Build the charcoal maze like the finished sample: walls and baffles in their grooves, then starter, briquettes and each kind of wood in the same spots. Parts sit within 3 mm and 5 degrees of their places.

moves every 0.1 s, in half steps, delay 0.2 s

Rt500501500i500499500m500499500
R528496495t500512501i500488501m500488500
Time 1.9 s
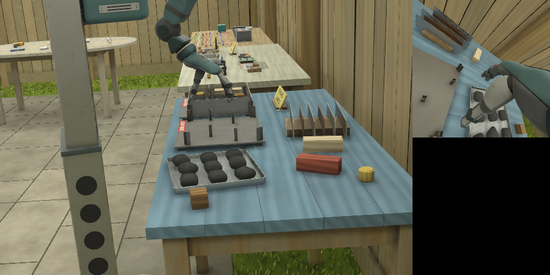C517 R498591640500600501594500467096t515488623i521606624m504606625e509460632

R570490490502496499500t500511501i500487501
R597482489t500514501i500487501m500488500
R606478495502494499500t500513500i500488500m500488500
R606476503502494499500t500512500i500489500m500488500
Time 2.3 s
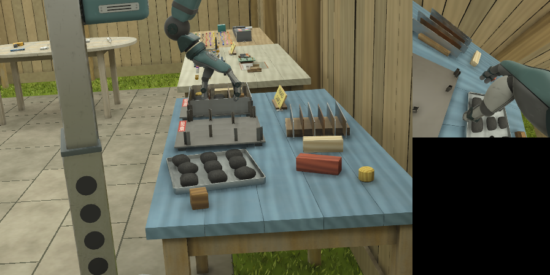C517 R511589638500600502595500468079t515500624i521592626m504594625e507452635

R606474510504494499500t500512500i500490500m500488500
R606474514503494497500t500512500i500489500m500488500
R605474518503494497500t500510500i500488500m500488500
R602476523504492499500t500509500i500487500m500488500
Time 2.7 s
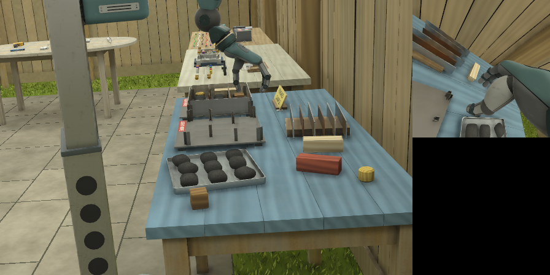C517 R534584639501600504596500473050t515515625i521579626m504580625e505443642

R602478530502492499500t500509500i500487500m500488500
R600480535504494499500t500510500i500493500m500495500
R598480537504494499500t500509500i500495500m500494500
R598482542504494499500t500504500
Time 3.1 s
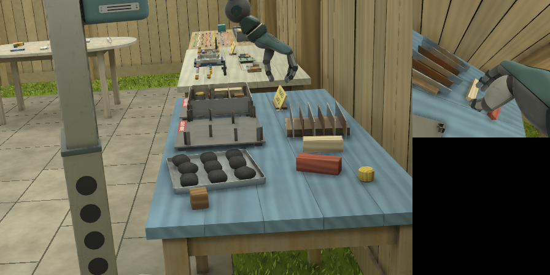C517 R556579645501600506597500478024t515526625i521564626m504566626e505441648

R595484547503494497500t500502499i500496499m500498499
R594486549503494497500t501511496i500492497m500495498
R593488554504492499500t500501500i500501500m500499500
R593488558504492499500i500503501
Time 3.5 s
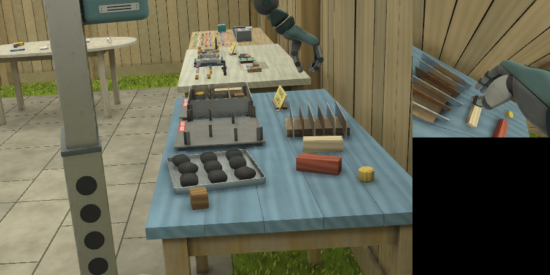C517 R577576655501600509598500483013t515532624i521559625m504562625e508445654

R589492559504494499500
R586494563504494499500
R585496567504494499500
R563496551503496497500
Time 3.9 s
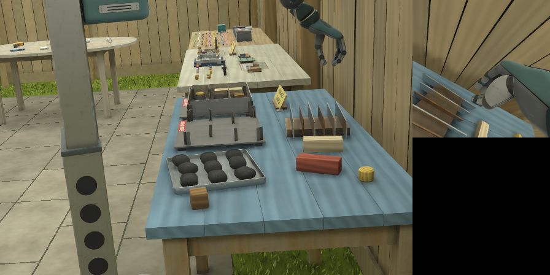C517 R597574667501599511599501488015t515532624i521562626m504562625e512453660

R526498523501498497500
hold
hold
R500500500
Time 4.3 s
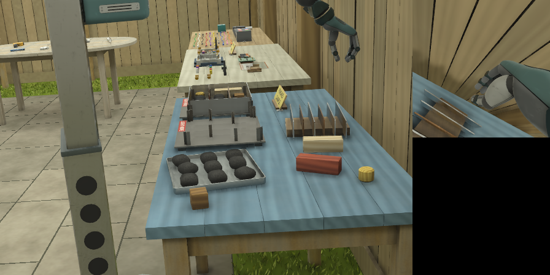C517 R605573674501599512599500490015t515532624i521562626m504562625e513459663

R501506502
R501516502e500514500
R500526500e500528500
R500538500e500540500
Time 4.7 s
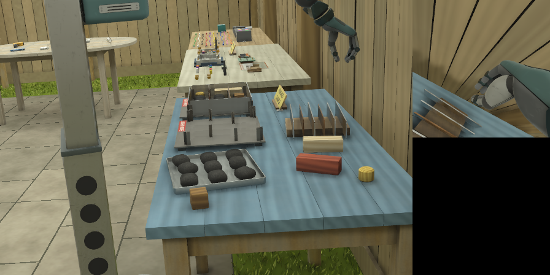C517 R605575674501599512599500490015t515532624i521562626m504562625e514460663

R500548500e502548499
R500554500e502550499
R500544500e500544500
R500540500e500540500
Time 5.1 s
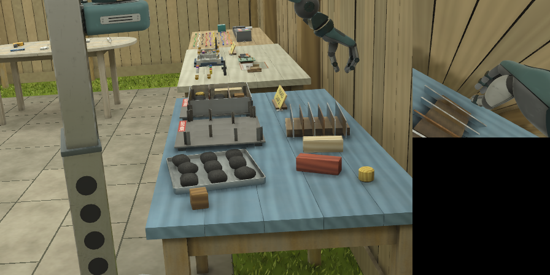C517 R605586674501599512599500490015t515532624i521562626m504562625e514470663

R500538500e500538500
R500538500e500538500
R499538498e500538500
R499538498e500538500
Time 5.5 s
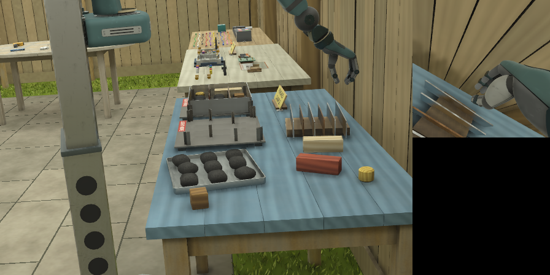C517 R605594674501599512599500490015t515532624i521562626m504562625e514479663

R500534500e500536500
R500536500e500538500
R500540500e500540500
R500536500e500538500
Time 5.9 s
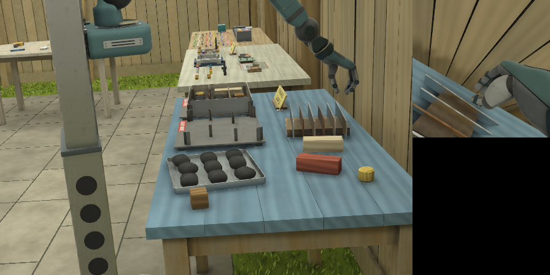C517 R605602674501599512599500490015t515532624i521562626m504562625e514487663

R500524500e496528499
R500510500
hold
hold
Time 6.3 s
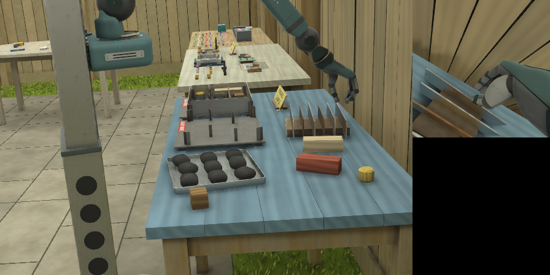C517 R605607674501599512599500490015t515532624i521562626m504562625e513493663

hold
hold
R499524503
R497546503
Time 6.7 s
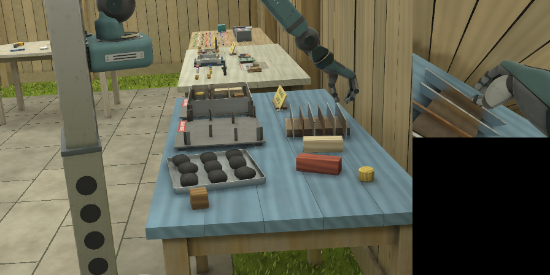C517 R605608674502599512599500490015t515532624i521562626m504562625e513493663

R499548503
R500540500
R499530498
R500520500
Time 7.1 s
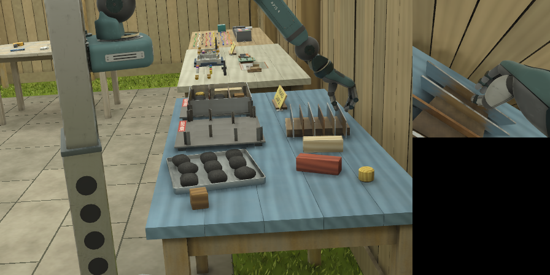C517 R605617675501599513599500490015t515532624i521562626m504562625e515500663

R500514500
R500510500
hold
R500502500
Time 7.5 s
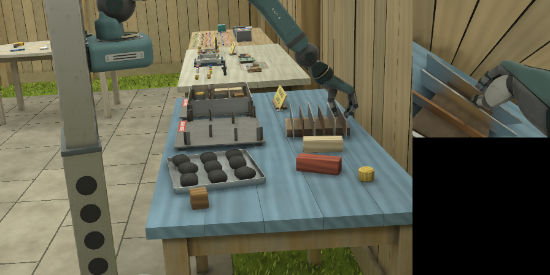C517 R605620674501599513599500490015t515532624i521562626m504562625e516503663

Rt500505500i500494500m500495500
hold
Rt500505500i500493500m500495500
Rt500505500i500493500m500495500
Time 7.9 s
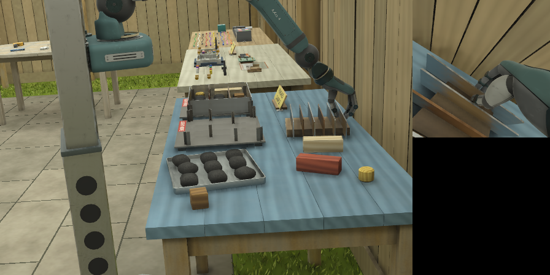C517 R605620674501599513599500490008t515535624i521558626m504558625e516503664

Rt500505500i500494500m500495500
Rt500505500m500495500
Rt500503499i500495498m500499499
Rt501508497i499493497m500499498
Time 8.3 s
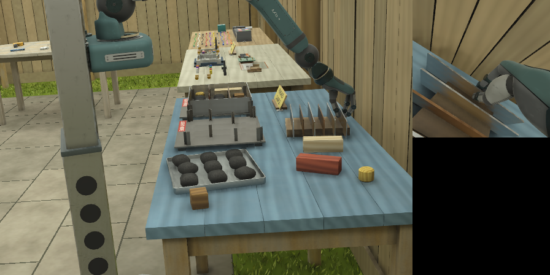C517 R605620674501599513599500490000t515538625i521553626m504553626e516503664

Rt501513495i499490496m500498498
Rt501514494m500497498
Rt501513495i499489496m500496499
hold
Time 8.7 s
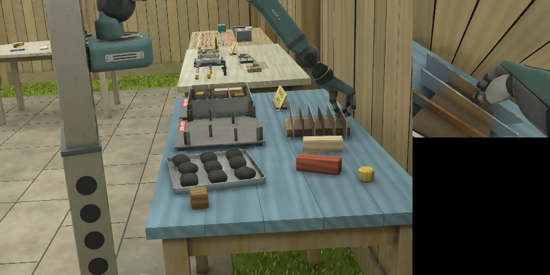C517 R605620674501599513599500490000t515539624i522552626m504553625e516503663

hold
hold
R500482500
R500460500
R500432500
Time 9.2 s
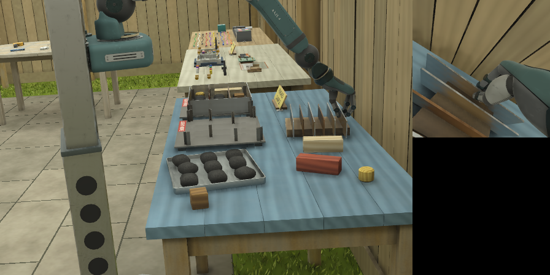C517 R605619674501599513599500490000t515539624i522552626m504553625e516502663

R498412501
R500410500
R500424500
R500454500
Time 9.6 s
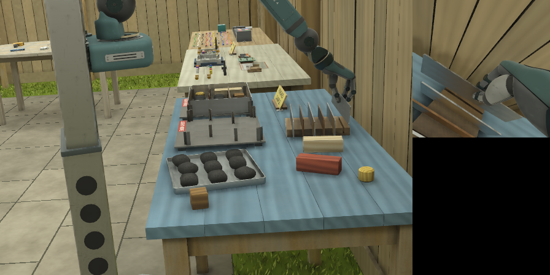C517 R605603674502599513599500490000t515539624i522551626m504553626e512490663

hold
hold
R501498502
hold
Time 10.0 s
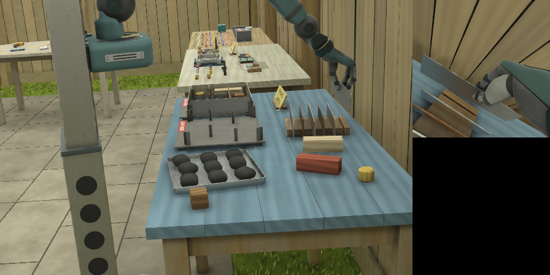C517 R605598674501599512599500490000t515539624i522551626m504553625e511486663

hold
B498500498
B492500491
B483500480
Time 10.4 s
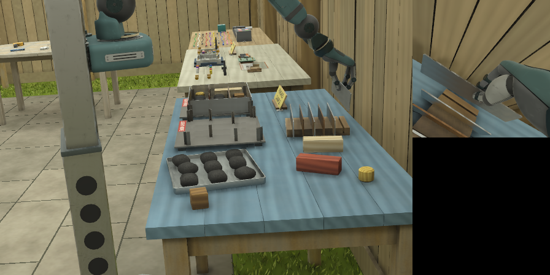C517 R604598674501599512599500489000t515539624i522551626m504553626e510486663

R497496497 B474501469
R496494495 B465501460
R497496497 B457502452
B450502444
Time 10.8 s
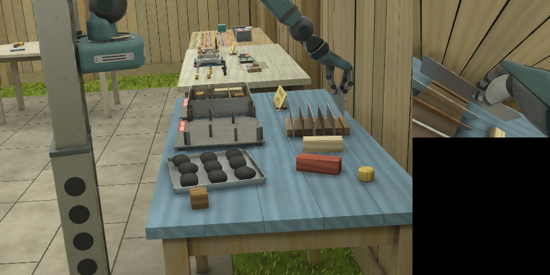C517 R596598656502599512598500481000t515539624i522551626m504553625e501486653

B445503437
R497496499 B440504432
B435504427
B432505425
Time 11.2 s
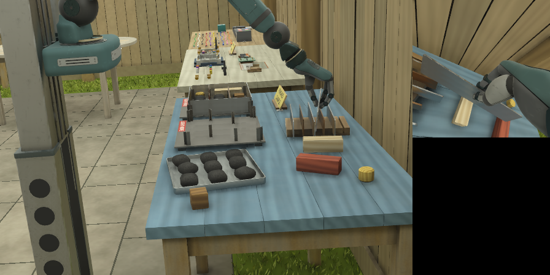C517 R565598613505599511592500460000t515539624i522551626m504553626e476486633

B431505423
B431505422
Rt503513495m501496497 B431505424
B433505425
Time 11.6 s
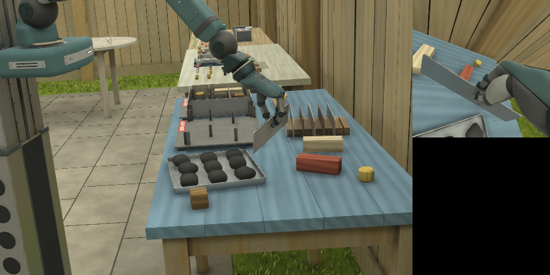C517 R527598580507599510582500442000t515539624i522551626m504553625e439486616

B436505429
B440504434
B446504441
B453503448
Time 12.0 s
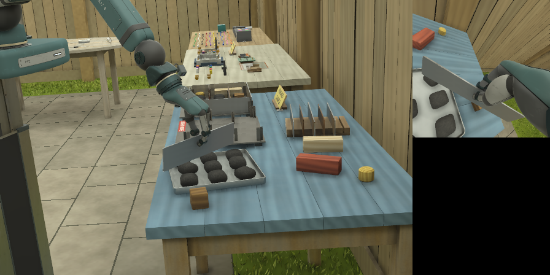C517 R480598554509599508567500426000t515539624i522551626m505553625e403486608

R502498499 B460503456
B467502465
R502498499 B475502474
R503498501 B485501485
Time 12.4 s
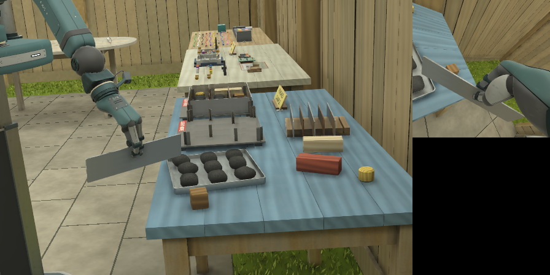C517 R447598542511599507556500417000t515539624i522551626m505553625e378486608

R504500501 B494501494
R504500501
hold
hold
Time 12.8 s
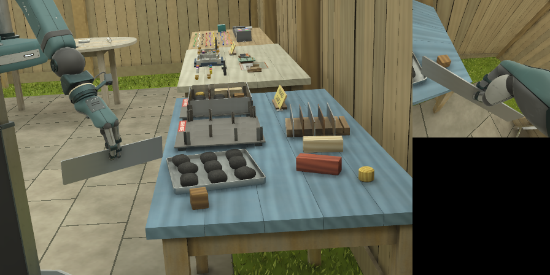C517 R441598542511599507554500416000t515539624i522551626m505553625e373486609

hold
hold
hold
hold
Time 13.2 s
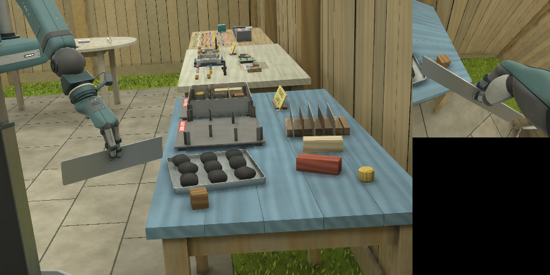C517 R440598541511599507554500416000t515539624i522551626m505553625e373486608

hold
hold
R522498529500494500500 B500500500
R546498559500488500500
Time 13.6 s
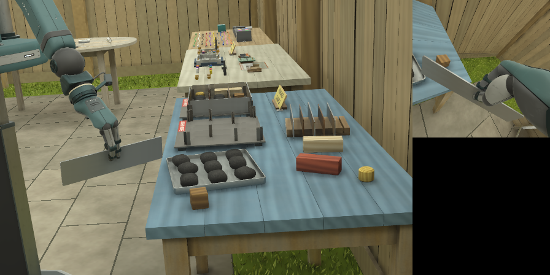C517 R440598541511599507553500415000t515539624i522551626m505553625e373486608

R557496578497484499500
R560496588497482499500
R559498590499482498500
R558498595499482498500
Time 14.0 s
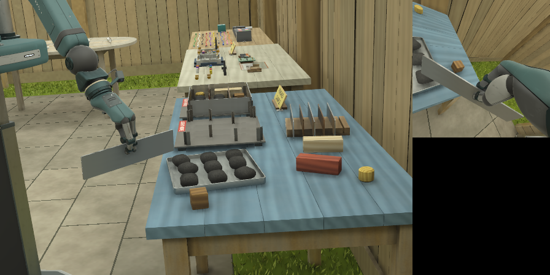C517 R451598556510599507563499422000t516539624i522551626m505553625e379484615

R555496598499480498500
R551496599497480499500
R547498600499480498500
R544498601500482500500
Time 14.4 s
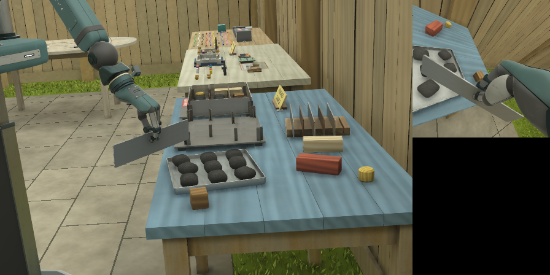C517 R463598577510599507573497432000t516539624i522551626m505553625e384482624

R540496603499482498500
R536498604499482498500
R532498605499480498500
R529498608499480498500t503514495m500497499
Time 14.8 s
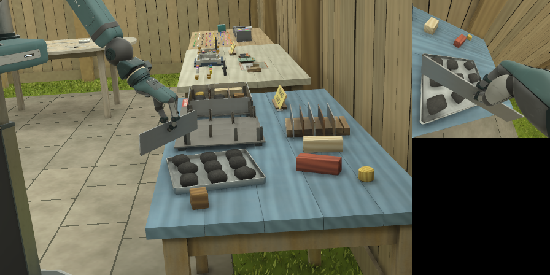C517 R472598598510599508582496443000t516539624i522551626m505553625e389480633

R527496609499480498500
R523496608499482498500
R517496610499482498500
R513498611499480498500
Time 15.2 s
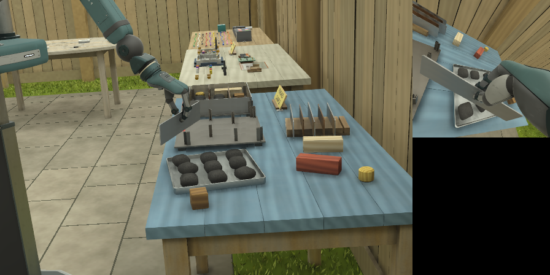C517 R477598621510599508589494455000t516539624i522551626m505554625e392479643

R509498611499480498500
R506498609500480500500
R502498611500480500500
R496498611501480497500
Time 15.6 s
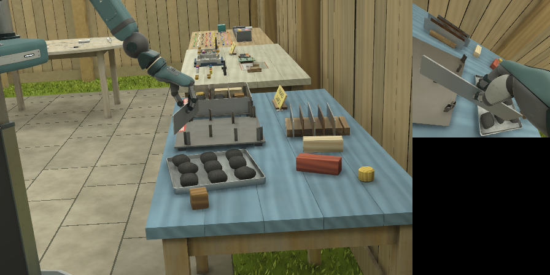C517 R480598647510599509596493471000t516539624i522551626m505554625e394477654

R492500610501482497500
R491504608501482497500
R489514596499482498500
R488520580499486498500
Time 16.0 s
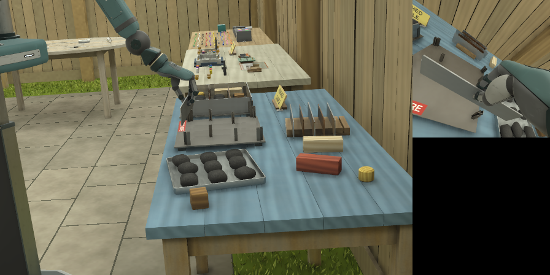C517 R478599667510599510598492483000t516539624i522551626m505554625e395476665

R490522554500490500500
R493520530
R496512514502498499500
hold
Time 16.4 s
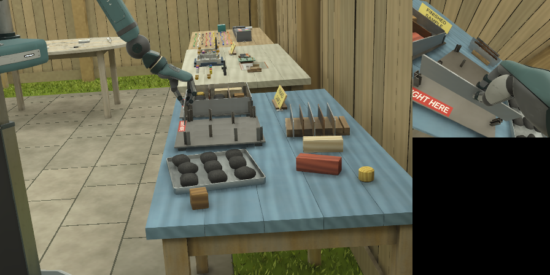C517 R477604679510599511599491491000t516539624i522551626m505554625e396479670

hold
hold
R501502497
R501508496
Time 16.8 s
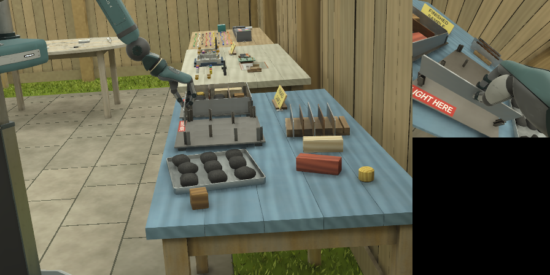C517 R477604680510599511599491491000t516539624i522551626m505554625e397480671

R499512496501500497500
R499510496
R499508498500500500500
R500508500
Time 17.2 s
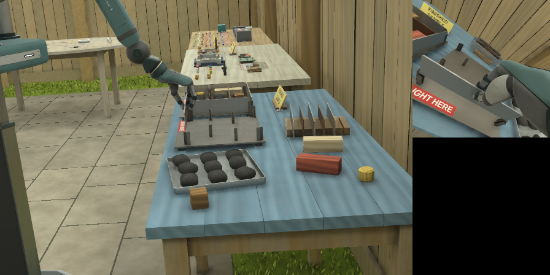C517 R477607679511599511599490491000t516539624i522551626m505554625e398482670

R498508501
R500506500
R499502498
hold
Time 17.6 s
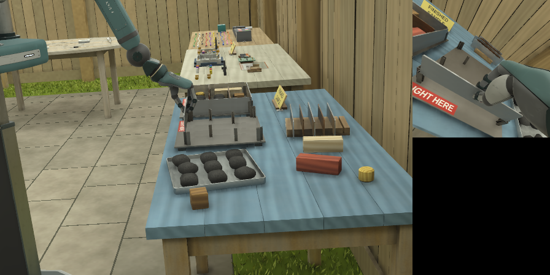C517 R477609679511599511599490491000t516539624i522551626m505554625e398484670

hold
hold
hold
R500514500
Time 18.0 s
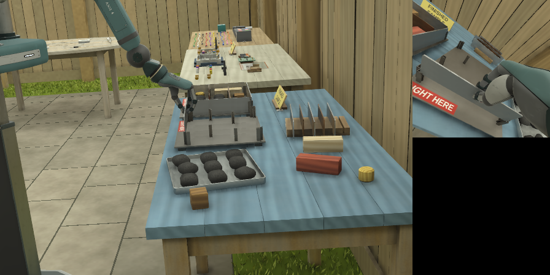C517 R477609679511599511599490491000t516539624i522551626m505554625e398484670

R500528500
R500532500
R498530501
R498524501
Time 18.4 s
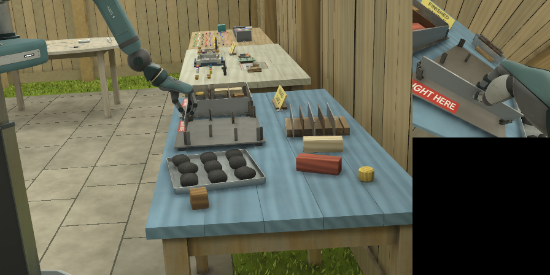C517 R477614679511599511599490491000t516539624i522551626m505553625e400488671

R500514500
hold
hold
R500502500t502511497i499493498
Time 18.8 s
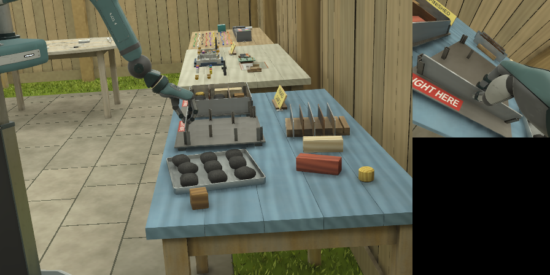C517 R477618679511599511599490491000t516539624i522551626m505553625e401491671

Rt501504499i500498499m500499499
Rt500499500i500501500m500501500
Rt500497500i500504500m500503500
Rt500495499i500506500m500505500
Rt500491500i500514500m500508500
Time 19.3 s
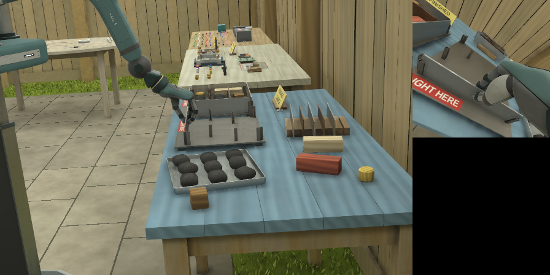C517 R477618679511599511599490491002t515537624i522553626m505555625e401491671

Rt500494500i499509499
Rt500498500i499505499
R500498500
R500484500t500501500i500499500
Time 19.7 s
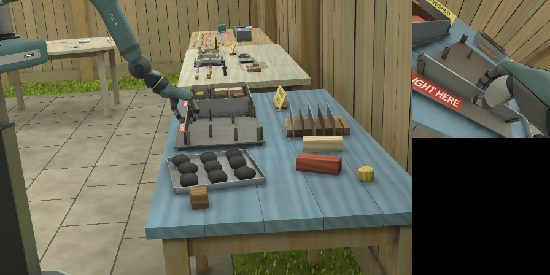C517 R477618679511599511599490491017t515531624i521563625m504562625e401491671

R501466497502502499500i500501500
R508448493504506501500t500504500i500499500m500499500
R519440487507510502500t500499500i500501500m499500500
R533454479511518503500t500504499i500497500m500499500
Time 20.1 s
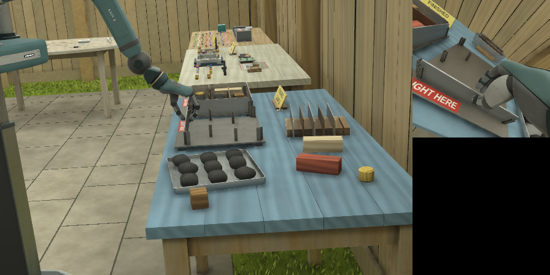C517 R478611679511599512599490489016t515532624i521563625m504563625e399486670

R545474471518524503500t500499500i500499500
R550490465520528502500
R549498463520528502500
R545510464518526503500
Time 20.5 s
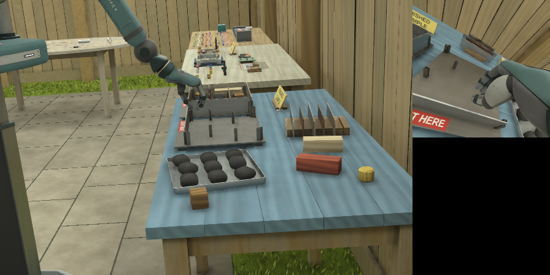C517 R486605674512597522596494471014t515533624i521562625m504562625e399485667

R540516468515522501500
R523514480509514501500
hold
hold
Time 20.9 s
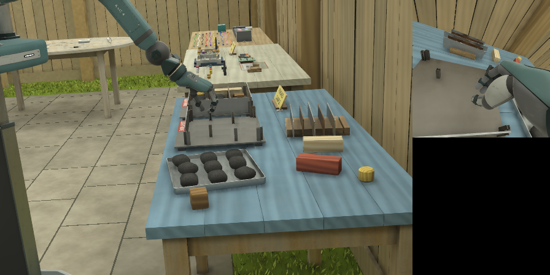C517 R495607668514594530590500456014t515532624i521562625m504562625e402492664

hold
hold
B504500502
B512500505
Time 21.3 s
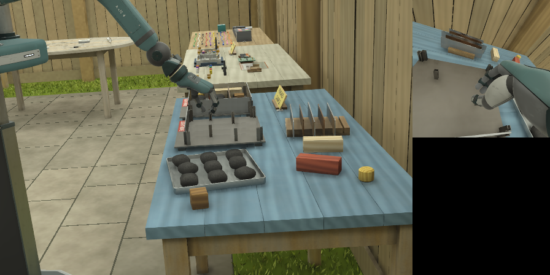C517 R494607668514594530590500456014t515532624i521562625m504562625e402492664

B521500509
B529500511
B537500514
B544501517
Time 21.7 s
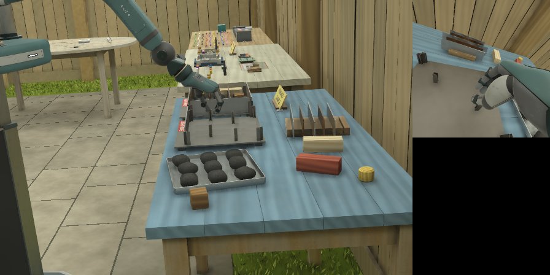C517 R501607668514594530591500458014t515532624i521562625m504562625e409492661

B551501521
B556501523
B561501524
R501500502 B565502527
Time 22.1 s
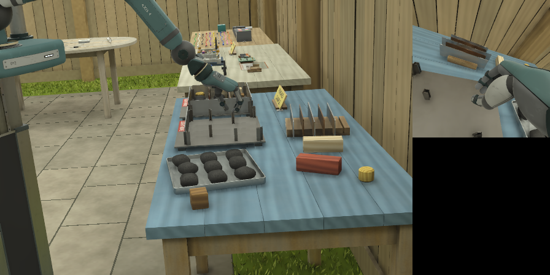C517 R519607667512594531593500464014t515532624i521562625m504562625e427492655

B568502529
B570502528
B570502528
B570502529
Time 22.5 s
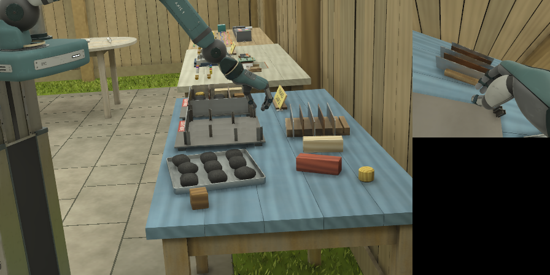C517 R543607668509594532596500472014t515532624i521562625m504562625e452492648

B569502528
B566502526
B563501526
B558501523
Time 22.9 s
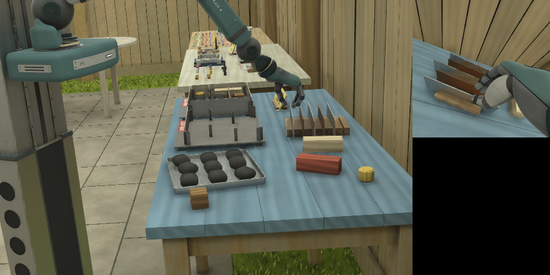C517 R567607672506594533598500481014t515532624i521562625m504562625e478492644

B552501522
B546501520
B540501517
R499498498 B532501513
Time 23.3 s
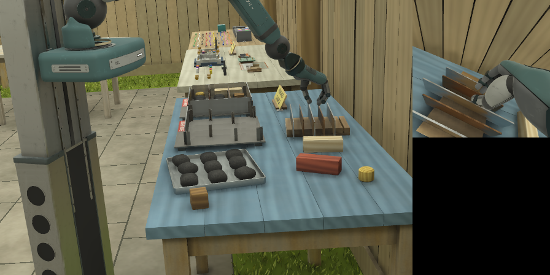C517 R586607676504594533599500487014t515532624i521562625m504562625e499492642

B524500509
B516500505
hold
hold
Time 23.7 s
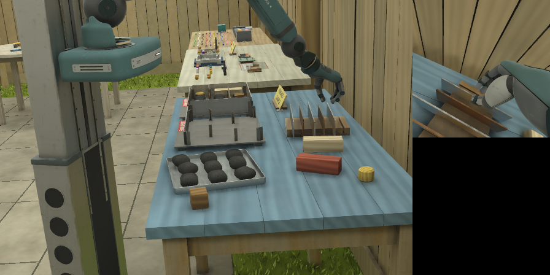C517 R595607677503594533600500490014t515532624i521562625m504562625e510492641

hold
hold
hold
hold
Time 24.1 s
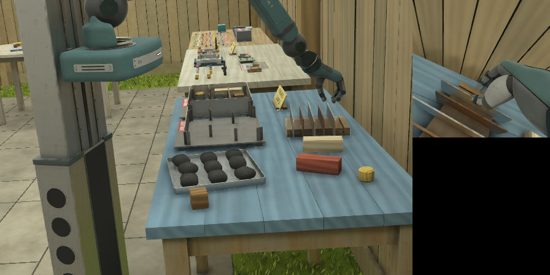C517 R595607677503594533600500490014t515532624i521562625m504562625e510492641

hold
R505520490
R511540482498502501500
R508548487
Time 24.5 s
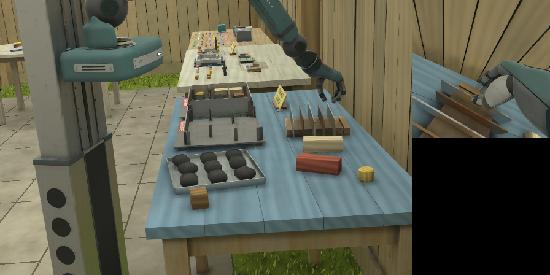C517 R596608677503594533600500490014t515532624i521562625m504562625e510493641

R503540495
R499530498
R499522498
R500518500
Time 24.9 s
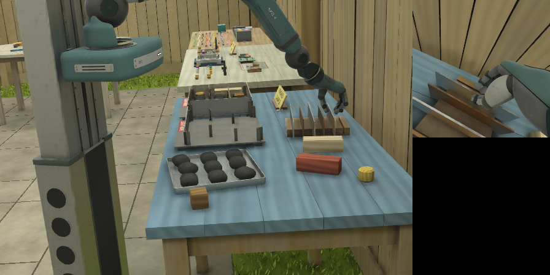C517 R597617675503595532599500490014t515532624i521562625m504562625e512501641

R500510500
R500504500
hold
hold
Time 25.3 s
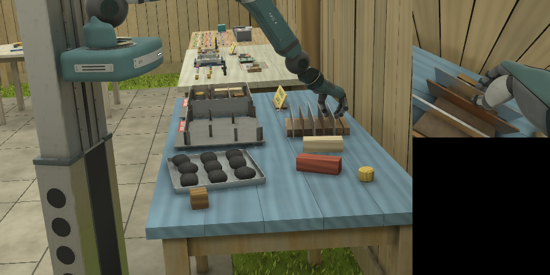C517 R597620675503595532599500490014t515532624i521562625m504562625e513503641

Rt500503500i500496500m500496500
hold
Rt500503500m500495500
Rt500503500i500496500m500495500
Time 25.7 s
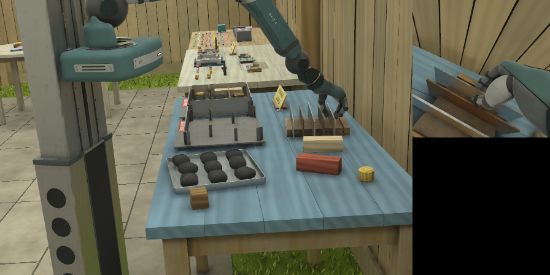C517 R597620675503595532599500490010t515534624i521559625m504559625e513503641

Rt500503500i500496500m500495500
Rt500503500i500496500m500495500
Rt499503500i500496500m500496500
Rt499499500i500496500m499500500
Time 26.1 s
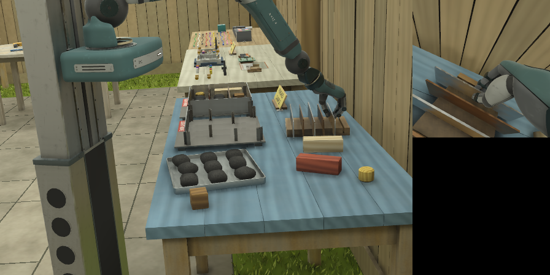C517 R597620675503595532599500490002t516537624i521555625m504554625e513503641

Rt500502499i500499499m500499499
Rt501508497i500497498m500498498
Rt502513496i499495497m500496498
R500500500m500496498
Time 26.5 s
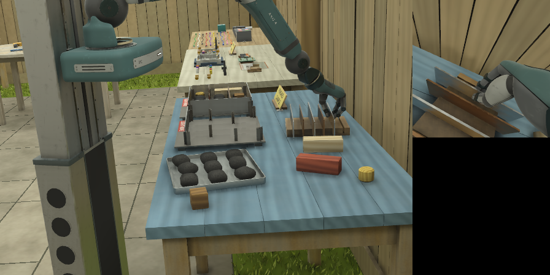C517 R597620675503595532599500490000t515537624i521553625m504553625e513503641

Ri499494498
Rm501495498
hold
hold
R499484498
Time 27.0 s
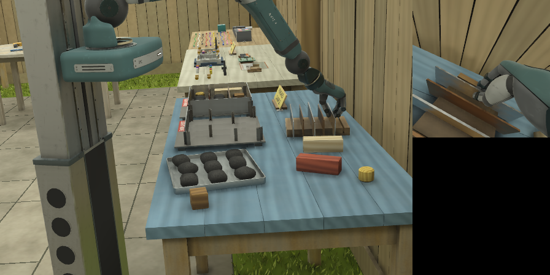C517 R597620675503595532599500490000t516539624i520553625m504553625e513503641

R499462498
R500434500
R500414500
R500412500
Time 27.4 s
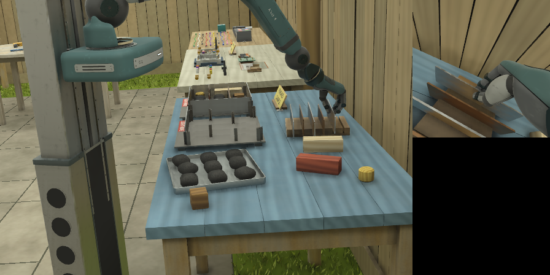C517 R597613675503595532599500490000t516539624i520553625m505552625e511497641

R500424500
R500456500
hold
hold
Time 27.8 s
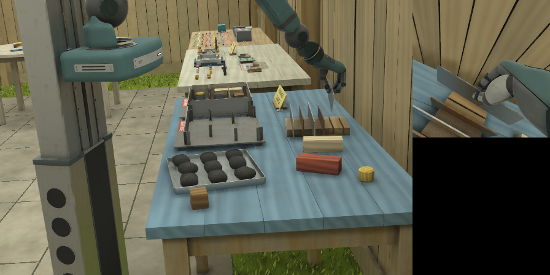C517 R597598675503595532599500489000t516539624i520553625m505552625e508486639

hold
R490494520492486496500
R481492540487474492500
R480494549484470489500
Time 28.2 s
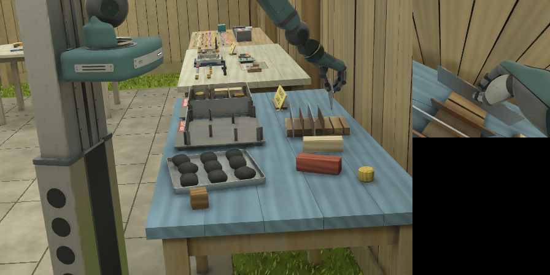C517 R596598676503595530600499494000t516539624i520553625m505552625e507485640

R478498549482468489500
R478498547482468489500
R476496548484468489500
R474496549484468489500
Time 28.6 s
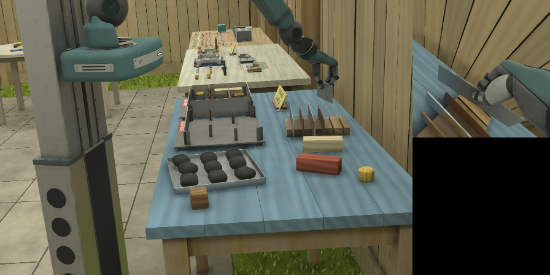C517 R592597686505598518598492518000t516539624i520553625m505552625e505485645

R474498549484468489500
R473498547484470489500t500511496i500493497
R472498545484470489500
R472498545484470489500
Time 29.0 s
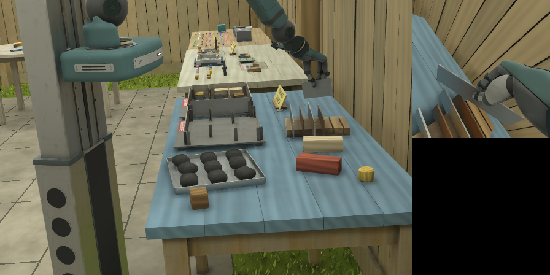C517 R587598696511599507590487541000t516539624i521553625m505552625e503484650

R471496545483468487500
R469498546483468487500
R468498544483470487500
R467498542485470486500
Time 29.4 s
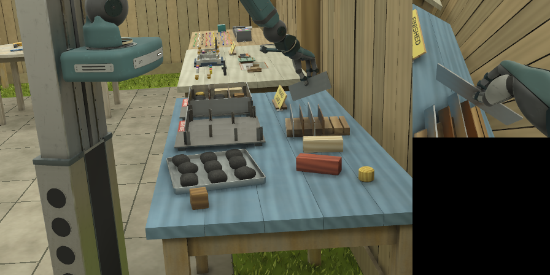C517 R581597705520598498576486563000t516539624i521553625m505552625e500484655

R467498542485470486500
R467498542485470486500
R466498543484470484500
R464498539484470484500
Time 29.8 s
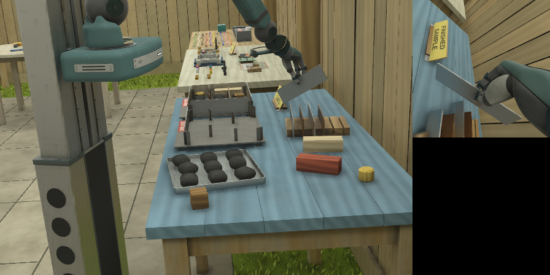C517 R575597714532595492559487580000t516539624i521553625m505552625e497484660

R464500539484470484500
R464500539484470484500
R464500537484470484500
R464498537486470483500
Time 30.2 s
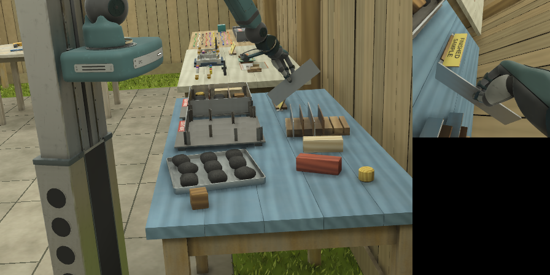C517 R568598722545589489537492592000t516539624i521553625m505552625e493483665

R463500535486472483500
R464500531487474485500
R472500524489478487500
R484498516495486491500
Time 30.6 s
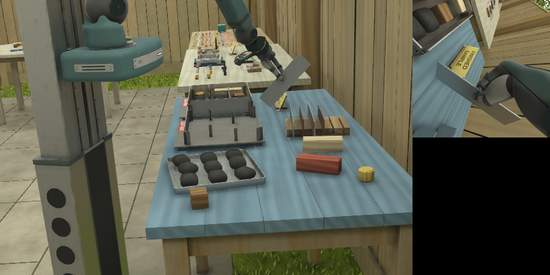C517 R561598730558581491517499599000t516539624i521553625m505552625e489483669

hold
hold
hold
R497498499500500500500
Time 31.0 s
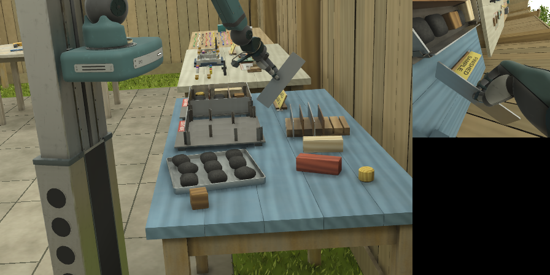C517 R559598732561579492511501599000t516539624i521553625m505552625e488483670

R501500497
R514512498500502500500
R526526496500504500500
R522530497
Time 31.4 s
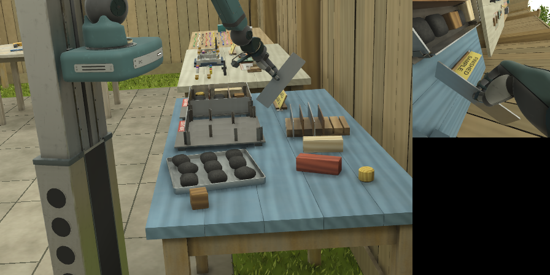C517 R561600732561579492512501599000t516539624i521553625m505552625e489485670

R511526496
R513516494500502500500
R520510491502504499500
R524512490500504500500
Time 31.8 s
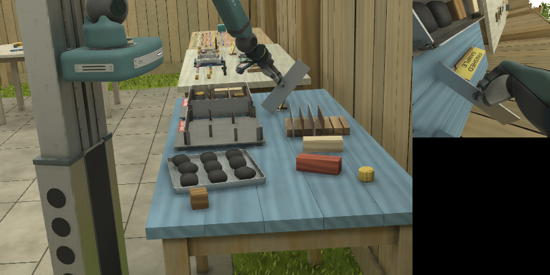C517 R564604731561579491513501599000t516539624i521553625m505552625e492490670

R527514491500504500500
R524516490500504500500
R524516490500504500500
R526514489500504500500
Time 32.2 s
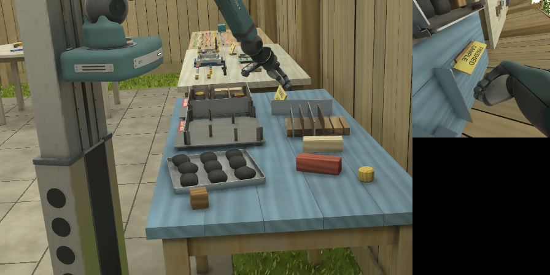C517 R569608729561579489516501599000t515542623i521551624m505550624e494495670

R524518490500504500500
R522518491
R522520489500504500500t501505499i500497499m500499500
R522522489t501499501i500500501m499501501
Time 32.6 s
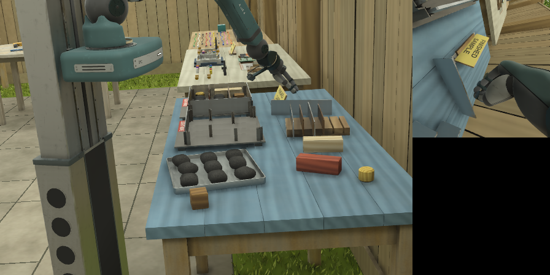C517 R575612727560579487519501598000t515542623i521551624m505550624e497500669

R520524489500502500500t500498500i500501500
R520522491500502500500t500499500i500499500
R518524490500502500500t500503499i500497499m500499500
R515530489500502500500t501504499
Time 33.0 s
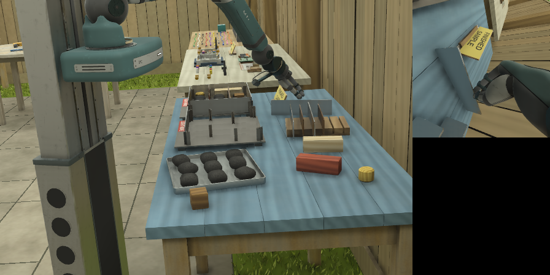C517 R579615725560579486521501598000t515539623i521550624m504550625e499505668

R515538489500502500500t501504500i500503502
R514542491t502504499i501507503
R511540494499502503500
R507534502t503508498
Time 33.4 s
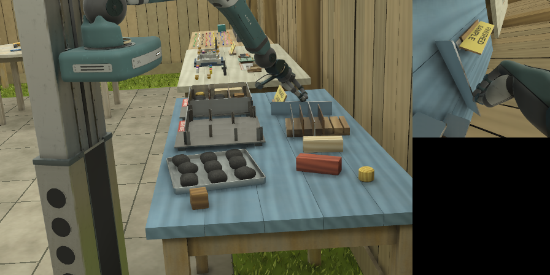C517 R582620722560579485523501597000t512535625i520544622m504549625e500509667

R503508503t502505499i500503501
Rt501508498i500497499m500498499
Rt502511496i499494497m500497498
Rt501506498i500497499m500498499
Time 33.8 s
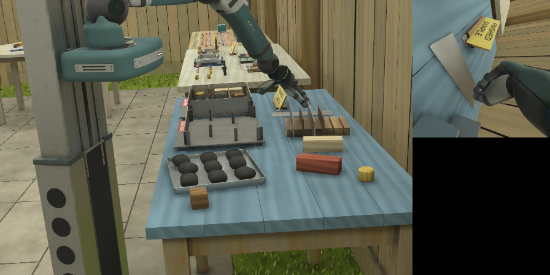C517 R583622723560579485523501597000t514541624i521551625m504549625e501512667

Rt501500500i500501500m501500500
R502474493500502500500t501496501i500504501m500504501
R507442483501504502500t500486502i501514502m500513502
R517424467503508501500t500477501i500523501m500522501
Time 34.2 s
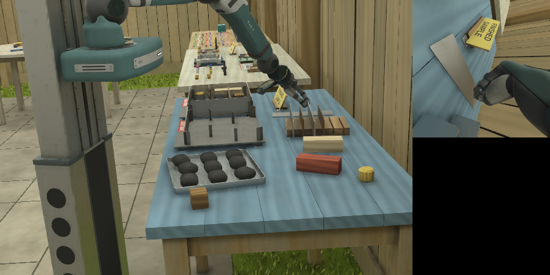C517 R583619722559579484524501597000t515540624i521554625m504551625e501510667

R525420448503512503500t500478500i500519500
R530426431504516505500t500486499i499513499m500514499
R535436419504520505500m500509499
R535448413504520505500
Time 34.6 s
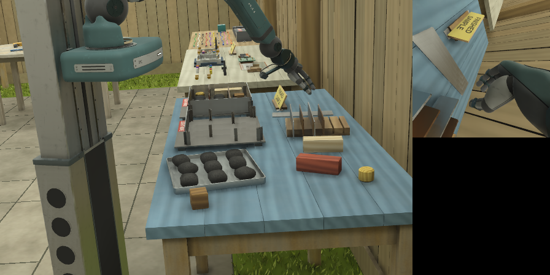C517 R587604712556580481532500595040t515518624i521574625m504571626e501495661

R535456407504522507500m500503500
R533464401506524506500
R532470399506524504500
R527476396506524504500
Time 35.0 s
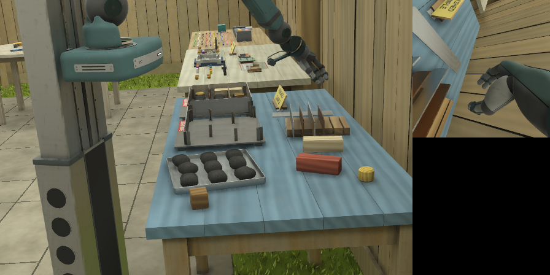C517 R594594693549584476547498588046t515516624i521577625m504577625e503485651

R524482393506524504500
R522488392506524504500
R517492391506524504500
R513496391506526506500
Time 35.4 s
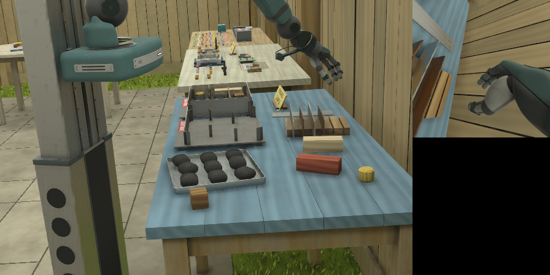C517 R599590671542586472562495578046t515516624i521577625m504577625e504480641

R511498391506526504500
R508498390508526504500
R502500390508526504500
R498500389506526504500
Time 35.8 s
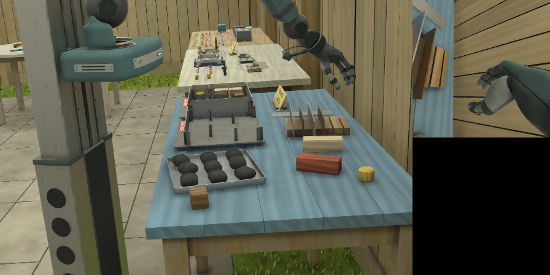C517 R601590648533589470576494564046t515516624i521577625m504577625e506477631

R496500390506526504500
R492498391507526502500
R487500390507526502500
R483500390507526502500
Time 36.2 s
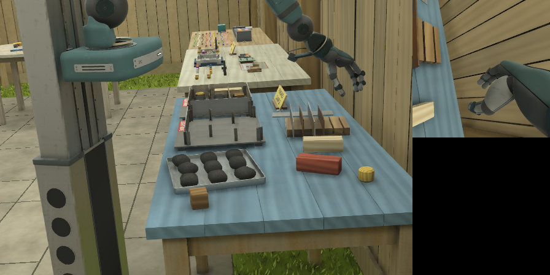C517 R599590625524592469587493548046t515516624i521577625m504577625e506475620

R481498389507528502500
R477498392507528502500
R472500394507528502500
R468500395507528502500
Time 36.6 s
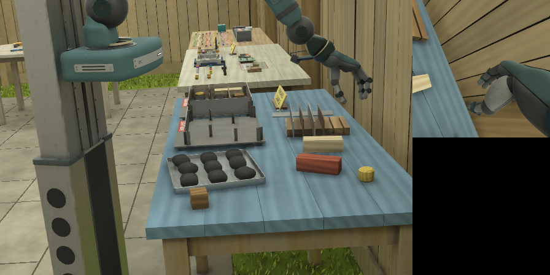C517 R594590599516594471596492526046t515516624i521577625m504577625e504473610

R463498394507528502500
R460500395509528501500
R456500399509528501500
R453500400508528499500
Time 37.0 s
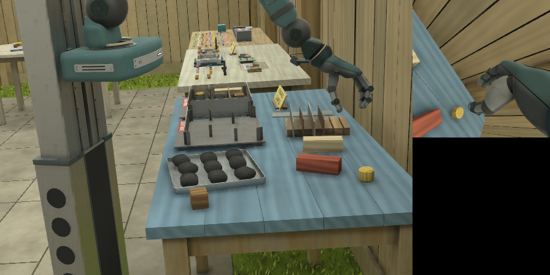C517 R587590580510596474599492508046t515516624i521577625m504577625e501471600

R449498401508528499500
R443498403508528499500
R440500406508528499500
R436500407508530499500
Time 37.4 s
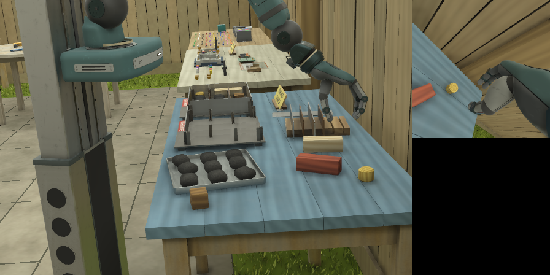C517 R576590560505598479599491486046t515516624i521577625m504577625e496468590

R435500410508530499500
R430500413508530499500
R426500415508530498500
R423500418508530498500
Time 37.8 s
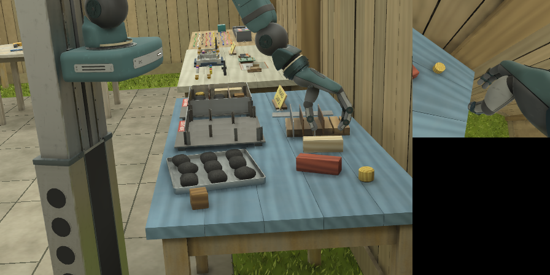C517 R560590539502599485592492461046t515516624i521577625m504577625e490466582

R421498420508530498500
R417500426508530498500
R414500429508530498500
R411500432508532498500
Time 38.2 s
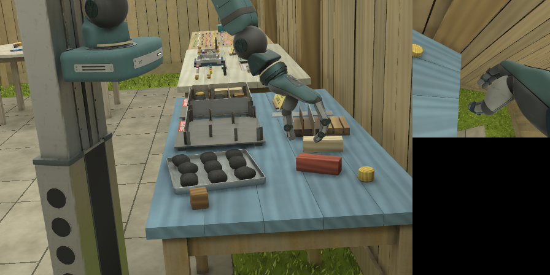C517 R545590525501599490582493443046t515516624i521577625m504577625e483464574

R407498435508532498500
R405500441507532496500
R404500443507532496500
R401500448507532496500
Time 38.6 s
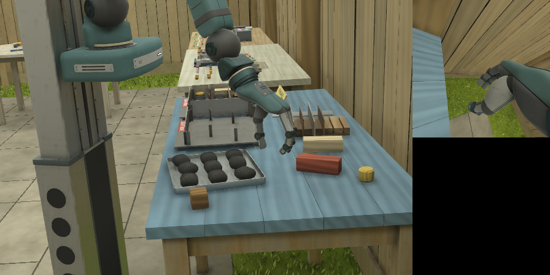C517 R526590512503600496565495425046t515516624i521577625m504577625e474462567

R398500451507534496500
R395508456507534496500
R397518462507532496500
R402536469505530496500
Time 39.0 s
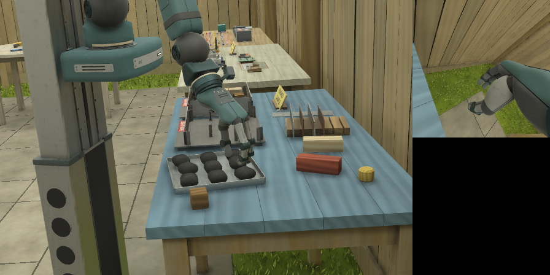C517 R505590502506600500544497410046t515516624i521577625m504577625e464461562

R410552475504528494500
R429564481503522497500
R454570488501514497500
R477550495
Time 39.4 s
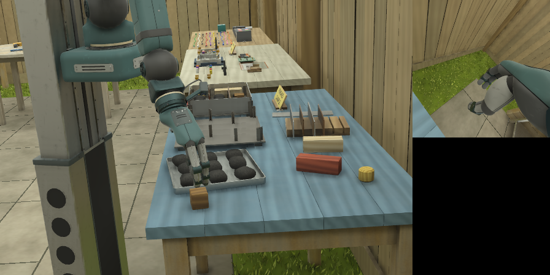C517 R487601497510599502525500403046t515516624i521577625m504577625e458467553

R489522499500502500500
R496502499
hold
hold
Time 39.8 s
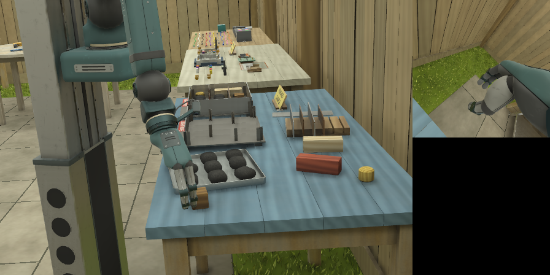C517 R484607497511599502522500402046t515516624i521577625m504577625e458472549

hold
B499500501
B495500506
B487500516
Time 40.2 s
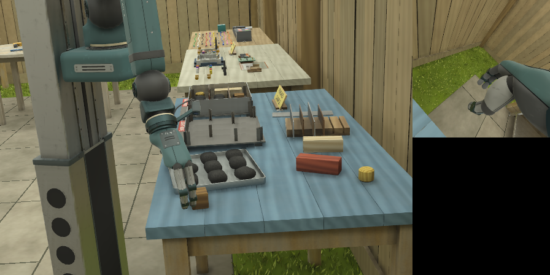C517 R484607497510599502522500402046t515516624i521577625m504577625e458472549

B478499527
R499498503 B470499536
B462499543
B455498551
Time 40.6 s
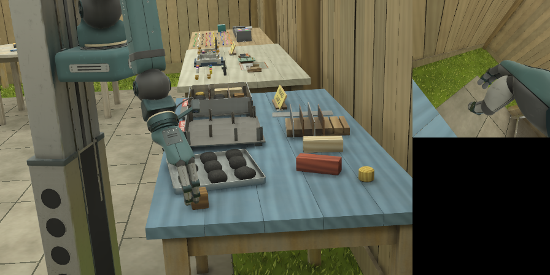C517 R485607504510599503530500404046t515516624i521577625m504577625e455472555

B450497560
B445497566
R501500502 B440496570
B436496575
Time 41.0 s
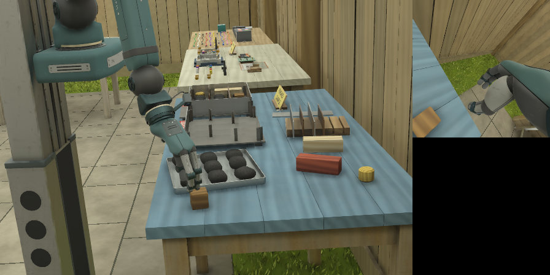C517 R483607522510599505546500411046t515516624i521577625m504577625e445472567

B434495578
B432495580
B432495580
B433495578
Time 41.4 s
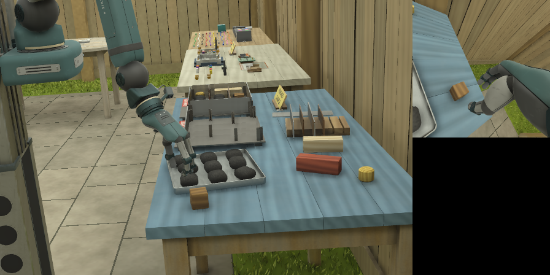C517 R477607545508599507566500424046t515516624i521577625m504577625e429472580

B435495577
B438495573
B442496568
B446496562
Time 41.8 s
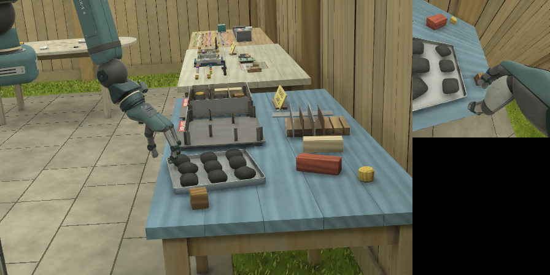C517 R464607566507599509581500442046t515516624i521577625m504577625e410472588

B452497555
B458497548
R502500499 B466498540
B474498530
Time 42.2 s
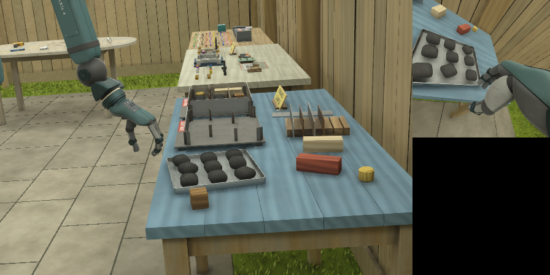C517 R452607579505599510590500457046t515516624i521577625m504577625e395472591

B482499520
R502502499 B490499511
B498499505
B507499505
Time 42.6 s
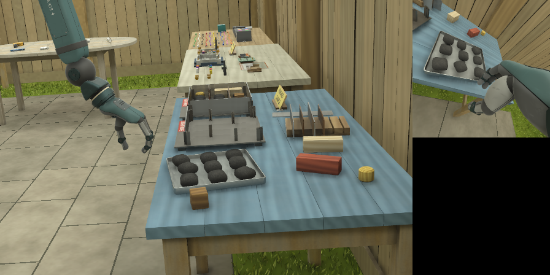C517 R446607583504599510593500463046t515516624i521577625m504577625e389472591

B515499511
B523500519
B530500526
R501500502 B538500529
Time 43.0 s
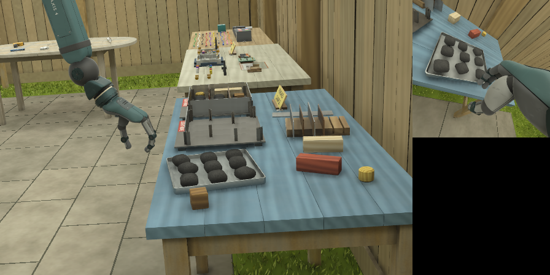C517 R451607588504599510593500464046t515516624i521577625m504577625e393472596

B545501533
B551502538
B555502539
B560503540
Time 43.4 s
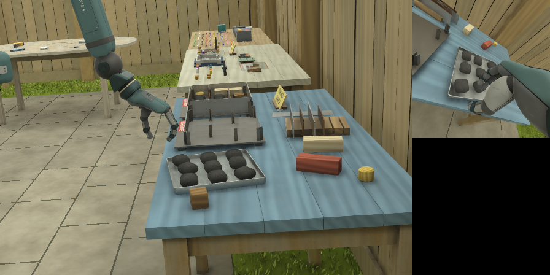C517 R466607612503599510596500472046t515516624i521577625m504577625e407472615

B565503543
R501500502 B569504544
B570504543
B571504543
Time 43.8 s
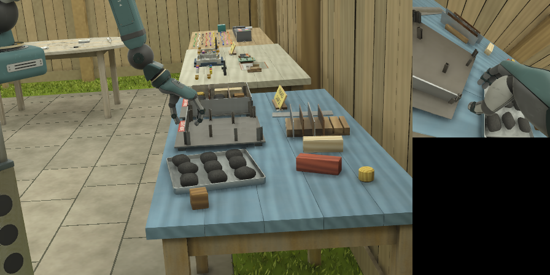C517 R484607649502599511599500483046t515516624i521577625m504577625e425472645

B571504542
B570504541
B569504539
B567503536
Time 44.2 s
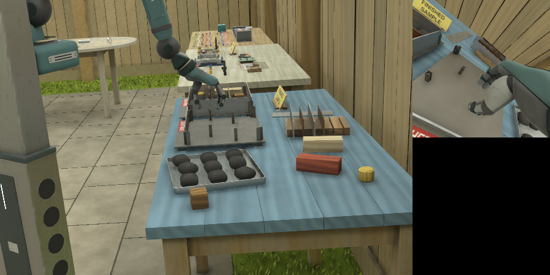C517 R499607692500599511600500497046t515516624i521577625m504577625e441472681

B563503534
B558503532
B553503530
B547502525
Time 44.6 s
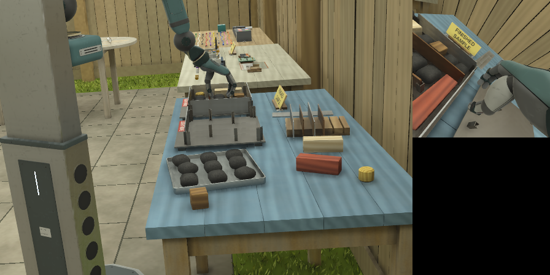C517 R508608732499599511600500508046t515516624i521577625m504577625e452472714

B541502521
B534502517
R499498498 B527501513
B519501508
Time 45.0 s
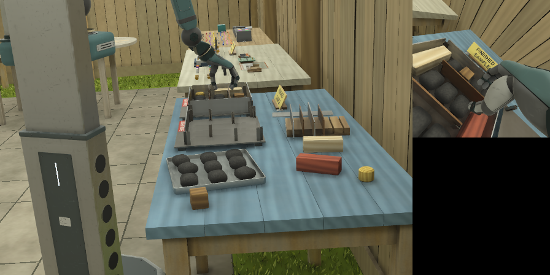C517 R511608758498599511599500515046t515516624i521577625m504577625e456472736

B511501505
R499500498
hold
hold
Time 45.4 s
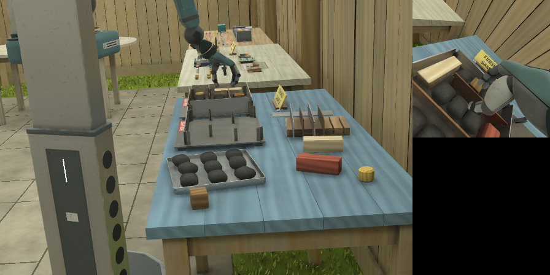C517 R512607765498599511599500517046t515516624i521577625m504577625e458472742

hold
hold
hold
hold
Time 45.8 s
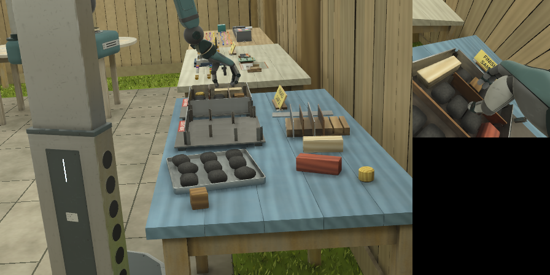C517 R512607765498599511599500517046t515516624i521577625m504577625e458472742

hold
R530500490500504500500 B500500500
R564500477500508500500
R583500465500512500500
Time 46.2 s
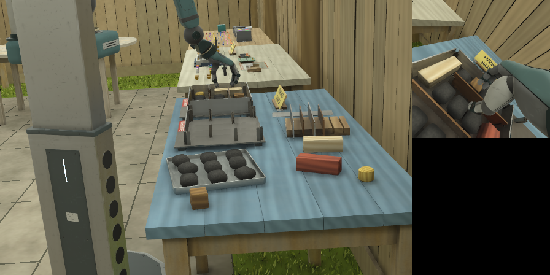C517 R514607765499599511599500516046t515516624i521577625m504577625e458473742

R589500458500514500500
R590500454500514500500
R589500450500512500500
R587500444499512498500
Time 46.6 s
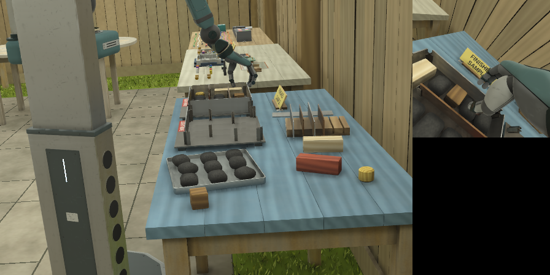C517 R533607756499599511600500506046t515516624i521577625m504577625e463478736

R586500441499512498500
R583502439500512500500
R581506438500512500500
R576522437499512498500
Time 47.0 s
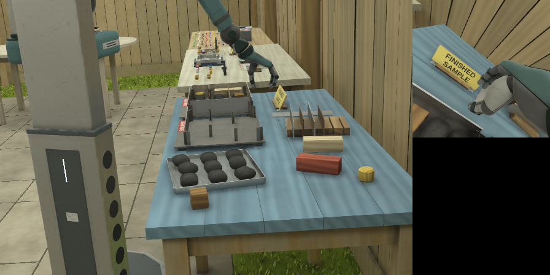C517 R552608744500599511600501497046t515516624i521577625m504577625e468487730

R566538438499512498500
R548552453499508498500
R531554471499504498500
R512536486
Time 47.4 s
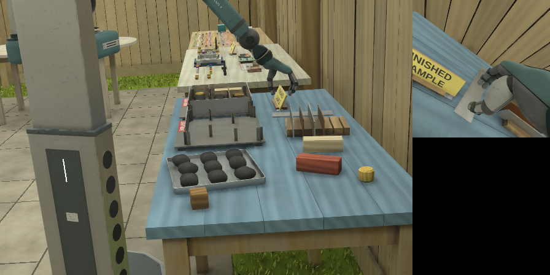C517 R566615733500599511599501490046t515516624i521577625m504577625e473502724

R503514495
hold
hold
R501516497501500497500
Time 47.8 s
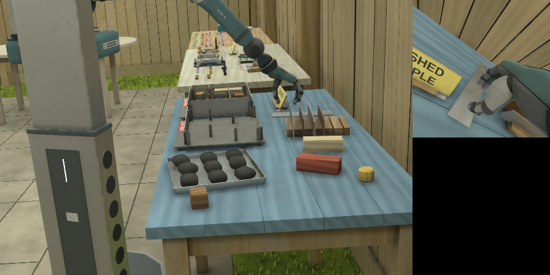C517 R568620731501599511599500489046t515516624i521577625m504577625e474507723

R501532497501500496500
R501536497
R500532500
R500524500
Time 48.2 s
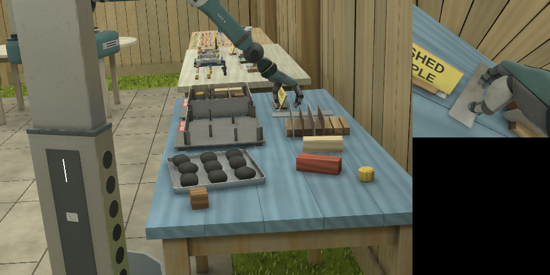C517 R568625730503599511599498489046t515516624i521577625m504577625e475512723

R500518500
R500512500
R500508500
R498508501
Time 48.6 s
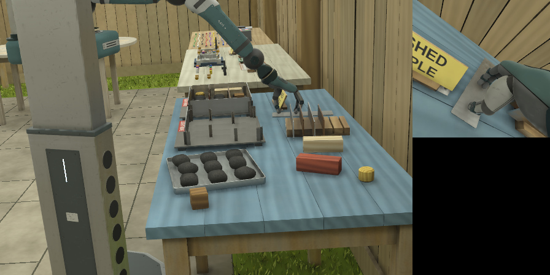C517 R568629730503599511599498489046t515516624i521577625m504577625e475516723

R497508499500500500500
R493508498498498501500
R488508495t500501501m500501501
R479508492496496501500t500500501
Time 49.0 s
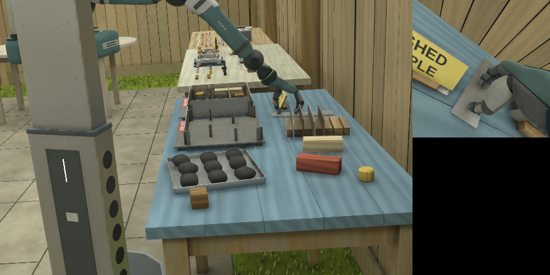C517 R568630730504599510599497489045t515517624i521577625m504577625e475516723

R474508490494494502500
R468508487494494502500
R466508486492494502500t499496500
R466508486492492502500t498495500
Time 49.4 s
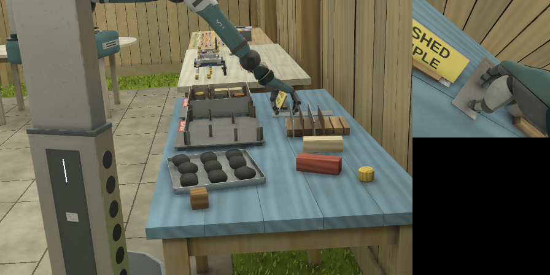C517 R564630728503600507600497493042t516520624i521577625m504578626e475512722

R466508486492492501500t498494500m500499500
R468508485494494500500t498496500
R471506488494494502500t499500500
R481506494t500501500
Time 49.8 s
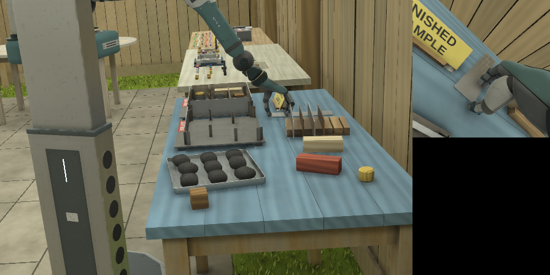C517 R557630725503600502600497498047t515515624i521577625m504578625e474507721

hold
Rt501501500
hold
R497504499
R497496499499500504500i500498500
R499484498499498504500t500494500i500504501m500506500
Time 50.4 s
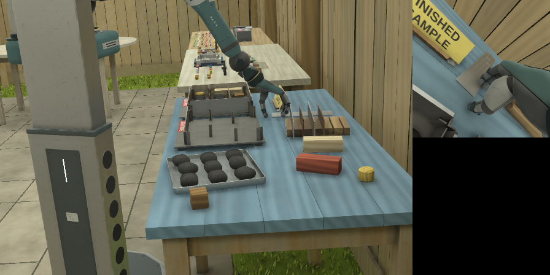C517 R555630724503600500600497500046t515516624i521578625m504577626e474506720

R511468501t500482500i500518500m500518500
R524458503t500495500i500505500m500505500
R539458504t500488499i500512499m500512499
R547464503t500483498i500517498m500518499
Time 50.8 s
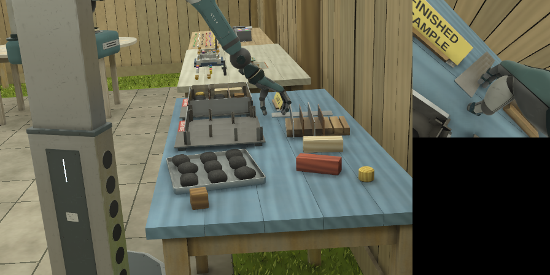C517 R556625724501600500600499500066t515506625i521588626m504588626e474502720

R554474505
R552486506
R533494504m500503500
R511498501
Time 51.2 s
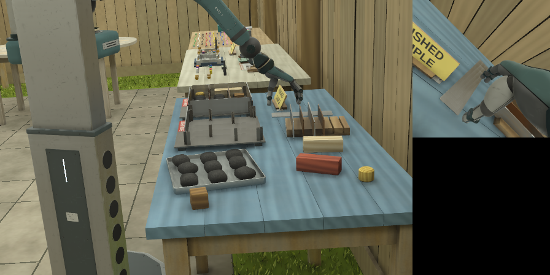C517 R567619725501600500600499501096t515490623i521605624m504605625e474506721

hold
hold
hold
hold
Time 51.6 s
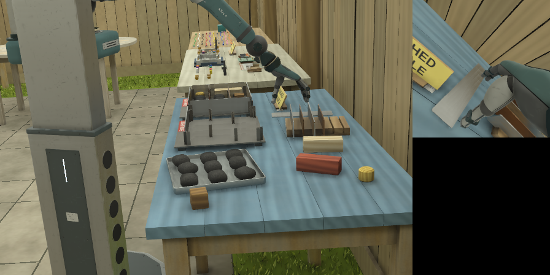C517 R570618725501600500600499501096t515488623i521606624m504606625e474507721

hold
R499500503 B500500499
B500500498
R501500502 B500500497
R499498504 B501500495
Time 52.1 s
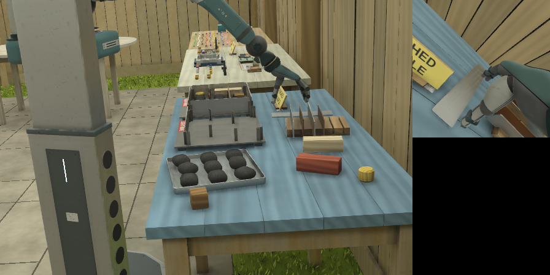C517 R570618725501600500600499501096t515488623i521606624m504606625e474507721

R498500507 B501500494
R499500509500498500500 B501500493
R497500511 B501500493
R498498513500498500500 B501500491
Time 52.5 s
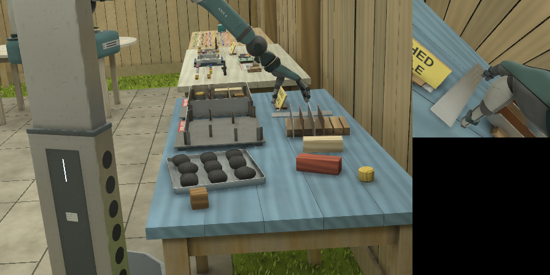C517 R570618724501600500600499499096t515488623i521606624m504606625e475507720

R497500518500496500500 B501500490
R496500520 B501500489
R497500524500496500500 B502500489
R496500527500496500500 B502500488
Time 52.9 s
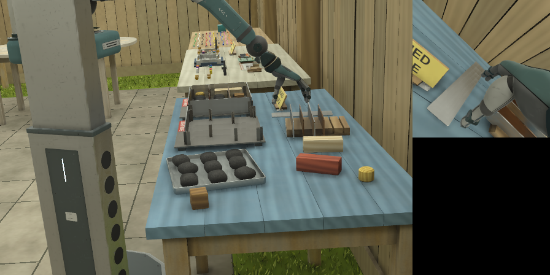C517 R570618723501600500600499499096t515488623i521606624m504606625e475507720

R494500527500496500500 B502500487
R495500529500496500500 B502500485
R495500531500494500500 B502500484
R494500533500494500500 B502500484
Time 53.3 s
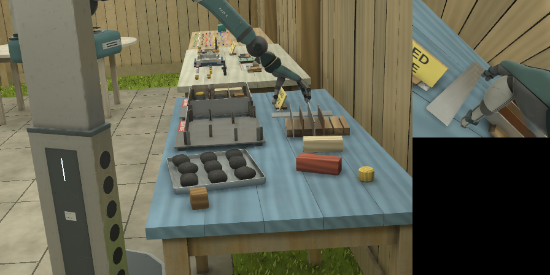C517 R570618722501600500600499498096t515488623i521606624m504606625e476506720

R495500535501494502500 B502500483
R494500540501494502500 B502500482
R495500542500492500500 B502500481
R493500542500492500500 B503500481
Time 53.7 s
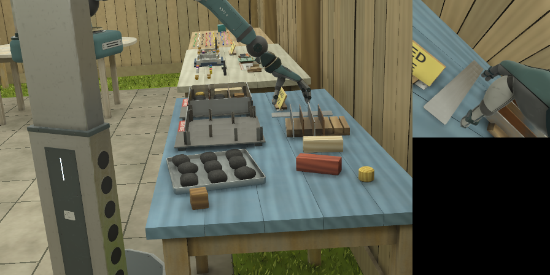C517 R570618721500600500600500497096t515488623i521606624m504606625e477505720

R494500546500492500500 B503500480
R494500546500492500500 B503500479
R494500546500492500500 B502500478
R493498549500492500500 B503500478
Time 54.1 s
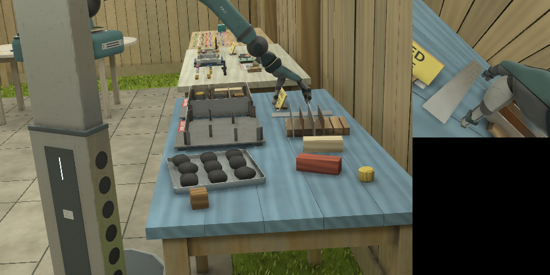C517 R570618720500600499600500497096t515488623i521606624m504606625e478504719

R492498553500492500500 B503500478
R493500555500492500500 B503500477
R493502555500492500500 B503500477
R493500555500492500500 B503500476
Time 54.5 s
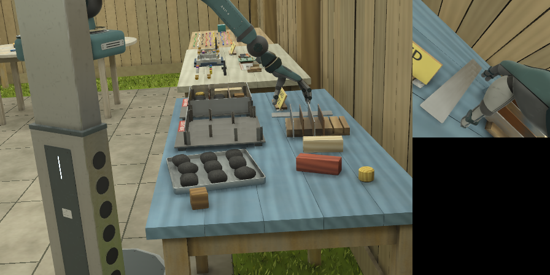C517 R570618719501600499600499497096t515488623i521606624m504606625e479503719

R491500557500490500500 B503500476
R491500557500490500500 B503500476
R491498557500490500500 B503500476
R491498557500490500500 B503500475
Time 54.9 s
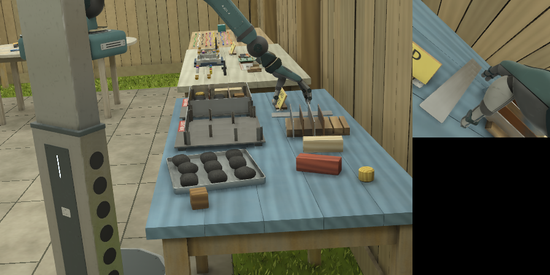C517 R570618719501600499600499497096t515488623i521606624m504606625e481501720

R492500559500490500500 B504500475
R492502559500490500500 B504500475
R493500561500490500500 B503500474
R492500559500492500500 B503500474
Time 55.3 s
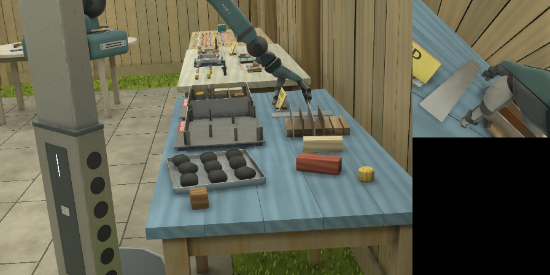C517 R570618719501600499600499497096t515488623i521606624m504606625e482500720

R490500560500490500500 B503500475
R491500564500490500500 B503500475
R493500563500490500500 B503500475
R493500561500490500500 B504500475
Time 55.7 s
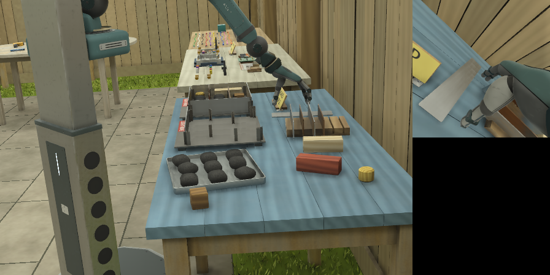C517 R570618719501600499600499496096t515488623i521606624m504606625e483499720

R493500561501490502500 B504500476
R493500561501490502500 B503500476
R490500560500490500500 B503500476
R489498558500490500500 B503500476
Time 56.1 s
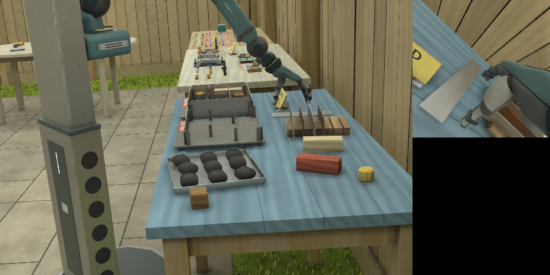C517 R570618719500600499600500496096t515488623i521606624m504606625e485497720

R494500559500490500500 B503500477
R494500559500492500500 B503500478
R491500557502492499500 B503500478
R493498555500492500500 B503500478
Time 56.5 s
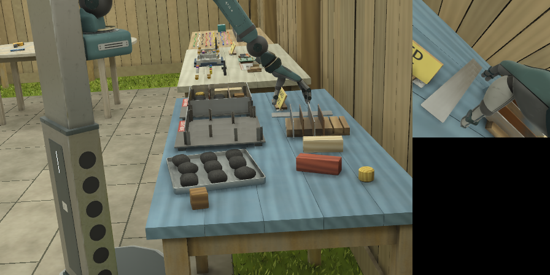C517 R570618720500600499600500497096t515488623i521606624m504606625e486496720

R494500552500490500500 B502500479
R494500552500490500500 B502500480
R492500553500492500500 B503500481
R493500551500492500500 B503500481
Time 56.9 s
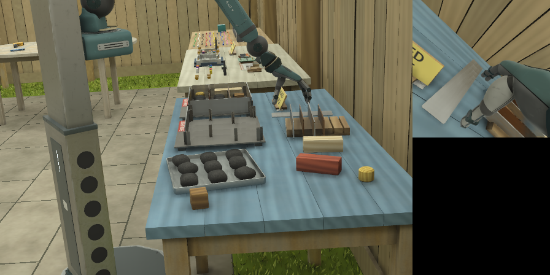C517 R570618720501600499600499497096t515488623i521606624m504606625e488495720

R495502548500492500500 B502500482
R494500546500492500500 B502500483
R493498544500494500500 B502500484
R493500544500494500500 B502500484
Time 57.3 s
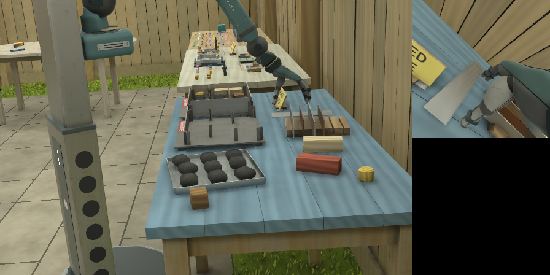C517 R570618721501600499600499498096t515488623i521606624m504606625e489495721

R494500540500494500500 B502500485
R495498537500494500500 B502500486
R497500537500494500500 B502500487
R497500535500494500500 B502500488
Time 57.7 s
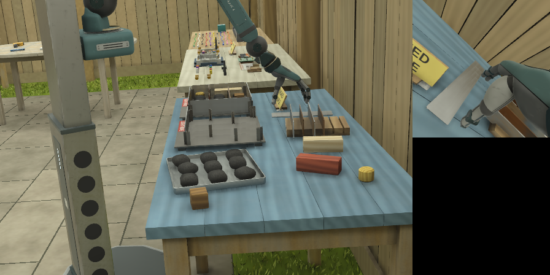C517 R570618722501600499600499498096t515488623i521606624m504606625e490494721

R496500533500494500500 B501500490
R495500531500496500500 B501500491
R494500527500496500500 B501500491
R497500524500496500500 B501500492
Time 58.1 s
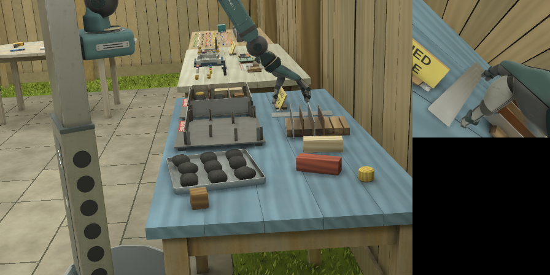C517 R570618724501600499600499499096t515488623i521606624m504606625e490493722

R499500521 B501500493
R498500520500498500500 B501500495
R497500518500498500500 B501500496
R499500515500498500500 B500500497
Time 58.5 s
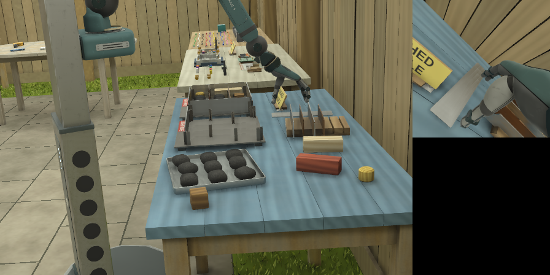C517 R570618725501600500600499500096t515488623i521606624m504606625e491493722

R499500511500498500500 B500500497
R498500507
R498500507
R500500506500498500500
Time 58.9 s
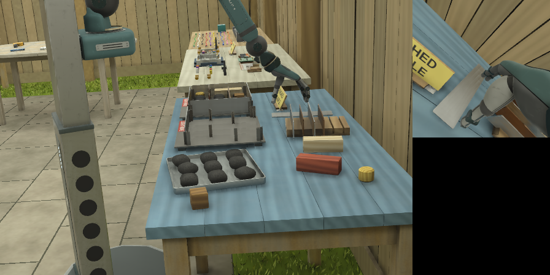C517 R570618726501600500600499500096t515488623i521606624m504606625e491493723

R500500506
hold
R500500500
hold
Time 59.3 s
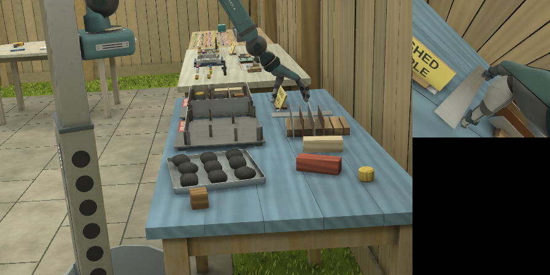C517 R570618727501600500600499501096t515488623i521606624m504606625e491493723

hold
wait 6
R534500500503504501500
R571500498506508500500
R592506497508510499500
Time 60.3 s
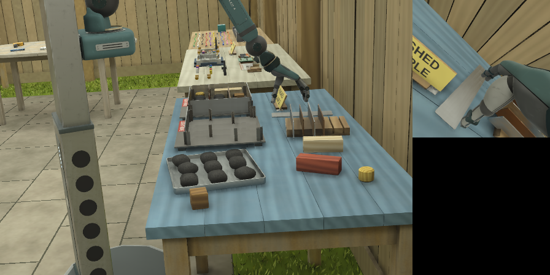C517 R572618727501600500600499500096t515488623i521606624m504606625e491495723

R598512498508512499500
R585524497508510499500
R566532497506508498500
R537522496
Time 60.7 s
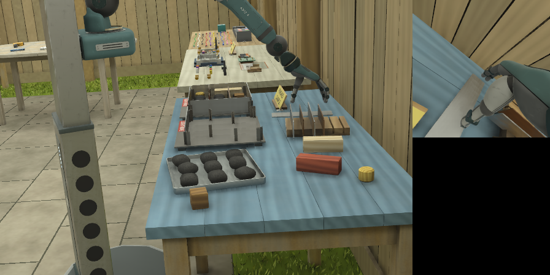C517 R592621727500600506600500492096t515488623i521606624m504606625e495513723

hold
hold
R500500500
hold
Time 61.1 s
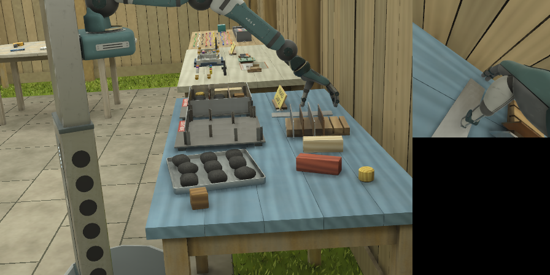C517 R596624727501600507600500490096t515488623i521606624m504606625e495521722

hold
hold
hold
hold
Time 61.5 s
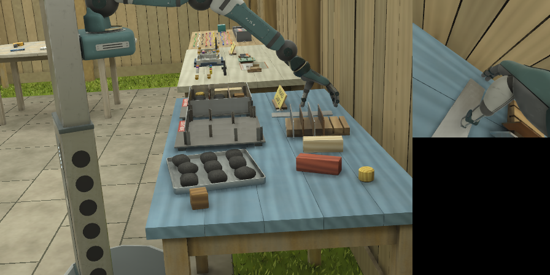C517 R596624727501600507600499490096t515488623i521606624m504606625e495521722

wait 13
R500514500501500502500
R500528500
R500530500
R502524499
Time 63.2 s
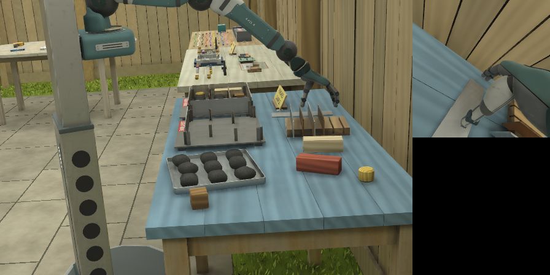C517 R596626727500600507600500490096t515488623i521606624m504606625e495524722

R500516500
R499512498
R500508500
R498510501
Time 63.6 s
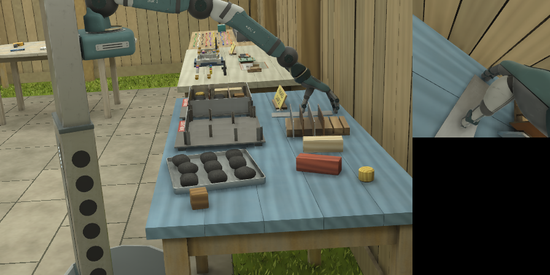C517 R597630727501600507600500490096t515488623i521606624m504606625e494529722

R492510501
R485508501m499501500
R481508500m499500500
R479508499499498503500
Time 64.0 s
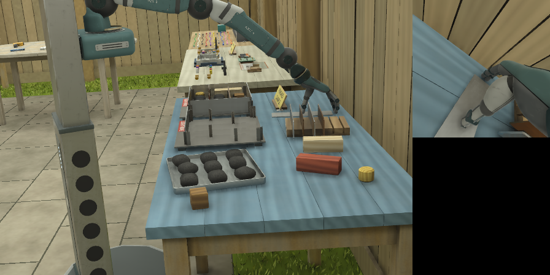C517 R596631727502600507600499490096t515488623i521606624m505608625e494527722

R476508497497496503500m499497501
R472508497495494504500m499496501
R467508494494494502500t500499500
R464508493494494502500m500494502
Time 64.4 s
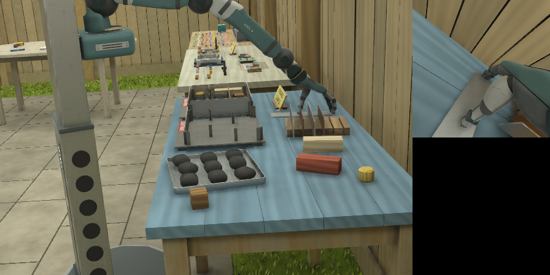C517 R592631726501600505600500492096t516488623i521606624m504610624e495521722

R465506495494494502500m500494502
R465508497494494502500t499500499i500499500m500494501
R465508497494494502500
R467506496497494503500t498500499m501494501
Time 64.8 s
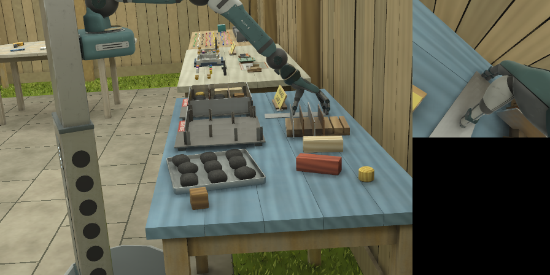C517 R585631724501600501600499497096t517487623i521606624m503608625e495515722

R478506497497496503500t498502500m501494501
Ri500499500m501493501
Rt499504501i500498500
R496506501501500502500t499504501i500496501
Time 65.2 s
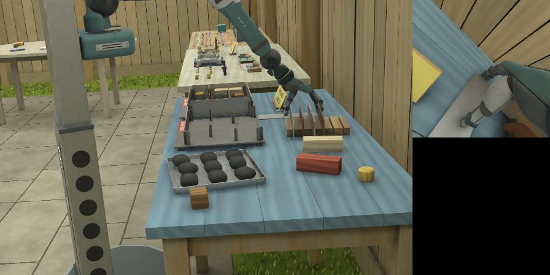C517 R581631724500600499600500500096t515487622i521606624m504608625e494511721

Rt499505501i500493502
Rt500506501i500491503
Rt500504501i500491503m500495502
Rt500502500i500492502
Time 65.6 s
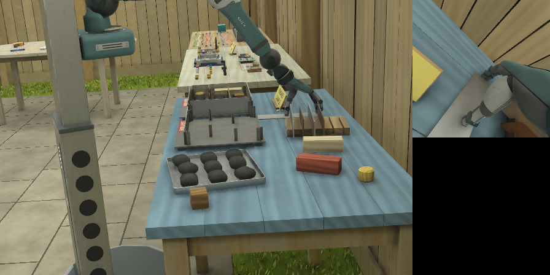C517 R581630724501600499600499500096t515492623i521600625m504605625e494511721

Ri500494501m500497501
hold
Rt501500500i500494501m500499500
hold
Rm500501500
Ri499493501
Rt501501500
Ri499492502m500502500
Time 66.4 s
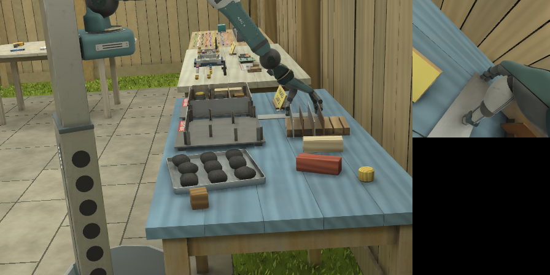C517 R581630724501600499600499500094t515492623i521599625m504603626e494511721

Rt502501500i500491502
Rm500503500
hold
Rm500502500
Rm500501500
Rm500500499
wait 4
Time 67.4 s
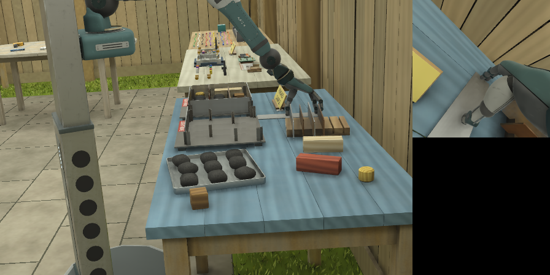C517 R581630724501600499600499500095t516492622i521598626m504607625e494511721

hold
hold
hold
hold
Rt500500501
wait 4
Rt500501500
hold
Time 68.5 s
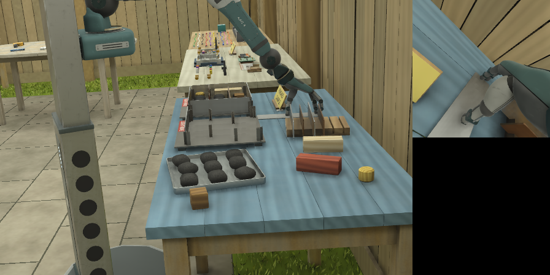C517 R581630724501600499600499500094t516492623i521597626m504607625e494511721

hold
Rt499501500
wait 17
Ri500494501
hold
hold
hold
hold
R498502501
R497496503
R486494515499496503500t500498500
R471492533499494503500t500496500
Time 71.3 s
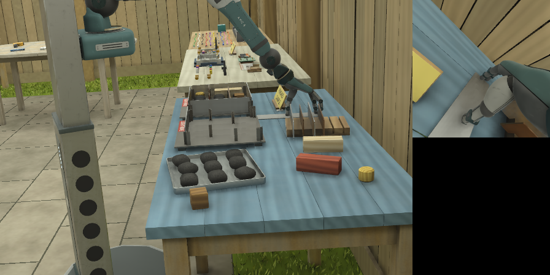C517 R581630724500600499600500500093t515493623i521595627m504607625e494510722

R459494547500492500500t500496500
R454498553500490500500t500497500i501509499
R466504545500492500500i501513498
R481510531499494498500i500512497
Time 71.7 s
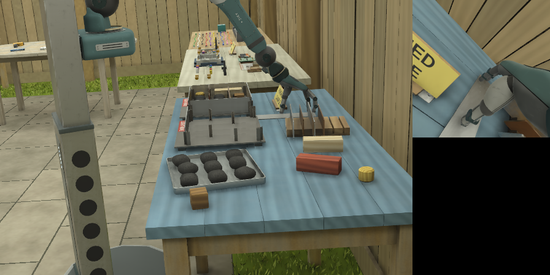C517 R573629733500600499600500506096t515488623i521593627m504607625e493504726

R491514518
R496516508i500503499
R501512502
R500512500m500500501
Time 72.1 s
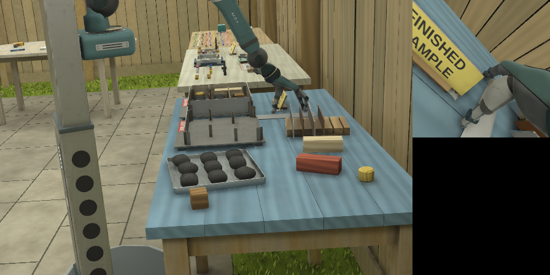C517 R570631737501600499600499509096t515488623i521605624m504606625e493505728

R499512496
R499512490
R498512488497500505500
R498512486
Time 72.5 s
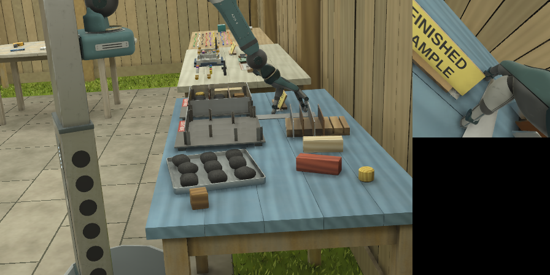C517 R571631737503600498600498509096t516487623i521606624m505606625e494505728

R499512485
R499512485t498501500m498499502
Rt497502500m497499502
Rt496502500m497498502
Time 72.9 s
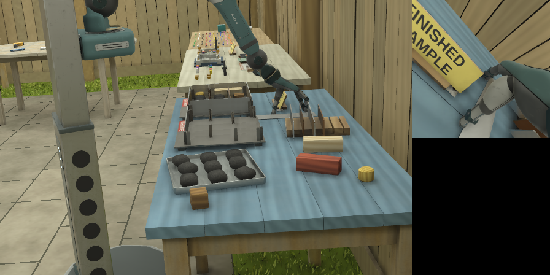C517 R571631735502600497600498509096t517487623i521606624m506608625e494505727

R497508497
R499502498m497496501
R510494491502504506500m497495501
R521486481504508505500t498501500
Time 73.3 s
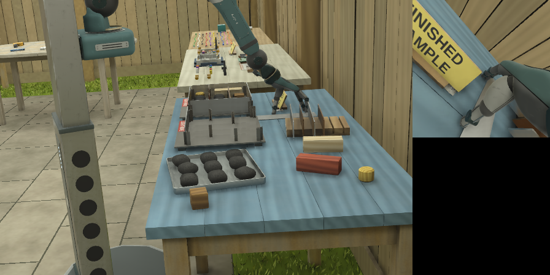C517 R570631734502600497600498509096t515488623i521606624m504609626e493505727

R535486465501510504500t500500501
R544492454501508502500t501499500
R539500458501508502500t502499500m502501499
R526504470m502502499
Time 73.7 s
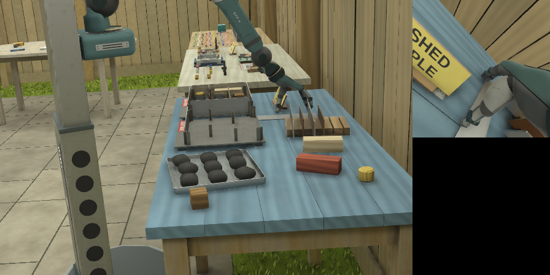C517 R576629729500600499600501504096t514489623i521606624m502605626e494507723

R511502484500502500500
hold
hold
hold
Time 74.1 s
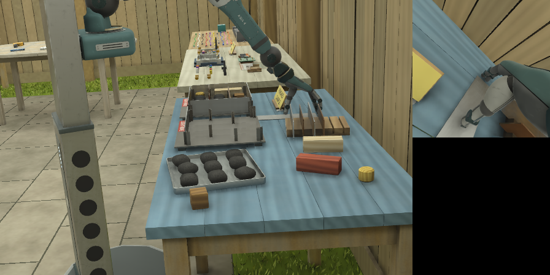C517 R581629724498600499600502500096t515488623i521606624m504606626e494510722

hold
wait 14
R502504493504506499500
R504508486505510496500
R503510489
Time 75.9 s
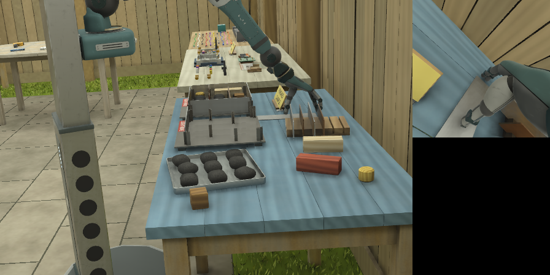C517 R581629723499600500600501499096t515488623i521606624m504606625e494510721

R501510496
R500508500
hold
R492506501
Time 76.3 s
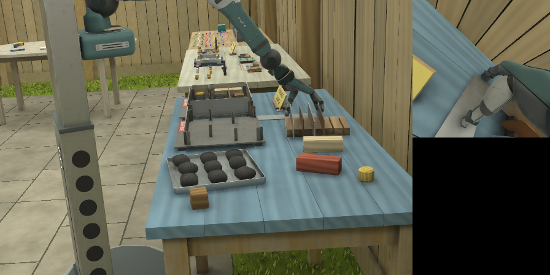C517 R581631722501600501600499496096t515488623i521606624m504606625e494512721

R485506501
R478506503
R470506504
R461506504498498501500
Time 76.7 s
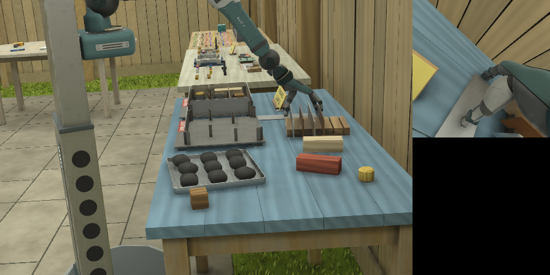C517 R579631722501600501600499496096t515488623i521606624m504608625e494510721

R455506504498496501500m501498500
R449506504t500499499m501497500
R445506505499496503500
R441506507499496503500
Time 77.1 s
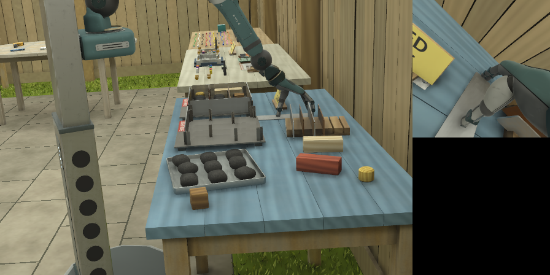C517 R571631723501600500600499498096t515488623i521606624m504608625e494504721

R439506505498496501500t500500499m500497501
R434506503t500502500
R429506502t500503500
R427506501t501504501i499499500
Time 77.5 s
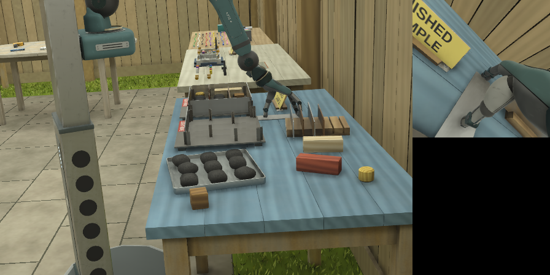C517 R558631724501600499600499500096t515489622i521606624m505607625e492498721

R425508501m500495501
R425508501m499494501
R425508501m499493501
R430508500i501500500
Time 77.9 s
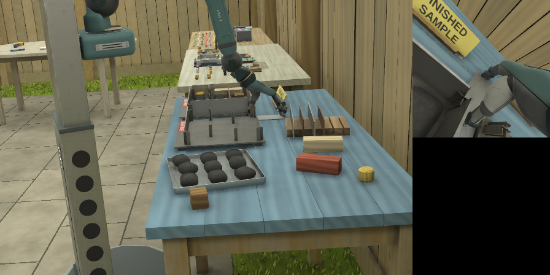C517 R543630724501600499600499500096t516490622i521606624m504609625e491493721

R435508500m500492502
R441508500m501491502
R448508500t499502501
R456508500m501490502
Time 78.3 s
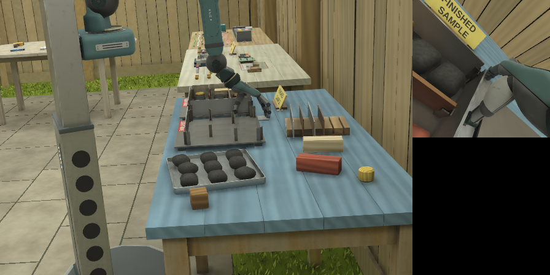C517 R529630724501600499600499500096t516490622i521606624m504609625e490491721

R464508499m501489501
R477508501
hold
Rm500490501
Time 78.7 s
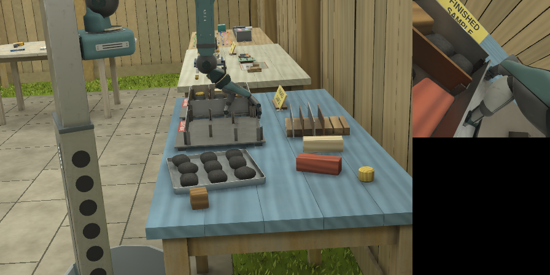C517 R524630724501600499600499500096t516489622i521606624m504607625e490490721

hold
Rm501490502
hold
Rm501490502
hold
Rt499503500
hold
hold
Rm500490502
hold
Rm500490502
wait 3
Rt500502501
Rm501490501
R494508500
hold
Rm500491501
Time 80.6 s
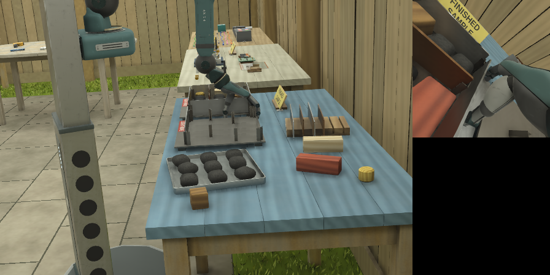C517 R524630724501600498600499500096t515490623i521606624m504605626e490490721

Rm500492501
hold
hold
hold
Rm500493501
hold
hold
hold
Rm500494501
Rt500503500
hold
Rm500494501
Rm500494501
hold
hold
Rt501502501
Rm500495501
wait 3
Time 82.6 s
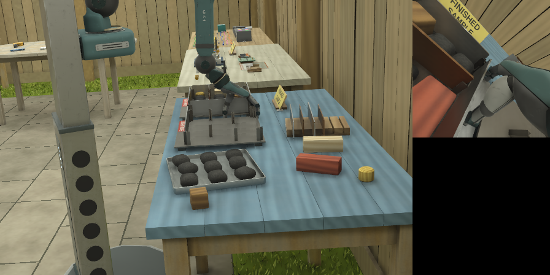C517 R524630724501600498600499500096t515491623i521606624m504605625e490490721

Rm500496501
R492508501
R482508502499498503500
R469508502499498504500
R454508502
R444508502
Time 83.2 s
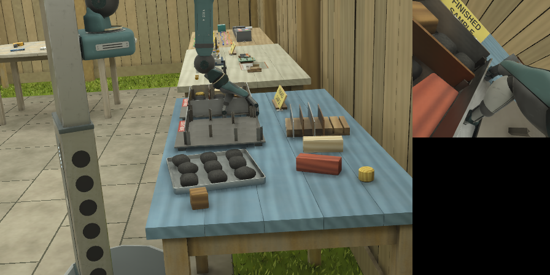C517 R521630724500600498600500501096t516493623i521606624m504607625e490489721

R439506501
R438508503
R432508503m501487502
R432508503m501486502
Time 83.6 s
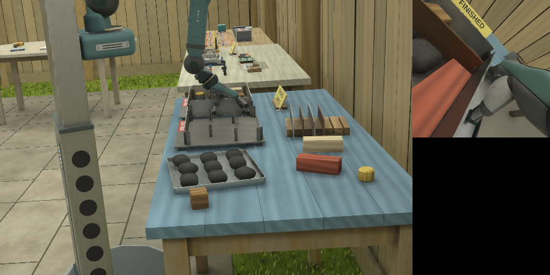C517 R508630724500600498600500501096t516493623i521606624m504611624e490490721

R436508504m501488502
R438508503m501489502
R436508504
R438508503m500491502
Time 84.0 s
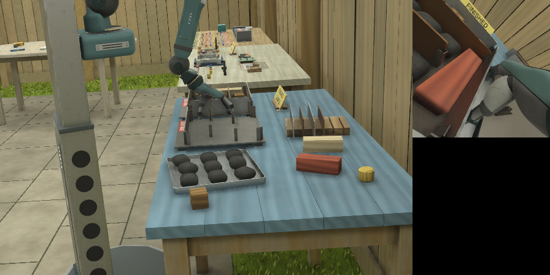C517 R497630725501600498600499501096t516493623i521606624m504606625e491492721

R444510503
R450510502m500492502
R456508502m500492502
R467508502t499497500m500492502
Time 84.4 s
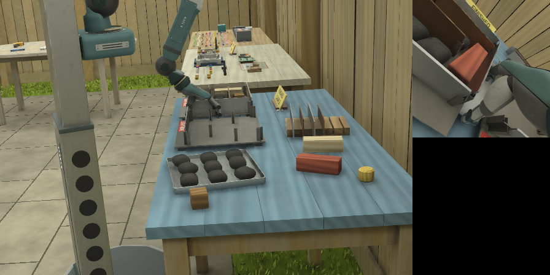C517 R486630725502600498600498501096t516493623i521606624m504606625e492497721

R473508502t499496500
R479510500t499496500
hold
Rt500499500
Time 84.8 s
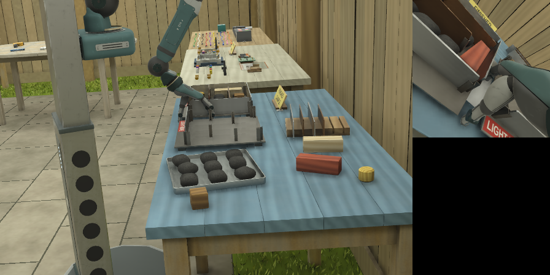C517 R481630725502600498600498501096t515489623i521606624m504607625e493500721

R496508501
Rm499490502
R498506501501500504500
R504500499501502502500m499489502
R512498498500502500500
R521500500499500498500m500494501
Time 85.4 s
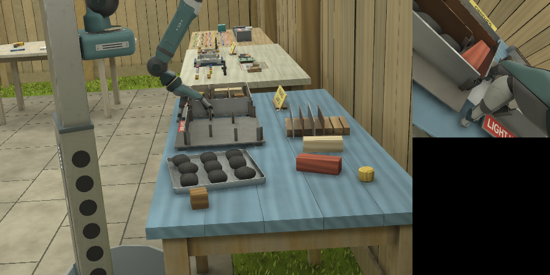C517 R481630725503600498600497501096t515488623i521606624m504605626e493500721

R527504500499500498500m500499500
R527506500m500503500
R523508499m500506500
R519508500m500508499
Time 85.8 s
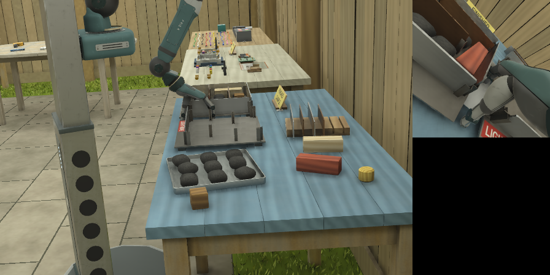C517 R486630725505600498600495500096t515488623i521606624m504596627e492498721

R520508498m500509499
R524508496m500509499
R528506495499500503500m500507499
R529504493m500506500
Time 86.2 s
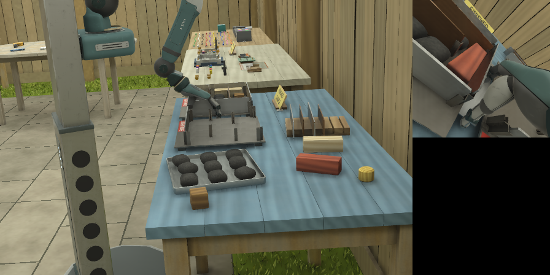C517 R491631724505600498600495500096t515486622i521606624m504604625e492497721

R529504493498500501500t500503501
R527504493
R522500495499500503500t499504501m500500501
R510494499499498503500t499505502m500499501
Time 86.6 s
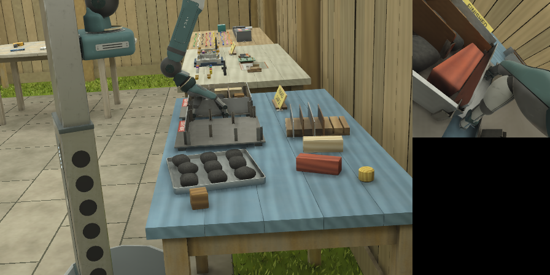C517 R497631723505600497600495500096t515485622i521606624m504610625e491495720

R504492499497496503500m500497500
R505492496494492502500t500504501m500497500
R508494491492492502500t501500500
R506496487494496502500t500498499m500499500
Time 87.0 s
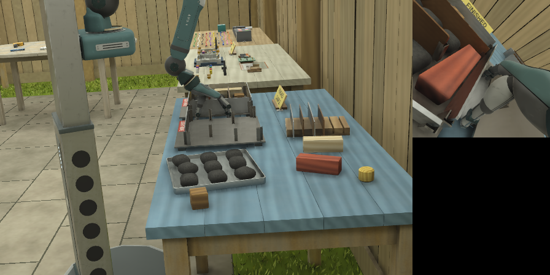C517 R498629722503600494600497503096t515490624i521606624m504607625e490492719

R504500486496498501500
R503500484496500499500
R501500483t500499500
R500500481497502499500
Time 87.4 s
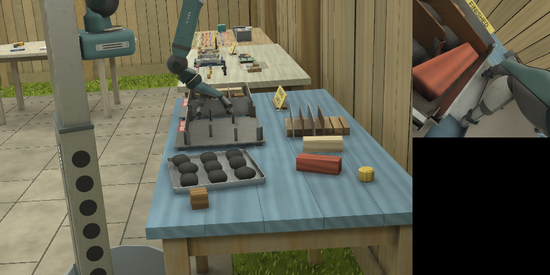C517 R499629720502600491600499506096t515489623i521606624m506607625e490490718

R500500481497502499500
R500500481497502499500t495499499
R500500481m494499500
Rt493498499
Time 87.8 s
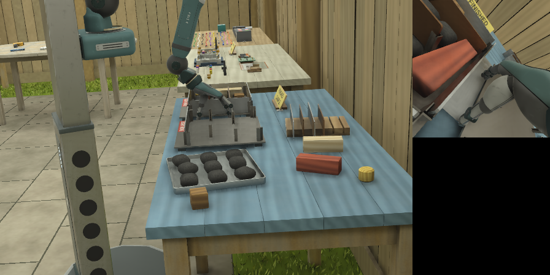C517 R499629718503599489600498506096t519489623i522606624m509607625e490491716

R501500491t494498499m493499500
R504500505504504501500t493498499m493499500
R510498518509506501500t493499499m492499500
R525494524511508503500t496499499m493499500
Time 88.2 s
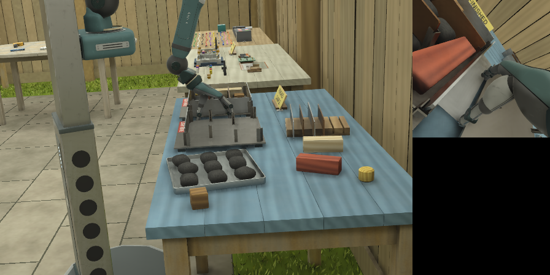C517 R500629718502599489600499506096t515488623i522606624m506606625e490490716

R543494522511508503500t501500500m497500500
R564496515507506502500t503501501m502501500
R576498507504502501500t503501501m504501500
R581498503m504501500
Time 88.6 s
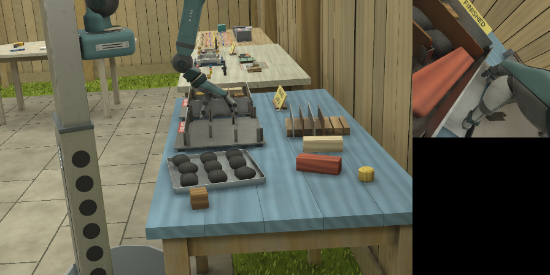C517 R506628722500600496600500501096t512487622i522606624m499605625e489487720

R577498502t501500500
R566500504
R551502502
R525500500
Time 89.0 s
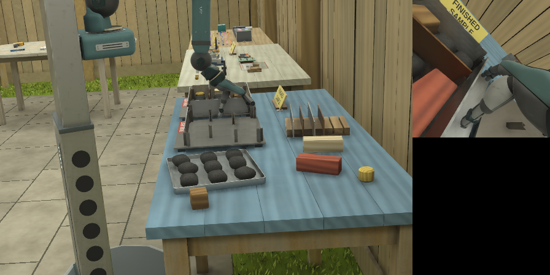C517 R523628723500600497600500501096t515488623i522606624m504606625e489487720

R506500500
hold
hold
hold
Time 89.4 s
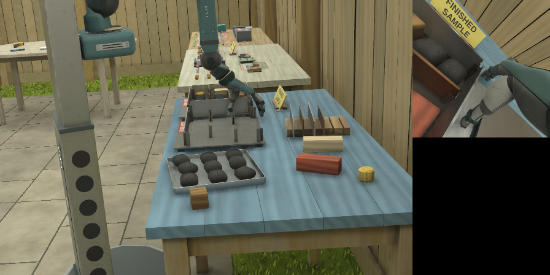C517 R528628723500600497600500501096t515487623i522606624m504606625e489488721

hold
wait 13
R496508501502502499500
R494516500
R494516500
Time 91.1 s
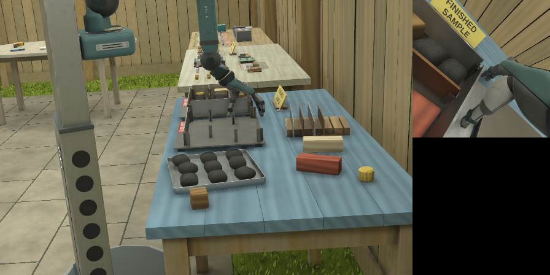C517 R528629723500600498600500500096t515487623i522606624m504606625e489488721

R494510500
R487504500
R479504500
R471504501
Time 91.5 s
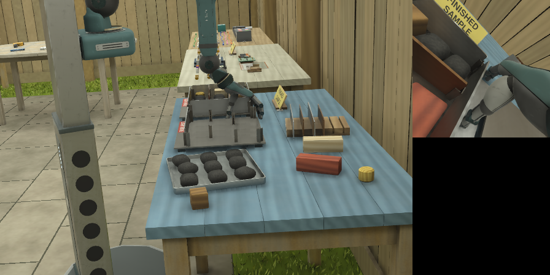C517 R526631723500600498600500500096t515488623i522606624m504607625e490490721

R462504500
R451504499m500498500
R443504500m500498501
R439504499m500497501
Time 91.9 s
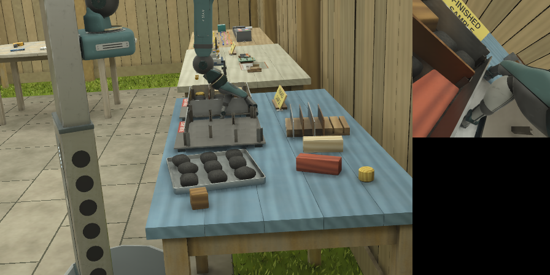C517 R517631723501600498600499500096t515488623i522606624m504608625e490490720

R439504499t501500500i499499500
R439504499
R439504499
R437504500m500497501
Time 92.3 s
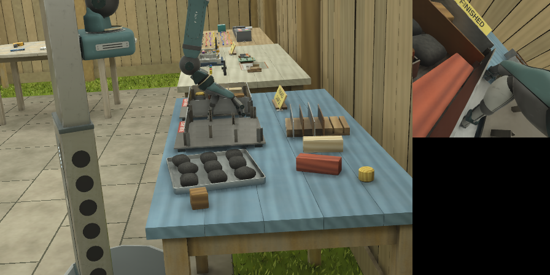C517 R507631723501600498600499500096t515488623i521606624m504608625e490491720

R439504501i500497501
R439504501500500500500i500496501m501496500
R439504499i500494502
R443504500499500503500t500501499i500493502
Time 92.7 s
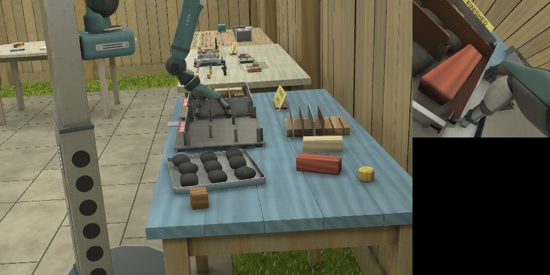C517 R494631723501600498600499500096t515488623i521604624m504607625e491494720

R448504500
R456506500i500493502m500497501
R464506499t501501500
R475504500t501503501i500492502
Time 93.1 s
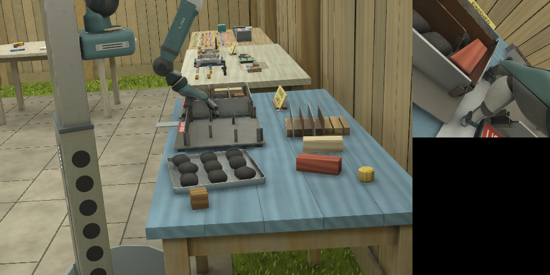C517 R484630723501600497600499500096t515489622i521602625m505606625e492498719

R481506500t501504501i500492502m499498501
Rt500505502i500492502
Rt500504501
Rt500502501i500491502
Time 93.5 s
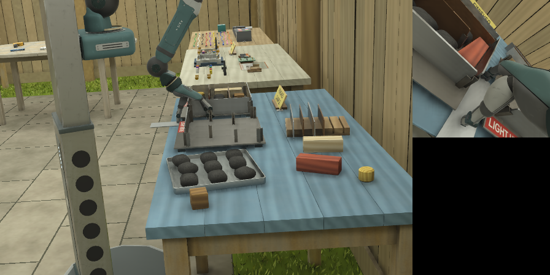C517 R481630723501600497600499499096t516490623i521601626m504606625e493500719

Rt500502500
hold
hold
Ri501493501
Rm500499500
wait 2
Rt501501500i500492502
Ri500491502
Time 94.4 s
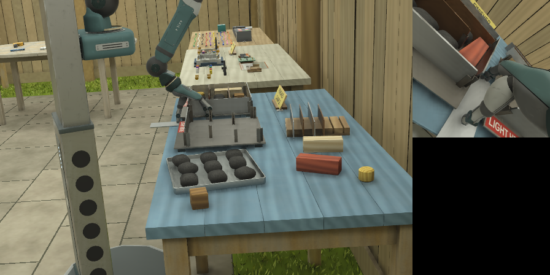C517 R480630723501600497600499499096t516491623i521599626m504606625e493500719

hold
hold
hold
hold
Rm500500501
Ri501491502
hold
Rm501500500
hold
Ri500492501
Ri500493501
Rm500500499
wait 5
Ri500492501
hold
hold
Ri500490502
Ri501489502
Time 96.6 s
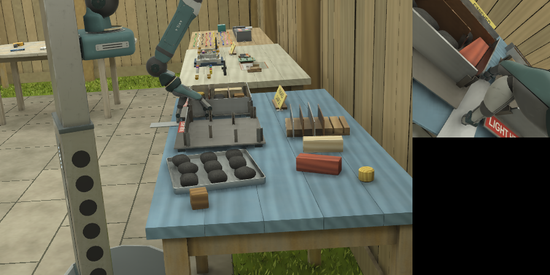C517 R480630723502600497600498499096t516491623i521598626m504606625e493500719

hold
Ri501490502
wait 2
R496506499500500506500i500492501
R496504499499500509500
R491504499499500509500t499498501
R485504499t499496500i500490502
R479506499
R477506499m500499501
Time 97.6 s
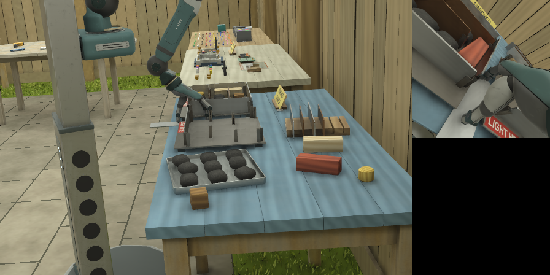C517 R480630723499600497600501499096t516490623i521598626m504608625e492499719

R477506499i500493501
R479506499
R483506499m499499500
R485506499
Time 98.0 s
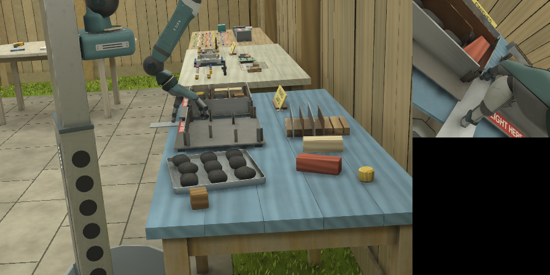C517 R476630723499600497600501499096t515488623i521596627m504607625e493501719

hold
R494506500i500494501
R497504499m500498501
R502500499
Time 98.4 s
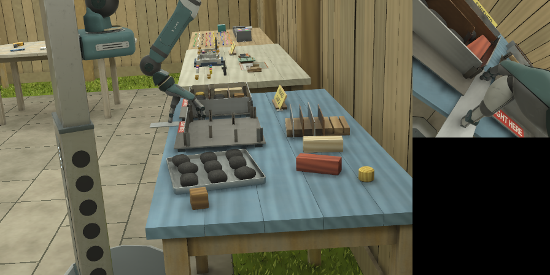C517 R474630723499600497600501499096t515488623i521597626m503607625e493502719

R510492499
R521484500500500500500m501499500
R537474498499500498500i500507499m501501499
R554464497499500496500i500513497
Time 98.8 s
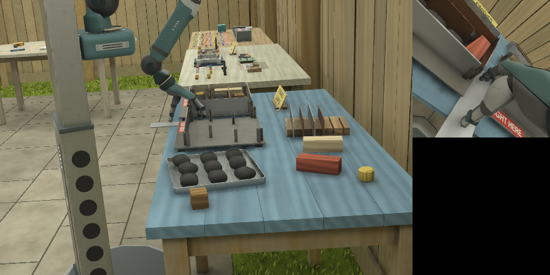C517 R475628723498600497600502499095t515488623i521591627m504605626e492498719

R566452497i500513497m500501500
R573440499i500508498
R571430500500500500500
R563428500
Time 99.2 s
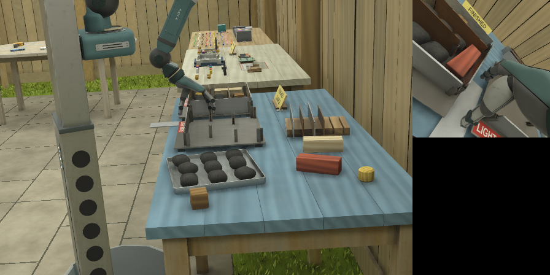C517 R488620723500600497600500499096t515488623i521604625m504606625e485480719

R551440500500500500500
R538458500
R521478500
hold
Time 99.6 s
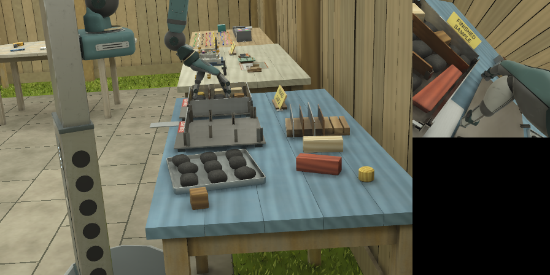C517 R500606723500600497600500500096t515488623i521606624m504606625e475464720

hold
hold
hold
hold
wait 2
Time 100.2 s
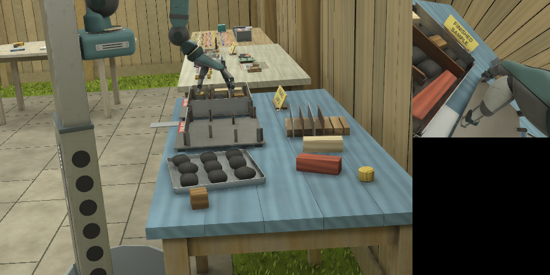C517 R502604722500600497600500500096t515488623i521606624m504606625e474463720

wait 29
R496504501
R477528501501500502500
R456554502499500504500
R446572501499498504500
R446576501499500504500
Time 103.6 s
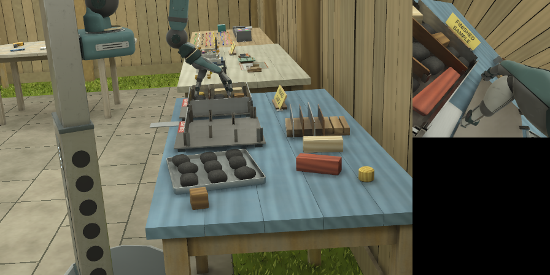C517 R497610723499600497600501500096t515488623i521606624m504606626e479469720

R452572501499500504500
R458564501499500504500
R471548501
R484530501
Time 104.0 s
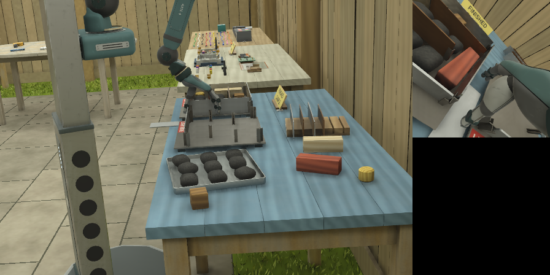C517 R486626723495600497600505500096t515488623i521606624m504606626e489488720

R492518501
R494512500
R492506501
R487506500
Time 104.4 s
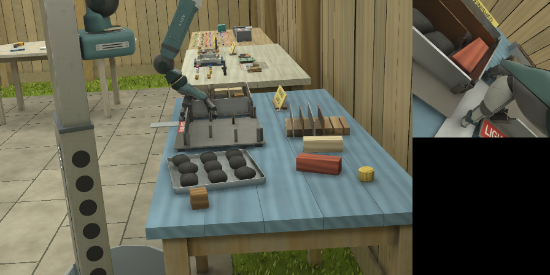C517 R484630723496600497600504500096t515488623i521606624m504607625e491495719

R483506499
R479504500m499495501
R477504501m499493501
R477504499m500492502
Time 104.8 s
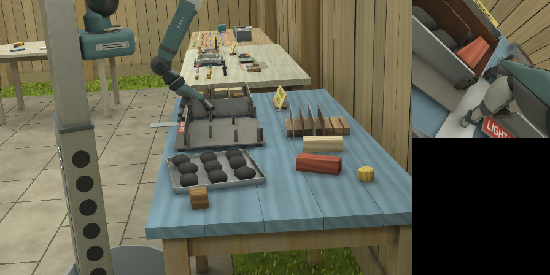C517 R481630723497600497600503500096t515488623i521607624m504611624e492497719

R479504499m500492502
R481504500i500497501
R484504501m500492502
R488504502i500497501m501491502
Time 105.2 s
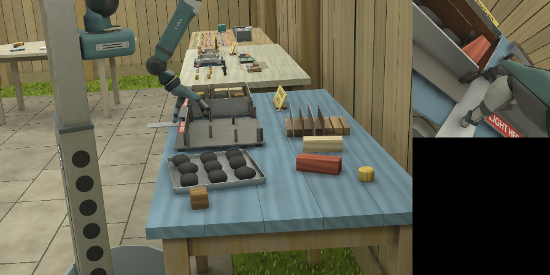C517 R477630723497600497600503500096t515488623i521607624m504609624e492499719

R492504501m501491502
Ri500497501m501491502
Rm501491502
hold
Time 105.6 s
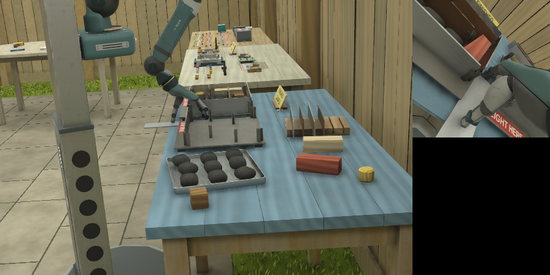C517 R476630723497600497600503500096t515488623i521606624m504608625e493500719

Rm501491502
hold
hold
Ri501499500m500491501
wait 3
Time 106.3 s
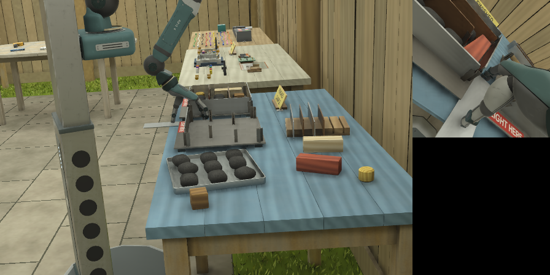C517 R476630723497600497600503500096t515488623i521605624m504606625e493500719

hold
Rm500493502
Ri499498500m500494502
hold
Ri499500500
Ri500502500
Rm500495501
Ri500501500
Ri500501500
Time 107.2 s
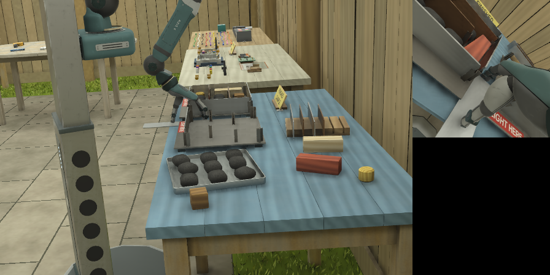C517 R476630723497600497600503500096t515488623i521605624m504605625e492500719

Rm500495501
R496506501
R492506501m500496501
hold
R494504500
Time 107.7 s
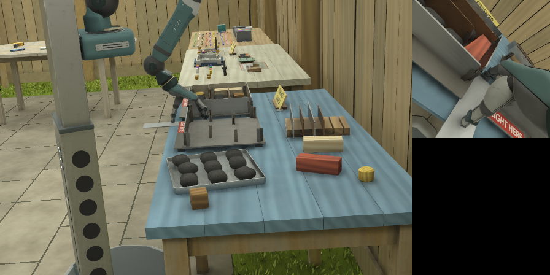C517 R476630723497600497600503500096t515488623i521606624m504607625e493500719

R498504501
R503502501
R508496499m500494502
R513486500501500502500
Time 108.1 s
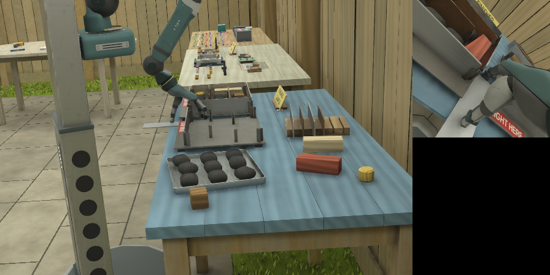C517 R476630723497600497600503500096t515488623i521606624m504606625e492500719

R523474501499500498500
R540466500501500496500m500503499
R554456499501500496500m500505498
R565446498499500496500
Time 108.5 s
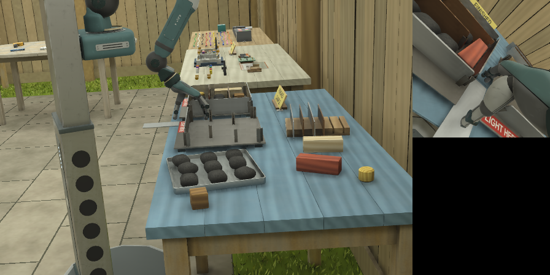C517 R481625723498600497600502500096t515488623i521606624m504602627e490492719

R568436497
R565428500499500498500
R555432501
R544446500500500500500
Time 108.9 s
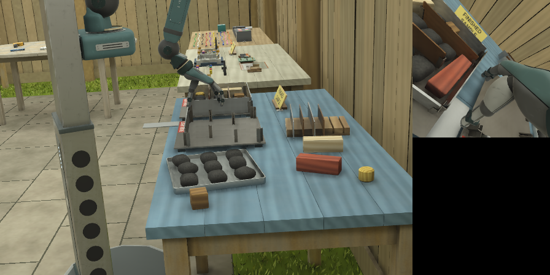C517 R495612722500600497600500500096t515488623i521606624m504606625e481472720

R529468499
R515486499
hold
hold
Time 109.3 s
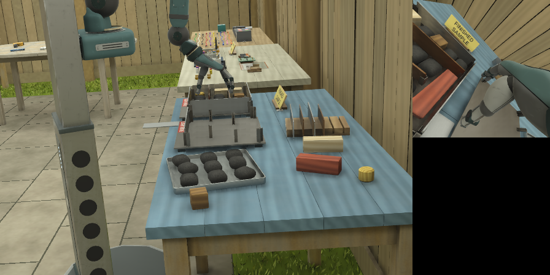C517 R502604722500600497600500500096t515488623i521606624m504606625e474463720

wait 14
B500500501
B498500506
B495500514
R498500501 B493500522
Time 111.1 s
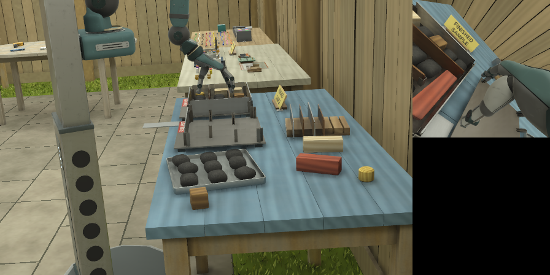C517 R502604723500600497600500501096t515488623i521606624m504606625e473463721

B490500529
B488500536
B485499544
R498500501 B484499550
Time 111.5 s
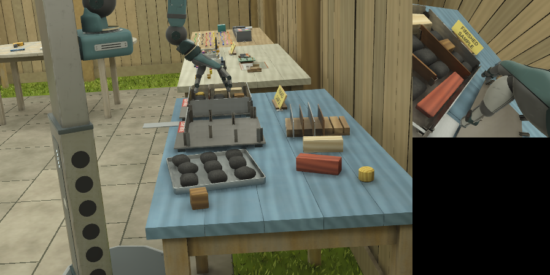C517 R498604729500600497600500508096t515488623i521606624m504606625e469463726

B481499555
B480499560
B478499566
B476498570
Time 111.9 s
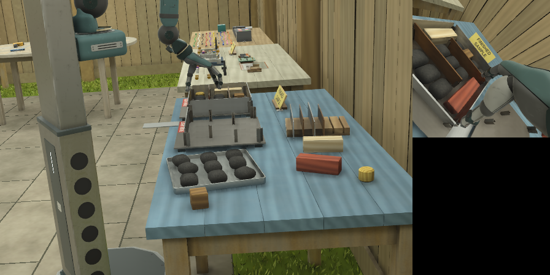C517 R488604742501600497597500523096t515488623i521606624m504606625e460463734

R501498502500500500500 B475498574
B474498577
R500500500 B473498578
B472498582
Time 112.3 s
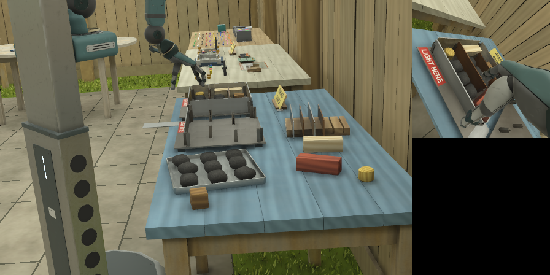C517 R471604757501600497590500544096t515488623i521606624m504606625e445463743

B472498583
B472498584
B472497584
B472497583
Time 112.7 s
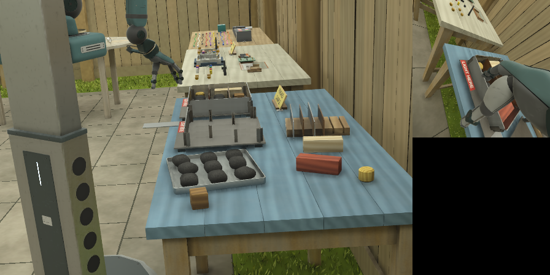C517 R448604768502600498576500565096t515488623i521606624m504606625e426463749

B473498579
B474498576
R500500500 B475498575
B476498572
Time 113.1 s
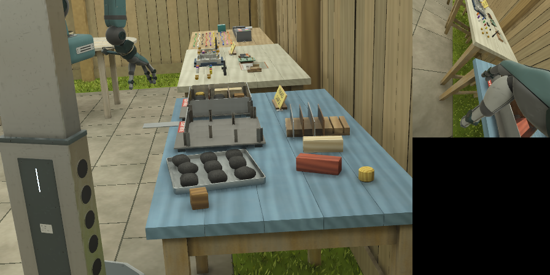C517 R423604774503600498558500582096t515488623i521606624m504606625e407463750

B477498567
B478498563
B481498557
B483498551
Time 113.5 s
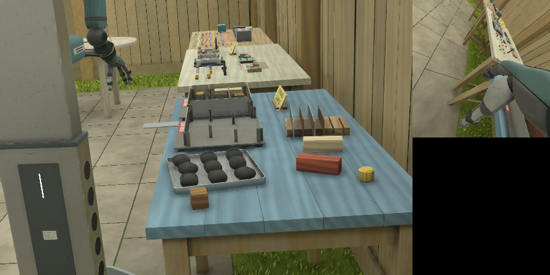C517 R401604774503600499539500592096t515488623i521606624m504606625e391463747

B485499545
B487499539
R502500499 B489499533
B491499526
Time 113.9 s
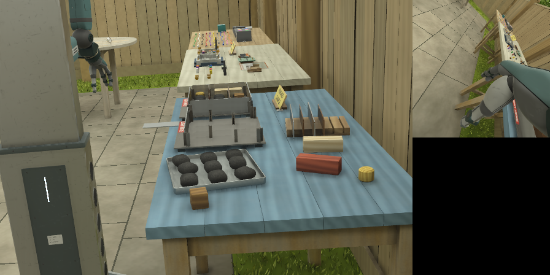C517 R386604771503600499525500597096t515488623i521606624m504606625e380463743

B494499518
B497499511
R501500502 B498499503
B492499495
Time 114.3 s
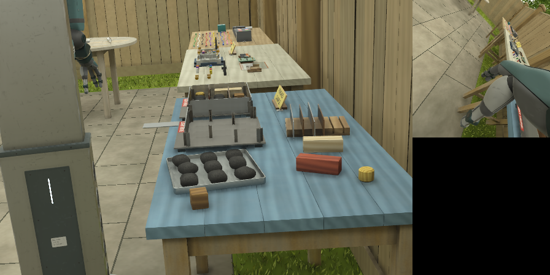C517 R379604769503600500518500598096t515488623i521606624m504606625e376463741

B482499486
B471500474
R503498495 B462501462
B453502455
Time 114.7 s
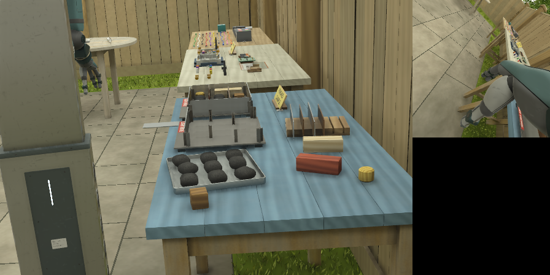C517 R382604764503600499519500598096t515488623i521606624m504606625e380463734

B446502450
B440503446
R501498496 B436504442
B433504441
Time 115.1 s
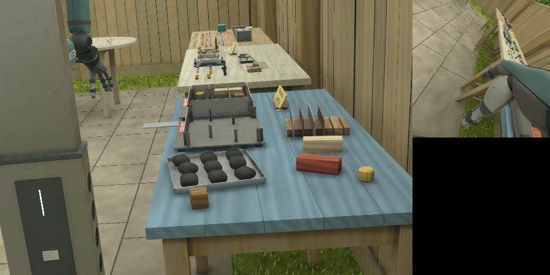C517 R397604740503600499531500595096t515488623i521606624m504606625e392463709

B432504443
B433505444
B436505446
B441504452
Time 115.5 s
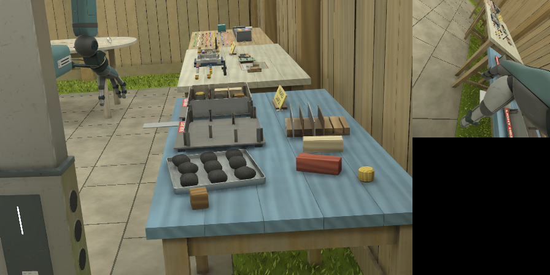C517 R412604705503600498547500588096t515488623i521606624m504606625e402463675

B448503460
R499500503 B456503466
B464502472
B474502481
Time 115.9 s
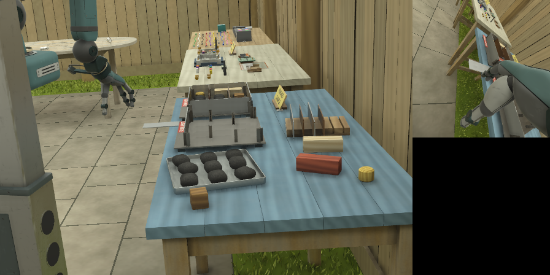C517 R421604673503600498559500581096t515488623i521606624m504606625e406463647

B485502490
hold
hold
R501502502
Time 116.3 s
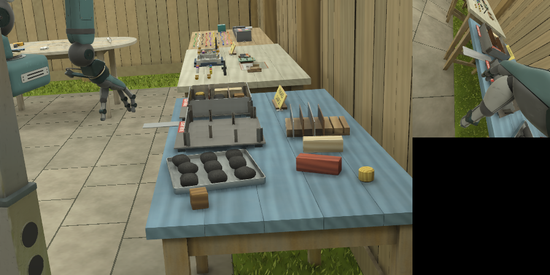C517 R422604660503600498563500578096t515488623i521606624m504606625e406463638

hold
R499498498
hold
hold
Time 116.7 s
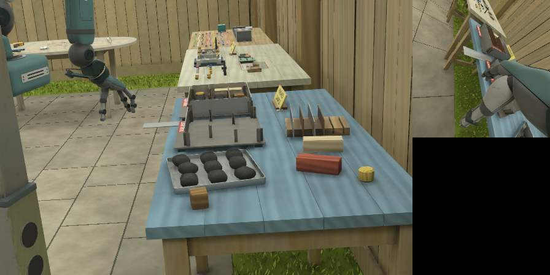C517 R422604661502600498563500578096t515488623i521606624m504606625e406463638

hold
B500500500
hold
hold
hold
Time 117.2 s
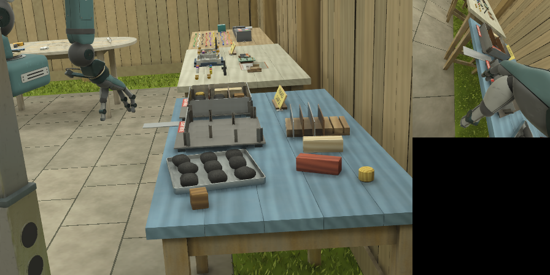C517 R422604661502600498563500578096t515488623i521606624m504606625e406463638

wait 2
R523512532511500490500t500516501i500489501m500488500
R544524565524498482500t500518501i500488501m500487500
R551530578527498479500t500516501i500486500m500487500
R549530574529498478500t500514500i500488500m500487500
R543530566530498476500t500515500i500487500m500488500
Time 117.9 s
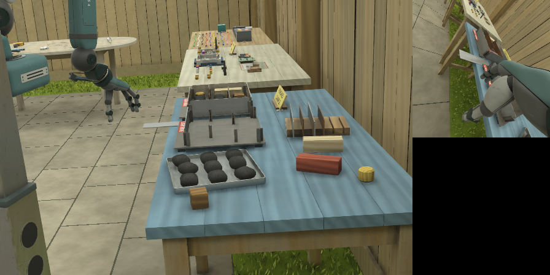C517 R429607670511599509562486578077t515503624i521595625m504595625e410473644

R539532563531498477500t500514500i500487500m500488500
R534532560531498477500t500511500i500488500m500488500
R531532557531498477500t500509500i500488500m500488500
R527532552531498477500t500507500i500489500m500488500
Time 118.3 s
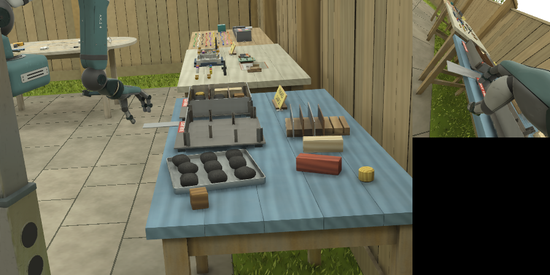C517 R439614686527592529556461573046t515519624i521579625m504581625e415491652

R524532547531498477500t500500499i500498500m500499500
R520532542531498477500t500505499i500496499m500499500
R516534537531498477500t500499500i500499500m500499500
R511534532531498479500t500505499i500495499m500496499
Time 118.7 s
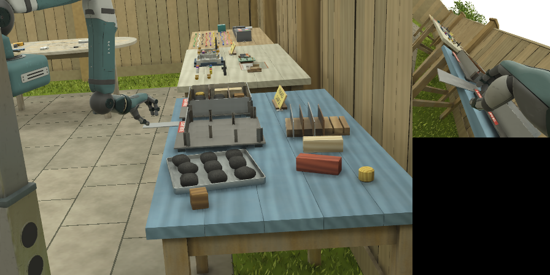C517 R445620697540578548547437562030t515525624i521570625m504571625e417511656

R507534527531498479500t501508498i500494499m500495499
R503534522531498479500t500500501i500500501m500499500
R502534518529498480500t500502500i500499500m500499500
R498534513529498478500t500497501i500501500
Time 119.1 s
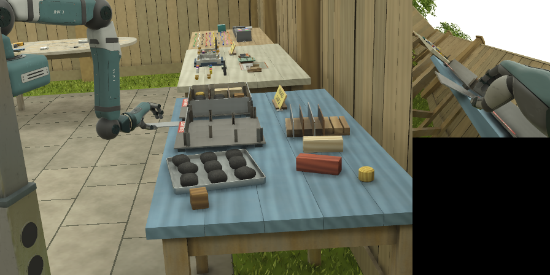C517 R448627705550557564535418546020t516531623i521564624m504567624e415534656

R494532508527498481500t500497501i500502500m500500501
R495520504517498488500
Ri500502501
hold
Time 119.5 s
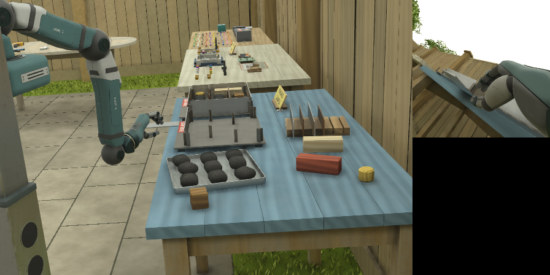C517 R448633708556536575521407529024t515528624i521566625m504567625e411553652

hold
R511500513500500500500
R521500527
R524500530
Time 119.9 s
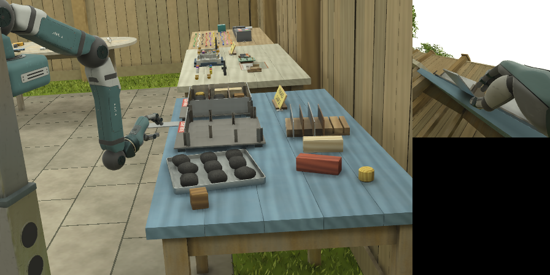C517 R448633708556534575520406528026t515526625i521567626m504568626e411553652

R522500529
R518498524
R514498518
R511500513
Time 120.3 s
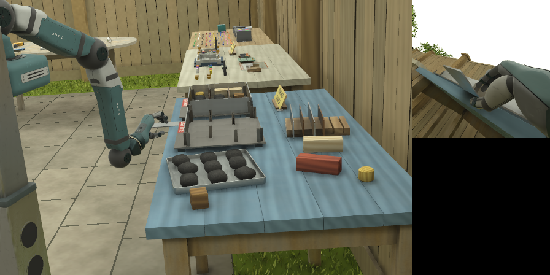C517 R453633714556534575520406527026t515526625i521567626m504567626e411555652

R508502510
R504500507
R503500503
hold
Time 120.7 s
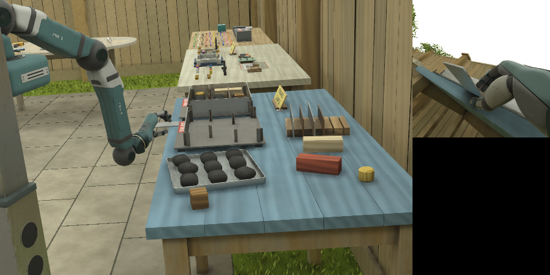C517 R455633717556534575520406527026t515526625i521567626m504567626e410555651

R500500500
Rt500506500i500494500m500494500
hold
Rt500506500i500494500m500494500
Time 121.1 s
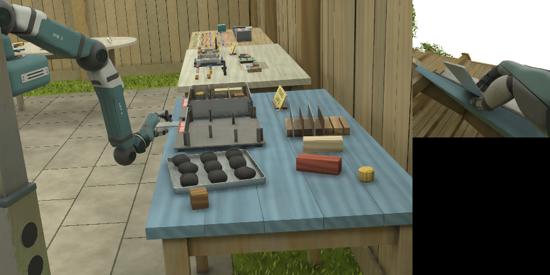C517 R455633718556534575520406527021t515529625i521565626m504565626e410555651

Rt500505500i500493500m500494500
Rt500505500i500494500m500494500
Rt500505500i500493500m500494500
Rt500505500i500493500m500494500
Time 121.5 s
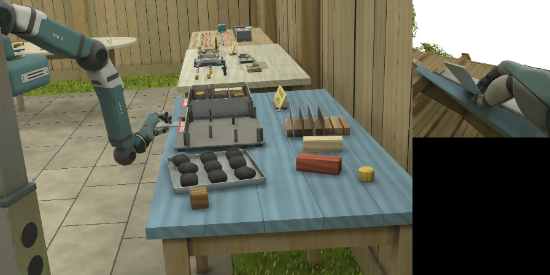C517 R455633718556534575520406527007t515535625i521557626m504557626e410555651

Rt500505499i500494499m500494499
Rt500504500i500497499m500498499
Rt500505498i500495498m500498498
Rt501509497i499493497m500497498
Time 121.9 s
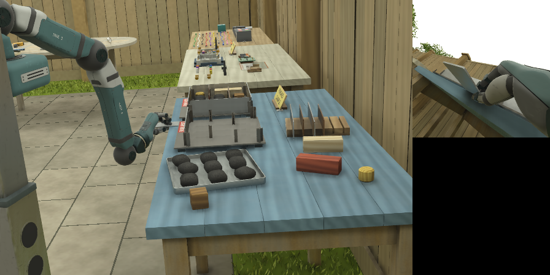C517 R455633718556534575520406527001t515537625i521554626m504554626e410555651

Rt501512496i499490497m500496498
Rt501511496
hold
Ri499491496
hold
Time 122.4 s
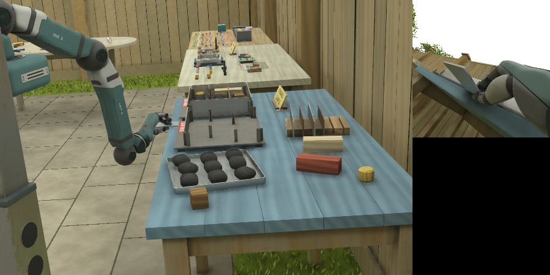C517 R455633718556534575520406527000t515538624i521553626m504554625e410555651

R500498500497500499500
R500494500497502497500
R500492500496502495500
R499490503496502493500
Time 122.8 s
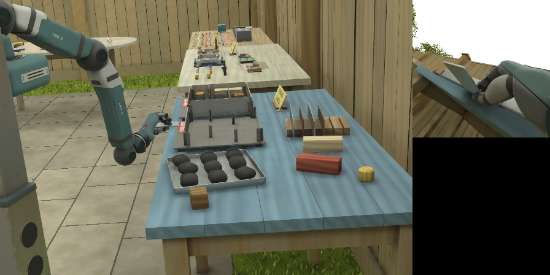C517 R455633718557534575520406528000t515538624i521552626m504553625e410555652

R499488504496502493500
R499486504494502494500
R499486504493502492500
R499486504492502490500
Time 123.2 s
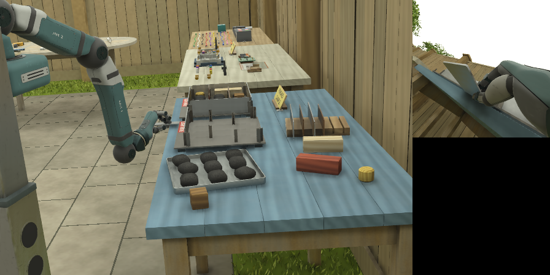C517 R455631718560534573515406531000t515538624i521552625m504553625e411552653

R498488507487502492500i500494498
R498486507479502494500
R501484508472502499500
R501484510467502502500
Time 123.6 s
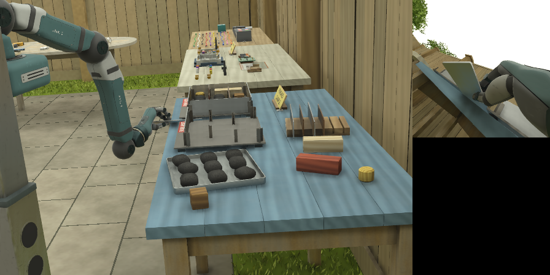C517 R455628719563536569510408539000t515538624i521551625m504553625e411546655

R501486510465500501500
R499486511464500499500
R500486513464498499500
R500488513465498501500
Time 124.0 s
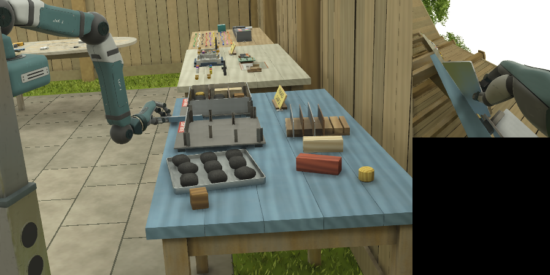C517 R455626721564552557511421560000t515538624i521551626m504553625e412531659

R499490511467496502500
R499490511472496505500
R499490511472496505500
R501492510472496505500
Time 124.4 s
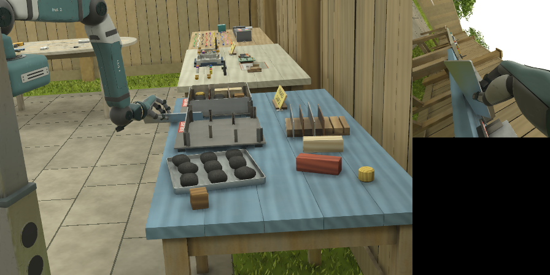C517 R455624723562565543510438578000t515538624i522552626m504553625e412518660

R501494510476496504500
R501494508482496504500
R500496506490498503500
hold
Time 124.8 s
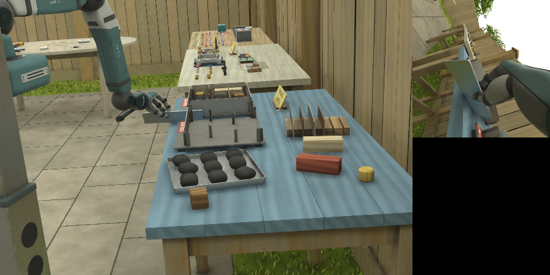C517 R455623725559575531509456589000t516538624i522552626m504553625e411510660

hold
hold
R504498501491498497500t501516494i499490496m501496498
R509498501482494495500t502518493i498488495m501495498
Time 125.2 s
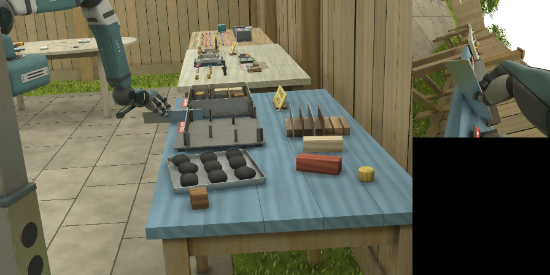C517 R455623725558575530509457590000t516538624i522552626m504553625e411509660

R514496504476494497500t502518493
R516494505471494501500
R516494505470494504500
R516494503472494503500
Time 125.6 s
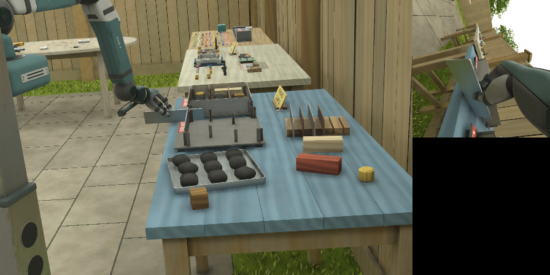C517 R457622726559578522505470595000t516539624i520552626m504553625e411505660

R515496501475492502500
R513498502477492501500
R507498502485496501500
hold
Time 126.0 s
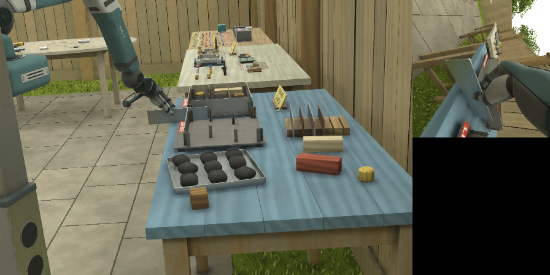C517 R460622726557582508500490600000t516539624i520552626m504552625e411501659

R500498500500500500500
hold
Rt501514495i500490496m500497498
Rt500505499i500497499m500499500
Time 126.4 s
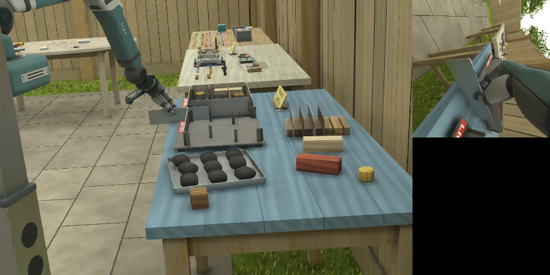C517 R461622726556582506498494600000t515539624i520552626m504552625e411501658

Rt500499500i500501500m500501500
Rt500497500i499503500m500503500
Rt500495500i499506500m500505500
Rt500494500i500509500m500507500
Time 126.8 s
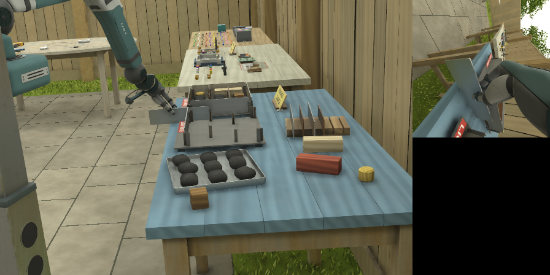C517 R461622726556582506498494600002t515537624i520554626m504554625e411501658

Rt500496500i501507500
Rt500499500i501503500m500503500
R502502499i501500500
R508502499499500498500
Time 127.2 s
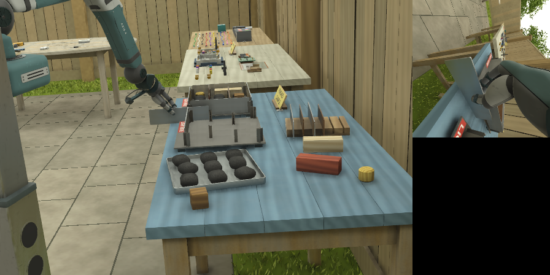C517 R461622726556582506498494600013t515532624i520561626m504560625e411501658

R517500501501500496500
R523500501501500496500
R523500501499500496500
R515500499
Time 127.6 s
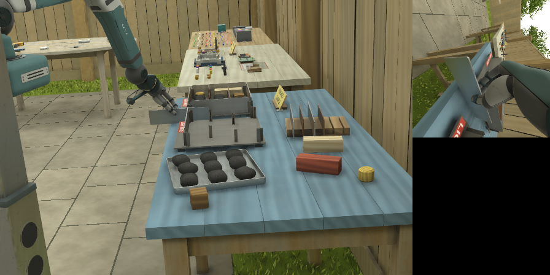C517 R464622726558581506498494600013t515533624i521561626m504561625e412502658

hold
hold
R500500500t500505500i500494500m500495500
hold
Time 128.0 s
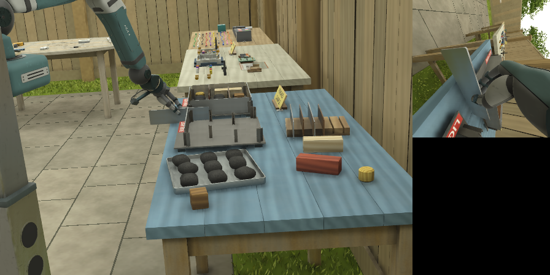C517 R466622726559581505498495600013t515533624i521561626m504561625e413503658

Rt500505500i500493500m500495500
Rt500505500i500493499m500495500
Rt500504500m500495500
Rt500501499i500497499m500500499
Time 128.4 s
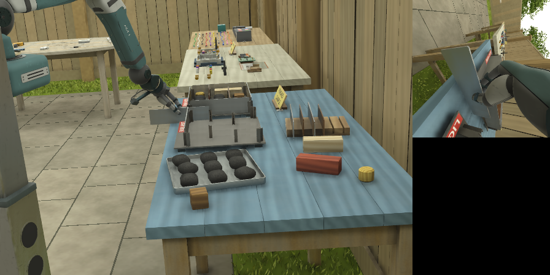C517 R466622726559581505498495600003t515537624i521555626m504556625e413503658

Rt500507497i500495498m500499499
Rt501513495i499491497m500498498
Rt502516494i499489496m500496498
Rm500496498
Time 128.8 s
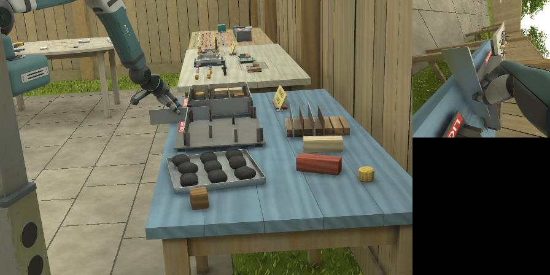C517 R466622726559581505498495600000t515538624i521553626m504554625e413503658

Ri499489495m500495498
hold
hold
hold
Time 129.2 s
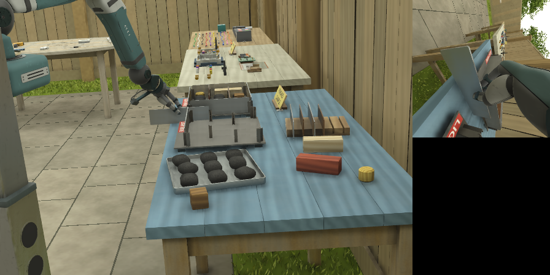C517 R466622726559581505498495600000t515539624i521552626m504553625e413503658

R500480500
R500456500
R500426500502500499500
R500408500
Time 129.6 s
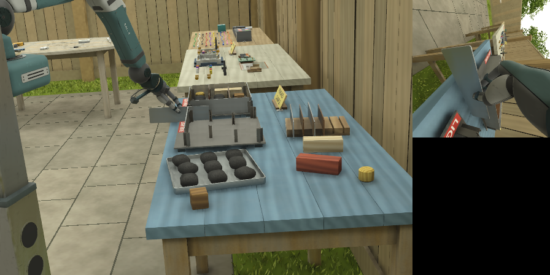C517 R466618726559581505498495600000t515539624i521552625m504553625e412499657

R500406500
R502420499
R502452499
hold
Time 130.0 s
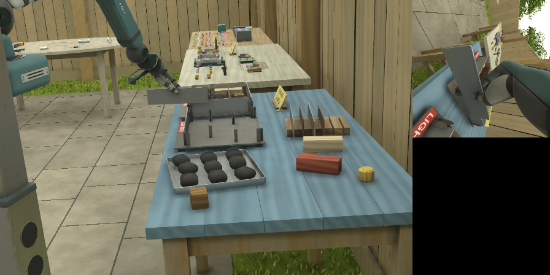C517 R466598726559580506498494600000t515539624i521552625m504553625e409484653

hold
hold
R499498498
B502500496
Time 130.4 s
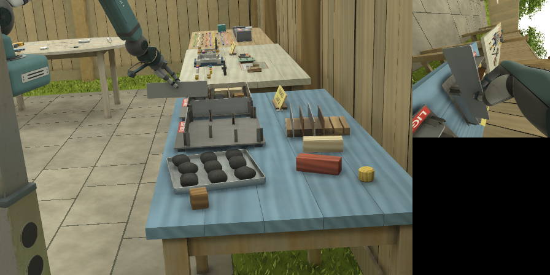C517 R466598726559580506498494600000t515539624i521552625m504553625e409483652

B505500489
B509500479
R502500499 B513500471
B516499463
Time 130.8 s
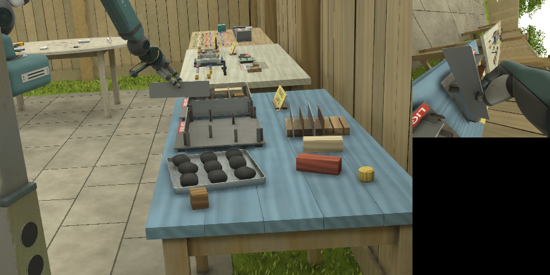C517 R473598724559580503503494600000t516539624i521552625m504553625e412483653

R502498499 B519499456
B523499450
R502498499500500500500 B526499444
R502500499 B528498437
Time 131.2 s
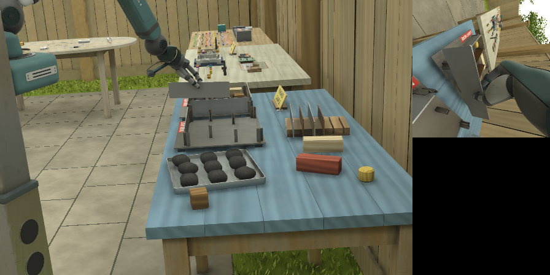C517 R493597716559580496514494599000t516539624i521552625m504553625e424483653

B530498432
Rt501514495m501495497 B532498429
B534498425
B535497421
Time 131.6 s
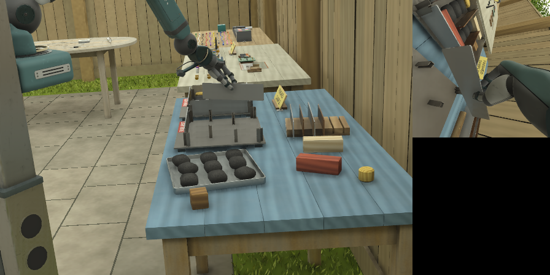C517 R524598698557580484534494594000t515539624i521552625m504553625e444483650

R501498497 B536497419
B537497419
B538497419
B537497418
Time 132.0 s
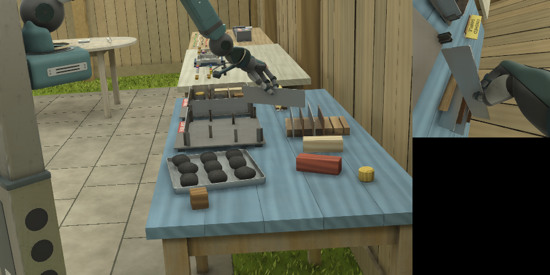C517 R555598669552580471556494583000t515539624i521552625m505553625e466483641

B536497419
B535497422
B535497425
B533497428
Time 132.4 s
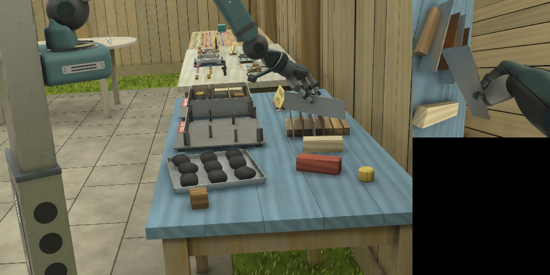C517 R579598632543580459574494567000t515539624i521552625m505553625e486483627

B530498434
B528498439
R498496501 B526498443
B523498448
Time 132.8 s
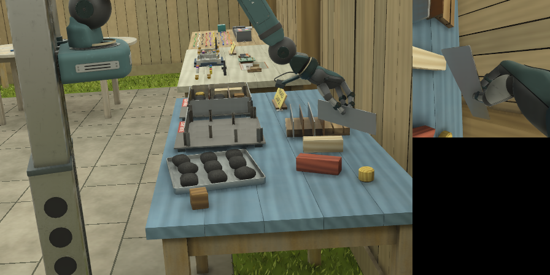C517 R592598598534580451587494550000t515539624i521552625m505553625e500483612

B520498457
B517499465
R496496501 B513499472
B509499478
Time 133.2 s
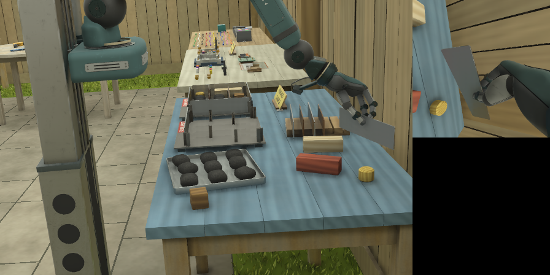C517 R597598572526580447593494537000t515539624i521552625m505553624e507483601

R498498501 B506499485
R499496503
hold
hold
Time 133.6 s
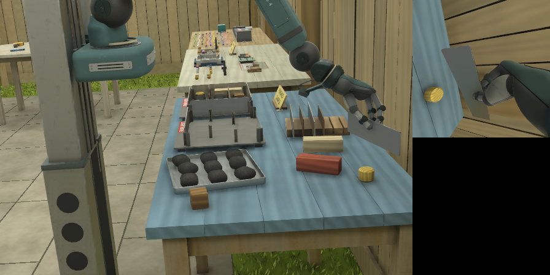C517 R597598567524580446594494534000t515539624i521552625m505553624e509483597

hold
hold
hold
hold
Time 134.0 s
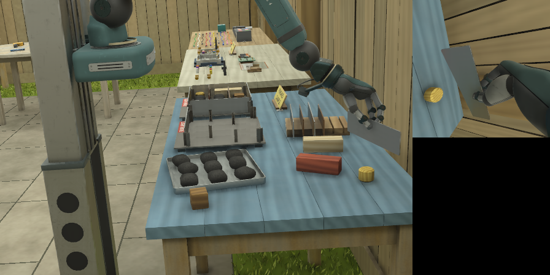C517 R597598567524580446594494534000t515539624i521552625m505553625e509483597

hold
R500498538500494500500 B500500500
R500498578500488500500
R499498599500484500500
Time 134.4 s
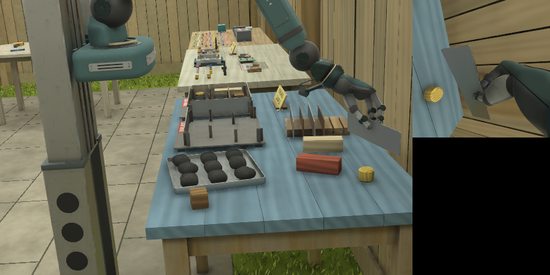C517 R597598569525581446593494535000t515539624i521552625m505553624e509482599

R495498607500482500500
R491498608500482500500
R487498609500480500500
R483498611500480500500
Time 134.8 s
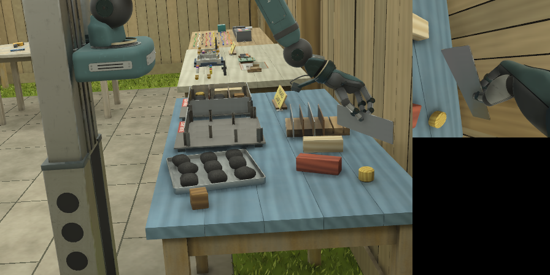C517 R596598591532580450588494547000t515539624i521552625m505553624e510479608

R481498609500480500500
R476498607500480500500
R471498606500480500500
R467498605500480500500
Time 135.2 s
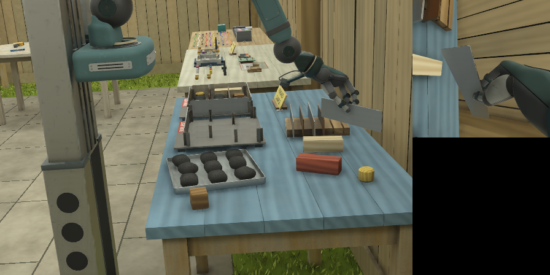C517 R593597615539580455580494559000t515539624i521552625m505553624e509477619

R463498605502480499500
R458500602502480499500
R455498601500480500500
R451498600500480500500
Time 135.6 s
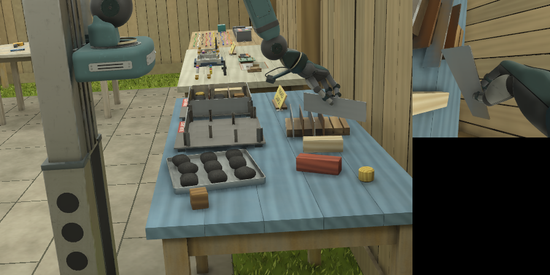C517 R584598640546580462569494572000t515539624i521552625m505553624e507474630

R446498598500480500500
R441500595500480500500
R439498591500478500500
R435498591500478500500
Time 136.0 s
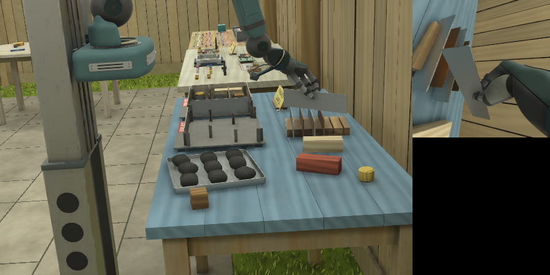C517 R574597658551580468559494581000t515539624i521552625m505553624e503472640

R432498587500478500500
R426500583502478499500
R423500580502478499500
R420498577500478500500
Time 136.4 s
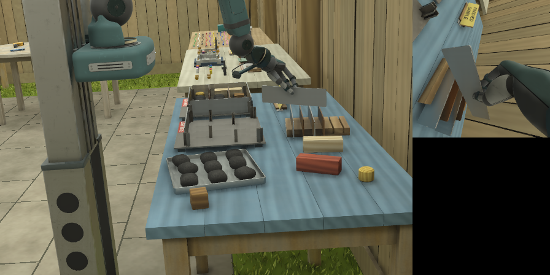C517 R560597677556579477545494589000t515539624i521552625m505553624e498470651

R417498573500478500500
R413498568500478500500
R409500563500476500500
R406500560500476500500
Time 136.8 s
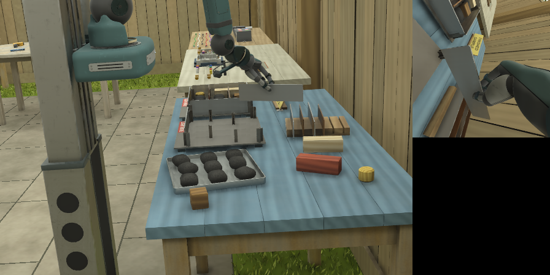C517 R542597693560579487529494595000t515539624i521552625m505553624e491469660

R405498556500476500500
R401502551500476500500
R401506545500476500500
R411514535500478500500
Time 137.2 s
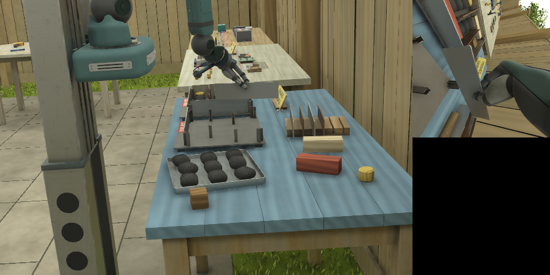C517 R522598705561579498511494599000t515539624i521552625m505553624e482468669

R425522529502482499500
R449526517501488502500
R470524510501494502500i499490496
R487514504
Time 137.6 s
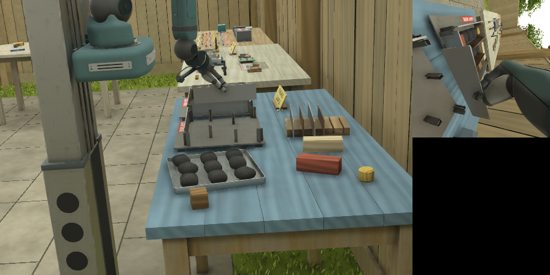C517 R507602711561579506498494600000t515539624i521552625m505553624e477471677

hold
hold
R498504501496498499500
R496508501492496501500
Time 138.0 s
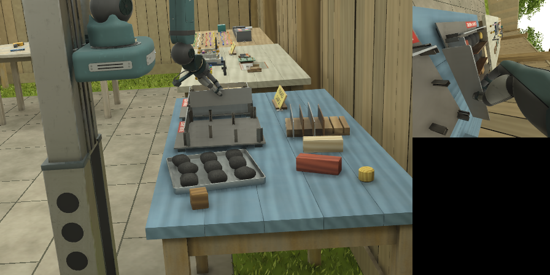C517 R505604712560579507497493600000t515539624i520552626m505553624e477473679

hold
R500500500498498501500
hold
hold
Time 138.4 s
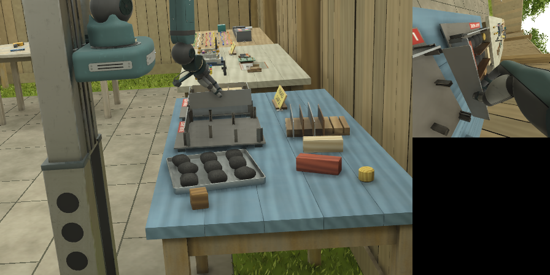C517 R505605712560580505495497600000t515539624i520552626m505553624e477474679

R500504500498500501500
R500508500496500501500
R500510500
R500508500
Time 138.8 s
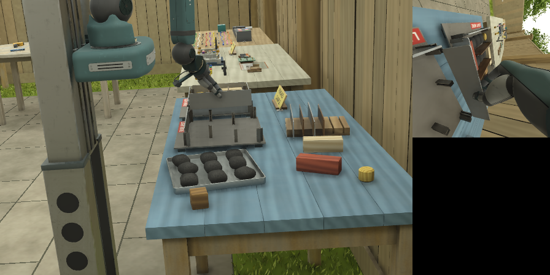C517 R505607712560580504495499600000t515539624i520552626m505553624e477474679

R500508500
R499508498
hold
hold
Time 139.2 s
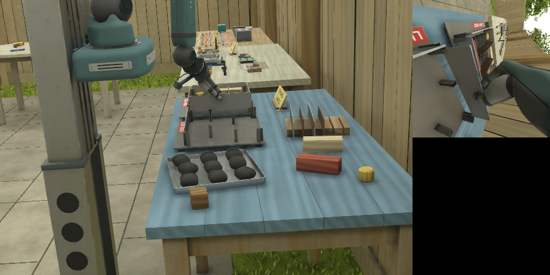C517 R505609712559580504495499600000t515539624i520552626m505553624e478476680

R500498500
hold
R500500500
R499514498
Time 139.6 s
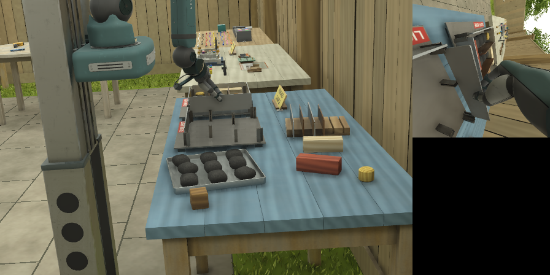C517 R505609712559580504495499600000t515539624i520552626m505553624e478477680

R499528498
R500532500
R500528500
R499520498
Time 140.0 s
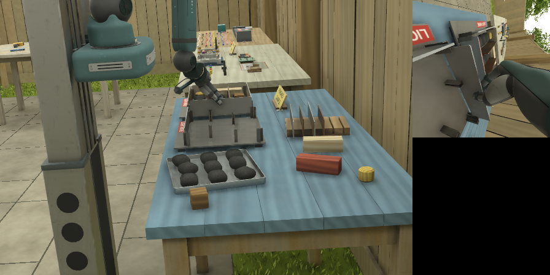C517 R505614712559580504495499600000t515539624i520552626m505553624e479482683

R497514499
hold
R499502498
hold
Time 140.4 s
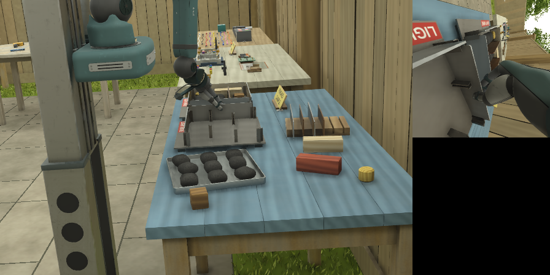C517 R505618712560580504495499600000t515539624i520552626m505553624e480485684

R500500500
R500502500t501511496i500492497m500496498
Rt500504499i500497499m500499499
Rt500499500i500501500m500501500
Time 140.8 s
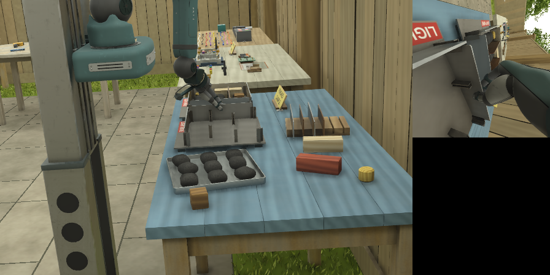C517 R505618712560580504495499600000t515539624i520552626m505552624e480485684

Rt500497500i499503500m500503500
Rt500495500i499505500m500505500
Rt500492500i500511500m500508501
Rt500494500i501508500
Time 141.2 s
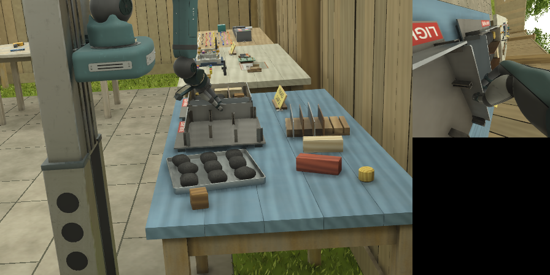C517 R505618712560580504495499600004t515536624i520555626m505555624e480485684

Rt500497500
Ri501501500m500502500
hold
R500496500
R500480500
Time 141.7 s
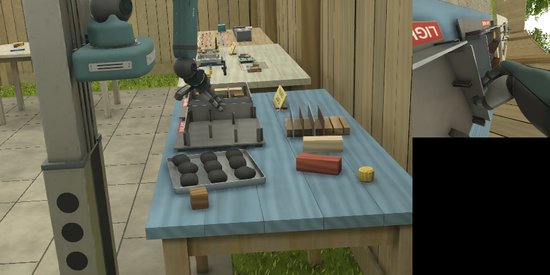C517 R505618712560580504495499600017t515531624i521563626m505562625e480485684

R502462499t500501500i500498500
R515446499502508506500i500499500
R531442498506516511500
R546456498509524514500
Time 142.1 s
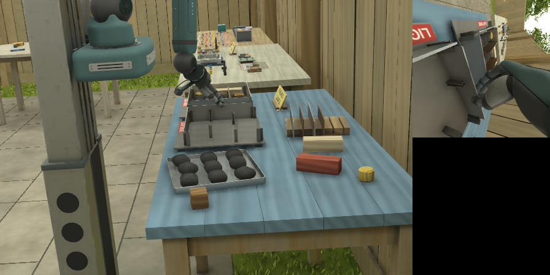C517 R506611712558581503497498600016t515531624i521562626m505562625e479478681

R556476497509528516500
R561488495510530518500
R563492492510532518500
R561496488512532517500
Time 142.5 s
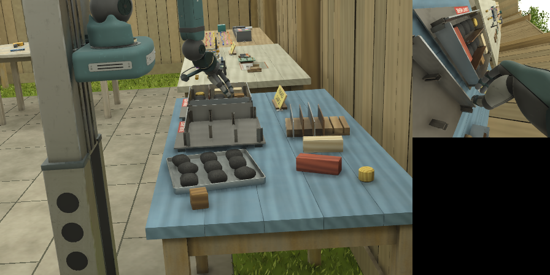C517 R517604711549587498518492598015t515532624i521562626m505562625e481471674

R563498486512532517500
R563498486512532517500
R562498484511532515500
R563500480513532515500
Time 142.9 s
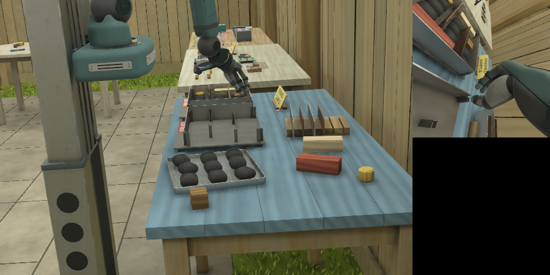C517 R529604709536593496542488590015t515532624i521562626m505562625e486471669

R562500478513532515500
R562498478513532515500
R563498475513532515500
R563498473513532513500
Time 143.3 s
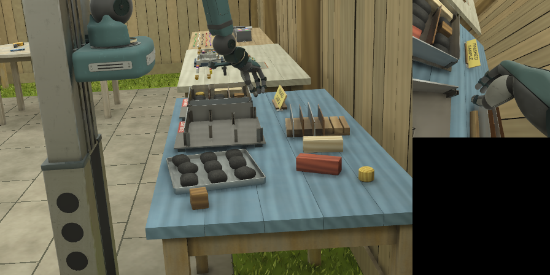C517 R542604705523597498564486576015t515532624i521562626m505562625e492473664

R562498471514532512500
R562500469514532512500
R560500466514532512500
R562500463514532512500
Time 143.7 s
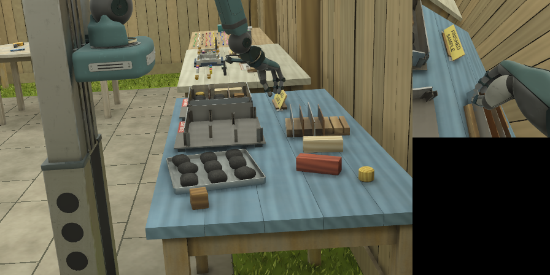C517 R555604699514599504581486557015t515532624i521562626m505562625e497475659

R561500461514532512500
R561498461514532510500
R560498459516532510500
R557500456516532510500
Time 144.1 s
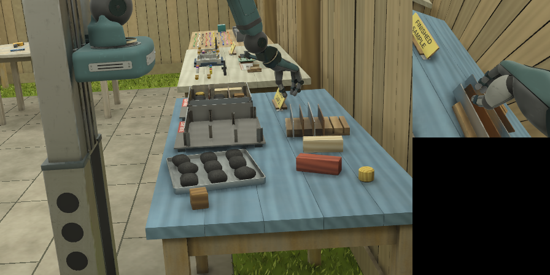C517 R568604692506599513593489534015t515532624i521562626m505562625e502478653

R557502454516532510500
R558502452516532510500
R556506452516532510500
R552514452515530508500
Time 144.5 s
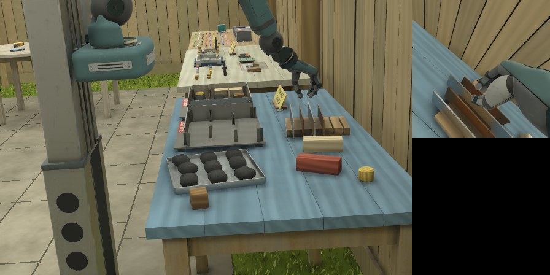C517 R580604683503597524599494509015t515532624i521562626m505562625e506481648

R545520456513526506500
R527516472508516504500
hold
hold
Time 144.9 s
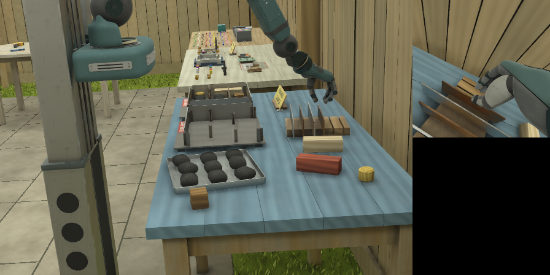C517 R589608676503595532600500490015t515532624i521562626m505562625e510486643

hold
R499522498
R498542501
R499546503
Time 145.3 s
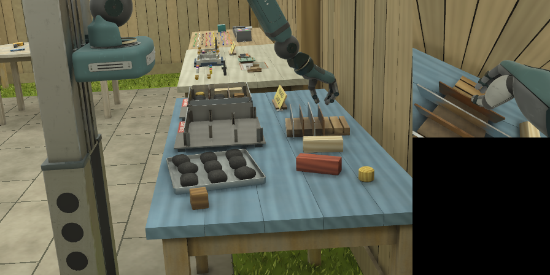C517 R589609675504595532600500490015t515532624i521562626m505562625e511488643

R501536502500500500500
R499528498
R499520498
R500514500
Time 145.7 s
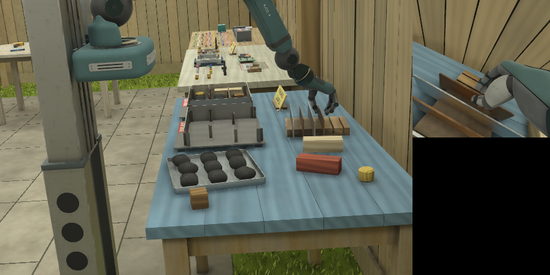C517 R589618676503595532600500490015t515532624i521562626m505562625e513495644

R498510501
hold
hold
Rt500504500i500494500m500495500
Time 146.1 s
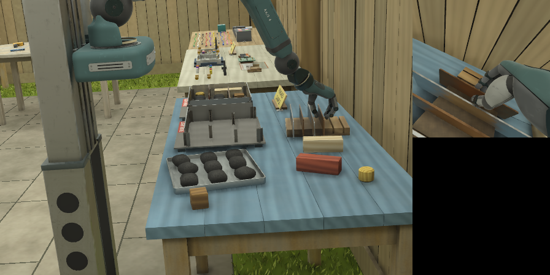C517 R589620676503595532600500490015t515532624i521562626m505562625e514496644

hold
Rt500504500i500494499
Rt500504500i500493499m500495500
Rt500504500m500495500
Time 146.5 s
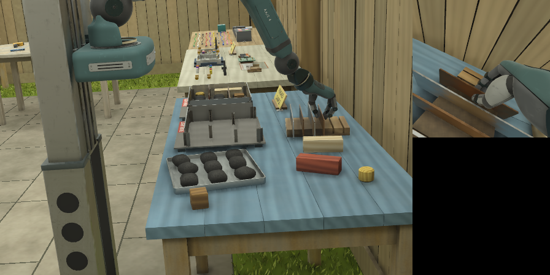C517 R589620676503595532600500490007t515535624i521556626m505558625e514496644

Rt500504500i500496500m500495500
Rt500499500i500499500
Rt501505498i500496498m500499499
Rt501512496i499493497m500498498
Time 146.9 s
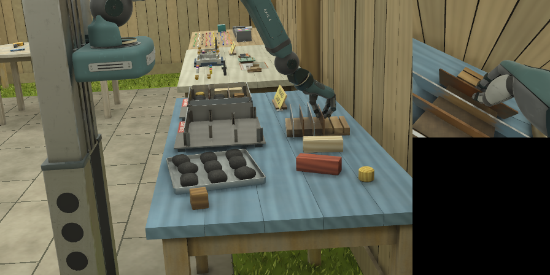C517 R589620676503595532600500490001t515537625i521553626m505553626e514496644

Rt502516494i499491496m500497498
hold
Ri499490496m500496498
hold
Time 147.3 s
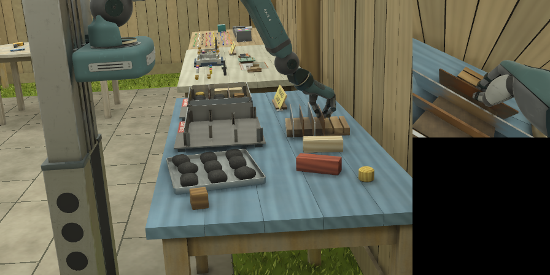C517 R589620676503595532600500490000t515539624i521552625m504553625e514496644

Rt501513495
R500496500
R500482500
R500462500
R500436500
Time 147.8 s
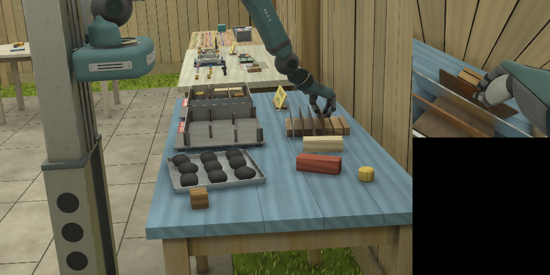C517 R589620676503595532600500490000t515539624i520552625m504553625e513495644

R500414500
R500414500
R499426498
R500456500
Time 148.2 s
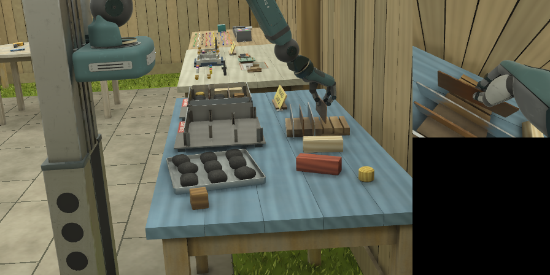C517 R589605676504595532600500490000t515539624i520552625m504553625e509483643

hold
hold
hold
hold
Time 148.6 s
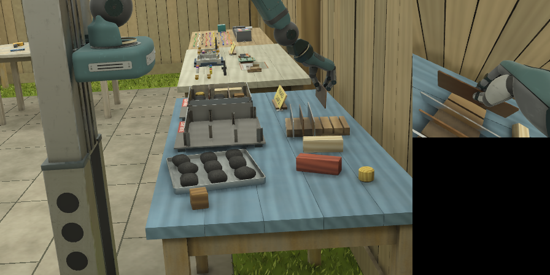C517 R589598676503595532600500490000t515539624i520552625m504553625e507479642

B495500500
B486500500
B475500500
B466500500
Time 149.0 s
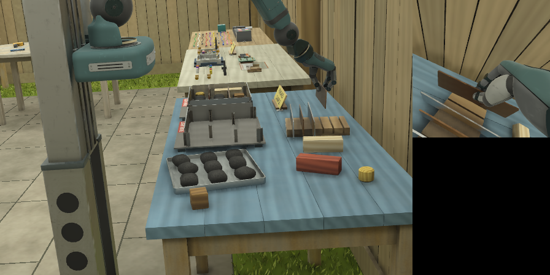C517 R588598676503595532600500490000t515539624i520552625m504553625e505479642

B458500500
B450500500
B443500500
B438500500
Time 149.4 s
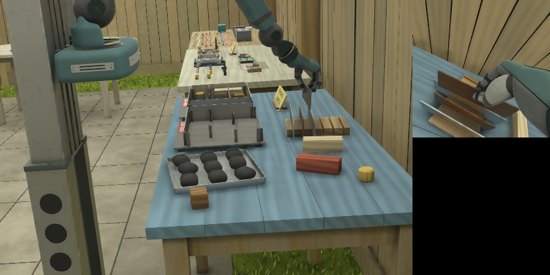C517 R572598676503595532600500490000t515539624i520552625m504553625e487479642

B434500501
B432500501
B432500501
B433500500
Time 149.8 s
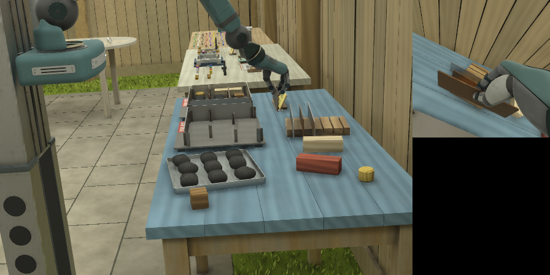C517 R544598676503595532600500490000t515539624i520552625m504553625e459479642

B436500500
B439500500
B445500501
B451500501
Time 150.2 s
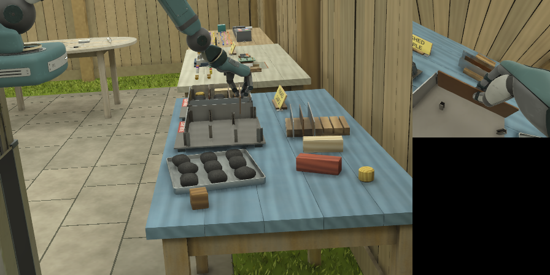C517 R515598676503595532600500491000t515539624i520552625m504553625e431479642

B459500500
B468500500
B478500500
B488500500
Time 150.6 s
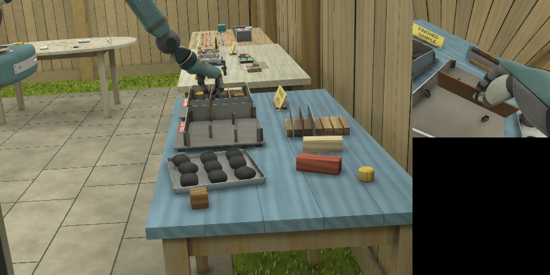C517 R495597676503595532600500491000t515539624i520552625m504553625e412479642

hold
hold
hold
hold
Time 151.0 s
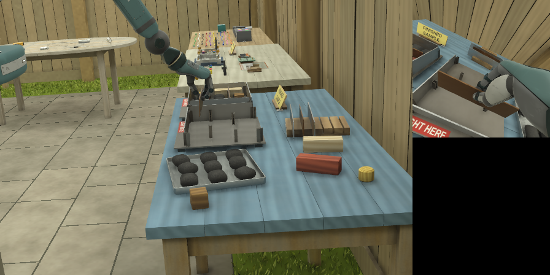C517 R491598676503595532600500491000t515539624i520552625m504553625e409479642

hold
R512502517501498497500
R523508532502496493500
R522516535504496492500
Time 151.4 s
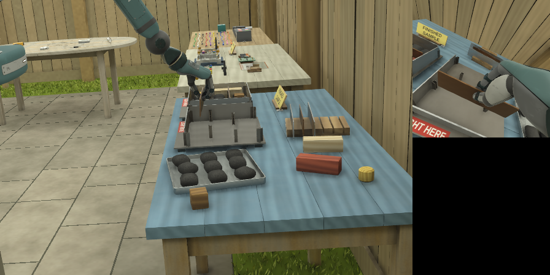C517 R492598677504595532600499491000t515539624i520552625m504553625e410480643

R518520528503498495500
R510520518501498497500
R505518509501500497500
R501510502
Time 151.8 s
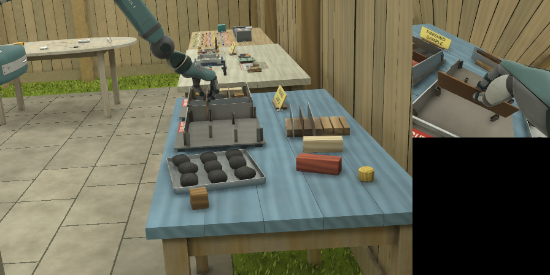C517 R496602683506594534600496493000t515539624i520552625m504553625e412486645

R500502500
Ri500489496m500497499
hold
hold
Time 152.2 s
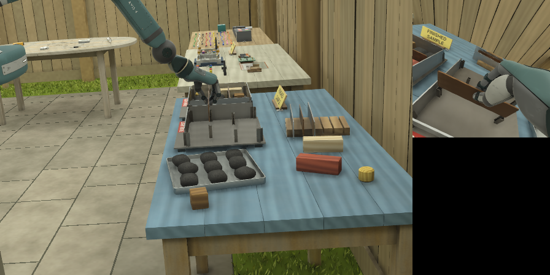C517 R496604684507594534600495493000t515539624i521552625m504553625e412488646

R500504500
R500510500
R500512500
R500510500
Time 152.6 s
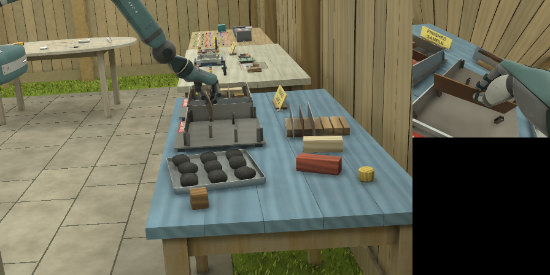C517 R496605684507594534600495493000t515539624i522551625m504554625e413489646

R500508500
R500508500
R500508500499500498500
R499506498
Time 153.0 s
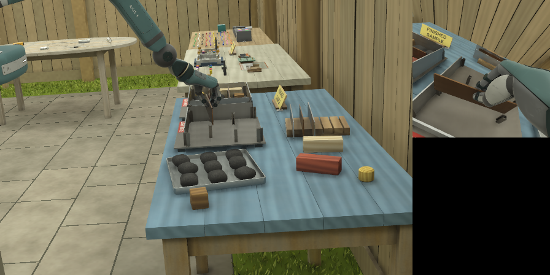C517 R496608684507594534600495493000t515539624i522551625m504554625e413491646

R499502498500500500500
hold
hold
R498492501
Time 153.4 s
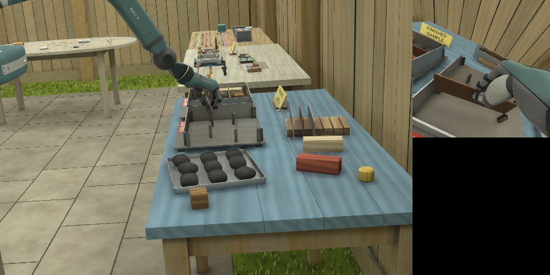C517 R497609684507594534600495493000t515539624i522551625m504554625e414492646

R498482501
R500474500
R500474500
R499484498
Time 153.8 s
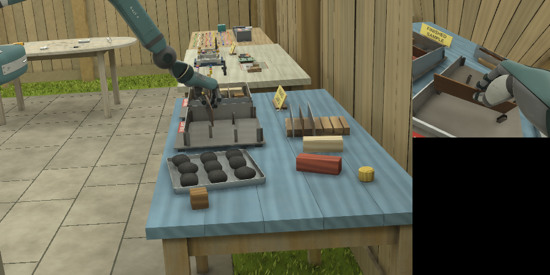C517 R496606684507594534600494494000t515539624i522551625m504554625e413490646

hold
hold
Rt503514495m500495497
hold
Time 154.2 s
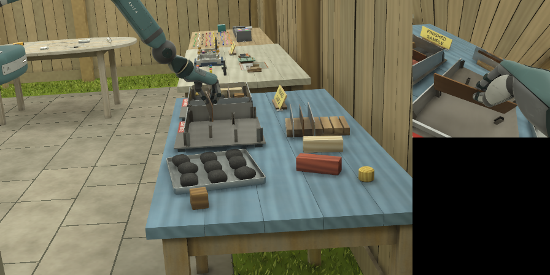C517 R497604683507594534600495493000t515539624i522551625m504554625e412488646

R503498497505508509500
R506500494509516516500
R506504494509516514500
R504504494505510509500
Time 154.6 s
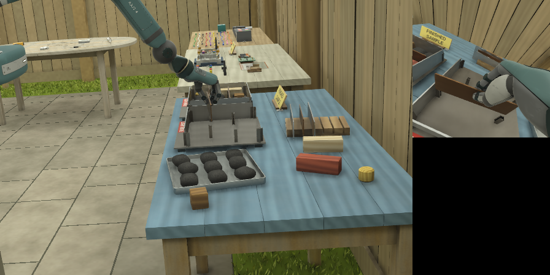C517 R497604683505593536599499489000t515539624i522551625m504553625e413489645

R503506497
R501506497
R499508498
R498508501
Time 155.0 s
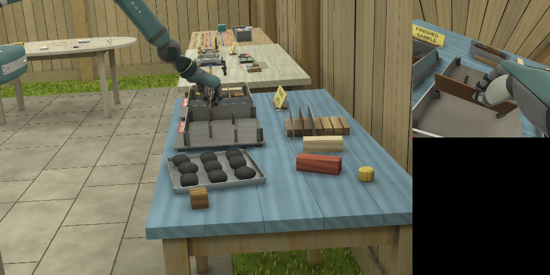C517 R498606683502592539598505483000t515539624i522551625m504553625e413490645

R498508501
R500508500
hold
hold
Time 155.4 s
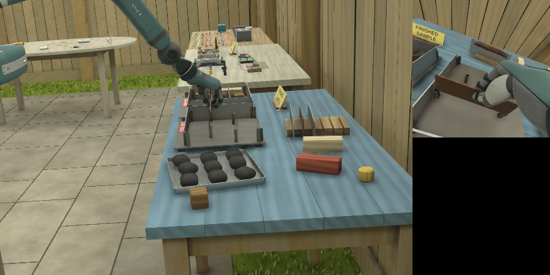C517 R498607683502592539598505483000t515539624i522551625m504553624e414492645

hold
R499498504
R501500510i498490495m501497499
R503502510
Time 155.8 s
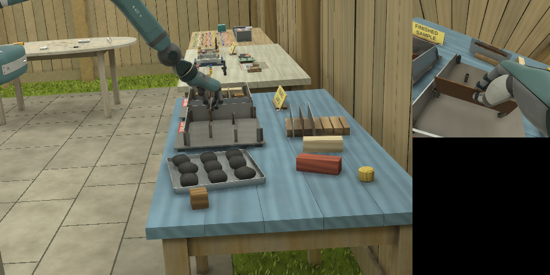C517 R498608683502592539598505483000t515539624i522551625m504553624e414492645

R501506504
R499508503
R499508503
R499508503500500500500
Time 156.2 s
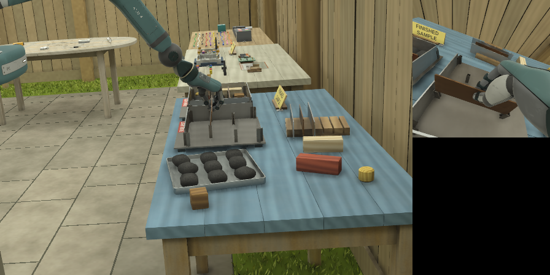C517 R498609684502592539599505483000t514539624i521551625m505554625e414493646

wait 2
R497510499
R497514497
R497518497
R497520499
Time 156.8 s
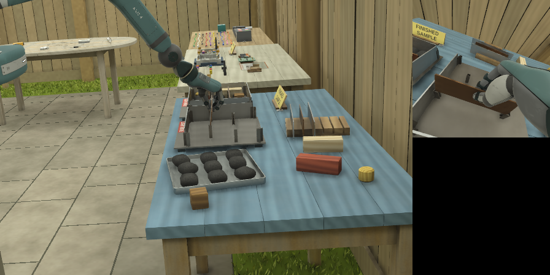C517 R498609684502592539599505483000t515539624i521551625m505554625e414494646

hold
hold
hold
hold
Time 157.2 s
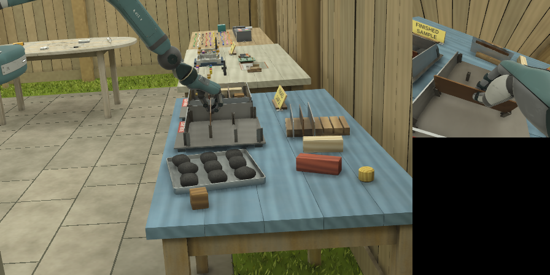C517 R497611684502592539599505484000t515538624i521550624m505553625e415495646

R502516499
R502526499
R501530497
R502524499t504515495i499492496
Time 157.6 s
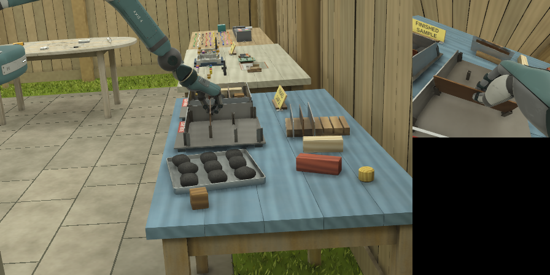C517 R497613683502592539599505484000t515538624i521550624m505553625e415497646

R502516499
R502510499
R501506497
hold
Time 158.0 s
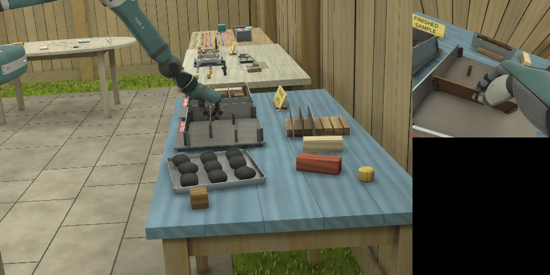C517 R497618683502592539599505484000t515538624i520550624m505553625e416500647

hold
R502506499t502508498i500496499m500498500
Rt499500500i500499500m500499500
Rt500498500i500502500m500502500
Rt500496500i500504500m500505500
Rt501494500i500511501m500509500
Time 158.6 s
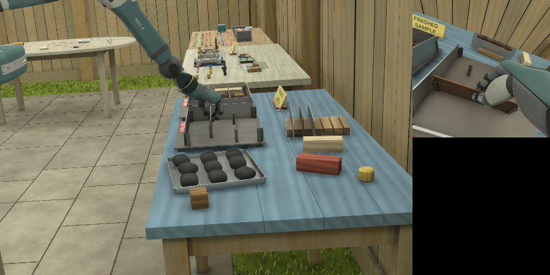C517 R498618683502592539599505483000t515536625i520550624m505553625e416501647

Rt501494500i500510501
R499500498t500498500
Ri501503500m499502500
R500492500t500501500
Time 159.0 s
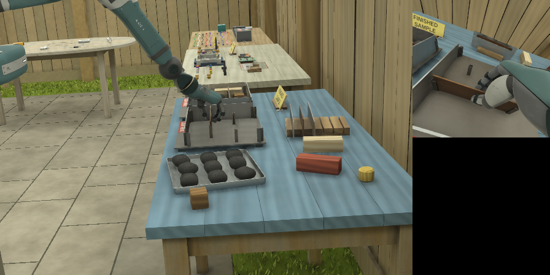C517 R498619683502592539598505483015t515530624i520560625m505561625e416501646

R500474500
R503454495t500501500
R506436485
R516438465496502499500
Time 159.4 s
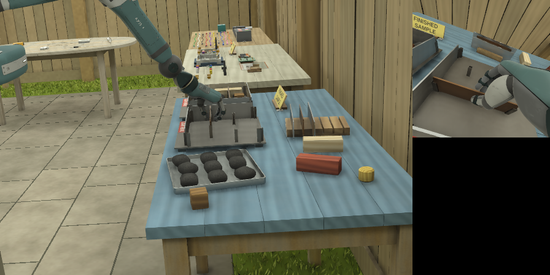C517 R498615683502592539598505483016t515531624i521562625m504562625e415497646

R530458438493504498500
R539480418491504499500
R538492410491506499500
R535500407491506499500
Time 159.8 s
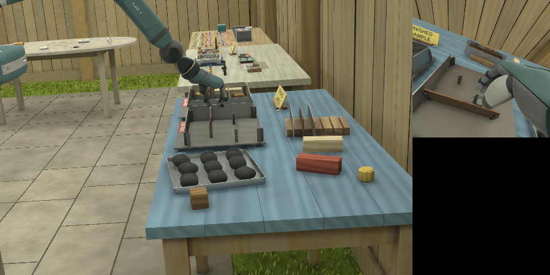C517 R502604673504593536598503481015t515532624i521562625m504562625e415490640

R532504405491506499500
R528510413491504499500
R520520426493504498500
R513522449496502499500
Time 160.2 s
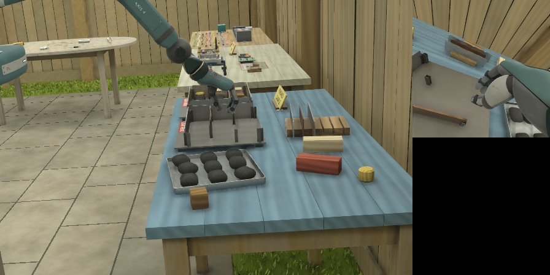C517 R510604653506595530597501477015t515532624i521562625m504562625e418492631

R505512477
hold
R499500498
hold
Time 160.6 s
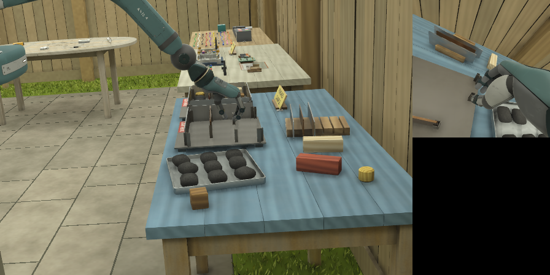C517 R512608645506596527597500476015t515532624i521562625m504562625e419495628

R499500498500500500500
hold
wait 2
B503500501
B511500503
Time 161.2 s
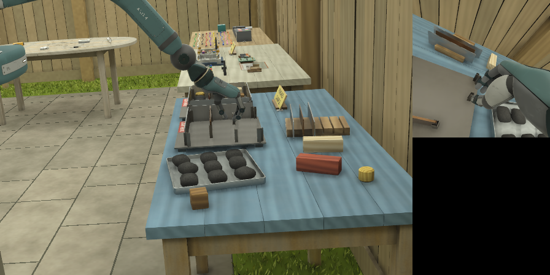C517 R512608645507596527597500476015t515532624i521562625m504562625e419495628

B522500505
B534500508
B545500512
R504502499 B553501514
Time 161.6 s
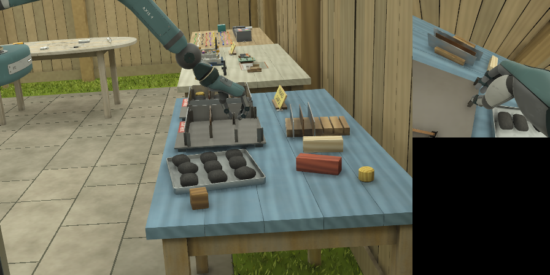C517 R520607647506596527597500477015t515532624i521562625m504562625e427495629

B559501516
B564501516
B565501516
B565501516
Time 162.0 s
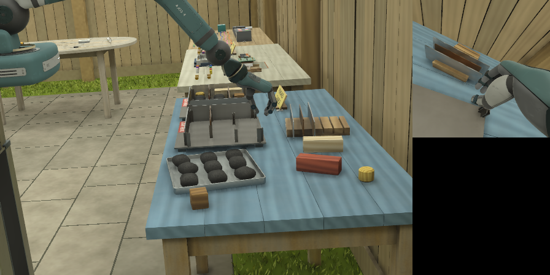C517 R544608657505596527598500482015t515532624i521562625m504562625e452495635

B563501515
B558501514
B551501512
B543500510
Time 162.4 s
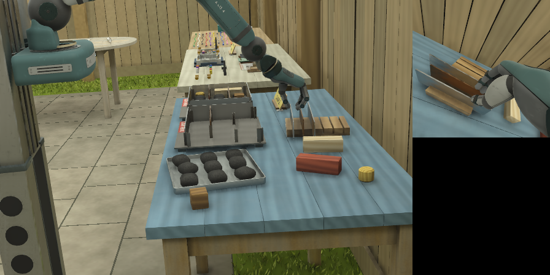C517 R569608668503596527599500486015t515532624i521562625m504562625e478495642

B532500507
B520500506
B509500504
hold
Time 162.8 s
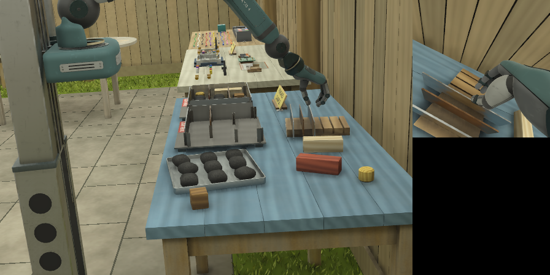C517 R583608675503596527599500489015t515532624i521562625m504562625e492495646

hold
hold
hold
R494520506
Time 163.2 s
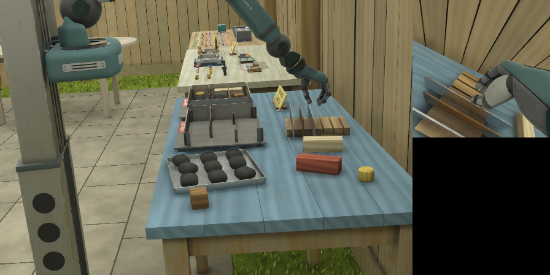C517 R583608675503596527599500489015t515532624i521562625m504562625e492495646

R487538513500498500500
R490544509
R497540503
R498532501
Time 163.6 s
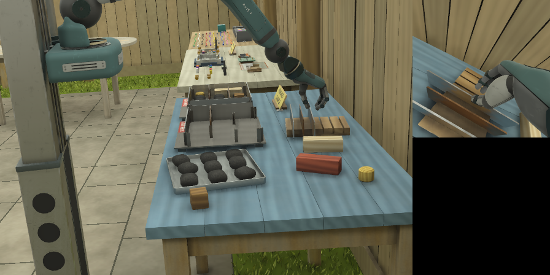C517 R581614677503596527599500490015t515532624i521562625m504562625e493499647

R500522500
R500514500
R499510498
hold
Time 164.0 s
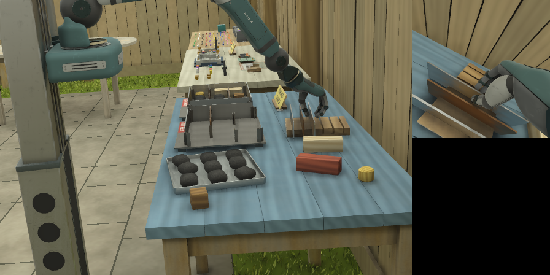C517 R581620677502596527599500490015t515532624i521562625m504562625e494504648

hold
R500500500t500505500i500496500m500495500
hold
Rt500505500i500496500m500495500
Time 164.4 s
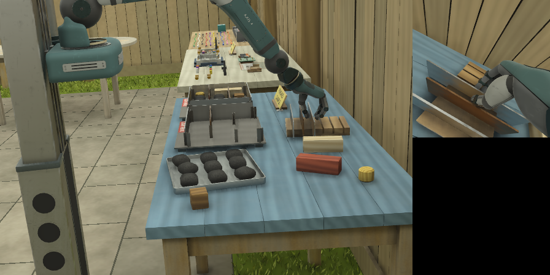C517 R581620677503596527599500490014t515532624i521561625m504562625e494504648

Rt500505500i500496500m500495500
Rt500505500i500496500m500495500
Rt500505500i500496500m500495500
Rt500501500i500495500m500495500
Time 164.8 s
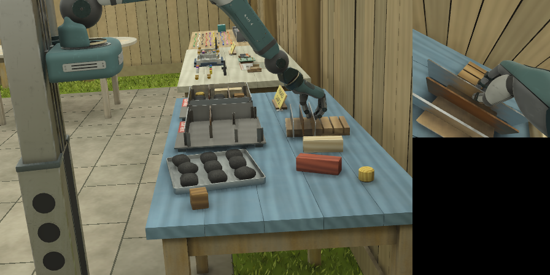C517 R581620677503596527599500490002t515539625i521556625m504555625e494504648

Rt500503499i500497500m500499499
Rt501508497i499497498m500498498
Rt501514495i499496497m501498498
Rt501516494i499493497m501496498
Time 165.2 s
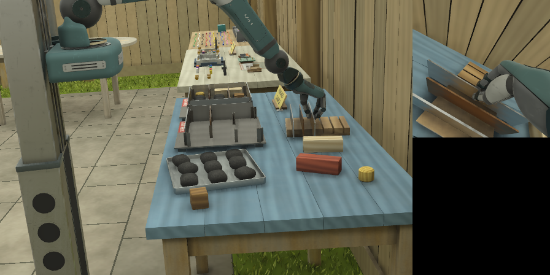C517 R581620677503596527599500490000t515539625i521553626m504554625e494504648

Rt501514495m501495498
hold
hold
hold
R501498502
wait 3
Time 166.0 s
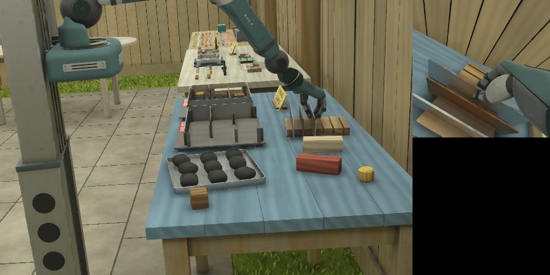C517 R581620677503596527599500490000t515541624i521554625m505554625e494504648

R500482500
R500460500
R500432500
R498412501
R498412501
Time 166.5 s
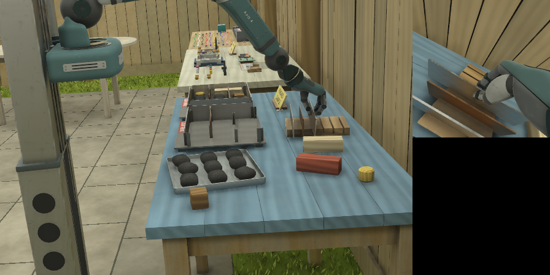C517 R581615677503596527599500490000t515541624i521554625m505554626e493498647

R500426500500500500500
R500456500
R500482500
hold
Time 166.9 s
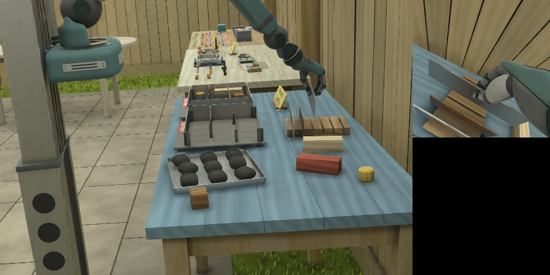C517 R581598677503596528599500490000t515541624i521554625m505554626e489487646

hold
R469498502501498497500
R438498503501496496500
R417496502501494496500
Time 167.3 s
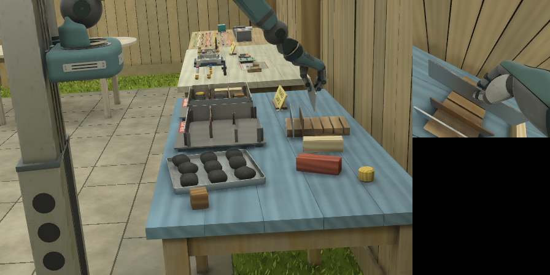C517 R581598677503596528600500490000t515541624i521554625m505554626e489485647

R408496503501494496500
R406500501501494496500
R405502499501494496500
R406506497501494496500
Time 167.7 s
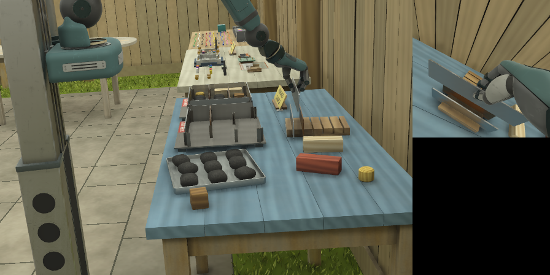C517 R563597678506596528600496494000t515541624i521554625m505554626e483475647

R410510496501494497500
R423516496499496498500
R442520496499496498500
R464520499
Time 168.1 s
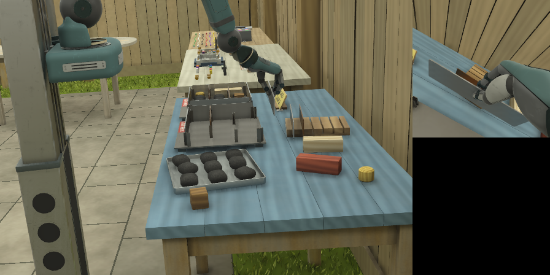C517 R541600676508595529600492498000t515541624i521554625m505554626e479470649

R479518500500498500500
R490510501
R496502501
hold
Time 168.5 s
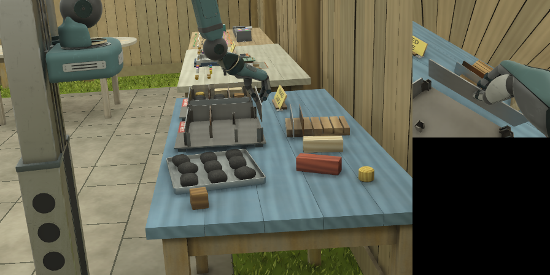C517 R536604676508595529600491500000t515541624i521554625m505554626e480472650

hold
R502504499
R502510499t502512496i499492496
R500512500
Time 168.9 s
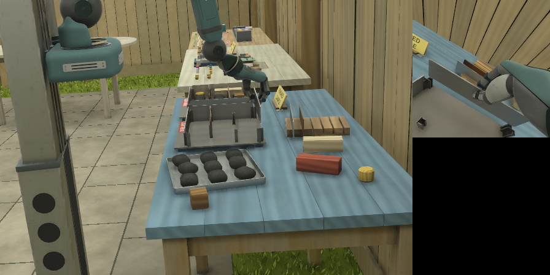C517 R536604676508595529600491500000t515541624i521554625m505554626e481473650

R500512500
R500510500
R500508500
R499506498
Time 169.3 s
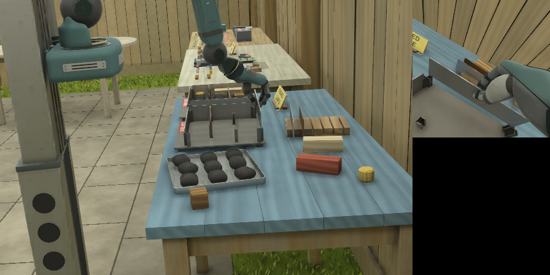C517 R536607676508595529600491500000t515540624i520554625m505554625e482475651

R499506498
R500504500
hold
hold
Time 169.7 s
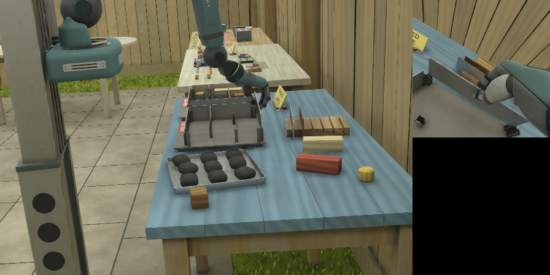C517 R536609676508595529600491500000t515540624i520554625m505554625e483477651

hold
R499498496
R498500494
R496502495
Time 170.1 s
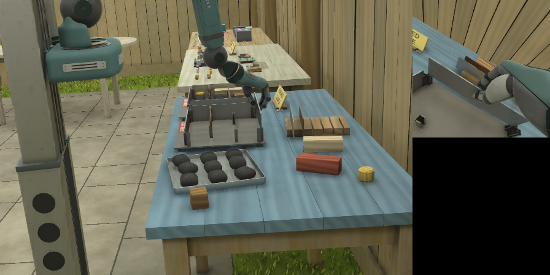C517 R536609676508595529600491500000t515540624i520554625m505554625e483477651

R497504499
R499506498
R499506498
R499504498
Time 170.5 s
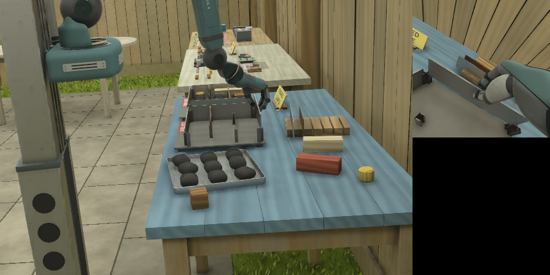C517 R536611676509595529600491500000t516540624i520554625m505554625e484478651

hold
hold
hold
R499510498
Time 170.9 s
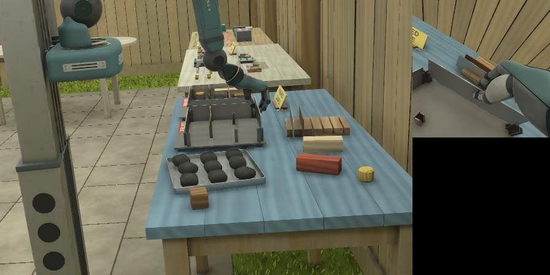C517 R536611676509595529600491500000t516540624i520554625m505554625e484479651

R499522498
R499524498t500513496i500493498m500494497
R499520498
R499514498
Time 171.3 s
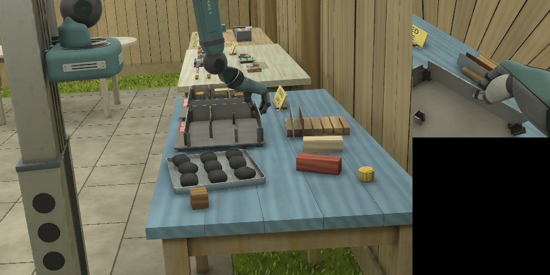C517 R536615676508595528600491500000t517540625i520554625m505553625e486482652

R497512499
R500506500
hold
hold
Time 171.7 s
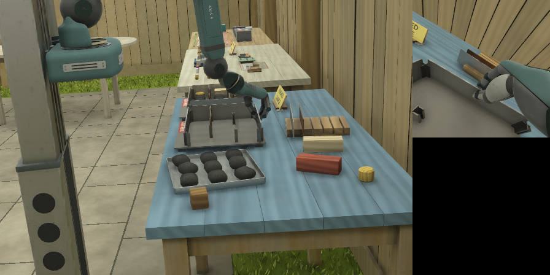C517 R536618676509595529600491500000t516540625i521554625m504553625e487484652

R500502500t499507498i500497499m500497499
Rt500499500i500499500m500499500
Rt500498500i500502500m500502500
Rt500496500i500504500m500504500
Rt500491499i500510500m500510500
Rt499491499i500509500m500508500
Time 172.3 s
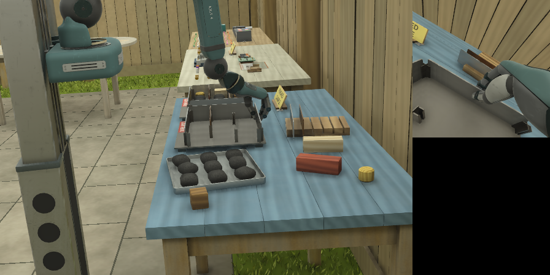C517 R536618676508595529600491500003t516538625i521556625m504555626e487485652

Rt499495500i500504500m500505500
hold
R499490498
R499472498
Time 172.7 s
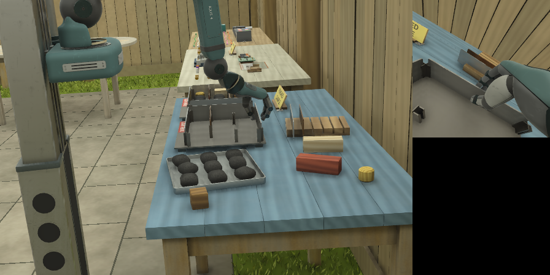C517 R536618676508595529600491500017t515530625i521563625m504563626e487485652

R511452501m500499500
R533438504501502502500
R563444507501506504500
R591466508500508506500
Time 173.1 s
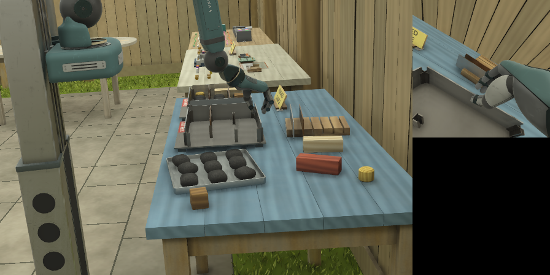C517 R539609676508595529600492499017t515531625i521562625m504562626e483477650

R606488508501508508500
R611498504501508508500
R601506501500508506500
R583518498501506504500
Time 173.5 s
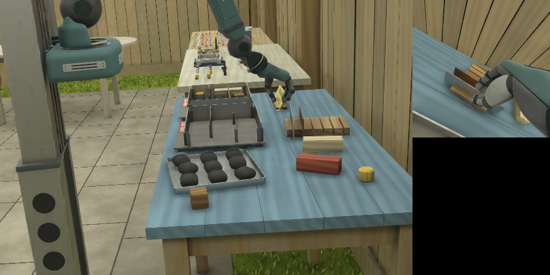C517 R560604678504596529600498493016t515531625i521562625m504562626e486480648

R558522496501504502500
R526512496
hold
hold
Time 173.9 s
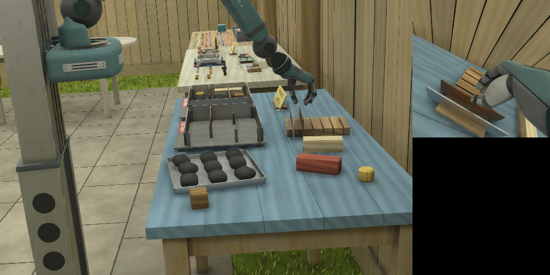C517 R573608678502596529600500490016t515531625i521562625m504562626e490489648

hold
R502522499
R500542500
R500548500502502499500
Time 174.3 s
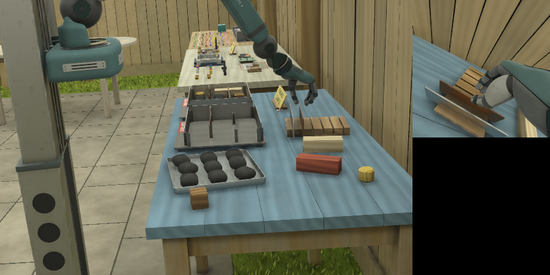C517 R573609678503596529600500490016t515531625i521562625m504562626e490490648

R500538500
R499528498500500500500
R499518498
R500512500
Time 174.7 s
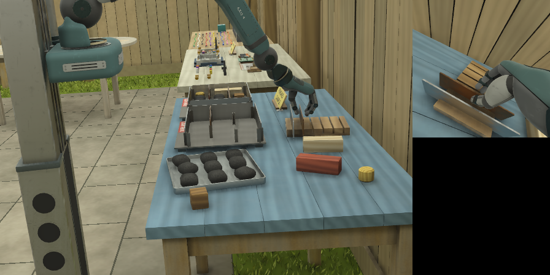C517 R573618678503596529599500489016t515531625i521562625m504562626e493497648

R500510500
R500506500
hold
hold
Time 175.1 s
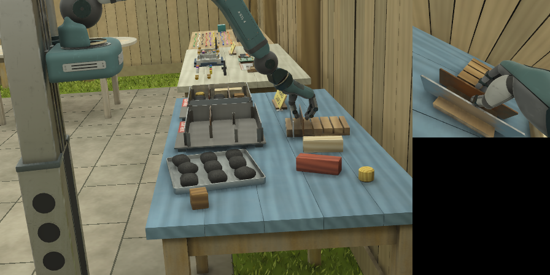C517 R573620678503596529599500490016t515531625i521562625m504562626e493499649

Rt500507500i500495500m500494500
hold
Rt500507500i500495500m500494500
Rt500507499i500495500m500494499
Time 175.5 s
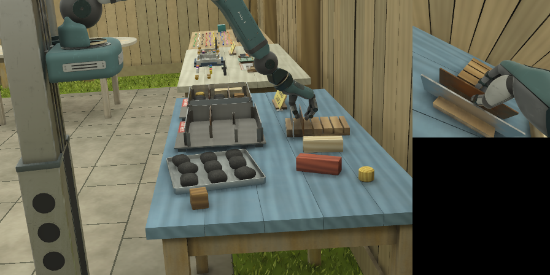C517 R573620678503596529599500490008t515535625i521559626m504558626e493499649

Rt500506499i500495500m500494499
Rt500503500i500494500m500497500
Rt500504499i500498499m500499499
Rt501510497i500496498m500498498
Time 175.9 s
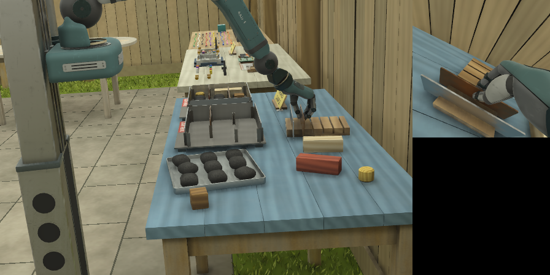C517 R573620678503596529599500490000t515539625i521554626m504554626e493499649

Rt501515494i499494496m500496497
Rt501515494i499492496
Rm500494498
hold
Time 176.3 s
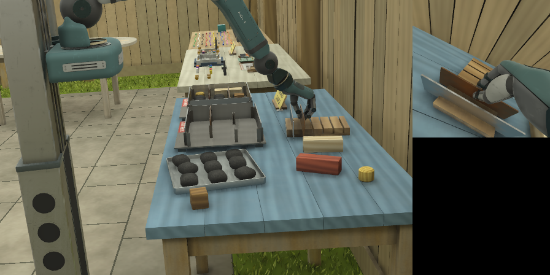C517 R573620678503596529599500490000t515541624i521554625m504554625e493499649

hold
Ri500492497m501494497
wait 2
R500482500
R500460500
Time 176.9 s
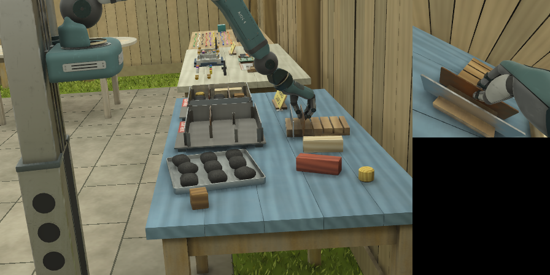C517 R573620678503596529599500490000t515541624i521554625m504554625e493499649

R500434500
R499414498
R499412498
R498426501
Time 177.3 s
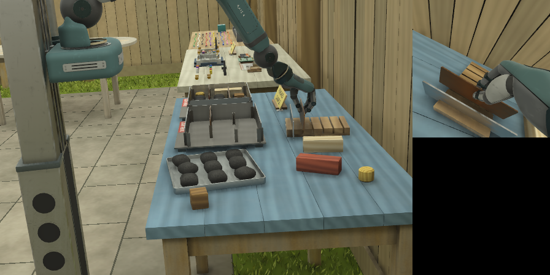C517 R573610678503596529599500490000t515541624i521554625m504554625e490489648

R499456503
R501484502
hold
hold
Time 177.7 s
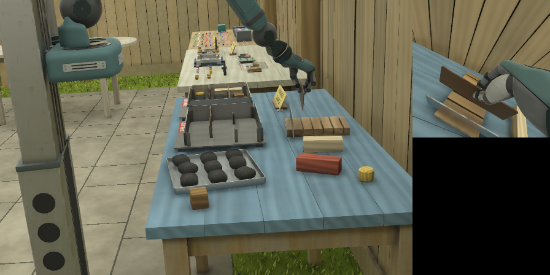C517 R573598678503596529599500490000t515541624i521554625m504554625e487481647

R468498498499498498500
R435498494499496498500
R415498492499496496500
R406498490499494496500
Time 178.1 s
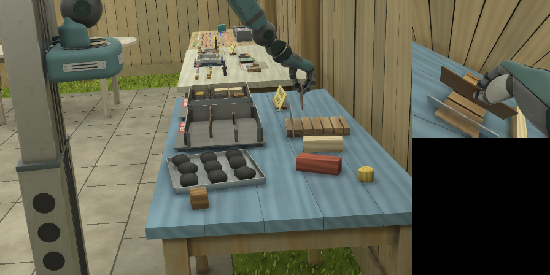C517 R568598677504596529600499491000t515541624i521554625m504554625e485478647

R404498489499494498500
R404498489499494498500
R403500487499494498500
R403502487499494498500
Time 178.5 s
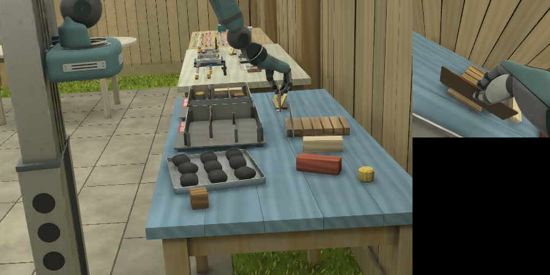C517 R549597675505596528600496494000t515541624i521554625m504554625e479469647

R405506485499494498500
R408512484499494498500
R422516486499496498500
R439520488
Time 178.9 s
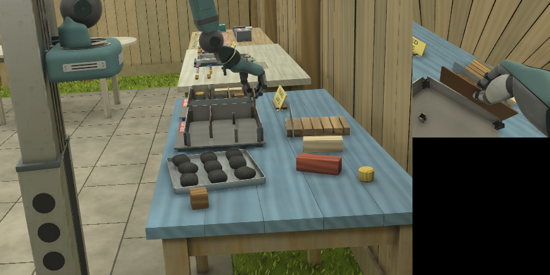C517 R528598671507596528600494498000t515541624i521554625m504554625e476465647

R460524494500498500500
R479522499
R491512499
hold
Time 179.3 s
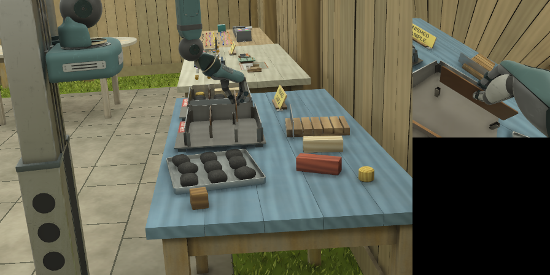C517 R516604669507596528600492500000t515541624i521554625m504554625e478468649

hold
Rt502513495
hold
R501504502500498500500
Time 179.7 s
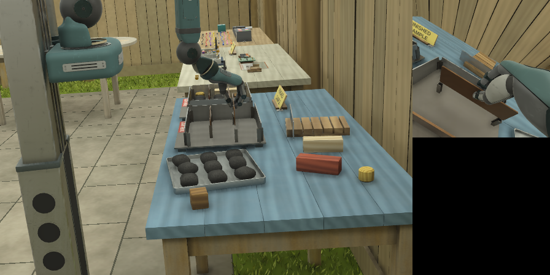C517 R516604669507596528600493500000t515541624i521554625m504554625e478469649

R501510502497498499500
R500512500
R500510500
R499510498500500500500
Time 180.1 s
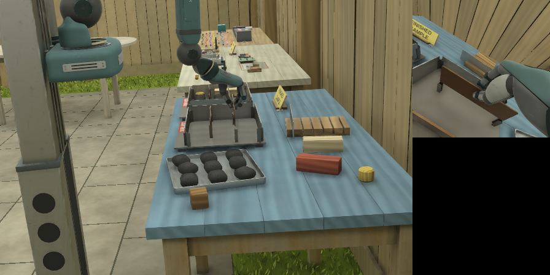C517 R516606669507596527600492502000t516541624i521554625m504554625e479471650

R497508499
R500506500
R500506500
R500504500
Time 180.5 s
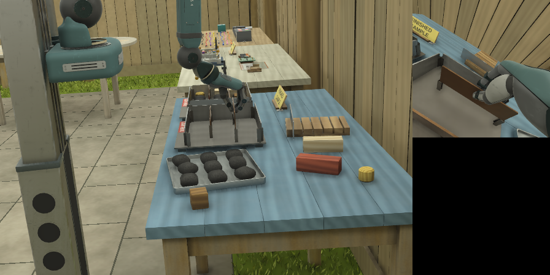C517 R516608669507596527600492502000t516541624i521554625m504554625e481473650

hold
hold
R500514500
R500530500
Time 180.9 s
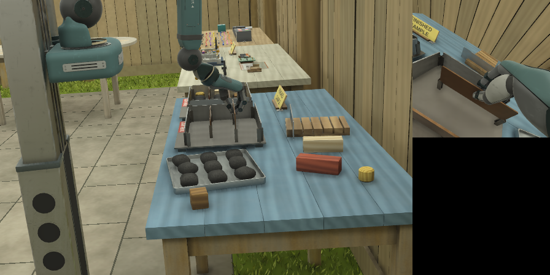C517 R516609669507596527600492502000t516541624i521554625m504554625e481474650

R500534500
R499528498
R499522498
R498516501
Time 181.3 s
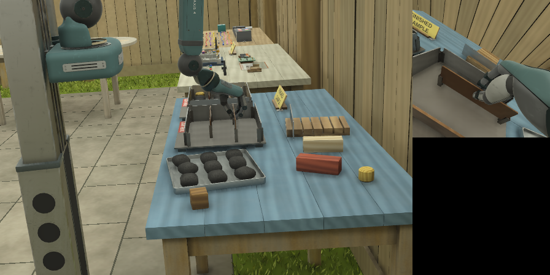C517 R516615669507596527600492502000t515541624i521554625m504554625e485480651

hold
hold
R500502500t501510497i499494498m500495498
Rt500503499i500498499m500498499
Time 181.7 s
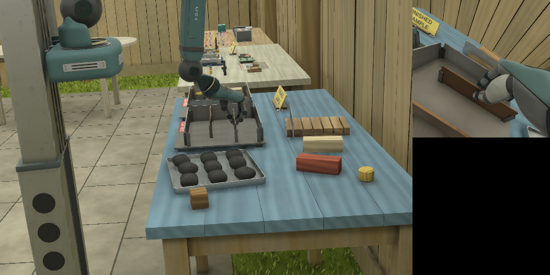C517 R516618669507596527600492502000t516541624i521554625m504554625e486482652

Rt500499500i500501500m500501500
Rt500497500i500503500m500503500
Rt500495500i500505500m500505500
Rt500491500i500509500m500509500
Rt500493500i500505500m500506500
hold
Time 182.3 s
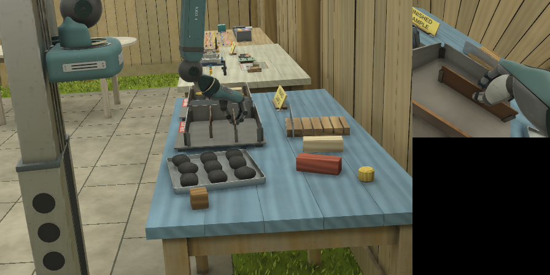C517 R516618669507596527600492502006t515537624i521558625m504558625e486482652

R500498500
R500484500
R501466502
R498448513500498500500
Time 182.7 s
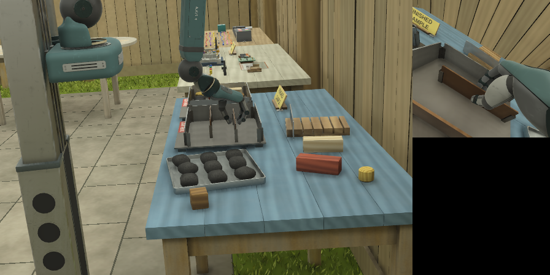C517 R516617669507596527600492502016t515531624i521562625m504563625e485481652

R493440530503494501500
R489452558505492503500
R485474583508488504500
R478490595508486504500
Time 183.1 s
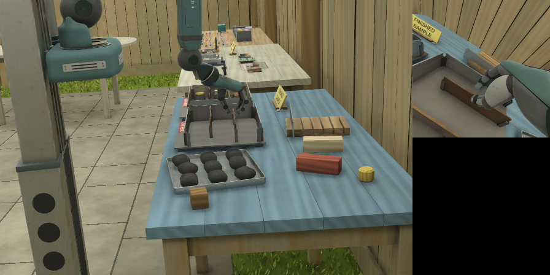C517 R515607674506596528600493504016t515531624i521562625m504563625e478471654

R473496597509486503500
R468500595510486505500
R463500594508486506500
R458500591508486506500
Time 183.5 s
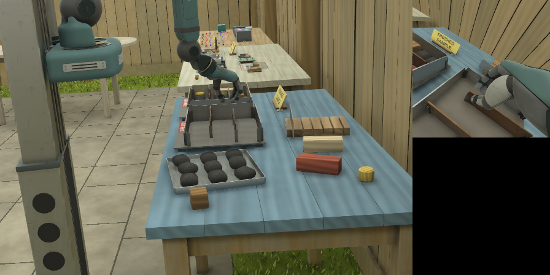C517 R510604694500594534599495514016t515531624i521562625m504563625e472470664

R454500591508486506500
R451500588508486506500
R448502584508488506500
R451510570506488504500
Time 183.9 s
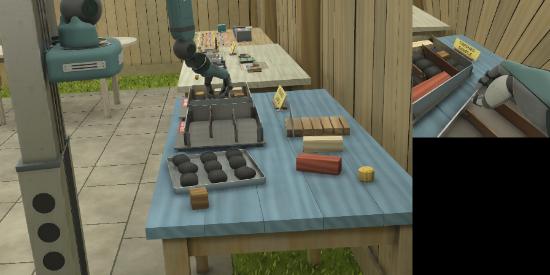C517 R501604714493592539597498524016t515531624i521562625m504563625e466471674

R461514555503490503500
R476510531503496503500
R489504512
hold
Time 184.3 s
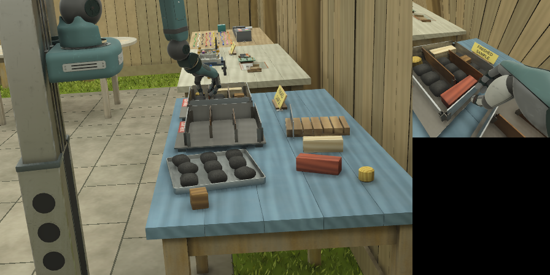C517 R492607728486590541595500531016t515531624i521562625m504563625e461474681

hold
hold
B505500492
B515500477
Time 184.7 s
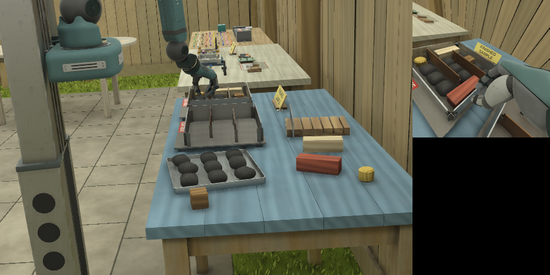C517 R491607728486590542595500531016t515531624i521562625m504563625e461474681

R506502498 B526499460
B535498447
R504500499 B541498438
R499498498 B544497434
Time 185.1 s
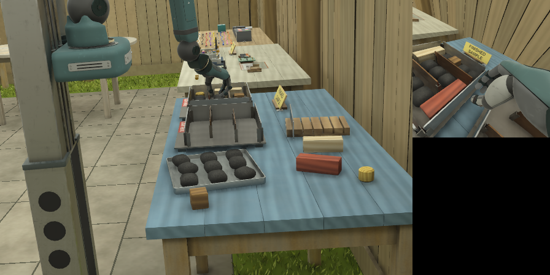C517 R512607718491590543598500520016t515531624i521562625m504563625e477475675

B545497431
R501500497 B544497434
B540498441
B532498451
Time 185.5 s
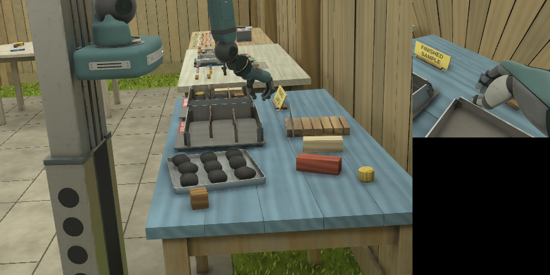C517 R548607693500590544600500500016t515531624i521562625m504563625e505474658

B523499464
R496498501 B513499480
hold
R497498503
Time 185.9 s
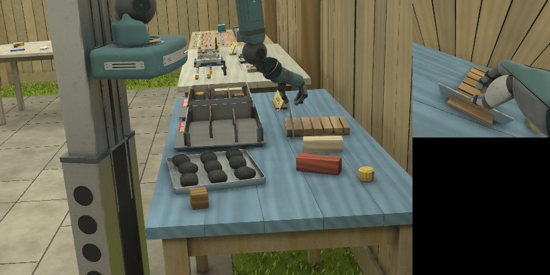C517 R566607677505590544599500489016t515531624i521562625m504563625e519474647

hold
R499500498
hold
hold
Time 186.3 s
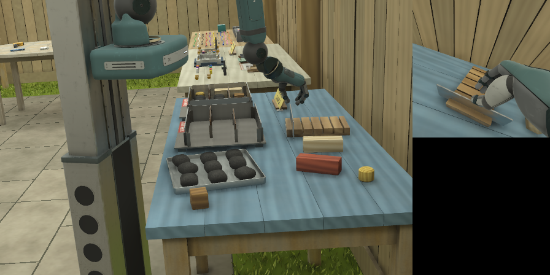C517 R565607677505590544599500489016t515531624i521562625m504563625e519474647

hold
R497522505500498500500 B500500500
R497544509
R496550508
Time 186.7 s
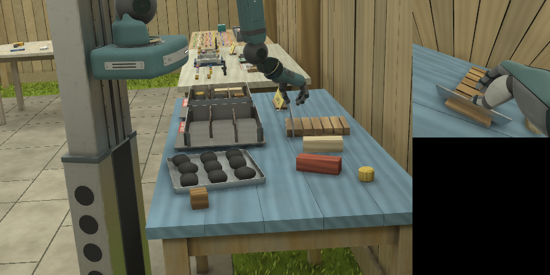C517 R565608677505590544599500489016t515531624i521562625m504563625e519476648

R499542503
R498530501
R499522498
R500514500
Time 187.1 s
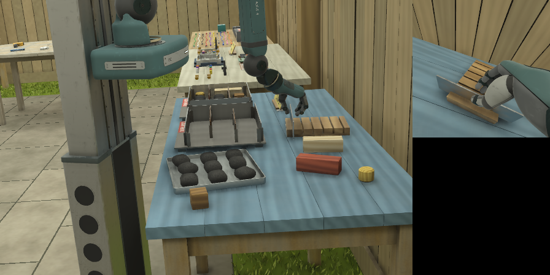C517 R565618678504590544599500490016t515531624i521562625m504563625e523484650

R500510500
hold
hold
R500500500t500505500i500496500m500495500
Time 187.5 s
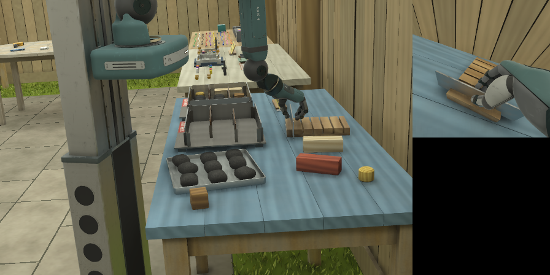C517 R565620678504590544599500490016t515531624i521562625m504563625e524487651

hold
Rt500505500i500496500m500495500
Rt500505500i500496500m500495500
R499500498t500504500i500496500m500495500
Rt500505500i500496500m500494500
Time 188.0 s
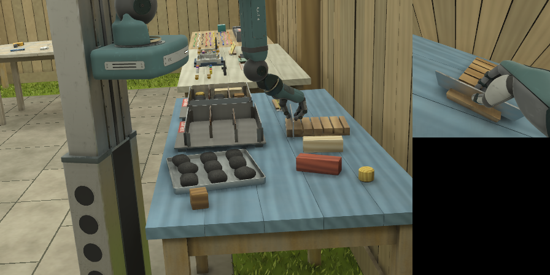C517 R565620678504590544599500490007t516536624i521558625m504558625e524487651

Rt500505500i500495500
Rt499500499i500495500m500499499
Rt500505498i500499499m500497498
Rt500510497i499497498m500496498
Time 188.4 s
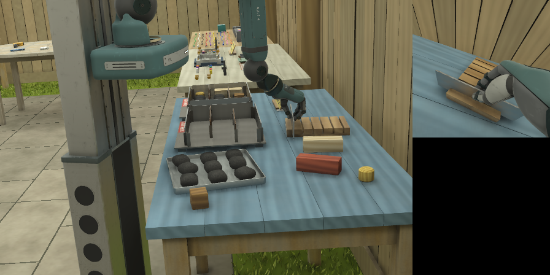C517 R565620678504590544599500490000t516538625i521554626m504553626e524487651

Rt501516495i499495497m500495498
Ri499493497
Rm500494497
R500496500
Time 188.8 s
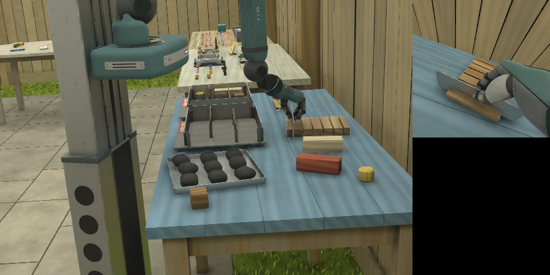C517 R565620678504590544599500490000t515540624i521554625m504554626e524487651

R500482500
R500462500
R500436500
R499416498
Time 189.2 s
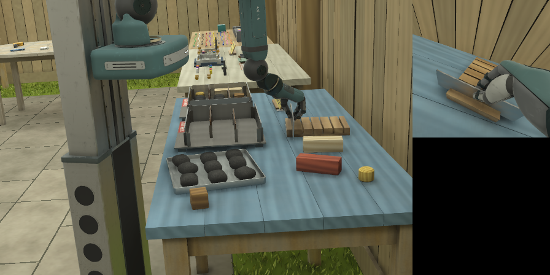C517 R565616678504590544599500490000t515540625i521554625m503553626e523483650

R500414500
R498426501
R498456501
hold
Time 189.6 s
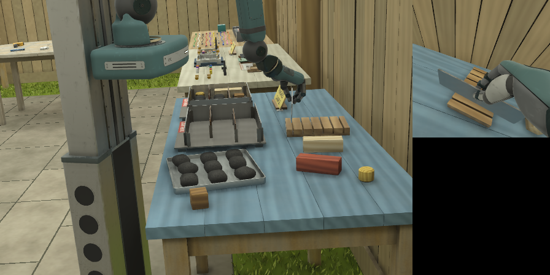C517 R565601678504590544599500490000t515540625i521554625m503553626e515468646

hold
hold
R512498467501508497500
R526498431501516497500
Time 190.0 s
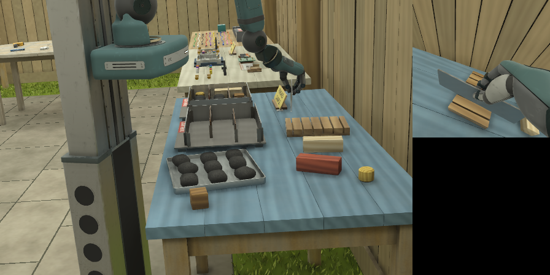C517 R565598678504590544599500490000t515540625i521554625m503553626e513467646

R531498408500520500500
R530498398500522500500
R525498395499524498500
R522498392499524498500
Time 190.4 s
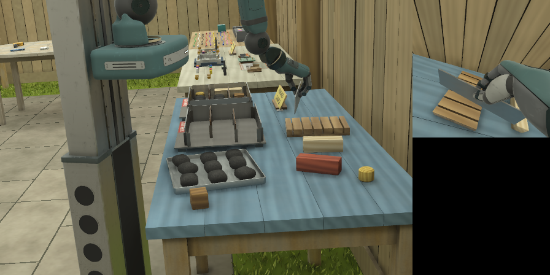C517 R570598663510590543597500478000t515540625i521554625m503553626e517466636

R517500389499524498500
R510500389499524498500
R506498389499524498500
R501498388500524500500
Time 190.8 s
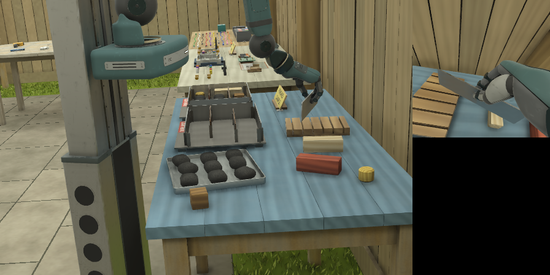C517 R575598641519589541592498461000t515540625i521554625m503553626e519467624

R495498388500524500500
R489498390499524498500
R485498389497524499500
R479498391497524499500
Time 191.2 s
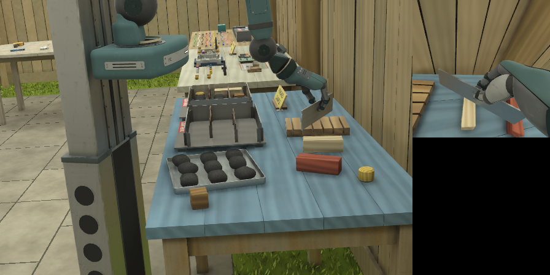C517 R575598618527589536583498444000t515540625i521554625m503553626e519466612

R475498392499526498500
R469498392499526498500
R463498394498526501500
R458498396498524501500
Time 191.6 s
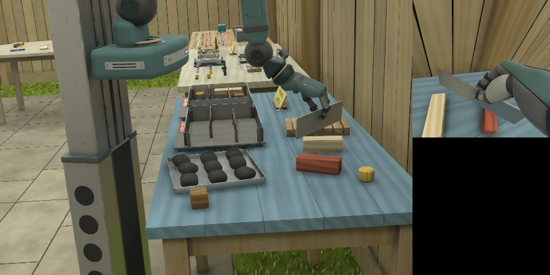C517 R571598595534589530571496430000t515540625i521554625m503553626e517466599

R455498399497526499500
R451498400497526499500
R444500405498526501500
R438500407498526501500
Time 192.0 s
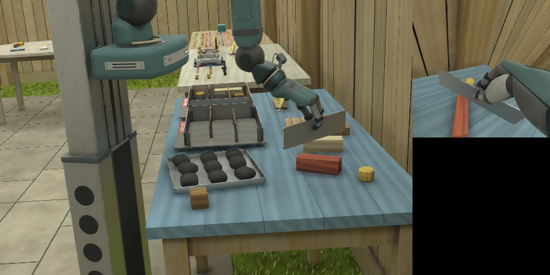C517 R562598573540589522556495417000t515540625i521554625m503553626e512466587

R435498412497526499500
R432498415497526499500
R435498424498524501500
R442500437498520501500
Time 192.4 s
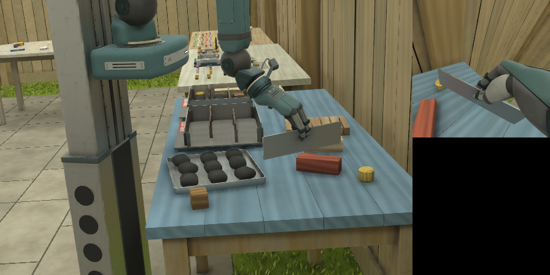C517 R549598554543589513539494408000t515540625i521554625m503553626e504466576

R457504457498514501500
R470506474498510501500
R485504486
hold
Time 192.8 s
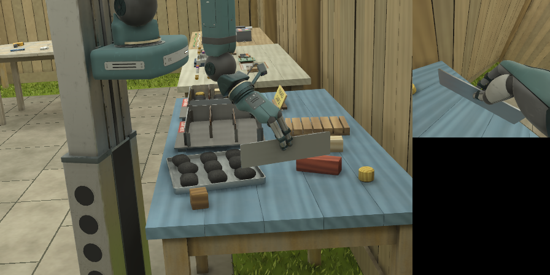C517 R538599542545589506527494404000t515540625i521554625m503553626e500467569

hold
hold
B499500502
B494500507
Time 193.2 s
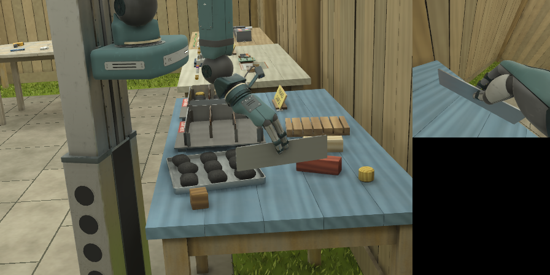C517 R538599541545589506526493404000t515540625i521554625m503553626e499467569

B487500515
B480500522
R497496503500500500500 B474499530
R499498503 B468499537
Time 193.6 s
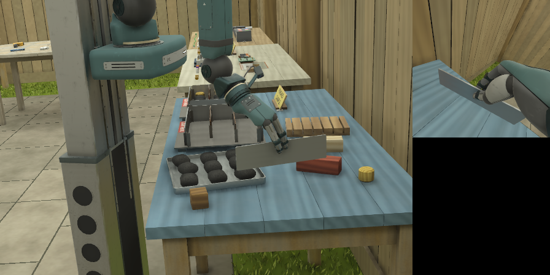C517 R537599545544589507529493404000t515540625i521554625m503553626e497467573

B462499544
B456498550
B451497557
B447497561
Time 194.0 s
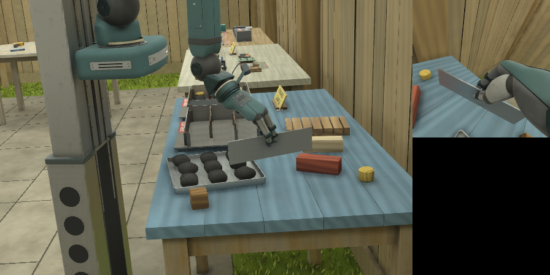C517 R531599561543589513540494409000t515540625i521554625m503553626e487467584

B443497565
R500498500 B439496571
B435495575
B433495577
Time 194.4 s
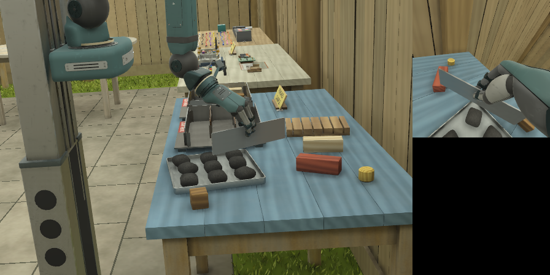C517 R517599584540589521557494418000t515540625i521554625m503553626e469467600

R498498501 B430495579
B429494581
B428494583
B429494581
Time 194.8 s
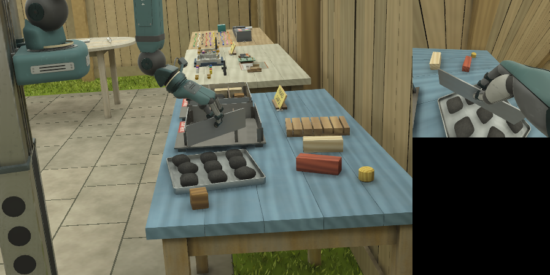C517 R495599609534589530575494434000t515540625i521554625m503553626e444467613

R502498499500500500500 B429494581
B430494580
R500498500 B431494578
B434495575
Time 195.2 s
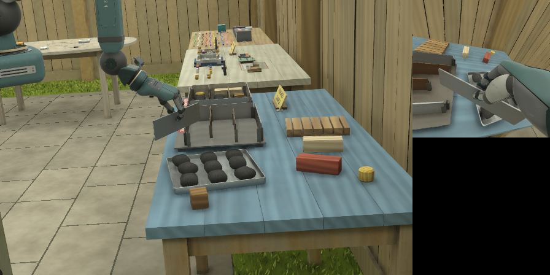C517 R465599629525589537589494455000t515540625i521554625m503553626e415467620

B437495571
B440495568
B444496564
B449496556
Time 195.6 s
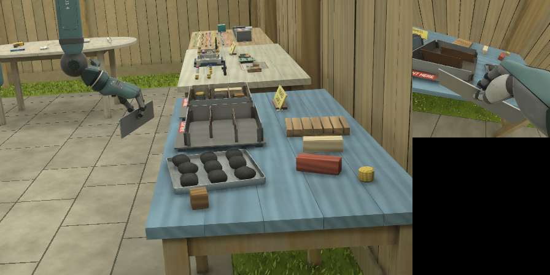C517 R434599640516589542597494477000t515540625i521554625m503553626e389467620

B454497551
R503500501 B459497545
B465498537
R502498499t500513495i500491497m501495498 B471498529
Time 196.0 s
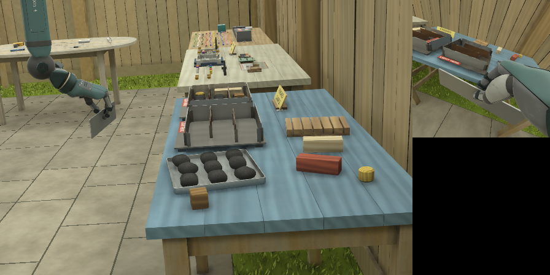C517 R409599644508589544600494495000t515540625i521554625m503553626e369467616

B478499521
B484499514
B490499508
R500500500
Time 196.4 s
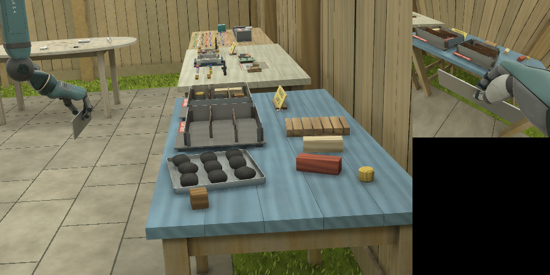C517 R396599643504589545600493504000t515540625i522553625m504553626e360467612

B503499500
B509499500
B514499501
B519499502
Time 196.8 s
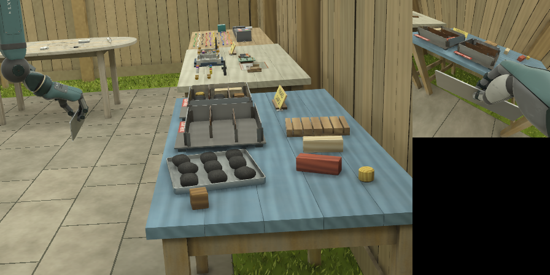C517 R397599642504589545600493503000t515540624i522553625m504553626e361467612

B525499501
B530500501
B535500501
B539500498
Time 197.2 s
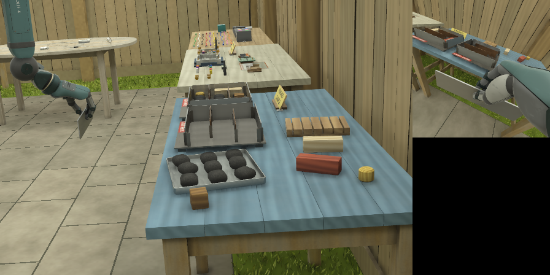C517 R403599648505589545600493501000t515540624i522553625m504553626e367467619

B544500495
B548500495
B553500493
B557500491
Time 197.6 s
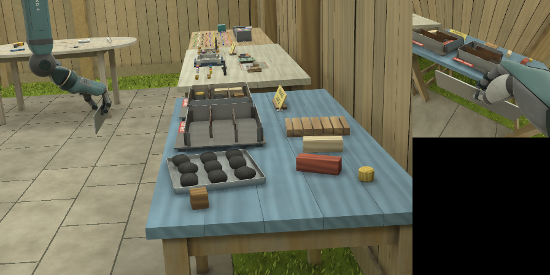C517 R416599662507589544600493498000t515540624i522553625m504553626e379467633

B560501490
B562501488
Rt501514495 B565500484
B568500482
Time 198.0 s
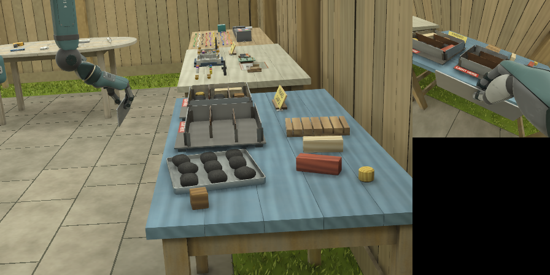C517 R430599677508589544600494495000t515540624i522553625m504553626e394467652

B570500483
B572500482
R500498500 B573500480
B574500479
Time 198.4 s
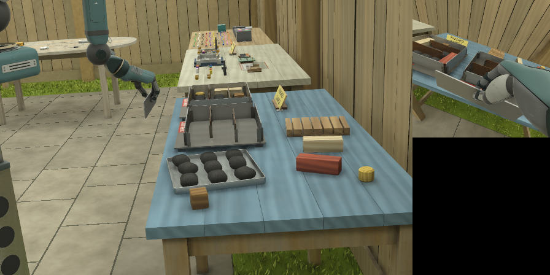C517 R452599696510589544599494490000t515540625i522553625m504553626e415467673

R502498499 B574499478
B574499478
B573499479
B573499480
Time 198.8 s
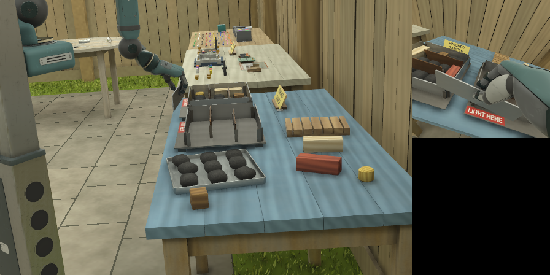C517 R476599714513589543598493484000t515540625i522553625m504553626e437467693

B572499480
B571499481
B569499481
B566499482
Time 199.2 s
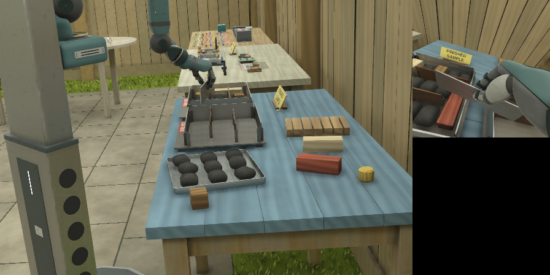C517 R500599730516589542597493478000t515540625i522553625m504553626e461467712

Rt502514495 B563499483
B560499484
B556499485
B552499486
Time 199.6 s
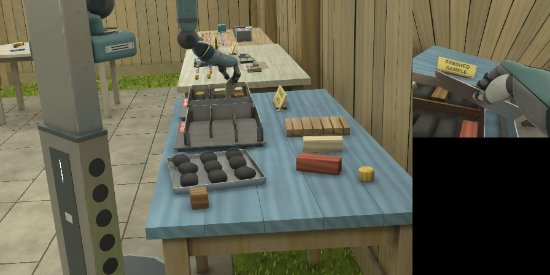C517 R526599745518589541596494472000t515540625i522553625m504553626e482467727

R497498499 B549500487
B545500489
B540500488
B535500489
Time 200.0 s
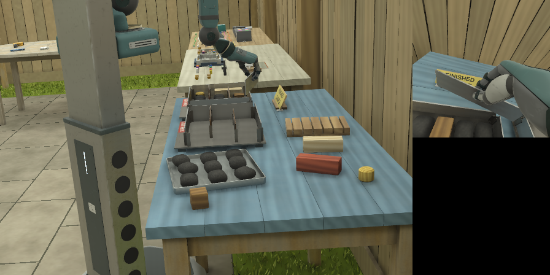C517 R541599754519589540595494469000t515540625i522553625m504553626e499467738

B530500491
B525500493
B520500494
B515500496
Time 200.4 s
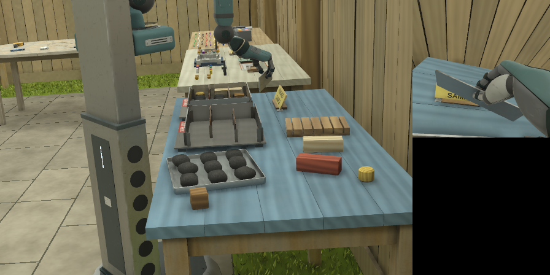C517 R554599759520589540594494466000t515540625i522553625m504553626e510467745

B509500497
hold
hold
hold
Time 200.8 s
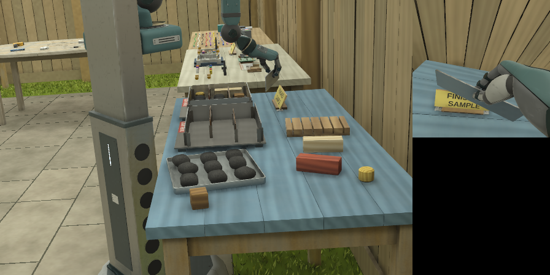C517 R559599761521589540593494465000t515540625i522553625m504553626e514467747

hold
hold
R505498463500510500500
R509498425500520500500
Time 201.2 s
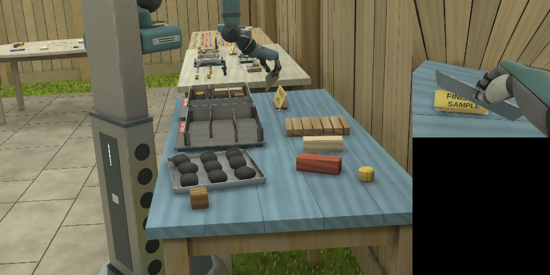C517 R559599761521589540593494465000t515540625i522553625m504553626e514467747

R508498403500524500500
R505498393500526500500
R500498391500528500500
R495498388500528500500
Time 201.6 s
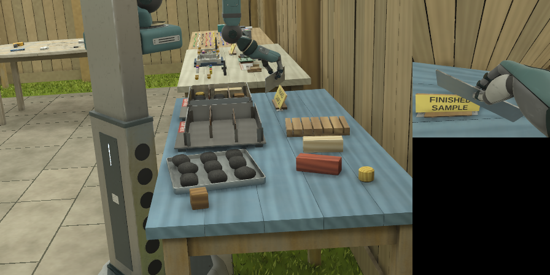C517 R560599745526589537588494452000t516540625i522553625m504553626e514467736

R489498388500528500500
R483498390498528501500
R477498390498528501500
R470498390498528501500
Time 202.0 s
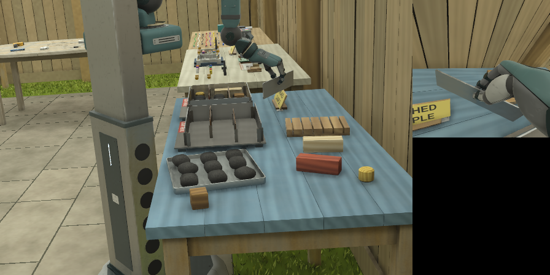C517 R559599722533589531576494435000t516540625i522553625m504553626e513467722

R467498391500528500500
R462498395500528500500
R454498397500528500500
R448498399498528501500
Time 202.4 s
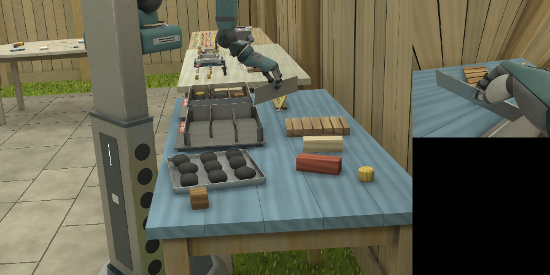C517 R553599699538589523561494421000t516540625i522553625m504553626e508467708

R443498401498528501500
R439500404500528500500
R434500408500528500500
R429498412500528500500
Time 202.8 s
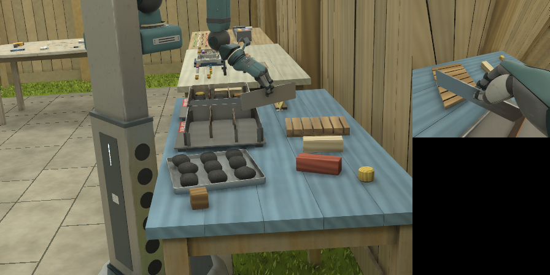C517 R541599676543589514541494409000t516540625i522553625m504553626e501467696

R424498415500528500500
R420498421500528500500
R415500425498528501500
R414504429498528501500
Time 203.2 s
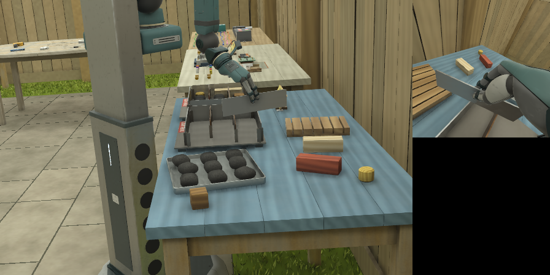C517 R526599658545589504520494402000t516540625i522553625m504553626e491467686

R419510440500526500500
R430514453500522500500
R450518470500514500500
R471520482501508502500
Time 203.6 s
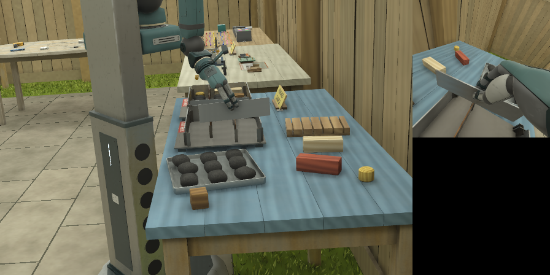C517 R510601645545589496502494400000t516540625i522553625m504553626e482469677

R487512492
hold
R496498499498500501500t503514495i498491496
hold
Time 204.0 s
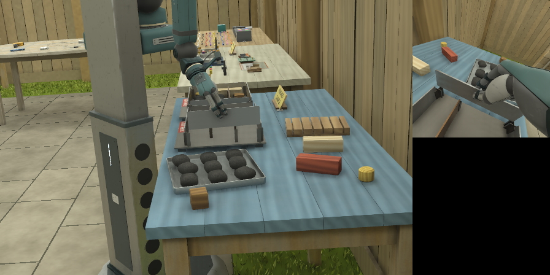C517 R506604643544589495498495400000t516540625i522553625m504553626e480472674

hold
R500504500
R498510501501498502500
R497510499
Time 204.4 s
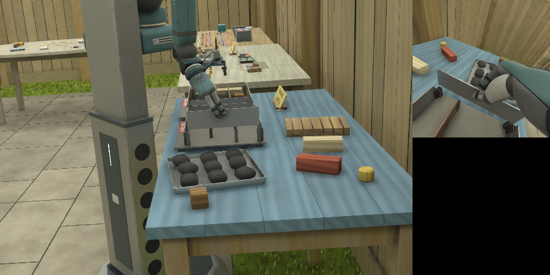C517 R506604642544590494498494400000t516540625i520553625m504553626e480473674

R497508499
R498508501
R500508500
R500508500
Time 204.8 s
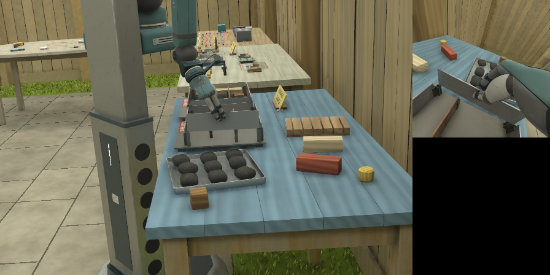C517 R505607642543590494499494400000t516540625i520553625m504553626e480475672

R501510502500500500500
R501510502
Rt500513495i500492496
hold
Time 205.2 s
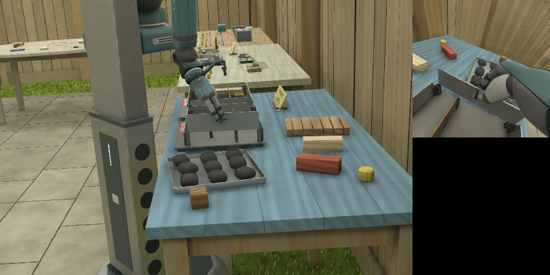C517 R505607642544590494499494400000t517540624i520553625m504552626e481475672

hold
R498498501
R498490501
R500490500
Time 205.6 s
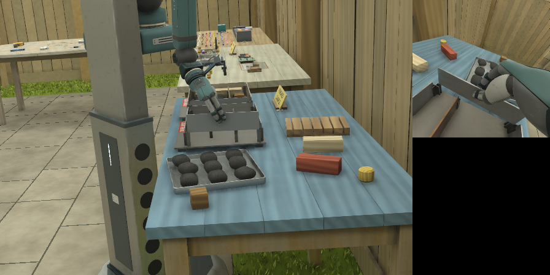C517 R505607642543590494499494400000t517541624i521554625m504553626e480475672

hold
hold
hold
R502496506490492503500
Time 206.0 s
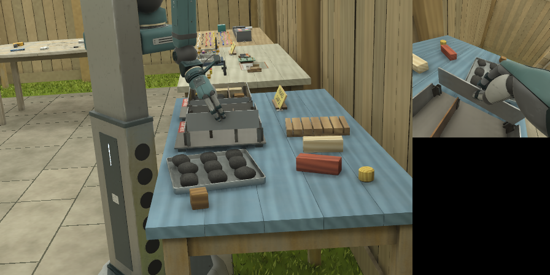C517 R505606642543590494499494400000t516541624i521554625m504553626e480474673

R502496512485486505500
R501502510489490504500t499512496
R501508504
R500510500
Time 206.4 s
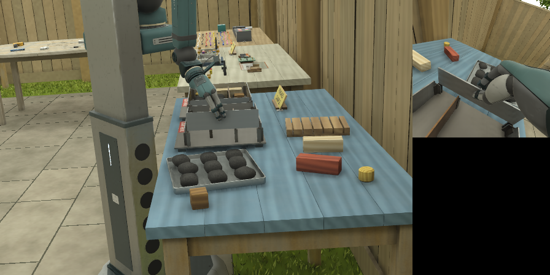C517 R505606644541591490506487401000t516541624i521554625m504553626e481476672

R500508500
R501508502
R501508502
hold
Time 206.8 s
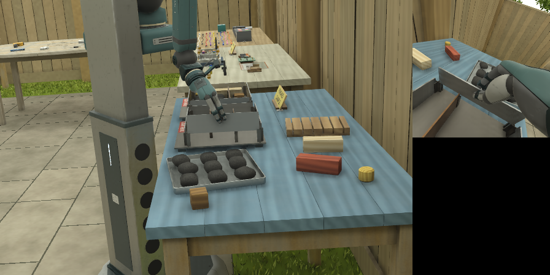C517 R505609644541591490506486401000t516540624i521554625m504553626e482478671

R498500501
hold
hold
R503502501
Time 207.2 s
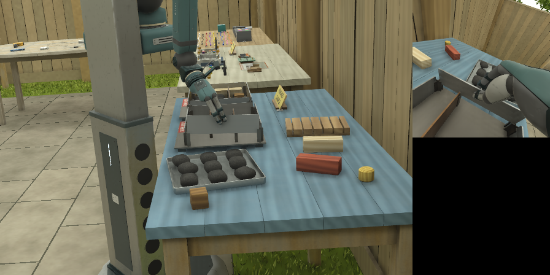C517 R505609644541591490506486401000t516541624i521554625m504553626e482479670

R503504501
R503506501
R501508502
hold
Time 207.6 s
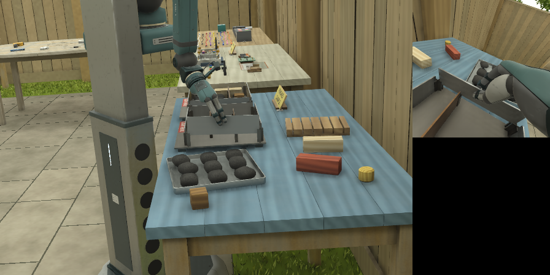C517 R506610643541590490506486401000t516541624i521554625m504553626e483480670

hold
hold
hold
R501512502t498512496i500491497m501494497
R501524502
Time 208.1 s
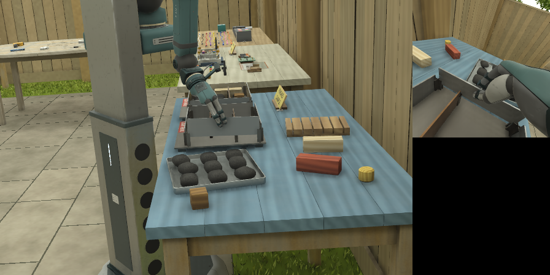C517 R506611643541590490506486401000t516541624i521555625m504553626e483481670

R501528502
R501526502
R501520502
R501516504
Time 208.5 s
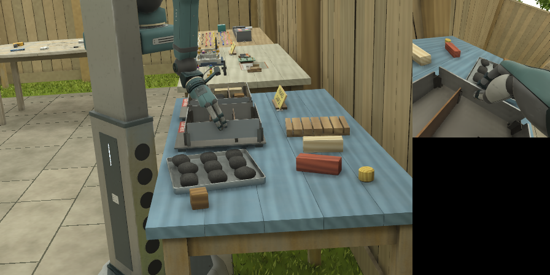C517 R506616643541590490506486401000t515542624i521555625m505554626e484486668

hold
hold
hold
R501504502t500508497i499492497m500494497
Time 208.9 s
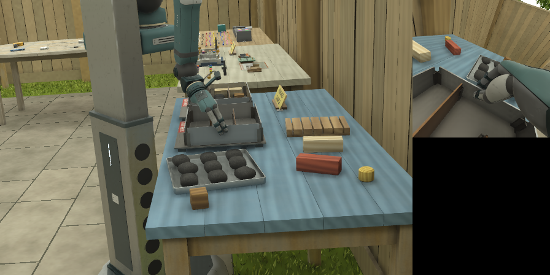C517 R506618643542590490506486401000t515542624i521555625m505554626e484488667

Rt500503499i500497499m500498499
R501502504t500499500i500501500m500501500
Rt500497500i500503500m500503500
Rt500495500i500505500m500505500
Rt500490500i500509500m500510500
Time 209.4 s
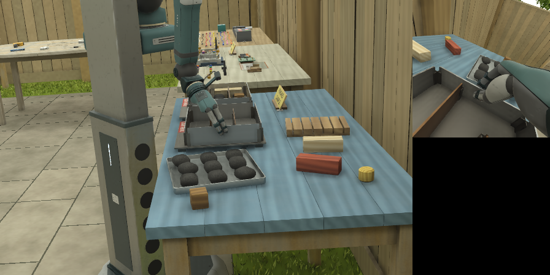C517 R506618643542590490506486401001t515540624i521558626m505556627e484488667

Ri500508499m500508499
Ri500502500m499503499
R499500498t500498500i500498500
hold
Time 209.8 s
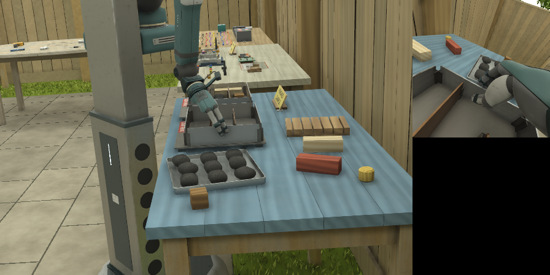C517 R506618644541590490506486401018t515531624i521566625m505564626e485488667

R498498501
R498482501
R500466500
R501450502
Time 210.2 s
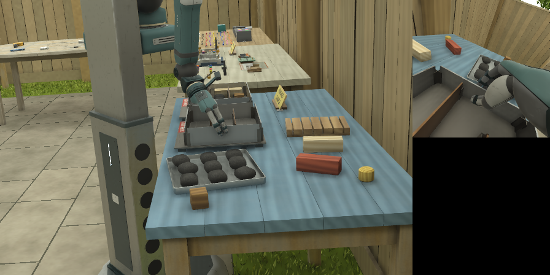C517 R506617643541591490506486401017t515531624i521563625m504563625e484487667

R501444502
R500462500
hold
hold
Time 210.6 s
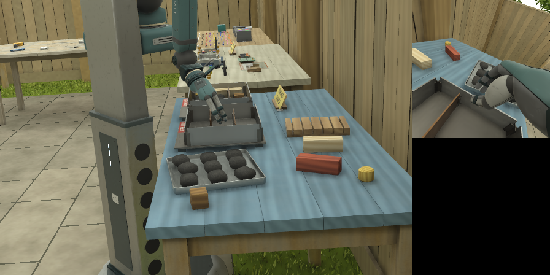C517 R506607644541590490506486401017t515531624i521563625m504563625e482476672

hold
hold
hold
Rt500499500i500502500m500499499
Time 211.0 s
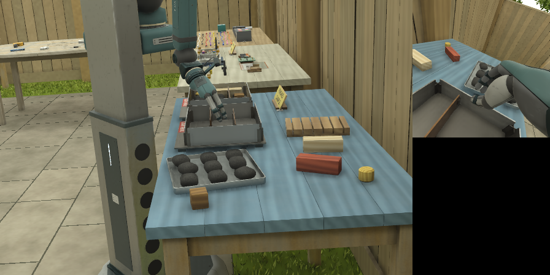C517 R506607644541590490506486401017t515531624i521563625m504563625e482476672

Rt499490502i499513503m500492494
Rt499475502i497528502m501482476
Rt500465500i496536499m502483462
Rt501466497i495530496m502491461
Rm501497476
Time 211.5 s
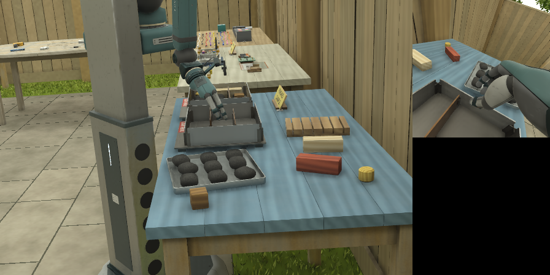C517 R506607643541590490506486401035t514516627i520582628m505549610e482476672

hold
Rm500499494
hold
Rm500501497
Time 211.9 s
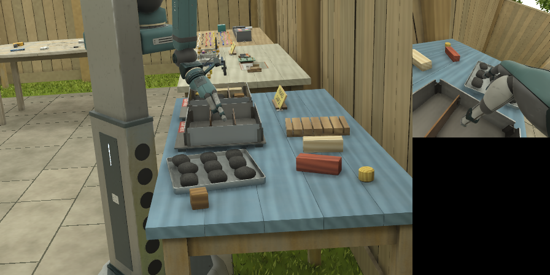C517 R506607643541590490506486401071t515488623i516605624m506543578e482476672

hold
B499500501
B495500507
R500498500 B489500515
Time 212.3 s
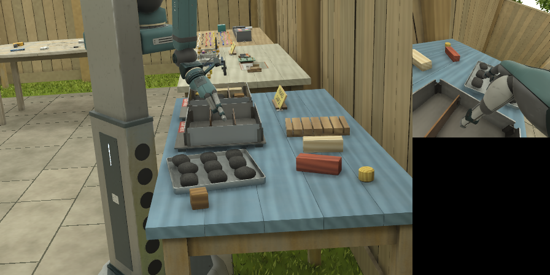C517 R506607643541591490506486401072t516488623i516606624m506544574e482476672

B482500524
B476499532
R500500500 B471499540
B466499546
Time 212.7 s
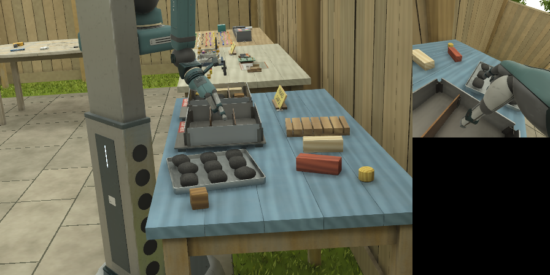C517 R506606644542590493512486402072t516488623i516606624m506544574e480476671

B461498552
B457498559
R500500500 B453497564
B449497568
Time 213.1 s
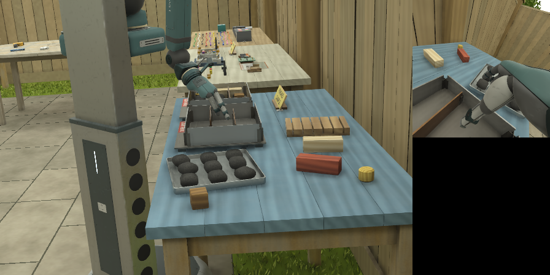C517 R506606645543590499527486405072t516488623i516606624m506544574e476476667

B446496572
B444496576
B442495579
B440495580
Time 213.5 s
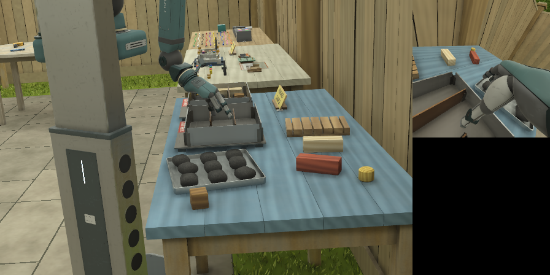C517 R505606647542590509548486413072t516488623i516606624m506544574e471476662

B439495580
B438495581
B438495581
B440495580
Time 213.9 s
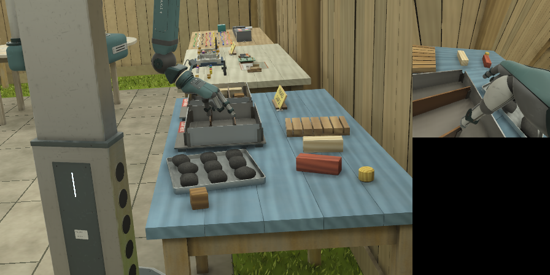C517 R504606648538590520570486430072t516488623i516606624m506544574e468476654

B441495578
B443495575
B446496571
B449496567
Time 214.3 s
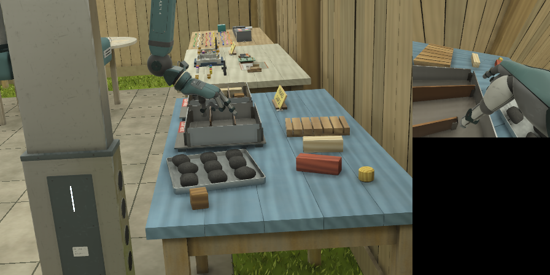C517 R503606649533590528583486446072t516488623i516606624m506544574e466476646

B453496563
B457497557
B461497550
B466498544
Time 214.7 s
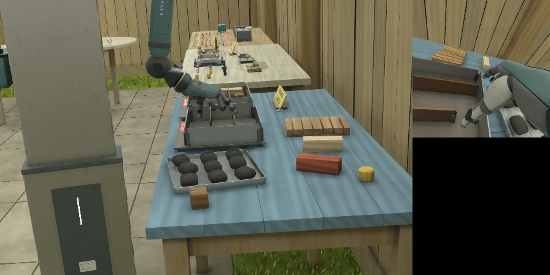C517 R502606649526590534592486464072t516488623i516606624m506544574e466476639

B471498537
B477498529
R500500500 B483499521
B488499513
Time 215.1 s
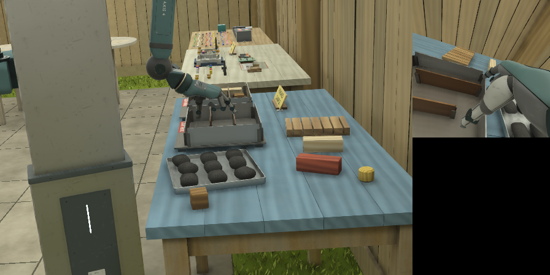C517 R502607650522590537596487476072t516488623i516606624m506544574e467476635

R500500500 B494499507
B499499500
B500499494
B499499487
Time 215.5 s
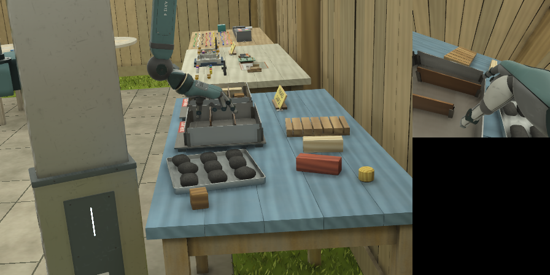C517 R502607648522590537596486477072t516488623i516606624m506544574e468476633

B498499477
B497499467
R500500500 B496499460
B496499452
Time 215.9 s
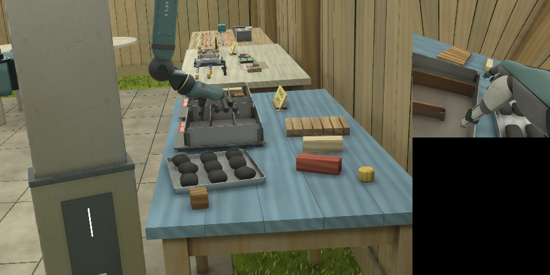C517 R505607641524590535595486471072t516488623i516606624m506544574e470476628

R499500498 B496499445
R499500498 B495499439
B494499434
R501500497500500500500 B493499428
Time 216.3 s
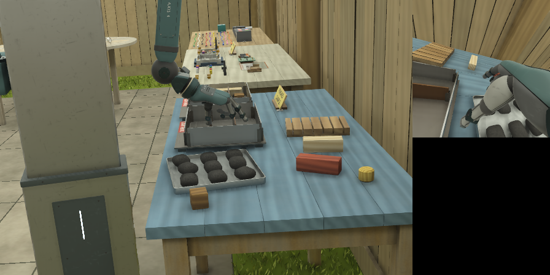C517 R510607623529591531589486456072t516488623i516606624m506544574e473476616

B493499422
B493499418
B493499416
B492499415
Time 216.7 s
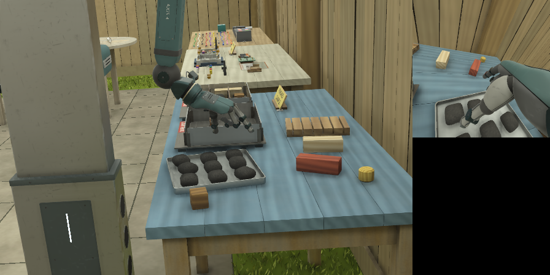C517 R512607596535591524577486438072t516488623i516606624m506544574e475476597

B492499414
B492499413
B492499413
B492499415
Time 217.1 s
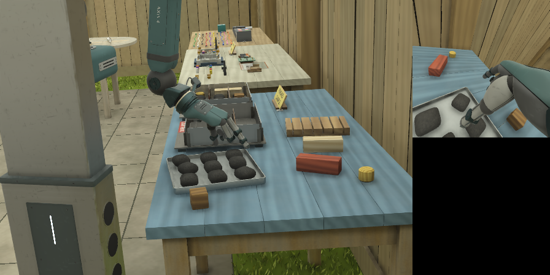C517 R507607566540591514560486421072t516488623i516606624m506544574e471476576

B492499417
B493499421
B493499425
B494499431
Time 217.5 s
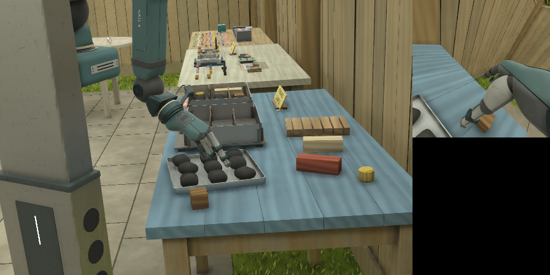C517 R494607536542591503537486408072t516488623i516606624m506544574e463476558

B494499436
B494499442
R501500502 B495499449
B496499457
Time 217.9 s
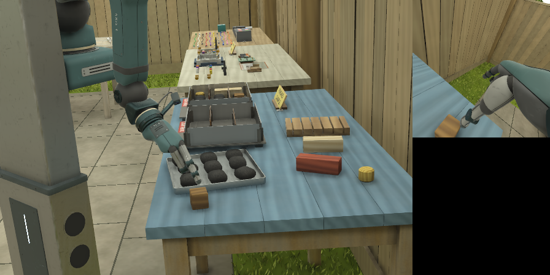C517 R482607520542591497521486403072t516488623i516606624m506544574e454476545

B496499466
B497498474
B498498481
B498498491
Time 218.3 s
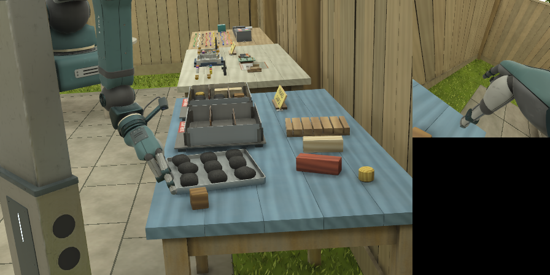C517 R473607511542591492511486402072t516488623i516606624m506544574e448476538

R503500501
hold
hold
B500500500
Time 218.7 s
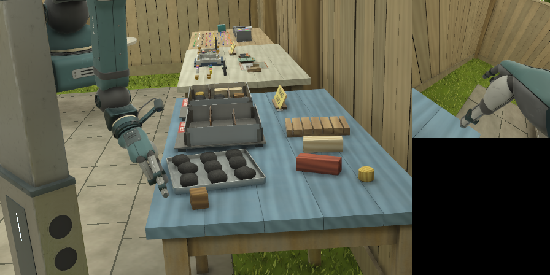C517 R471607510542590491509486401072t516488623i516606624m506544574e447476537

hold
hold
hold
R534500495499490503500t499512501i499488502
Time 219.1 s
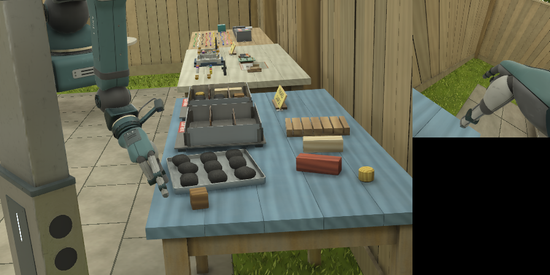C517 R472607510542591491509486401072t516488623i516606624m506544574e447476537

R572500494498480507500t499516502i499482502
R593498495497474509500t500515501i500484501
R602498498497472509500t500512500i500488500
R606498503496472508500t500511500i500489500
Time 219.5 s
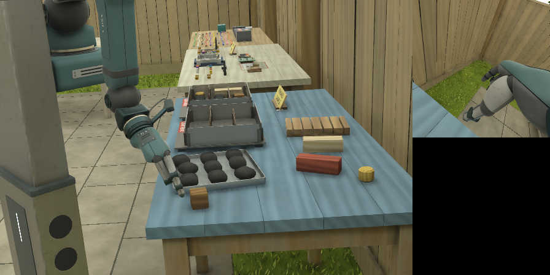C517 R484607509539592495522486403050t515502625i515590625m506544574e452476541

R606498510496472508500t500511500i500495500
R606500516496472508500t500504500i500495500
R605500520496472508500t500503500i500497500
R605498525496474508500t500502500
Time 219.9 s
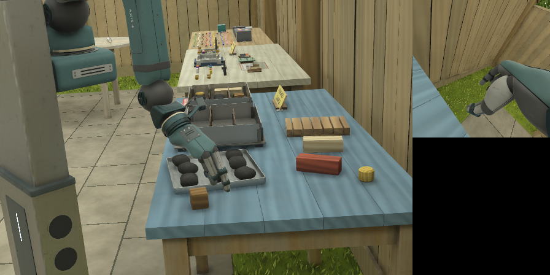C517 R506607510533594500542485411034t515513625i515581625m506544574e460476548

R604496529496474506500
R602498534494474506500t500502500i500495500m500500499
R599500539494474506500t500500499i500499500m500499500
R598498544496476506500t500501500m500499500
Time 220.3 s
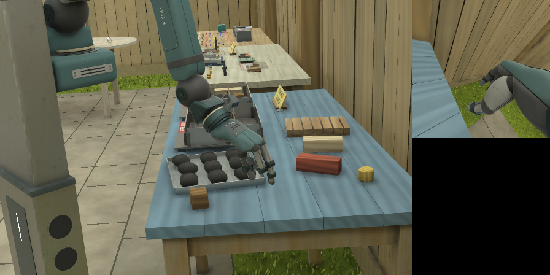C517 R528607516527596503560485422030t515515625i515577625m506544574e469479555

R597498546496476506500i500502500m500500501
R595500551495476504500
R591500554495476504500
R588498558495476504500
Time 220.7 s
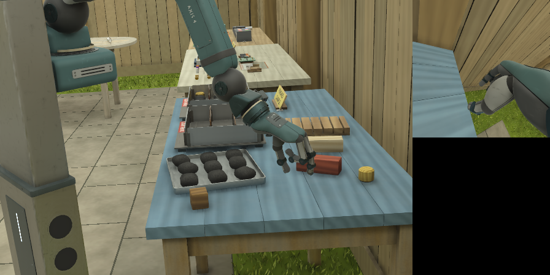C517 R549607525522597503574486435029t515516625i515577625m506543575e476484562

R589498559493476504500
R586500564495476504500
R583502568495478504500
R580504571495478504500
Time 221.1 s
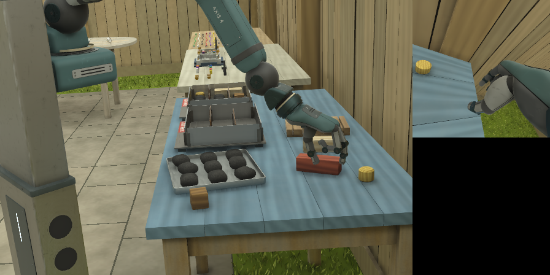C517 R568607538517598503585486450029t515516625i515578625m506543575e483490569

R578510571495478504500
R575516575494478502500
R570522574494480502500
R556532564496484501500
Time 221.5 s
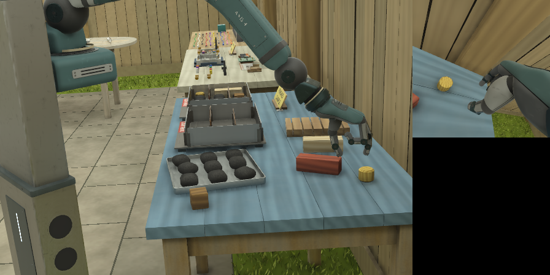C517 R585609553514599501593487465029t515516625i515578625m506543575e489500577

R541536548496488501500
R521524527498492501500
R506508511
R499500503
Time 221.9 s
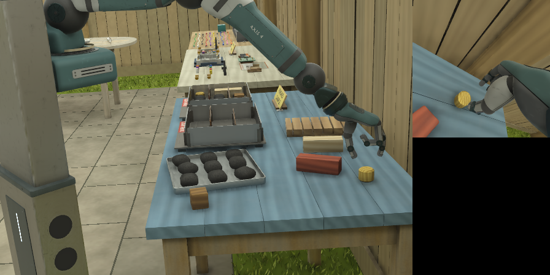C517 R594615563512599500596488475029t515516625i515578625m506543575e492511582

hold
R500504500
R501526502499500498500
R499546504
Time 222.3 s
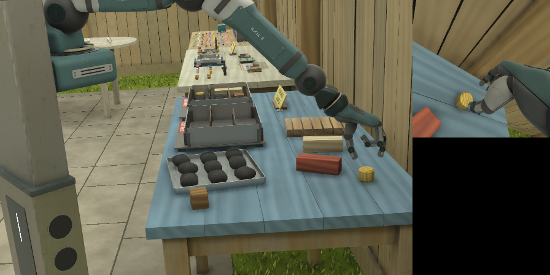C517 R594616563512599500596488475029t515516625i515578625m506543575e492512582

R499546504
R501536502
R500524500
R498516501
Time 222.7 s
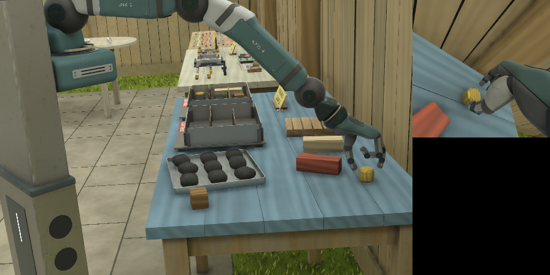C517 R594625564513599500596487475029t515516625i515578625m506543575e493520582

hold
hold
Rt500506500i500495500
hold
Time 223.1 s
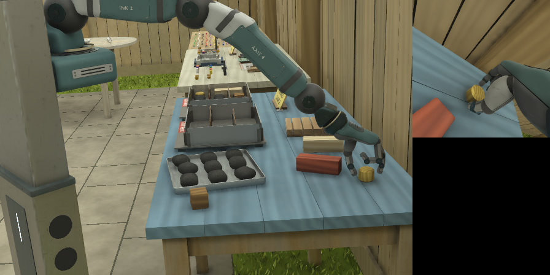C517 R594627564513599500596487475029t515516625i515578625m506543575e492522582

Ri500495500
Rt500505500i500494500
Rt500505500
Rt500501499i500498499
Rt501505499i501495499m500500498
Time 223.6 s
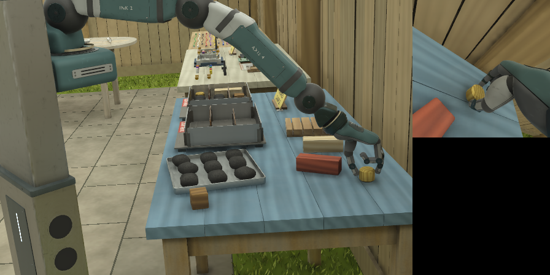C517 R594627564513599500596487475021t515522625i515572626m506543575e492522582

Rt501506498i501493498m500500497
Rt501507499m500500497
Rt500507499m500500497
Ri500494499m500500497
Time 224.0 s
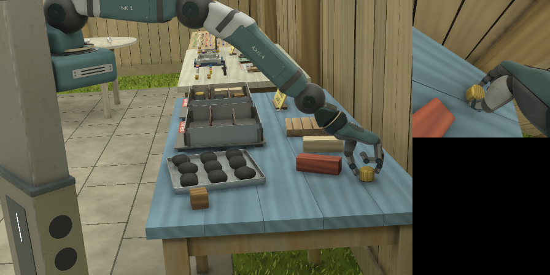C517 R594627564513599500596487475020t515522624i516571625m506544572e492522582

Rm500500497
Rm500500497
hold
Rm500500497
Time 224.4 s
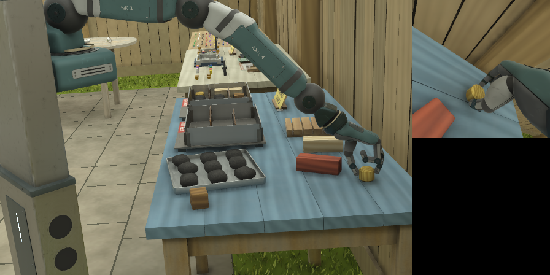C517 R594627564513599500596487475020t515522624i515571625m506544568e492522582

R500498500
R501484502500500500500
R500468506m500501498
R504450524500496500500
R507440542500494500500
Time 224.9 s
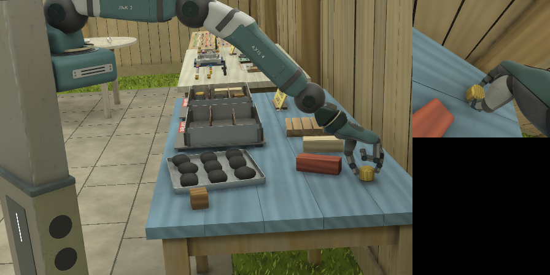C517 R594625564513599500596487475020t515522624i515571625m506544566e493518583

R510440562500490500500
R508448577500488500500
R507460586500488500500
R506468590501486502500
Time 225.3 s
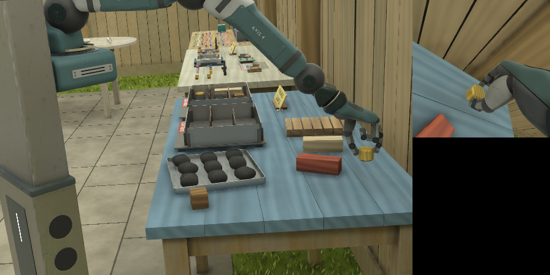C517 R596613574513599500597487481020t515522624i515571625m506545564e493507588

R505474593501486502500
R503478594500486500500
R500484597500486500500
R497488595500486500500
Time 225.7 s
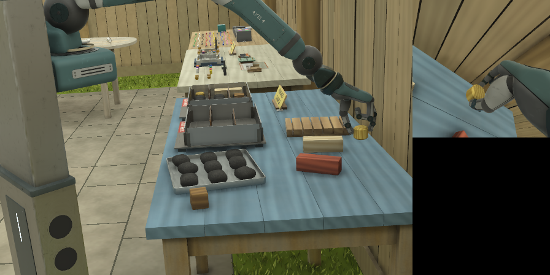C517 R597606594513599502599487491020t515522624i515571625m506545564e493502597

R496494585500488500500
R496496571500490500500
R497498543500494500500
hold
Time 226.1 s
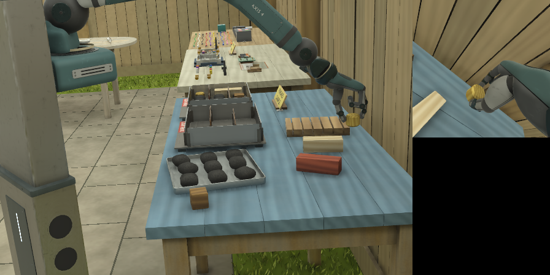C517 R596604612513599503599487500020t515522624i515571625m506545564e492500605

R499500503
hold
hold
B497500506
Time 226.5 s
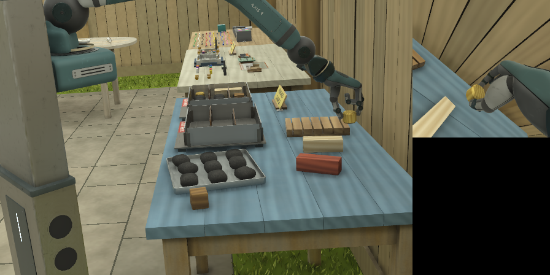C517 R596604616513599503599487502020t515522624i515571625m506545564e492500606

B492500515
B487500527
R496498501 B481499536
B476499546
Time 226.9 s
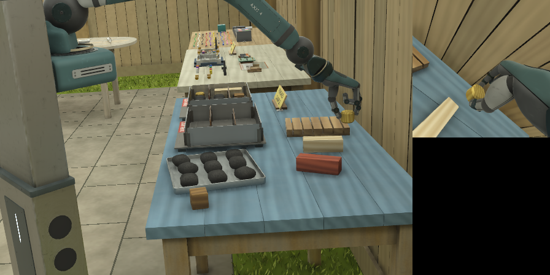C517 R594604621512599504599487505020t515522624i515571625m506545564e489500608

B472499553
R500498500 B469498561
B465498569
B463498572
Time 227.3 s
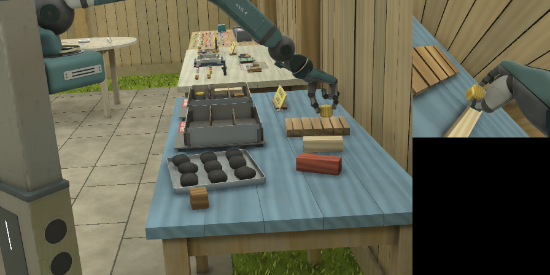C517 R576604646512599506597487523020t515522624i515571625m506545564e477500615

R497500499500500500500 B461497576
B461497579
R499500503 B461497578
B462497576
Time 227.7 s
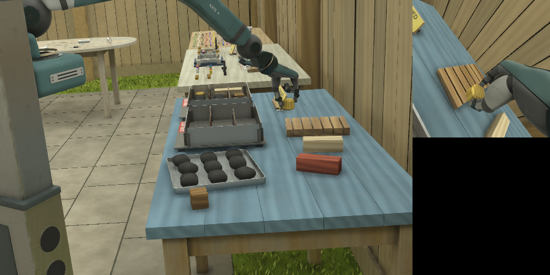C517 R551604671510599508590487542020t515522624i515571625m506545564e458500620

B463497573
R502500499 B465498568
B468498561
B472498555
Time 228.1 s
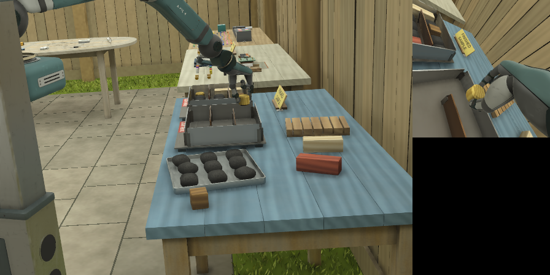C517 R517604691508599510578487561020t515522624i515571625m506545564e439500621

B477498547
R500500500 B482499536
R502500499 B487499526
B492499517
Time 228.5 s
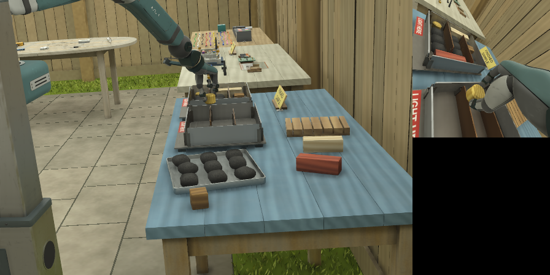C517 R492603701506599511568487573020t515522624i515571625m506545564e427500619

R503500501
hold
hold
hold
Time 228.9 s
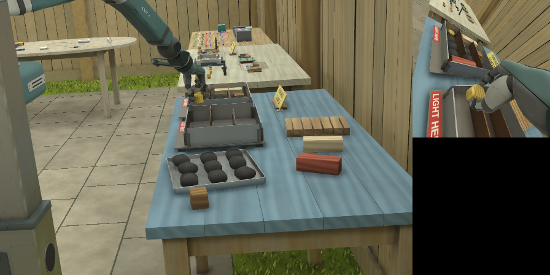C517 R487603702506599512565487575020t515522624i515571625m506545564e425500618

R499500498
hold
hold
hold
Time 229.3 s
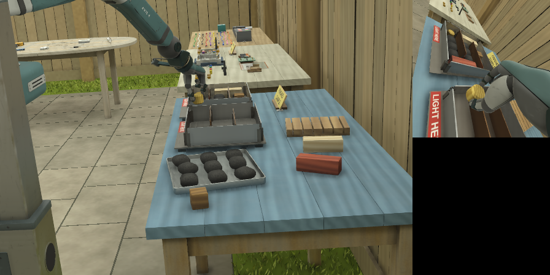C517 R486604702506599512565487575020t515522624i515571625m506545564e424500619

hold
R502530499 B500500500
R503562501499498498500
R503572501
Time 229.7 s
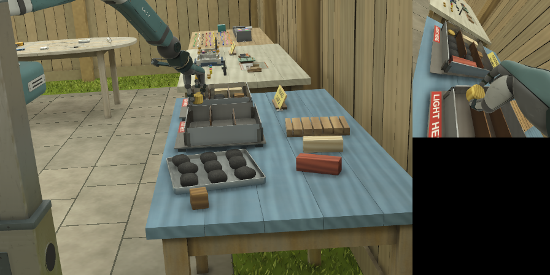C517 R486606702506599512565487575020t515522624i515571625m506545564e425502619

R501562502
R500546500
R499530498
R500520500t499507498i501494499
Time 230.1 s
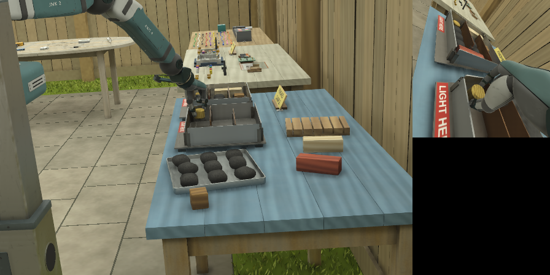C517 R487620703507599511564487576020t515522624i515571625m506545564e426514620

R500514500
hold
hold
hold
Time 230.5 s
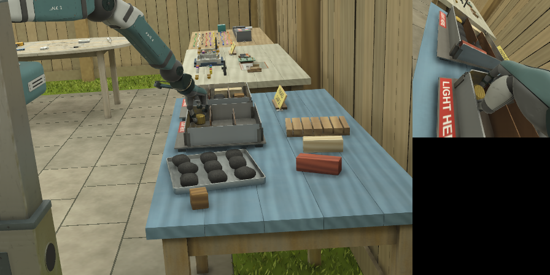C517 R487622703507599511564487576020t514523624i515571625m506545564e426517620

hold
Rt500503500i500497500
Rt500501500i500499500
Rt500498500i500502500
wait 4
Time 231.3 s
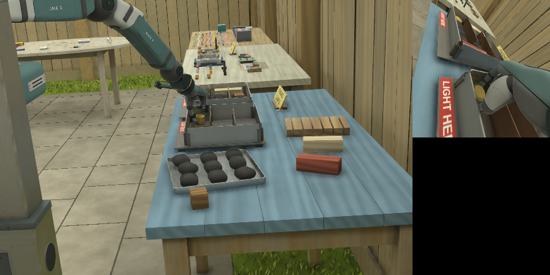C517 R487622703507599511564487576023t514521624i515574625m506545564e426517620

hold
R500496500
R500488500
R500476500
R500462500m500500502
R503446495498500501500t501488500i500512500m500499505
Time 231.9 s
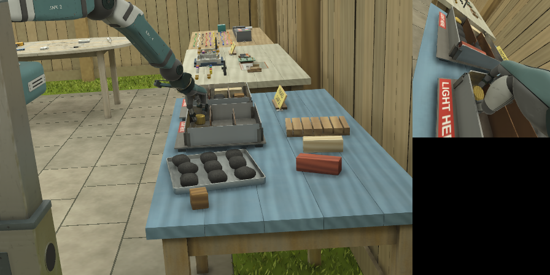C517 R487620703507599511564487576023t514521624i515574625m506545564e426514620

R506428487496498499500m500499507
R514432466489496497500m500499507
R524456438480492498500t501495500m500500505
R530478419476490497500
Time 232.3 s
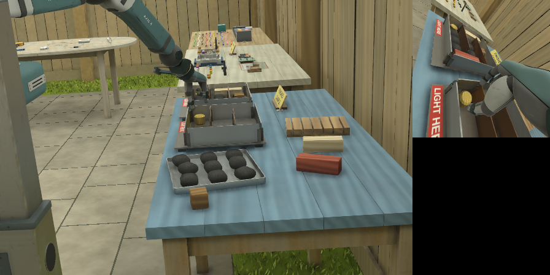C517 R488607699508599508563489577039t514510624i515585625m506543571e426501618

R530492412474488498500
R529498408474488498500m500500501
R527500407475486500500
R522500407473486500500
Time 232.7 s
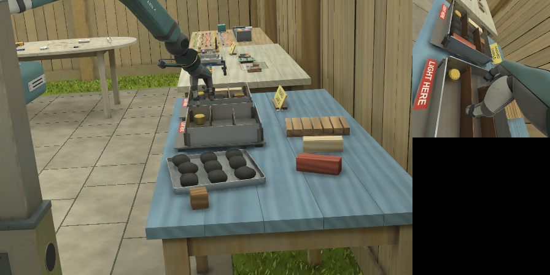C517 R494604680510599490556503583042t515508624i515585625m506544574e429493611

R520500405473484502500
R516504413478486503500
R511510425482488502500
R506512448486490502500
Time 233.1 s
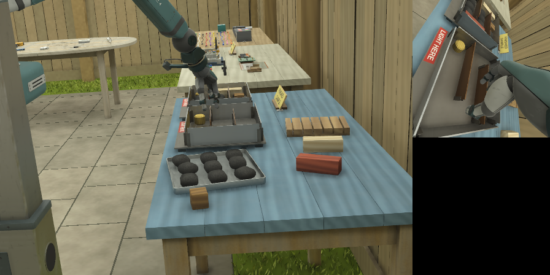C517 R498604660511596474546519587042t515508624i515585625m506544574e433488605

R505506475
hold
hold
hold
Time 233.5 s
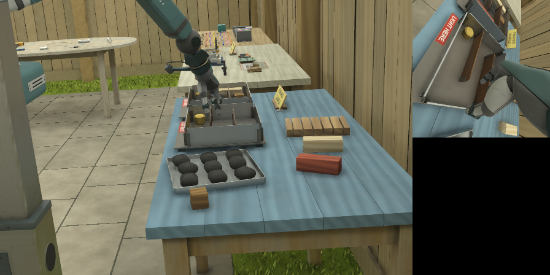C517 R499605653511594468542524587042t515508624i515585625m506544574e434487603

hold
B499500500
B493500500
B481500500
B468500499
B456500498
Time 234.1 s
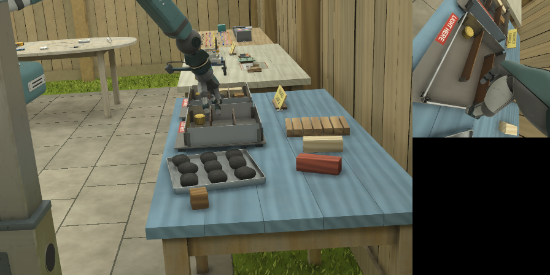C517 R499606652511594468542525587042t515508624i515585625m506544574e434487600

B447500497
B441500498
B438501498
B438501499
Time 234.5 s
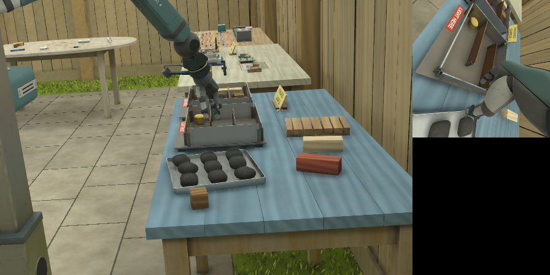C517 R498606631511594468542524587042t515508624i515585625m506544574e433487578

B441500501
B448500502
B457500500
B468500500
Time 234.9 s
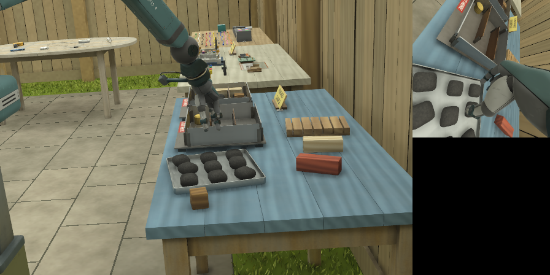C517 R497605604511594469542524587042t515508624i515585625m506544574e432487552

B482500501
hold
hold
hold
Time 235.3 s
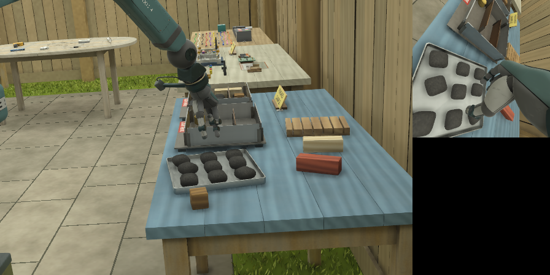C517 R497605592511594469542524587042t515508624i515585625m506544574e432487543

hold
hold
hold
hold
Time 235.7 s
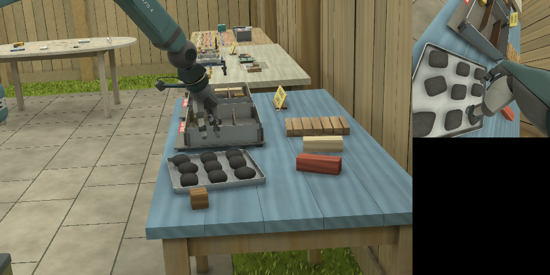C517 R497605593511594468542524587042t515508624i515585625m506544574e432487543

hold
hold
R497534499
R497570497499498498500
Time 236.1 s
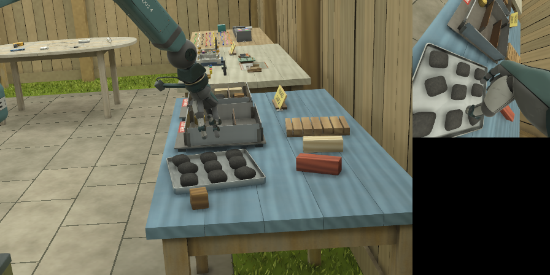C517 R497605593511594468542524587042t515508624i515585625m506544574e432487543

R497582499
R500572500
R500554500
R500538500
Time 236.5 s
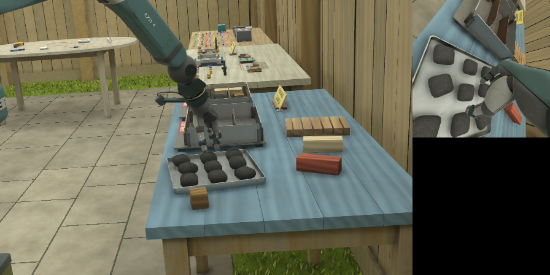C517 R496619593512594468541524588042t515508624i515585625m506544574e435498546

R500524500
R498514501
R498506501
hold
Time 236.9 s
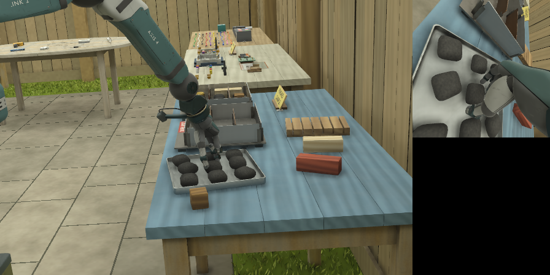C517 R496627593512594468541524588042t515508624i515585625m506544574e436504546

Rt500506500i500494500
hold
hold
Rt500504500i500495500
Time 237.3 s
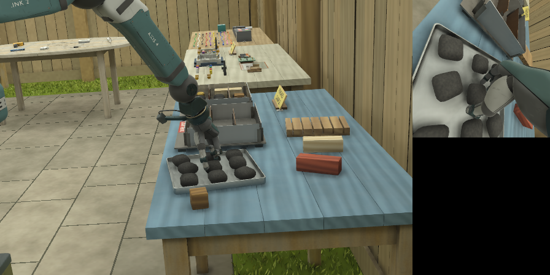C517 R496627593512594469541524588036t515511624i515581625m506544574e436504546

Rt500504500i500495500
Rt500499500i500499500
Rt500504500i501496500m500500499
Rt500506500i501494500m500500497
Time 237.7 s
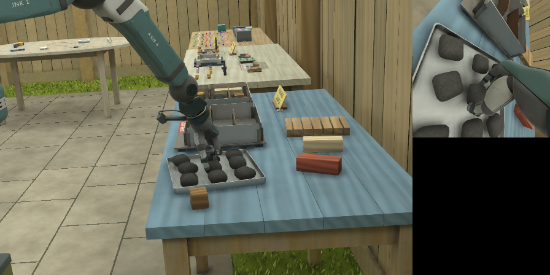C517 R496627593512594468541524588033t515513624i515578625m506544574e436504546

Rt500508500i501493500
Rm500500497
Rt500508499i500493499m500500497
Rm500500497
Rm500500497
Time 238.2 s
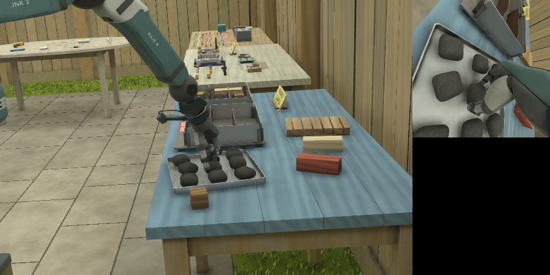C517 R496627593512594468541524588031t515514624i515578626m506544570e436504546

hold
Ri501492499m500500497
R500498500
R500484500
R502466499m500501498
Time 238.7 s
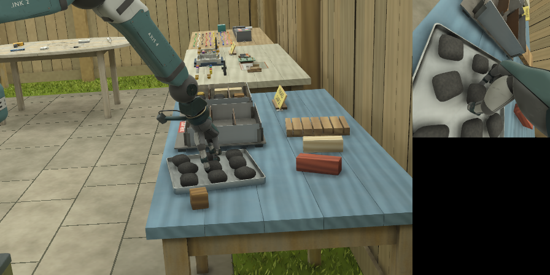C517 R496627593512594468541524588031t515514624i515578625m506544566e436504546

R508442499
R519424500500502500500
R540422500501506502500
R561432499501510502500
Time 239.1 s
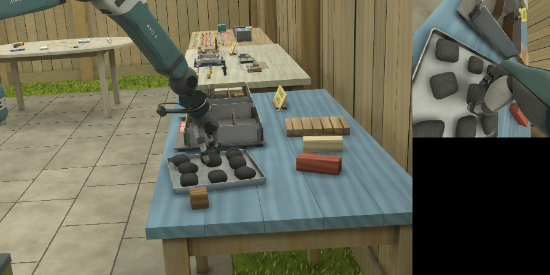C517 R498616593512594468542524588032t515514624i515578625m506545564e435495545

R569454499501510502500
R565476498501508502500
R539490498500506500500
R514496498
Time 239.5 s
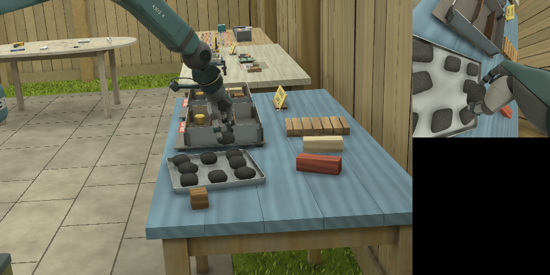C517 R510606593509594468547524585032t515514624i515578625m506545564e437497542

hold
hold
hold
hold
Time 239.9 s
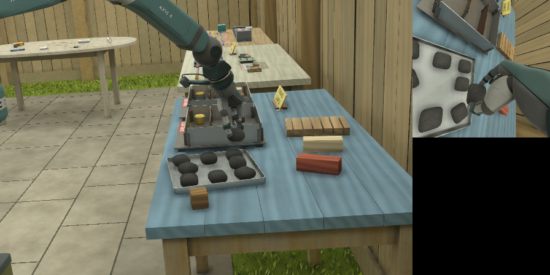C517 R513605592509594468548524584032t515514624i515578625m506545564e438498541

R500500500
R501502502
hold
R500500500
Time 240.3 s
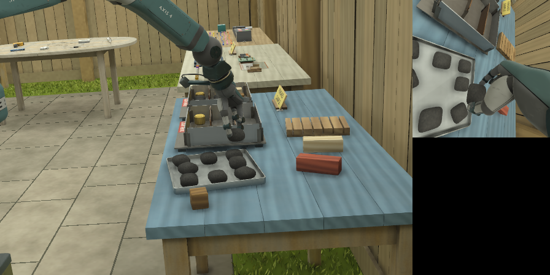C517 R513605593509594468548524584032t515514624i515578625m506545564e438498541

hold
hold
B503500499
B511500498
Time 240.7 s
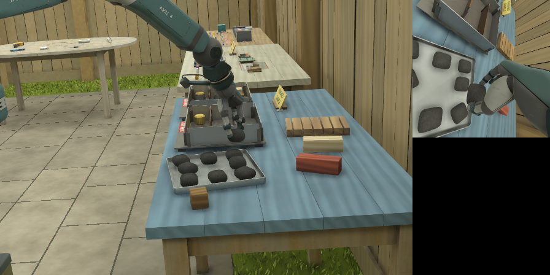C517 R513605592509594468548524584032t515514624i515578625m506545564e438498541

B523500497
B536500495
B546500494
B554500492
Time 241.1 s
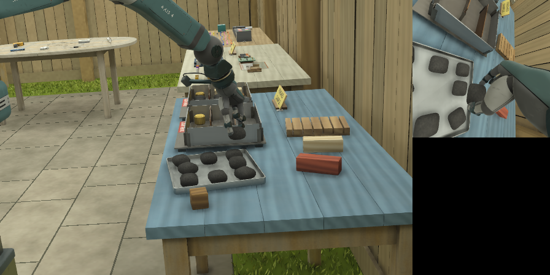C517 R515605600508594468549524584032t515514624i515578625m506545564e439498550

B560500491
B563499491
B564499491
B563499492
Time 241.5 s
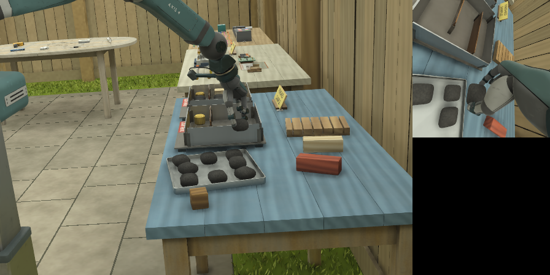C517 R520605625507594468552524582032t515514624i515578625m506545564e442498573

B559500493
B552500494
B543500494
B533500494
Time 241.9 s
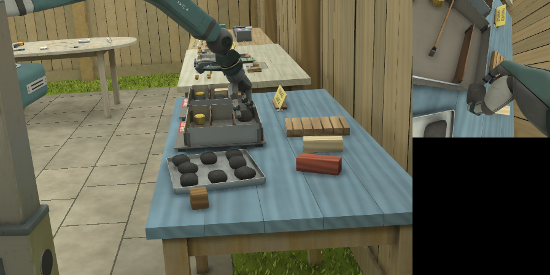C517 R523605645507594467553524581032t515514624i515578625m506545564e445498597

B521500496
B509500498
hold
hold
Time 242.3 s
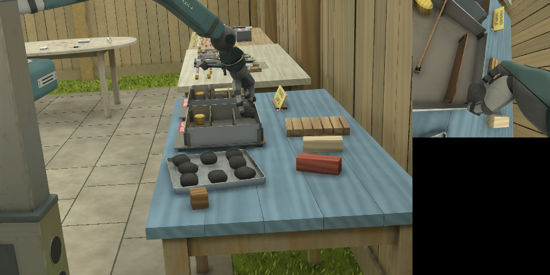C517 R526605653506594467554524581032t515514624i515578625m506545564e447498607

hold
hold
hold
hold
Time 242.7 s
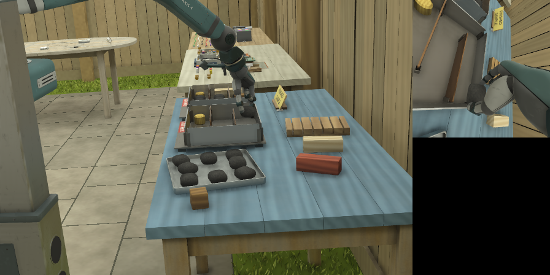C517 R526605652506594467554524581032t515514624i515578625m506545564e447498606

R499530498
R500562500
R500570500
R500558500
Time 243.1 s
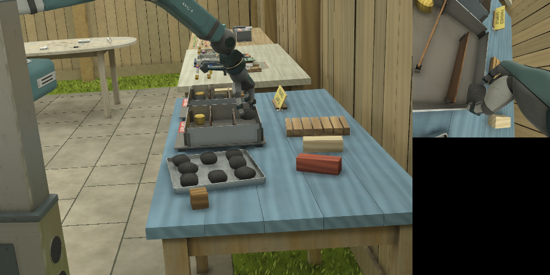C517 R526612652506594467554524581032t515514624i515578625m506545564e448503607

R497542499
R497530499
R501520502
R500514500t501507499
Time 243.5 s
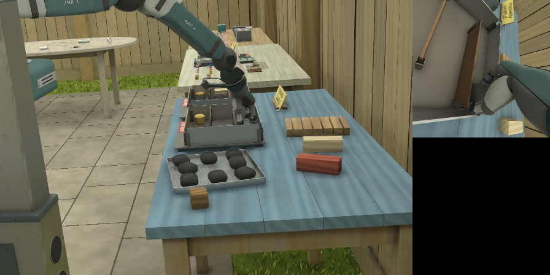C517 R526622652506594468554524581032t515514624i515578625m506545564e449512608

hold
R500500500
hold
hold
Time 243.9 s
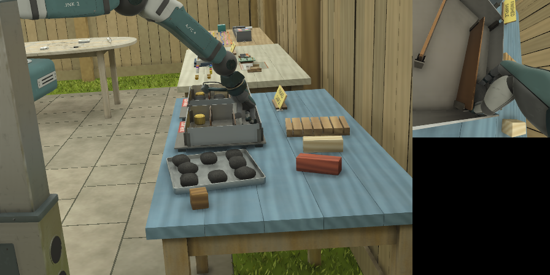C517 R526623652506594468554524581032t516514624i515577625m506545564e449513608

Rt500504500i500496500
Rt499500500i500500501
Rt500498500i500502500
Rt500497500i500502500
hold
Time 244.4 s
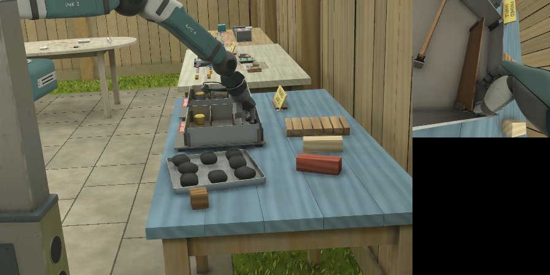C517 R526623652506594468554524581034t516513624i515579626m506545564e449513608

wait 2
R500498500
R500492500
R499484498
R497472499t499498500
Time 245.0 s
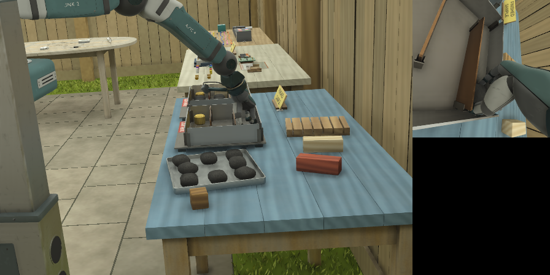C517 R526623652506594468554524581035t516512624i515580626m506545564e449513608

R500456500t499497500
R501438491500502500500t499496500i500501500
R501424479502504499500t499496500
R503430453503508497500t499497500i500502500m500500501
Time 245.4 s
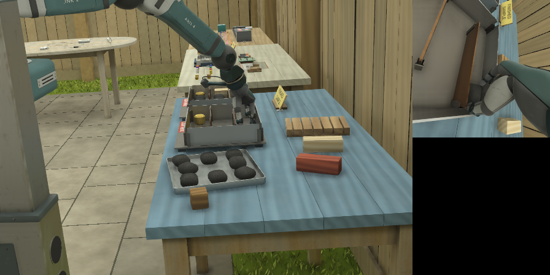C517 R526616652507594468554524581036t516512624i515580626m506545564e448504607

R506456422503512495500t499501500m500499505
R508480401504514492500t500502500m500499507
R505494393503516491500t500503500m500499507
R501498392503516491500t500502500m500500505
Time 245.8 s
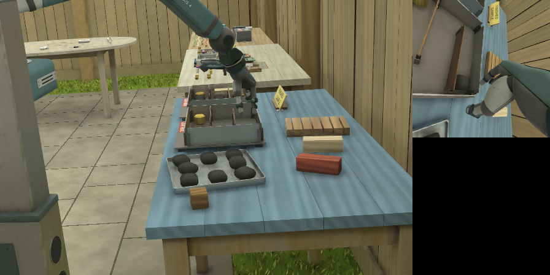C517 R527604639508595469561520577039t515509624i515582626m506544567e448489599

R497500394503516491500m500500503
R493502393503516491500m500500502
R490506392503516491500
R486510391501516491500
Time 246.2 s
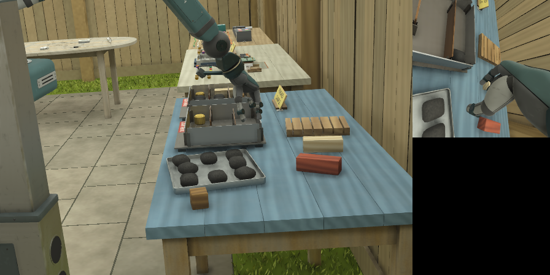C517 R526603617511595471571513569036t515511624i515582626m506543573e448481589

R482514394501516489500
R479520395501516489500
R474530399501518489500
R474540414501516491500
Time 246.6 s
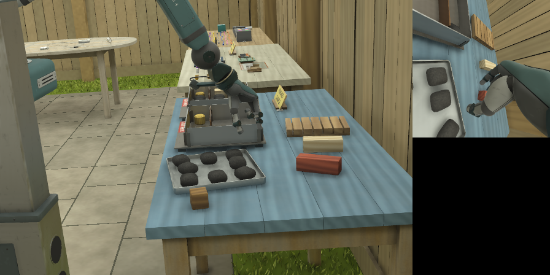C517 R523606595515594471580506560036t515511624i515582626m506543574e449478579

R478550433500512494500
R486542458499506496500
R496522480499502498500
hold
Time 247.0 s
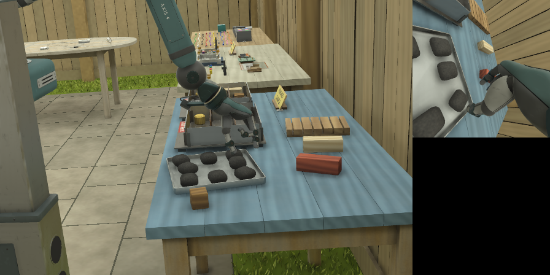C517 R518615578518594470586500552036t515511624i515582626m506543574e453483572

hold
R500498500
hold
R500504500
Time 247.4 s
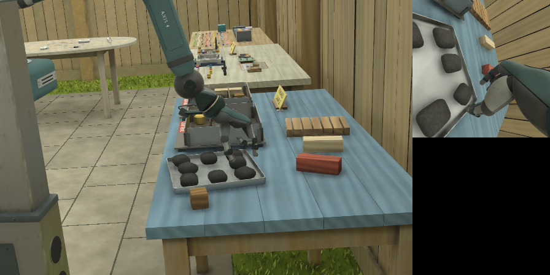C517 R518616577518594470586500551036t515511624i515582626m506543574e453483572

R500526500
R500546500
R501546502
R501534502
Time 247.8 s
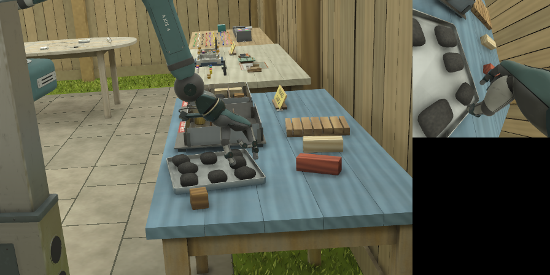C517 R518623577518594470586500551036t515511624i515582626m506543574e455488572

R498522501
R500514500
R500508500
hold
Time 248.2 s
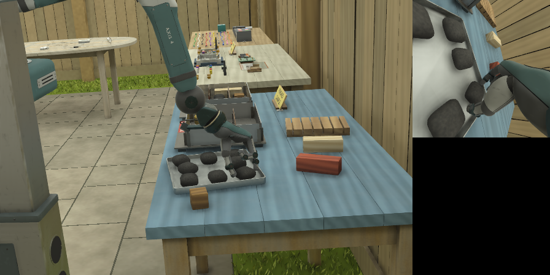C517 R518627577518594470586500551036t515511624i515582626m506543574e457493572

hold
Rt500505500i501496499
hold
Ri500495500
Rt500504500i500495500
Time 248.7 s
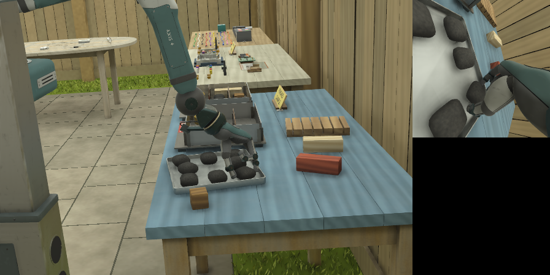C517 R518627577518594470586500551033t515513624i515580625m506543574e457493572

Rt500504500
Ri500495500
Rt500499500i500500501
Rt500503500i500496500m500500499
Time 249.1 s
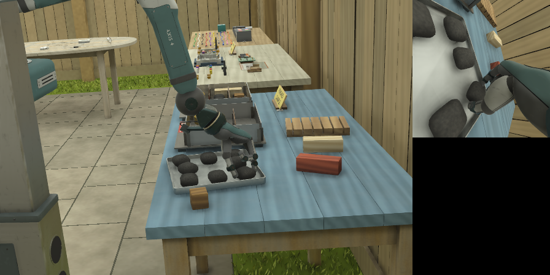C517 R518627577518594470586500551026t515518624i515575625m506543574e457493572

Rt500506499i501494499m500500497
hold
Rt500507499i500493499m500500497
Ri500493499m500500497
Rm500500497
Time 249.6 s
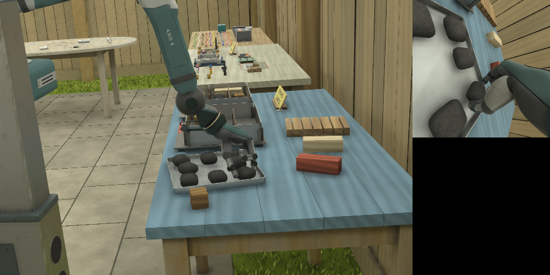C517 R518627577518594470586500551025t515518624i515574625m506543571e457493572

Rm500500497
hold
R500496500m500500497
R500482500
R501464502
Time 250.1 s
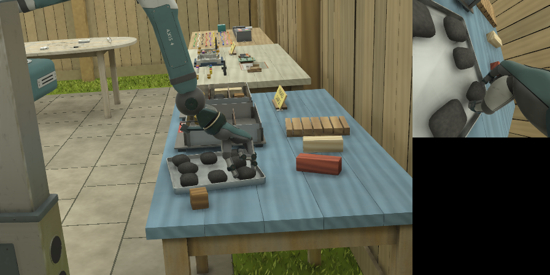C517 R518627577518594470586500551025t515518624i515573625m506543567e457493572

R512446517500496500500m500501499
R524434536499492498500
R538440557497488499500
R544454572497486499500
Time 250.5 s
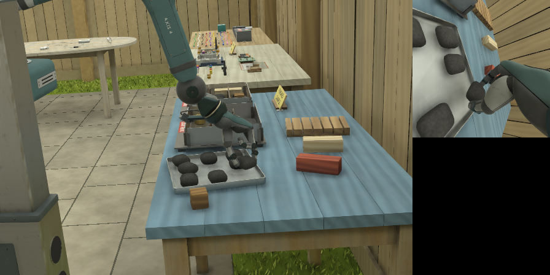C517 R520616581520593470584499554025t515518624i515573625m506544565e454485574

R548464583497484499500
R546472588499484498500
R540480592499484498500
R537484595499484498500
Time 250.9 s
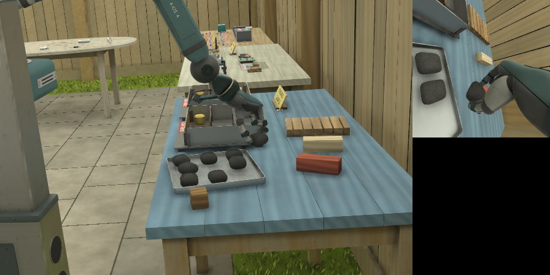C517 R530608598524593471577500563025t515518624i515573625m506544565e452484581

R536488598499482498500
R532492599499482498500
R528494600499484498500
R525494601499484498500
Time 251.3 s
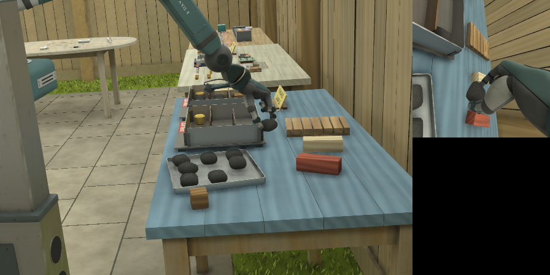C517 R539605618528592473569500572025t515518624i515573625m506544565e452489590

R523498602499484496500
R518500599499484496500
R513500591499486498500
R508498575499490498500
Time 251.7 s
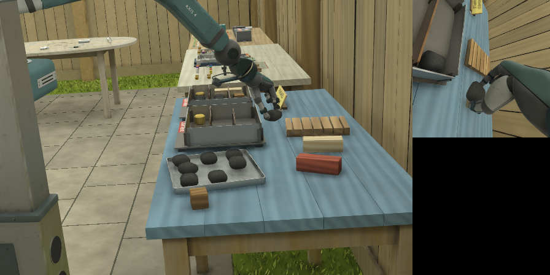C517 R544605640532591475560500580025t515518624i515573625m506544565e451499599

R504500545501494497500
hold
hold
R498498501
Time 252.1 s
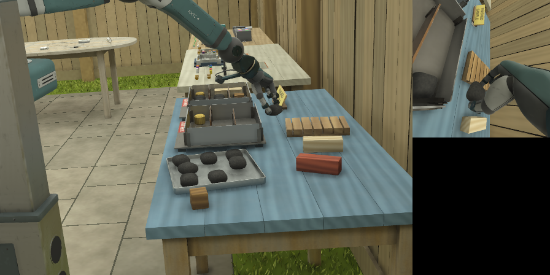C517 R546605650534591477556500583025t515518624i515573625m506544565e451505603

hold
hold
B497500503
B489500514
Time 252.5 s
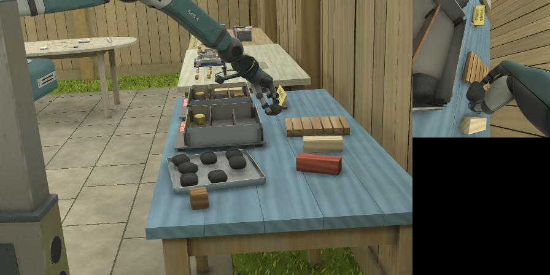C517 R546605650535591477556499583025t515518624i515573625m506544565e450504603

B477499529
R497496499 B466499544
B456498555
B449497565
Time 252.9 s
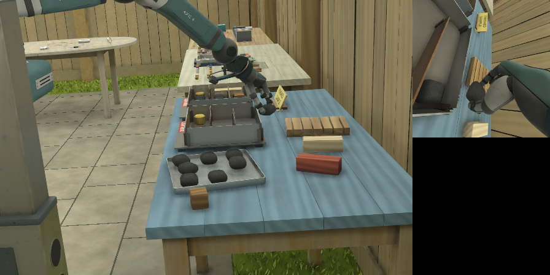C517 R534605655537591481547499588025t515518624i515573625m506544565e445504600

R498500501 B445496570
B444496571
B445496568
B448497563
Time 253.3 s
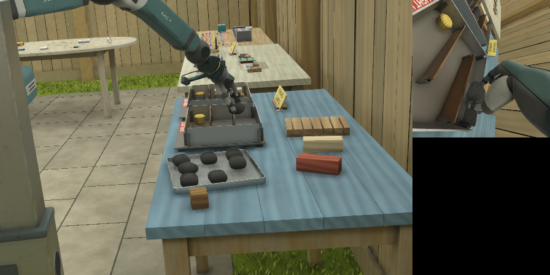C517 R510605663540591488530499595025t515518624i515573625m506544565e433504590

B454497556
B464498546
R501502502 B475499532
B486499515
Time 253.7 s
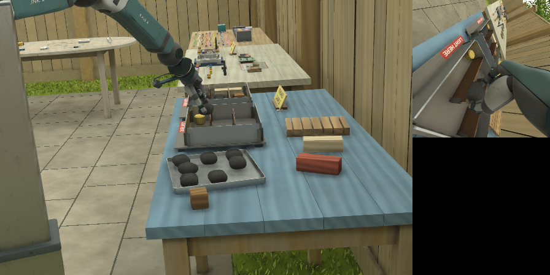C517 R488605664541591496513499599025t515518624i515573625m506544565e425504580

R503502501
hold
hold
hold
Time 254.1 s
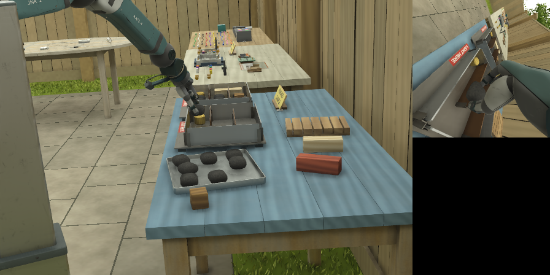C517 R486605664541591496510499599025t515518624i515573625m506544565e424504577

hold
hold
hold
R499532503 B500500500
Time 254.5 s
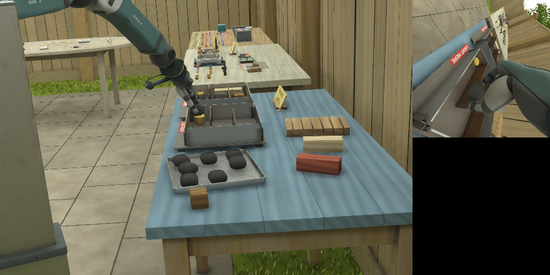C517 R486605664541591496510499599025t515518624i515573625m506544565e424504578

R499562504497498499500
R499570504
R499562503
R497546499
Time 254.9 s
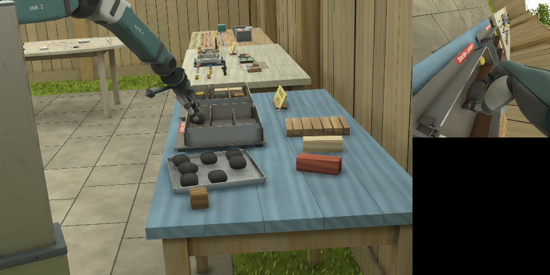C517 R486615665541591496509501600025t515518624i515573625m506544565e424514579

R497532499
R498520501
R501512502
R500506500500500500500
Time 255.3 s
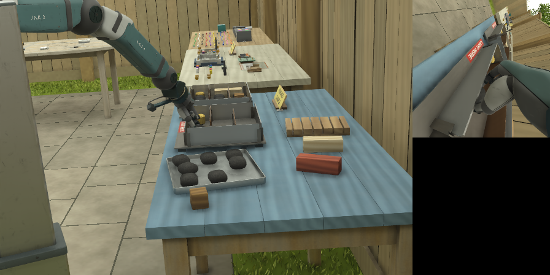C517 R486623665541591496509500600025t515518624i515573625m506544565e424522579

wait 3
Rt500504500i501497500
Rt501500500i501500500
Rt500498500i500502500
Rt500497500i500503500
hold
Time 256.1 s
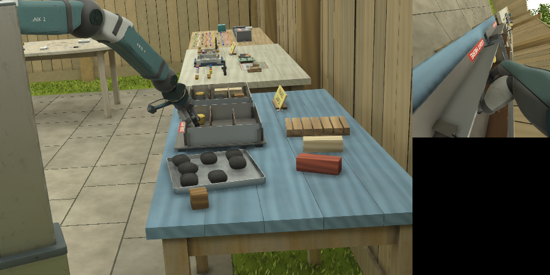C517 R486624665541591496509500600028t515516624i515576625m506544565e424523579

hold
R500498500t500501500i500501500m500499504
Rt500501500m500500506
R500492500m500500506
R500486500m500500505
R500472500t500493500i500508500m500500504
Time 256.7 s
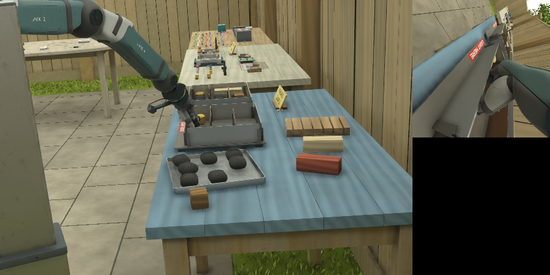C517 R486623665541591496509500600029t515516624i515577626m506544571e424522579

R500454500
R490442482501502502500i500506500
R471444450501504504500t500497500
R456456424502506506500
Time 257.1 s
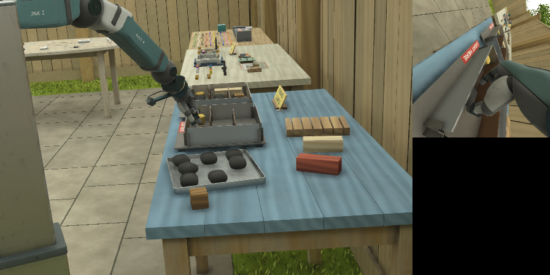C517 R485615663541591496510500600039t515510624i515584626m506544574e424511578

R448472412500508506500
R450488411500508506500
R455496420500508506500
R469500443500506506500
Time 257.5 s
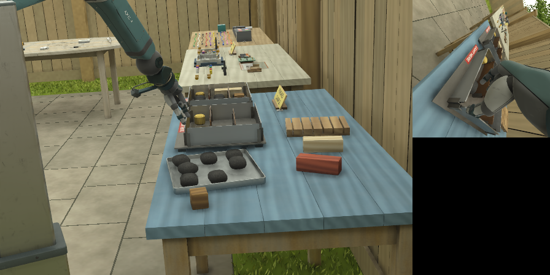C517 R474608646538593495515499599040t515509624i515585626m506544574e422489574

R487500473
hold
R502502499498500501500
hold
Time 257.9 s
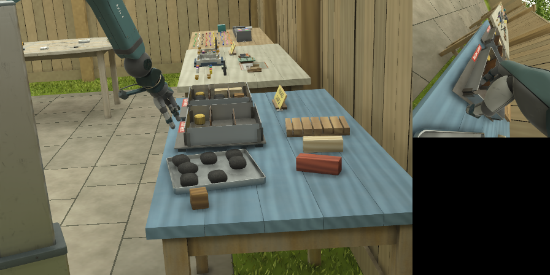C517 R470608639535593495517499598040t515509624i515585626m506544574e421484572

B496500495
B485500480
B473501462
R504498492 B466502451
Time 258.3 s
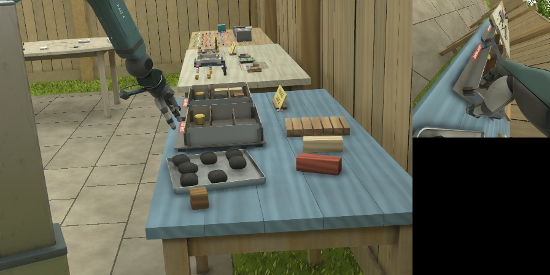C517 R473608635535593493519500598040t515509624i515585626m506544574e424485569

R503498495 B468501456
B479501473
hold
R496502508
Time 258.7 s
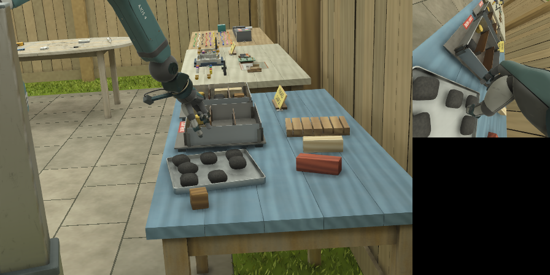C517 R494607610534594489531499595040t515509624i515585626m506544574e437485551

hold
hold
hold
hold
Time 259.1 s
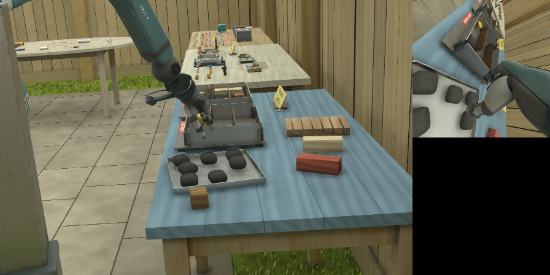C517 R494608611534593489531500595040t515509624i515585626m506544574e437485551

hold
hold
hold
R500532500
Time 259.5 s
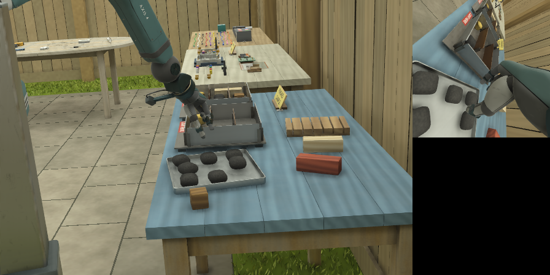C517 R494608611534593489531500595040t515509624i515585626m506544574e437485552

R500562500501502502500
R500570500
R500560500500500500500
R498546501
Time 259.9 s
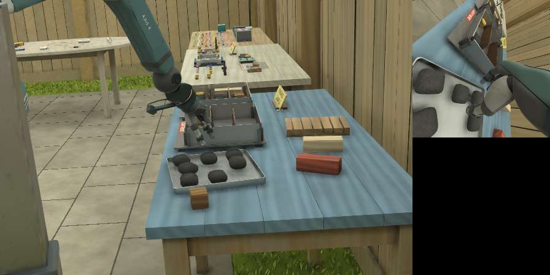C517 R494620611533594489532500595040t515509624i515585626m506544574e439493554

R498532501
R500520500
R500512500
hold
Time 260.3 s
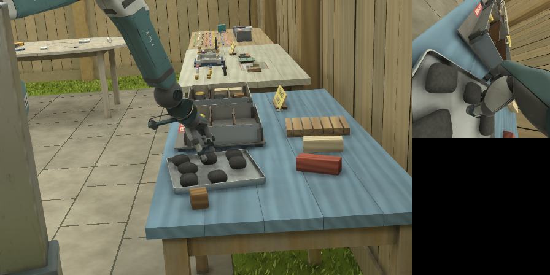C517 R494626611533594489531500595040t515509624i515585626m506544574e440499555

R498502501
Rt500506500i500496500
hold
Ri500496500
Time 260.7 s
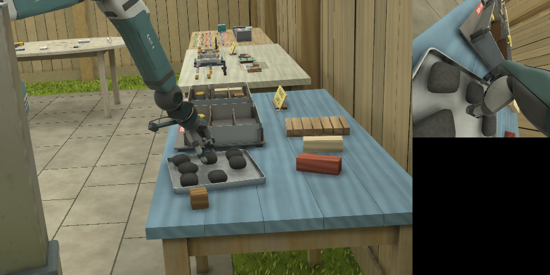C517 R494627611533594489531500595039t515510624i515584626m506544574e440500555

Rt500504500i500495500
Rt500503500i500495500
Rt500503500i500495500
Rt500504500i500498500
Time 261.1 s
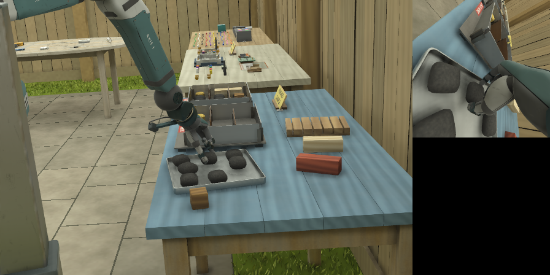C517 R494627611533594489531500595030t515516624i515578626m506544574e440500555

Rt501502500i501497500
Rt501506499i501493499m500500497
hold
Rt500507499i500492499m500500497
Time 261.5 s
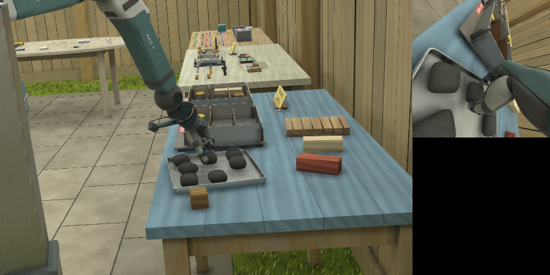C517 R494627611533594489531500595029t515517624i515577626m506544573e440500555

Rm500500497
Rm500500497
Ri501493499m500500497
hold
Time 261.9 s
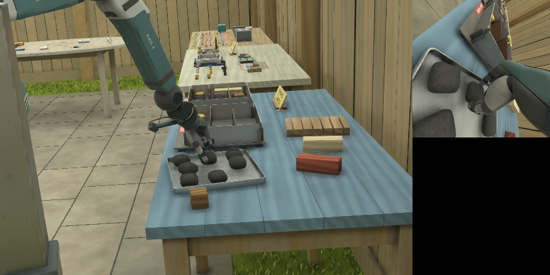C517 R494627611533594489531500595028t515517624i515576625m506544569e440500555

Rm500500497
hold
R500498500
R500486500
R500472500
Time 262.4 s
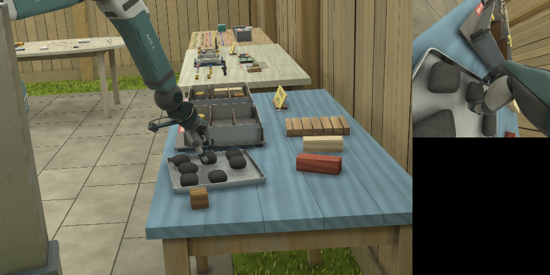C517 R494626611533594489531500595028t515517624i515575625m506544565e440500555

R503454501
R504438505
R510428511
R517426520
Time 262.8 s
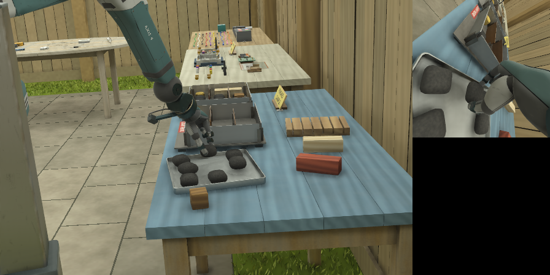C517 R495615612533594489531500595028t515517624i515575625m506544565e439492554

R524442528
R527462531500498500500
R517482520
hold
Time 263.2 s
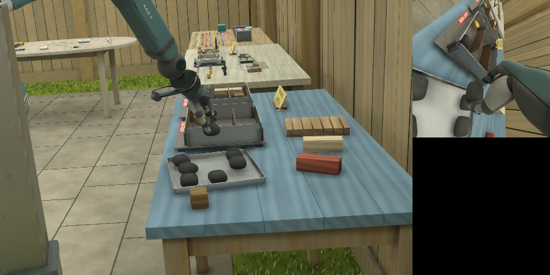C517 R499604617534594489531500595028t515517624i515575625m506544565e437487552

hold
R500500500
R501500502500500500500 B501500500
R500500500 B507500498
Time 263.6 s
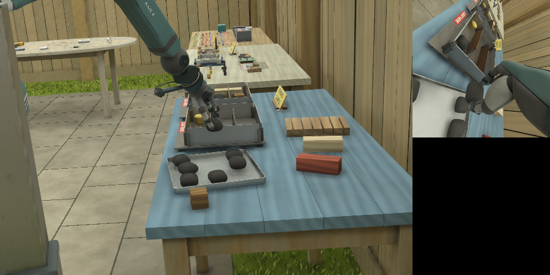C517 R499604617534594489531500595028t515517624i515575625m506544565e437487552

B518500494
B531500487
B543499479
R503502503 B553498475
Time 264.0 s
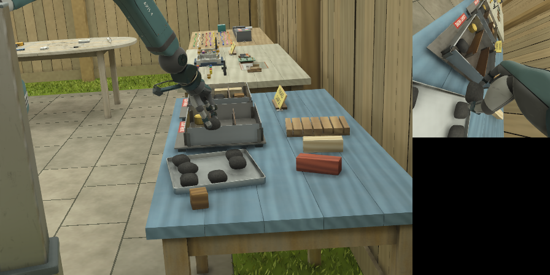C517 R498604624534594489531500595028t515517624i515575625m506544565e435487559

B559498474
B562497475
B563497475
B561497478
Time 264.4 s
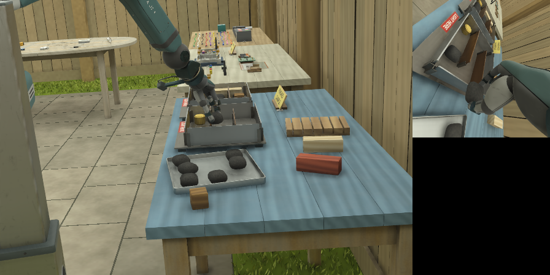C517 R501604641533594487537500593028t515517624i515575625m506544565e435487580

B556498482
R497498499 B549498485
R497498499 B539498488
B527498492
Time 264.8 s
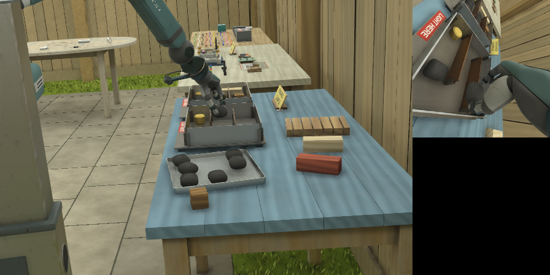C517 R505604658532594485542500591028t515517624i515575625m506544565e435487601

B514498498
hold
hold
hold
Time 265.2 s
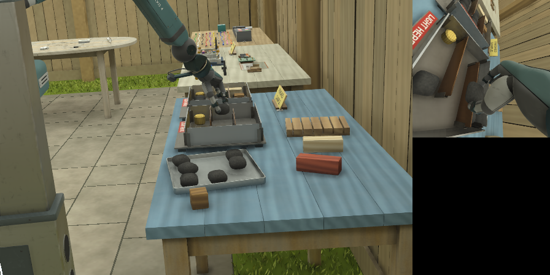C517 R506604663532594484544500590028t515517624i515575625m506544565e435487608

hold
hold
hold
R500504500 B500500500
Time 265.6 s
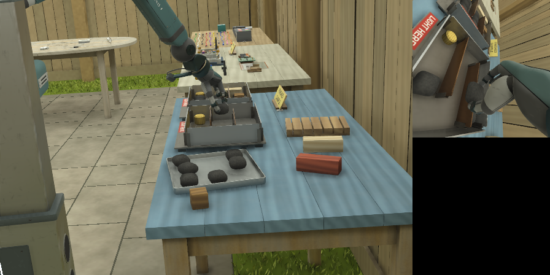C517 R506604664532594485544500590028t515517624i515575625m506544565e435487608

R501530504
R502558506
R501568504
R501562502t500505499i501495499m500500499
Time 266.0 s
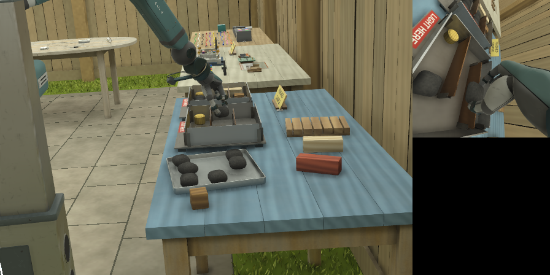C517 R506613664531594485544500590028t515517624i515575625m506544565e436492609

R498546501t500502500i500498500m500500499
R498532501t500501500i500499500m500500501
R500520500t500501500i500499500m500500501
R500512500
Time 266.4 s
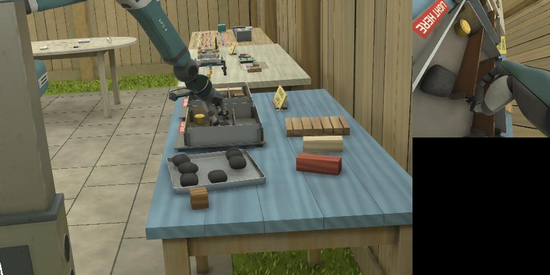C517 R506621664532594485543500590029t515516624i515576625m506544565e438501610

R500506500
Rm500499509
Rt500506499i500494499m500499507
Rt501508499i501493499m500500502
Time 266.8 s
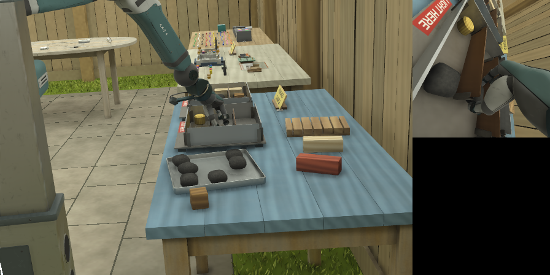C517 R506623664532594485543500590029t515516624i515576625m506543567e439503611

Rt501505500i501495500m500501497
Rt500501500i500499500m500500498
R498498501t500498500i500502500m500499500
Rt500496500i500504500m500499501
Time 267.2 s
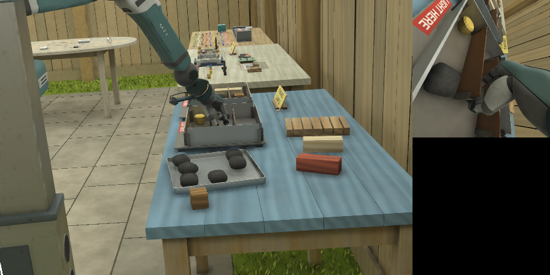C517 R506623664532594485543500590028t515517624i515576626m506544569e439503611

R500500500i500503500
Rt500498500m500500501
Ri500501500m500501502
R500498500m500501503
R500496500
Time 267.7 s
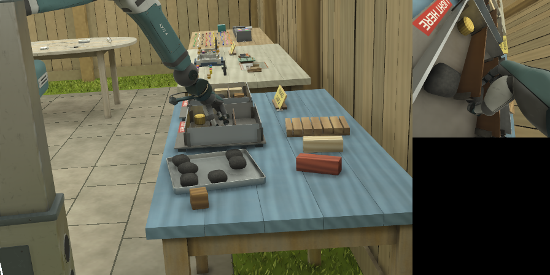C517 R506623664532594485543500590033t515513624i515579625m506543571e439503611

R500490500m500500502
R500480500
R500462500
R499444496501502502500t500495500i500506500
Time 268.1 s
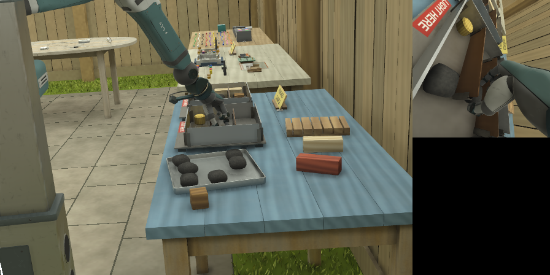C517 R506620664532594485543500590033t515513624i515580625m506543574e438501610

R493432479499504503500
R486430458499506503500
R476450432497508505500
R467474412496512508500
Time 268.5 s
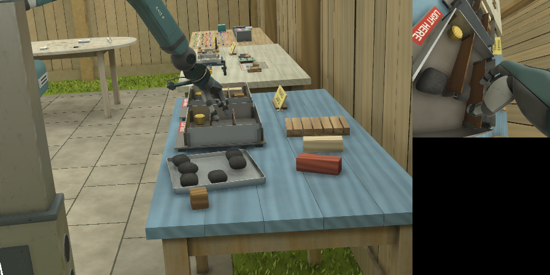C517 R505607660530594484546500589040t515509624i515585625m506543574e436487607

R460492404495514510500
R458498402495514510500
R456500403495514510500
R452500404495514510500
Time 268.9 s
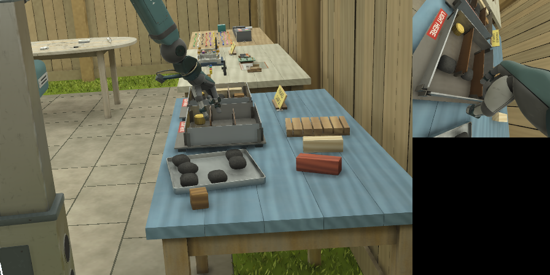C517 R496604640523595479553506584041t515509624i515586625m506543574e434476599

R448500405495514510500
R444500407497514509500
R441500410497514509500
R440502412495514510500
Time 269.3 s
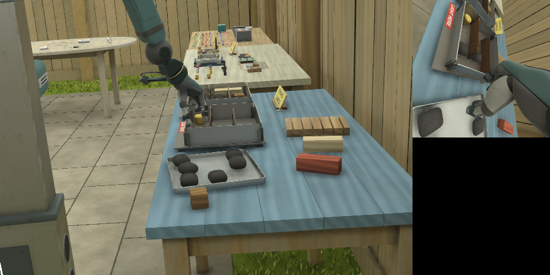C517 R484604620514596475561511578041t515509624i515586625m506543574e433468592

R437502415495514512500
R433500417497514509500
R430500420497514509500
R429502424497514511500
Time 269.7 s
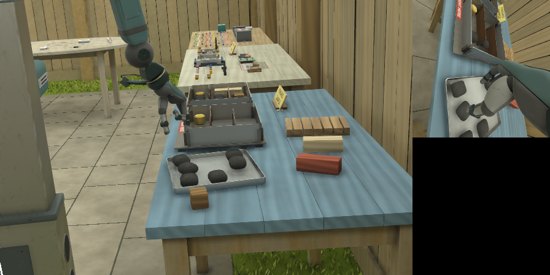C517 R469604602504596472568517571041t515509624i515586625m506543574e431462585

R437506434497514509500
R447508448498510507500
R469506470497506505500
hold
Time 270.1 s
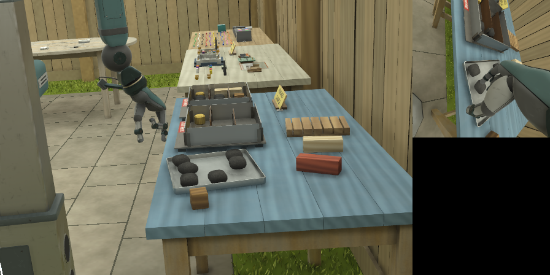C517 R455605588496596471573523564041t515509624i515586625m506543574e431460580

hold
R502500499
hold
B504500494
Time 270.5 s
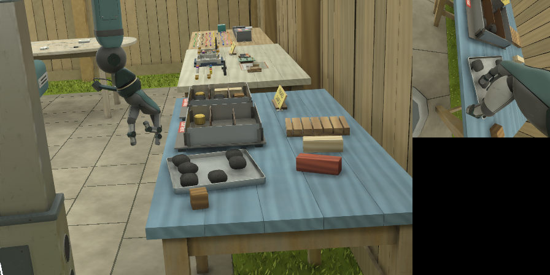C517 R453605587494595470573524563041t515509624i515586625m506543574e431460579

B512500482
B522499469
B530499459
R501500502 B537499451
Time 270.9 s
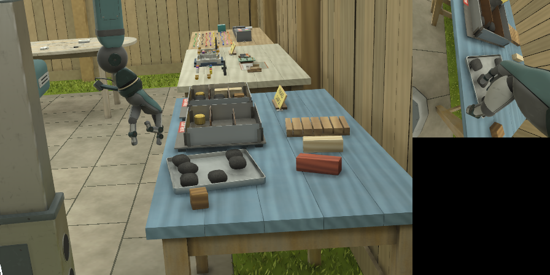C517 R455605587493595471577524559041t515509624i515586625m506543574e433460581

B543498441
B548497431
B551497427
B553497426
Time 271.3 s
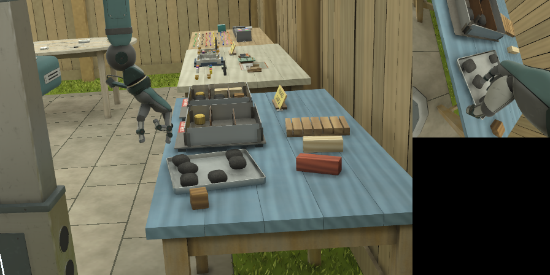C517 R463605591487595473587524542041t515509624i515586625m506543574e438460588

B554496424
B553496424
B550497429
B546497436
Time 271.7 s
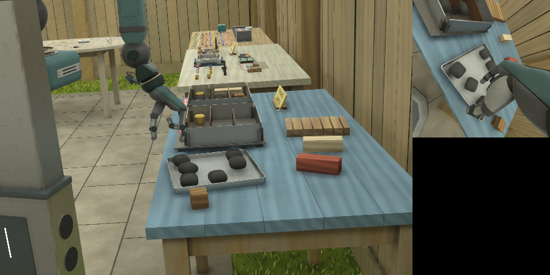C517 R470605593482595476594524524041t515509624i515586625m506543574e447460596

B541497442
B535498451
B527499463
B519499474
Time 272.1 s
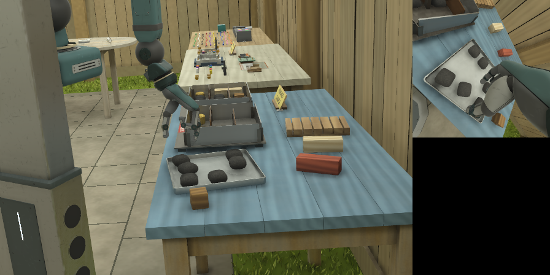C517 R478605593477595480597524507041t515509624i515586625m506543574e455460600

B510499485
hold
R498500501
hold
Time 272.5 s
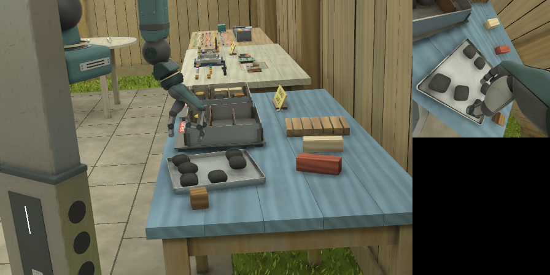C517 R480605594477595481597524502041t515509624i515586625m506543574e458460602

hold
hold
R501534497500506494500 B500500500
R502566493501510489500
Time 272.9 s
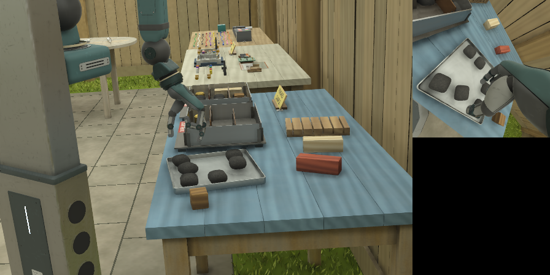C517 R480605594477595481597524502041t515509624i515586625m506543574e458460602

R503580495500508494500
R501574497501504497500
R500558500
R500538500499500498500
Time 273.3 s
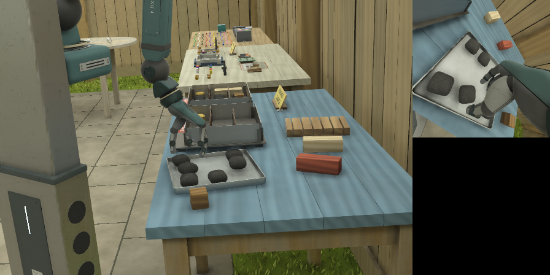C517 R480621593480596483598520497041t515509624i515586625m506543574e469476597

R500524500
R498516501
hold
hold
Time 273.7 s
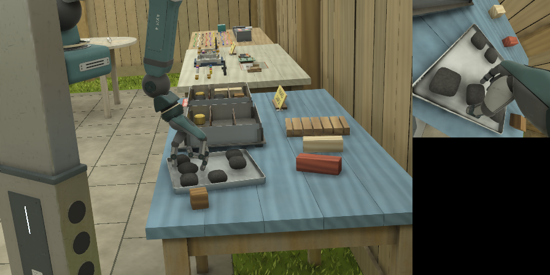C517 R480627593481597483598519497041t515509624i515586625m506543574e472482596

Rt501507500i500495500
hold
hold
Rt500504500i500495500
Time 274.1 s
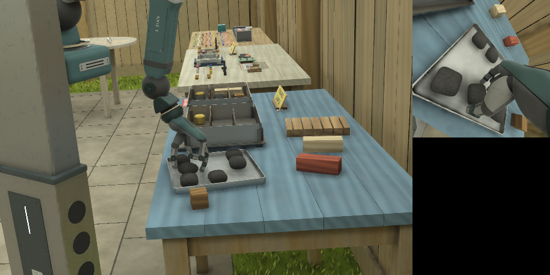C517 R480627593481597482598519497035t515513624i515582625m506543574e472483595

Rt500499500i500499500
Rt500503500i500495500m500500499
Rt500505500i500494500m500500497
Rt500506500
Rt500508499i501493499m500500497
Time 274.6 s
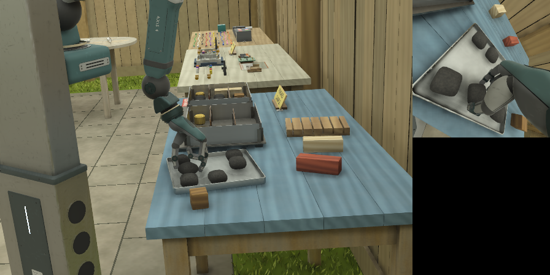C517 R480627593481597482598519497033t515514624i515580626m506543573e472483596

Rm500500497
Rm500500497
Rm500500497
hold
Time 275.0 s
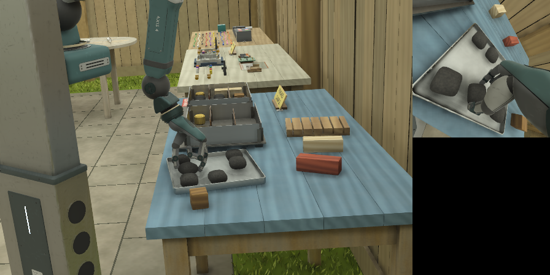C517 R480627593481597482598519497031t515515624i515579625m506543569e472483595

R502498499m500500497
R503482503
R506462513500496500500
R518448536500486500500m500501499
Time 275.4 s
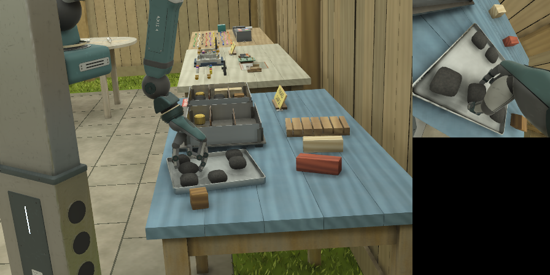C517 R481626593481597483598519497031t515515624i515579625m506544566e472481596

R531444562500478500500
R537450582500472500500
R537460595500468500500
R533468603500466500500
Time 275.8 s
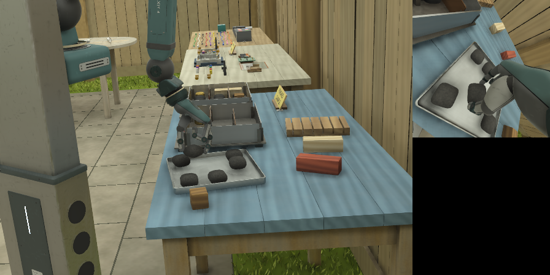C517 R486615604484597480598519511032t515515624i515579625m506544565e468470608

R529476608500466500500
R521482611500468500500
R514486613500468500500
R506490616500468500500
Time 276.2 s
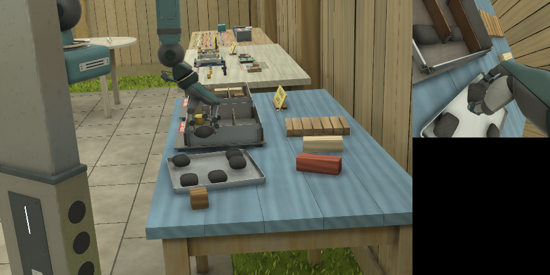C517 R493609626489596476592519535032t515515624i515579625m506544565e465464625

R500492618500468500500
R494494616502468499500
R485496616502468499500
R478500614500470500500
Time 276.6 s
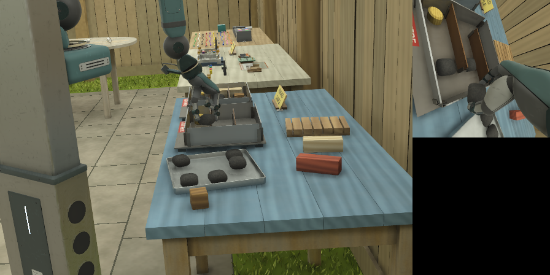C517 R494607649495596474580519557032t515515624i515579625m506544565e461463640

R471502612500470500500
R470500600500472500500
R470500583500478500500
R481500550502488499500
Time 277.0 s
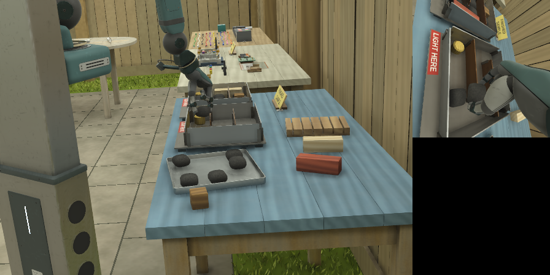C517 R489607672501596473565520573032t515515624i515579625m506544565e456464653

hold
hold
R497500503
R497506503
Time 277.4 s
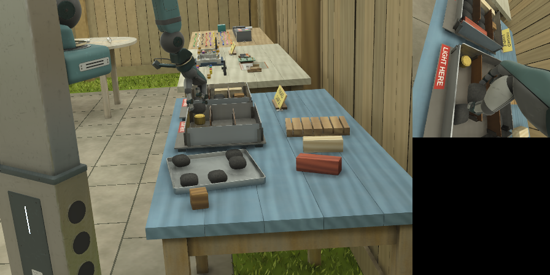C517 R487607678503597474561519577032t515515624i515579625m506544565e454464657

R496530501
R496554501499498503500
R499560503
R501554502500500500500
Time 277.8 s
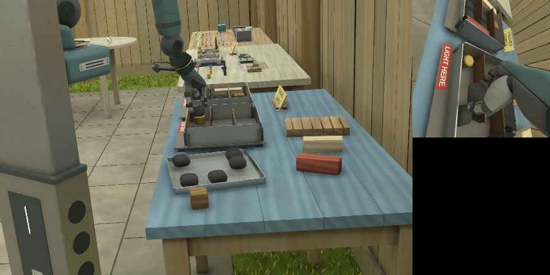C517 R486613678502596474561520577032t515515624i515579625m506544565e458469660

R500540500
R497528499
R500518500
R500512500
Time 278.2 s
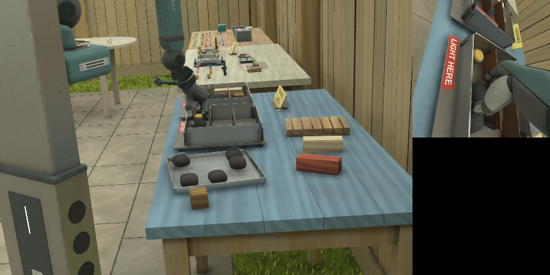C517 R486622678502596474561520577032t515515624i515579625m506544565e462478663

hold
R500502500
hold
Rt501507500
R500500500
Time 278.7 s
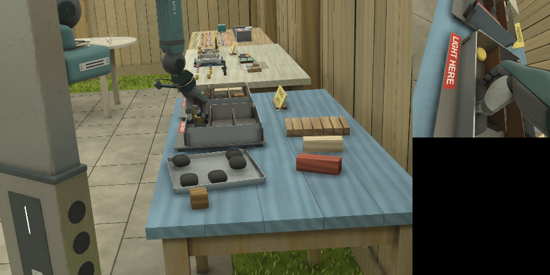C517 R486624679502596474561520577032t515515624i515579625m506544565e463479663

R500496500
R500494500
R501496497
R501500497
R501504497
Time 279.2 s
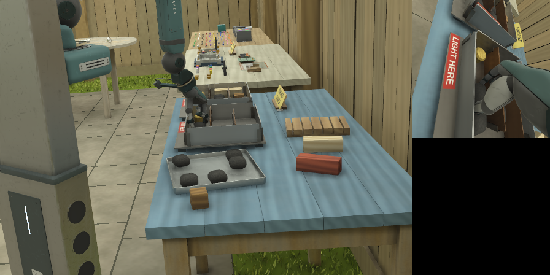C517 R486623679502596474561520577032t516515625i515579625m506544565e463478663

R502506499
R500504500
hold
hold
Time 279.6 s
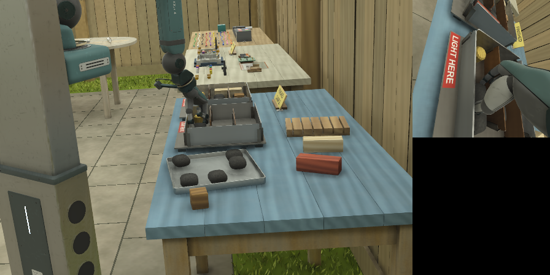C517 R486624678502596473561520577032t516515625i515579625m506544565e463479663

Rt500505500i500495500
Rt500502500i500498500
R500500500t500499500i500501500
Rt500497500i500503500
Rt500498500
Ri500501500
Rt500499500m500500502
Rm500499505
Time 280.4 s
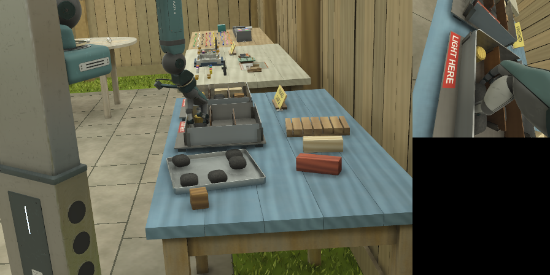C517 R486624678502596473561520577036t516513625i515582625m506544565e463479663

R500496500m500499507
R500488500m500500506
R500480500m500500504
R500462500m500500503
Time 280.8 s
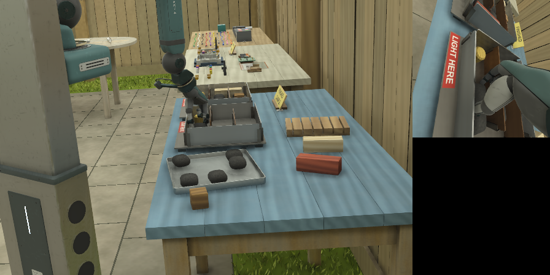C517 R486623678502596474561520577036t516512625i515582625m506543571e462478662

R501444497t500495500i500504500
R505428488500504500500
R512420473500508500500
R523440442500516500500
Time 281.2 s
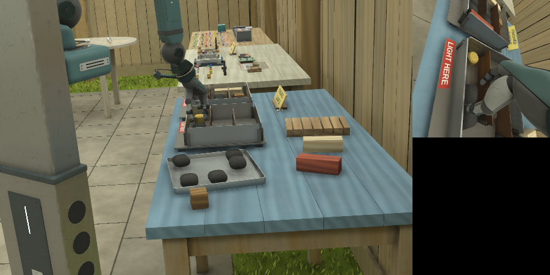C517 R487609677502596474562519576041t515508625i515585625m506543574e457468658

R531468414498522501500i500501500
R532488399498526501500
R530496391497528499500
R523498389499528498500
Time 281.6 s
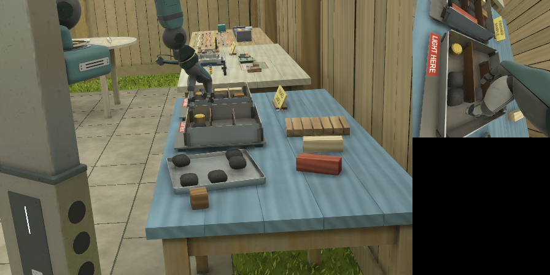C517 R492603662498596473573520566043t516507625i515586625m506543574e456460646

R516500388499528498500
R509500386497528499500
R505500385498530501500
R496500385497530499500
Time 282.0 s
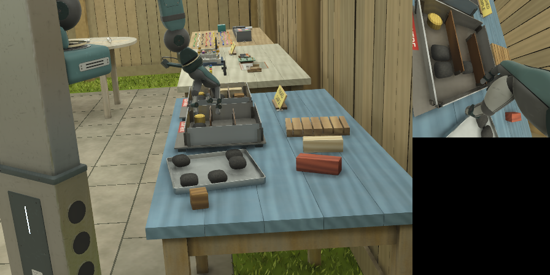C517 R495602639493596473585519549043t516507625i515586625m506543574e459459632

R488500386497530499500
R482500386497530499500
R477500390497530499500
R469502390497530499500
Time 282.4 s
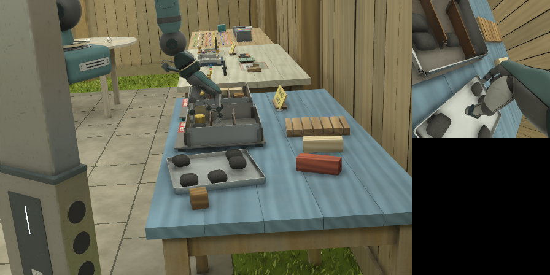C517 R493602616488596475594519528043t516507625i515586625m506543574e459458618

R460502391498530501500
R453502395498530501500
R449504401498530501500
R451514415497526499500
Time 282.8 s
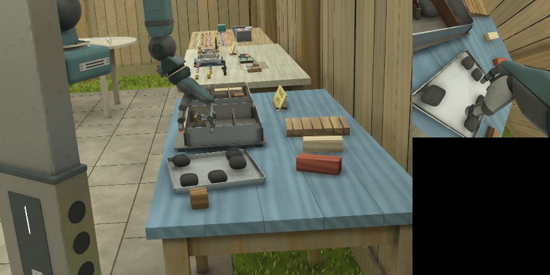C517 R483603592482596478598519503043t516507625i515586625m506543574e457458604

R459522433497522499500
R474518460498512501500
hold
R496502495
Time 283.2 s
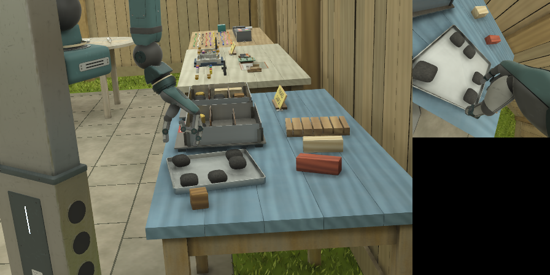C517 R477606581480596480598519491043t516507625i515586625m506543574e455461593

hold
R499500498
B504500493
B512500479
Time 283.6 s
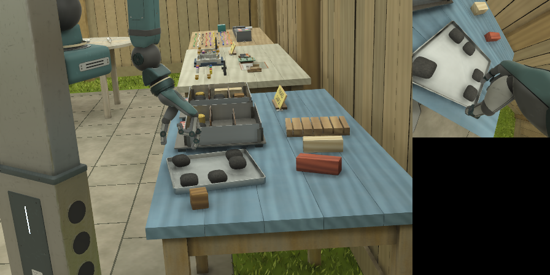C517 R476606580479596479598519490043t516507625i515586625m506543574e455461592

B521499463
R503500501 B528499450
B533498441
B538498433
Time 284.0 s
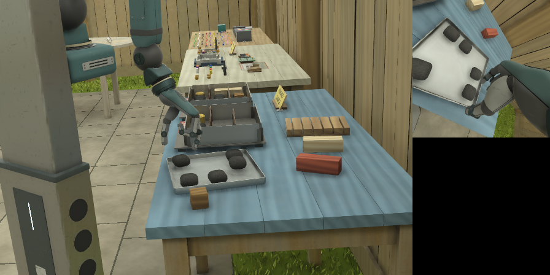C517 R478606578477596481596519481043t516507625i515586625m506543574e458461592

B540497429
B540497429
R499500498500502500500 B539497431
B535498439
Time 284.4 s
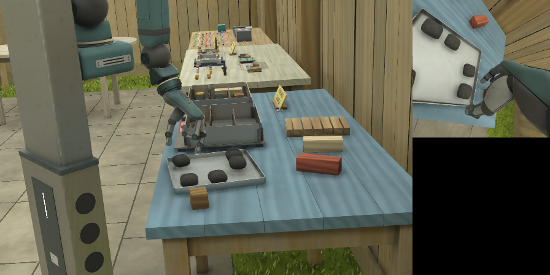C517 R480606574474596486590519461043t516507625i515586625m506543574e463461592

R500500500500500500500 B529498448
B523499459
B516499473
B508500487
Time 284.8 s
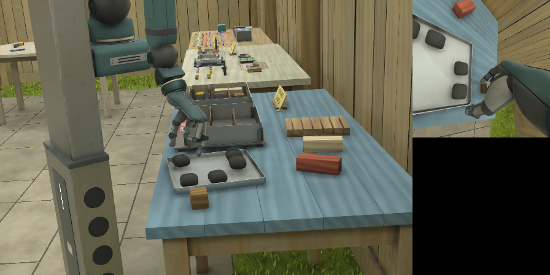C517 R481606570472596491582519446043t516507625i515586625m506543574e468461591

R500500500
hold
hold
R501500502
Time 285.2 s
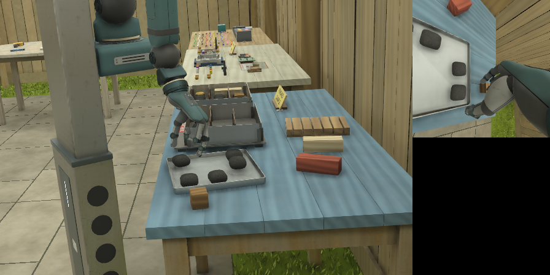C517 R481606570472596492581519445043t516507625i515586625m506543574e469461591

hold
hold
R501534502
R503568503
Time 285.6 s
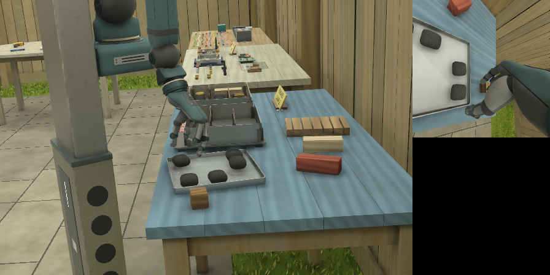C517 R481606570472596492581519445043t516507625i515586625m506543574e469461591

R504580501
R502570499500500500500
R499552503
R499536503
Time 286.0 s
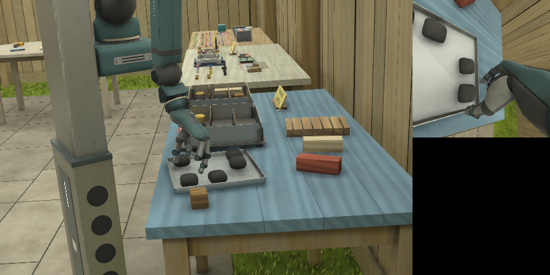C517 R482621570472596492581519445043t516507625i515586625m506543574e475477582

R501524502
R503514501
R502506499
hold
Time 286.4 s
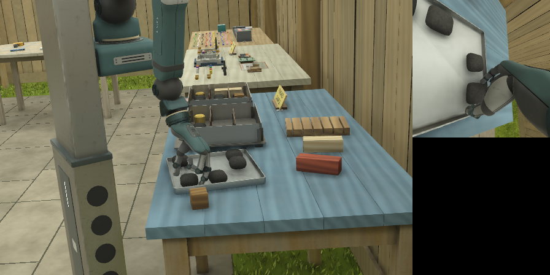C517 R482627570472596492581519445043t516507625i515586625m506543574e477483579

hold
Rt499503500i500495500
hold
Rt500503500i500495500
Rt500503500i500495500
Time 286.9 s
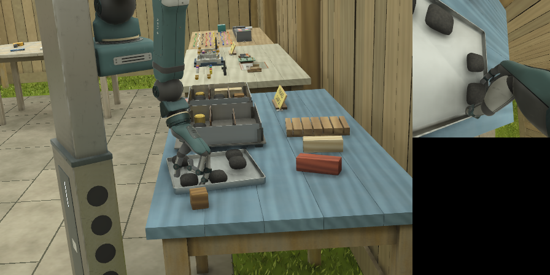C517 R482627570472596492581519445039t515509625i515583625m506543574e477483579

Ri500495500
Rt500503500i500495500
Rt500503500i500495500
Rt501500500i500499500
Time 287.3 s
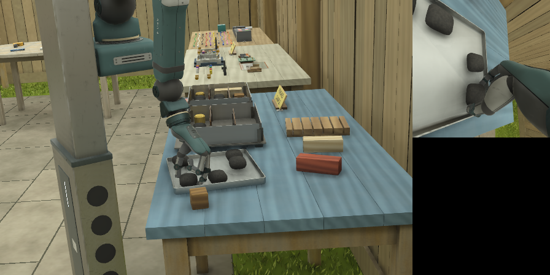C517 R482627570472596492581519445035t515511625i515578625m506543574e477483579

Rt501504499i501495499m500500498
Rt500506499i501494499m500500497
Rt500508499i501493499m500500497
Rm500500497
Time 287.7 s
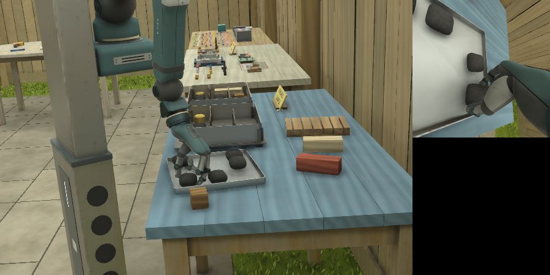C517 R482627571472596492581519445033t515512624i515576625m506543572e477483579

Rm500500497
Ri500493500m500500497
Rm500500497
hold
Ri501493499m500500497
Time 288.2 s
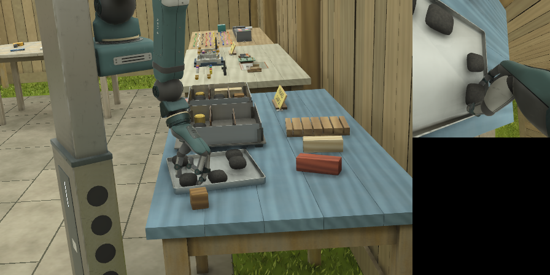C517 R482627571472596492581519445033t515512624i515576625m506544568e477483579

R500496500
R500482500
R503462501
R521444512500492500500
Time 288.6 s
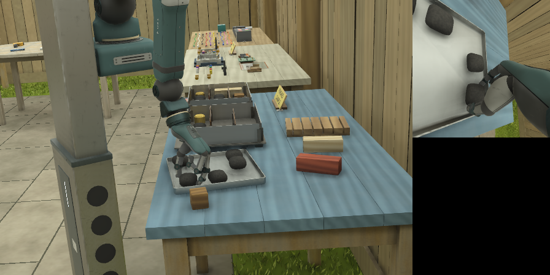C517 R482626571472596492581519445032t515512624i515576626m507544565e477481579

R544434526500482500500
R566440540500474500500
R578454552500470500500
R582466564500466500500
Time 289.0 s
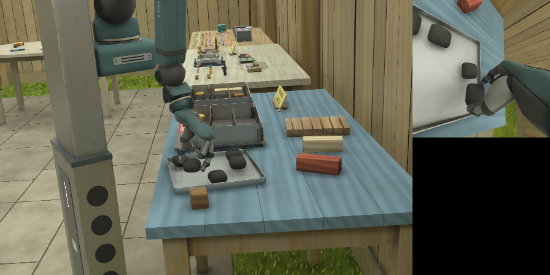C517 R490613575473596488587519454032t515512624i515576626m507544565e478468591

R582474570500466500500
R578480578500466500500
R575484583500464500500
R571488590500464500500
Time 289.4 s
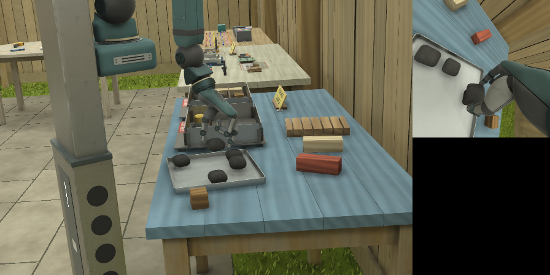C517 R505607587476595482595519474032t515512624i515576626m507544565e485462606

R566490594499466498500
R559494598499466498500
R552496603500466500500
R547498605500466500500
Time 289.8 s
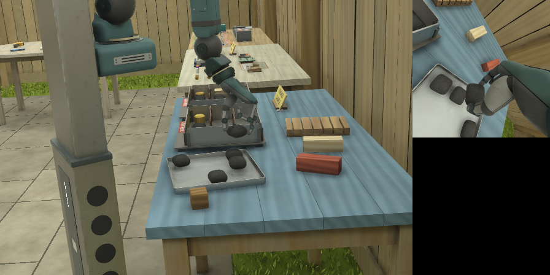C517 R520605605482595476598519500032t515512624i515576626m507544565e492461620

R541500607500466500500
R534502611500466500500
R526502613499466498500
R520502613499468498500
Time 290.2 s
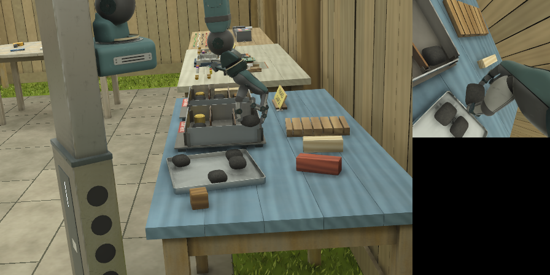C517 R529604626488595471595520525032t515512624i515576626m507544565e496461635

R514502613500468500500
R506502614500468500500
R500500616500468500500t499507500m500501499
R494500616500468500500
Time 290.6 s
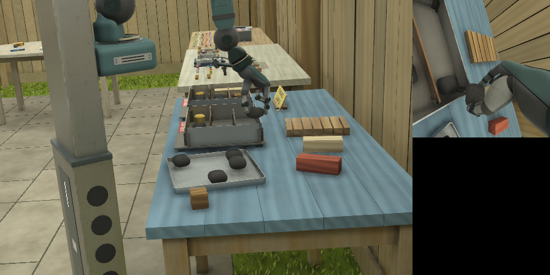C517 R533604649496595469586520547032t515512624i515576626m507544565e496461649

R487502616501468497500
R480502614501468497500
R475502609500470500500
R472510595500474500500
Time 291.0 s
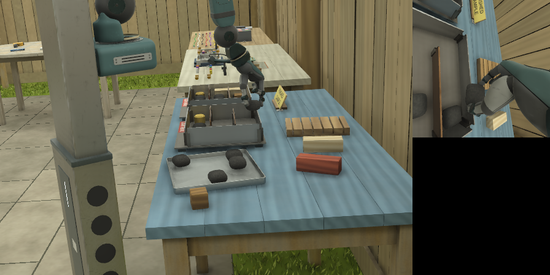C517 R532604672504595468572519566033t515512624i515576626m506545564e494462664

R475518578500478500500
R483514545
R494504519502496499500
R496500506
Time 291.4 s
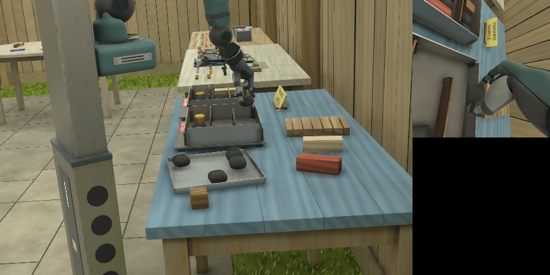C517 R527607690510595469559520578033t515512624i515576626m506545564e492464673

hold
hold
hold
hold
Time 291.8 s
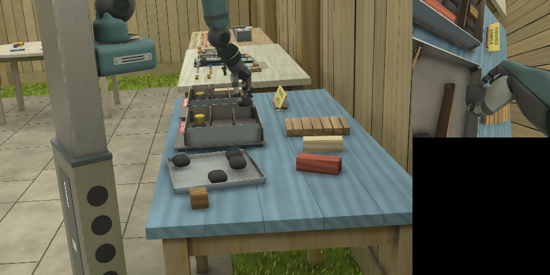C517 R527607691510595470559519579033t515512624i515576626m506545564e492464674

R500500500
hold
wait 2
R500528500500502500500
R500556500
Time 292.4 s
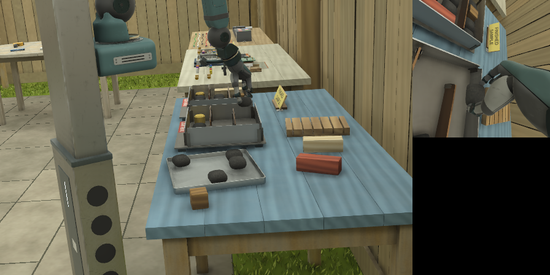C517 R527607691510595470559519579033t515512624i515576626m506545564e492464674

R500562500502502499500
R500554500t500505500i500495499
R499540498t500502500i500498500
R500528500500500500500t500501500i500499500
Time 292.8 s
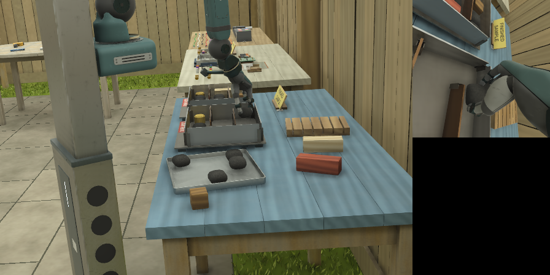C517 R527619691510595470560518578033t515512624i515576626m506545564e499475677

R500518500t500501500i500499500
R500512500
Rt500502500m500499510
Rt501507499i501494499m500499509
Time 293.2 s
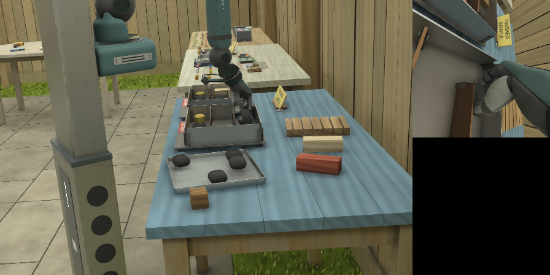C517 R527624691510595470560518578034t515511625i515577626m506545564e501480679

Rt501509499i501492499m500500504
Rm500500497
Rt500505500i500494500m500500498
Rt500501500i500498500m500500501
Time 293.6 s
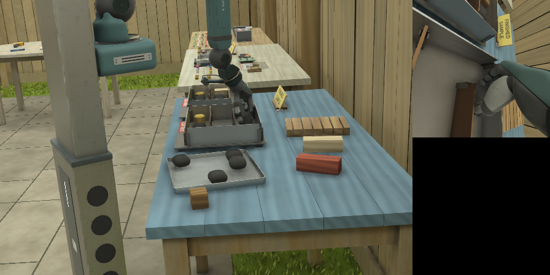C517 R527624691510595470560518578032t515513624i515576625m507544570e501480679

Rt500498500i500501500m500500503
R497498499t500497500i500503500
R497496499
R500490500
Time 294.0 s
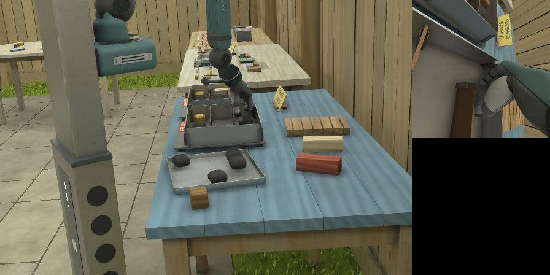C517 R527624691510595470560518578035t515511624i515578626m507543572e501480679

R500482500t500501500i500503500m500500501
R500466500t500502500
R499450498t500497500i500507500m500500502
R503430495500502500500
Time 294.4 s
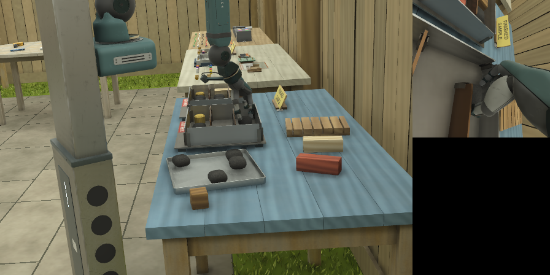C517 R527619691510595470560518578037t515511624i515581626m507543573e499475678

R505420488503506501500
R512438471505518503500
R519466454508528504500
R520484445508532504500
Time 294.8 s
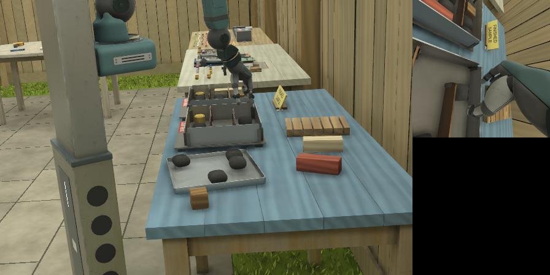C517 R527605688508596472565517574042t515507624i515586626m506543574e491462671

R519490443508534504500
R517494442509534503500
R516500440509534501500
R514504441509532501500
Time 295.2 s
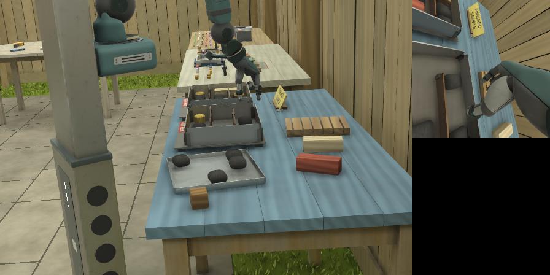C517 R531602677498597477581515557043t515507624i515586626m507543574e492460663

R512508441507532502500
R509518444507530502500
R507524449506526500500
R505516469504516501500
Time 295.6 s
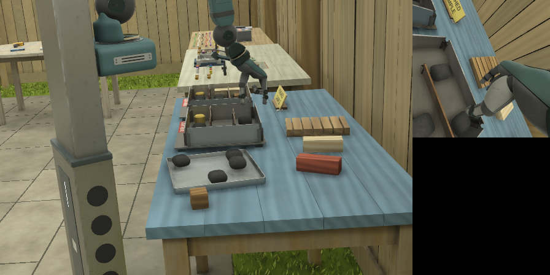C517 R533604665492599485592513537043t515507624i515586626m507543574e496462656

hold
hold
R499500498
hold
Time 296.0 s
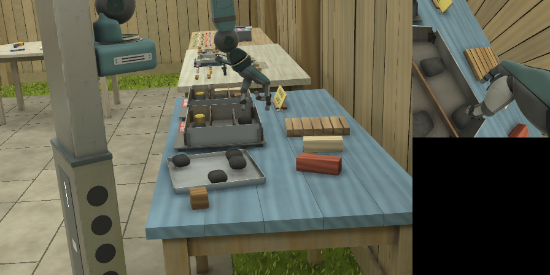C517 R533606662491599487594512531043t515507624i515586626m506543574e498464654

hold
hold
R502500499
hold
hold
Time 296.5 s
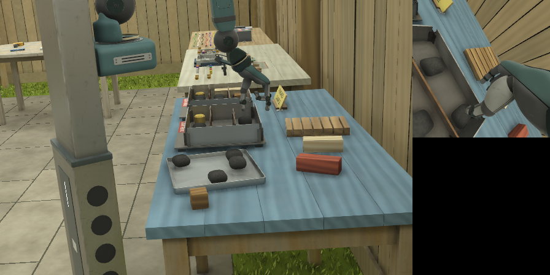C517 R534606662491599487594512531043t515507624i515586626m507543574e498464654

hold
B500500498
B498500490
B496500478
R499498498 B494500466
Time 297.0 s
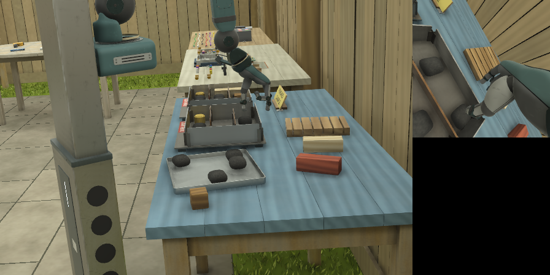C517 R534607661491599487594513530043t515507624i515586626m506543574e498464653

B492500456
R499500498 B490500446
B489501438
R499500498 B488501431
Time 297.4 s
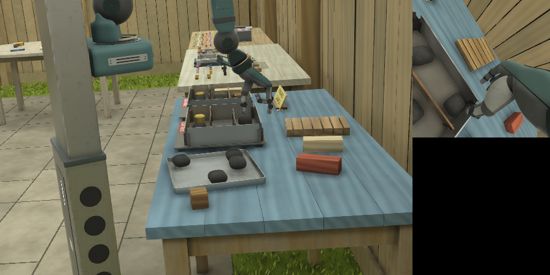C517 R533606647490599488597513520043t515507624i515586626m506543574e496464641

R499500498500502500500 B487501427
B487501424
B486501422
B486501422
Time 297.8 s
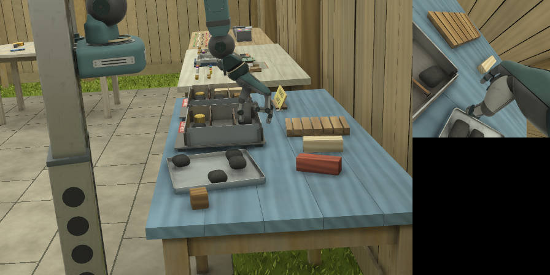C517 R528606620487599491599513498043t515507624i515586626m507543574e491464622

B487501424
B488501428
B488501433
B489501441
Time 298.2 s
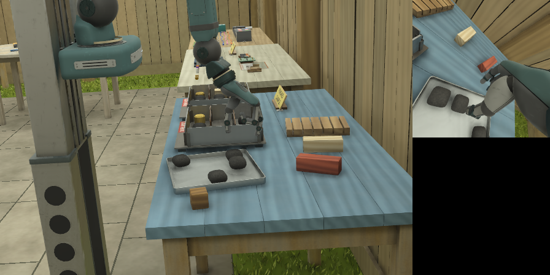C517 R516606594486599494596512475043t515507624i515586626m506543574e480464604

R500500500 B491501450
B493501460
B495500470
R501500502 B497500481
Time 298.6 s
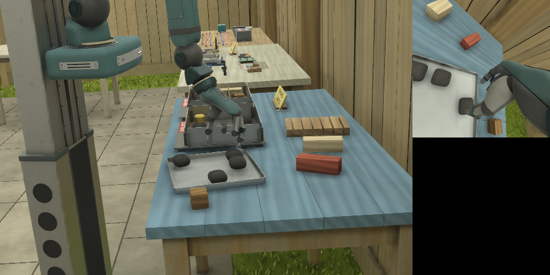C517 R503606577485599497590512459043t515507624i515586626m506543574e471464594

B499500491
R501500502500498500500
hold
hold
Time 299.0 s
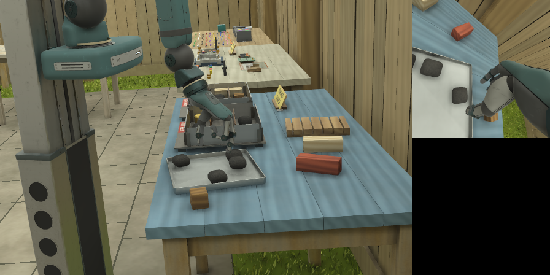C517 R499606572485599497588512455043t515507624i515586626m507543574e469464592

hold
R503532503503504497500
R504566507505508496500
R504576505504506499500
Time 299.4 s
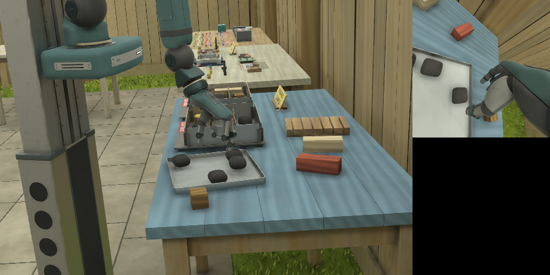C517 R500607573485599497588512455043t515507624i515586626m507543574e470466591

R503568503
R501552502499502498500
R500534500
R500522500500500500500
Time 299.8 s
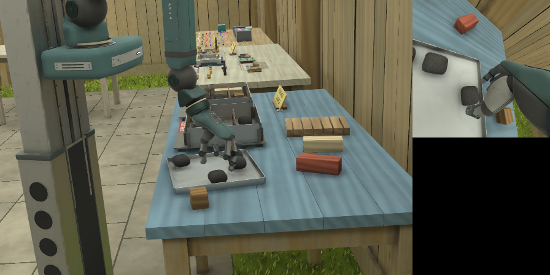C517 R500622574486599500587512452043t515507624i515586626m506543574e478480586

R500514500
R498506501
R498502501
hold
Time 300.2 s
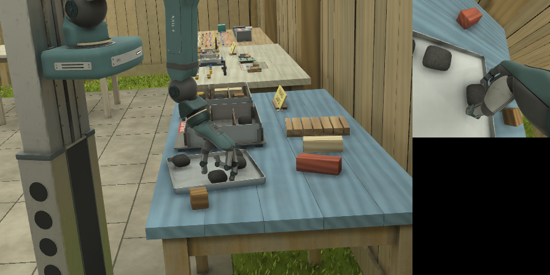C517 R500627574486599500587512452043t515507624i515586626m506543574e479483585

Rt500506500i500497500
hold
Ri500497500
Rt500504500i500496500
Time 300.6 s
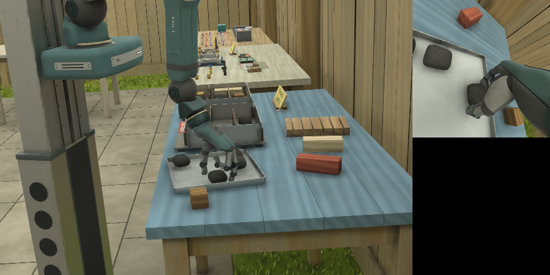C517 R500627574486599500587512452038t515511624i515584626m506543574e479483585

hold
Rt500503500i500496500
Rt500498500i500495500
Rt501502500i501497500m500500499
Rt501506499i501494499m500500497
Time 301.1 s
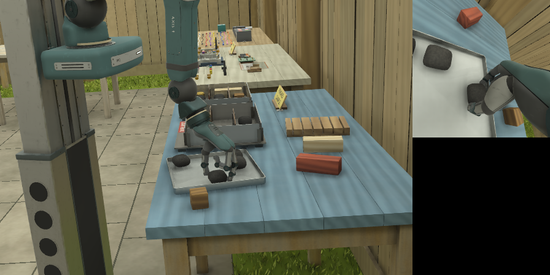C517 R500627574486599500587512452033t514514624i515581626m506543574e479483585

Rt501508499i501496499
Rt500509499i500494499m500500497
Rt500507500m500500497
Ri500493500m500500497
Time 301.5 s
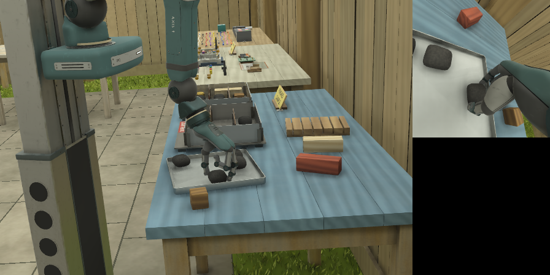C517 R500627574486599500587512452031t515515624i515580625m507543571e479483585

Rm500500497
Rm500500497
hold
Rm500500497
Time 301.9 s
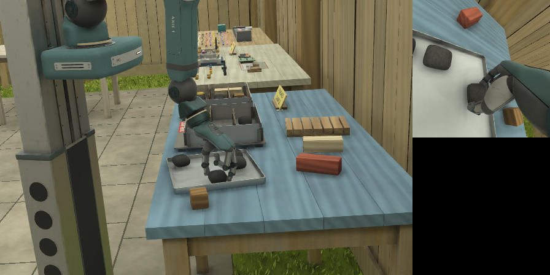C517 R500627574486599500587512452031t515515624i515579626m507544567e479483585

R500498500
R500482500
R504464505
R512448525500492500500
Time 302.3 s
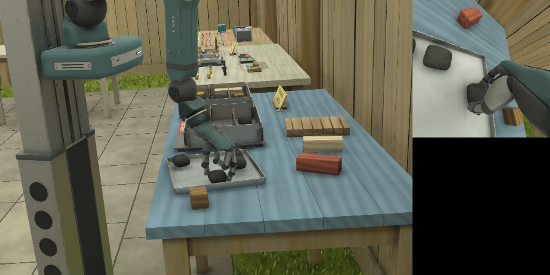C517 R500625574486599500587512452031t515515625i515579626m507544565e479481586

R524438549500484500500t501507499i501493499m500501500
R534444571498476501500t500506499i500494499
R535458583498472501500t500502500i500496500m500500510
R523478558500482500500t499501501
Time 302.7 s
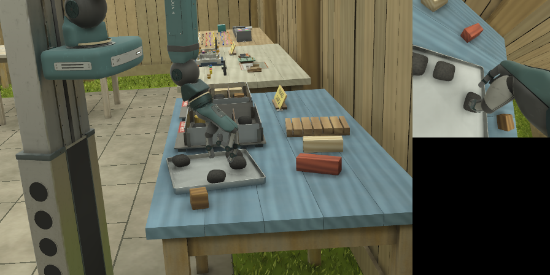C517 R505614583486599498592512461019t516523624i516571625m507544565e477470596

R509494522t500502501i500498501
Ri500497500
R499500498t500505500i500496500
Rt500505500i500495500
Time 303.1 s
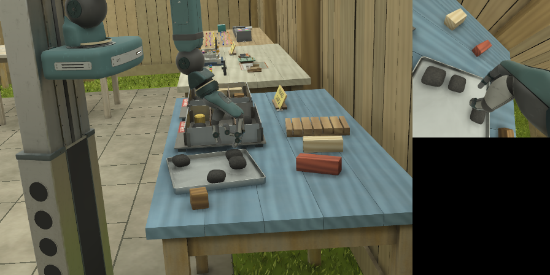C517 R508611590487599497594512469015t515525624i516568625m507544574e478467601

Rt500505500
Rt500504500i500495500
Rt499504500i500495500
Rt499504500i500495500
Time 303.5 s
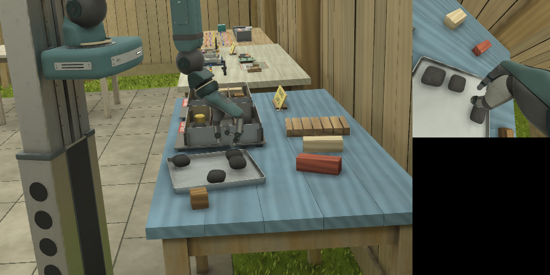C517 R508611590487599497594512469007t516531624i516563626m507544574e477467601

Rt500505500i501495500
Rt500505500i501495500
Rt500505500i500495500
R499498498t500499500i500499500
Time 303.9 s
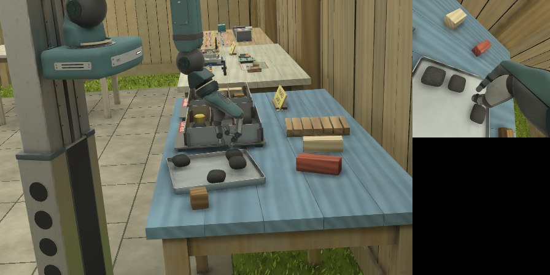C517 R508611590487599497594512469000t515536625i516557626m507544574e477467601

R489488480500506500500t500484500i499517500
R476476457500514500500t500471500i499528500
R458478436500520500500t500473500i499529500
R447486422500524500500
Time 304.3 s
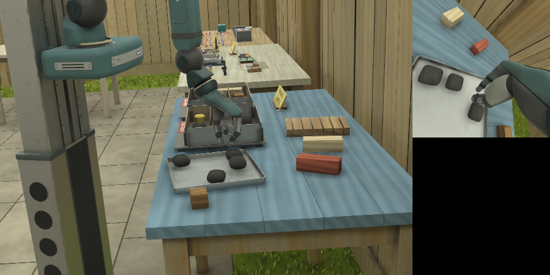C517 R505608586486599497593512464017t515525625i515569626m507544574e474465599

R440494419500528500500
R434498419498528501500
R426500421498528501500
R423500426499528503500
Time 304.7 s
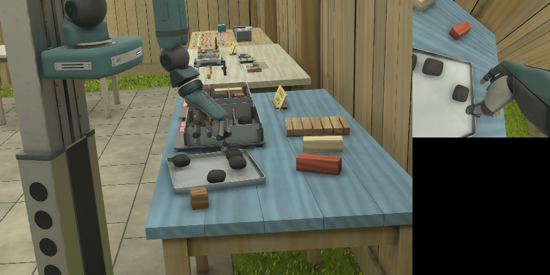C517 R493606569486599500584512446042t515507625i515586626m507544574e466463589

R420500429501528502500
R415500433498530501500
R411500439498530501500
R409500446499528503500
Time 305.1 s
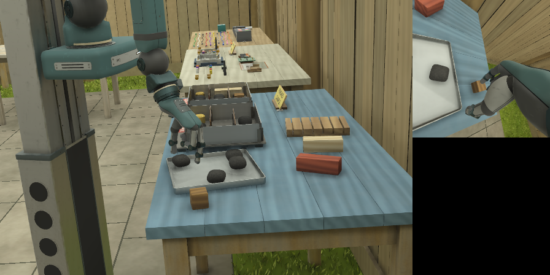C517 R477606555486599503570512430043t515507625i515586626m507544574e455463579

R404500451499528503500
R402500456499530503500
R401500461500530500500
R398500466499530503500
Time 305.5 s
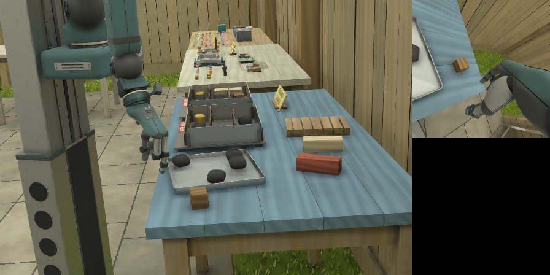C517 R457606545486599506553512416043t515507625i515586626m507544574e443463571

R396500473499530503500
R395500480499530503500
R394500486499530503500
R394500492501530502500
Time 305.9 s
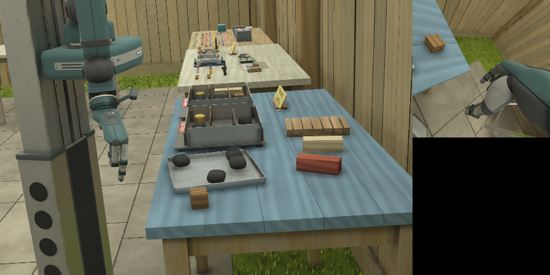C517 R436606539488599508533512406043t515507625i515586626m507544574e428463567

R403500498501528502500
R417500502499522503500
R446500503499514503500
R475500502
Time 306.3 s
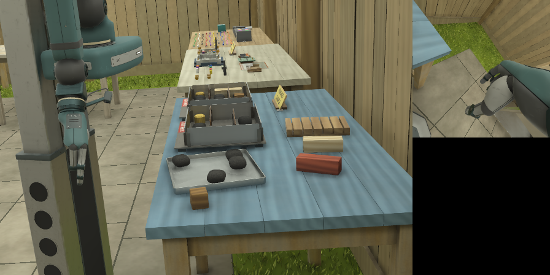C517 R417606539489599511513512402043t515507625i515586626m507544574e415463566

hold
hold
hold
hold
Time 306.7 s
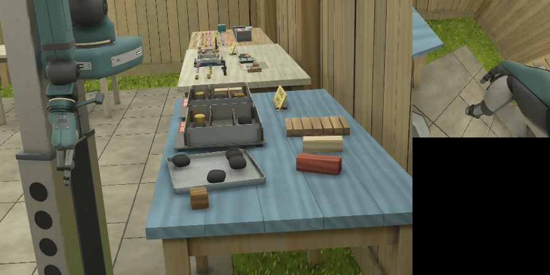C517 R414606539489599511511512401043t515507625i515586626m507544574e413463566

B498500503
B490500515
B478499534
B468499550
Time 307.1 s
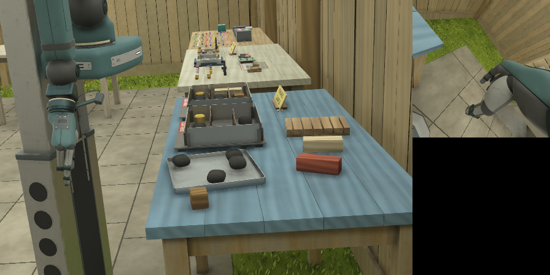C517 R414607539488599511512512401043t515507625i515586626m507544574e412463566

R497498503 B464498555
B465498553
B472499542
B484500523
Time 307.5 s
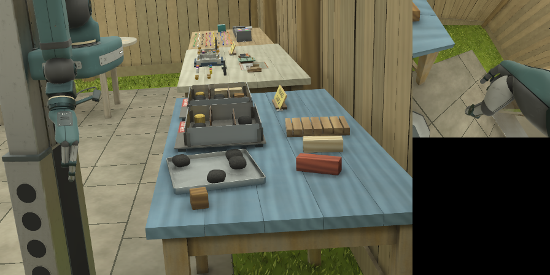C517 R414606546487599509528512405043t515507625i515586626m507544574e409463572

B499500511
R504502499 B514500514
B528500528
R504500499 B540501544
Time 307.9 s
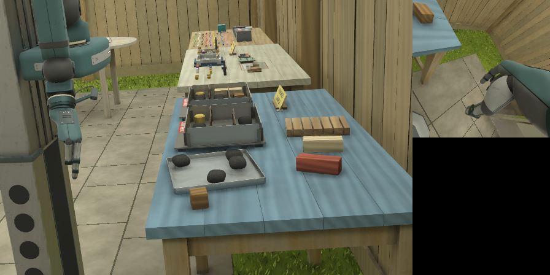C517 R417606548487599508533512406043t515507625i515586626m507544574e411463574

B550502557
B557503564
R503500501 B561504567
B560504567
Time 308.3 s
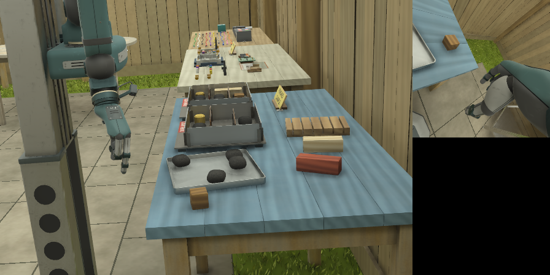C517 R452606554486599506547512413043t515507625i515586626m507544574e441463579

R499500503500500500500 B556503561
B548502552
B537502541
B525501528
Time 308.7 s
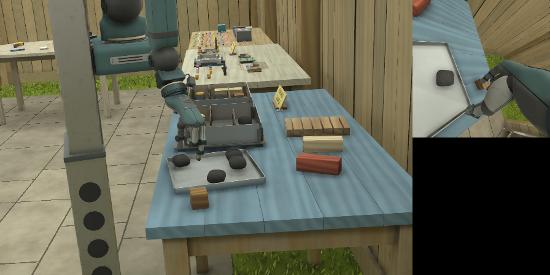C517 R491607569485599503563512423043t515507625i515586626m507544574e475463591

R497498499 B511501511
R497498497
hold
hold
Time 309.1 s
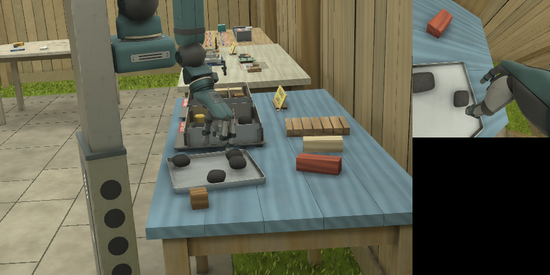C517 R500606574484599502566512426043t515507625i515586626m507544574e484462596

hold
hold
R498500501
hold
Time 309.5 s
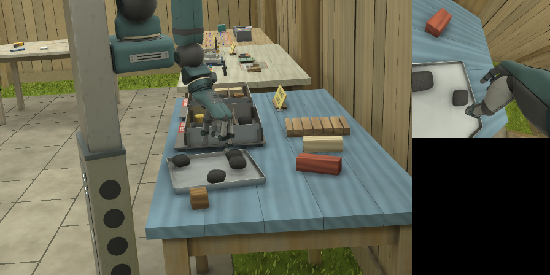C517 R500606574485599502566512426043t515507625i515586626m507544574e483462596

hold
R501534502 B500500500
R499568503
R498576501
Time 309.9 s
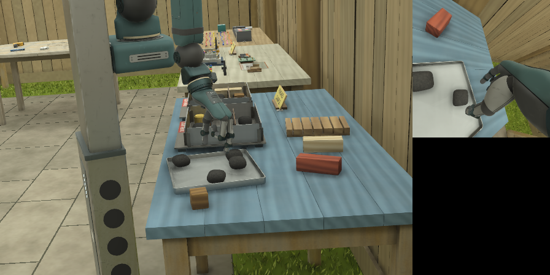C517 R500609574485599502566512426043t515507625i515586626m507544574e485465594

R500568500
R499552503
R499534503
R500520500
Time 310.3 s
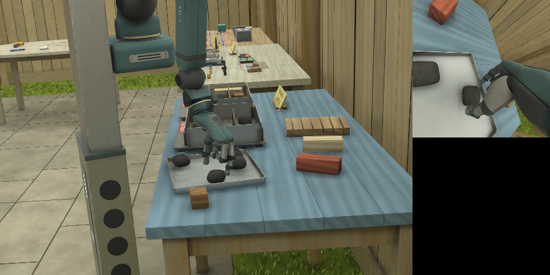C517 R500624575484599502566512426043t515507625i515586626m507544574e490480586

R500514500
hold
R500502500
Rt500504500i500498500
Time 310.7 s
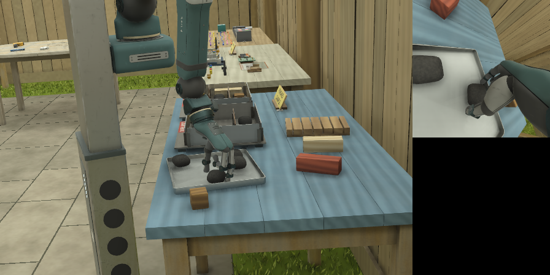C517 R500627575485599502566512426043t515507625i515586626m507544574e491484584

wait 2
Rt500503500i500497500
Rt500503500
hold
Rt500503500i500497500
Rt500503500i500496500
Rt500503500
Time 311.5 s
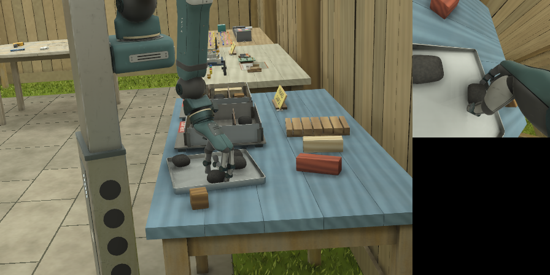C517 R500627574485599502566512426035t515513625i515582626m507544574e491484584

Rt500499500i500500499
Rt500503499i500496499m500500499
Rt501506499i501494499m500500497
hold
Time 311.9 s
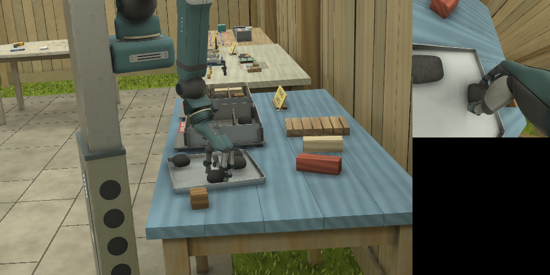C517 R500627574485599502566512426033t515514625i515581625m507544574e491484584

Rt500507500i500493500m500500497
Ri500493500m500500497
Rm500500497
Rm500500497
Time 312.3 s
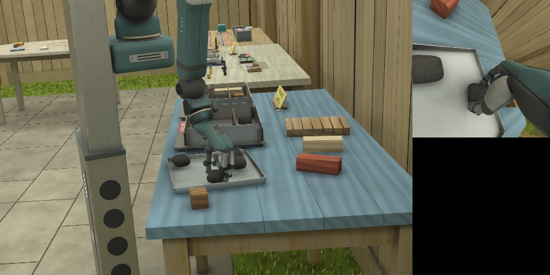C517 R500627574485599502566512426031t515515624i515579625m507544571e491484584

hold
Rt500507499i501493499m500500497
R500498500
R500482500
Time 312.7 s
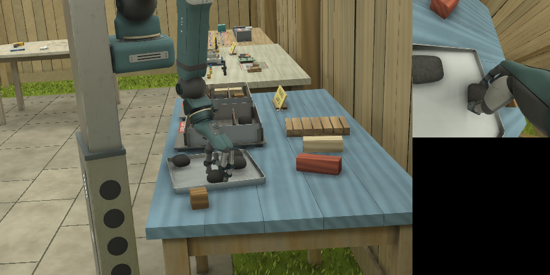C517 R500627574485599502566512426031t515515625i515579625m507544567e491484584

R506464498m500501498
R526446496500494500500
R551436494500488500500
R573442493502484499500
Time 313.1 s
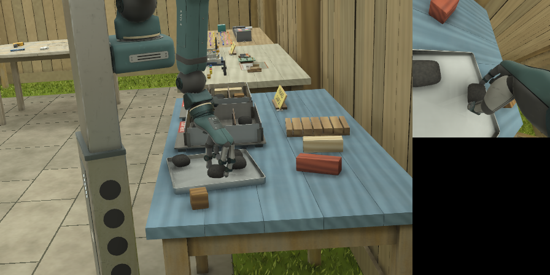C517 R502620574485599502568512427031t515515624i515578625m507545565e490476588

R589454496502482499500
R599464499502480499500
R602472505500480500500
R605480512500480500500
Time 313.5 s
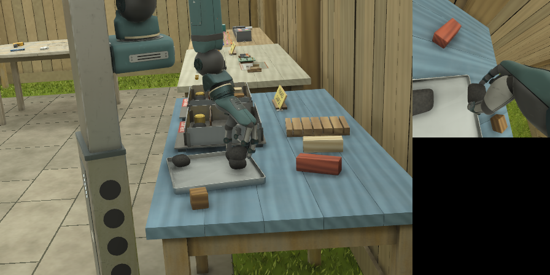C517 R520609573484599500577512437031t515515624i515578625m507545564e494467599

R605484518499480498500
R605488525499480498500
R604490529502482499500
R602494534502482499500
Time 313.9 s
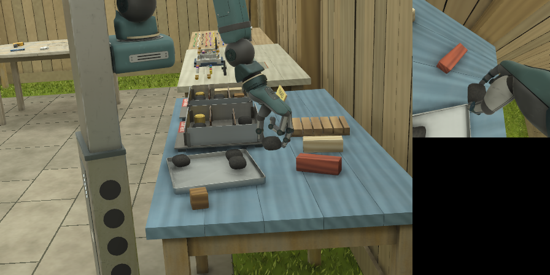C517 R542606575485599498585512449031t515515624i515579625m507545564e501467606

R600496541499482498500
R597498546499482498500
R596498549500482500500
R595498553500482500500
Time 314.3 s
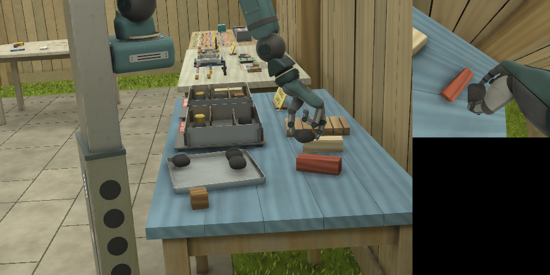C517 R563605583485599497591512462031t515515624i515579625m507545564e509471613

R590500557499484498500
R577500555499486498500
R562500547500488500500
R536498528
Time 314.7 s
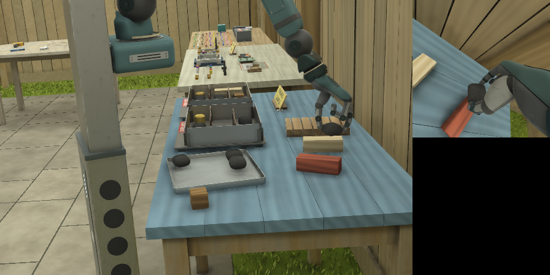C517 R582605594486599495596512474031t515515624i515579625m507545564e516476620

R514498512499498498500
hold
hold
hold
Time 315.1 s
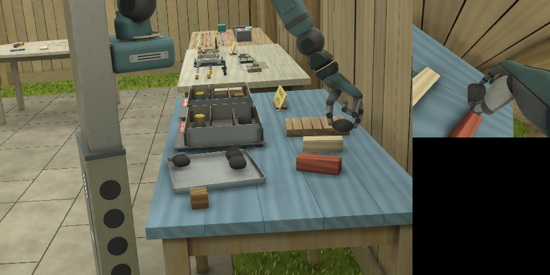C517 R587605598486599495596512477031t515515624i515579625m507545564e518477622

R500500500500500500500 B497500505
B492500513
B487500523
R496498501 B482499532
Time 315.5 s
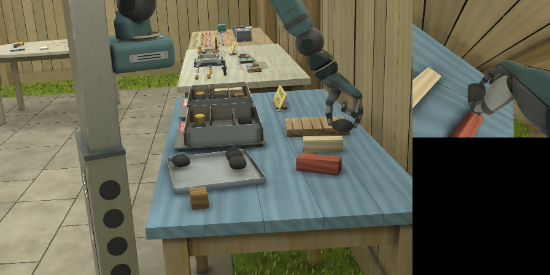C517 R587605600486599494597512478031t515515624i515579625m507545564e517477623

B477499541
R501498502 B472499547
B467498554
B463498562
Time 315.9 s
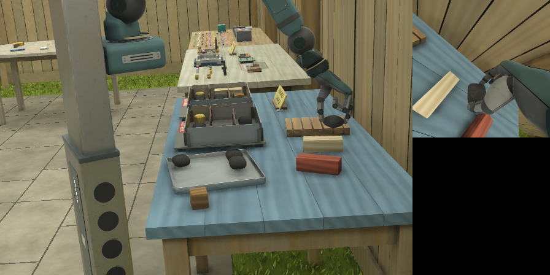C517 R582605614487599493599512489031t515515624i515579625m507545564e510477629

B460497567
R498500501 B457497572
B455497575
B453496578
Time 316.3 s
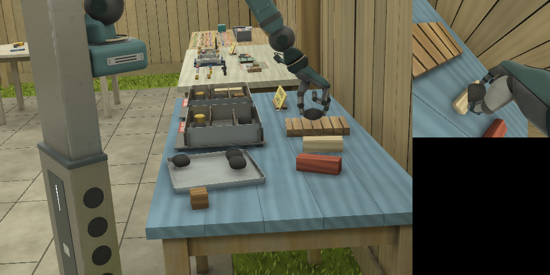C517 R569605637489599490599512510031t515515624i515579625m507545564e496477638

B452496581
R501500502 B452496581
B452496579
B452496579
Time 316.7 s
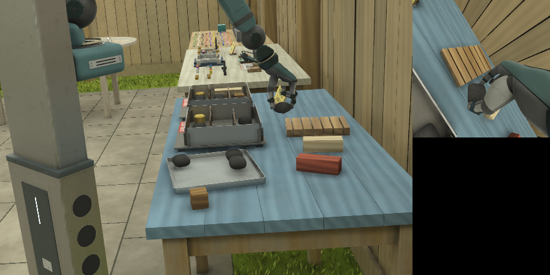C517 R548605661492599488594512533031t515515624i515579625m507545564e477477644

B453496577
B456496574
B458497569
R503500501 B461497563
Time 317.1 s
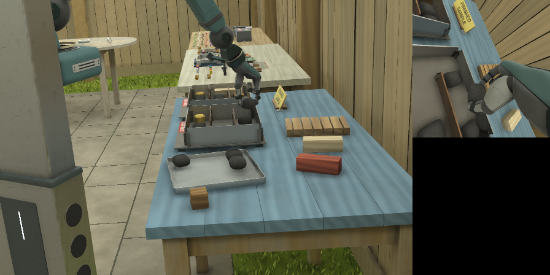C517 R522605679495599486583512555031t515515624i515578625m507545564e457477645

B465497558
R500500500 B469498552
B473498543
R502500499 B478498536
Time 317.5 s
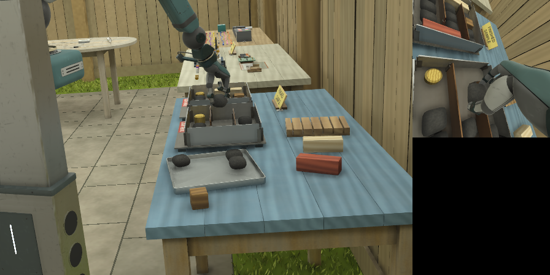C517 R500605688497599486572512569031t515515624i515578625m507545564e443477643

B483499528
B488499520
R501502502 B493499512
R502502499
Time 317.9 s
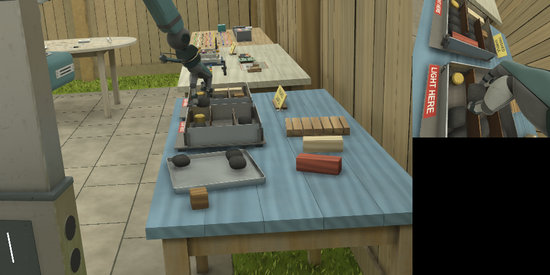C517 R489605690499599485565512575031t515515624i515578625m507545564e436477640

hold
hold
hold
R500498500
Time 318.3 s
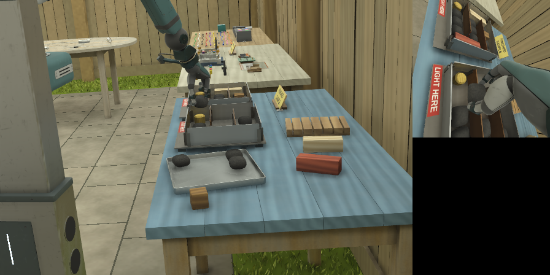C517 R489605690499599485565512575031t515515624i515578625m507545564e435477640

hold
hold
hold
hold
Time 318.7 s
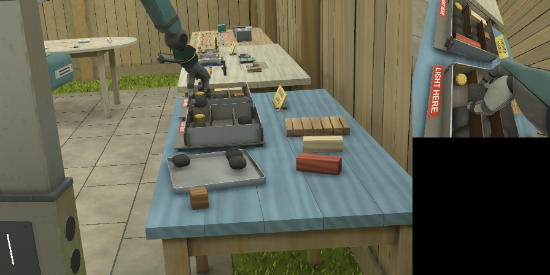C517 R489605690499599485565512575031t515515624i515578625m507545564e435477640

R492528502499498498500 B500500500
R484558503499494498500
R486570502
R494564502
R500548500
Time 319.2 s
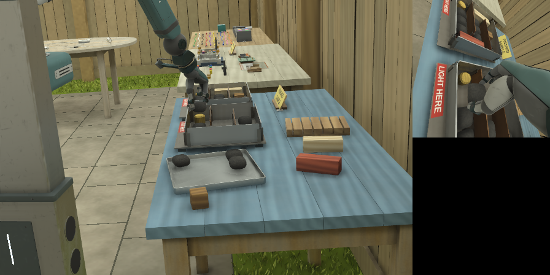C517 R487613691500599485563512577031t515515624i515578625m507545564e437484643

R500532500
R500522500
R500514500
hold
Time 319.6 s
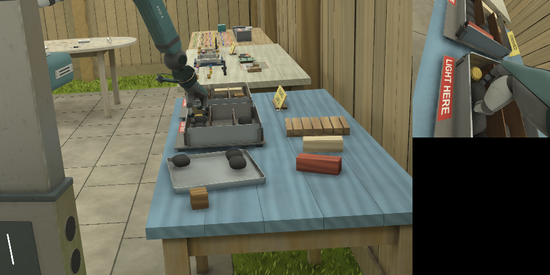C517 R486622691500599485563512577031t515515624i515578625m507545564e439490645

hold
hold
Rt499505500i500495500
Rt500502500i500498500
Rt500499500i500501500
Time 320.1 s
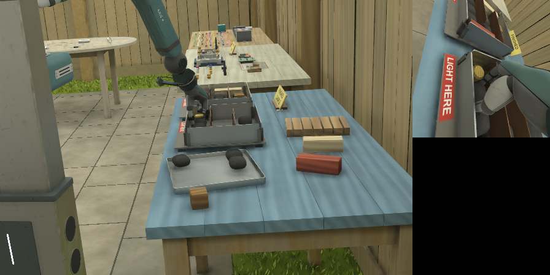C517 R486623691500599485563512577032t515515625i515579625m507545564e439491645

Rt500497500i500503500
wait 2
Rm500499503
R500498500m500499506
R500496500m500500506
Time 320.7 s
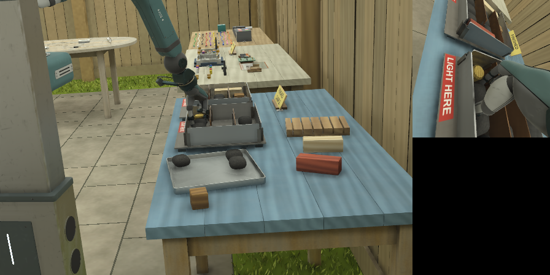C517 R486623691500599485563512577036t515512625i515582625m507545565e439491645

R500490500m500500506
R500482500m500500504
R498468501m500499503
R500454500
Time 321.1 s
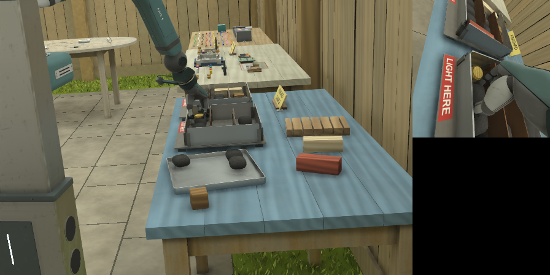C517 R486621691500599485563512577036t515512625i515582625m507544572e439489644

R500442500
R499442498
R500464500
R500488500
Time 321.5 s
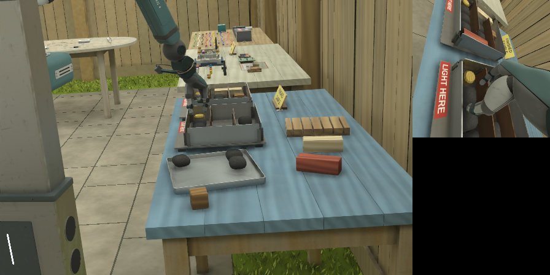C517 R486610691500599485563511577035t515512625i515582625m507543574e436480642

hold
hold
R512488471500504500500t500496500i500504500
R523480442498510501500
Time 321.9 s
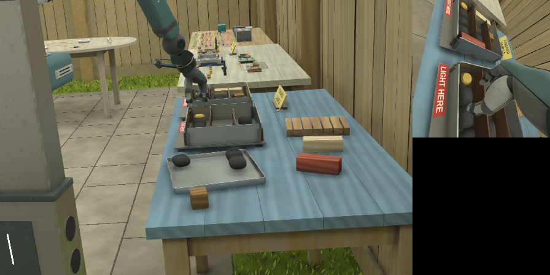C517 R486609691500599485563512577035t515512625i515582625m507543574e435479641

R530484417498512501500
R530492404497514499500
R528498398498516501500
R525498397496516501500
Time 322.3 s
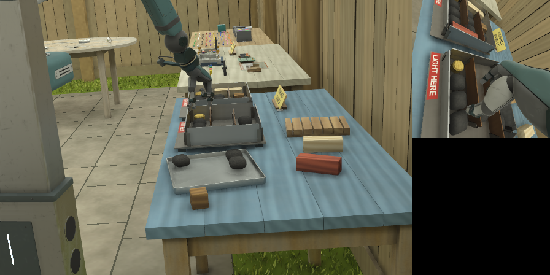C517 R492605675499599484569512571041t515509625i515585625m507543574e438474633

R522500394496516501500
R518500393496516501500
R511500391496518501500
R506500391496518501500
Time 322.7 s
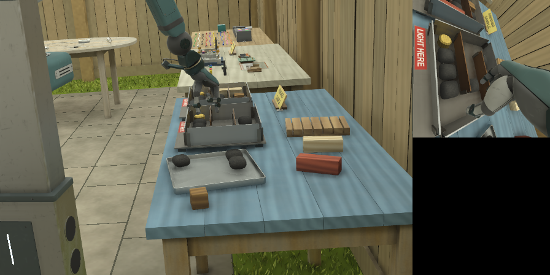C517 R496605653496598482578514561041t515508625i515585625m507543574e442471623

R502500390496516501500
R496500392496516501500
R490500392496518501500
R486500393496518501500
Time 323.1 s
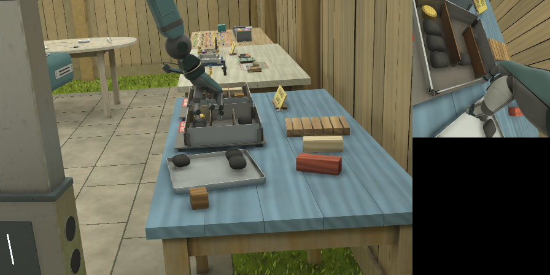C517 R496605630493598480585516550041t515508625i515585625m507543574e444468612

R482500392496518501500
R476500394496518501500
R468500397496518501500
R464500396497520503500
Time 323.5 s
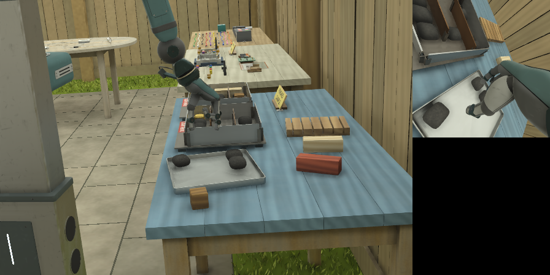C517 R491605608489597480591518538041t515508625i515585625m507543574e445465600

R459500400497520503500
R453500402497520503500
R446500404497520503500
R441500408497520503500
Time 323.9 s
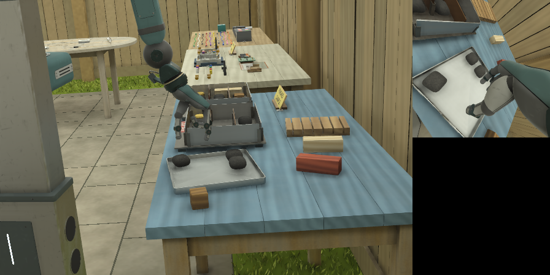C517 R482605587484597480595520524041t515508625i515585625m507543574e443462588

R435500412497520503500
R433500417497520503500
R435500429497520503500
R441500441499516503500
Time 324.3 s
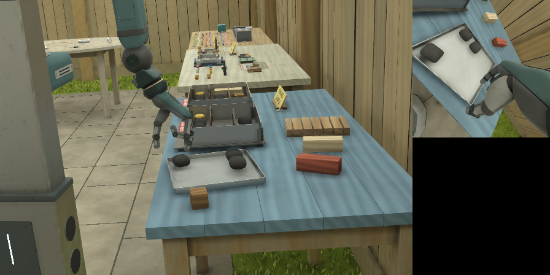C517 R468605569480596481597522508041t515508625i515585625m507543574e440460576

R464500466499510503500
R487500485
hold
hold
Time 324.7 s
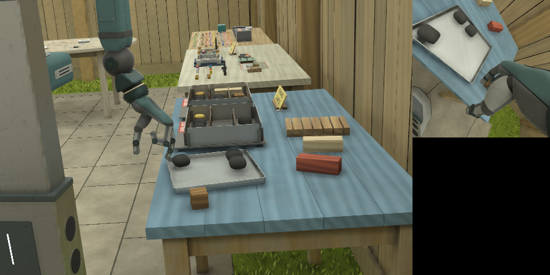C517 R460605562477596482597524500041t515508625i515585625m507543574e437460570

hold
hold
hold
R499500498
hold
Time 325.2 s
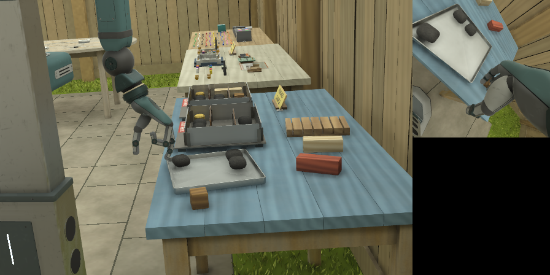C517 R460605562477596482597524500041t515508625i515585625m507543574e437460570

hold
hold
B503500498
B510500493
B522500487
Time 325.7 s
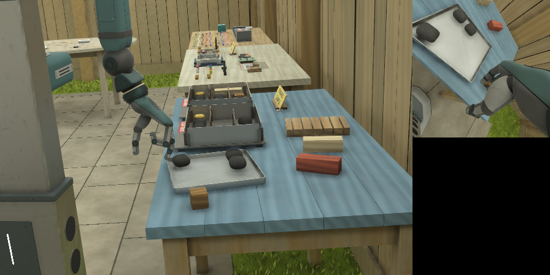C517 R460605561476595482597524500041t515508625i515585625m507543574e437460570

B533499481
B543499474
B552499470
B558498466
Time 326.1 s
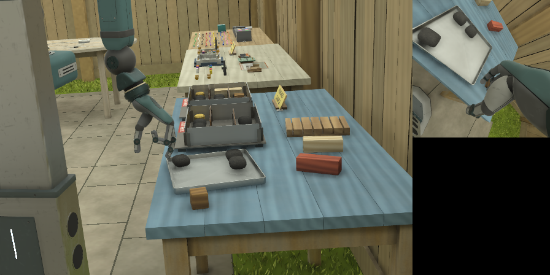C517 R461605568476596483597524495041t515508625i515585625m507543574e439460579

R500500500 B563498461
B566498460
B566498460
B565498459
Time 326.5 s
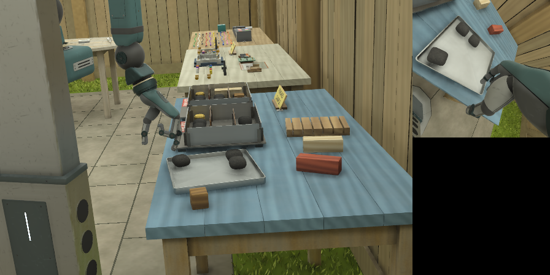C517 R465605584474595486596524485041t515508625i515585625m507543574e444460599

B561498462
B555498466
B547498470
B538499477
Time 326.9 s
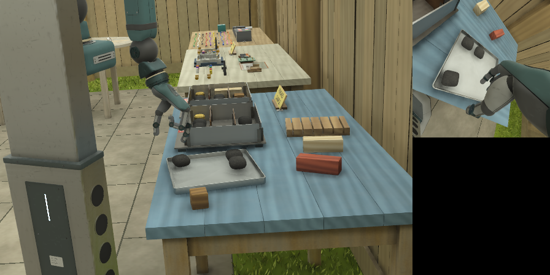C517 R471605601472595489593524473041t515508625i515585625m507543574e452460617

B527499484
R499500498 B516499490
hold
R499500498
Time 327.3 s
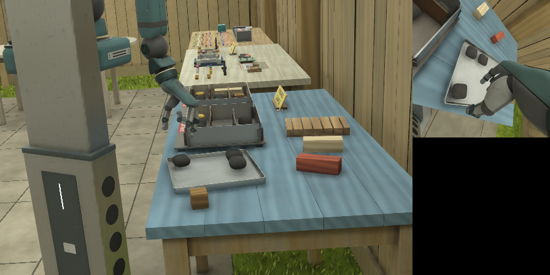C517 R475605609472595491591524467041t515508625i515585625m507543574e456460625

hold
hold
hold
R501536502500498500500 B500500500
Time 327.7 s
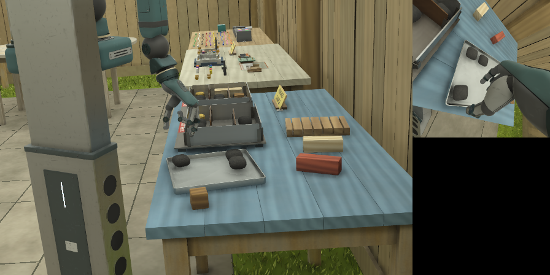C517 R475605609472596491591524467041t515508625i515585625m507543574e456460625

R500570500498496501500
R502582499
R503574501
R501554502
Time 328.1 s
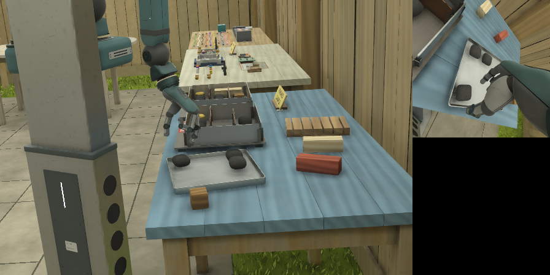C517 R475615610471595490592524469041t515508625i515585625m507543574e463471619

R501536502
R501524502500500500500
R500514500
R500506500
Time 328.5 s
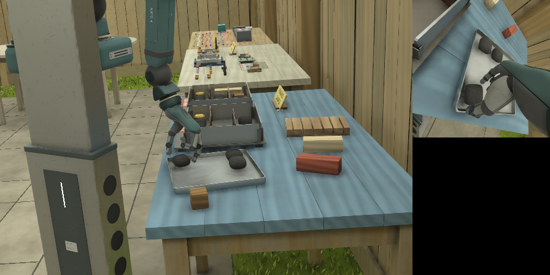C517 R475626610472595490592524469041t515508625i515585625m507543574e468481616

Ri500501500
hold
Rt500504500i500495500
Rt500504500
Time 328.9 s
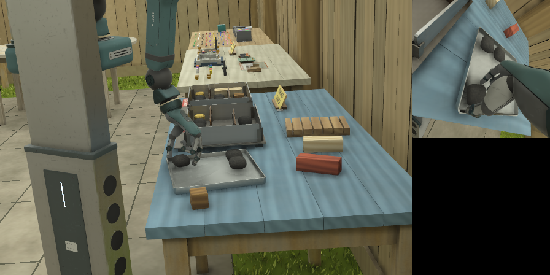C517 R475627610472595490592524469041t515508625i515585625m507543574e468481616

Ri500495500
Rt500503500i500495500
Rt500503500i500495500
Rt500503500i500495500
R500500500t501502500i501497500
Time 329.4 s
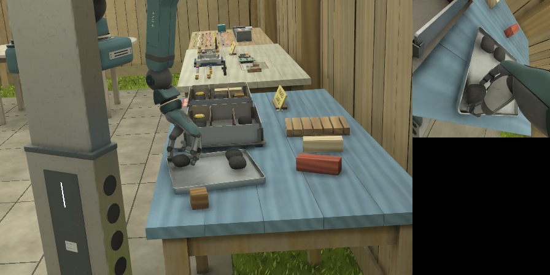C517 R475627610472595490592524469034t515512625i515579625m507543574e468482616

Rt501506499i501494499m500500497
hold
Rt500508499i500493499m500500497
Rm500500497
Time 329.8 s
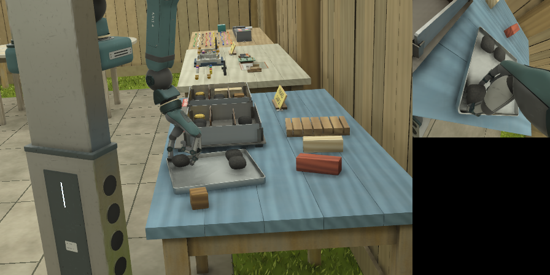C517 R475627610472595490592524469033t515513624i515577625m507543572e468482616

Rm500500497
Rm500500497
hold
Rm500500497
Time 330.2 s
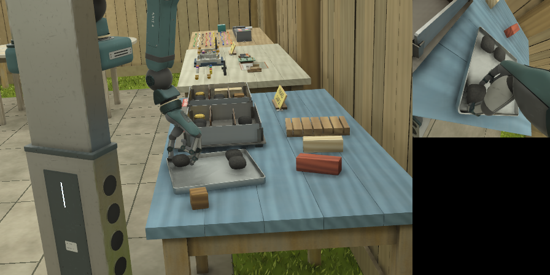C517 R475627610472595490592524469032t515513624i515577625m507543569e468482616

hold
hold
Ri501493500m500501499
R501500502
hold
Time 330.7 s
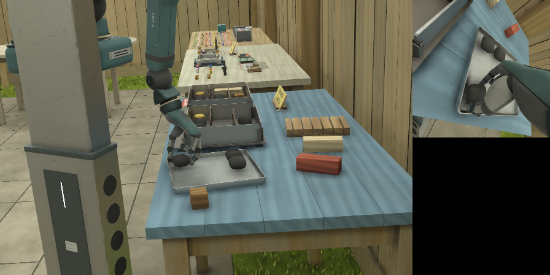C517 R475627610472595490592524469032t515513624i515577625m507543565e468482616

hold
hold
R500482500
R502462499
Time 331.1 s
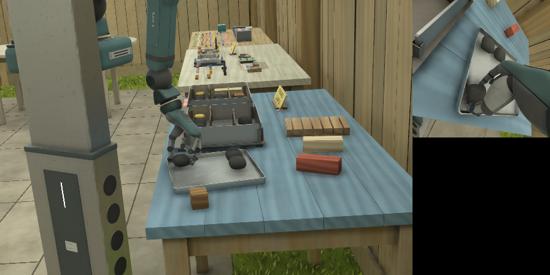C517 R475627610472595490592524469033t515513624i515577626m507544565e468482616

R518442498500496500500
R539430498500492500500
R565436500500486500500
R587452501498482501500
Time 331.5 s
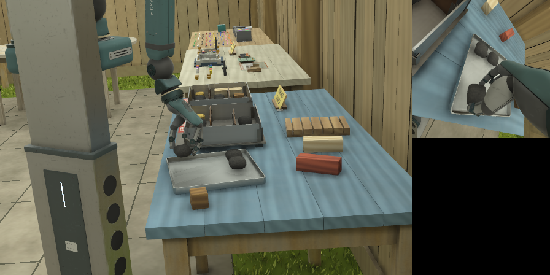C517 R480616609472595489593524472033t515513624i515577626m507544565e464470622

R599466506498480501500
R602474511500480500500
R603480519500480500500
R603486525500480500500
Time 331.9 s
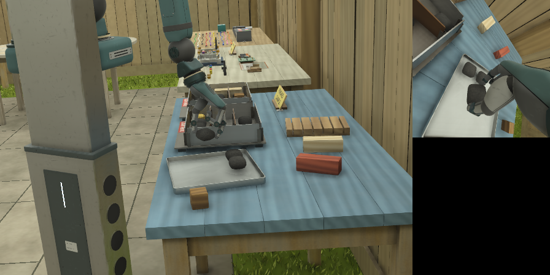C517 R499608610474595484596524485033t515513624i515577626m507544565e466465631

R600490530499480498500
R600492535499480498500
R599496539499482498500
R596498544499482498500
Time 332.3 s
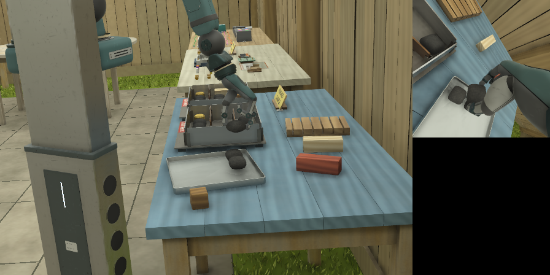C517 R521605615476595479597524499033t515513624i515577626m507544565e472468638

R594500549499482498500
R593500552497482499500
R590500557498482501500
R585500561500482500500
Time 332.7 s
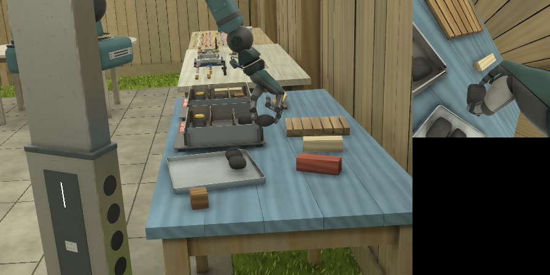C517 R542605625479595476596524512033t515513624i515577626m507544565e479474644

R575500557499484498500
R560498550499488498500
R533498531499492498500t499507500
R510500511
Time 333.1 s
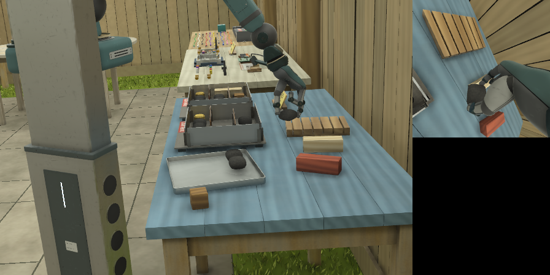C517 R559605636482594473594525523033t515513624i515577626m507544565e484481651

hold
hold
B498500503
B491500512
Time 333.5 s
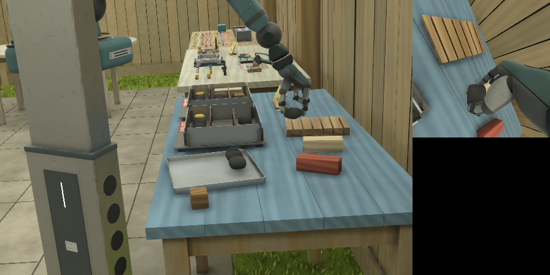C517 R560605638483595472594524525033t514513625i515577626m507544565e485482652

B480500526
R497498499 B469499539
B461498550
R500498500 B454498559
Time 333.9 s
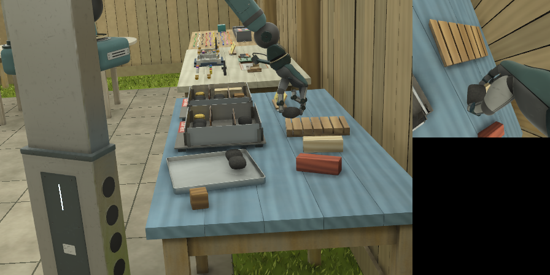C517 R557605642485595471592524531033t514513625i515577626m507544565e481482651

R501500502 B448497566
B444496572
B442496575
R500500500 B442496573
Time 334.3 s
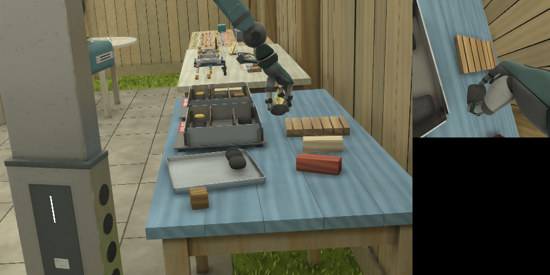C517 R547605653491595469584524549033t514513625i515577626m507544565e471482646

B443496571
B447497567
B453497560
B461498551
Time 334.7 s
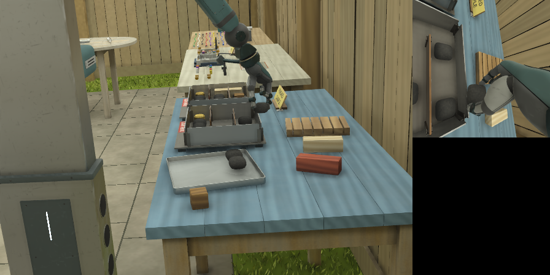C517 R535605661498595468571524566033t514513625i515577626m507544565e462482638

R501500502 B469498539
B479499526
B490499513
R503500501
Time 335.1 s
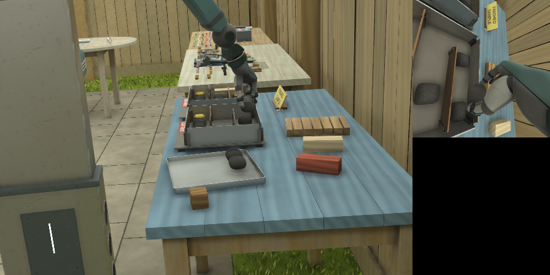C517 R526605665502595468562524574033t514513625i515577626m507544565e457482633

hold
R500500500
hold
hold
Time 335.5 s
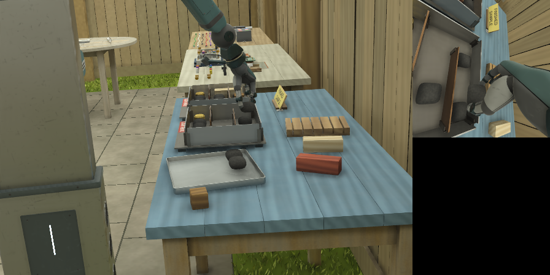C517 R527605665502595467562524575033t514513625i515577626m507544565e457482633

hold
hold
Rt501507500i501493499
hold
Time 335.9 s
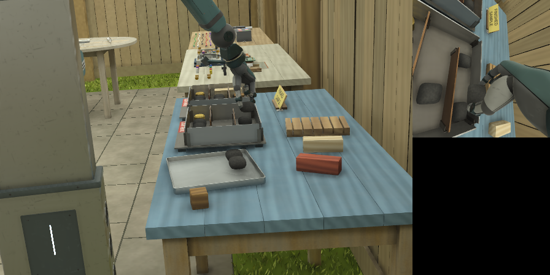C517 R526605665502595468562524575033t514513625i515577626m507544565e457482633

B500500500
R498520501
R496550501
R498566501
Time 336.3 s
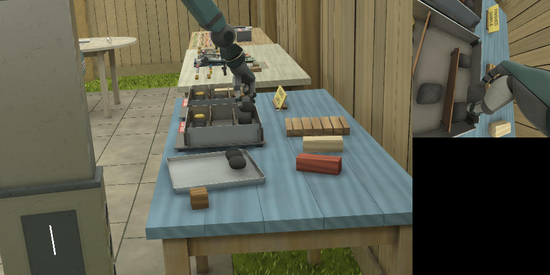C517 R526606665502595468562524575033t515513625i515577626m507544565e457483633

R500566500
R498552501
R498536501
R500524500
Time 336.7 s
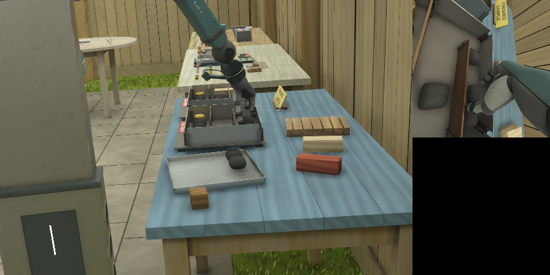C517 R526621666502595468562524575033t515513625i515577626m507544565e461493635

R500516500
R500510500
hold
hold
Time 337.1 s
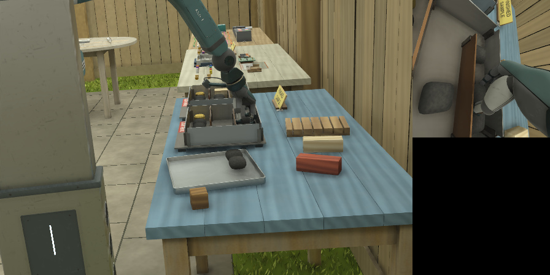C517 R526624666502595468562524575033t515513625i515577626m507544565e462496635

hold
Rt500505499i500495499
Rt500501500i500499500
R498498501t500499500i500501500
Rt500497500i500503500
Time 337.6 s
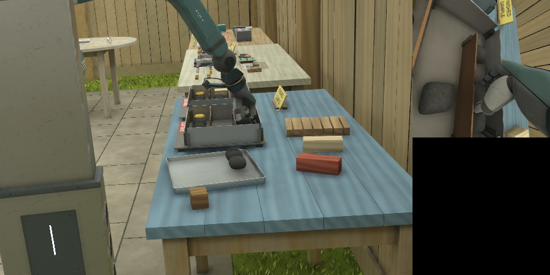C517 R526624666502595468562524575033t515513625i515577625m507544565e462496635

hold
hold
Rt500501500i500502500m500499503
Rm500499506
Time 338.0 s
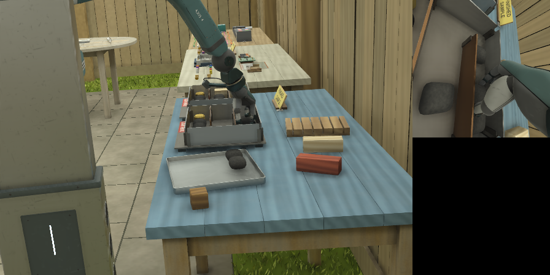C517 R526624666502595468562524575037t515510625i515580625m507544565e462496635

R499496498t500502500m500500506
R499488498m500500506
R500478500
R500464500
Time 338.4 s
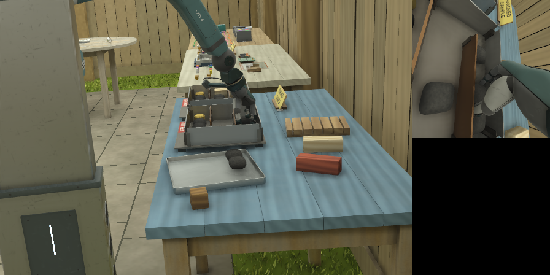C517 R526623665502595468562524575036t515511625i515581625m507544571e461495635

R500448500t500496500i500505500m500500501
R499428492502502499500
R500420481502508499500
R499440458506520500500
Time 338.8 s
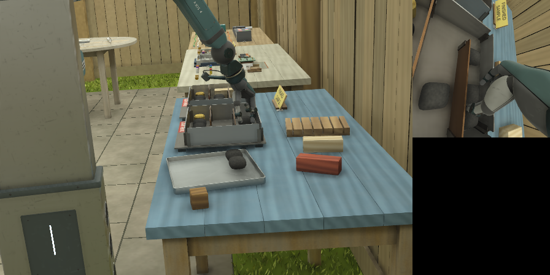C517 R526614665503595468562524575038t515510625i515584625m507543574e459486634

R500468437510530499500
R499486427510532499500
R497492425510532499500
R493496427512534498500
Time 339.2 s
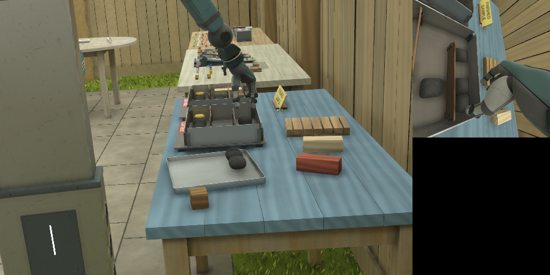C517 R525603655499596473574519565042t515508625i515586625m507543574e457476626

R491498427512534498500
R491498427512532498500
R489500428512532498500
R485500429511532496500
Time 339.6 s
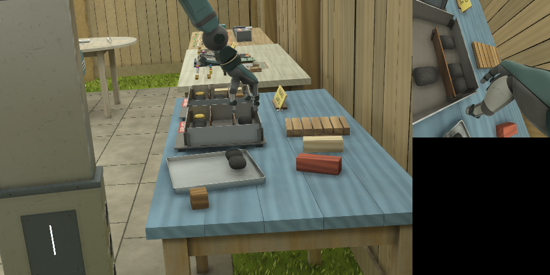C517 R523602641495598483588513546042t515508625i515586625m507543574e456472618

R483500430511532496500
R482500430511532496500
R480500433511532496500
R478502433513532496500
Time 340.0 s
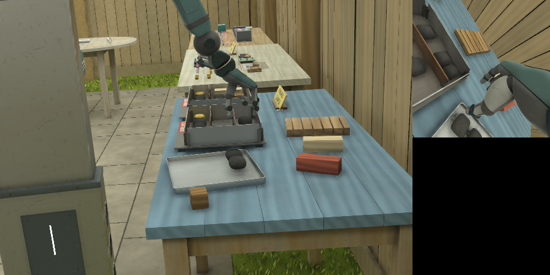C517 R520602626494600494597507524042t515508625i515586625m507543574e456469611

R476504434513532496500
R475508435513532496500
R473512437513530494500
R476522445511528494500
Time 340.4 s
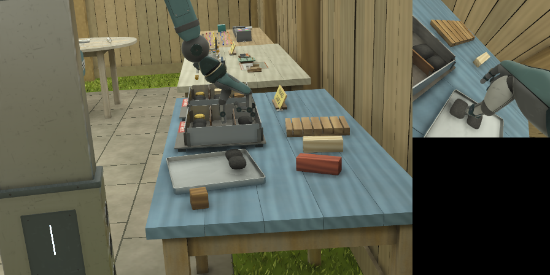C517 R515603613498600505600502500042t515508625i515586625m507543574e456467603

R479528454510524497500
R487520473
hold
R499500498500500500500
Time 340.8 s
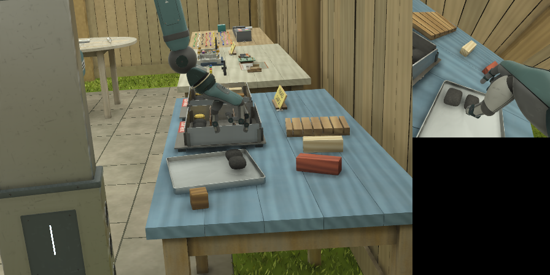C517 R510607603503599513598500481042t515508625i515586625m507543574e458470598

hold
hold
B501500499
B507500494
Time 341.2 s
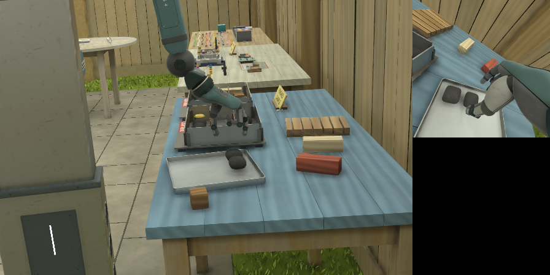C517 R510607602503599513598500481042t515508625i515586625m507543574e458470598

B517500484
B529499472
R499500503 B539499462
B548498455
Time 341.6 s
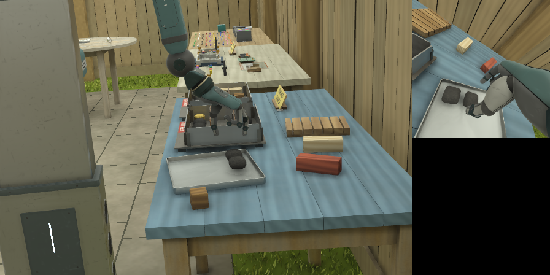C517 R510607603503599513597500476042t515508625i515586625m507543574e458470601

B555498448
B561497441
R501500502 B565496437
B567496435
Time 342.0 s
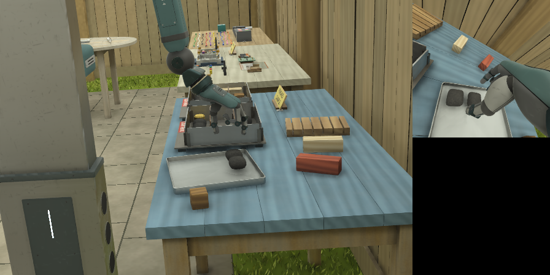C517 R510607607505599512592500461042t515508625i515586625m507543574e458470614

B565496438
R501502497 B562497440
B557497445
R499500498 B551497450
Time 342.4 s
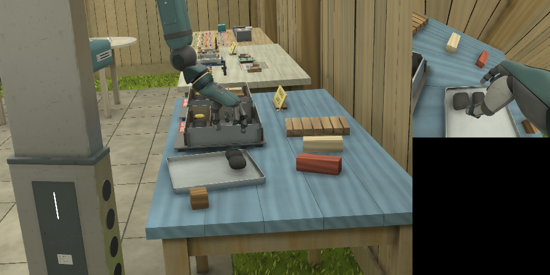C517 R511607612507599511583500444042t515508625i515586625m507543574e462470628

B543498458
B533499470
R499500498 B522499480
R499500498 B511499489
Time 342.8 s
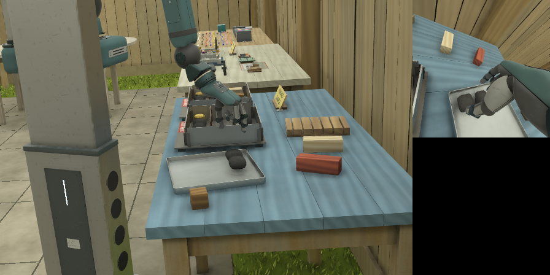C517 R513607616509599509575500433042t515508625i515586625m507543574e465470638

R500500500
hold
hold
hold
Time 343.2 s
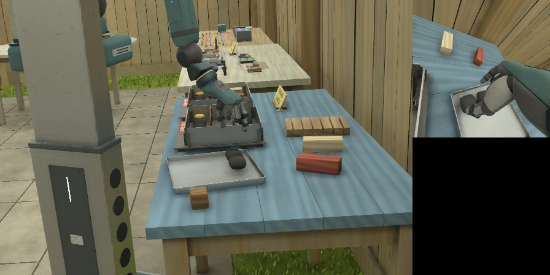C517 R513607616509599510574500433042t515508625i515586625m507543574e466470639

R499530492500502500500 B500500500
R499560484
R500570487500502500500
R501564496
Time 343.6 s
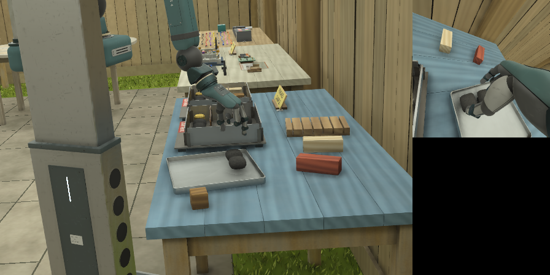C517 R513616614509599510573500432042t515508625i515586625m507543574e469476637

R499548498
R497532499
R499520498
R500512500
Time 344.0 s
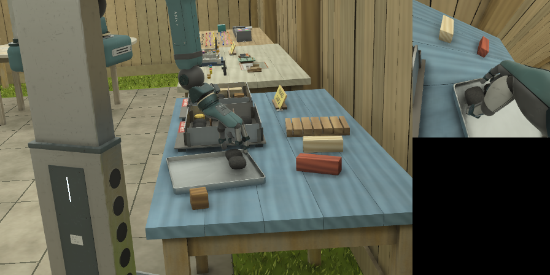C517 R513625614509599510573500432042t515508625i515586625m507543574e473486634

R500506500
hold
hold
Rt500504500i500495500
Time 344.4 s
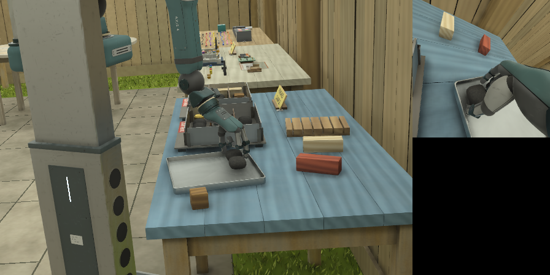C517 R513627614509599509573500432042t515508625i515586625m507543574e473488633

hold
Rt500504500i500495500
Rt500503500i500495500
Rt500503500i500495500
Ri500495500
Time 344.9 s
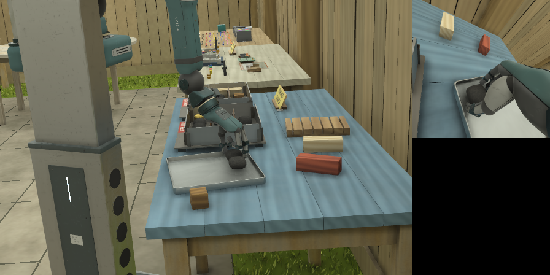C517 R513627614509599509573500432035t515512625i515580625m507543574e473488633

Rt500503500i500495500
Rt500501500i500498500
Rt501505499i501495499m500500499
Rt501507499i501494499m500500497
Rt501508499i501493499
Rm500500497
Rm500500497
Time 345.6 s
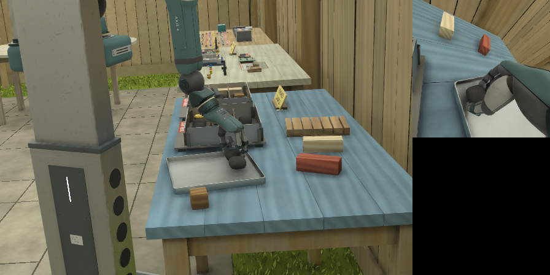C517 R513627614509599509573500432031t515514624i515576625m507543571e473488633

Rm500500497
Rm500500497
hold
Rm500500497
R500496500
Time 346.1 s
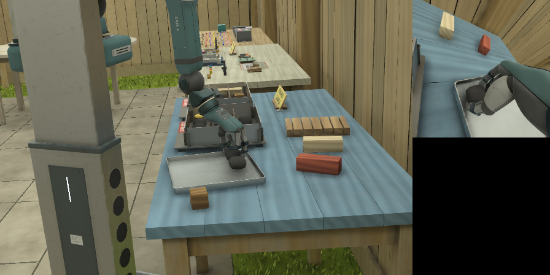C517 R513627614509599509573500432031t515514624i516576625m507543567e473488633

R500480500
R499462503
R489438510
R478420522502500499500
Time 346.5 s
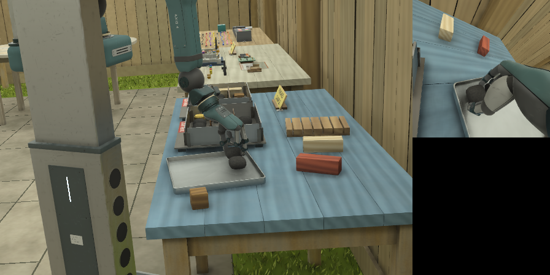C517 R513623614509599509573500432031t515514624i516576625m507543565e472484634

R460422538501502497500
R443438552503502497500
R438460554504502499500
R444480548504502499500
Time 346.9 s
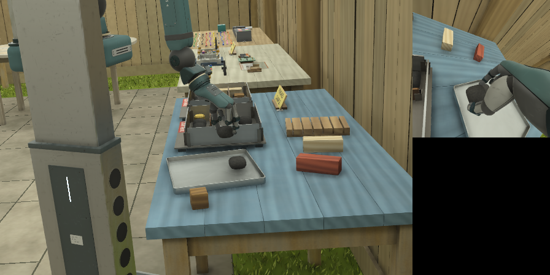C517 R505607621511599510572499431031t515514624i516576625m507543565e465468640

R468492529
hold
hold
hold
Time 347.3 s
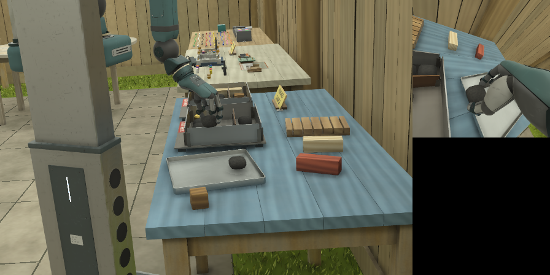C517 R497604628512599512572500430031t515514624i516576625m507543565e463465642

B500500501
B503500509
B508500523
R501500504 B513500540
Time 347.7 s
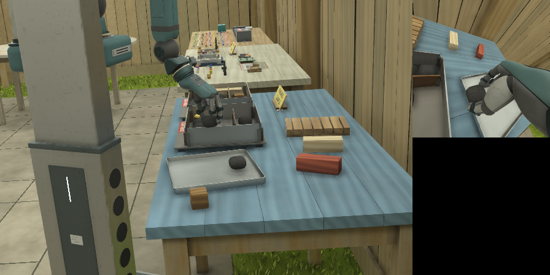C517 R498604629512599512572500431031t515514624i516576625m507543565e463465643

B518501554
R499500503 B521501565
B523502570
B523502570
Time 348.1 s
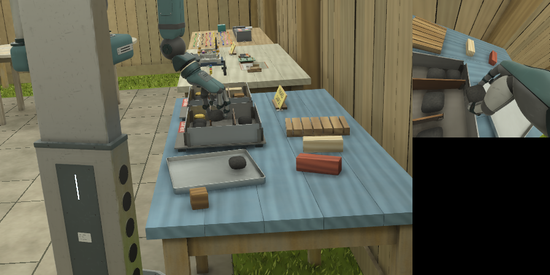C517 R504604651510599514582500442031t515514624i516576625m507543565e468465659

B522501566
B520501558
B516501548
B511501533
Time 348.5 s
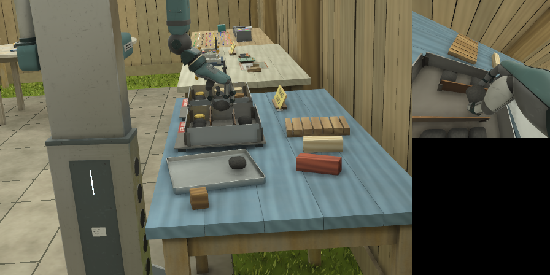C517 R507604680507599515591500460031t515514624i516576625m507543565e470465682

B506500516
R501500496 B504500498
B509500482
B517500468
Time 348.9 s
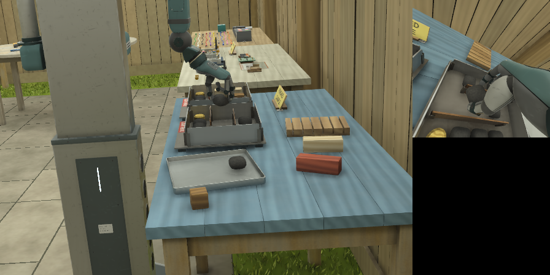C517 R507604690506599516594500465031t515514624i516576625m507543565e470465689

B525499455
B531499444
R499500498 B537498436
B540498430
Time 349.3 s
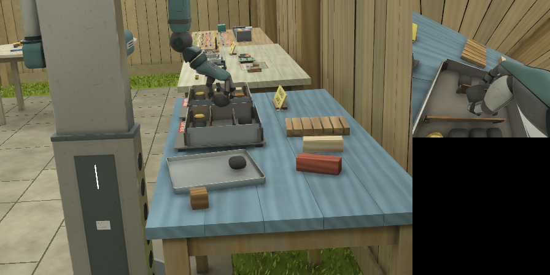C517 R508604686508599515589500454031t515514624i516576625m507543565e471465690

B542497426
B541497426
B540497430
B536498437
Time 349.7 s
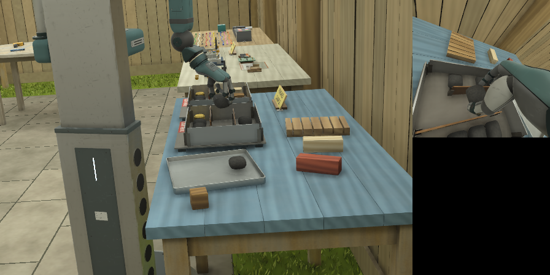C517 R508604682511599513576500435031t515514624i516576625m507543565e473465693

B532498445
B525499455
B518499468
B510500483
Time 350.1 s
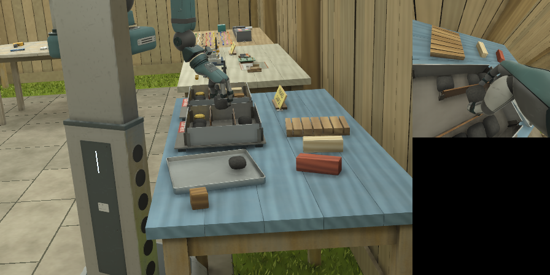C517 R507604678513599510563500422031t515514624i516576625m507543565e475465696

hold
R500500500
hold
hold
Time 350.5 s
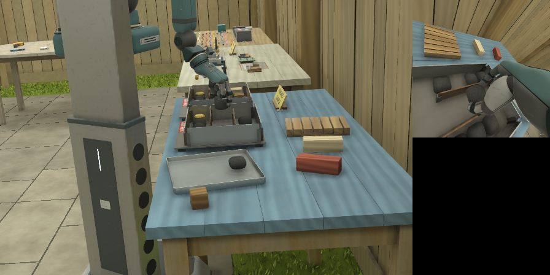C517 R507604677513599510562500421031t515514624i516576625m507543565e475465696

hold
R500532500
R499562498498498501500
R499570498
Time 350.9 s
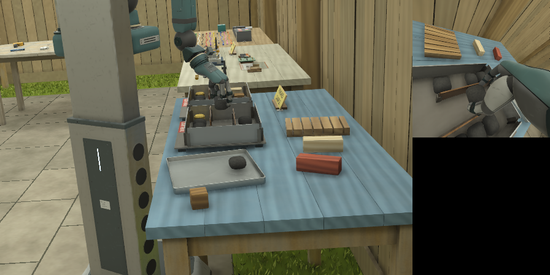C517 R507607678513599510562500421031t515514624i516576625m507543565e477467695

R499560498
R498544501
R498530501
R500520500
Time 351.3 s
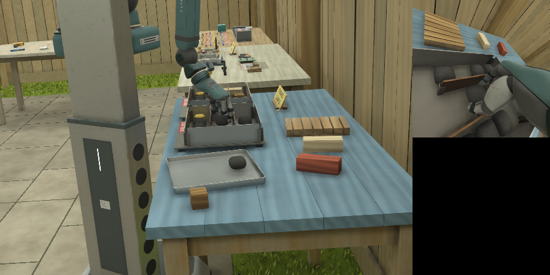C517 R507620677513599510562500422030t515514624i516576625m507543565e483480690

R500514500
hold
hold
hold
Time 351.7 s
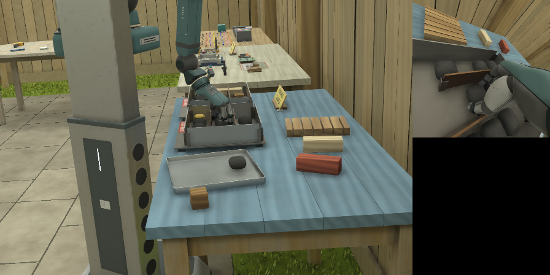C517 R507623677513599510562500422031t515514624i516576625m507543565e484484689

Rt501505500i500495500m500501500
Rt500502500i500498500
Rt500499500i500501500m500499500
Rt500497500i500503500m500499500
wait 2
Rt500501500i500502500m500500503
R500498500m500500506
R500496500m500500506
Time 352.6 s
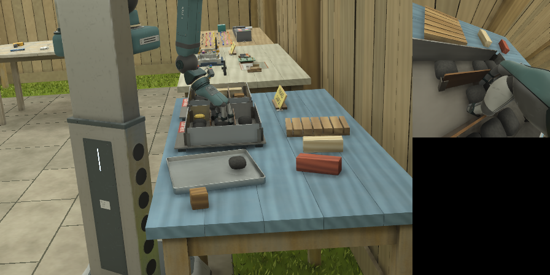C517 R507623677513599510562500422035t515511624i515580625m507543565e484484689

R500490500m500500506
R500482500
R500468500
R502454499t500495500i500506500
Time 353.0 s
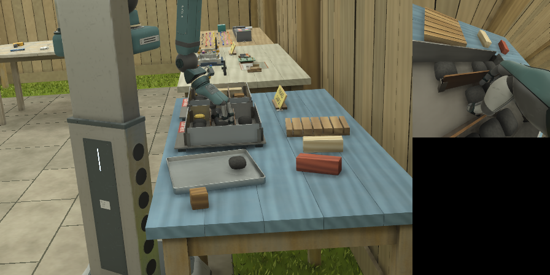C517 R507621677513599510562499422034t515513624i515581625m507543573e483482689

R510438497499496503500
R523428493498490507500
R544446486495482510500
R565470481492474513500
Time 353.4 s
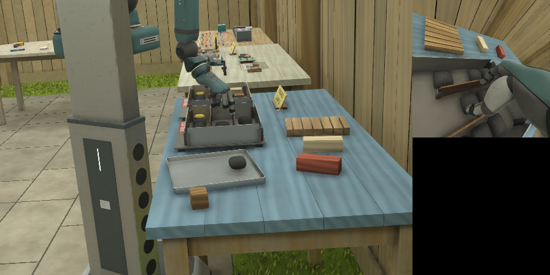C517 R509608676510599509565500424041t515508624i515586625m507543574e478469695

R575488480492470515500m499501501
R577494479490470516500
R574498482490470514500
R575498484492470513500
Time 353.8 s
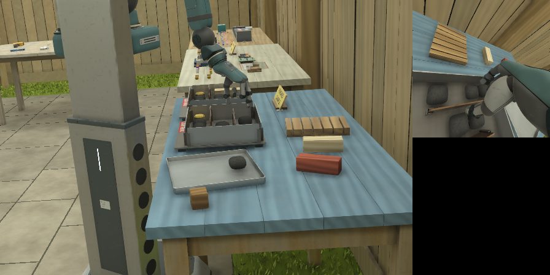C517 R524604671498600504579504439042t515508624i515586625m506544574e479466699

R577500485492470513500
R577500485491470511500
R576500488491470511500
R577500490491470511500
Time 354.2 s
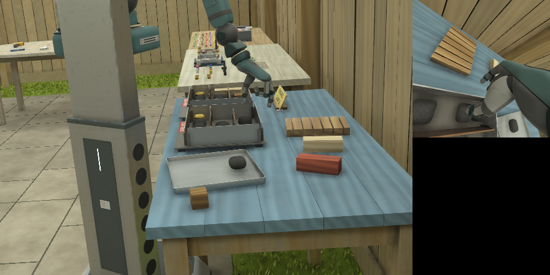C517 R540604667488599496591509459043t515507624i515586625m506544575e484471700

R579500491491470511500
R577502492491470511500
R572506494490472509500
R562512497492476507500
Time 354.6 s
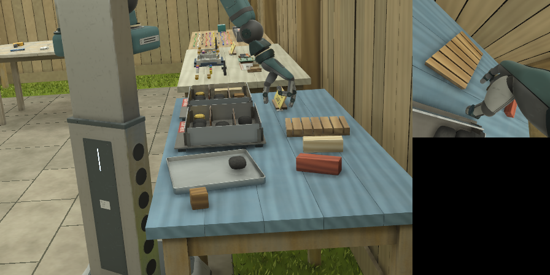C517 R556604664481597486596516479043t515507624i515586625m506544575e490479701

R535508499495486504500
R513502502
R501500502500500500500
hold
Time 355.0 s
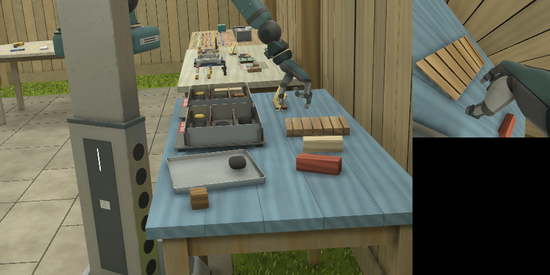C517 R565606664479596480598519490043t515507624i515586625m506544575e493485702

hold
hold
B499500493
B498500479
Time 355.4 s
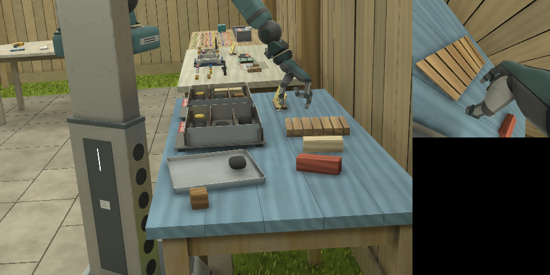C517 R565606664479596480598519490043t515507624i515586625m506544575e494485702

B498500463
R499500498 B497500450
R499500498 B496500440
B495500432
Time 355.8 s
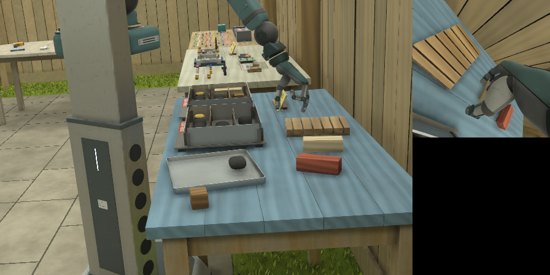C517 R557606649477596482596519480043t515507624i515586625m506544575e490485693

B495500428
B495500428
B495500432
B495500438
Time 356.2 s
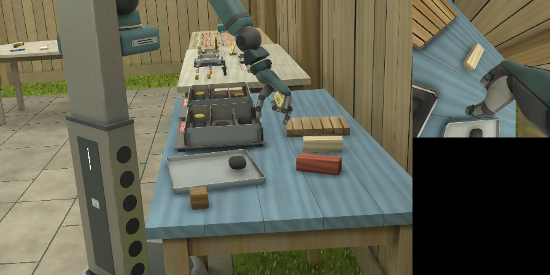C517 R536606619474596487590519461043t515507624i515586625m506544575e481485677

B496500447
B498500459
B499500474
R501500502 B499500489
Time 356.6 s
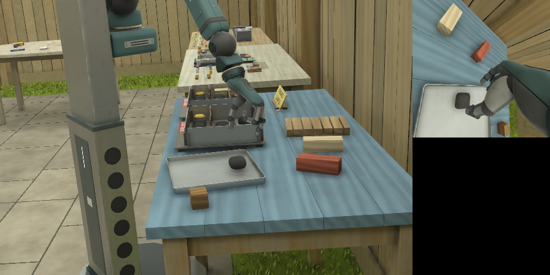C517 R516606599472596492582519446043t515507624i515586625m506544575e471485665

R501500502
R501498502
hold
R500500500
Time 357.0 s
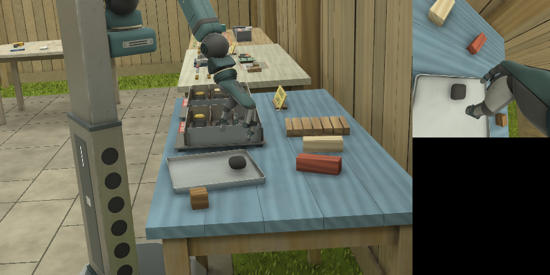C517 R514606597472596492581519445043t515507624i515586625m506544575e470485664

hold
hold
hold
R503534503505500503500
R507568502510502505500
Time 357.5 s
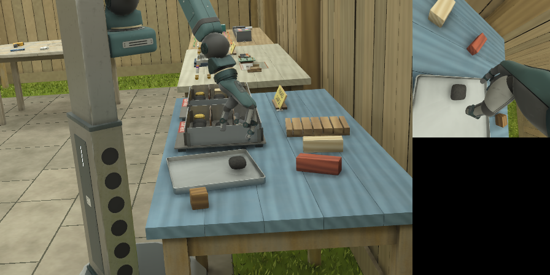C517 R514606597472596492581519445043t515507624i515586625m506544575e470485664

R506578500
R503570501503500501500
R501552502
R500536500
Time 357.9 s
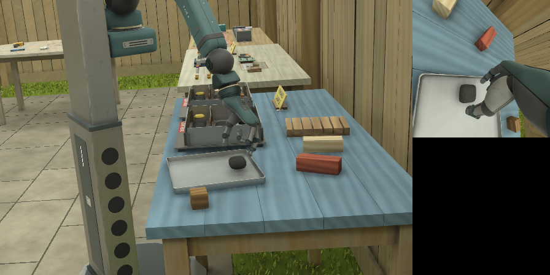C517 R515621598469595498580525445043t515507624i515586625m506544575e472498661

R500524500
R500516500
hold
hold
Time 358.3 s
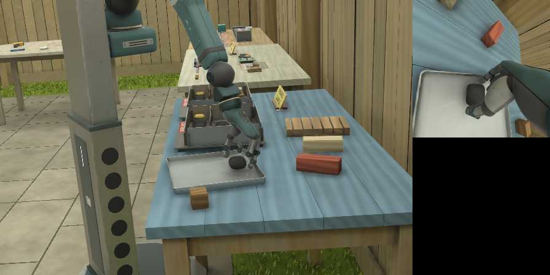C517 R515627598469595497580524445042t515507624i515586625m506544575e473503660

Rt500505500i500495500
hold
Ri500495500
Rt500504500i500495500
Ri500495500
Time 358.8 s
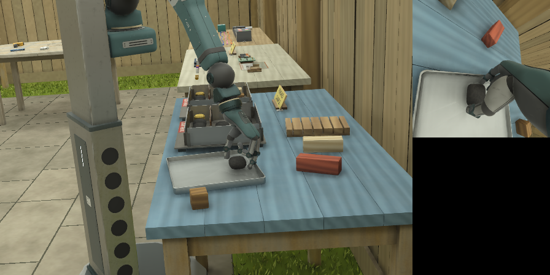C517 R515627598470595497580524445037t515511624i515582625m506544575e473503660

R500500500t500503500i500495500
Rt500501500i500498500
Rt501506500i501494500m501500497
hold
Rt501507499i501493499m500500497
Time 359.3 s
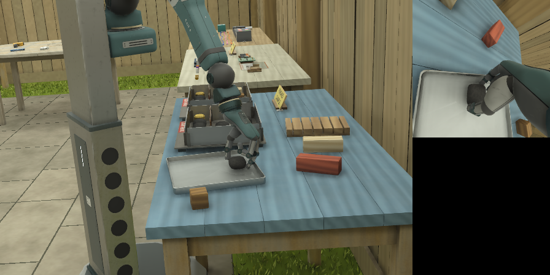C517 R515627598470595497580524445033t515513624i515579626m506544574e473503660

Rt500508499i500493499m500500497
Rm500500497
Rm500500497
hold
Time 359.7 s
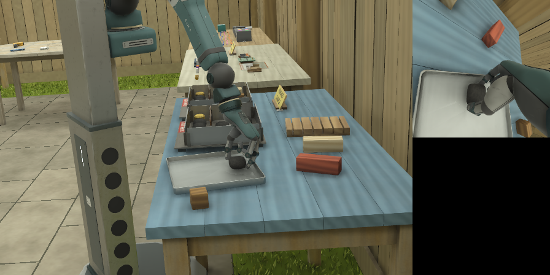C517 R515627598469595497580524445032t515514624i515578625m506544570e473503660

Rm500500497
R500496500
R500480500
R503460501m500501498
R520438508500494500500
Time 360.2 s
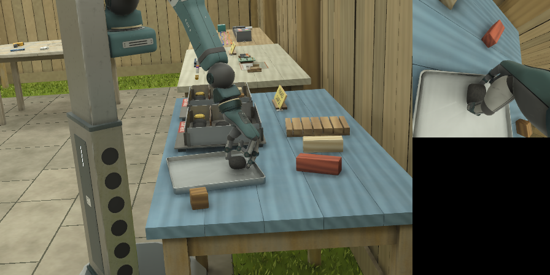C517 R515627598469595497580524445032t515514624i515578625m506544566e473502660

R540424521498488501500
R563430532498484501500
R579446542499480503500
R589462549499476503500
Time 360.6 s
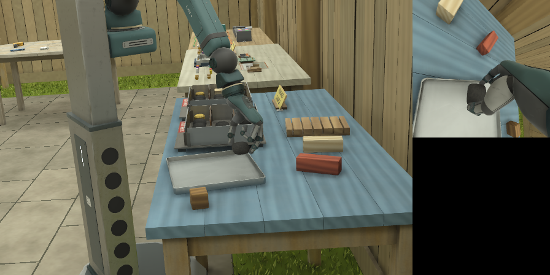C517 R521613601470595494583524450032t515514624i515578625m506545565e475491665

R591474554496474501500
R583486555496478501500
R569494549498482501500
R541498529498490501500
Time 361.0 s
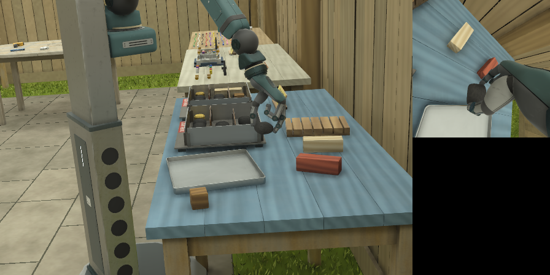C517 R540605611470595487591524465032t515514624i515578625m506545565e483490673

R514498510500496500500
hold
hold
R501500502
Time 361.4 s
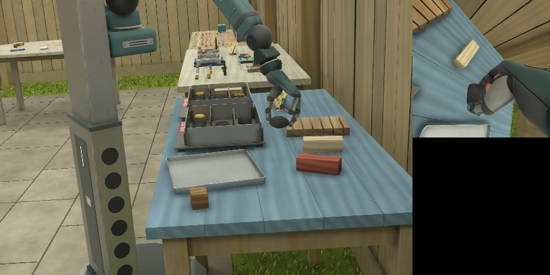C517 R547605616470594484593524471032t515514624i515578625m506545565e485491675

B497500504
B491500512
B484500521
B477499530
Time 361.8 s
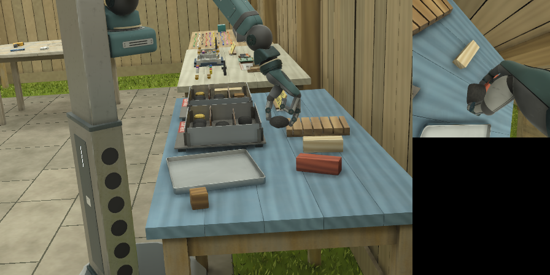C517 R547605617471594484593524472032t515514624i515578625m506545565e484491675

R498500501 B471499538
R501500502 B465499544
Rt499507499i501493499 B460498550
B454498559
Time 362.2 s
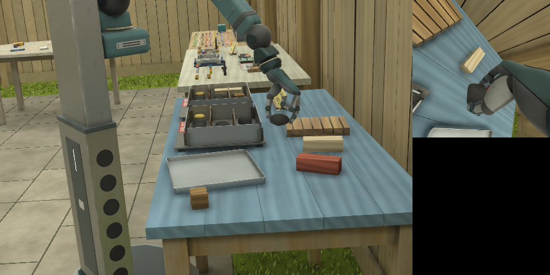C517 R548605624472594482595524481032t515514624i515578625m506545565e479491676

B450497564
R500500500 B446497569
R501500502 B443496574
B440496577
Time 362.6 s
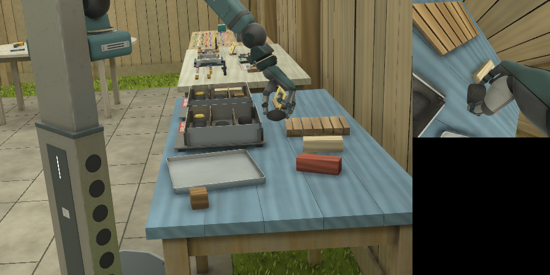C517 R547605639476594477597524499033t515514624i515578625m506545565e469491677

B438495579
B436495580
B436495581
B436495580
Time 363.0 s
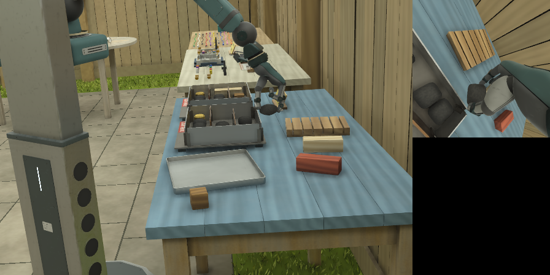C517 R541605657482594472595524522033t515514624i515578625m506545565e457491676

B437495581
B438495579
B440495575
B442495572
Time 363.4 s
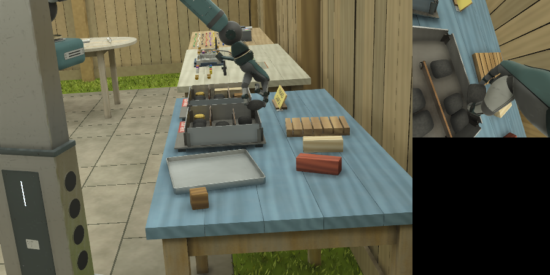C517 R531605674490594469586524544033t515514624i515578625m506545565e445491671

B446496567
B451496561
B455497556
R501500502 B460497550
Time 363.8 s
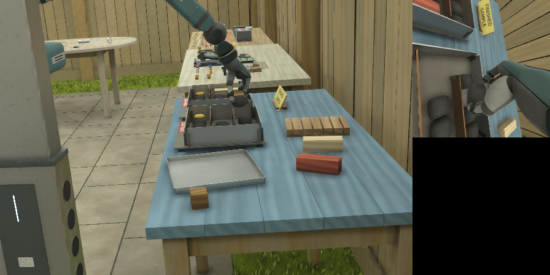C517 R519605685497594467575524562033t515514624i515578625m506545565e435491665

B465498543
R500500500 B472498535
B478498526
R501500502 B484499519
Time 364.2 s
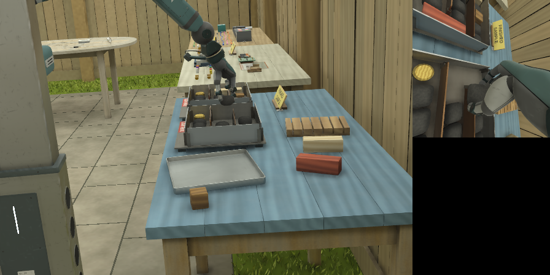C517 R510605692502594467564524573033t515514624i515578625m506545565e430491660

B491499510
R501500497
hold
hold
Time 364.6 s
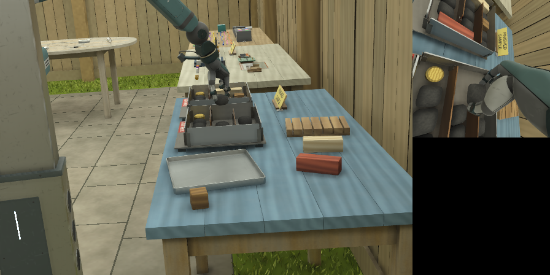C517 R507605693503594467561524575033t515514624i515578625m506545565e429491657

Rt501507500
hold
hold
hold
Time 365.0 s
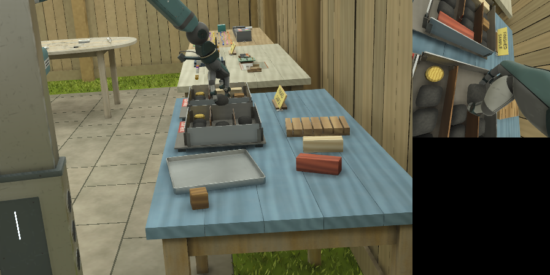C517 R507605693504594467561524575033t515514624i515578625m506545565e429491658

hold
hold
R499528492 B500500500
R499556484498500501500
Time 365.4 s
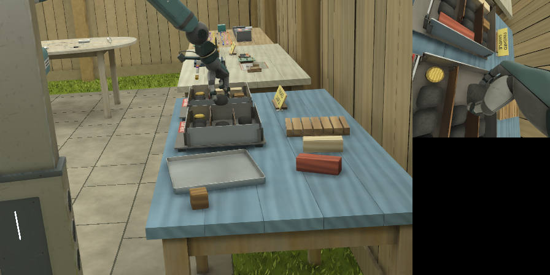C517 R506605694504594467561524576033t515514624i515578625m506545565e429491658

R500568487
R501562496
R500548500
R500532500
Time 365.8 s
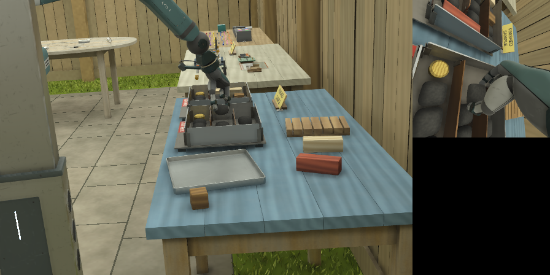C517 R506616691503594466561525575033t515514624i515578625m506545565e432500658

R500520500
R498514501
hold
hold
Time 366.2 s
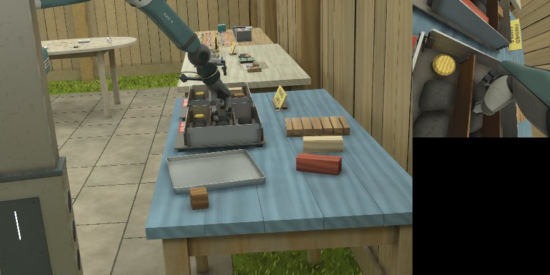C517 R507623691503594466561525575033t515514624i515578625m506545565e433504658

R500500500
hold
Rt500506500i500495500
R500498500t500502500i500498500
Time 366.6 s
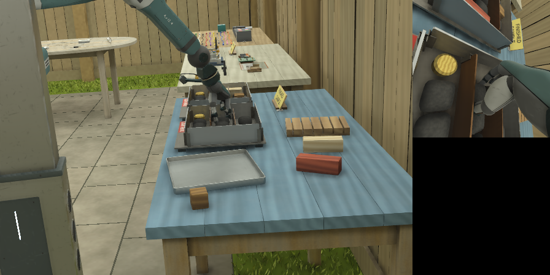C517 R506624691503594466561525575033t515514624i515578625m506545565e433505658

Rt500499500i500501500
R500498500t500497500i500503500
Ri500502500
hold
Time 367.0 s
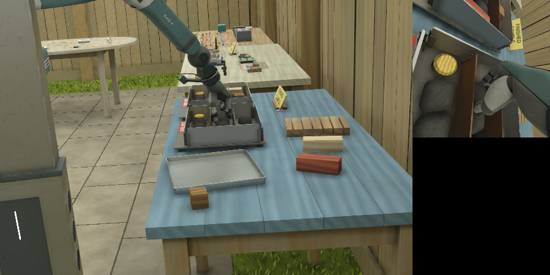C517 R506624691503594466561525575034t515513625i515579625m506545565e433505658

Ri500501500m500499503
Rm500499505
R500496500t500501500m500500506
R500490500m500500506
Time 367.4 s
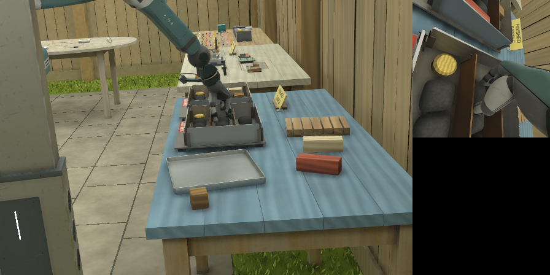C517 R506623691503594466561525575037t515511625i515581625m506544566e433504658

R500480500
R500464500m500499503
R500448500
R500438500
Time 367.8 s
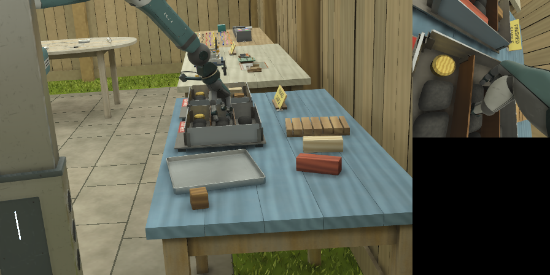C517 R506620691503594466561525575036t515512625i515581625m506544573e432501658

R500440500
R499462498
R500486500
hold
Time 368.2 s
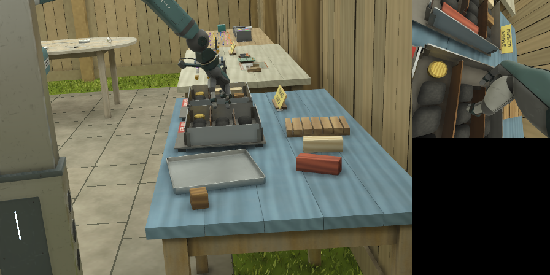C517 R507608692504594466561525576036t515512625i515581625m506543574e430492657

hold
R480500521502490493500t500503500i500497500
R457500543501480485500i500496500
R446498553501474483500i500498500
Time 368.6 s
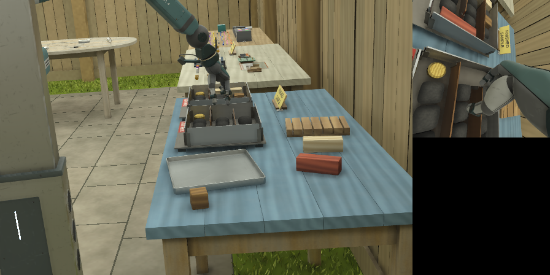C517 R506607692504594466560524576036t515512625i515581625m506543574e429491658

R444500554500472481500t500504500i500496500
R443502552502472480500t500501500i500501500
R441502553502474480500i500501500
R437500552502474480500
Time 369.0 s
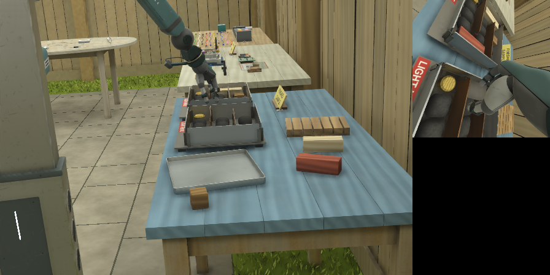C517 R496607703523592470547516587030t515515625i515577625m506543574e423485664

R436500550502474480500
R436502548502474480500
R435502544502474480500
R435502544504474480500
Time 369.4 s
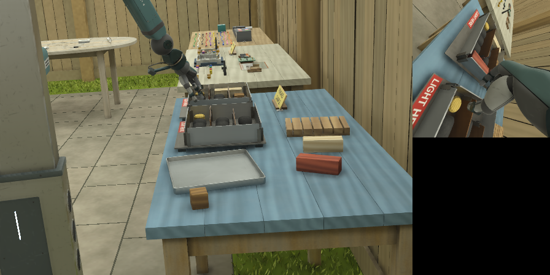C517 R482607715544587479528508596031t515515625i515579625m506543574e417482670

R434502543504474480500
R433502539503474478500
R434502536503476478500
R435506534504478480500
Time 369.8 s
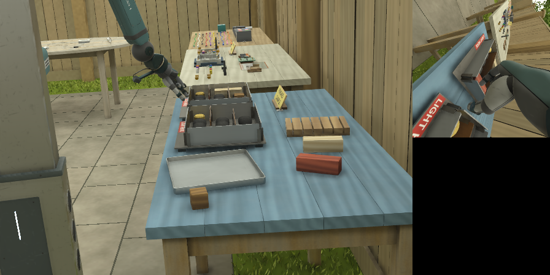C517 R470607724559580490512504599031t515515625i515579625m506543574e412481676

R442508529505480482500
R466504517503488489500
R487502506
hold
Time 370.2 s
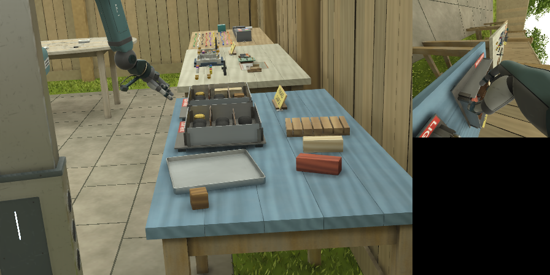C517 R457608731571571503496500600031t515515625i515579625m506543574e407484681

hold
hold
B497500500
B491500499
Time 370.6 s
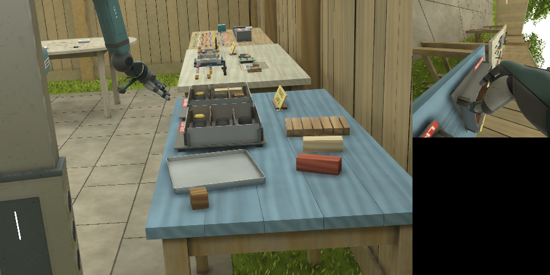C517 R457608731571571503496500600031t515515625i515579625m506543574e407484681

B485500498
B479500497
B472500497
B466500496
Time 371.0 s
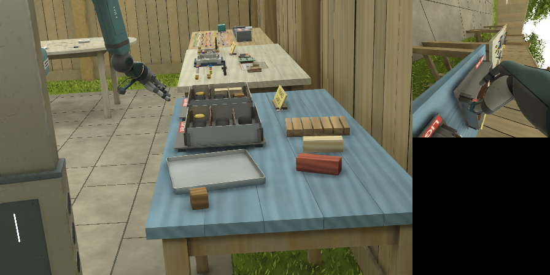C517 R458608725571571503496500600031t515515625i515579625m506543574e408484676

B461500495
B457500495
B452501495
B447501495
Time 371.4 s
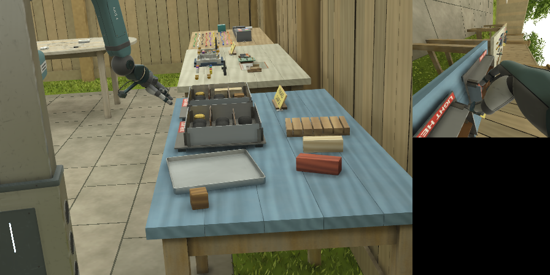C517 R462608708571571503497500600031t515515625i515579625m506543574e411484659

B442500497
B438500498
B435501496
B433501495
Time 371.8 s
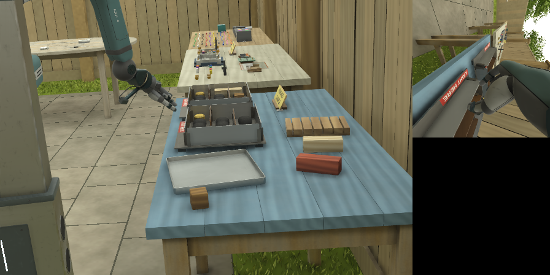C517 R467608679571571502498500600031t515515625i515579625m506543574e416484634

B431500497
B429500497
B427500496
B427501495
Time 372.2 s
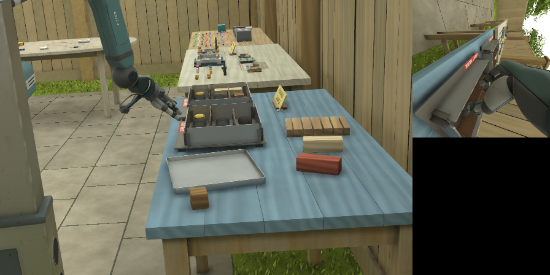C517 R472608652571571501499500600031t515515625i515579625m506543574e421484604

B426501495
B427500496
B427500498
B429500496
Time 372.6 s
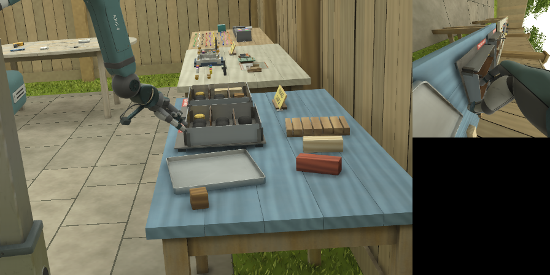C517 R478608619571571500500500600031t515515625i515579625m506543574e425484571

B432501495
B434501495
B436500497
B440500499
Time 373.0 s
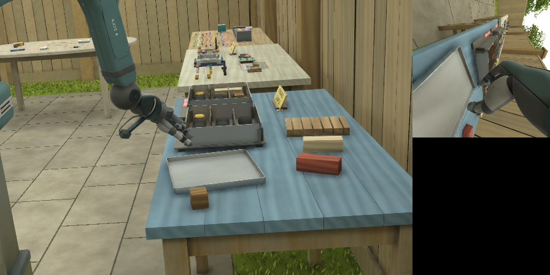C517 R483608587571571499502500600031t515515625i515579625m506543574e430484540

B444500497
R501500502 B449500496
B453500497
B458500497
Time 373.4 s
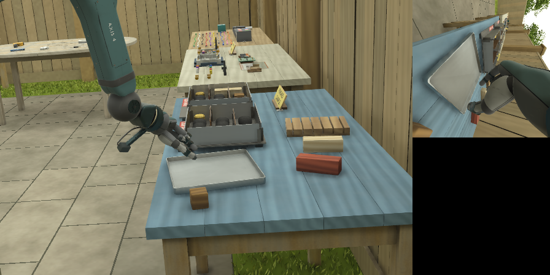C517 R486608562571571498503500600031t515515625i515579625m506543574e433484515

B464500497
B470500498
B475500499
B481500499
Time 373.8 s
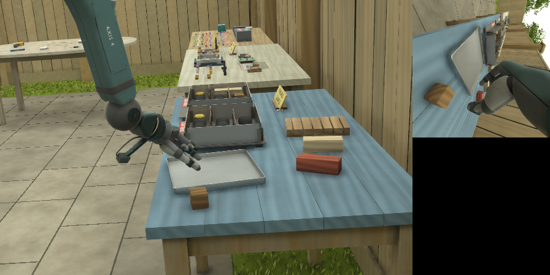C517 R488608543571571498503500600031t515515625i515579625m506543574e435484499

B487500499
hold
hold
hold
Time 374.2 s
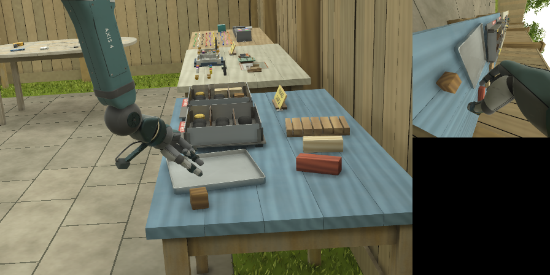C517 R489608538571571498504500600031t515515625i515579625m506543574e435484493

hold
hold
R498528507499498498500
R499554515500494494500
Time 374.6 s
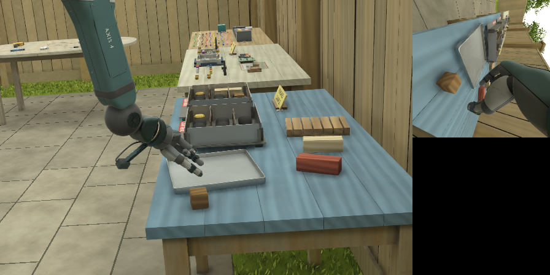C517 R489608539571571498504500600031t515515625i515579625m506543574e435484493

R499562511
R499552504
R498540501
R498528501
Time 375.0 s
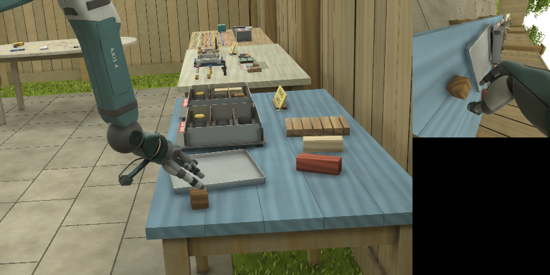C517 R489620541573569499501500600031t515515625i515579625m506543574e438495497

R498518501
R498512501
R500506500
hold
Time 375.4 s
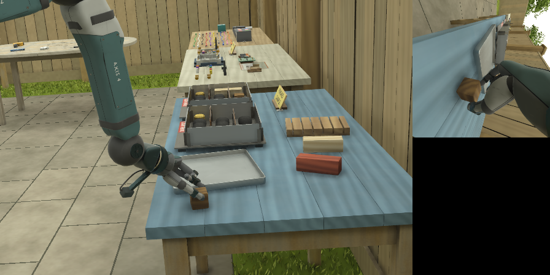C517 R489624541573569499501500600031t515515625i515579625m506543574e438499497

hold
Rt500505500i500495500
hold
Rt500505500i500495500
Rt500505500i500495500
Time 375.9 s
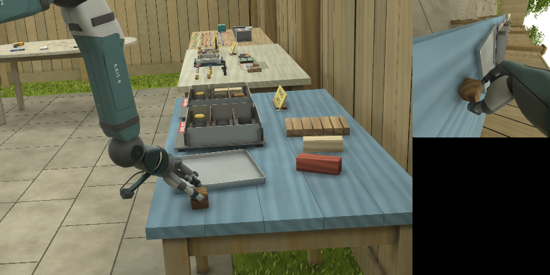C517 R489625541573569499501500600028t515517625i515577625m506543574e438500497

Rt500505500i500495500
Rt500501500i500498500
Rt500505499i501495499m500500499
Rt500506498i501493498m500500497
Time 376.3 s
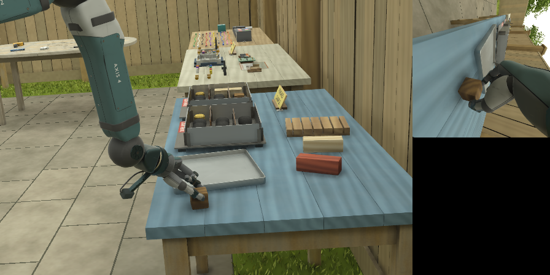C517 R489625541573569499501500600023t515521625i515573626m506543574e438500497

Rt500509498i501492498
Rm500500497
Rm500500497
Rm500500497
hold
Rt501508499m500500497
hold
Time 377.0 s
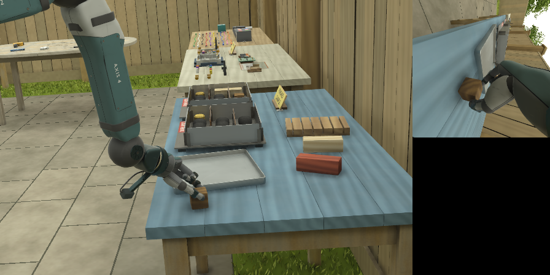C517 R489625541573569499501500600022t515521624i515572625m506543568e438500497

R500496500
R501482502m500501498
R504464505
R514442517
R524428530
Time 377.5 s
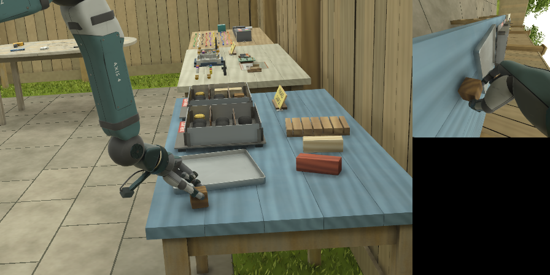C517 R489622541573569499501500600022t516521624i515572625m506544565e438496497

R538428546499500503500
R551438559
R556452570501500502500
R558466574
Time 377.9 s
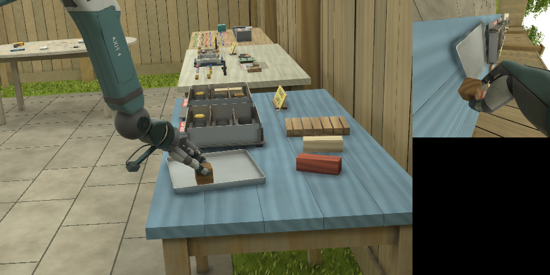C517 R495608549572569499501500600022t516521624i515572625m506544564e435487495

R554480569501500502500
R544490559
R524496534
R506498513
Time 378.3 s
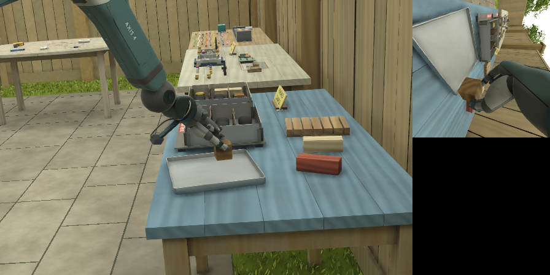C517 R508601564571571499501500600022t516521624i515572625m506544564e436492497

hold
hold
hold
B504500499
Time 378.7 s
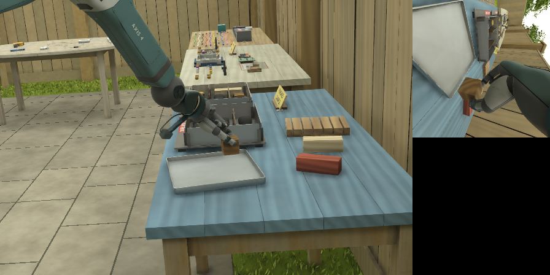C517 R510601566571571500501500600022t516521624i515572625m506544564e436493497

B511500498
B520500497
B528500496
B536500495
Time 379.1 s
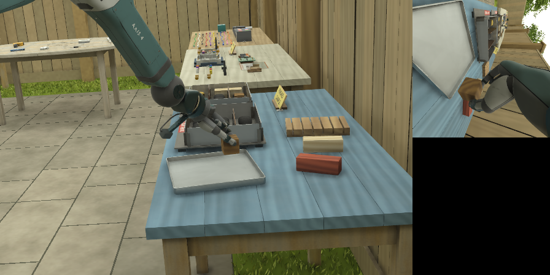C517 R510601569571571500501499600022t516521624i515572625m506544564e436493501

B543500494
B549500493
B555500492
B560499491
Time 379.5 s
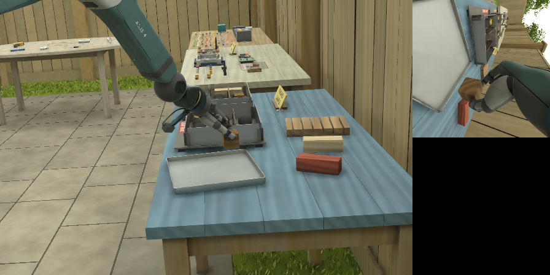C517 R511601583571571498503499600022t516521624i515572625m506544564e436493518

B564499491
R500500500 B567499492
B569500492
B570499491
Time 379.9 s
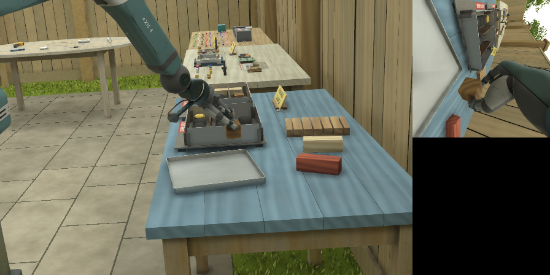C517 R513601606571571497505500600022t516521624i515572625m506544564e437493544

B571499489
B571499490
B569499492
B566499492
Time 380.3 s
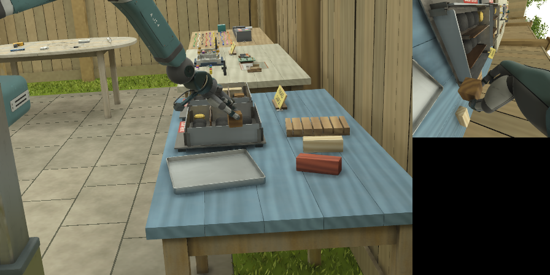C517 R517601633571571494508500600022t516521624i515572625m506544564e439493573

B562500492
B558500493
B553500492
B547500492
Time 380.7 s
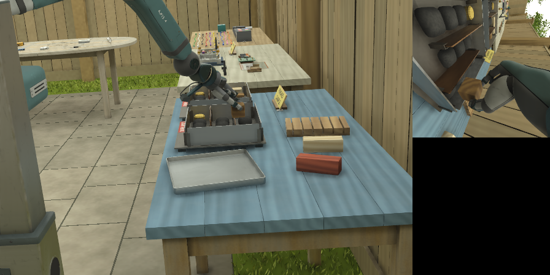C517 R520601658571571493511500599022t516521624i515572625m506544564e440493599

B540500494
B533500495
B525500496
B518500497
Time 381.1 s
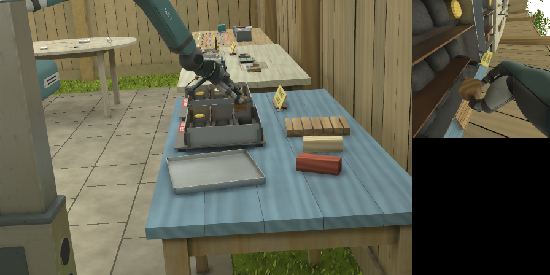C517 R523601675570571491513500599022t516521624i515572625m506544564e442493616

B509500498
hold
hold
hold
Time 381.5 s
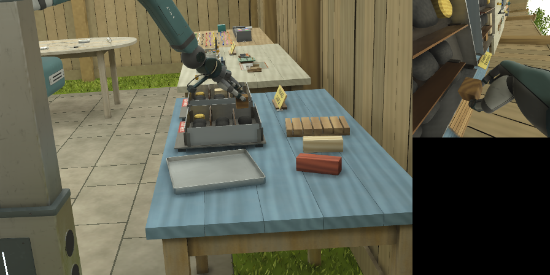C517 R525601680570571491514500599022t516521624i515572625m506544564e443493620

hold
hold
hold
hold
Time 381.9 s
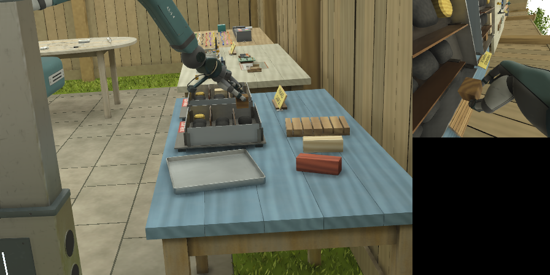C517 R524601680570571491514500599022t516521624i515572625m506544564e443493620

R508526491500502500500
R515554482500504500500
R512566486
R504564494
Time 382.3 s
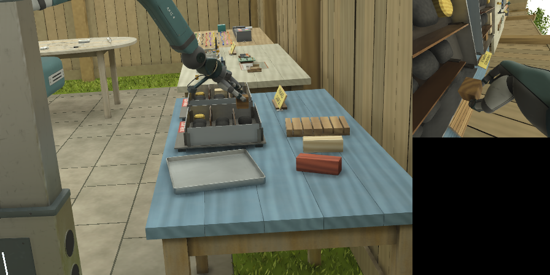C517 R526605678570571490515500599022t516521624i515572625m506544564e445498620

R499552498
R498536501
R500522500
R500512500
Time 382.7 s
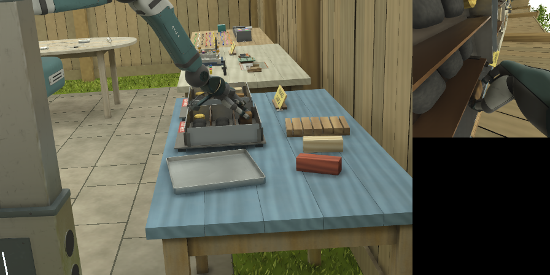C517 R527617677570571489515500599022t516521624i515572625m506544564e446508621

R498508501
R498502501
hold
hold
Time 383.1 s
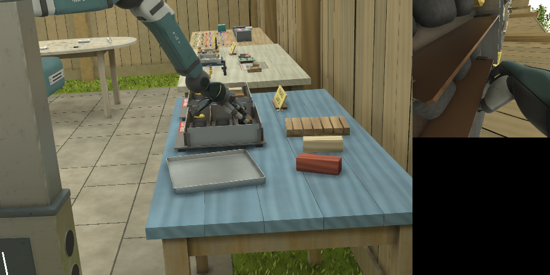C517 R527620677570570489515500599022t515521624i515572625m506544564e447510621

hold
R500498500t500506499i500494499
R500496500t500502500i500498500
R500496500t500499500i500501500
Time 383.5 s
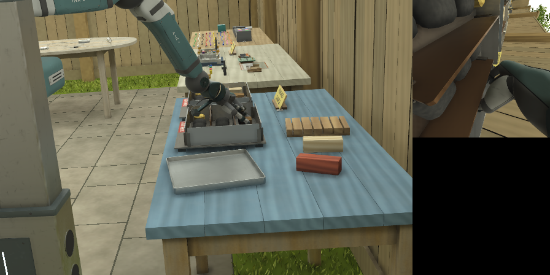C517 R527620677570570489515500599022t515521624i515572625m506544564e447510621

R500496500t500498500i500502500
R500492500t500498500
R500486500
R500476500i500499500
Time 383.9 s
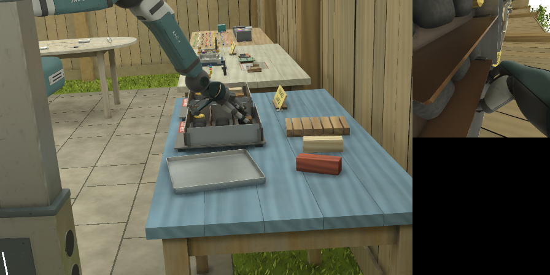C517 R527619677570570489515500599025t515519625i515574625m506544564e446508621

R500468500t500499500i501500500m500499504
R500458500i500501500m500500506
R499456498m500499507
R500470500m500500506
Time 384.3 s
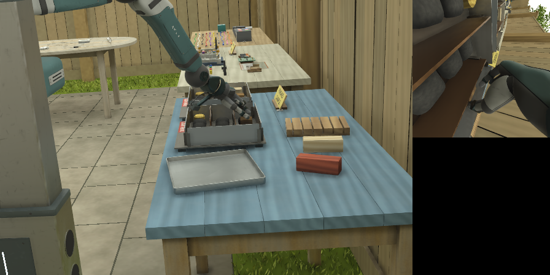C517 R527614677570571489515500599025t515519625i515574625m506544566e446503621

R502488499
hold
Rm500500501
hold
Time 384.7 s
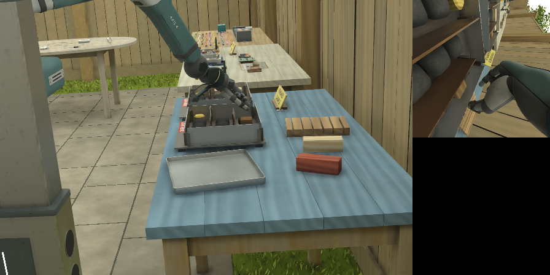C517 R527608677570570489515500599026t515518625i515575625m506543573e445499620

Rt500493501i500509500m500501505
Rt498476499i501528496m498512524
Rt499460493i504542489m497546540
Rt500458486i506539486m498577530
Rt499470485i505529485m500575509
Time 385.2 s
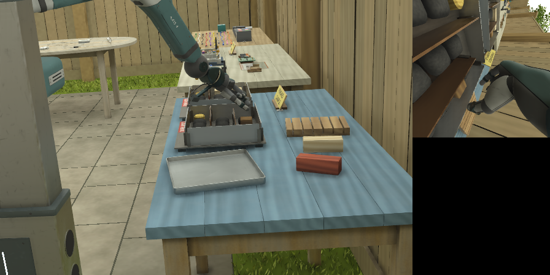C517 R527608677570570489515500599051t514504625i515593624m506548589e445499620

Rt500482486
Rt501492492
hold
R503500495501502502500t501502503i500494505m500495505
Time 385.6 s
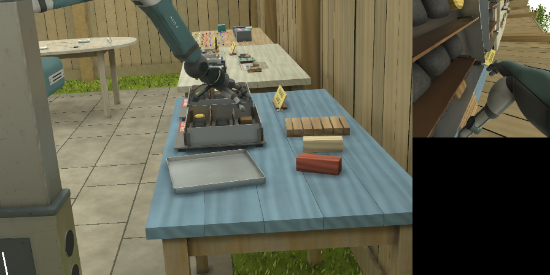C517 R527608677570570489515500599096t514465608i521629607m504629609e445499620

R515500476504512507500t500512510i500488510m500489510
R531498452511522513500i500488509m500488509
R539496439514528517500t500508506i500499501m500499500
R538496437514530518500t500500499i500499500m500500499
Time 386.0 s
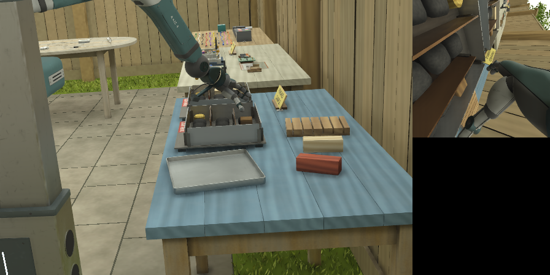C517 R529609673567573487521498598096t515471613i521622614m504623615e447499617

R536498436516530518500t500496497i500497503m500497503
R535498434516530516500t500498498i500495503m500496503
R535498432516530516500m500496503
R532498431516530516500t500503502i500499501
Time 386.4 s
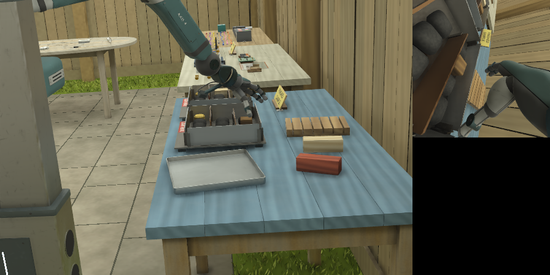C517 R536608659553583483543491590096t515473614i521618617m504619617e451497611

R530498431515530514500t500504503
R530498431515530514500t500503502
R530498431515530514500t500505502i500496502m500497501
R528498430515530514500t500501501i500499500m499500500
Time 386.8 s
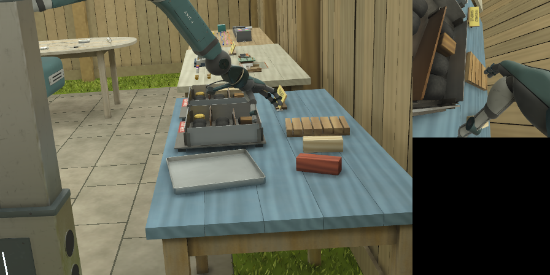C517 R543608643537591484565487575096t515476617i521616618m504617619e454496603

R523498429517530513500t502500500
R521498428516532511500t501499500m500501500
R520500426516532511500t500500499
R519500429516532511500t499500500
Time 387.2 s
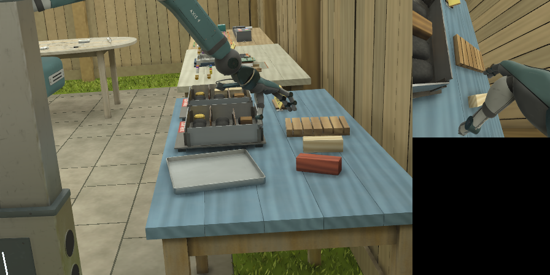C517 R547608630526596487580486558096t516478618i521615619m504616619e457495596

R517500429516532511500
R516500427516532510500
R514498426516532510500
R512498427516532510500
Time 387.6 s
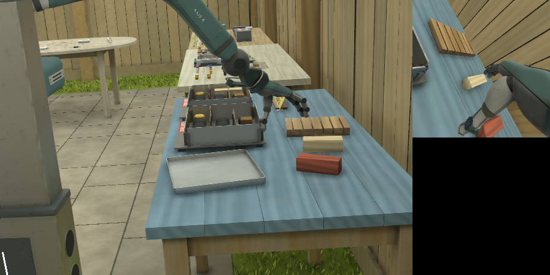C517 R551608615515599495593487535096t515478618i521615618m504616619e459495588

R510500427516532510500
R510500427515532508500
R509502430515530508500
R505504437515528506500
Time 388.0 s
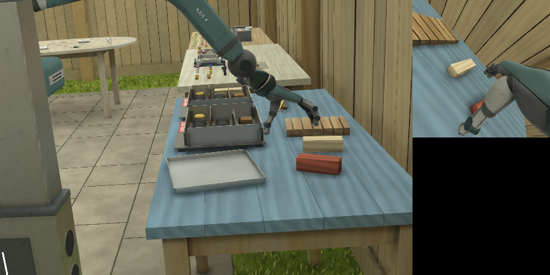C517 R553608600508600505599491511096t515478618i521615618m504616619e461495581

R502504460509518503500
hold
hold
hold
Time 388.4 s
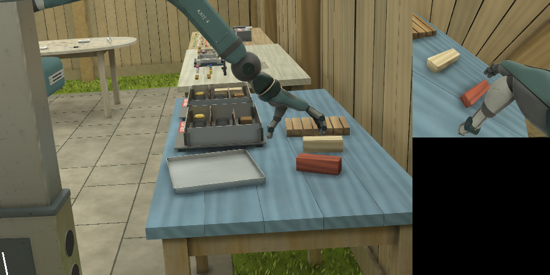C517 R554609590506599513600495493096t515478618i521615618m504616619e461495576

hold
hold
R499500498
hold
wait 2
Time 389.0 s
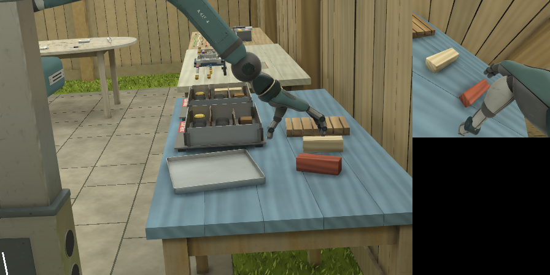C517 R554609590506599512600495493096t515478618i521615618m504616619e461495576

R500500500 B503500497
B512500490
B525500479
R501502504 B538499468
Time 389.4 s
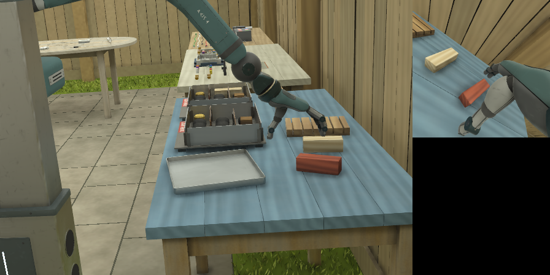C517 R554609589506599512600495492096t515478618i521615618m504616619e462495577

R501502502 B549498458
B556498452
B561497450
B562497448
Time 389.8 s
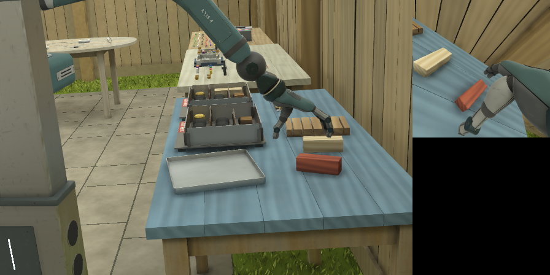C517 R559609588508599511598495481096t515478618i521615618m504616619e466495587

B561497449
B557497454
B549498460
B539499469
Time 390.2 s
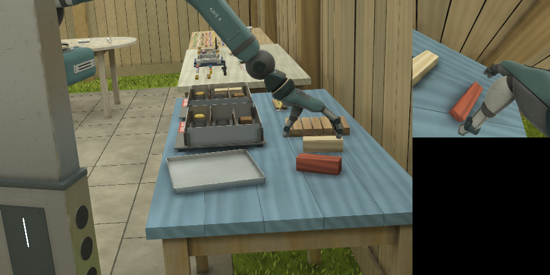C517 R566609587509599510594495466096t515478618i521615618m504616619e473495599

B527499478
R499498498 B514499488
R499498498
hold
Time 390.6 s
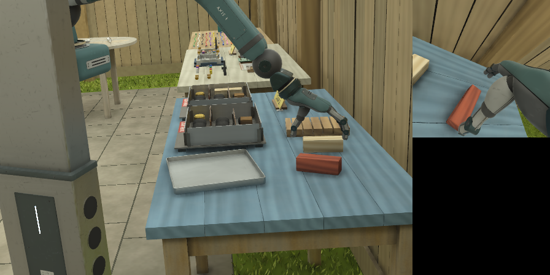C517 R569609586510599509591495459096t515478618i521615618m504616619e477495605

hold
R501500502
hold
hold
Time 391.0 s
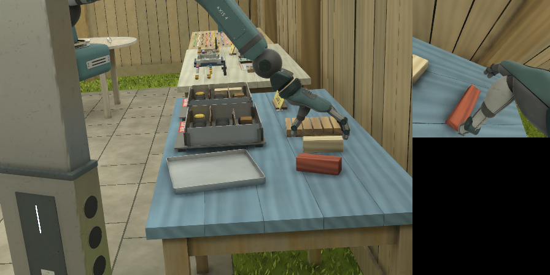C517 R569609586510599509591495459096t515478618i521615618m504616619e477495605

R500504500 B500500500
R500530500
R500558500498498501500
R499566498
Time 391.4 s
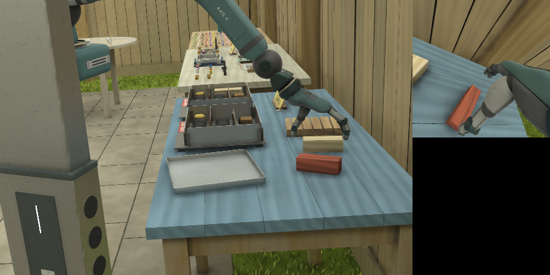C517 R569613586510599509591495460096t515478618i521615618m504616619e478497605

R500558500
R498544501
R498530501
R500518500
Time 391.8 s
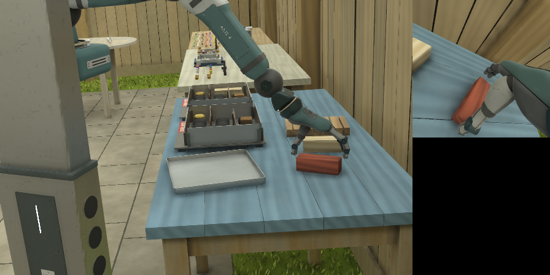C517 R569624586509599509592495460096t515478618i521615618m504616619e480507605

R500514500
hold
hold
Rt500505502i500495503m500495503
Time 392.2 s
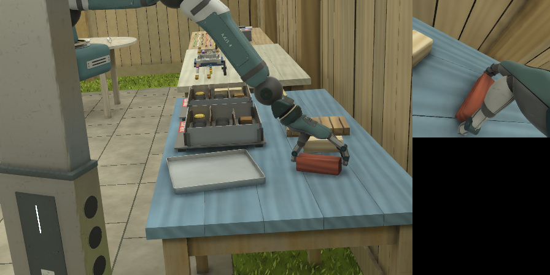C517 R569627586510599509592495460096t515478618i521615618m504616619e480510605

hold
Rt500504502m500495503
Rt500497499i501500500m500495503
Rm500495503
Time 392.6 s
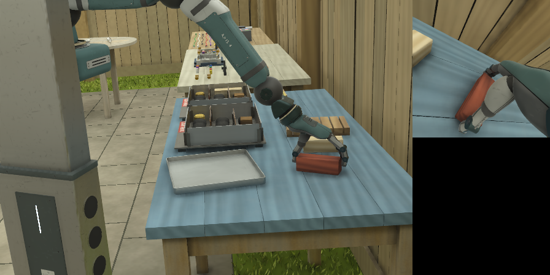C517 R569627586510599509592494460096t515481619i521613620m504611623e480510604

Rm500495502
Rm500499500
Rt500506502i499496502m500498500
Rt500512504i499492503m500497500
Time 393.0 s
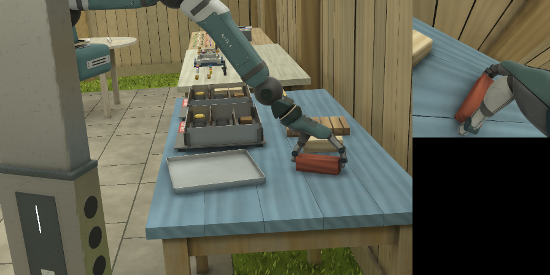C517 R569627586510599509592494460096t515478618i522613620m504608624e480510604

Rt500516505i499490504m500494501
Rt499512504i500490503m500493501
Rt499512503i500488504m500491502
hold
Rt499511503
hold
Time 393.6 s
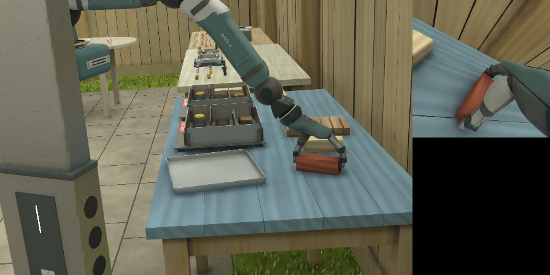C517 R569627586509599509592495460096t515484620i521612621m504609625e480510605

hold
R499482498
R499458498
R500428500
R500408500t499509502m500489501
R500406500
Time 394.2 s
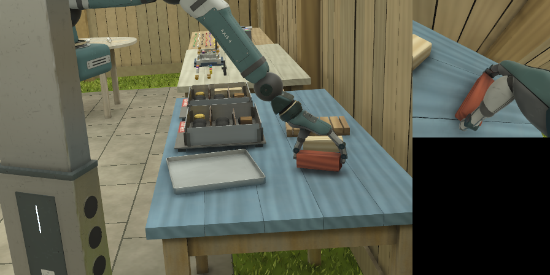C517 R569621586510599509592495460096t515484621i521612621m504609625e479503605

R500422500
R500454500
hold
hold
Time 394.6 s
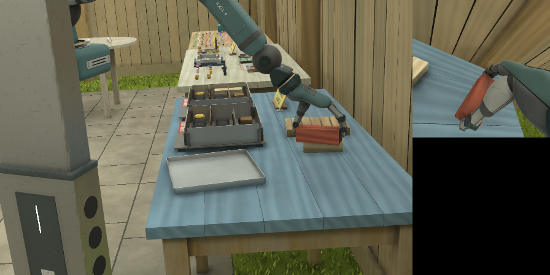C517 R569603586510599509592494460096t516484621i521612621m504609625e476490606

hold
Rt497508501
hold
hold
R501500502
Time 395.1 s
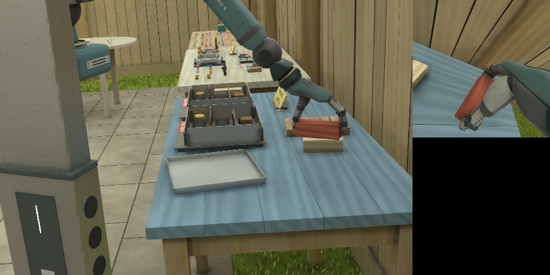C517 R569602586510599509592495460096t515484620i521612621m504608625e476490606

hold
hold
Ri500486504m500489502
hold
R489498518500498500500
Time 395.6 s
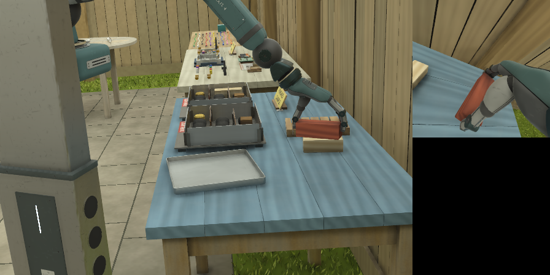C517 R569603586510599509592495460096t515484620i521612621m504608625e476490606

R471498547500494500500i500488504
R456498573500490500500
R446498587500488500500
R441498589500486500500
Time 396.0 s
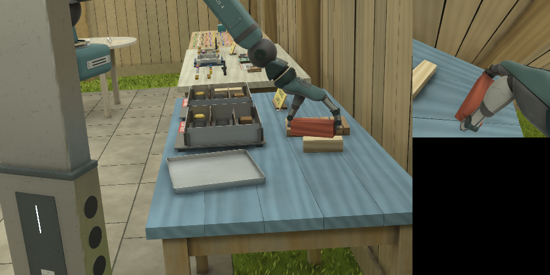C517 R563603595509599509593494464096t515483620i522611621m504608625e475485610

R437500590501486502500
R432500589501486502500t499507502
R429500586501486502500
R425500581500486500500
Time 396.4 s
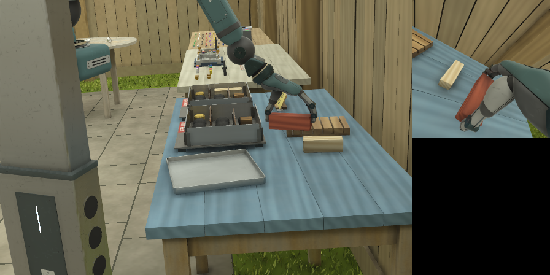C517 R550602614508599510596494474096t514483620i522611621m504608625e472477618

R422500578502486499500
R420500577503486501500
R417498573501486502500
R411500569501486502500
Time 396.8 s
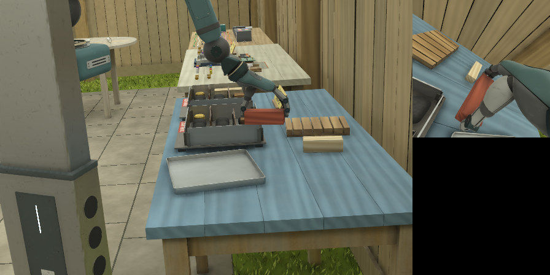C517 R531603632507599511599494486096t515483620i522611621m504608625e468470626

R409500563501486502500
R408500559501486502500
R405500556501484502500
R410506548500486500500
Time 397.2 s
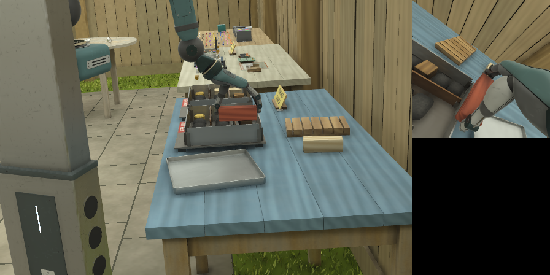C517 R513602644506599512600495495096t515483620i522611621m504608625e464466633

R421516536500488500500
R445520524501492502500
R477510512t500508502i499488504
R494502506
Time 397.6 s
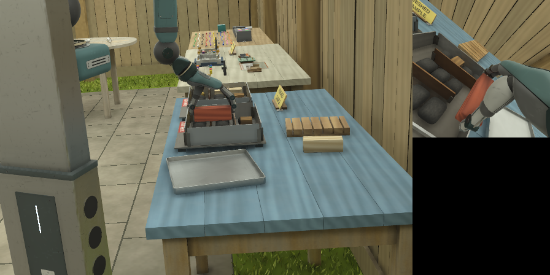C517 R497605651505599513600494504096t515483620i522611621m504608625e464467639

hold
hold
R500500500
R500504500
R500530500
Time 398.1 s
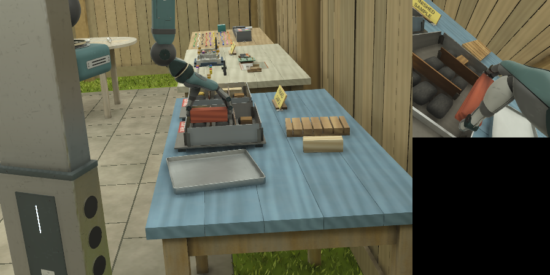C517 R496605652504599513600495504096t516483620i521611621m504608625e464467640

R500554500501500497500
R502562499
R502554499
R500540500
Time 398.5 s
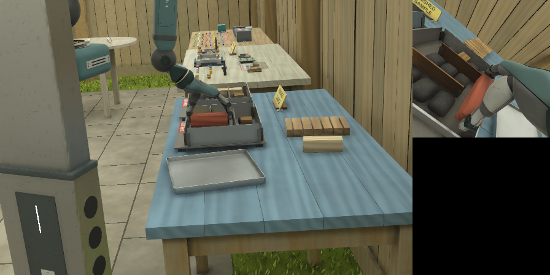C517 R496613652505599513600494504096t516483620i521611621m504608625e471477641

R498528501
R499518498
R499512498
hold
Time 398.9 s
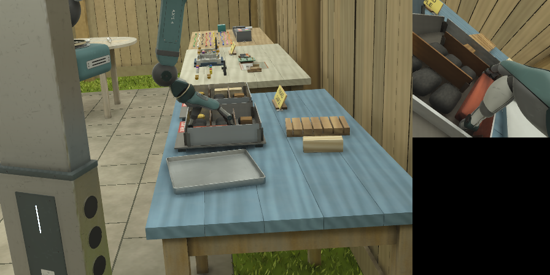C517 R496622652505599513600494504096t516483620i521611621m504608625e475484642

R500504500
hold
hold
Rt499504501i500493502m500494501
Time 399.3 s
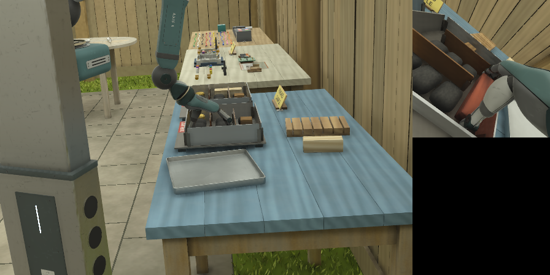C517 R496622652506599513600493504096t516483620i521611621m504608625e475485642

Rt499500500i500500501m500499500
Rt500498499i500502499m500502499
Rt498496498i500503498m500504498
Ri500503497m500503498
Rt499499499
Ri500504497
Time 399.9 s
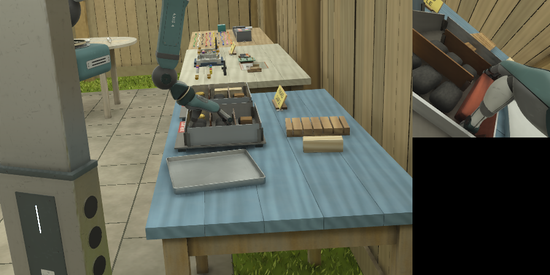C517 R496622652506599513600493504096t514478618i522615620m504612623e475485642

Rt501500500i500504496
Ri500504496
Rt501501501i500501498m500502499
Ri500497501m500503498
Rm500503498
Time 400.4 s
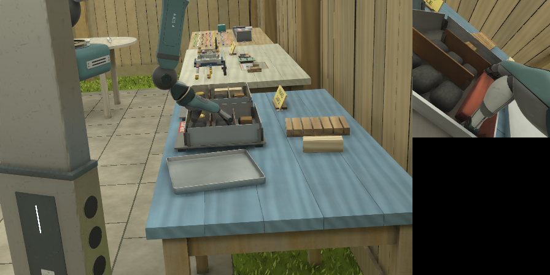C517 R496623652506599513600494504096t515478618i522618617m504612623e475485642

Rt500501500m500503498
hold
R502496499i500499501
R502490499m500504499
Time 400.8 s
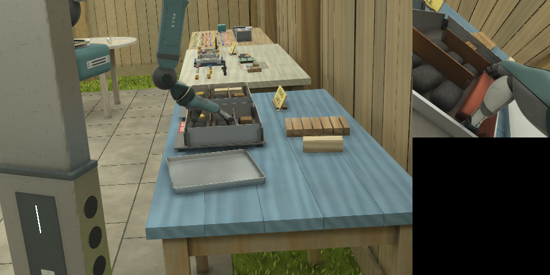C517 R496623652505599513600494504096t516480619i521615619m504613621e475485642

R502478499m500504498
R503468501
R501458502m500505498
R500448500
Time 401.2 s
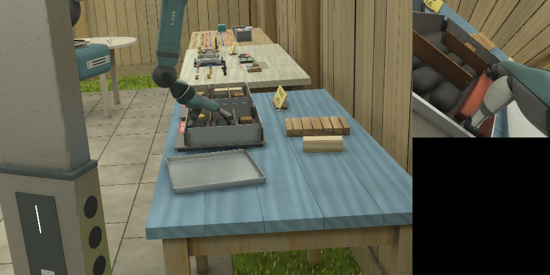C517 R496619652505599513600494504096t515480618i521614619m504613621e473481642

R500456500m500500501
R500478500m500497501
hold
hold
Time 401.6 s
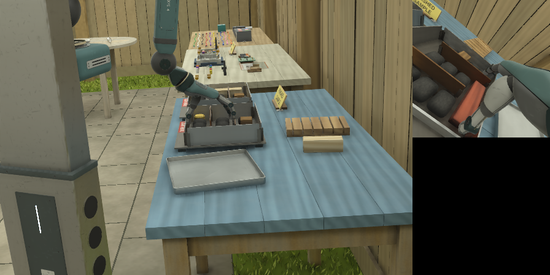C517 R496610652506599513600494504096t515480618i521614619m504617620e468472641

hold
R535500497500504500500t500498499i500501499m500501499
R573500493500506500500
R597500487500506500500
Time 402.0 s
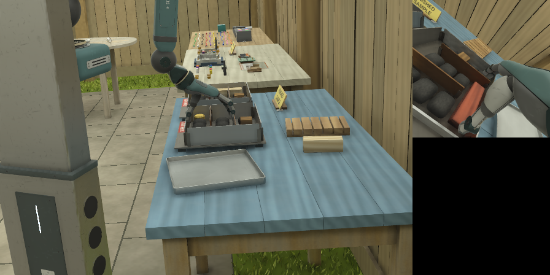C517 R497610652505599513600494504096t515480618i521614619m504615620e468472640

R604498483498508501500
R607498480499508503500
R608500475498508501500
R606500470500508500500
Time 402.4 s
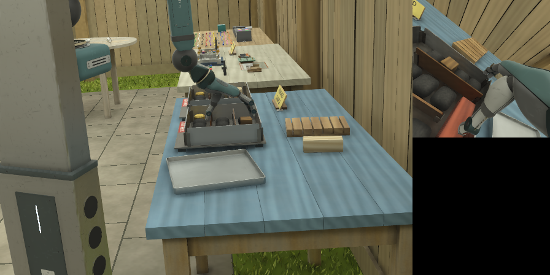C517 R518610649505599513600495498096t516478618i521615619m504616619e470474636

R598498470500508500500
R560498478
R520498491
hold
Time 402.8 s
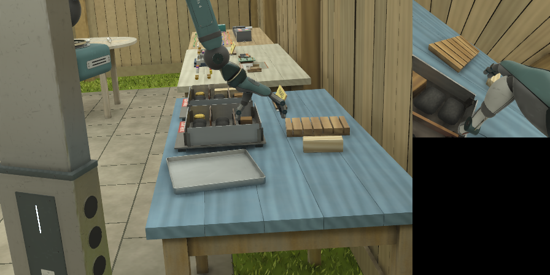C517 R540610644505599512600496493096t516478617i521615619m504616619e473479633

hold
R526502489500502500500
R556502478500504500500
R575500471500506500500
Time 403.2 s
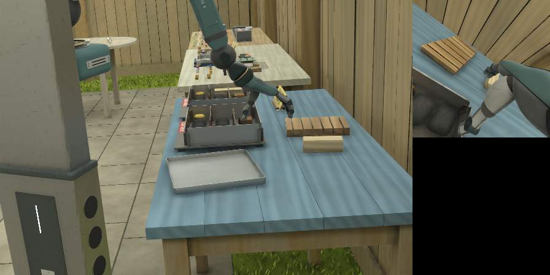C517 R541610643505599512600496492096t516478617i521615619m504616619e474480632

R582500467500506500500
R584500462500506500500
R584500460500506500500
R581506457500506500500
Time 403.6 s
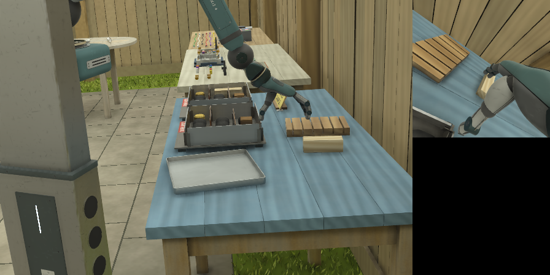C517 R557610637505599511599496488096t516478617i521615619m504616619e477488628

R576514456500506500500
R564524462500506500500
R547528470499504498500
R524520484
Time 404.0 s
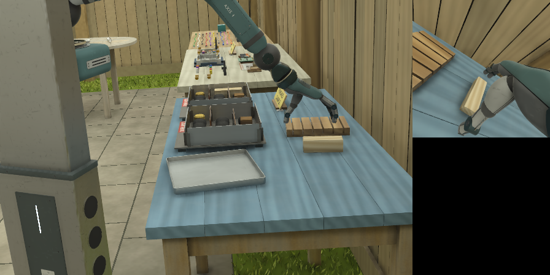C517 R574613628504599511599498483096t516478617i521615619m504616619e481501624

hold
hold
hold
R502524499
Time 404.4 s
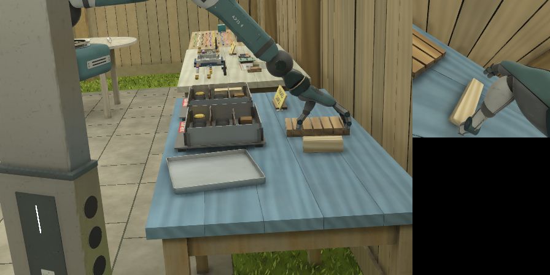C517 R579616625505599510598497482096t516478617i521615619m504616619e482505623

R502548499501502502500
R500550500
R500534500
R500522500499500498500
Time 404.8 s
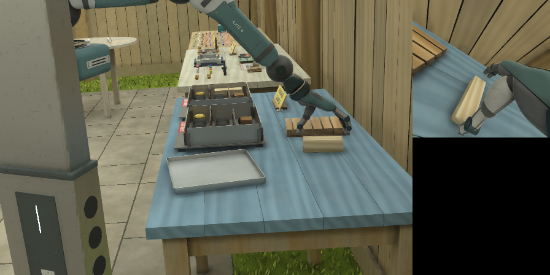C517 R579622625504599511598498482096t516478617i521615619m504616619e483512623

R500514500
hold
R500502500
Rt500505503i500495503m500495503
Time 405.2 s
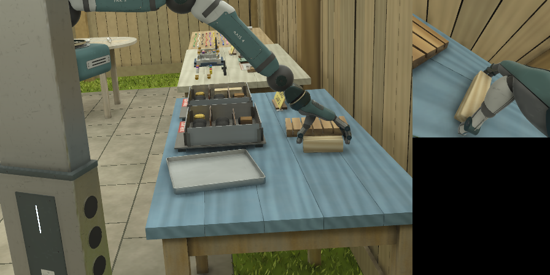C517 R579627625505599511598497482096t516478617i521615619m504616619e483516623

hold
Ri500495503m500495503
Rt500498499i499500500m500496503
Rm500496503
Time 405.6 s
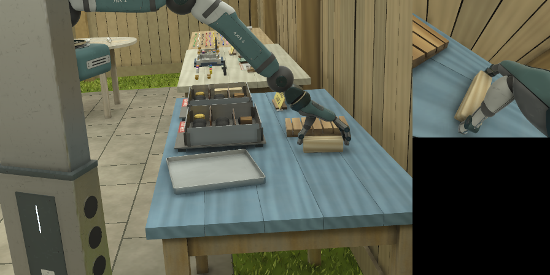C517 R579627625505599511598497482096t515480619i521613620m504612622e483516623

Rm500498501
Rt500509503i500495502m500500499
Rt500516505i500491503m500498499
Rt500519506i500489504m500496500
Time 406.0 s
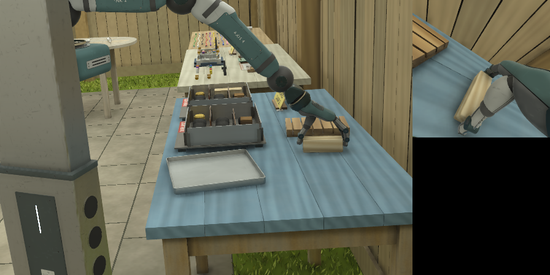C517 R579627625505599511598497482096t515479618i521612621m504610624e483516623

Ri500489504m500494501
R500500500t500515504
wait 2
R500482500
R500458500
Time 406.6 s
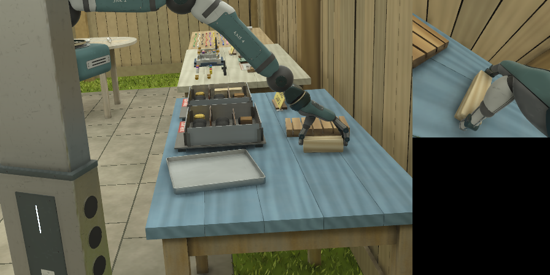C517 R579627625505599511598497482096t515484621i521612621m504610623e483516623

R502428499
R499408498
R499406498
R500420500
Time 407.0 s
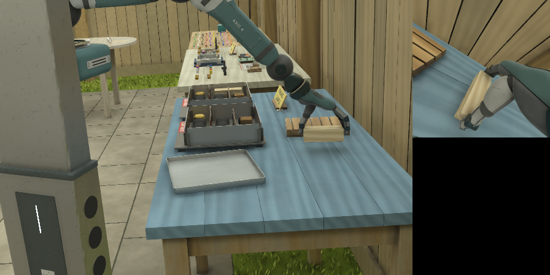C517 R579613625505599511598497482096t516484621i521612621m504611623e482503623

R500452500t500512503m500493501
hold
hold
R501500502
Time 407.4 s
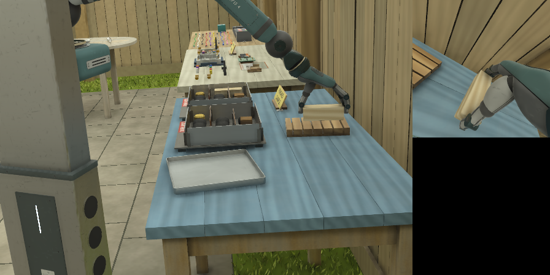C517 R579602625505599511598497482096t516484621i521612621m504611623e480495623

hold
hold
R469498483500504500500
R438500465500508500500
R421496456502510499500
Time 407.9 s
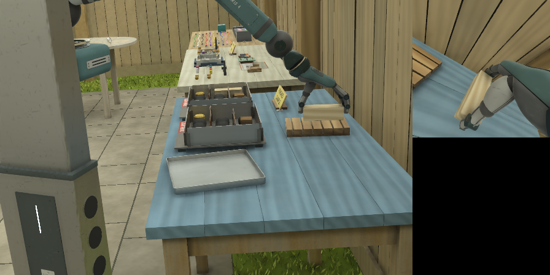C517 R579602625505599511598497481096t516484621i521612621m504611623e479493623

R412498455502510499500
R406500457500510500500t499512503i499487504
R404500458501510502500
R403498460503512501500
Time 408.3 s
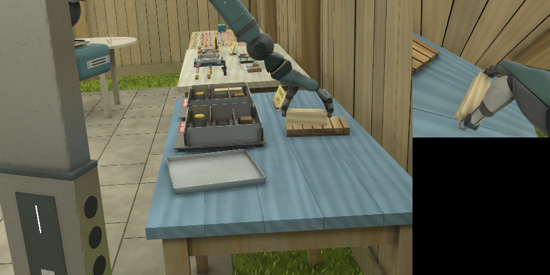C517 R561602615507599511597496474096t516484621i521612621m504610623e474481618

R402500463502512499500
R402500465500512500500
R402500469501510502500
R400500471501512502500
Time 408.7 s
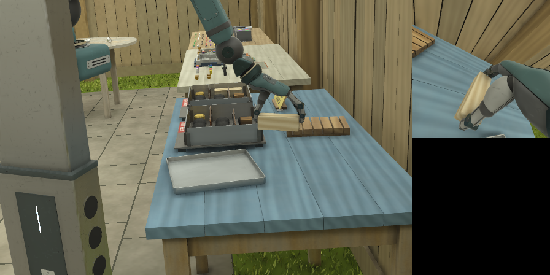C517 R540602607508599512594496466096t516484621i521611621m504610623e468472614

R402500475502512499500
R412504480500510500500
R428508486501508502500
R460506492
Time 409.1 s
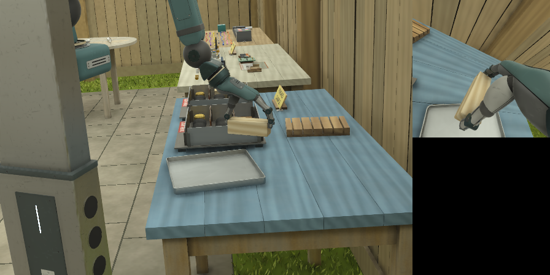C517 R519602602510599512591496458096t516484621i521611621m504610623e463467610

R486502496
hold
Rt499511503m501493502
B501500501
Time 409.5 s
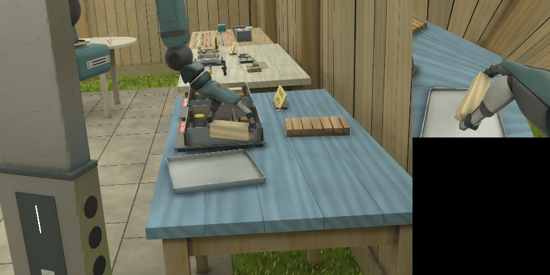C517 R511603601510599512589497455096t516484621i521611621m504610623e463466608

B507500508
B519500522
R502500506 B534501538
B546502551
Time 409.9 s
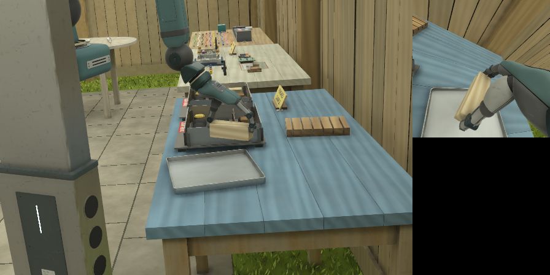C517 R512603604509599512590497457096t515484621i521611621m504610624e464466614

B554503560
B559503565
B561504567
R499498503 B560504565
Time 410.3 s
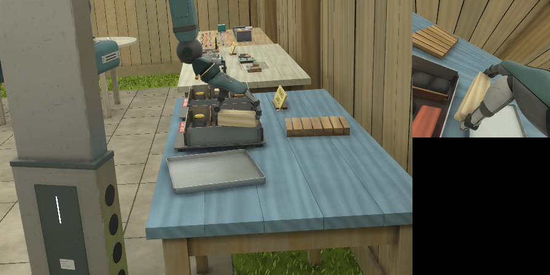C517 R519604643507599514596497472096t515484621i521611621m504610624e470466647

B554503558
R499498498 B545502548
B533501537
B521501523
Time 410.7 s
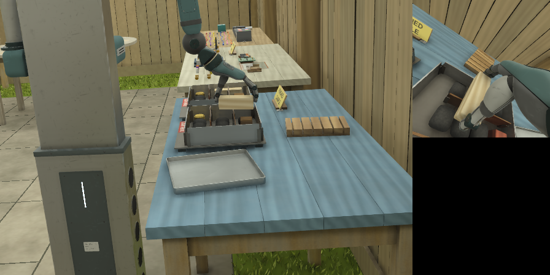C517 R518604690504599514599497490096t515484621i521611621m504610624e470466683

R499498496
R501498496
R501498496
hold
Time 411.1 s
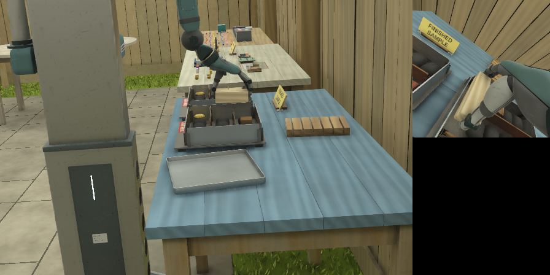C517 R516603703504599515600497496096t515484621i521611621m504610624e469466691

hold
hold
hold
hold
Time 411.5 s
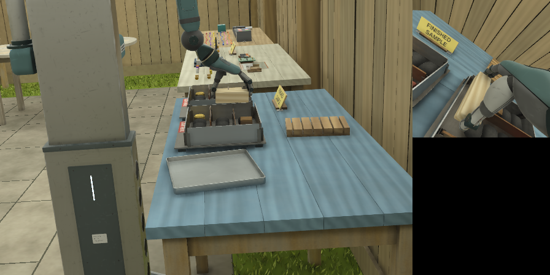C517 R516603704504599515600497496096t515484621i521611621m504610624e469466691

hold
R501530502501500497500
R500558500502500493500
R501566502
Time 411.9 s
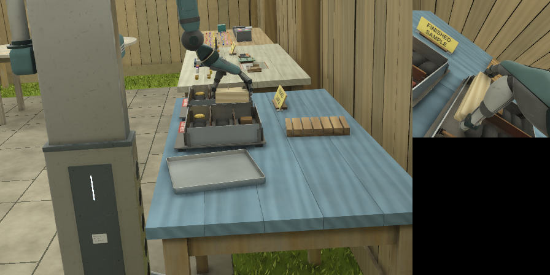C517 R516604703504599515600496496096t515484621i521611621m504610624e470469691

R500560500
R498544501
R497530499
R500518500
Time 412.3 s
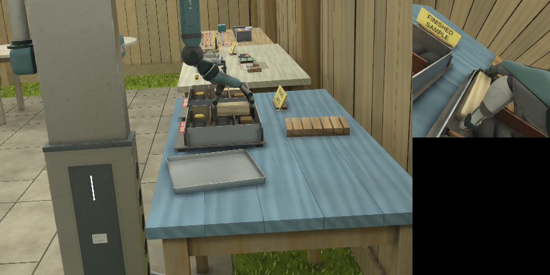C517 R516618704506599515600494496096t515483621i521611621m504610624e478481692

R500512500
hold
Rt500511503
hold
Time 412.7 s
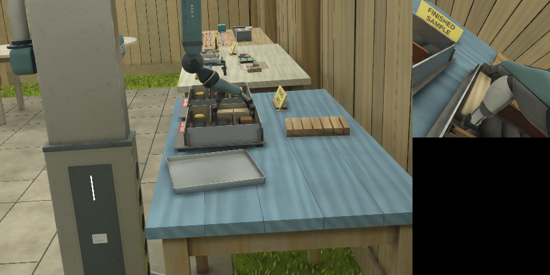C517 R516622704507599515600494496096t515484621i521611621m504610624e479484693

hold
R500502500t500505501i499494502m500496500
Rt499500500i500500501m500500501
Rt500498499i500502499m500502499
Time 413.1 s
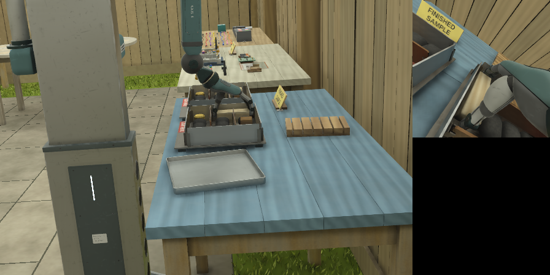C517 R516622704507599515600493496096t516484621i521611621m504610624e479484693

Rt500496498i500502498m500503498
Rt500497498i500500498
Ri500501498
Ri500501497
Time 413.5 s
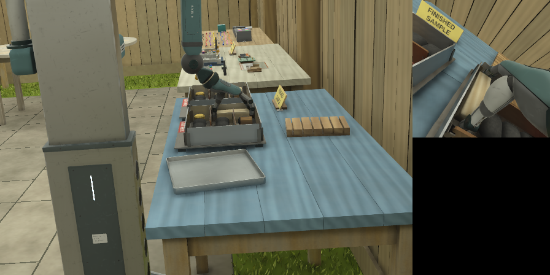C517 R516622704507599515600493496096t516480619i521614621m504613622e479484692

Ri500501499
Rm500502499
Rm500501499
R500494500i500499501m500501499
R500488500
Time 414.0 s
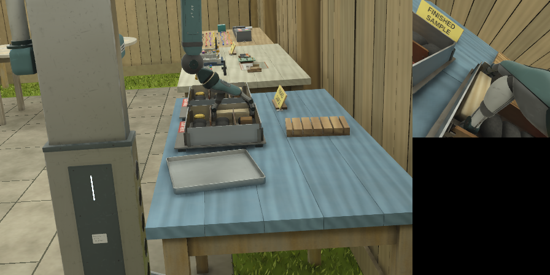C517 R516622704507599515600494496096t516479618i521615619m504614621e479484693

R500476500
R500462500m500502499
R500442500t500493497i500512491m500512491
R500420500t501485489i500514489m500515488
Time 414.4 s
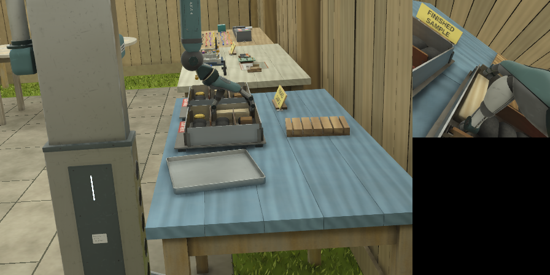C517 R516617704507599515600494496096t516479618i521614620m504615620e477479692

R500412500t500486490i500514489m500513489
R498420501t498492492
R498444501t499497496
R500474500m500501500
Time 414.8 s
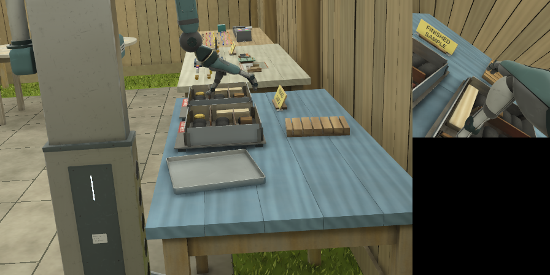C517 R516599704507599515600494496096t516465608i521629608m504630608e466463691

hold
hold
hold
hold
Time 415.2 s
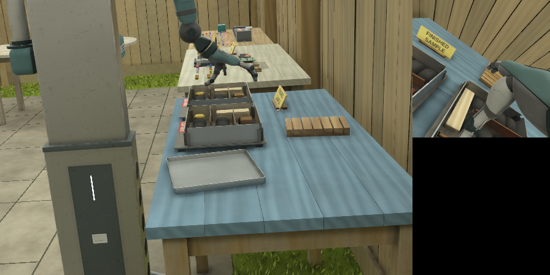C517 R516596704507599515600494496096t515464607i521630607m504631608e464461690

hold
hold
hold
hold
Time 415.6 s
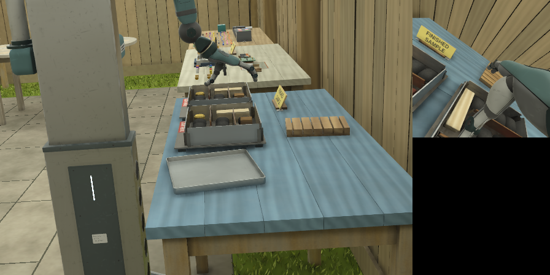C517 R516596704507599515600494496096t515464607i522630607m504631608e464461690

hold
hold
hold
hold
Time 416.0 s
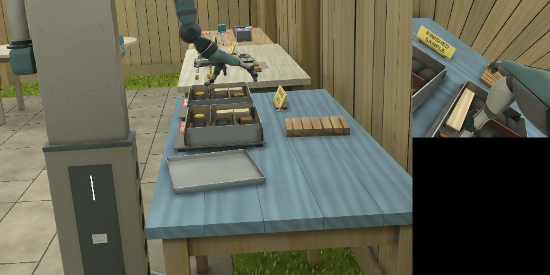C517 R516596704507599515600494496096t515464607i521630607m504631608e464461690

done
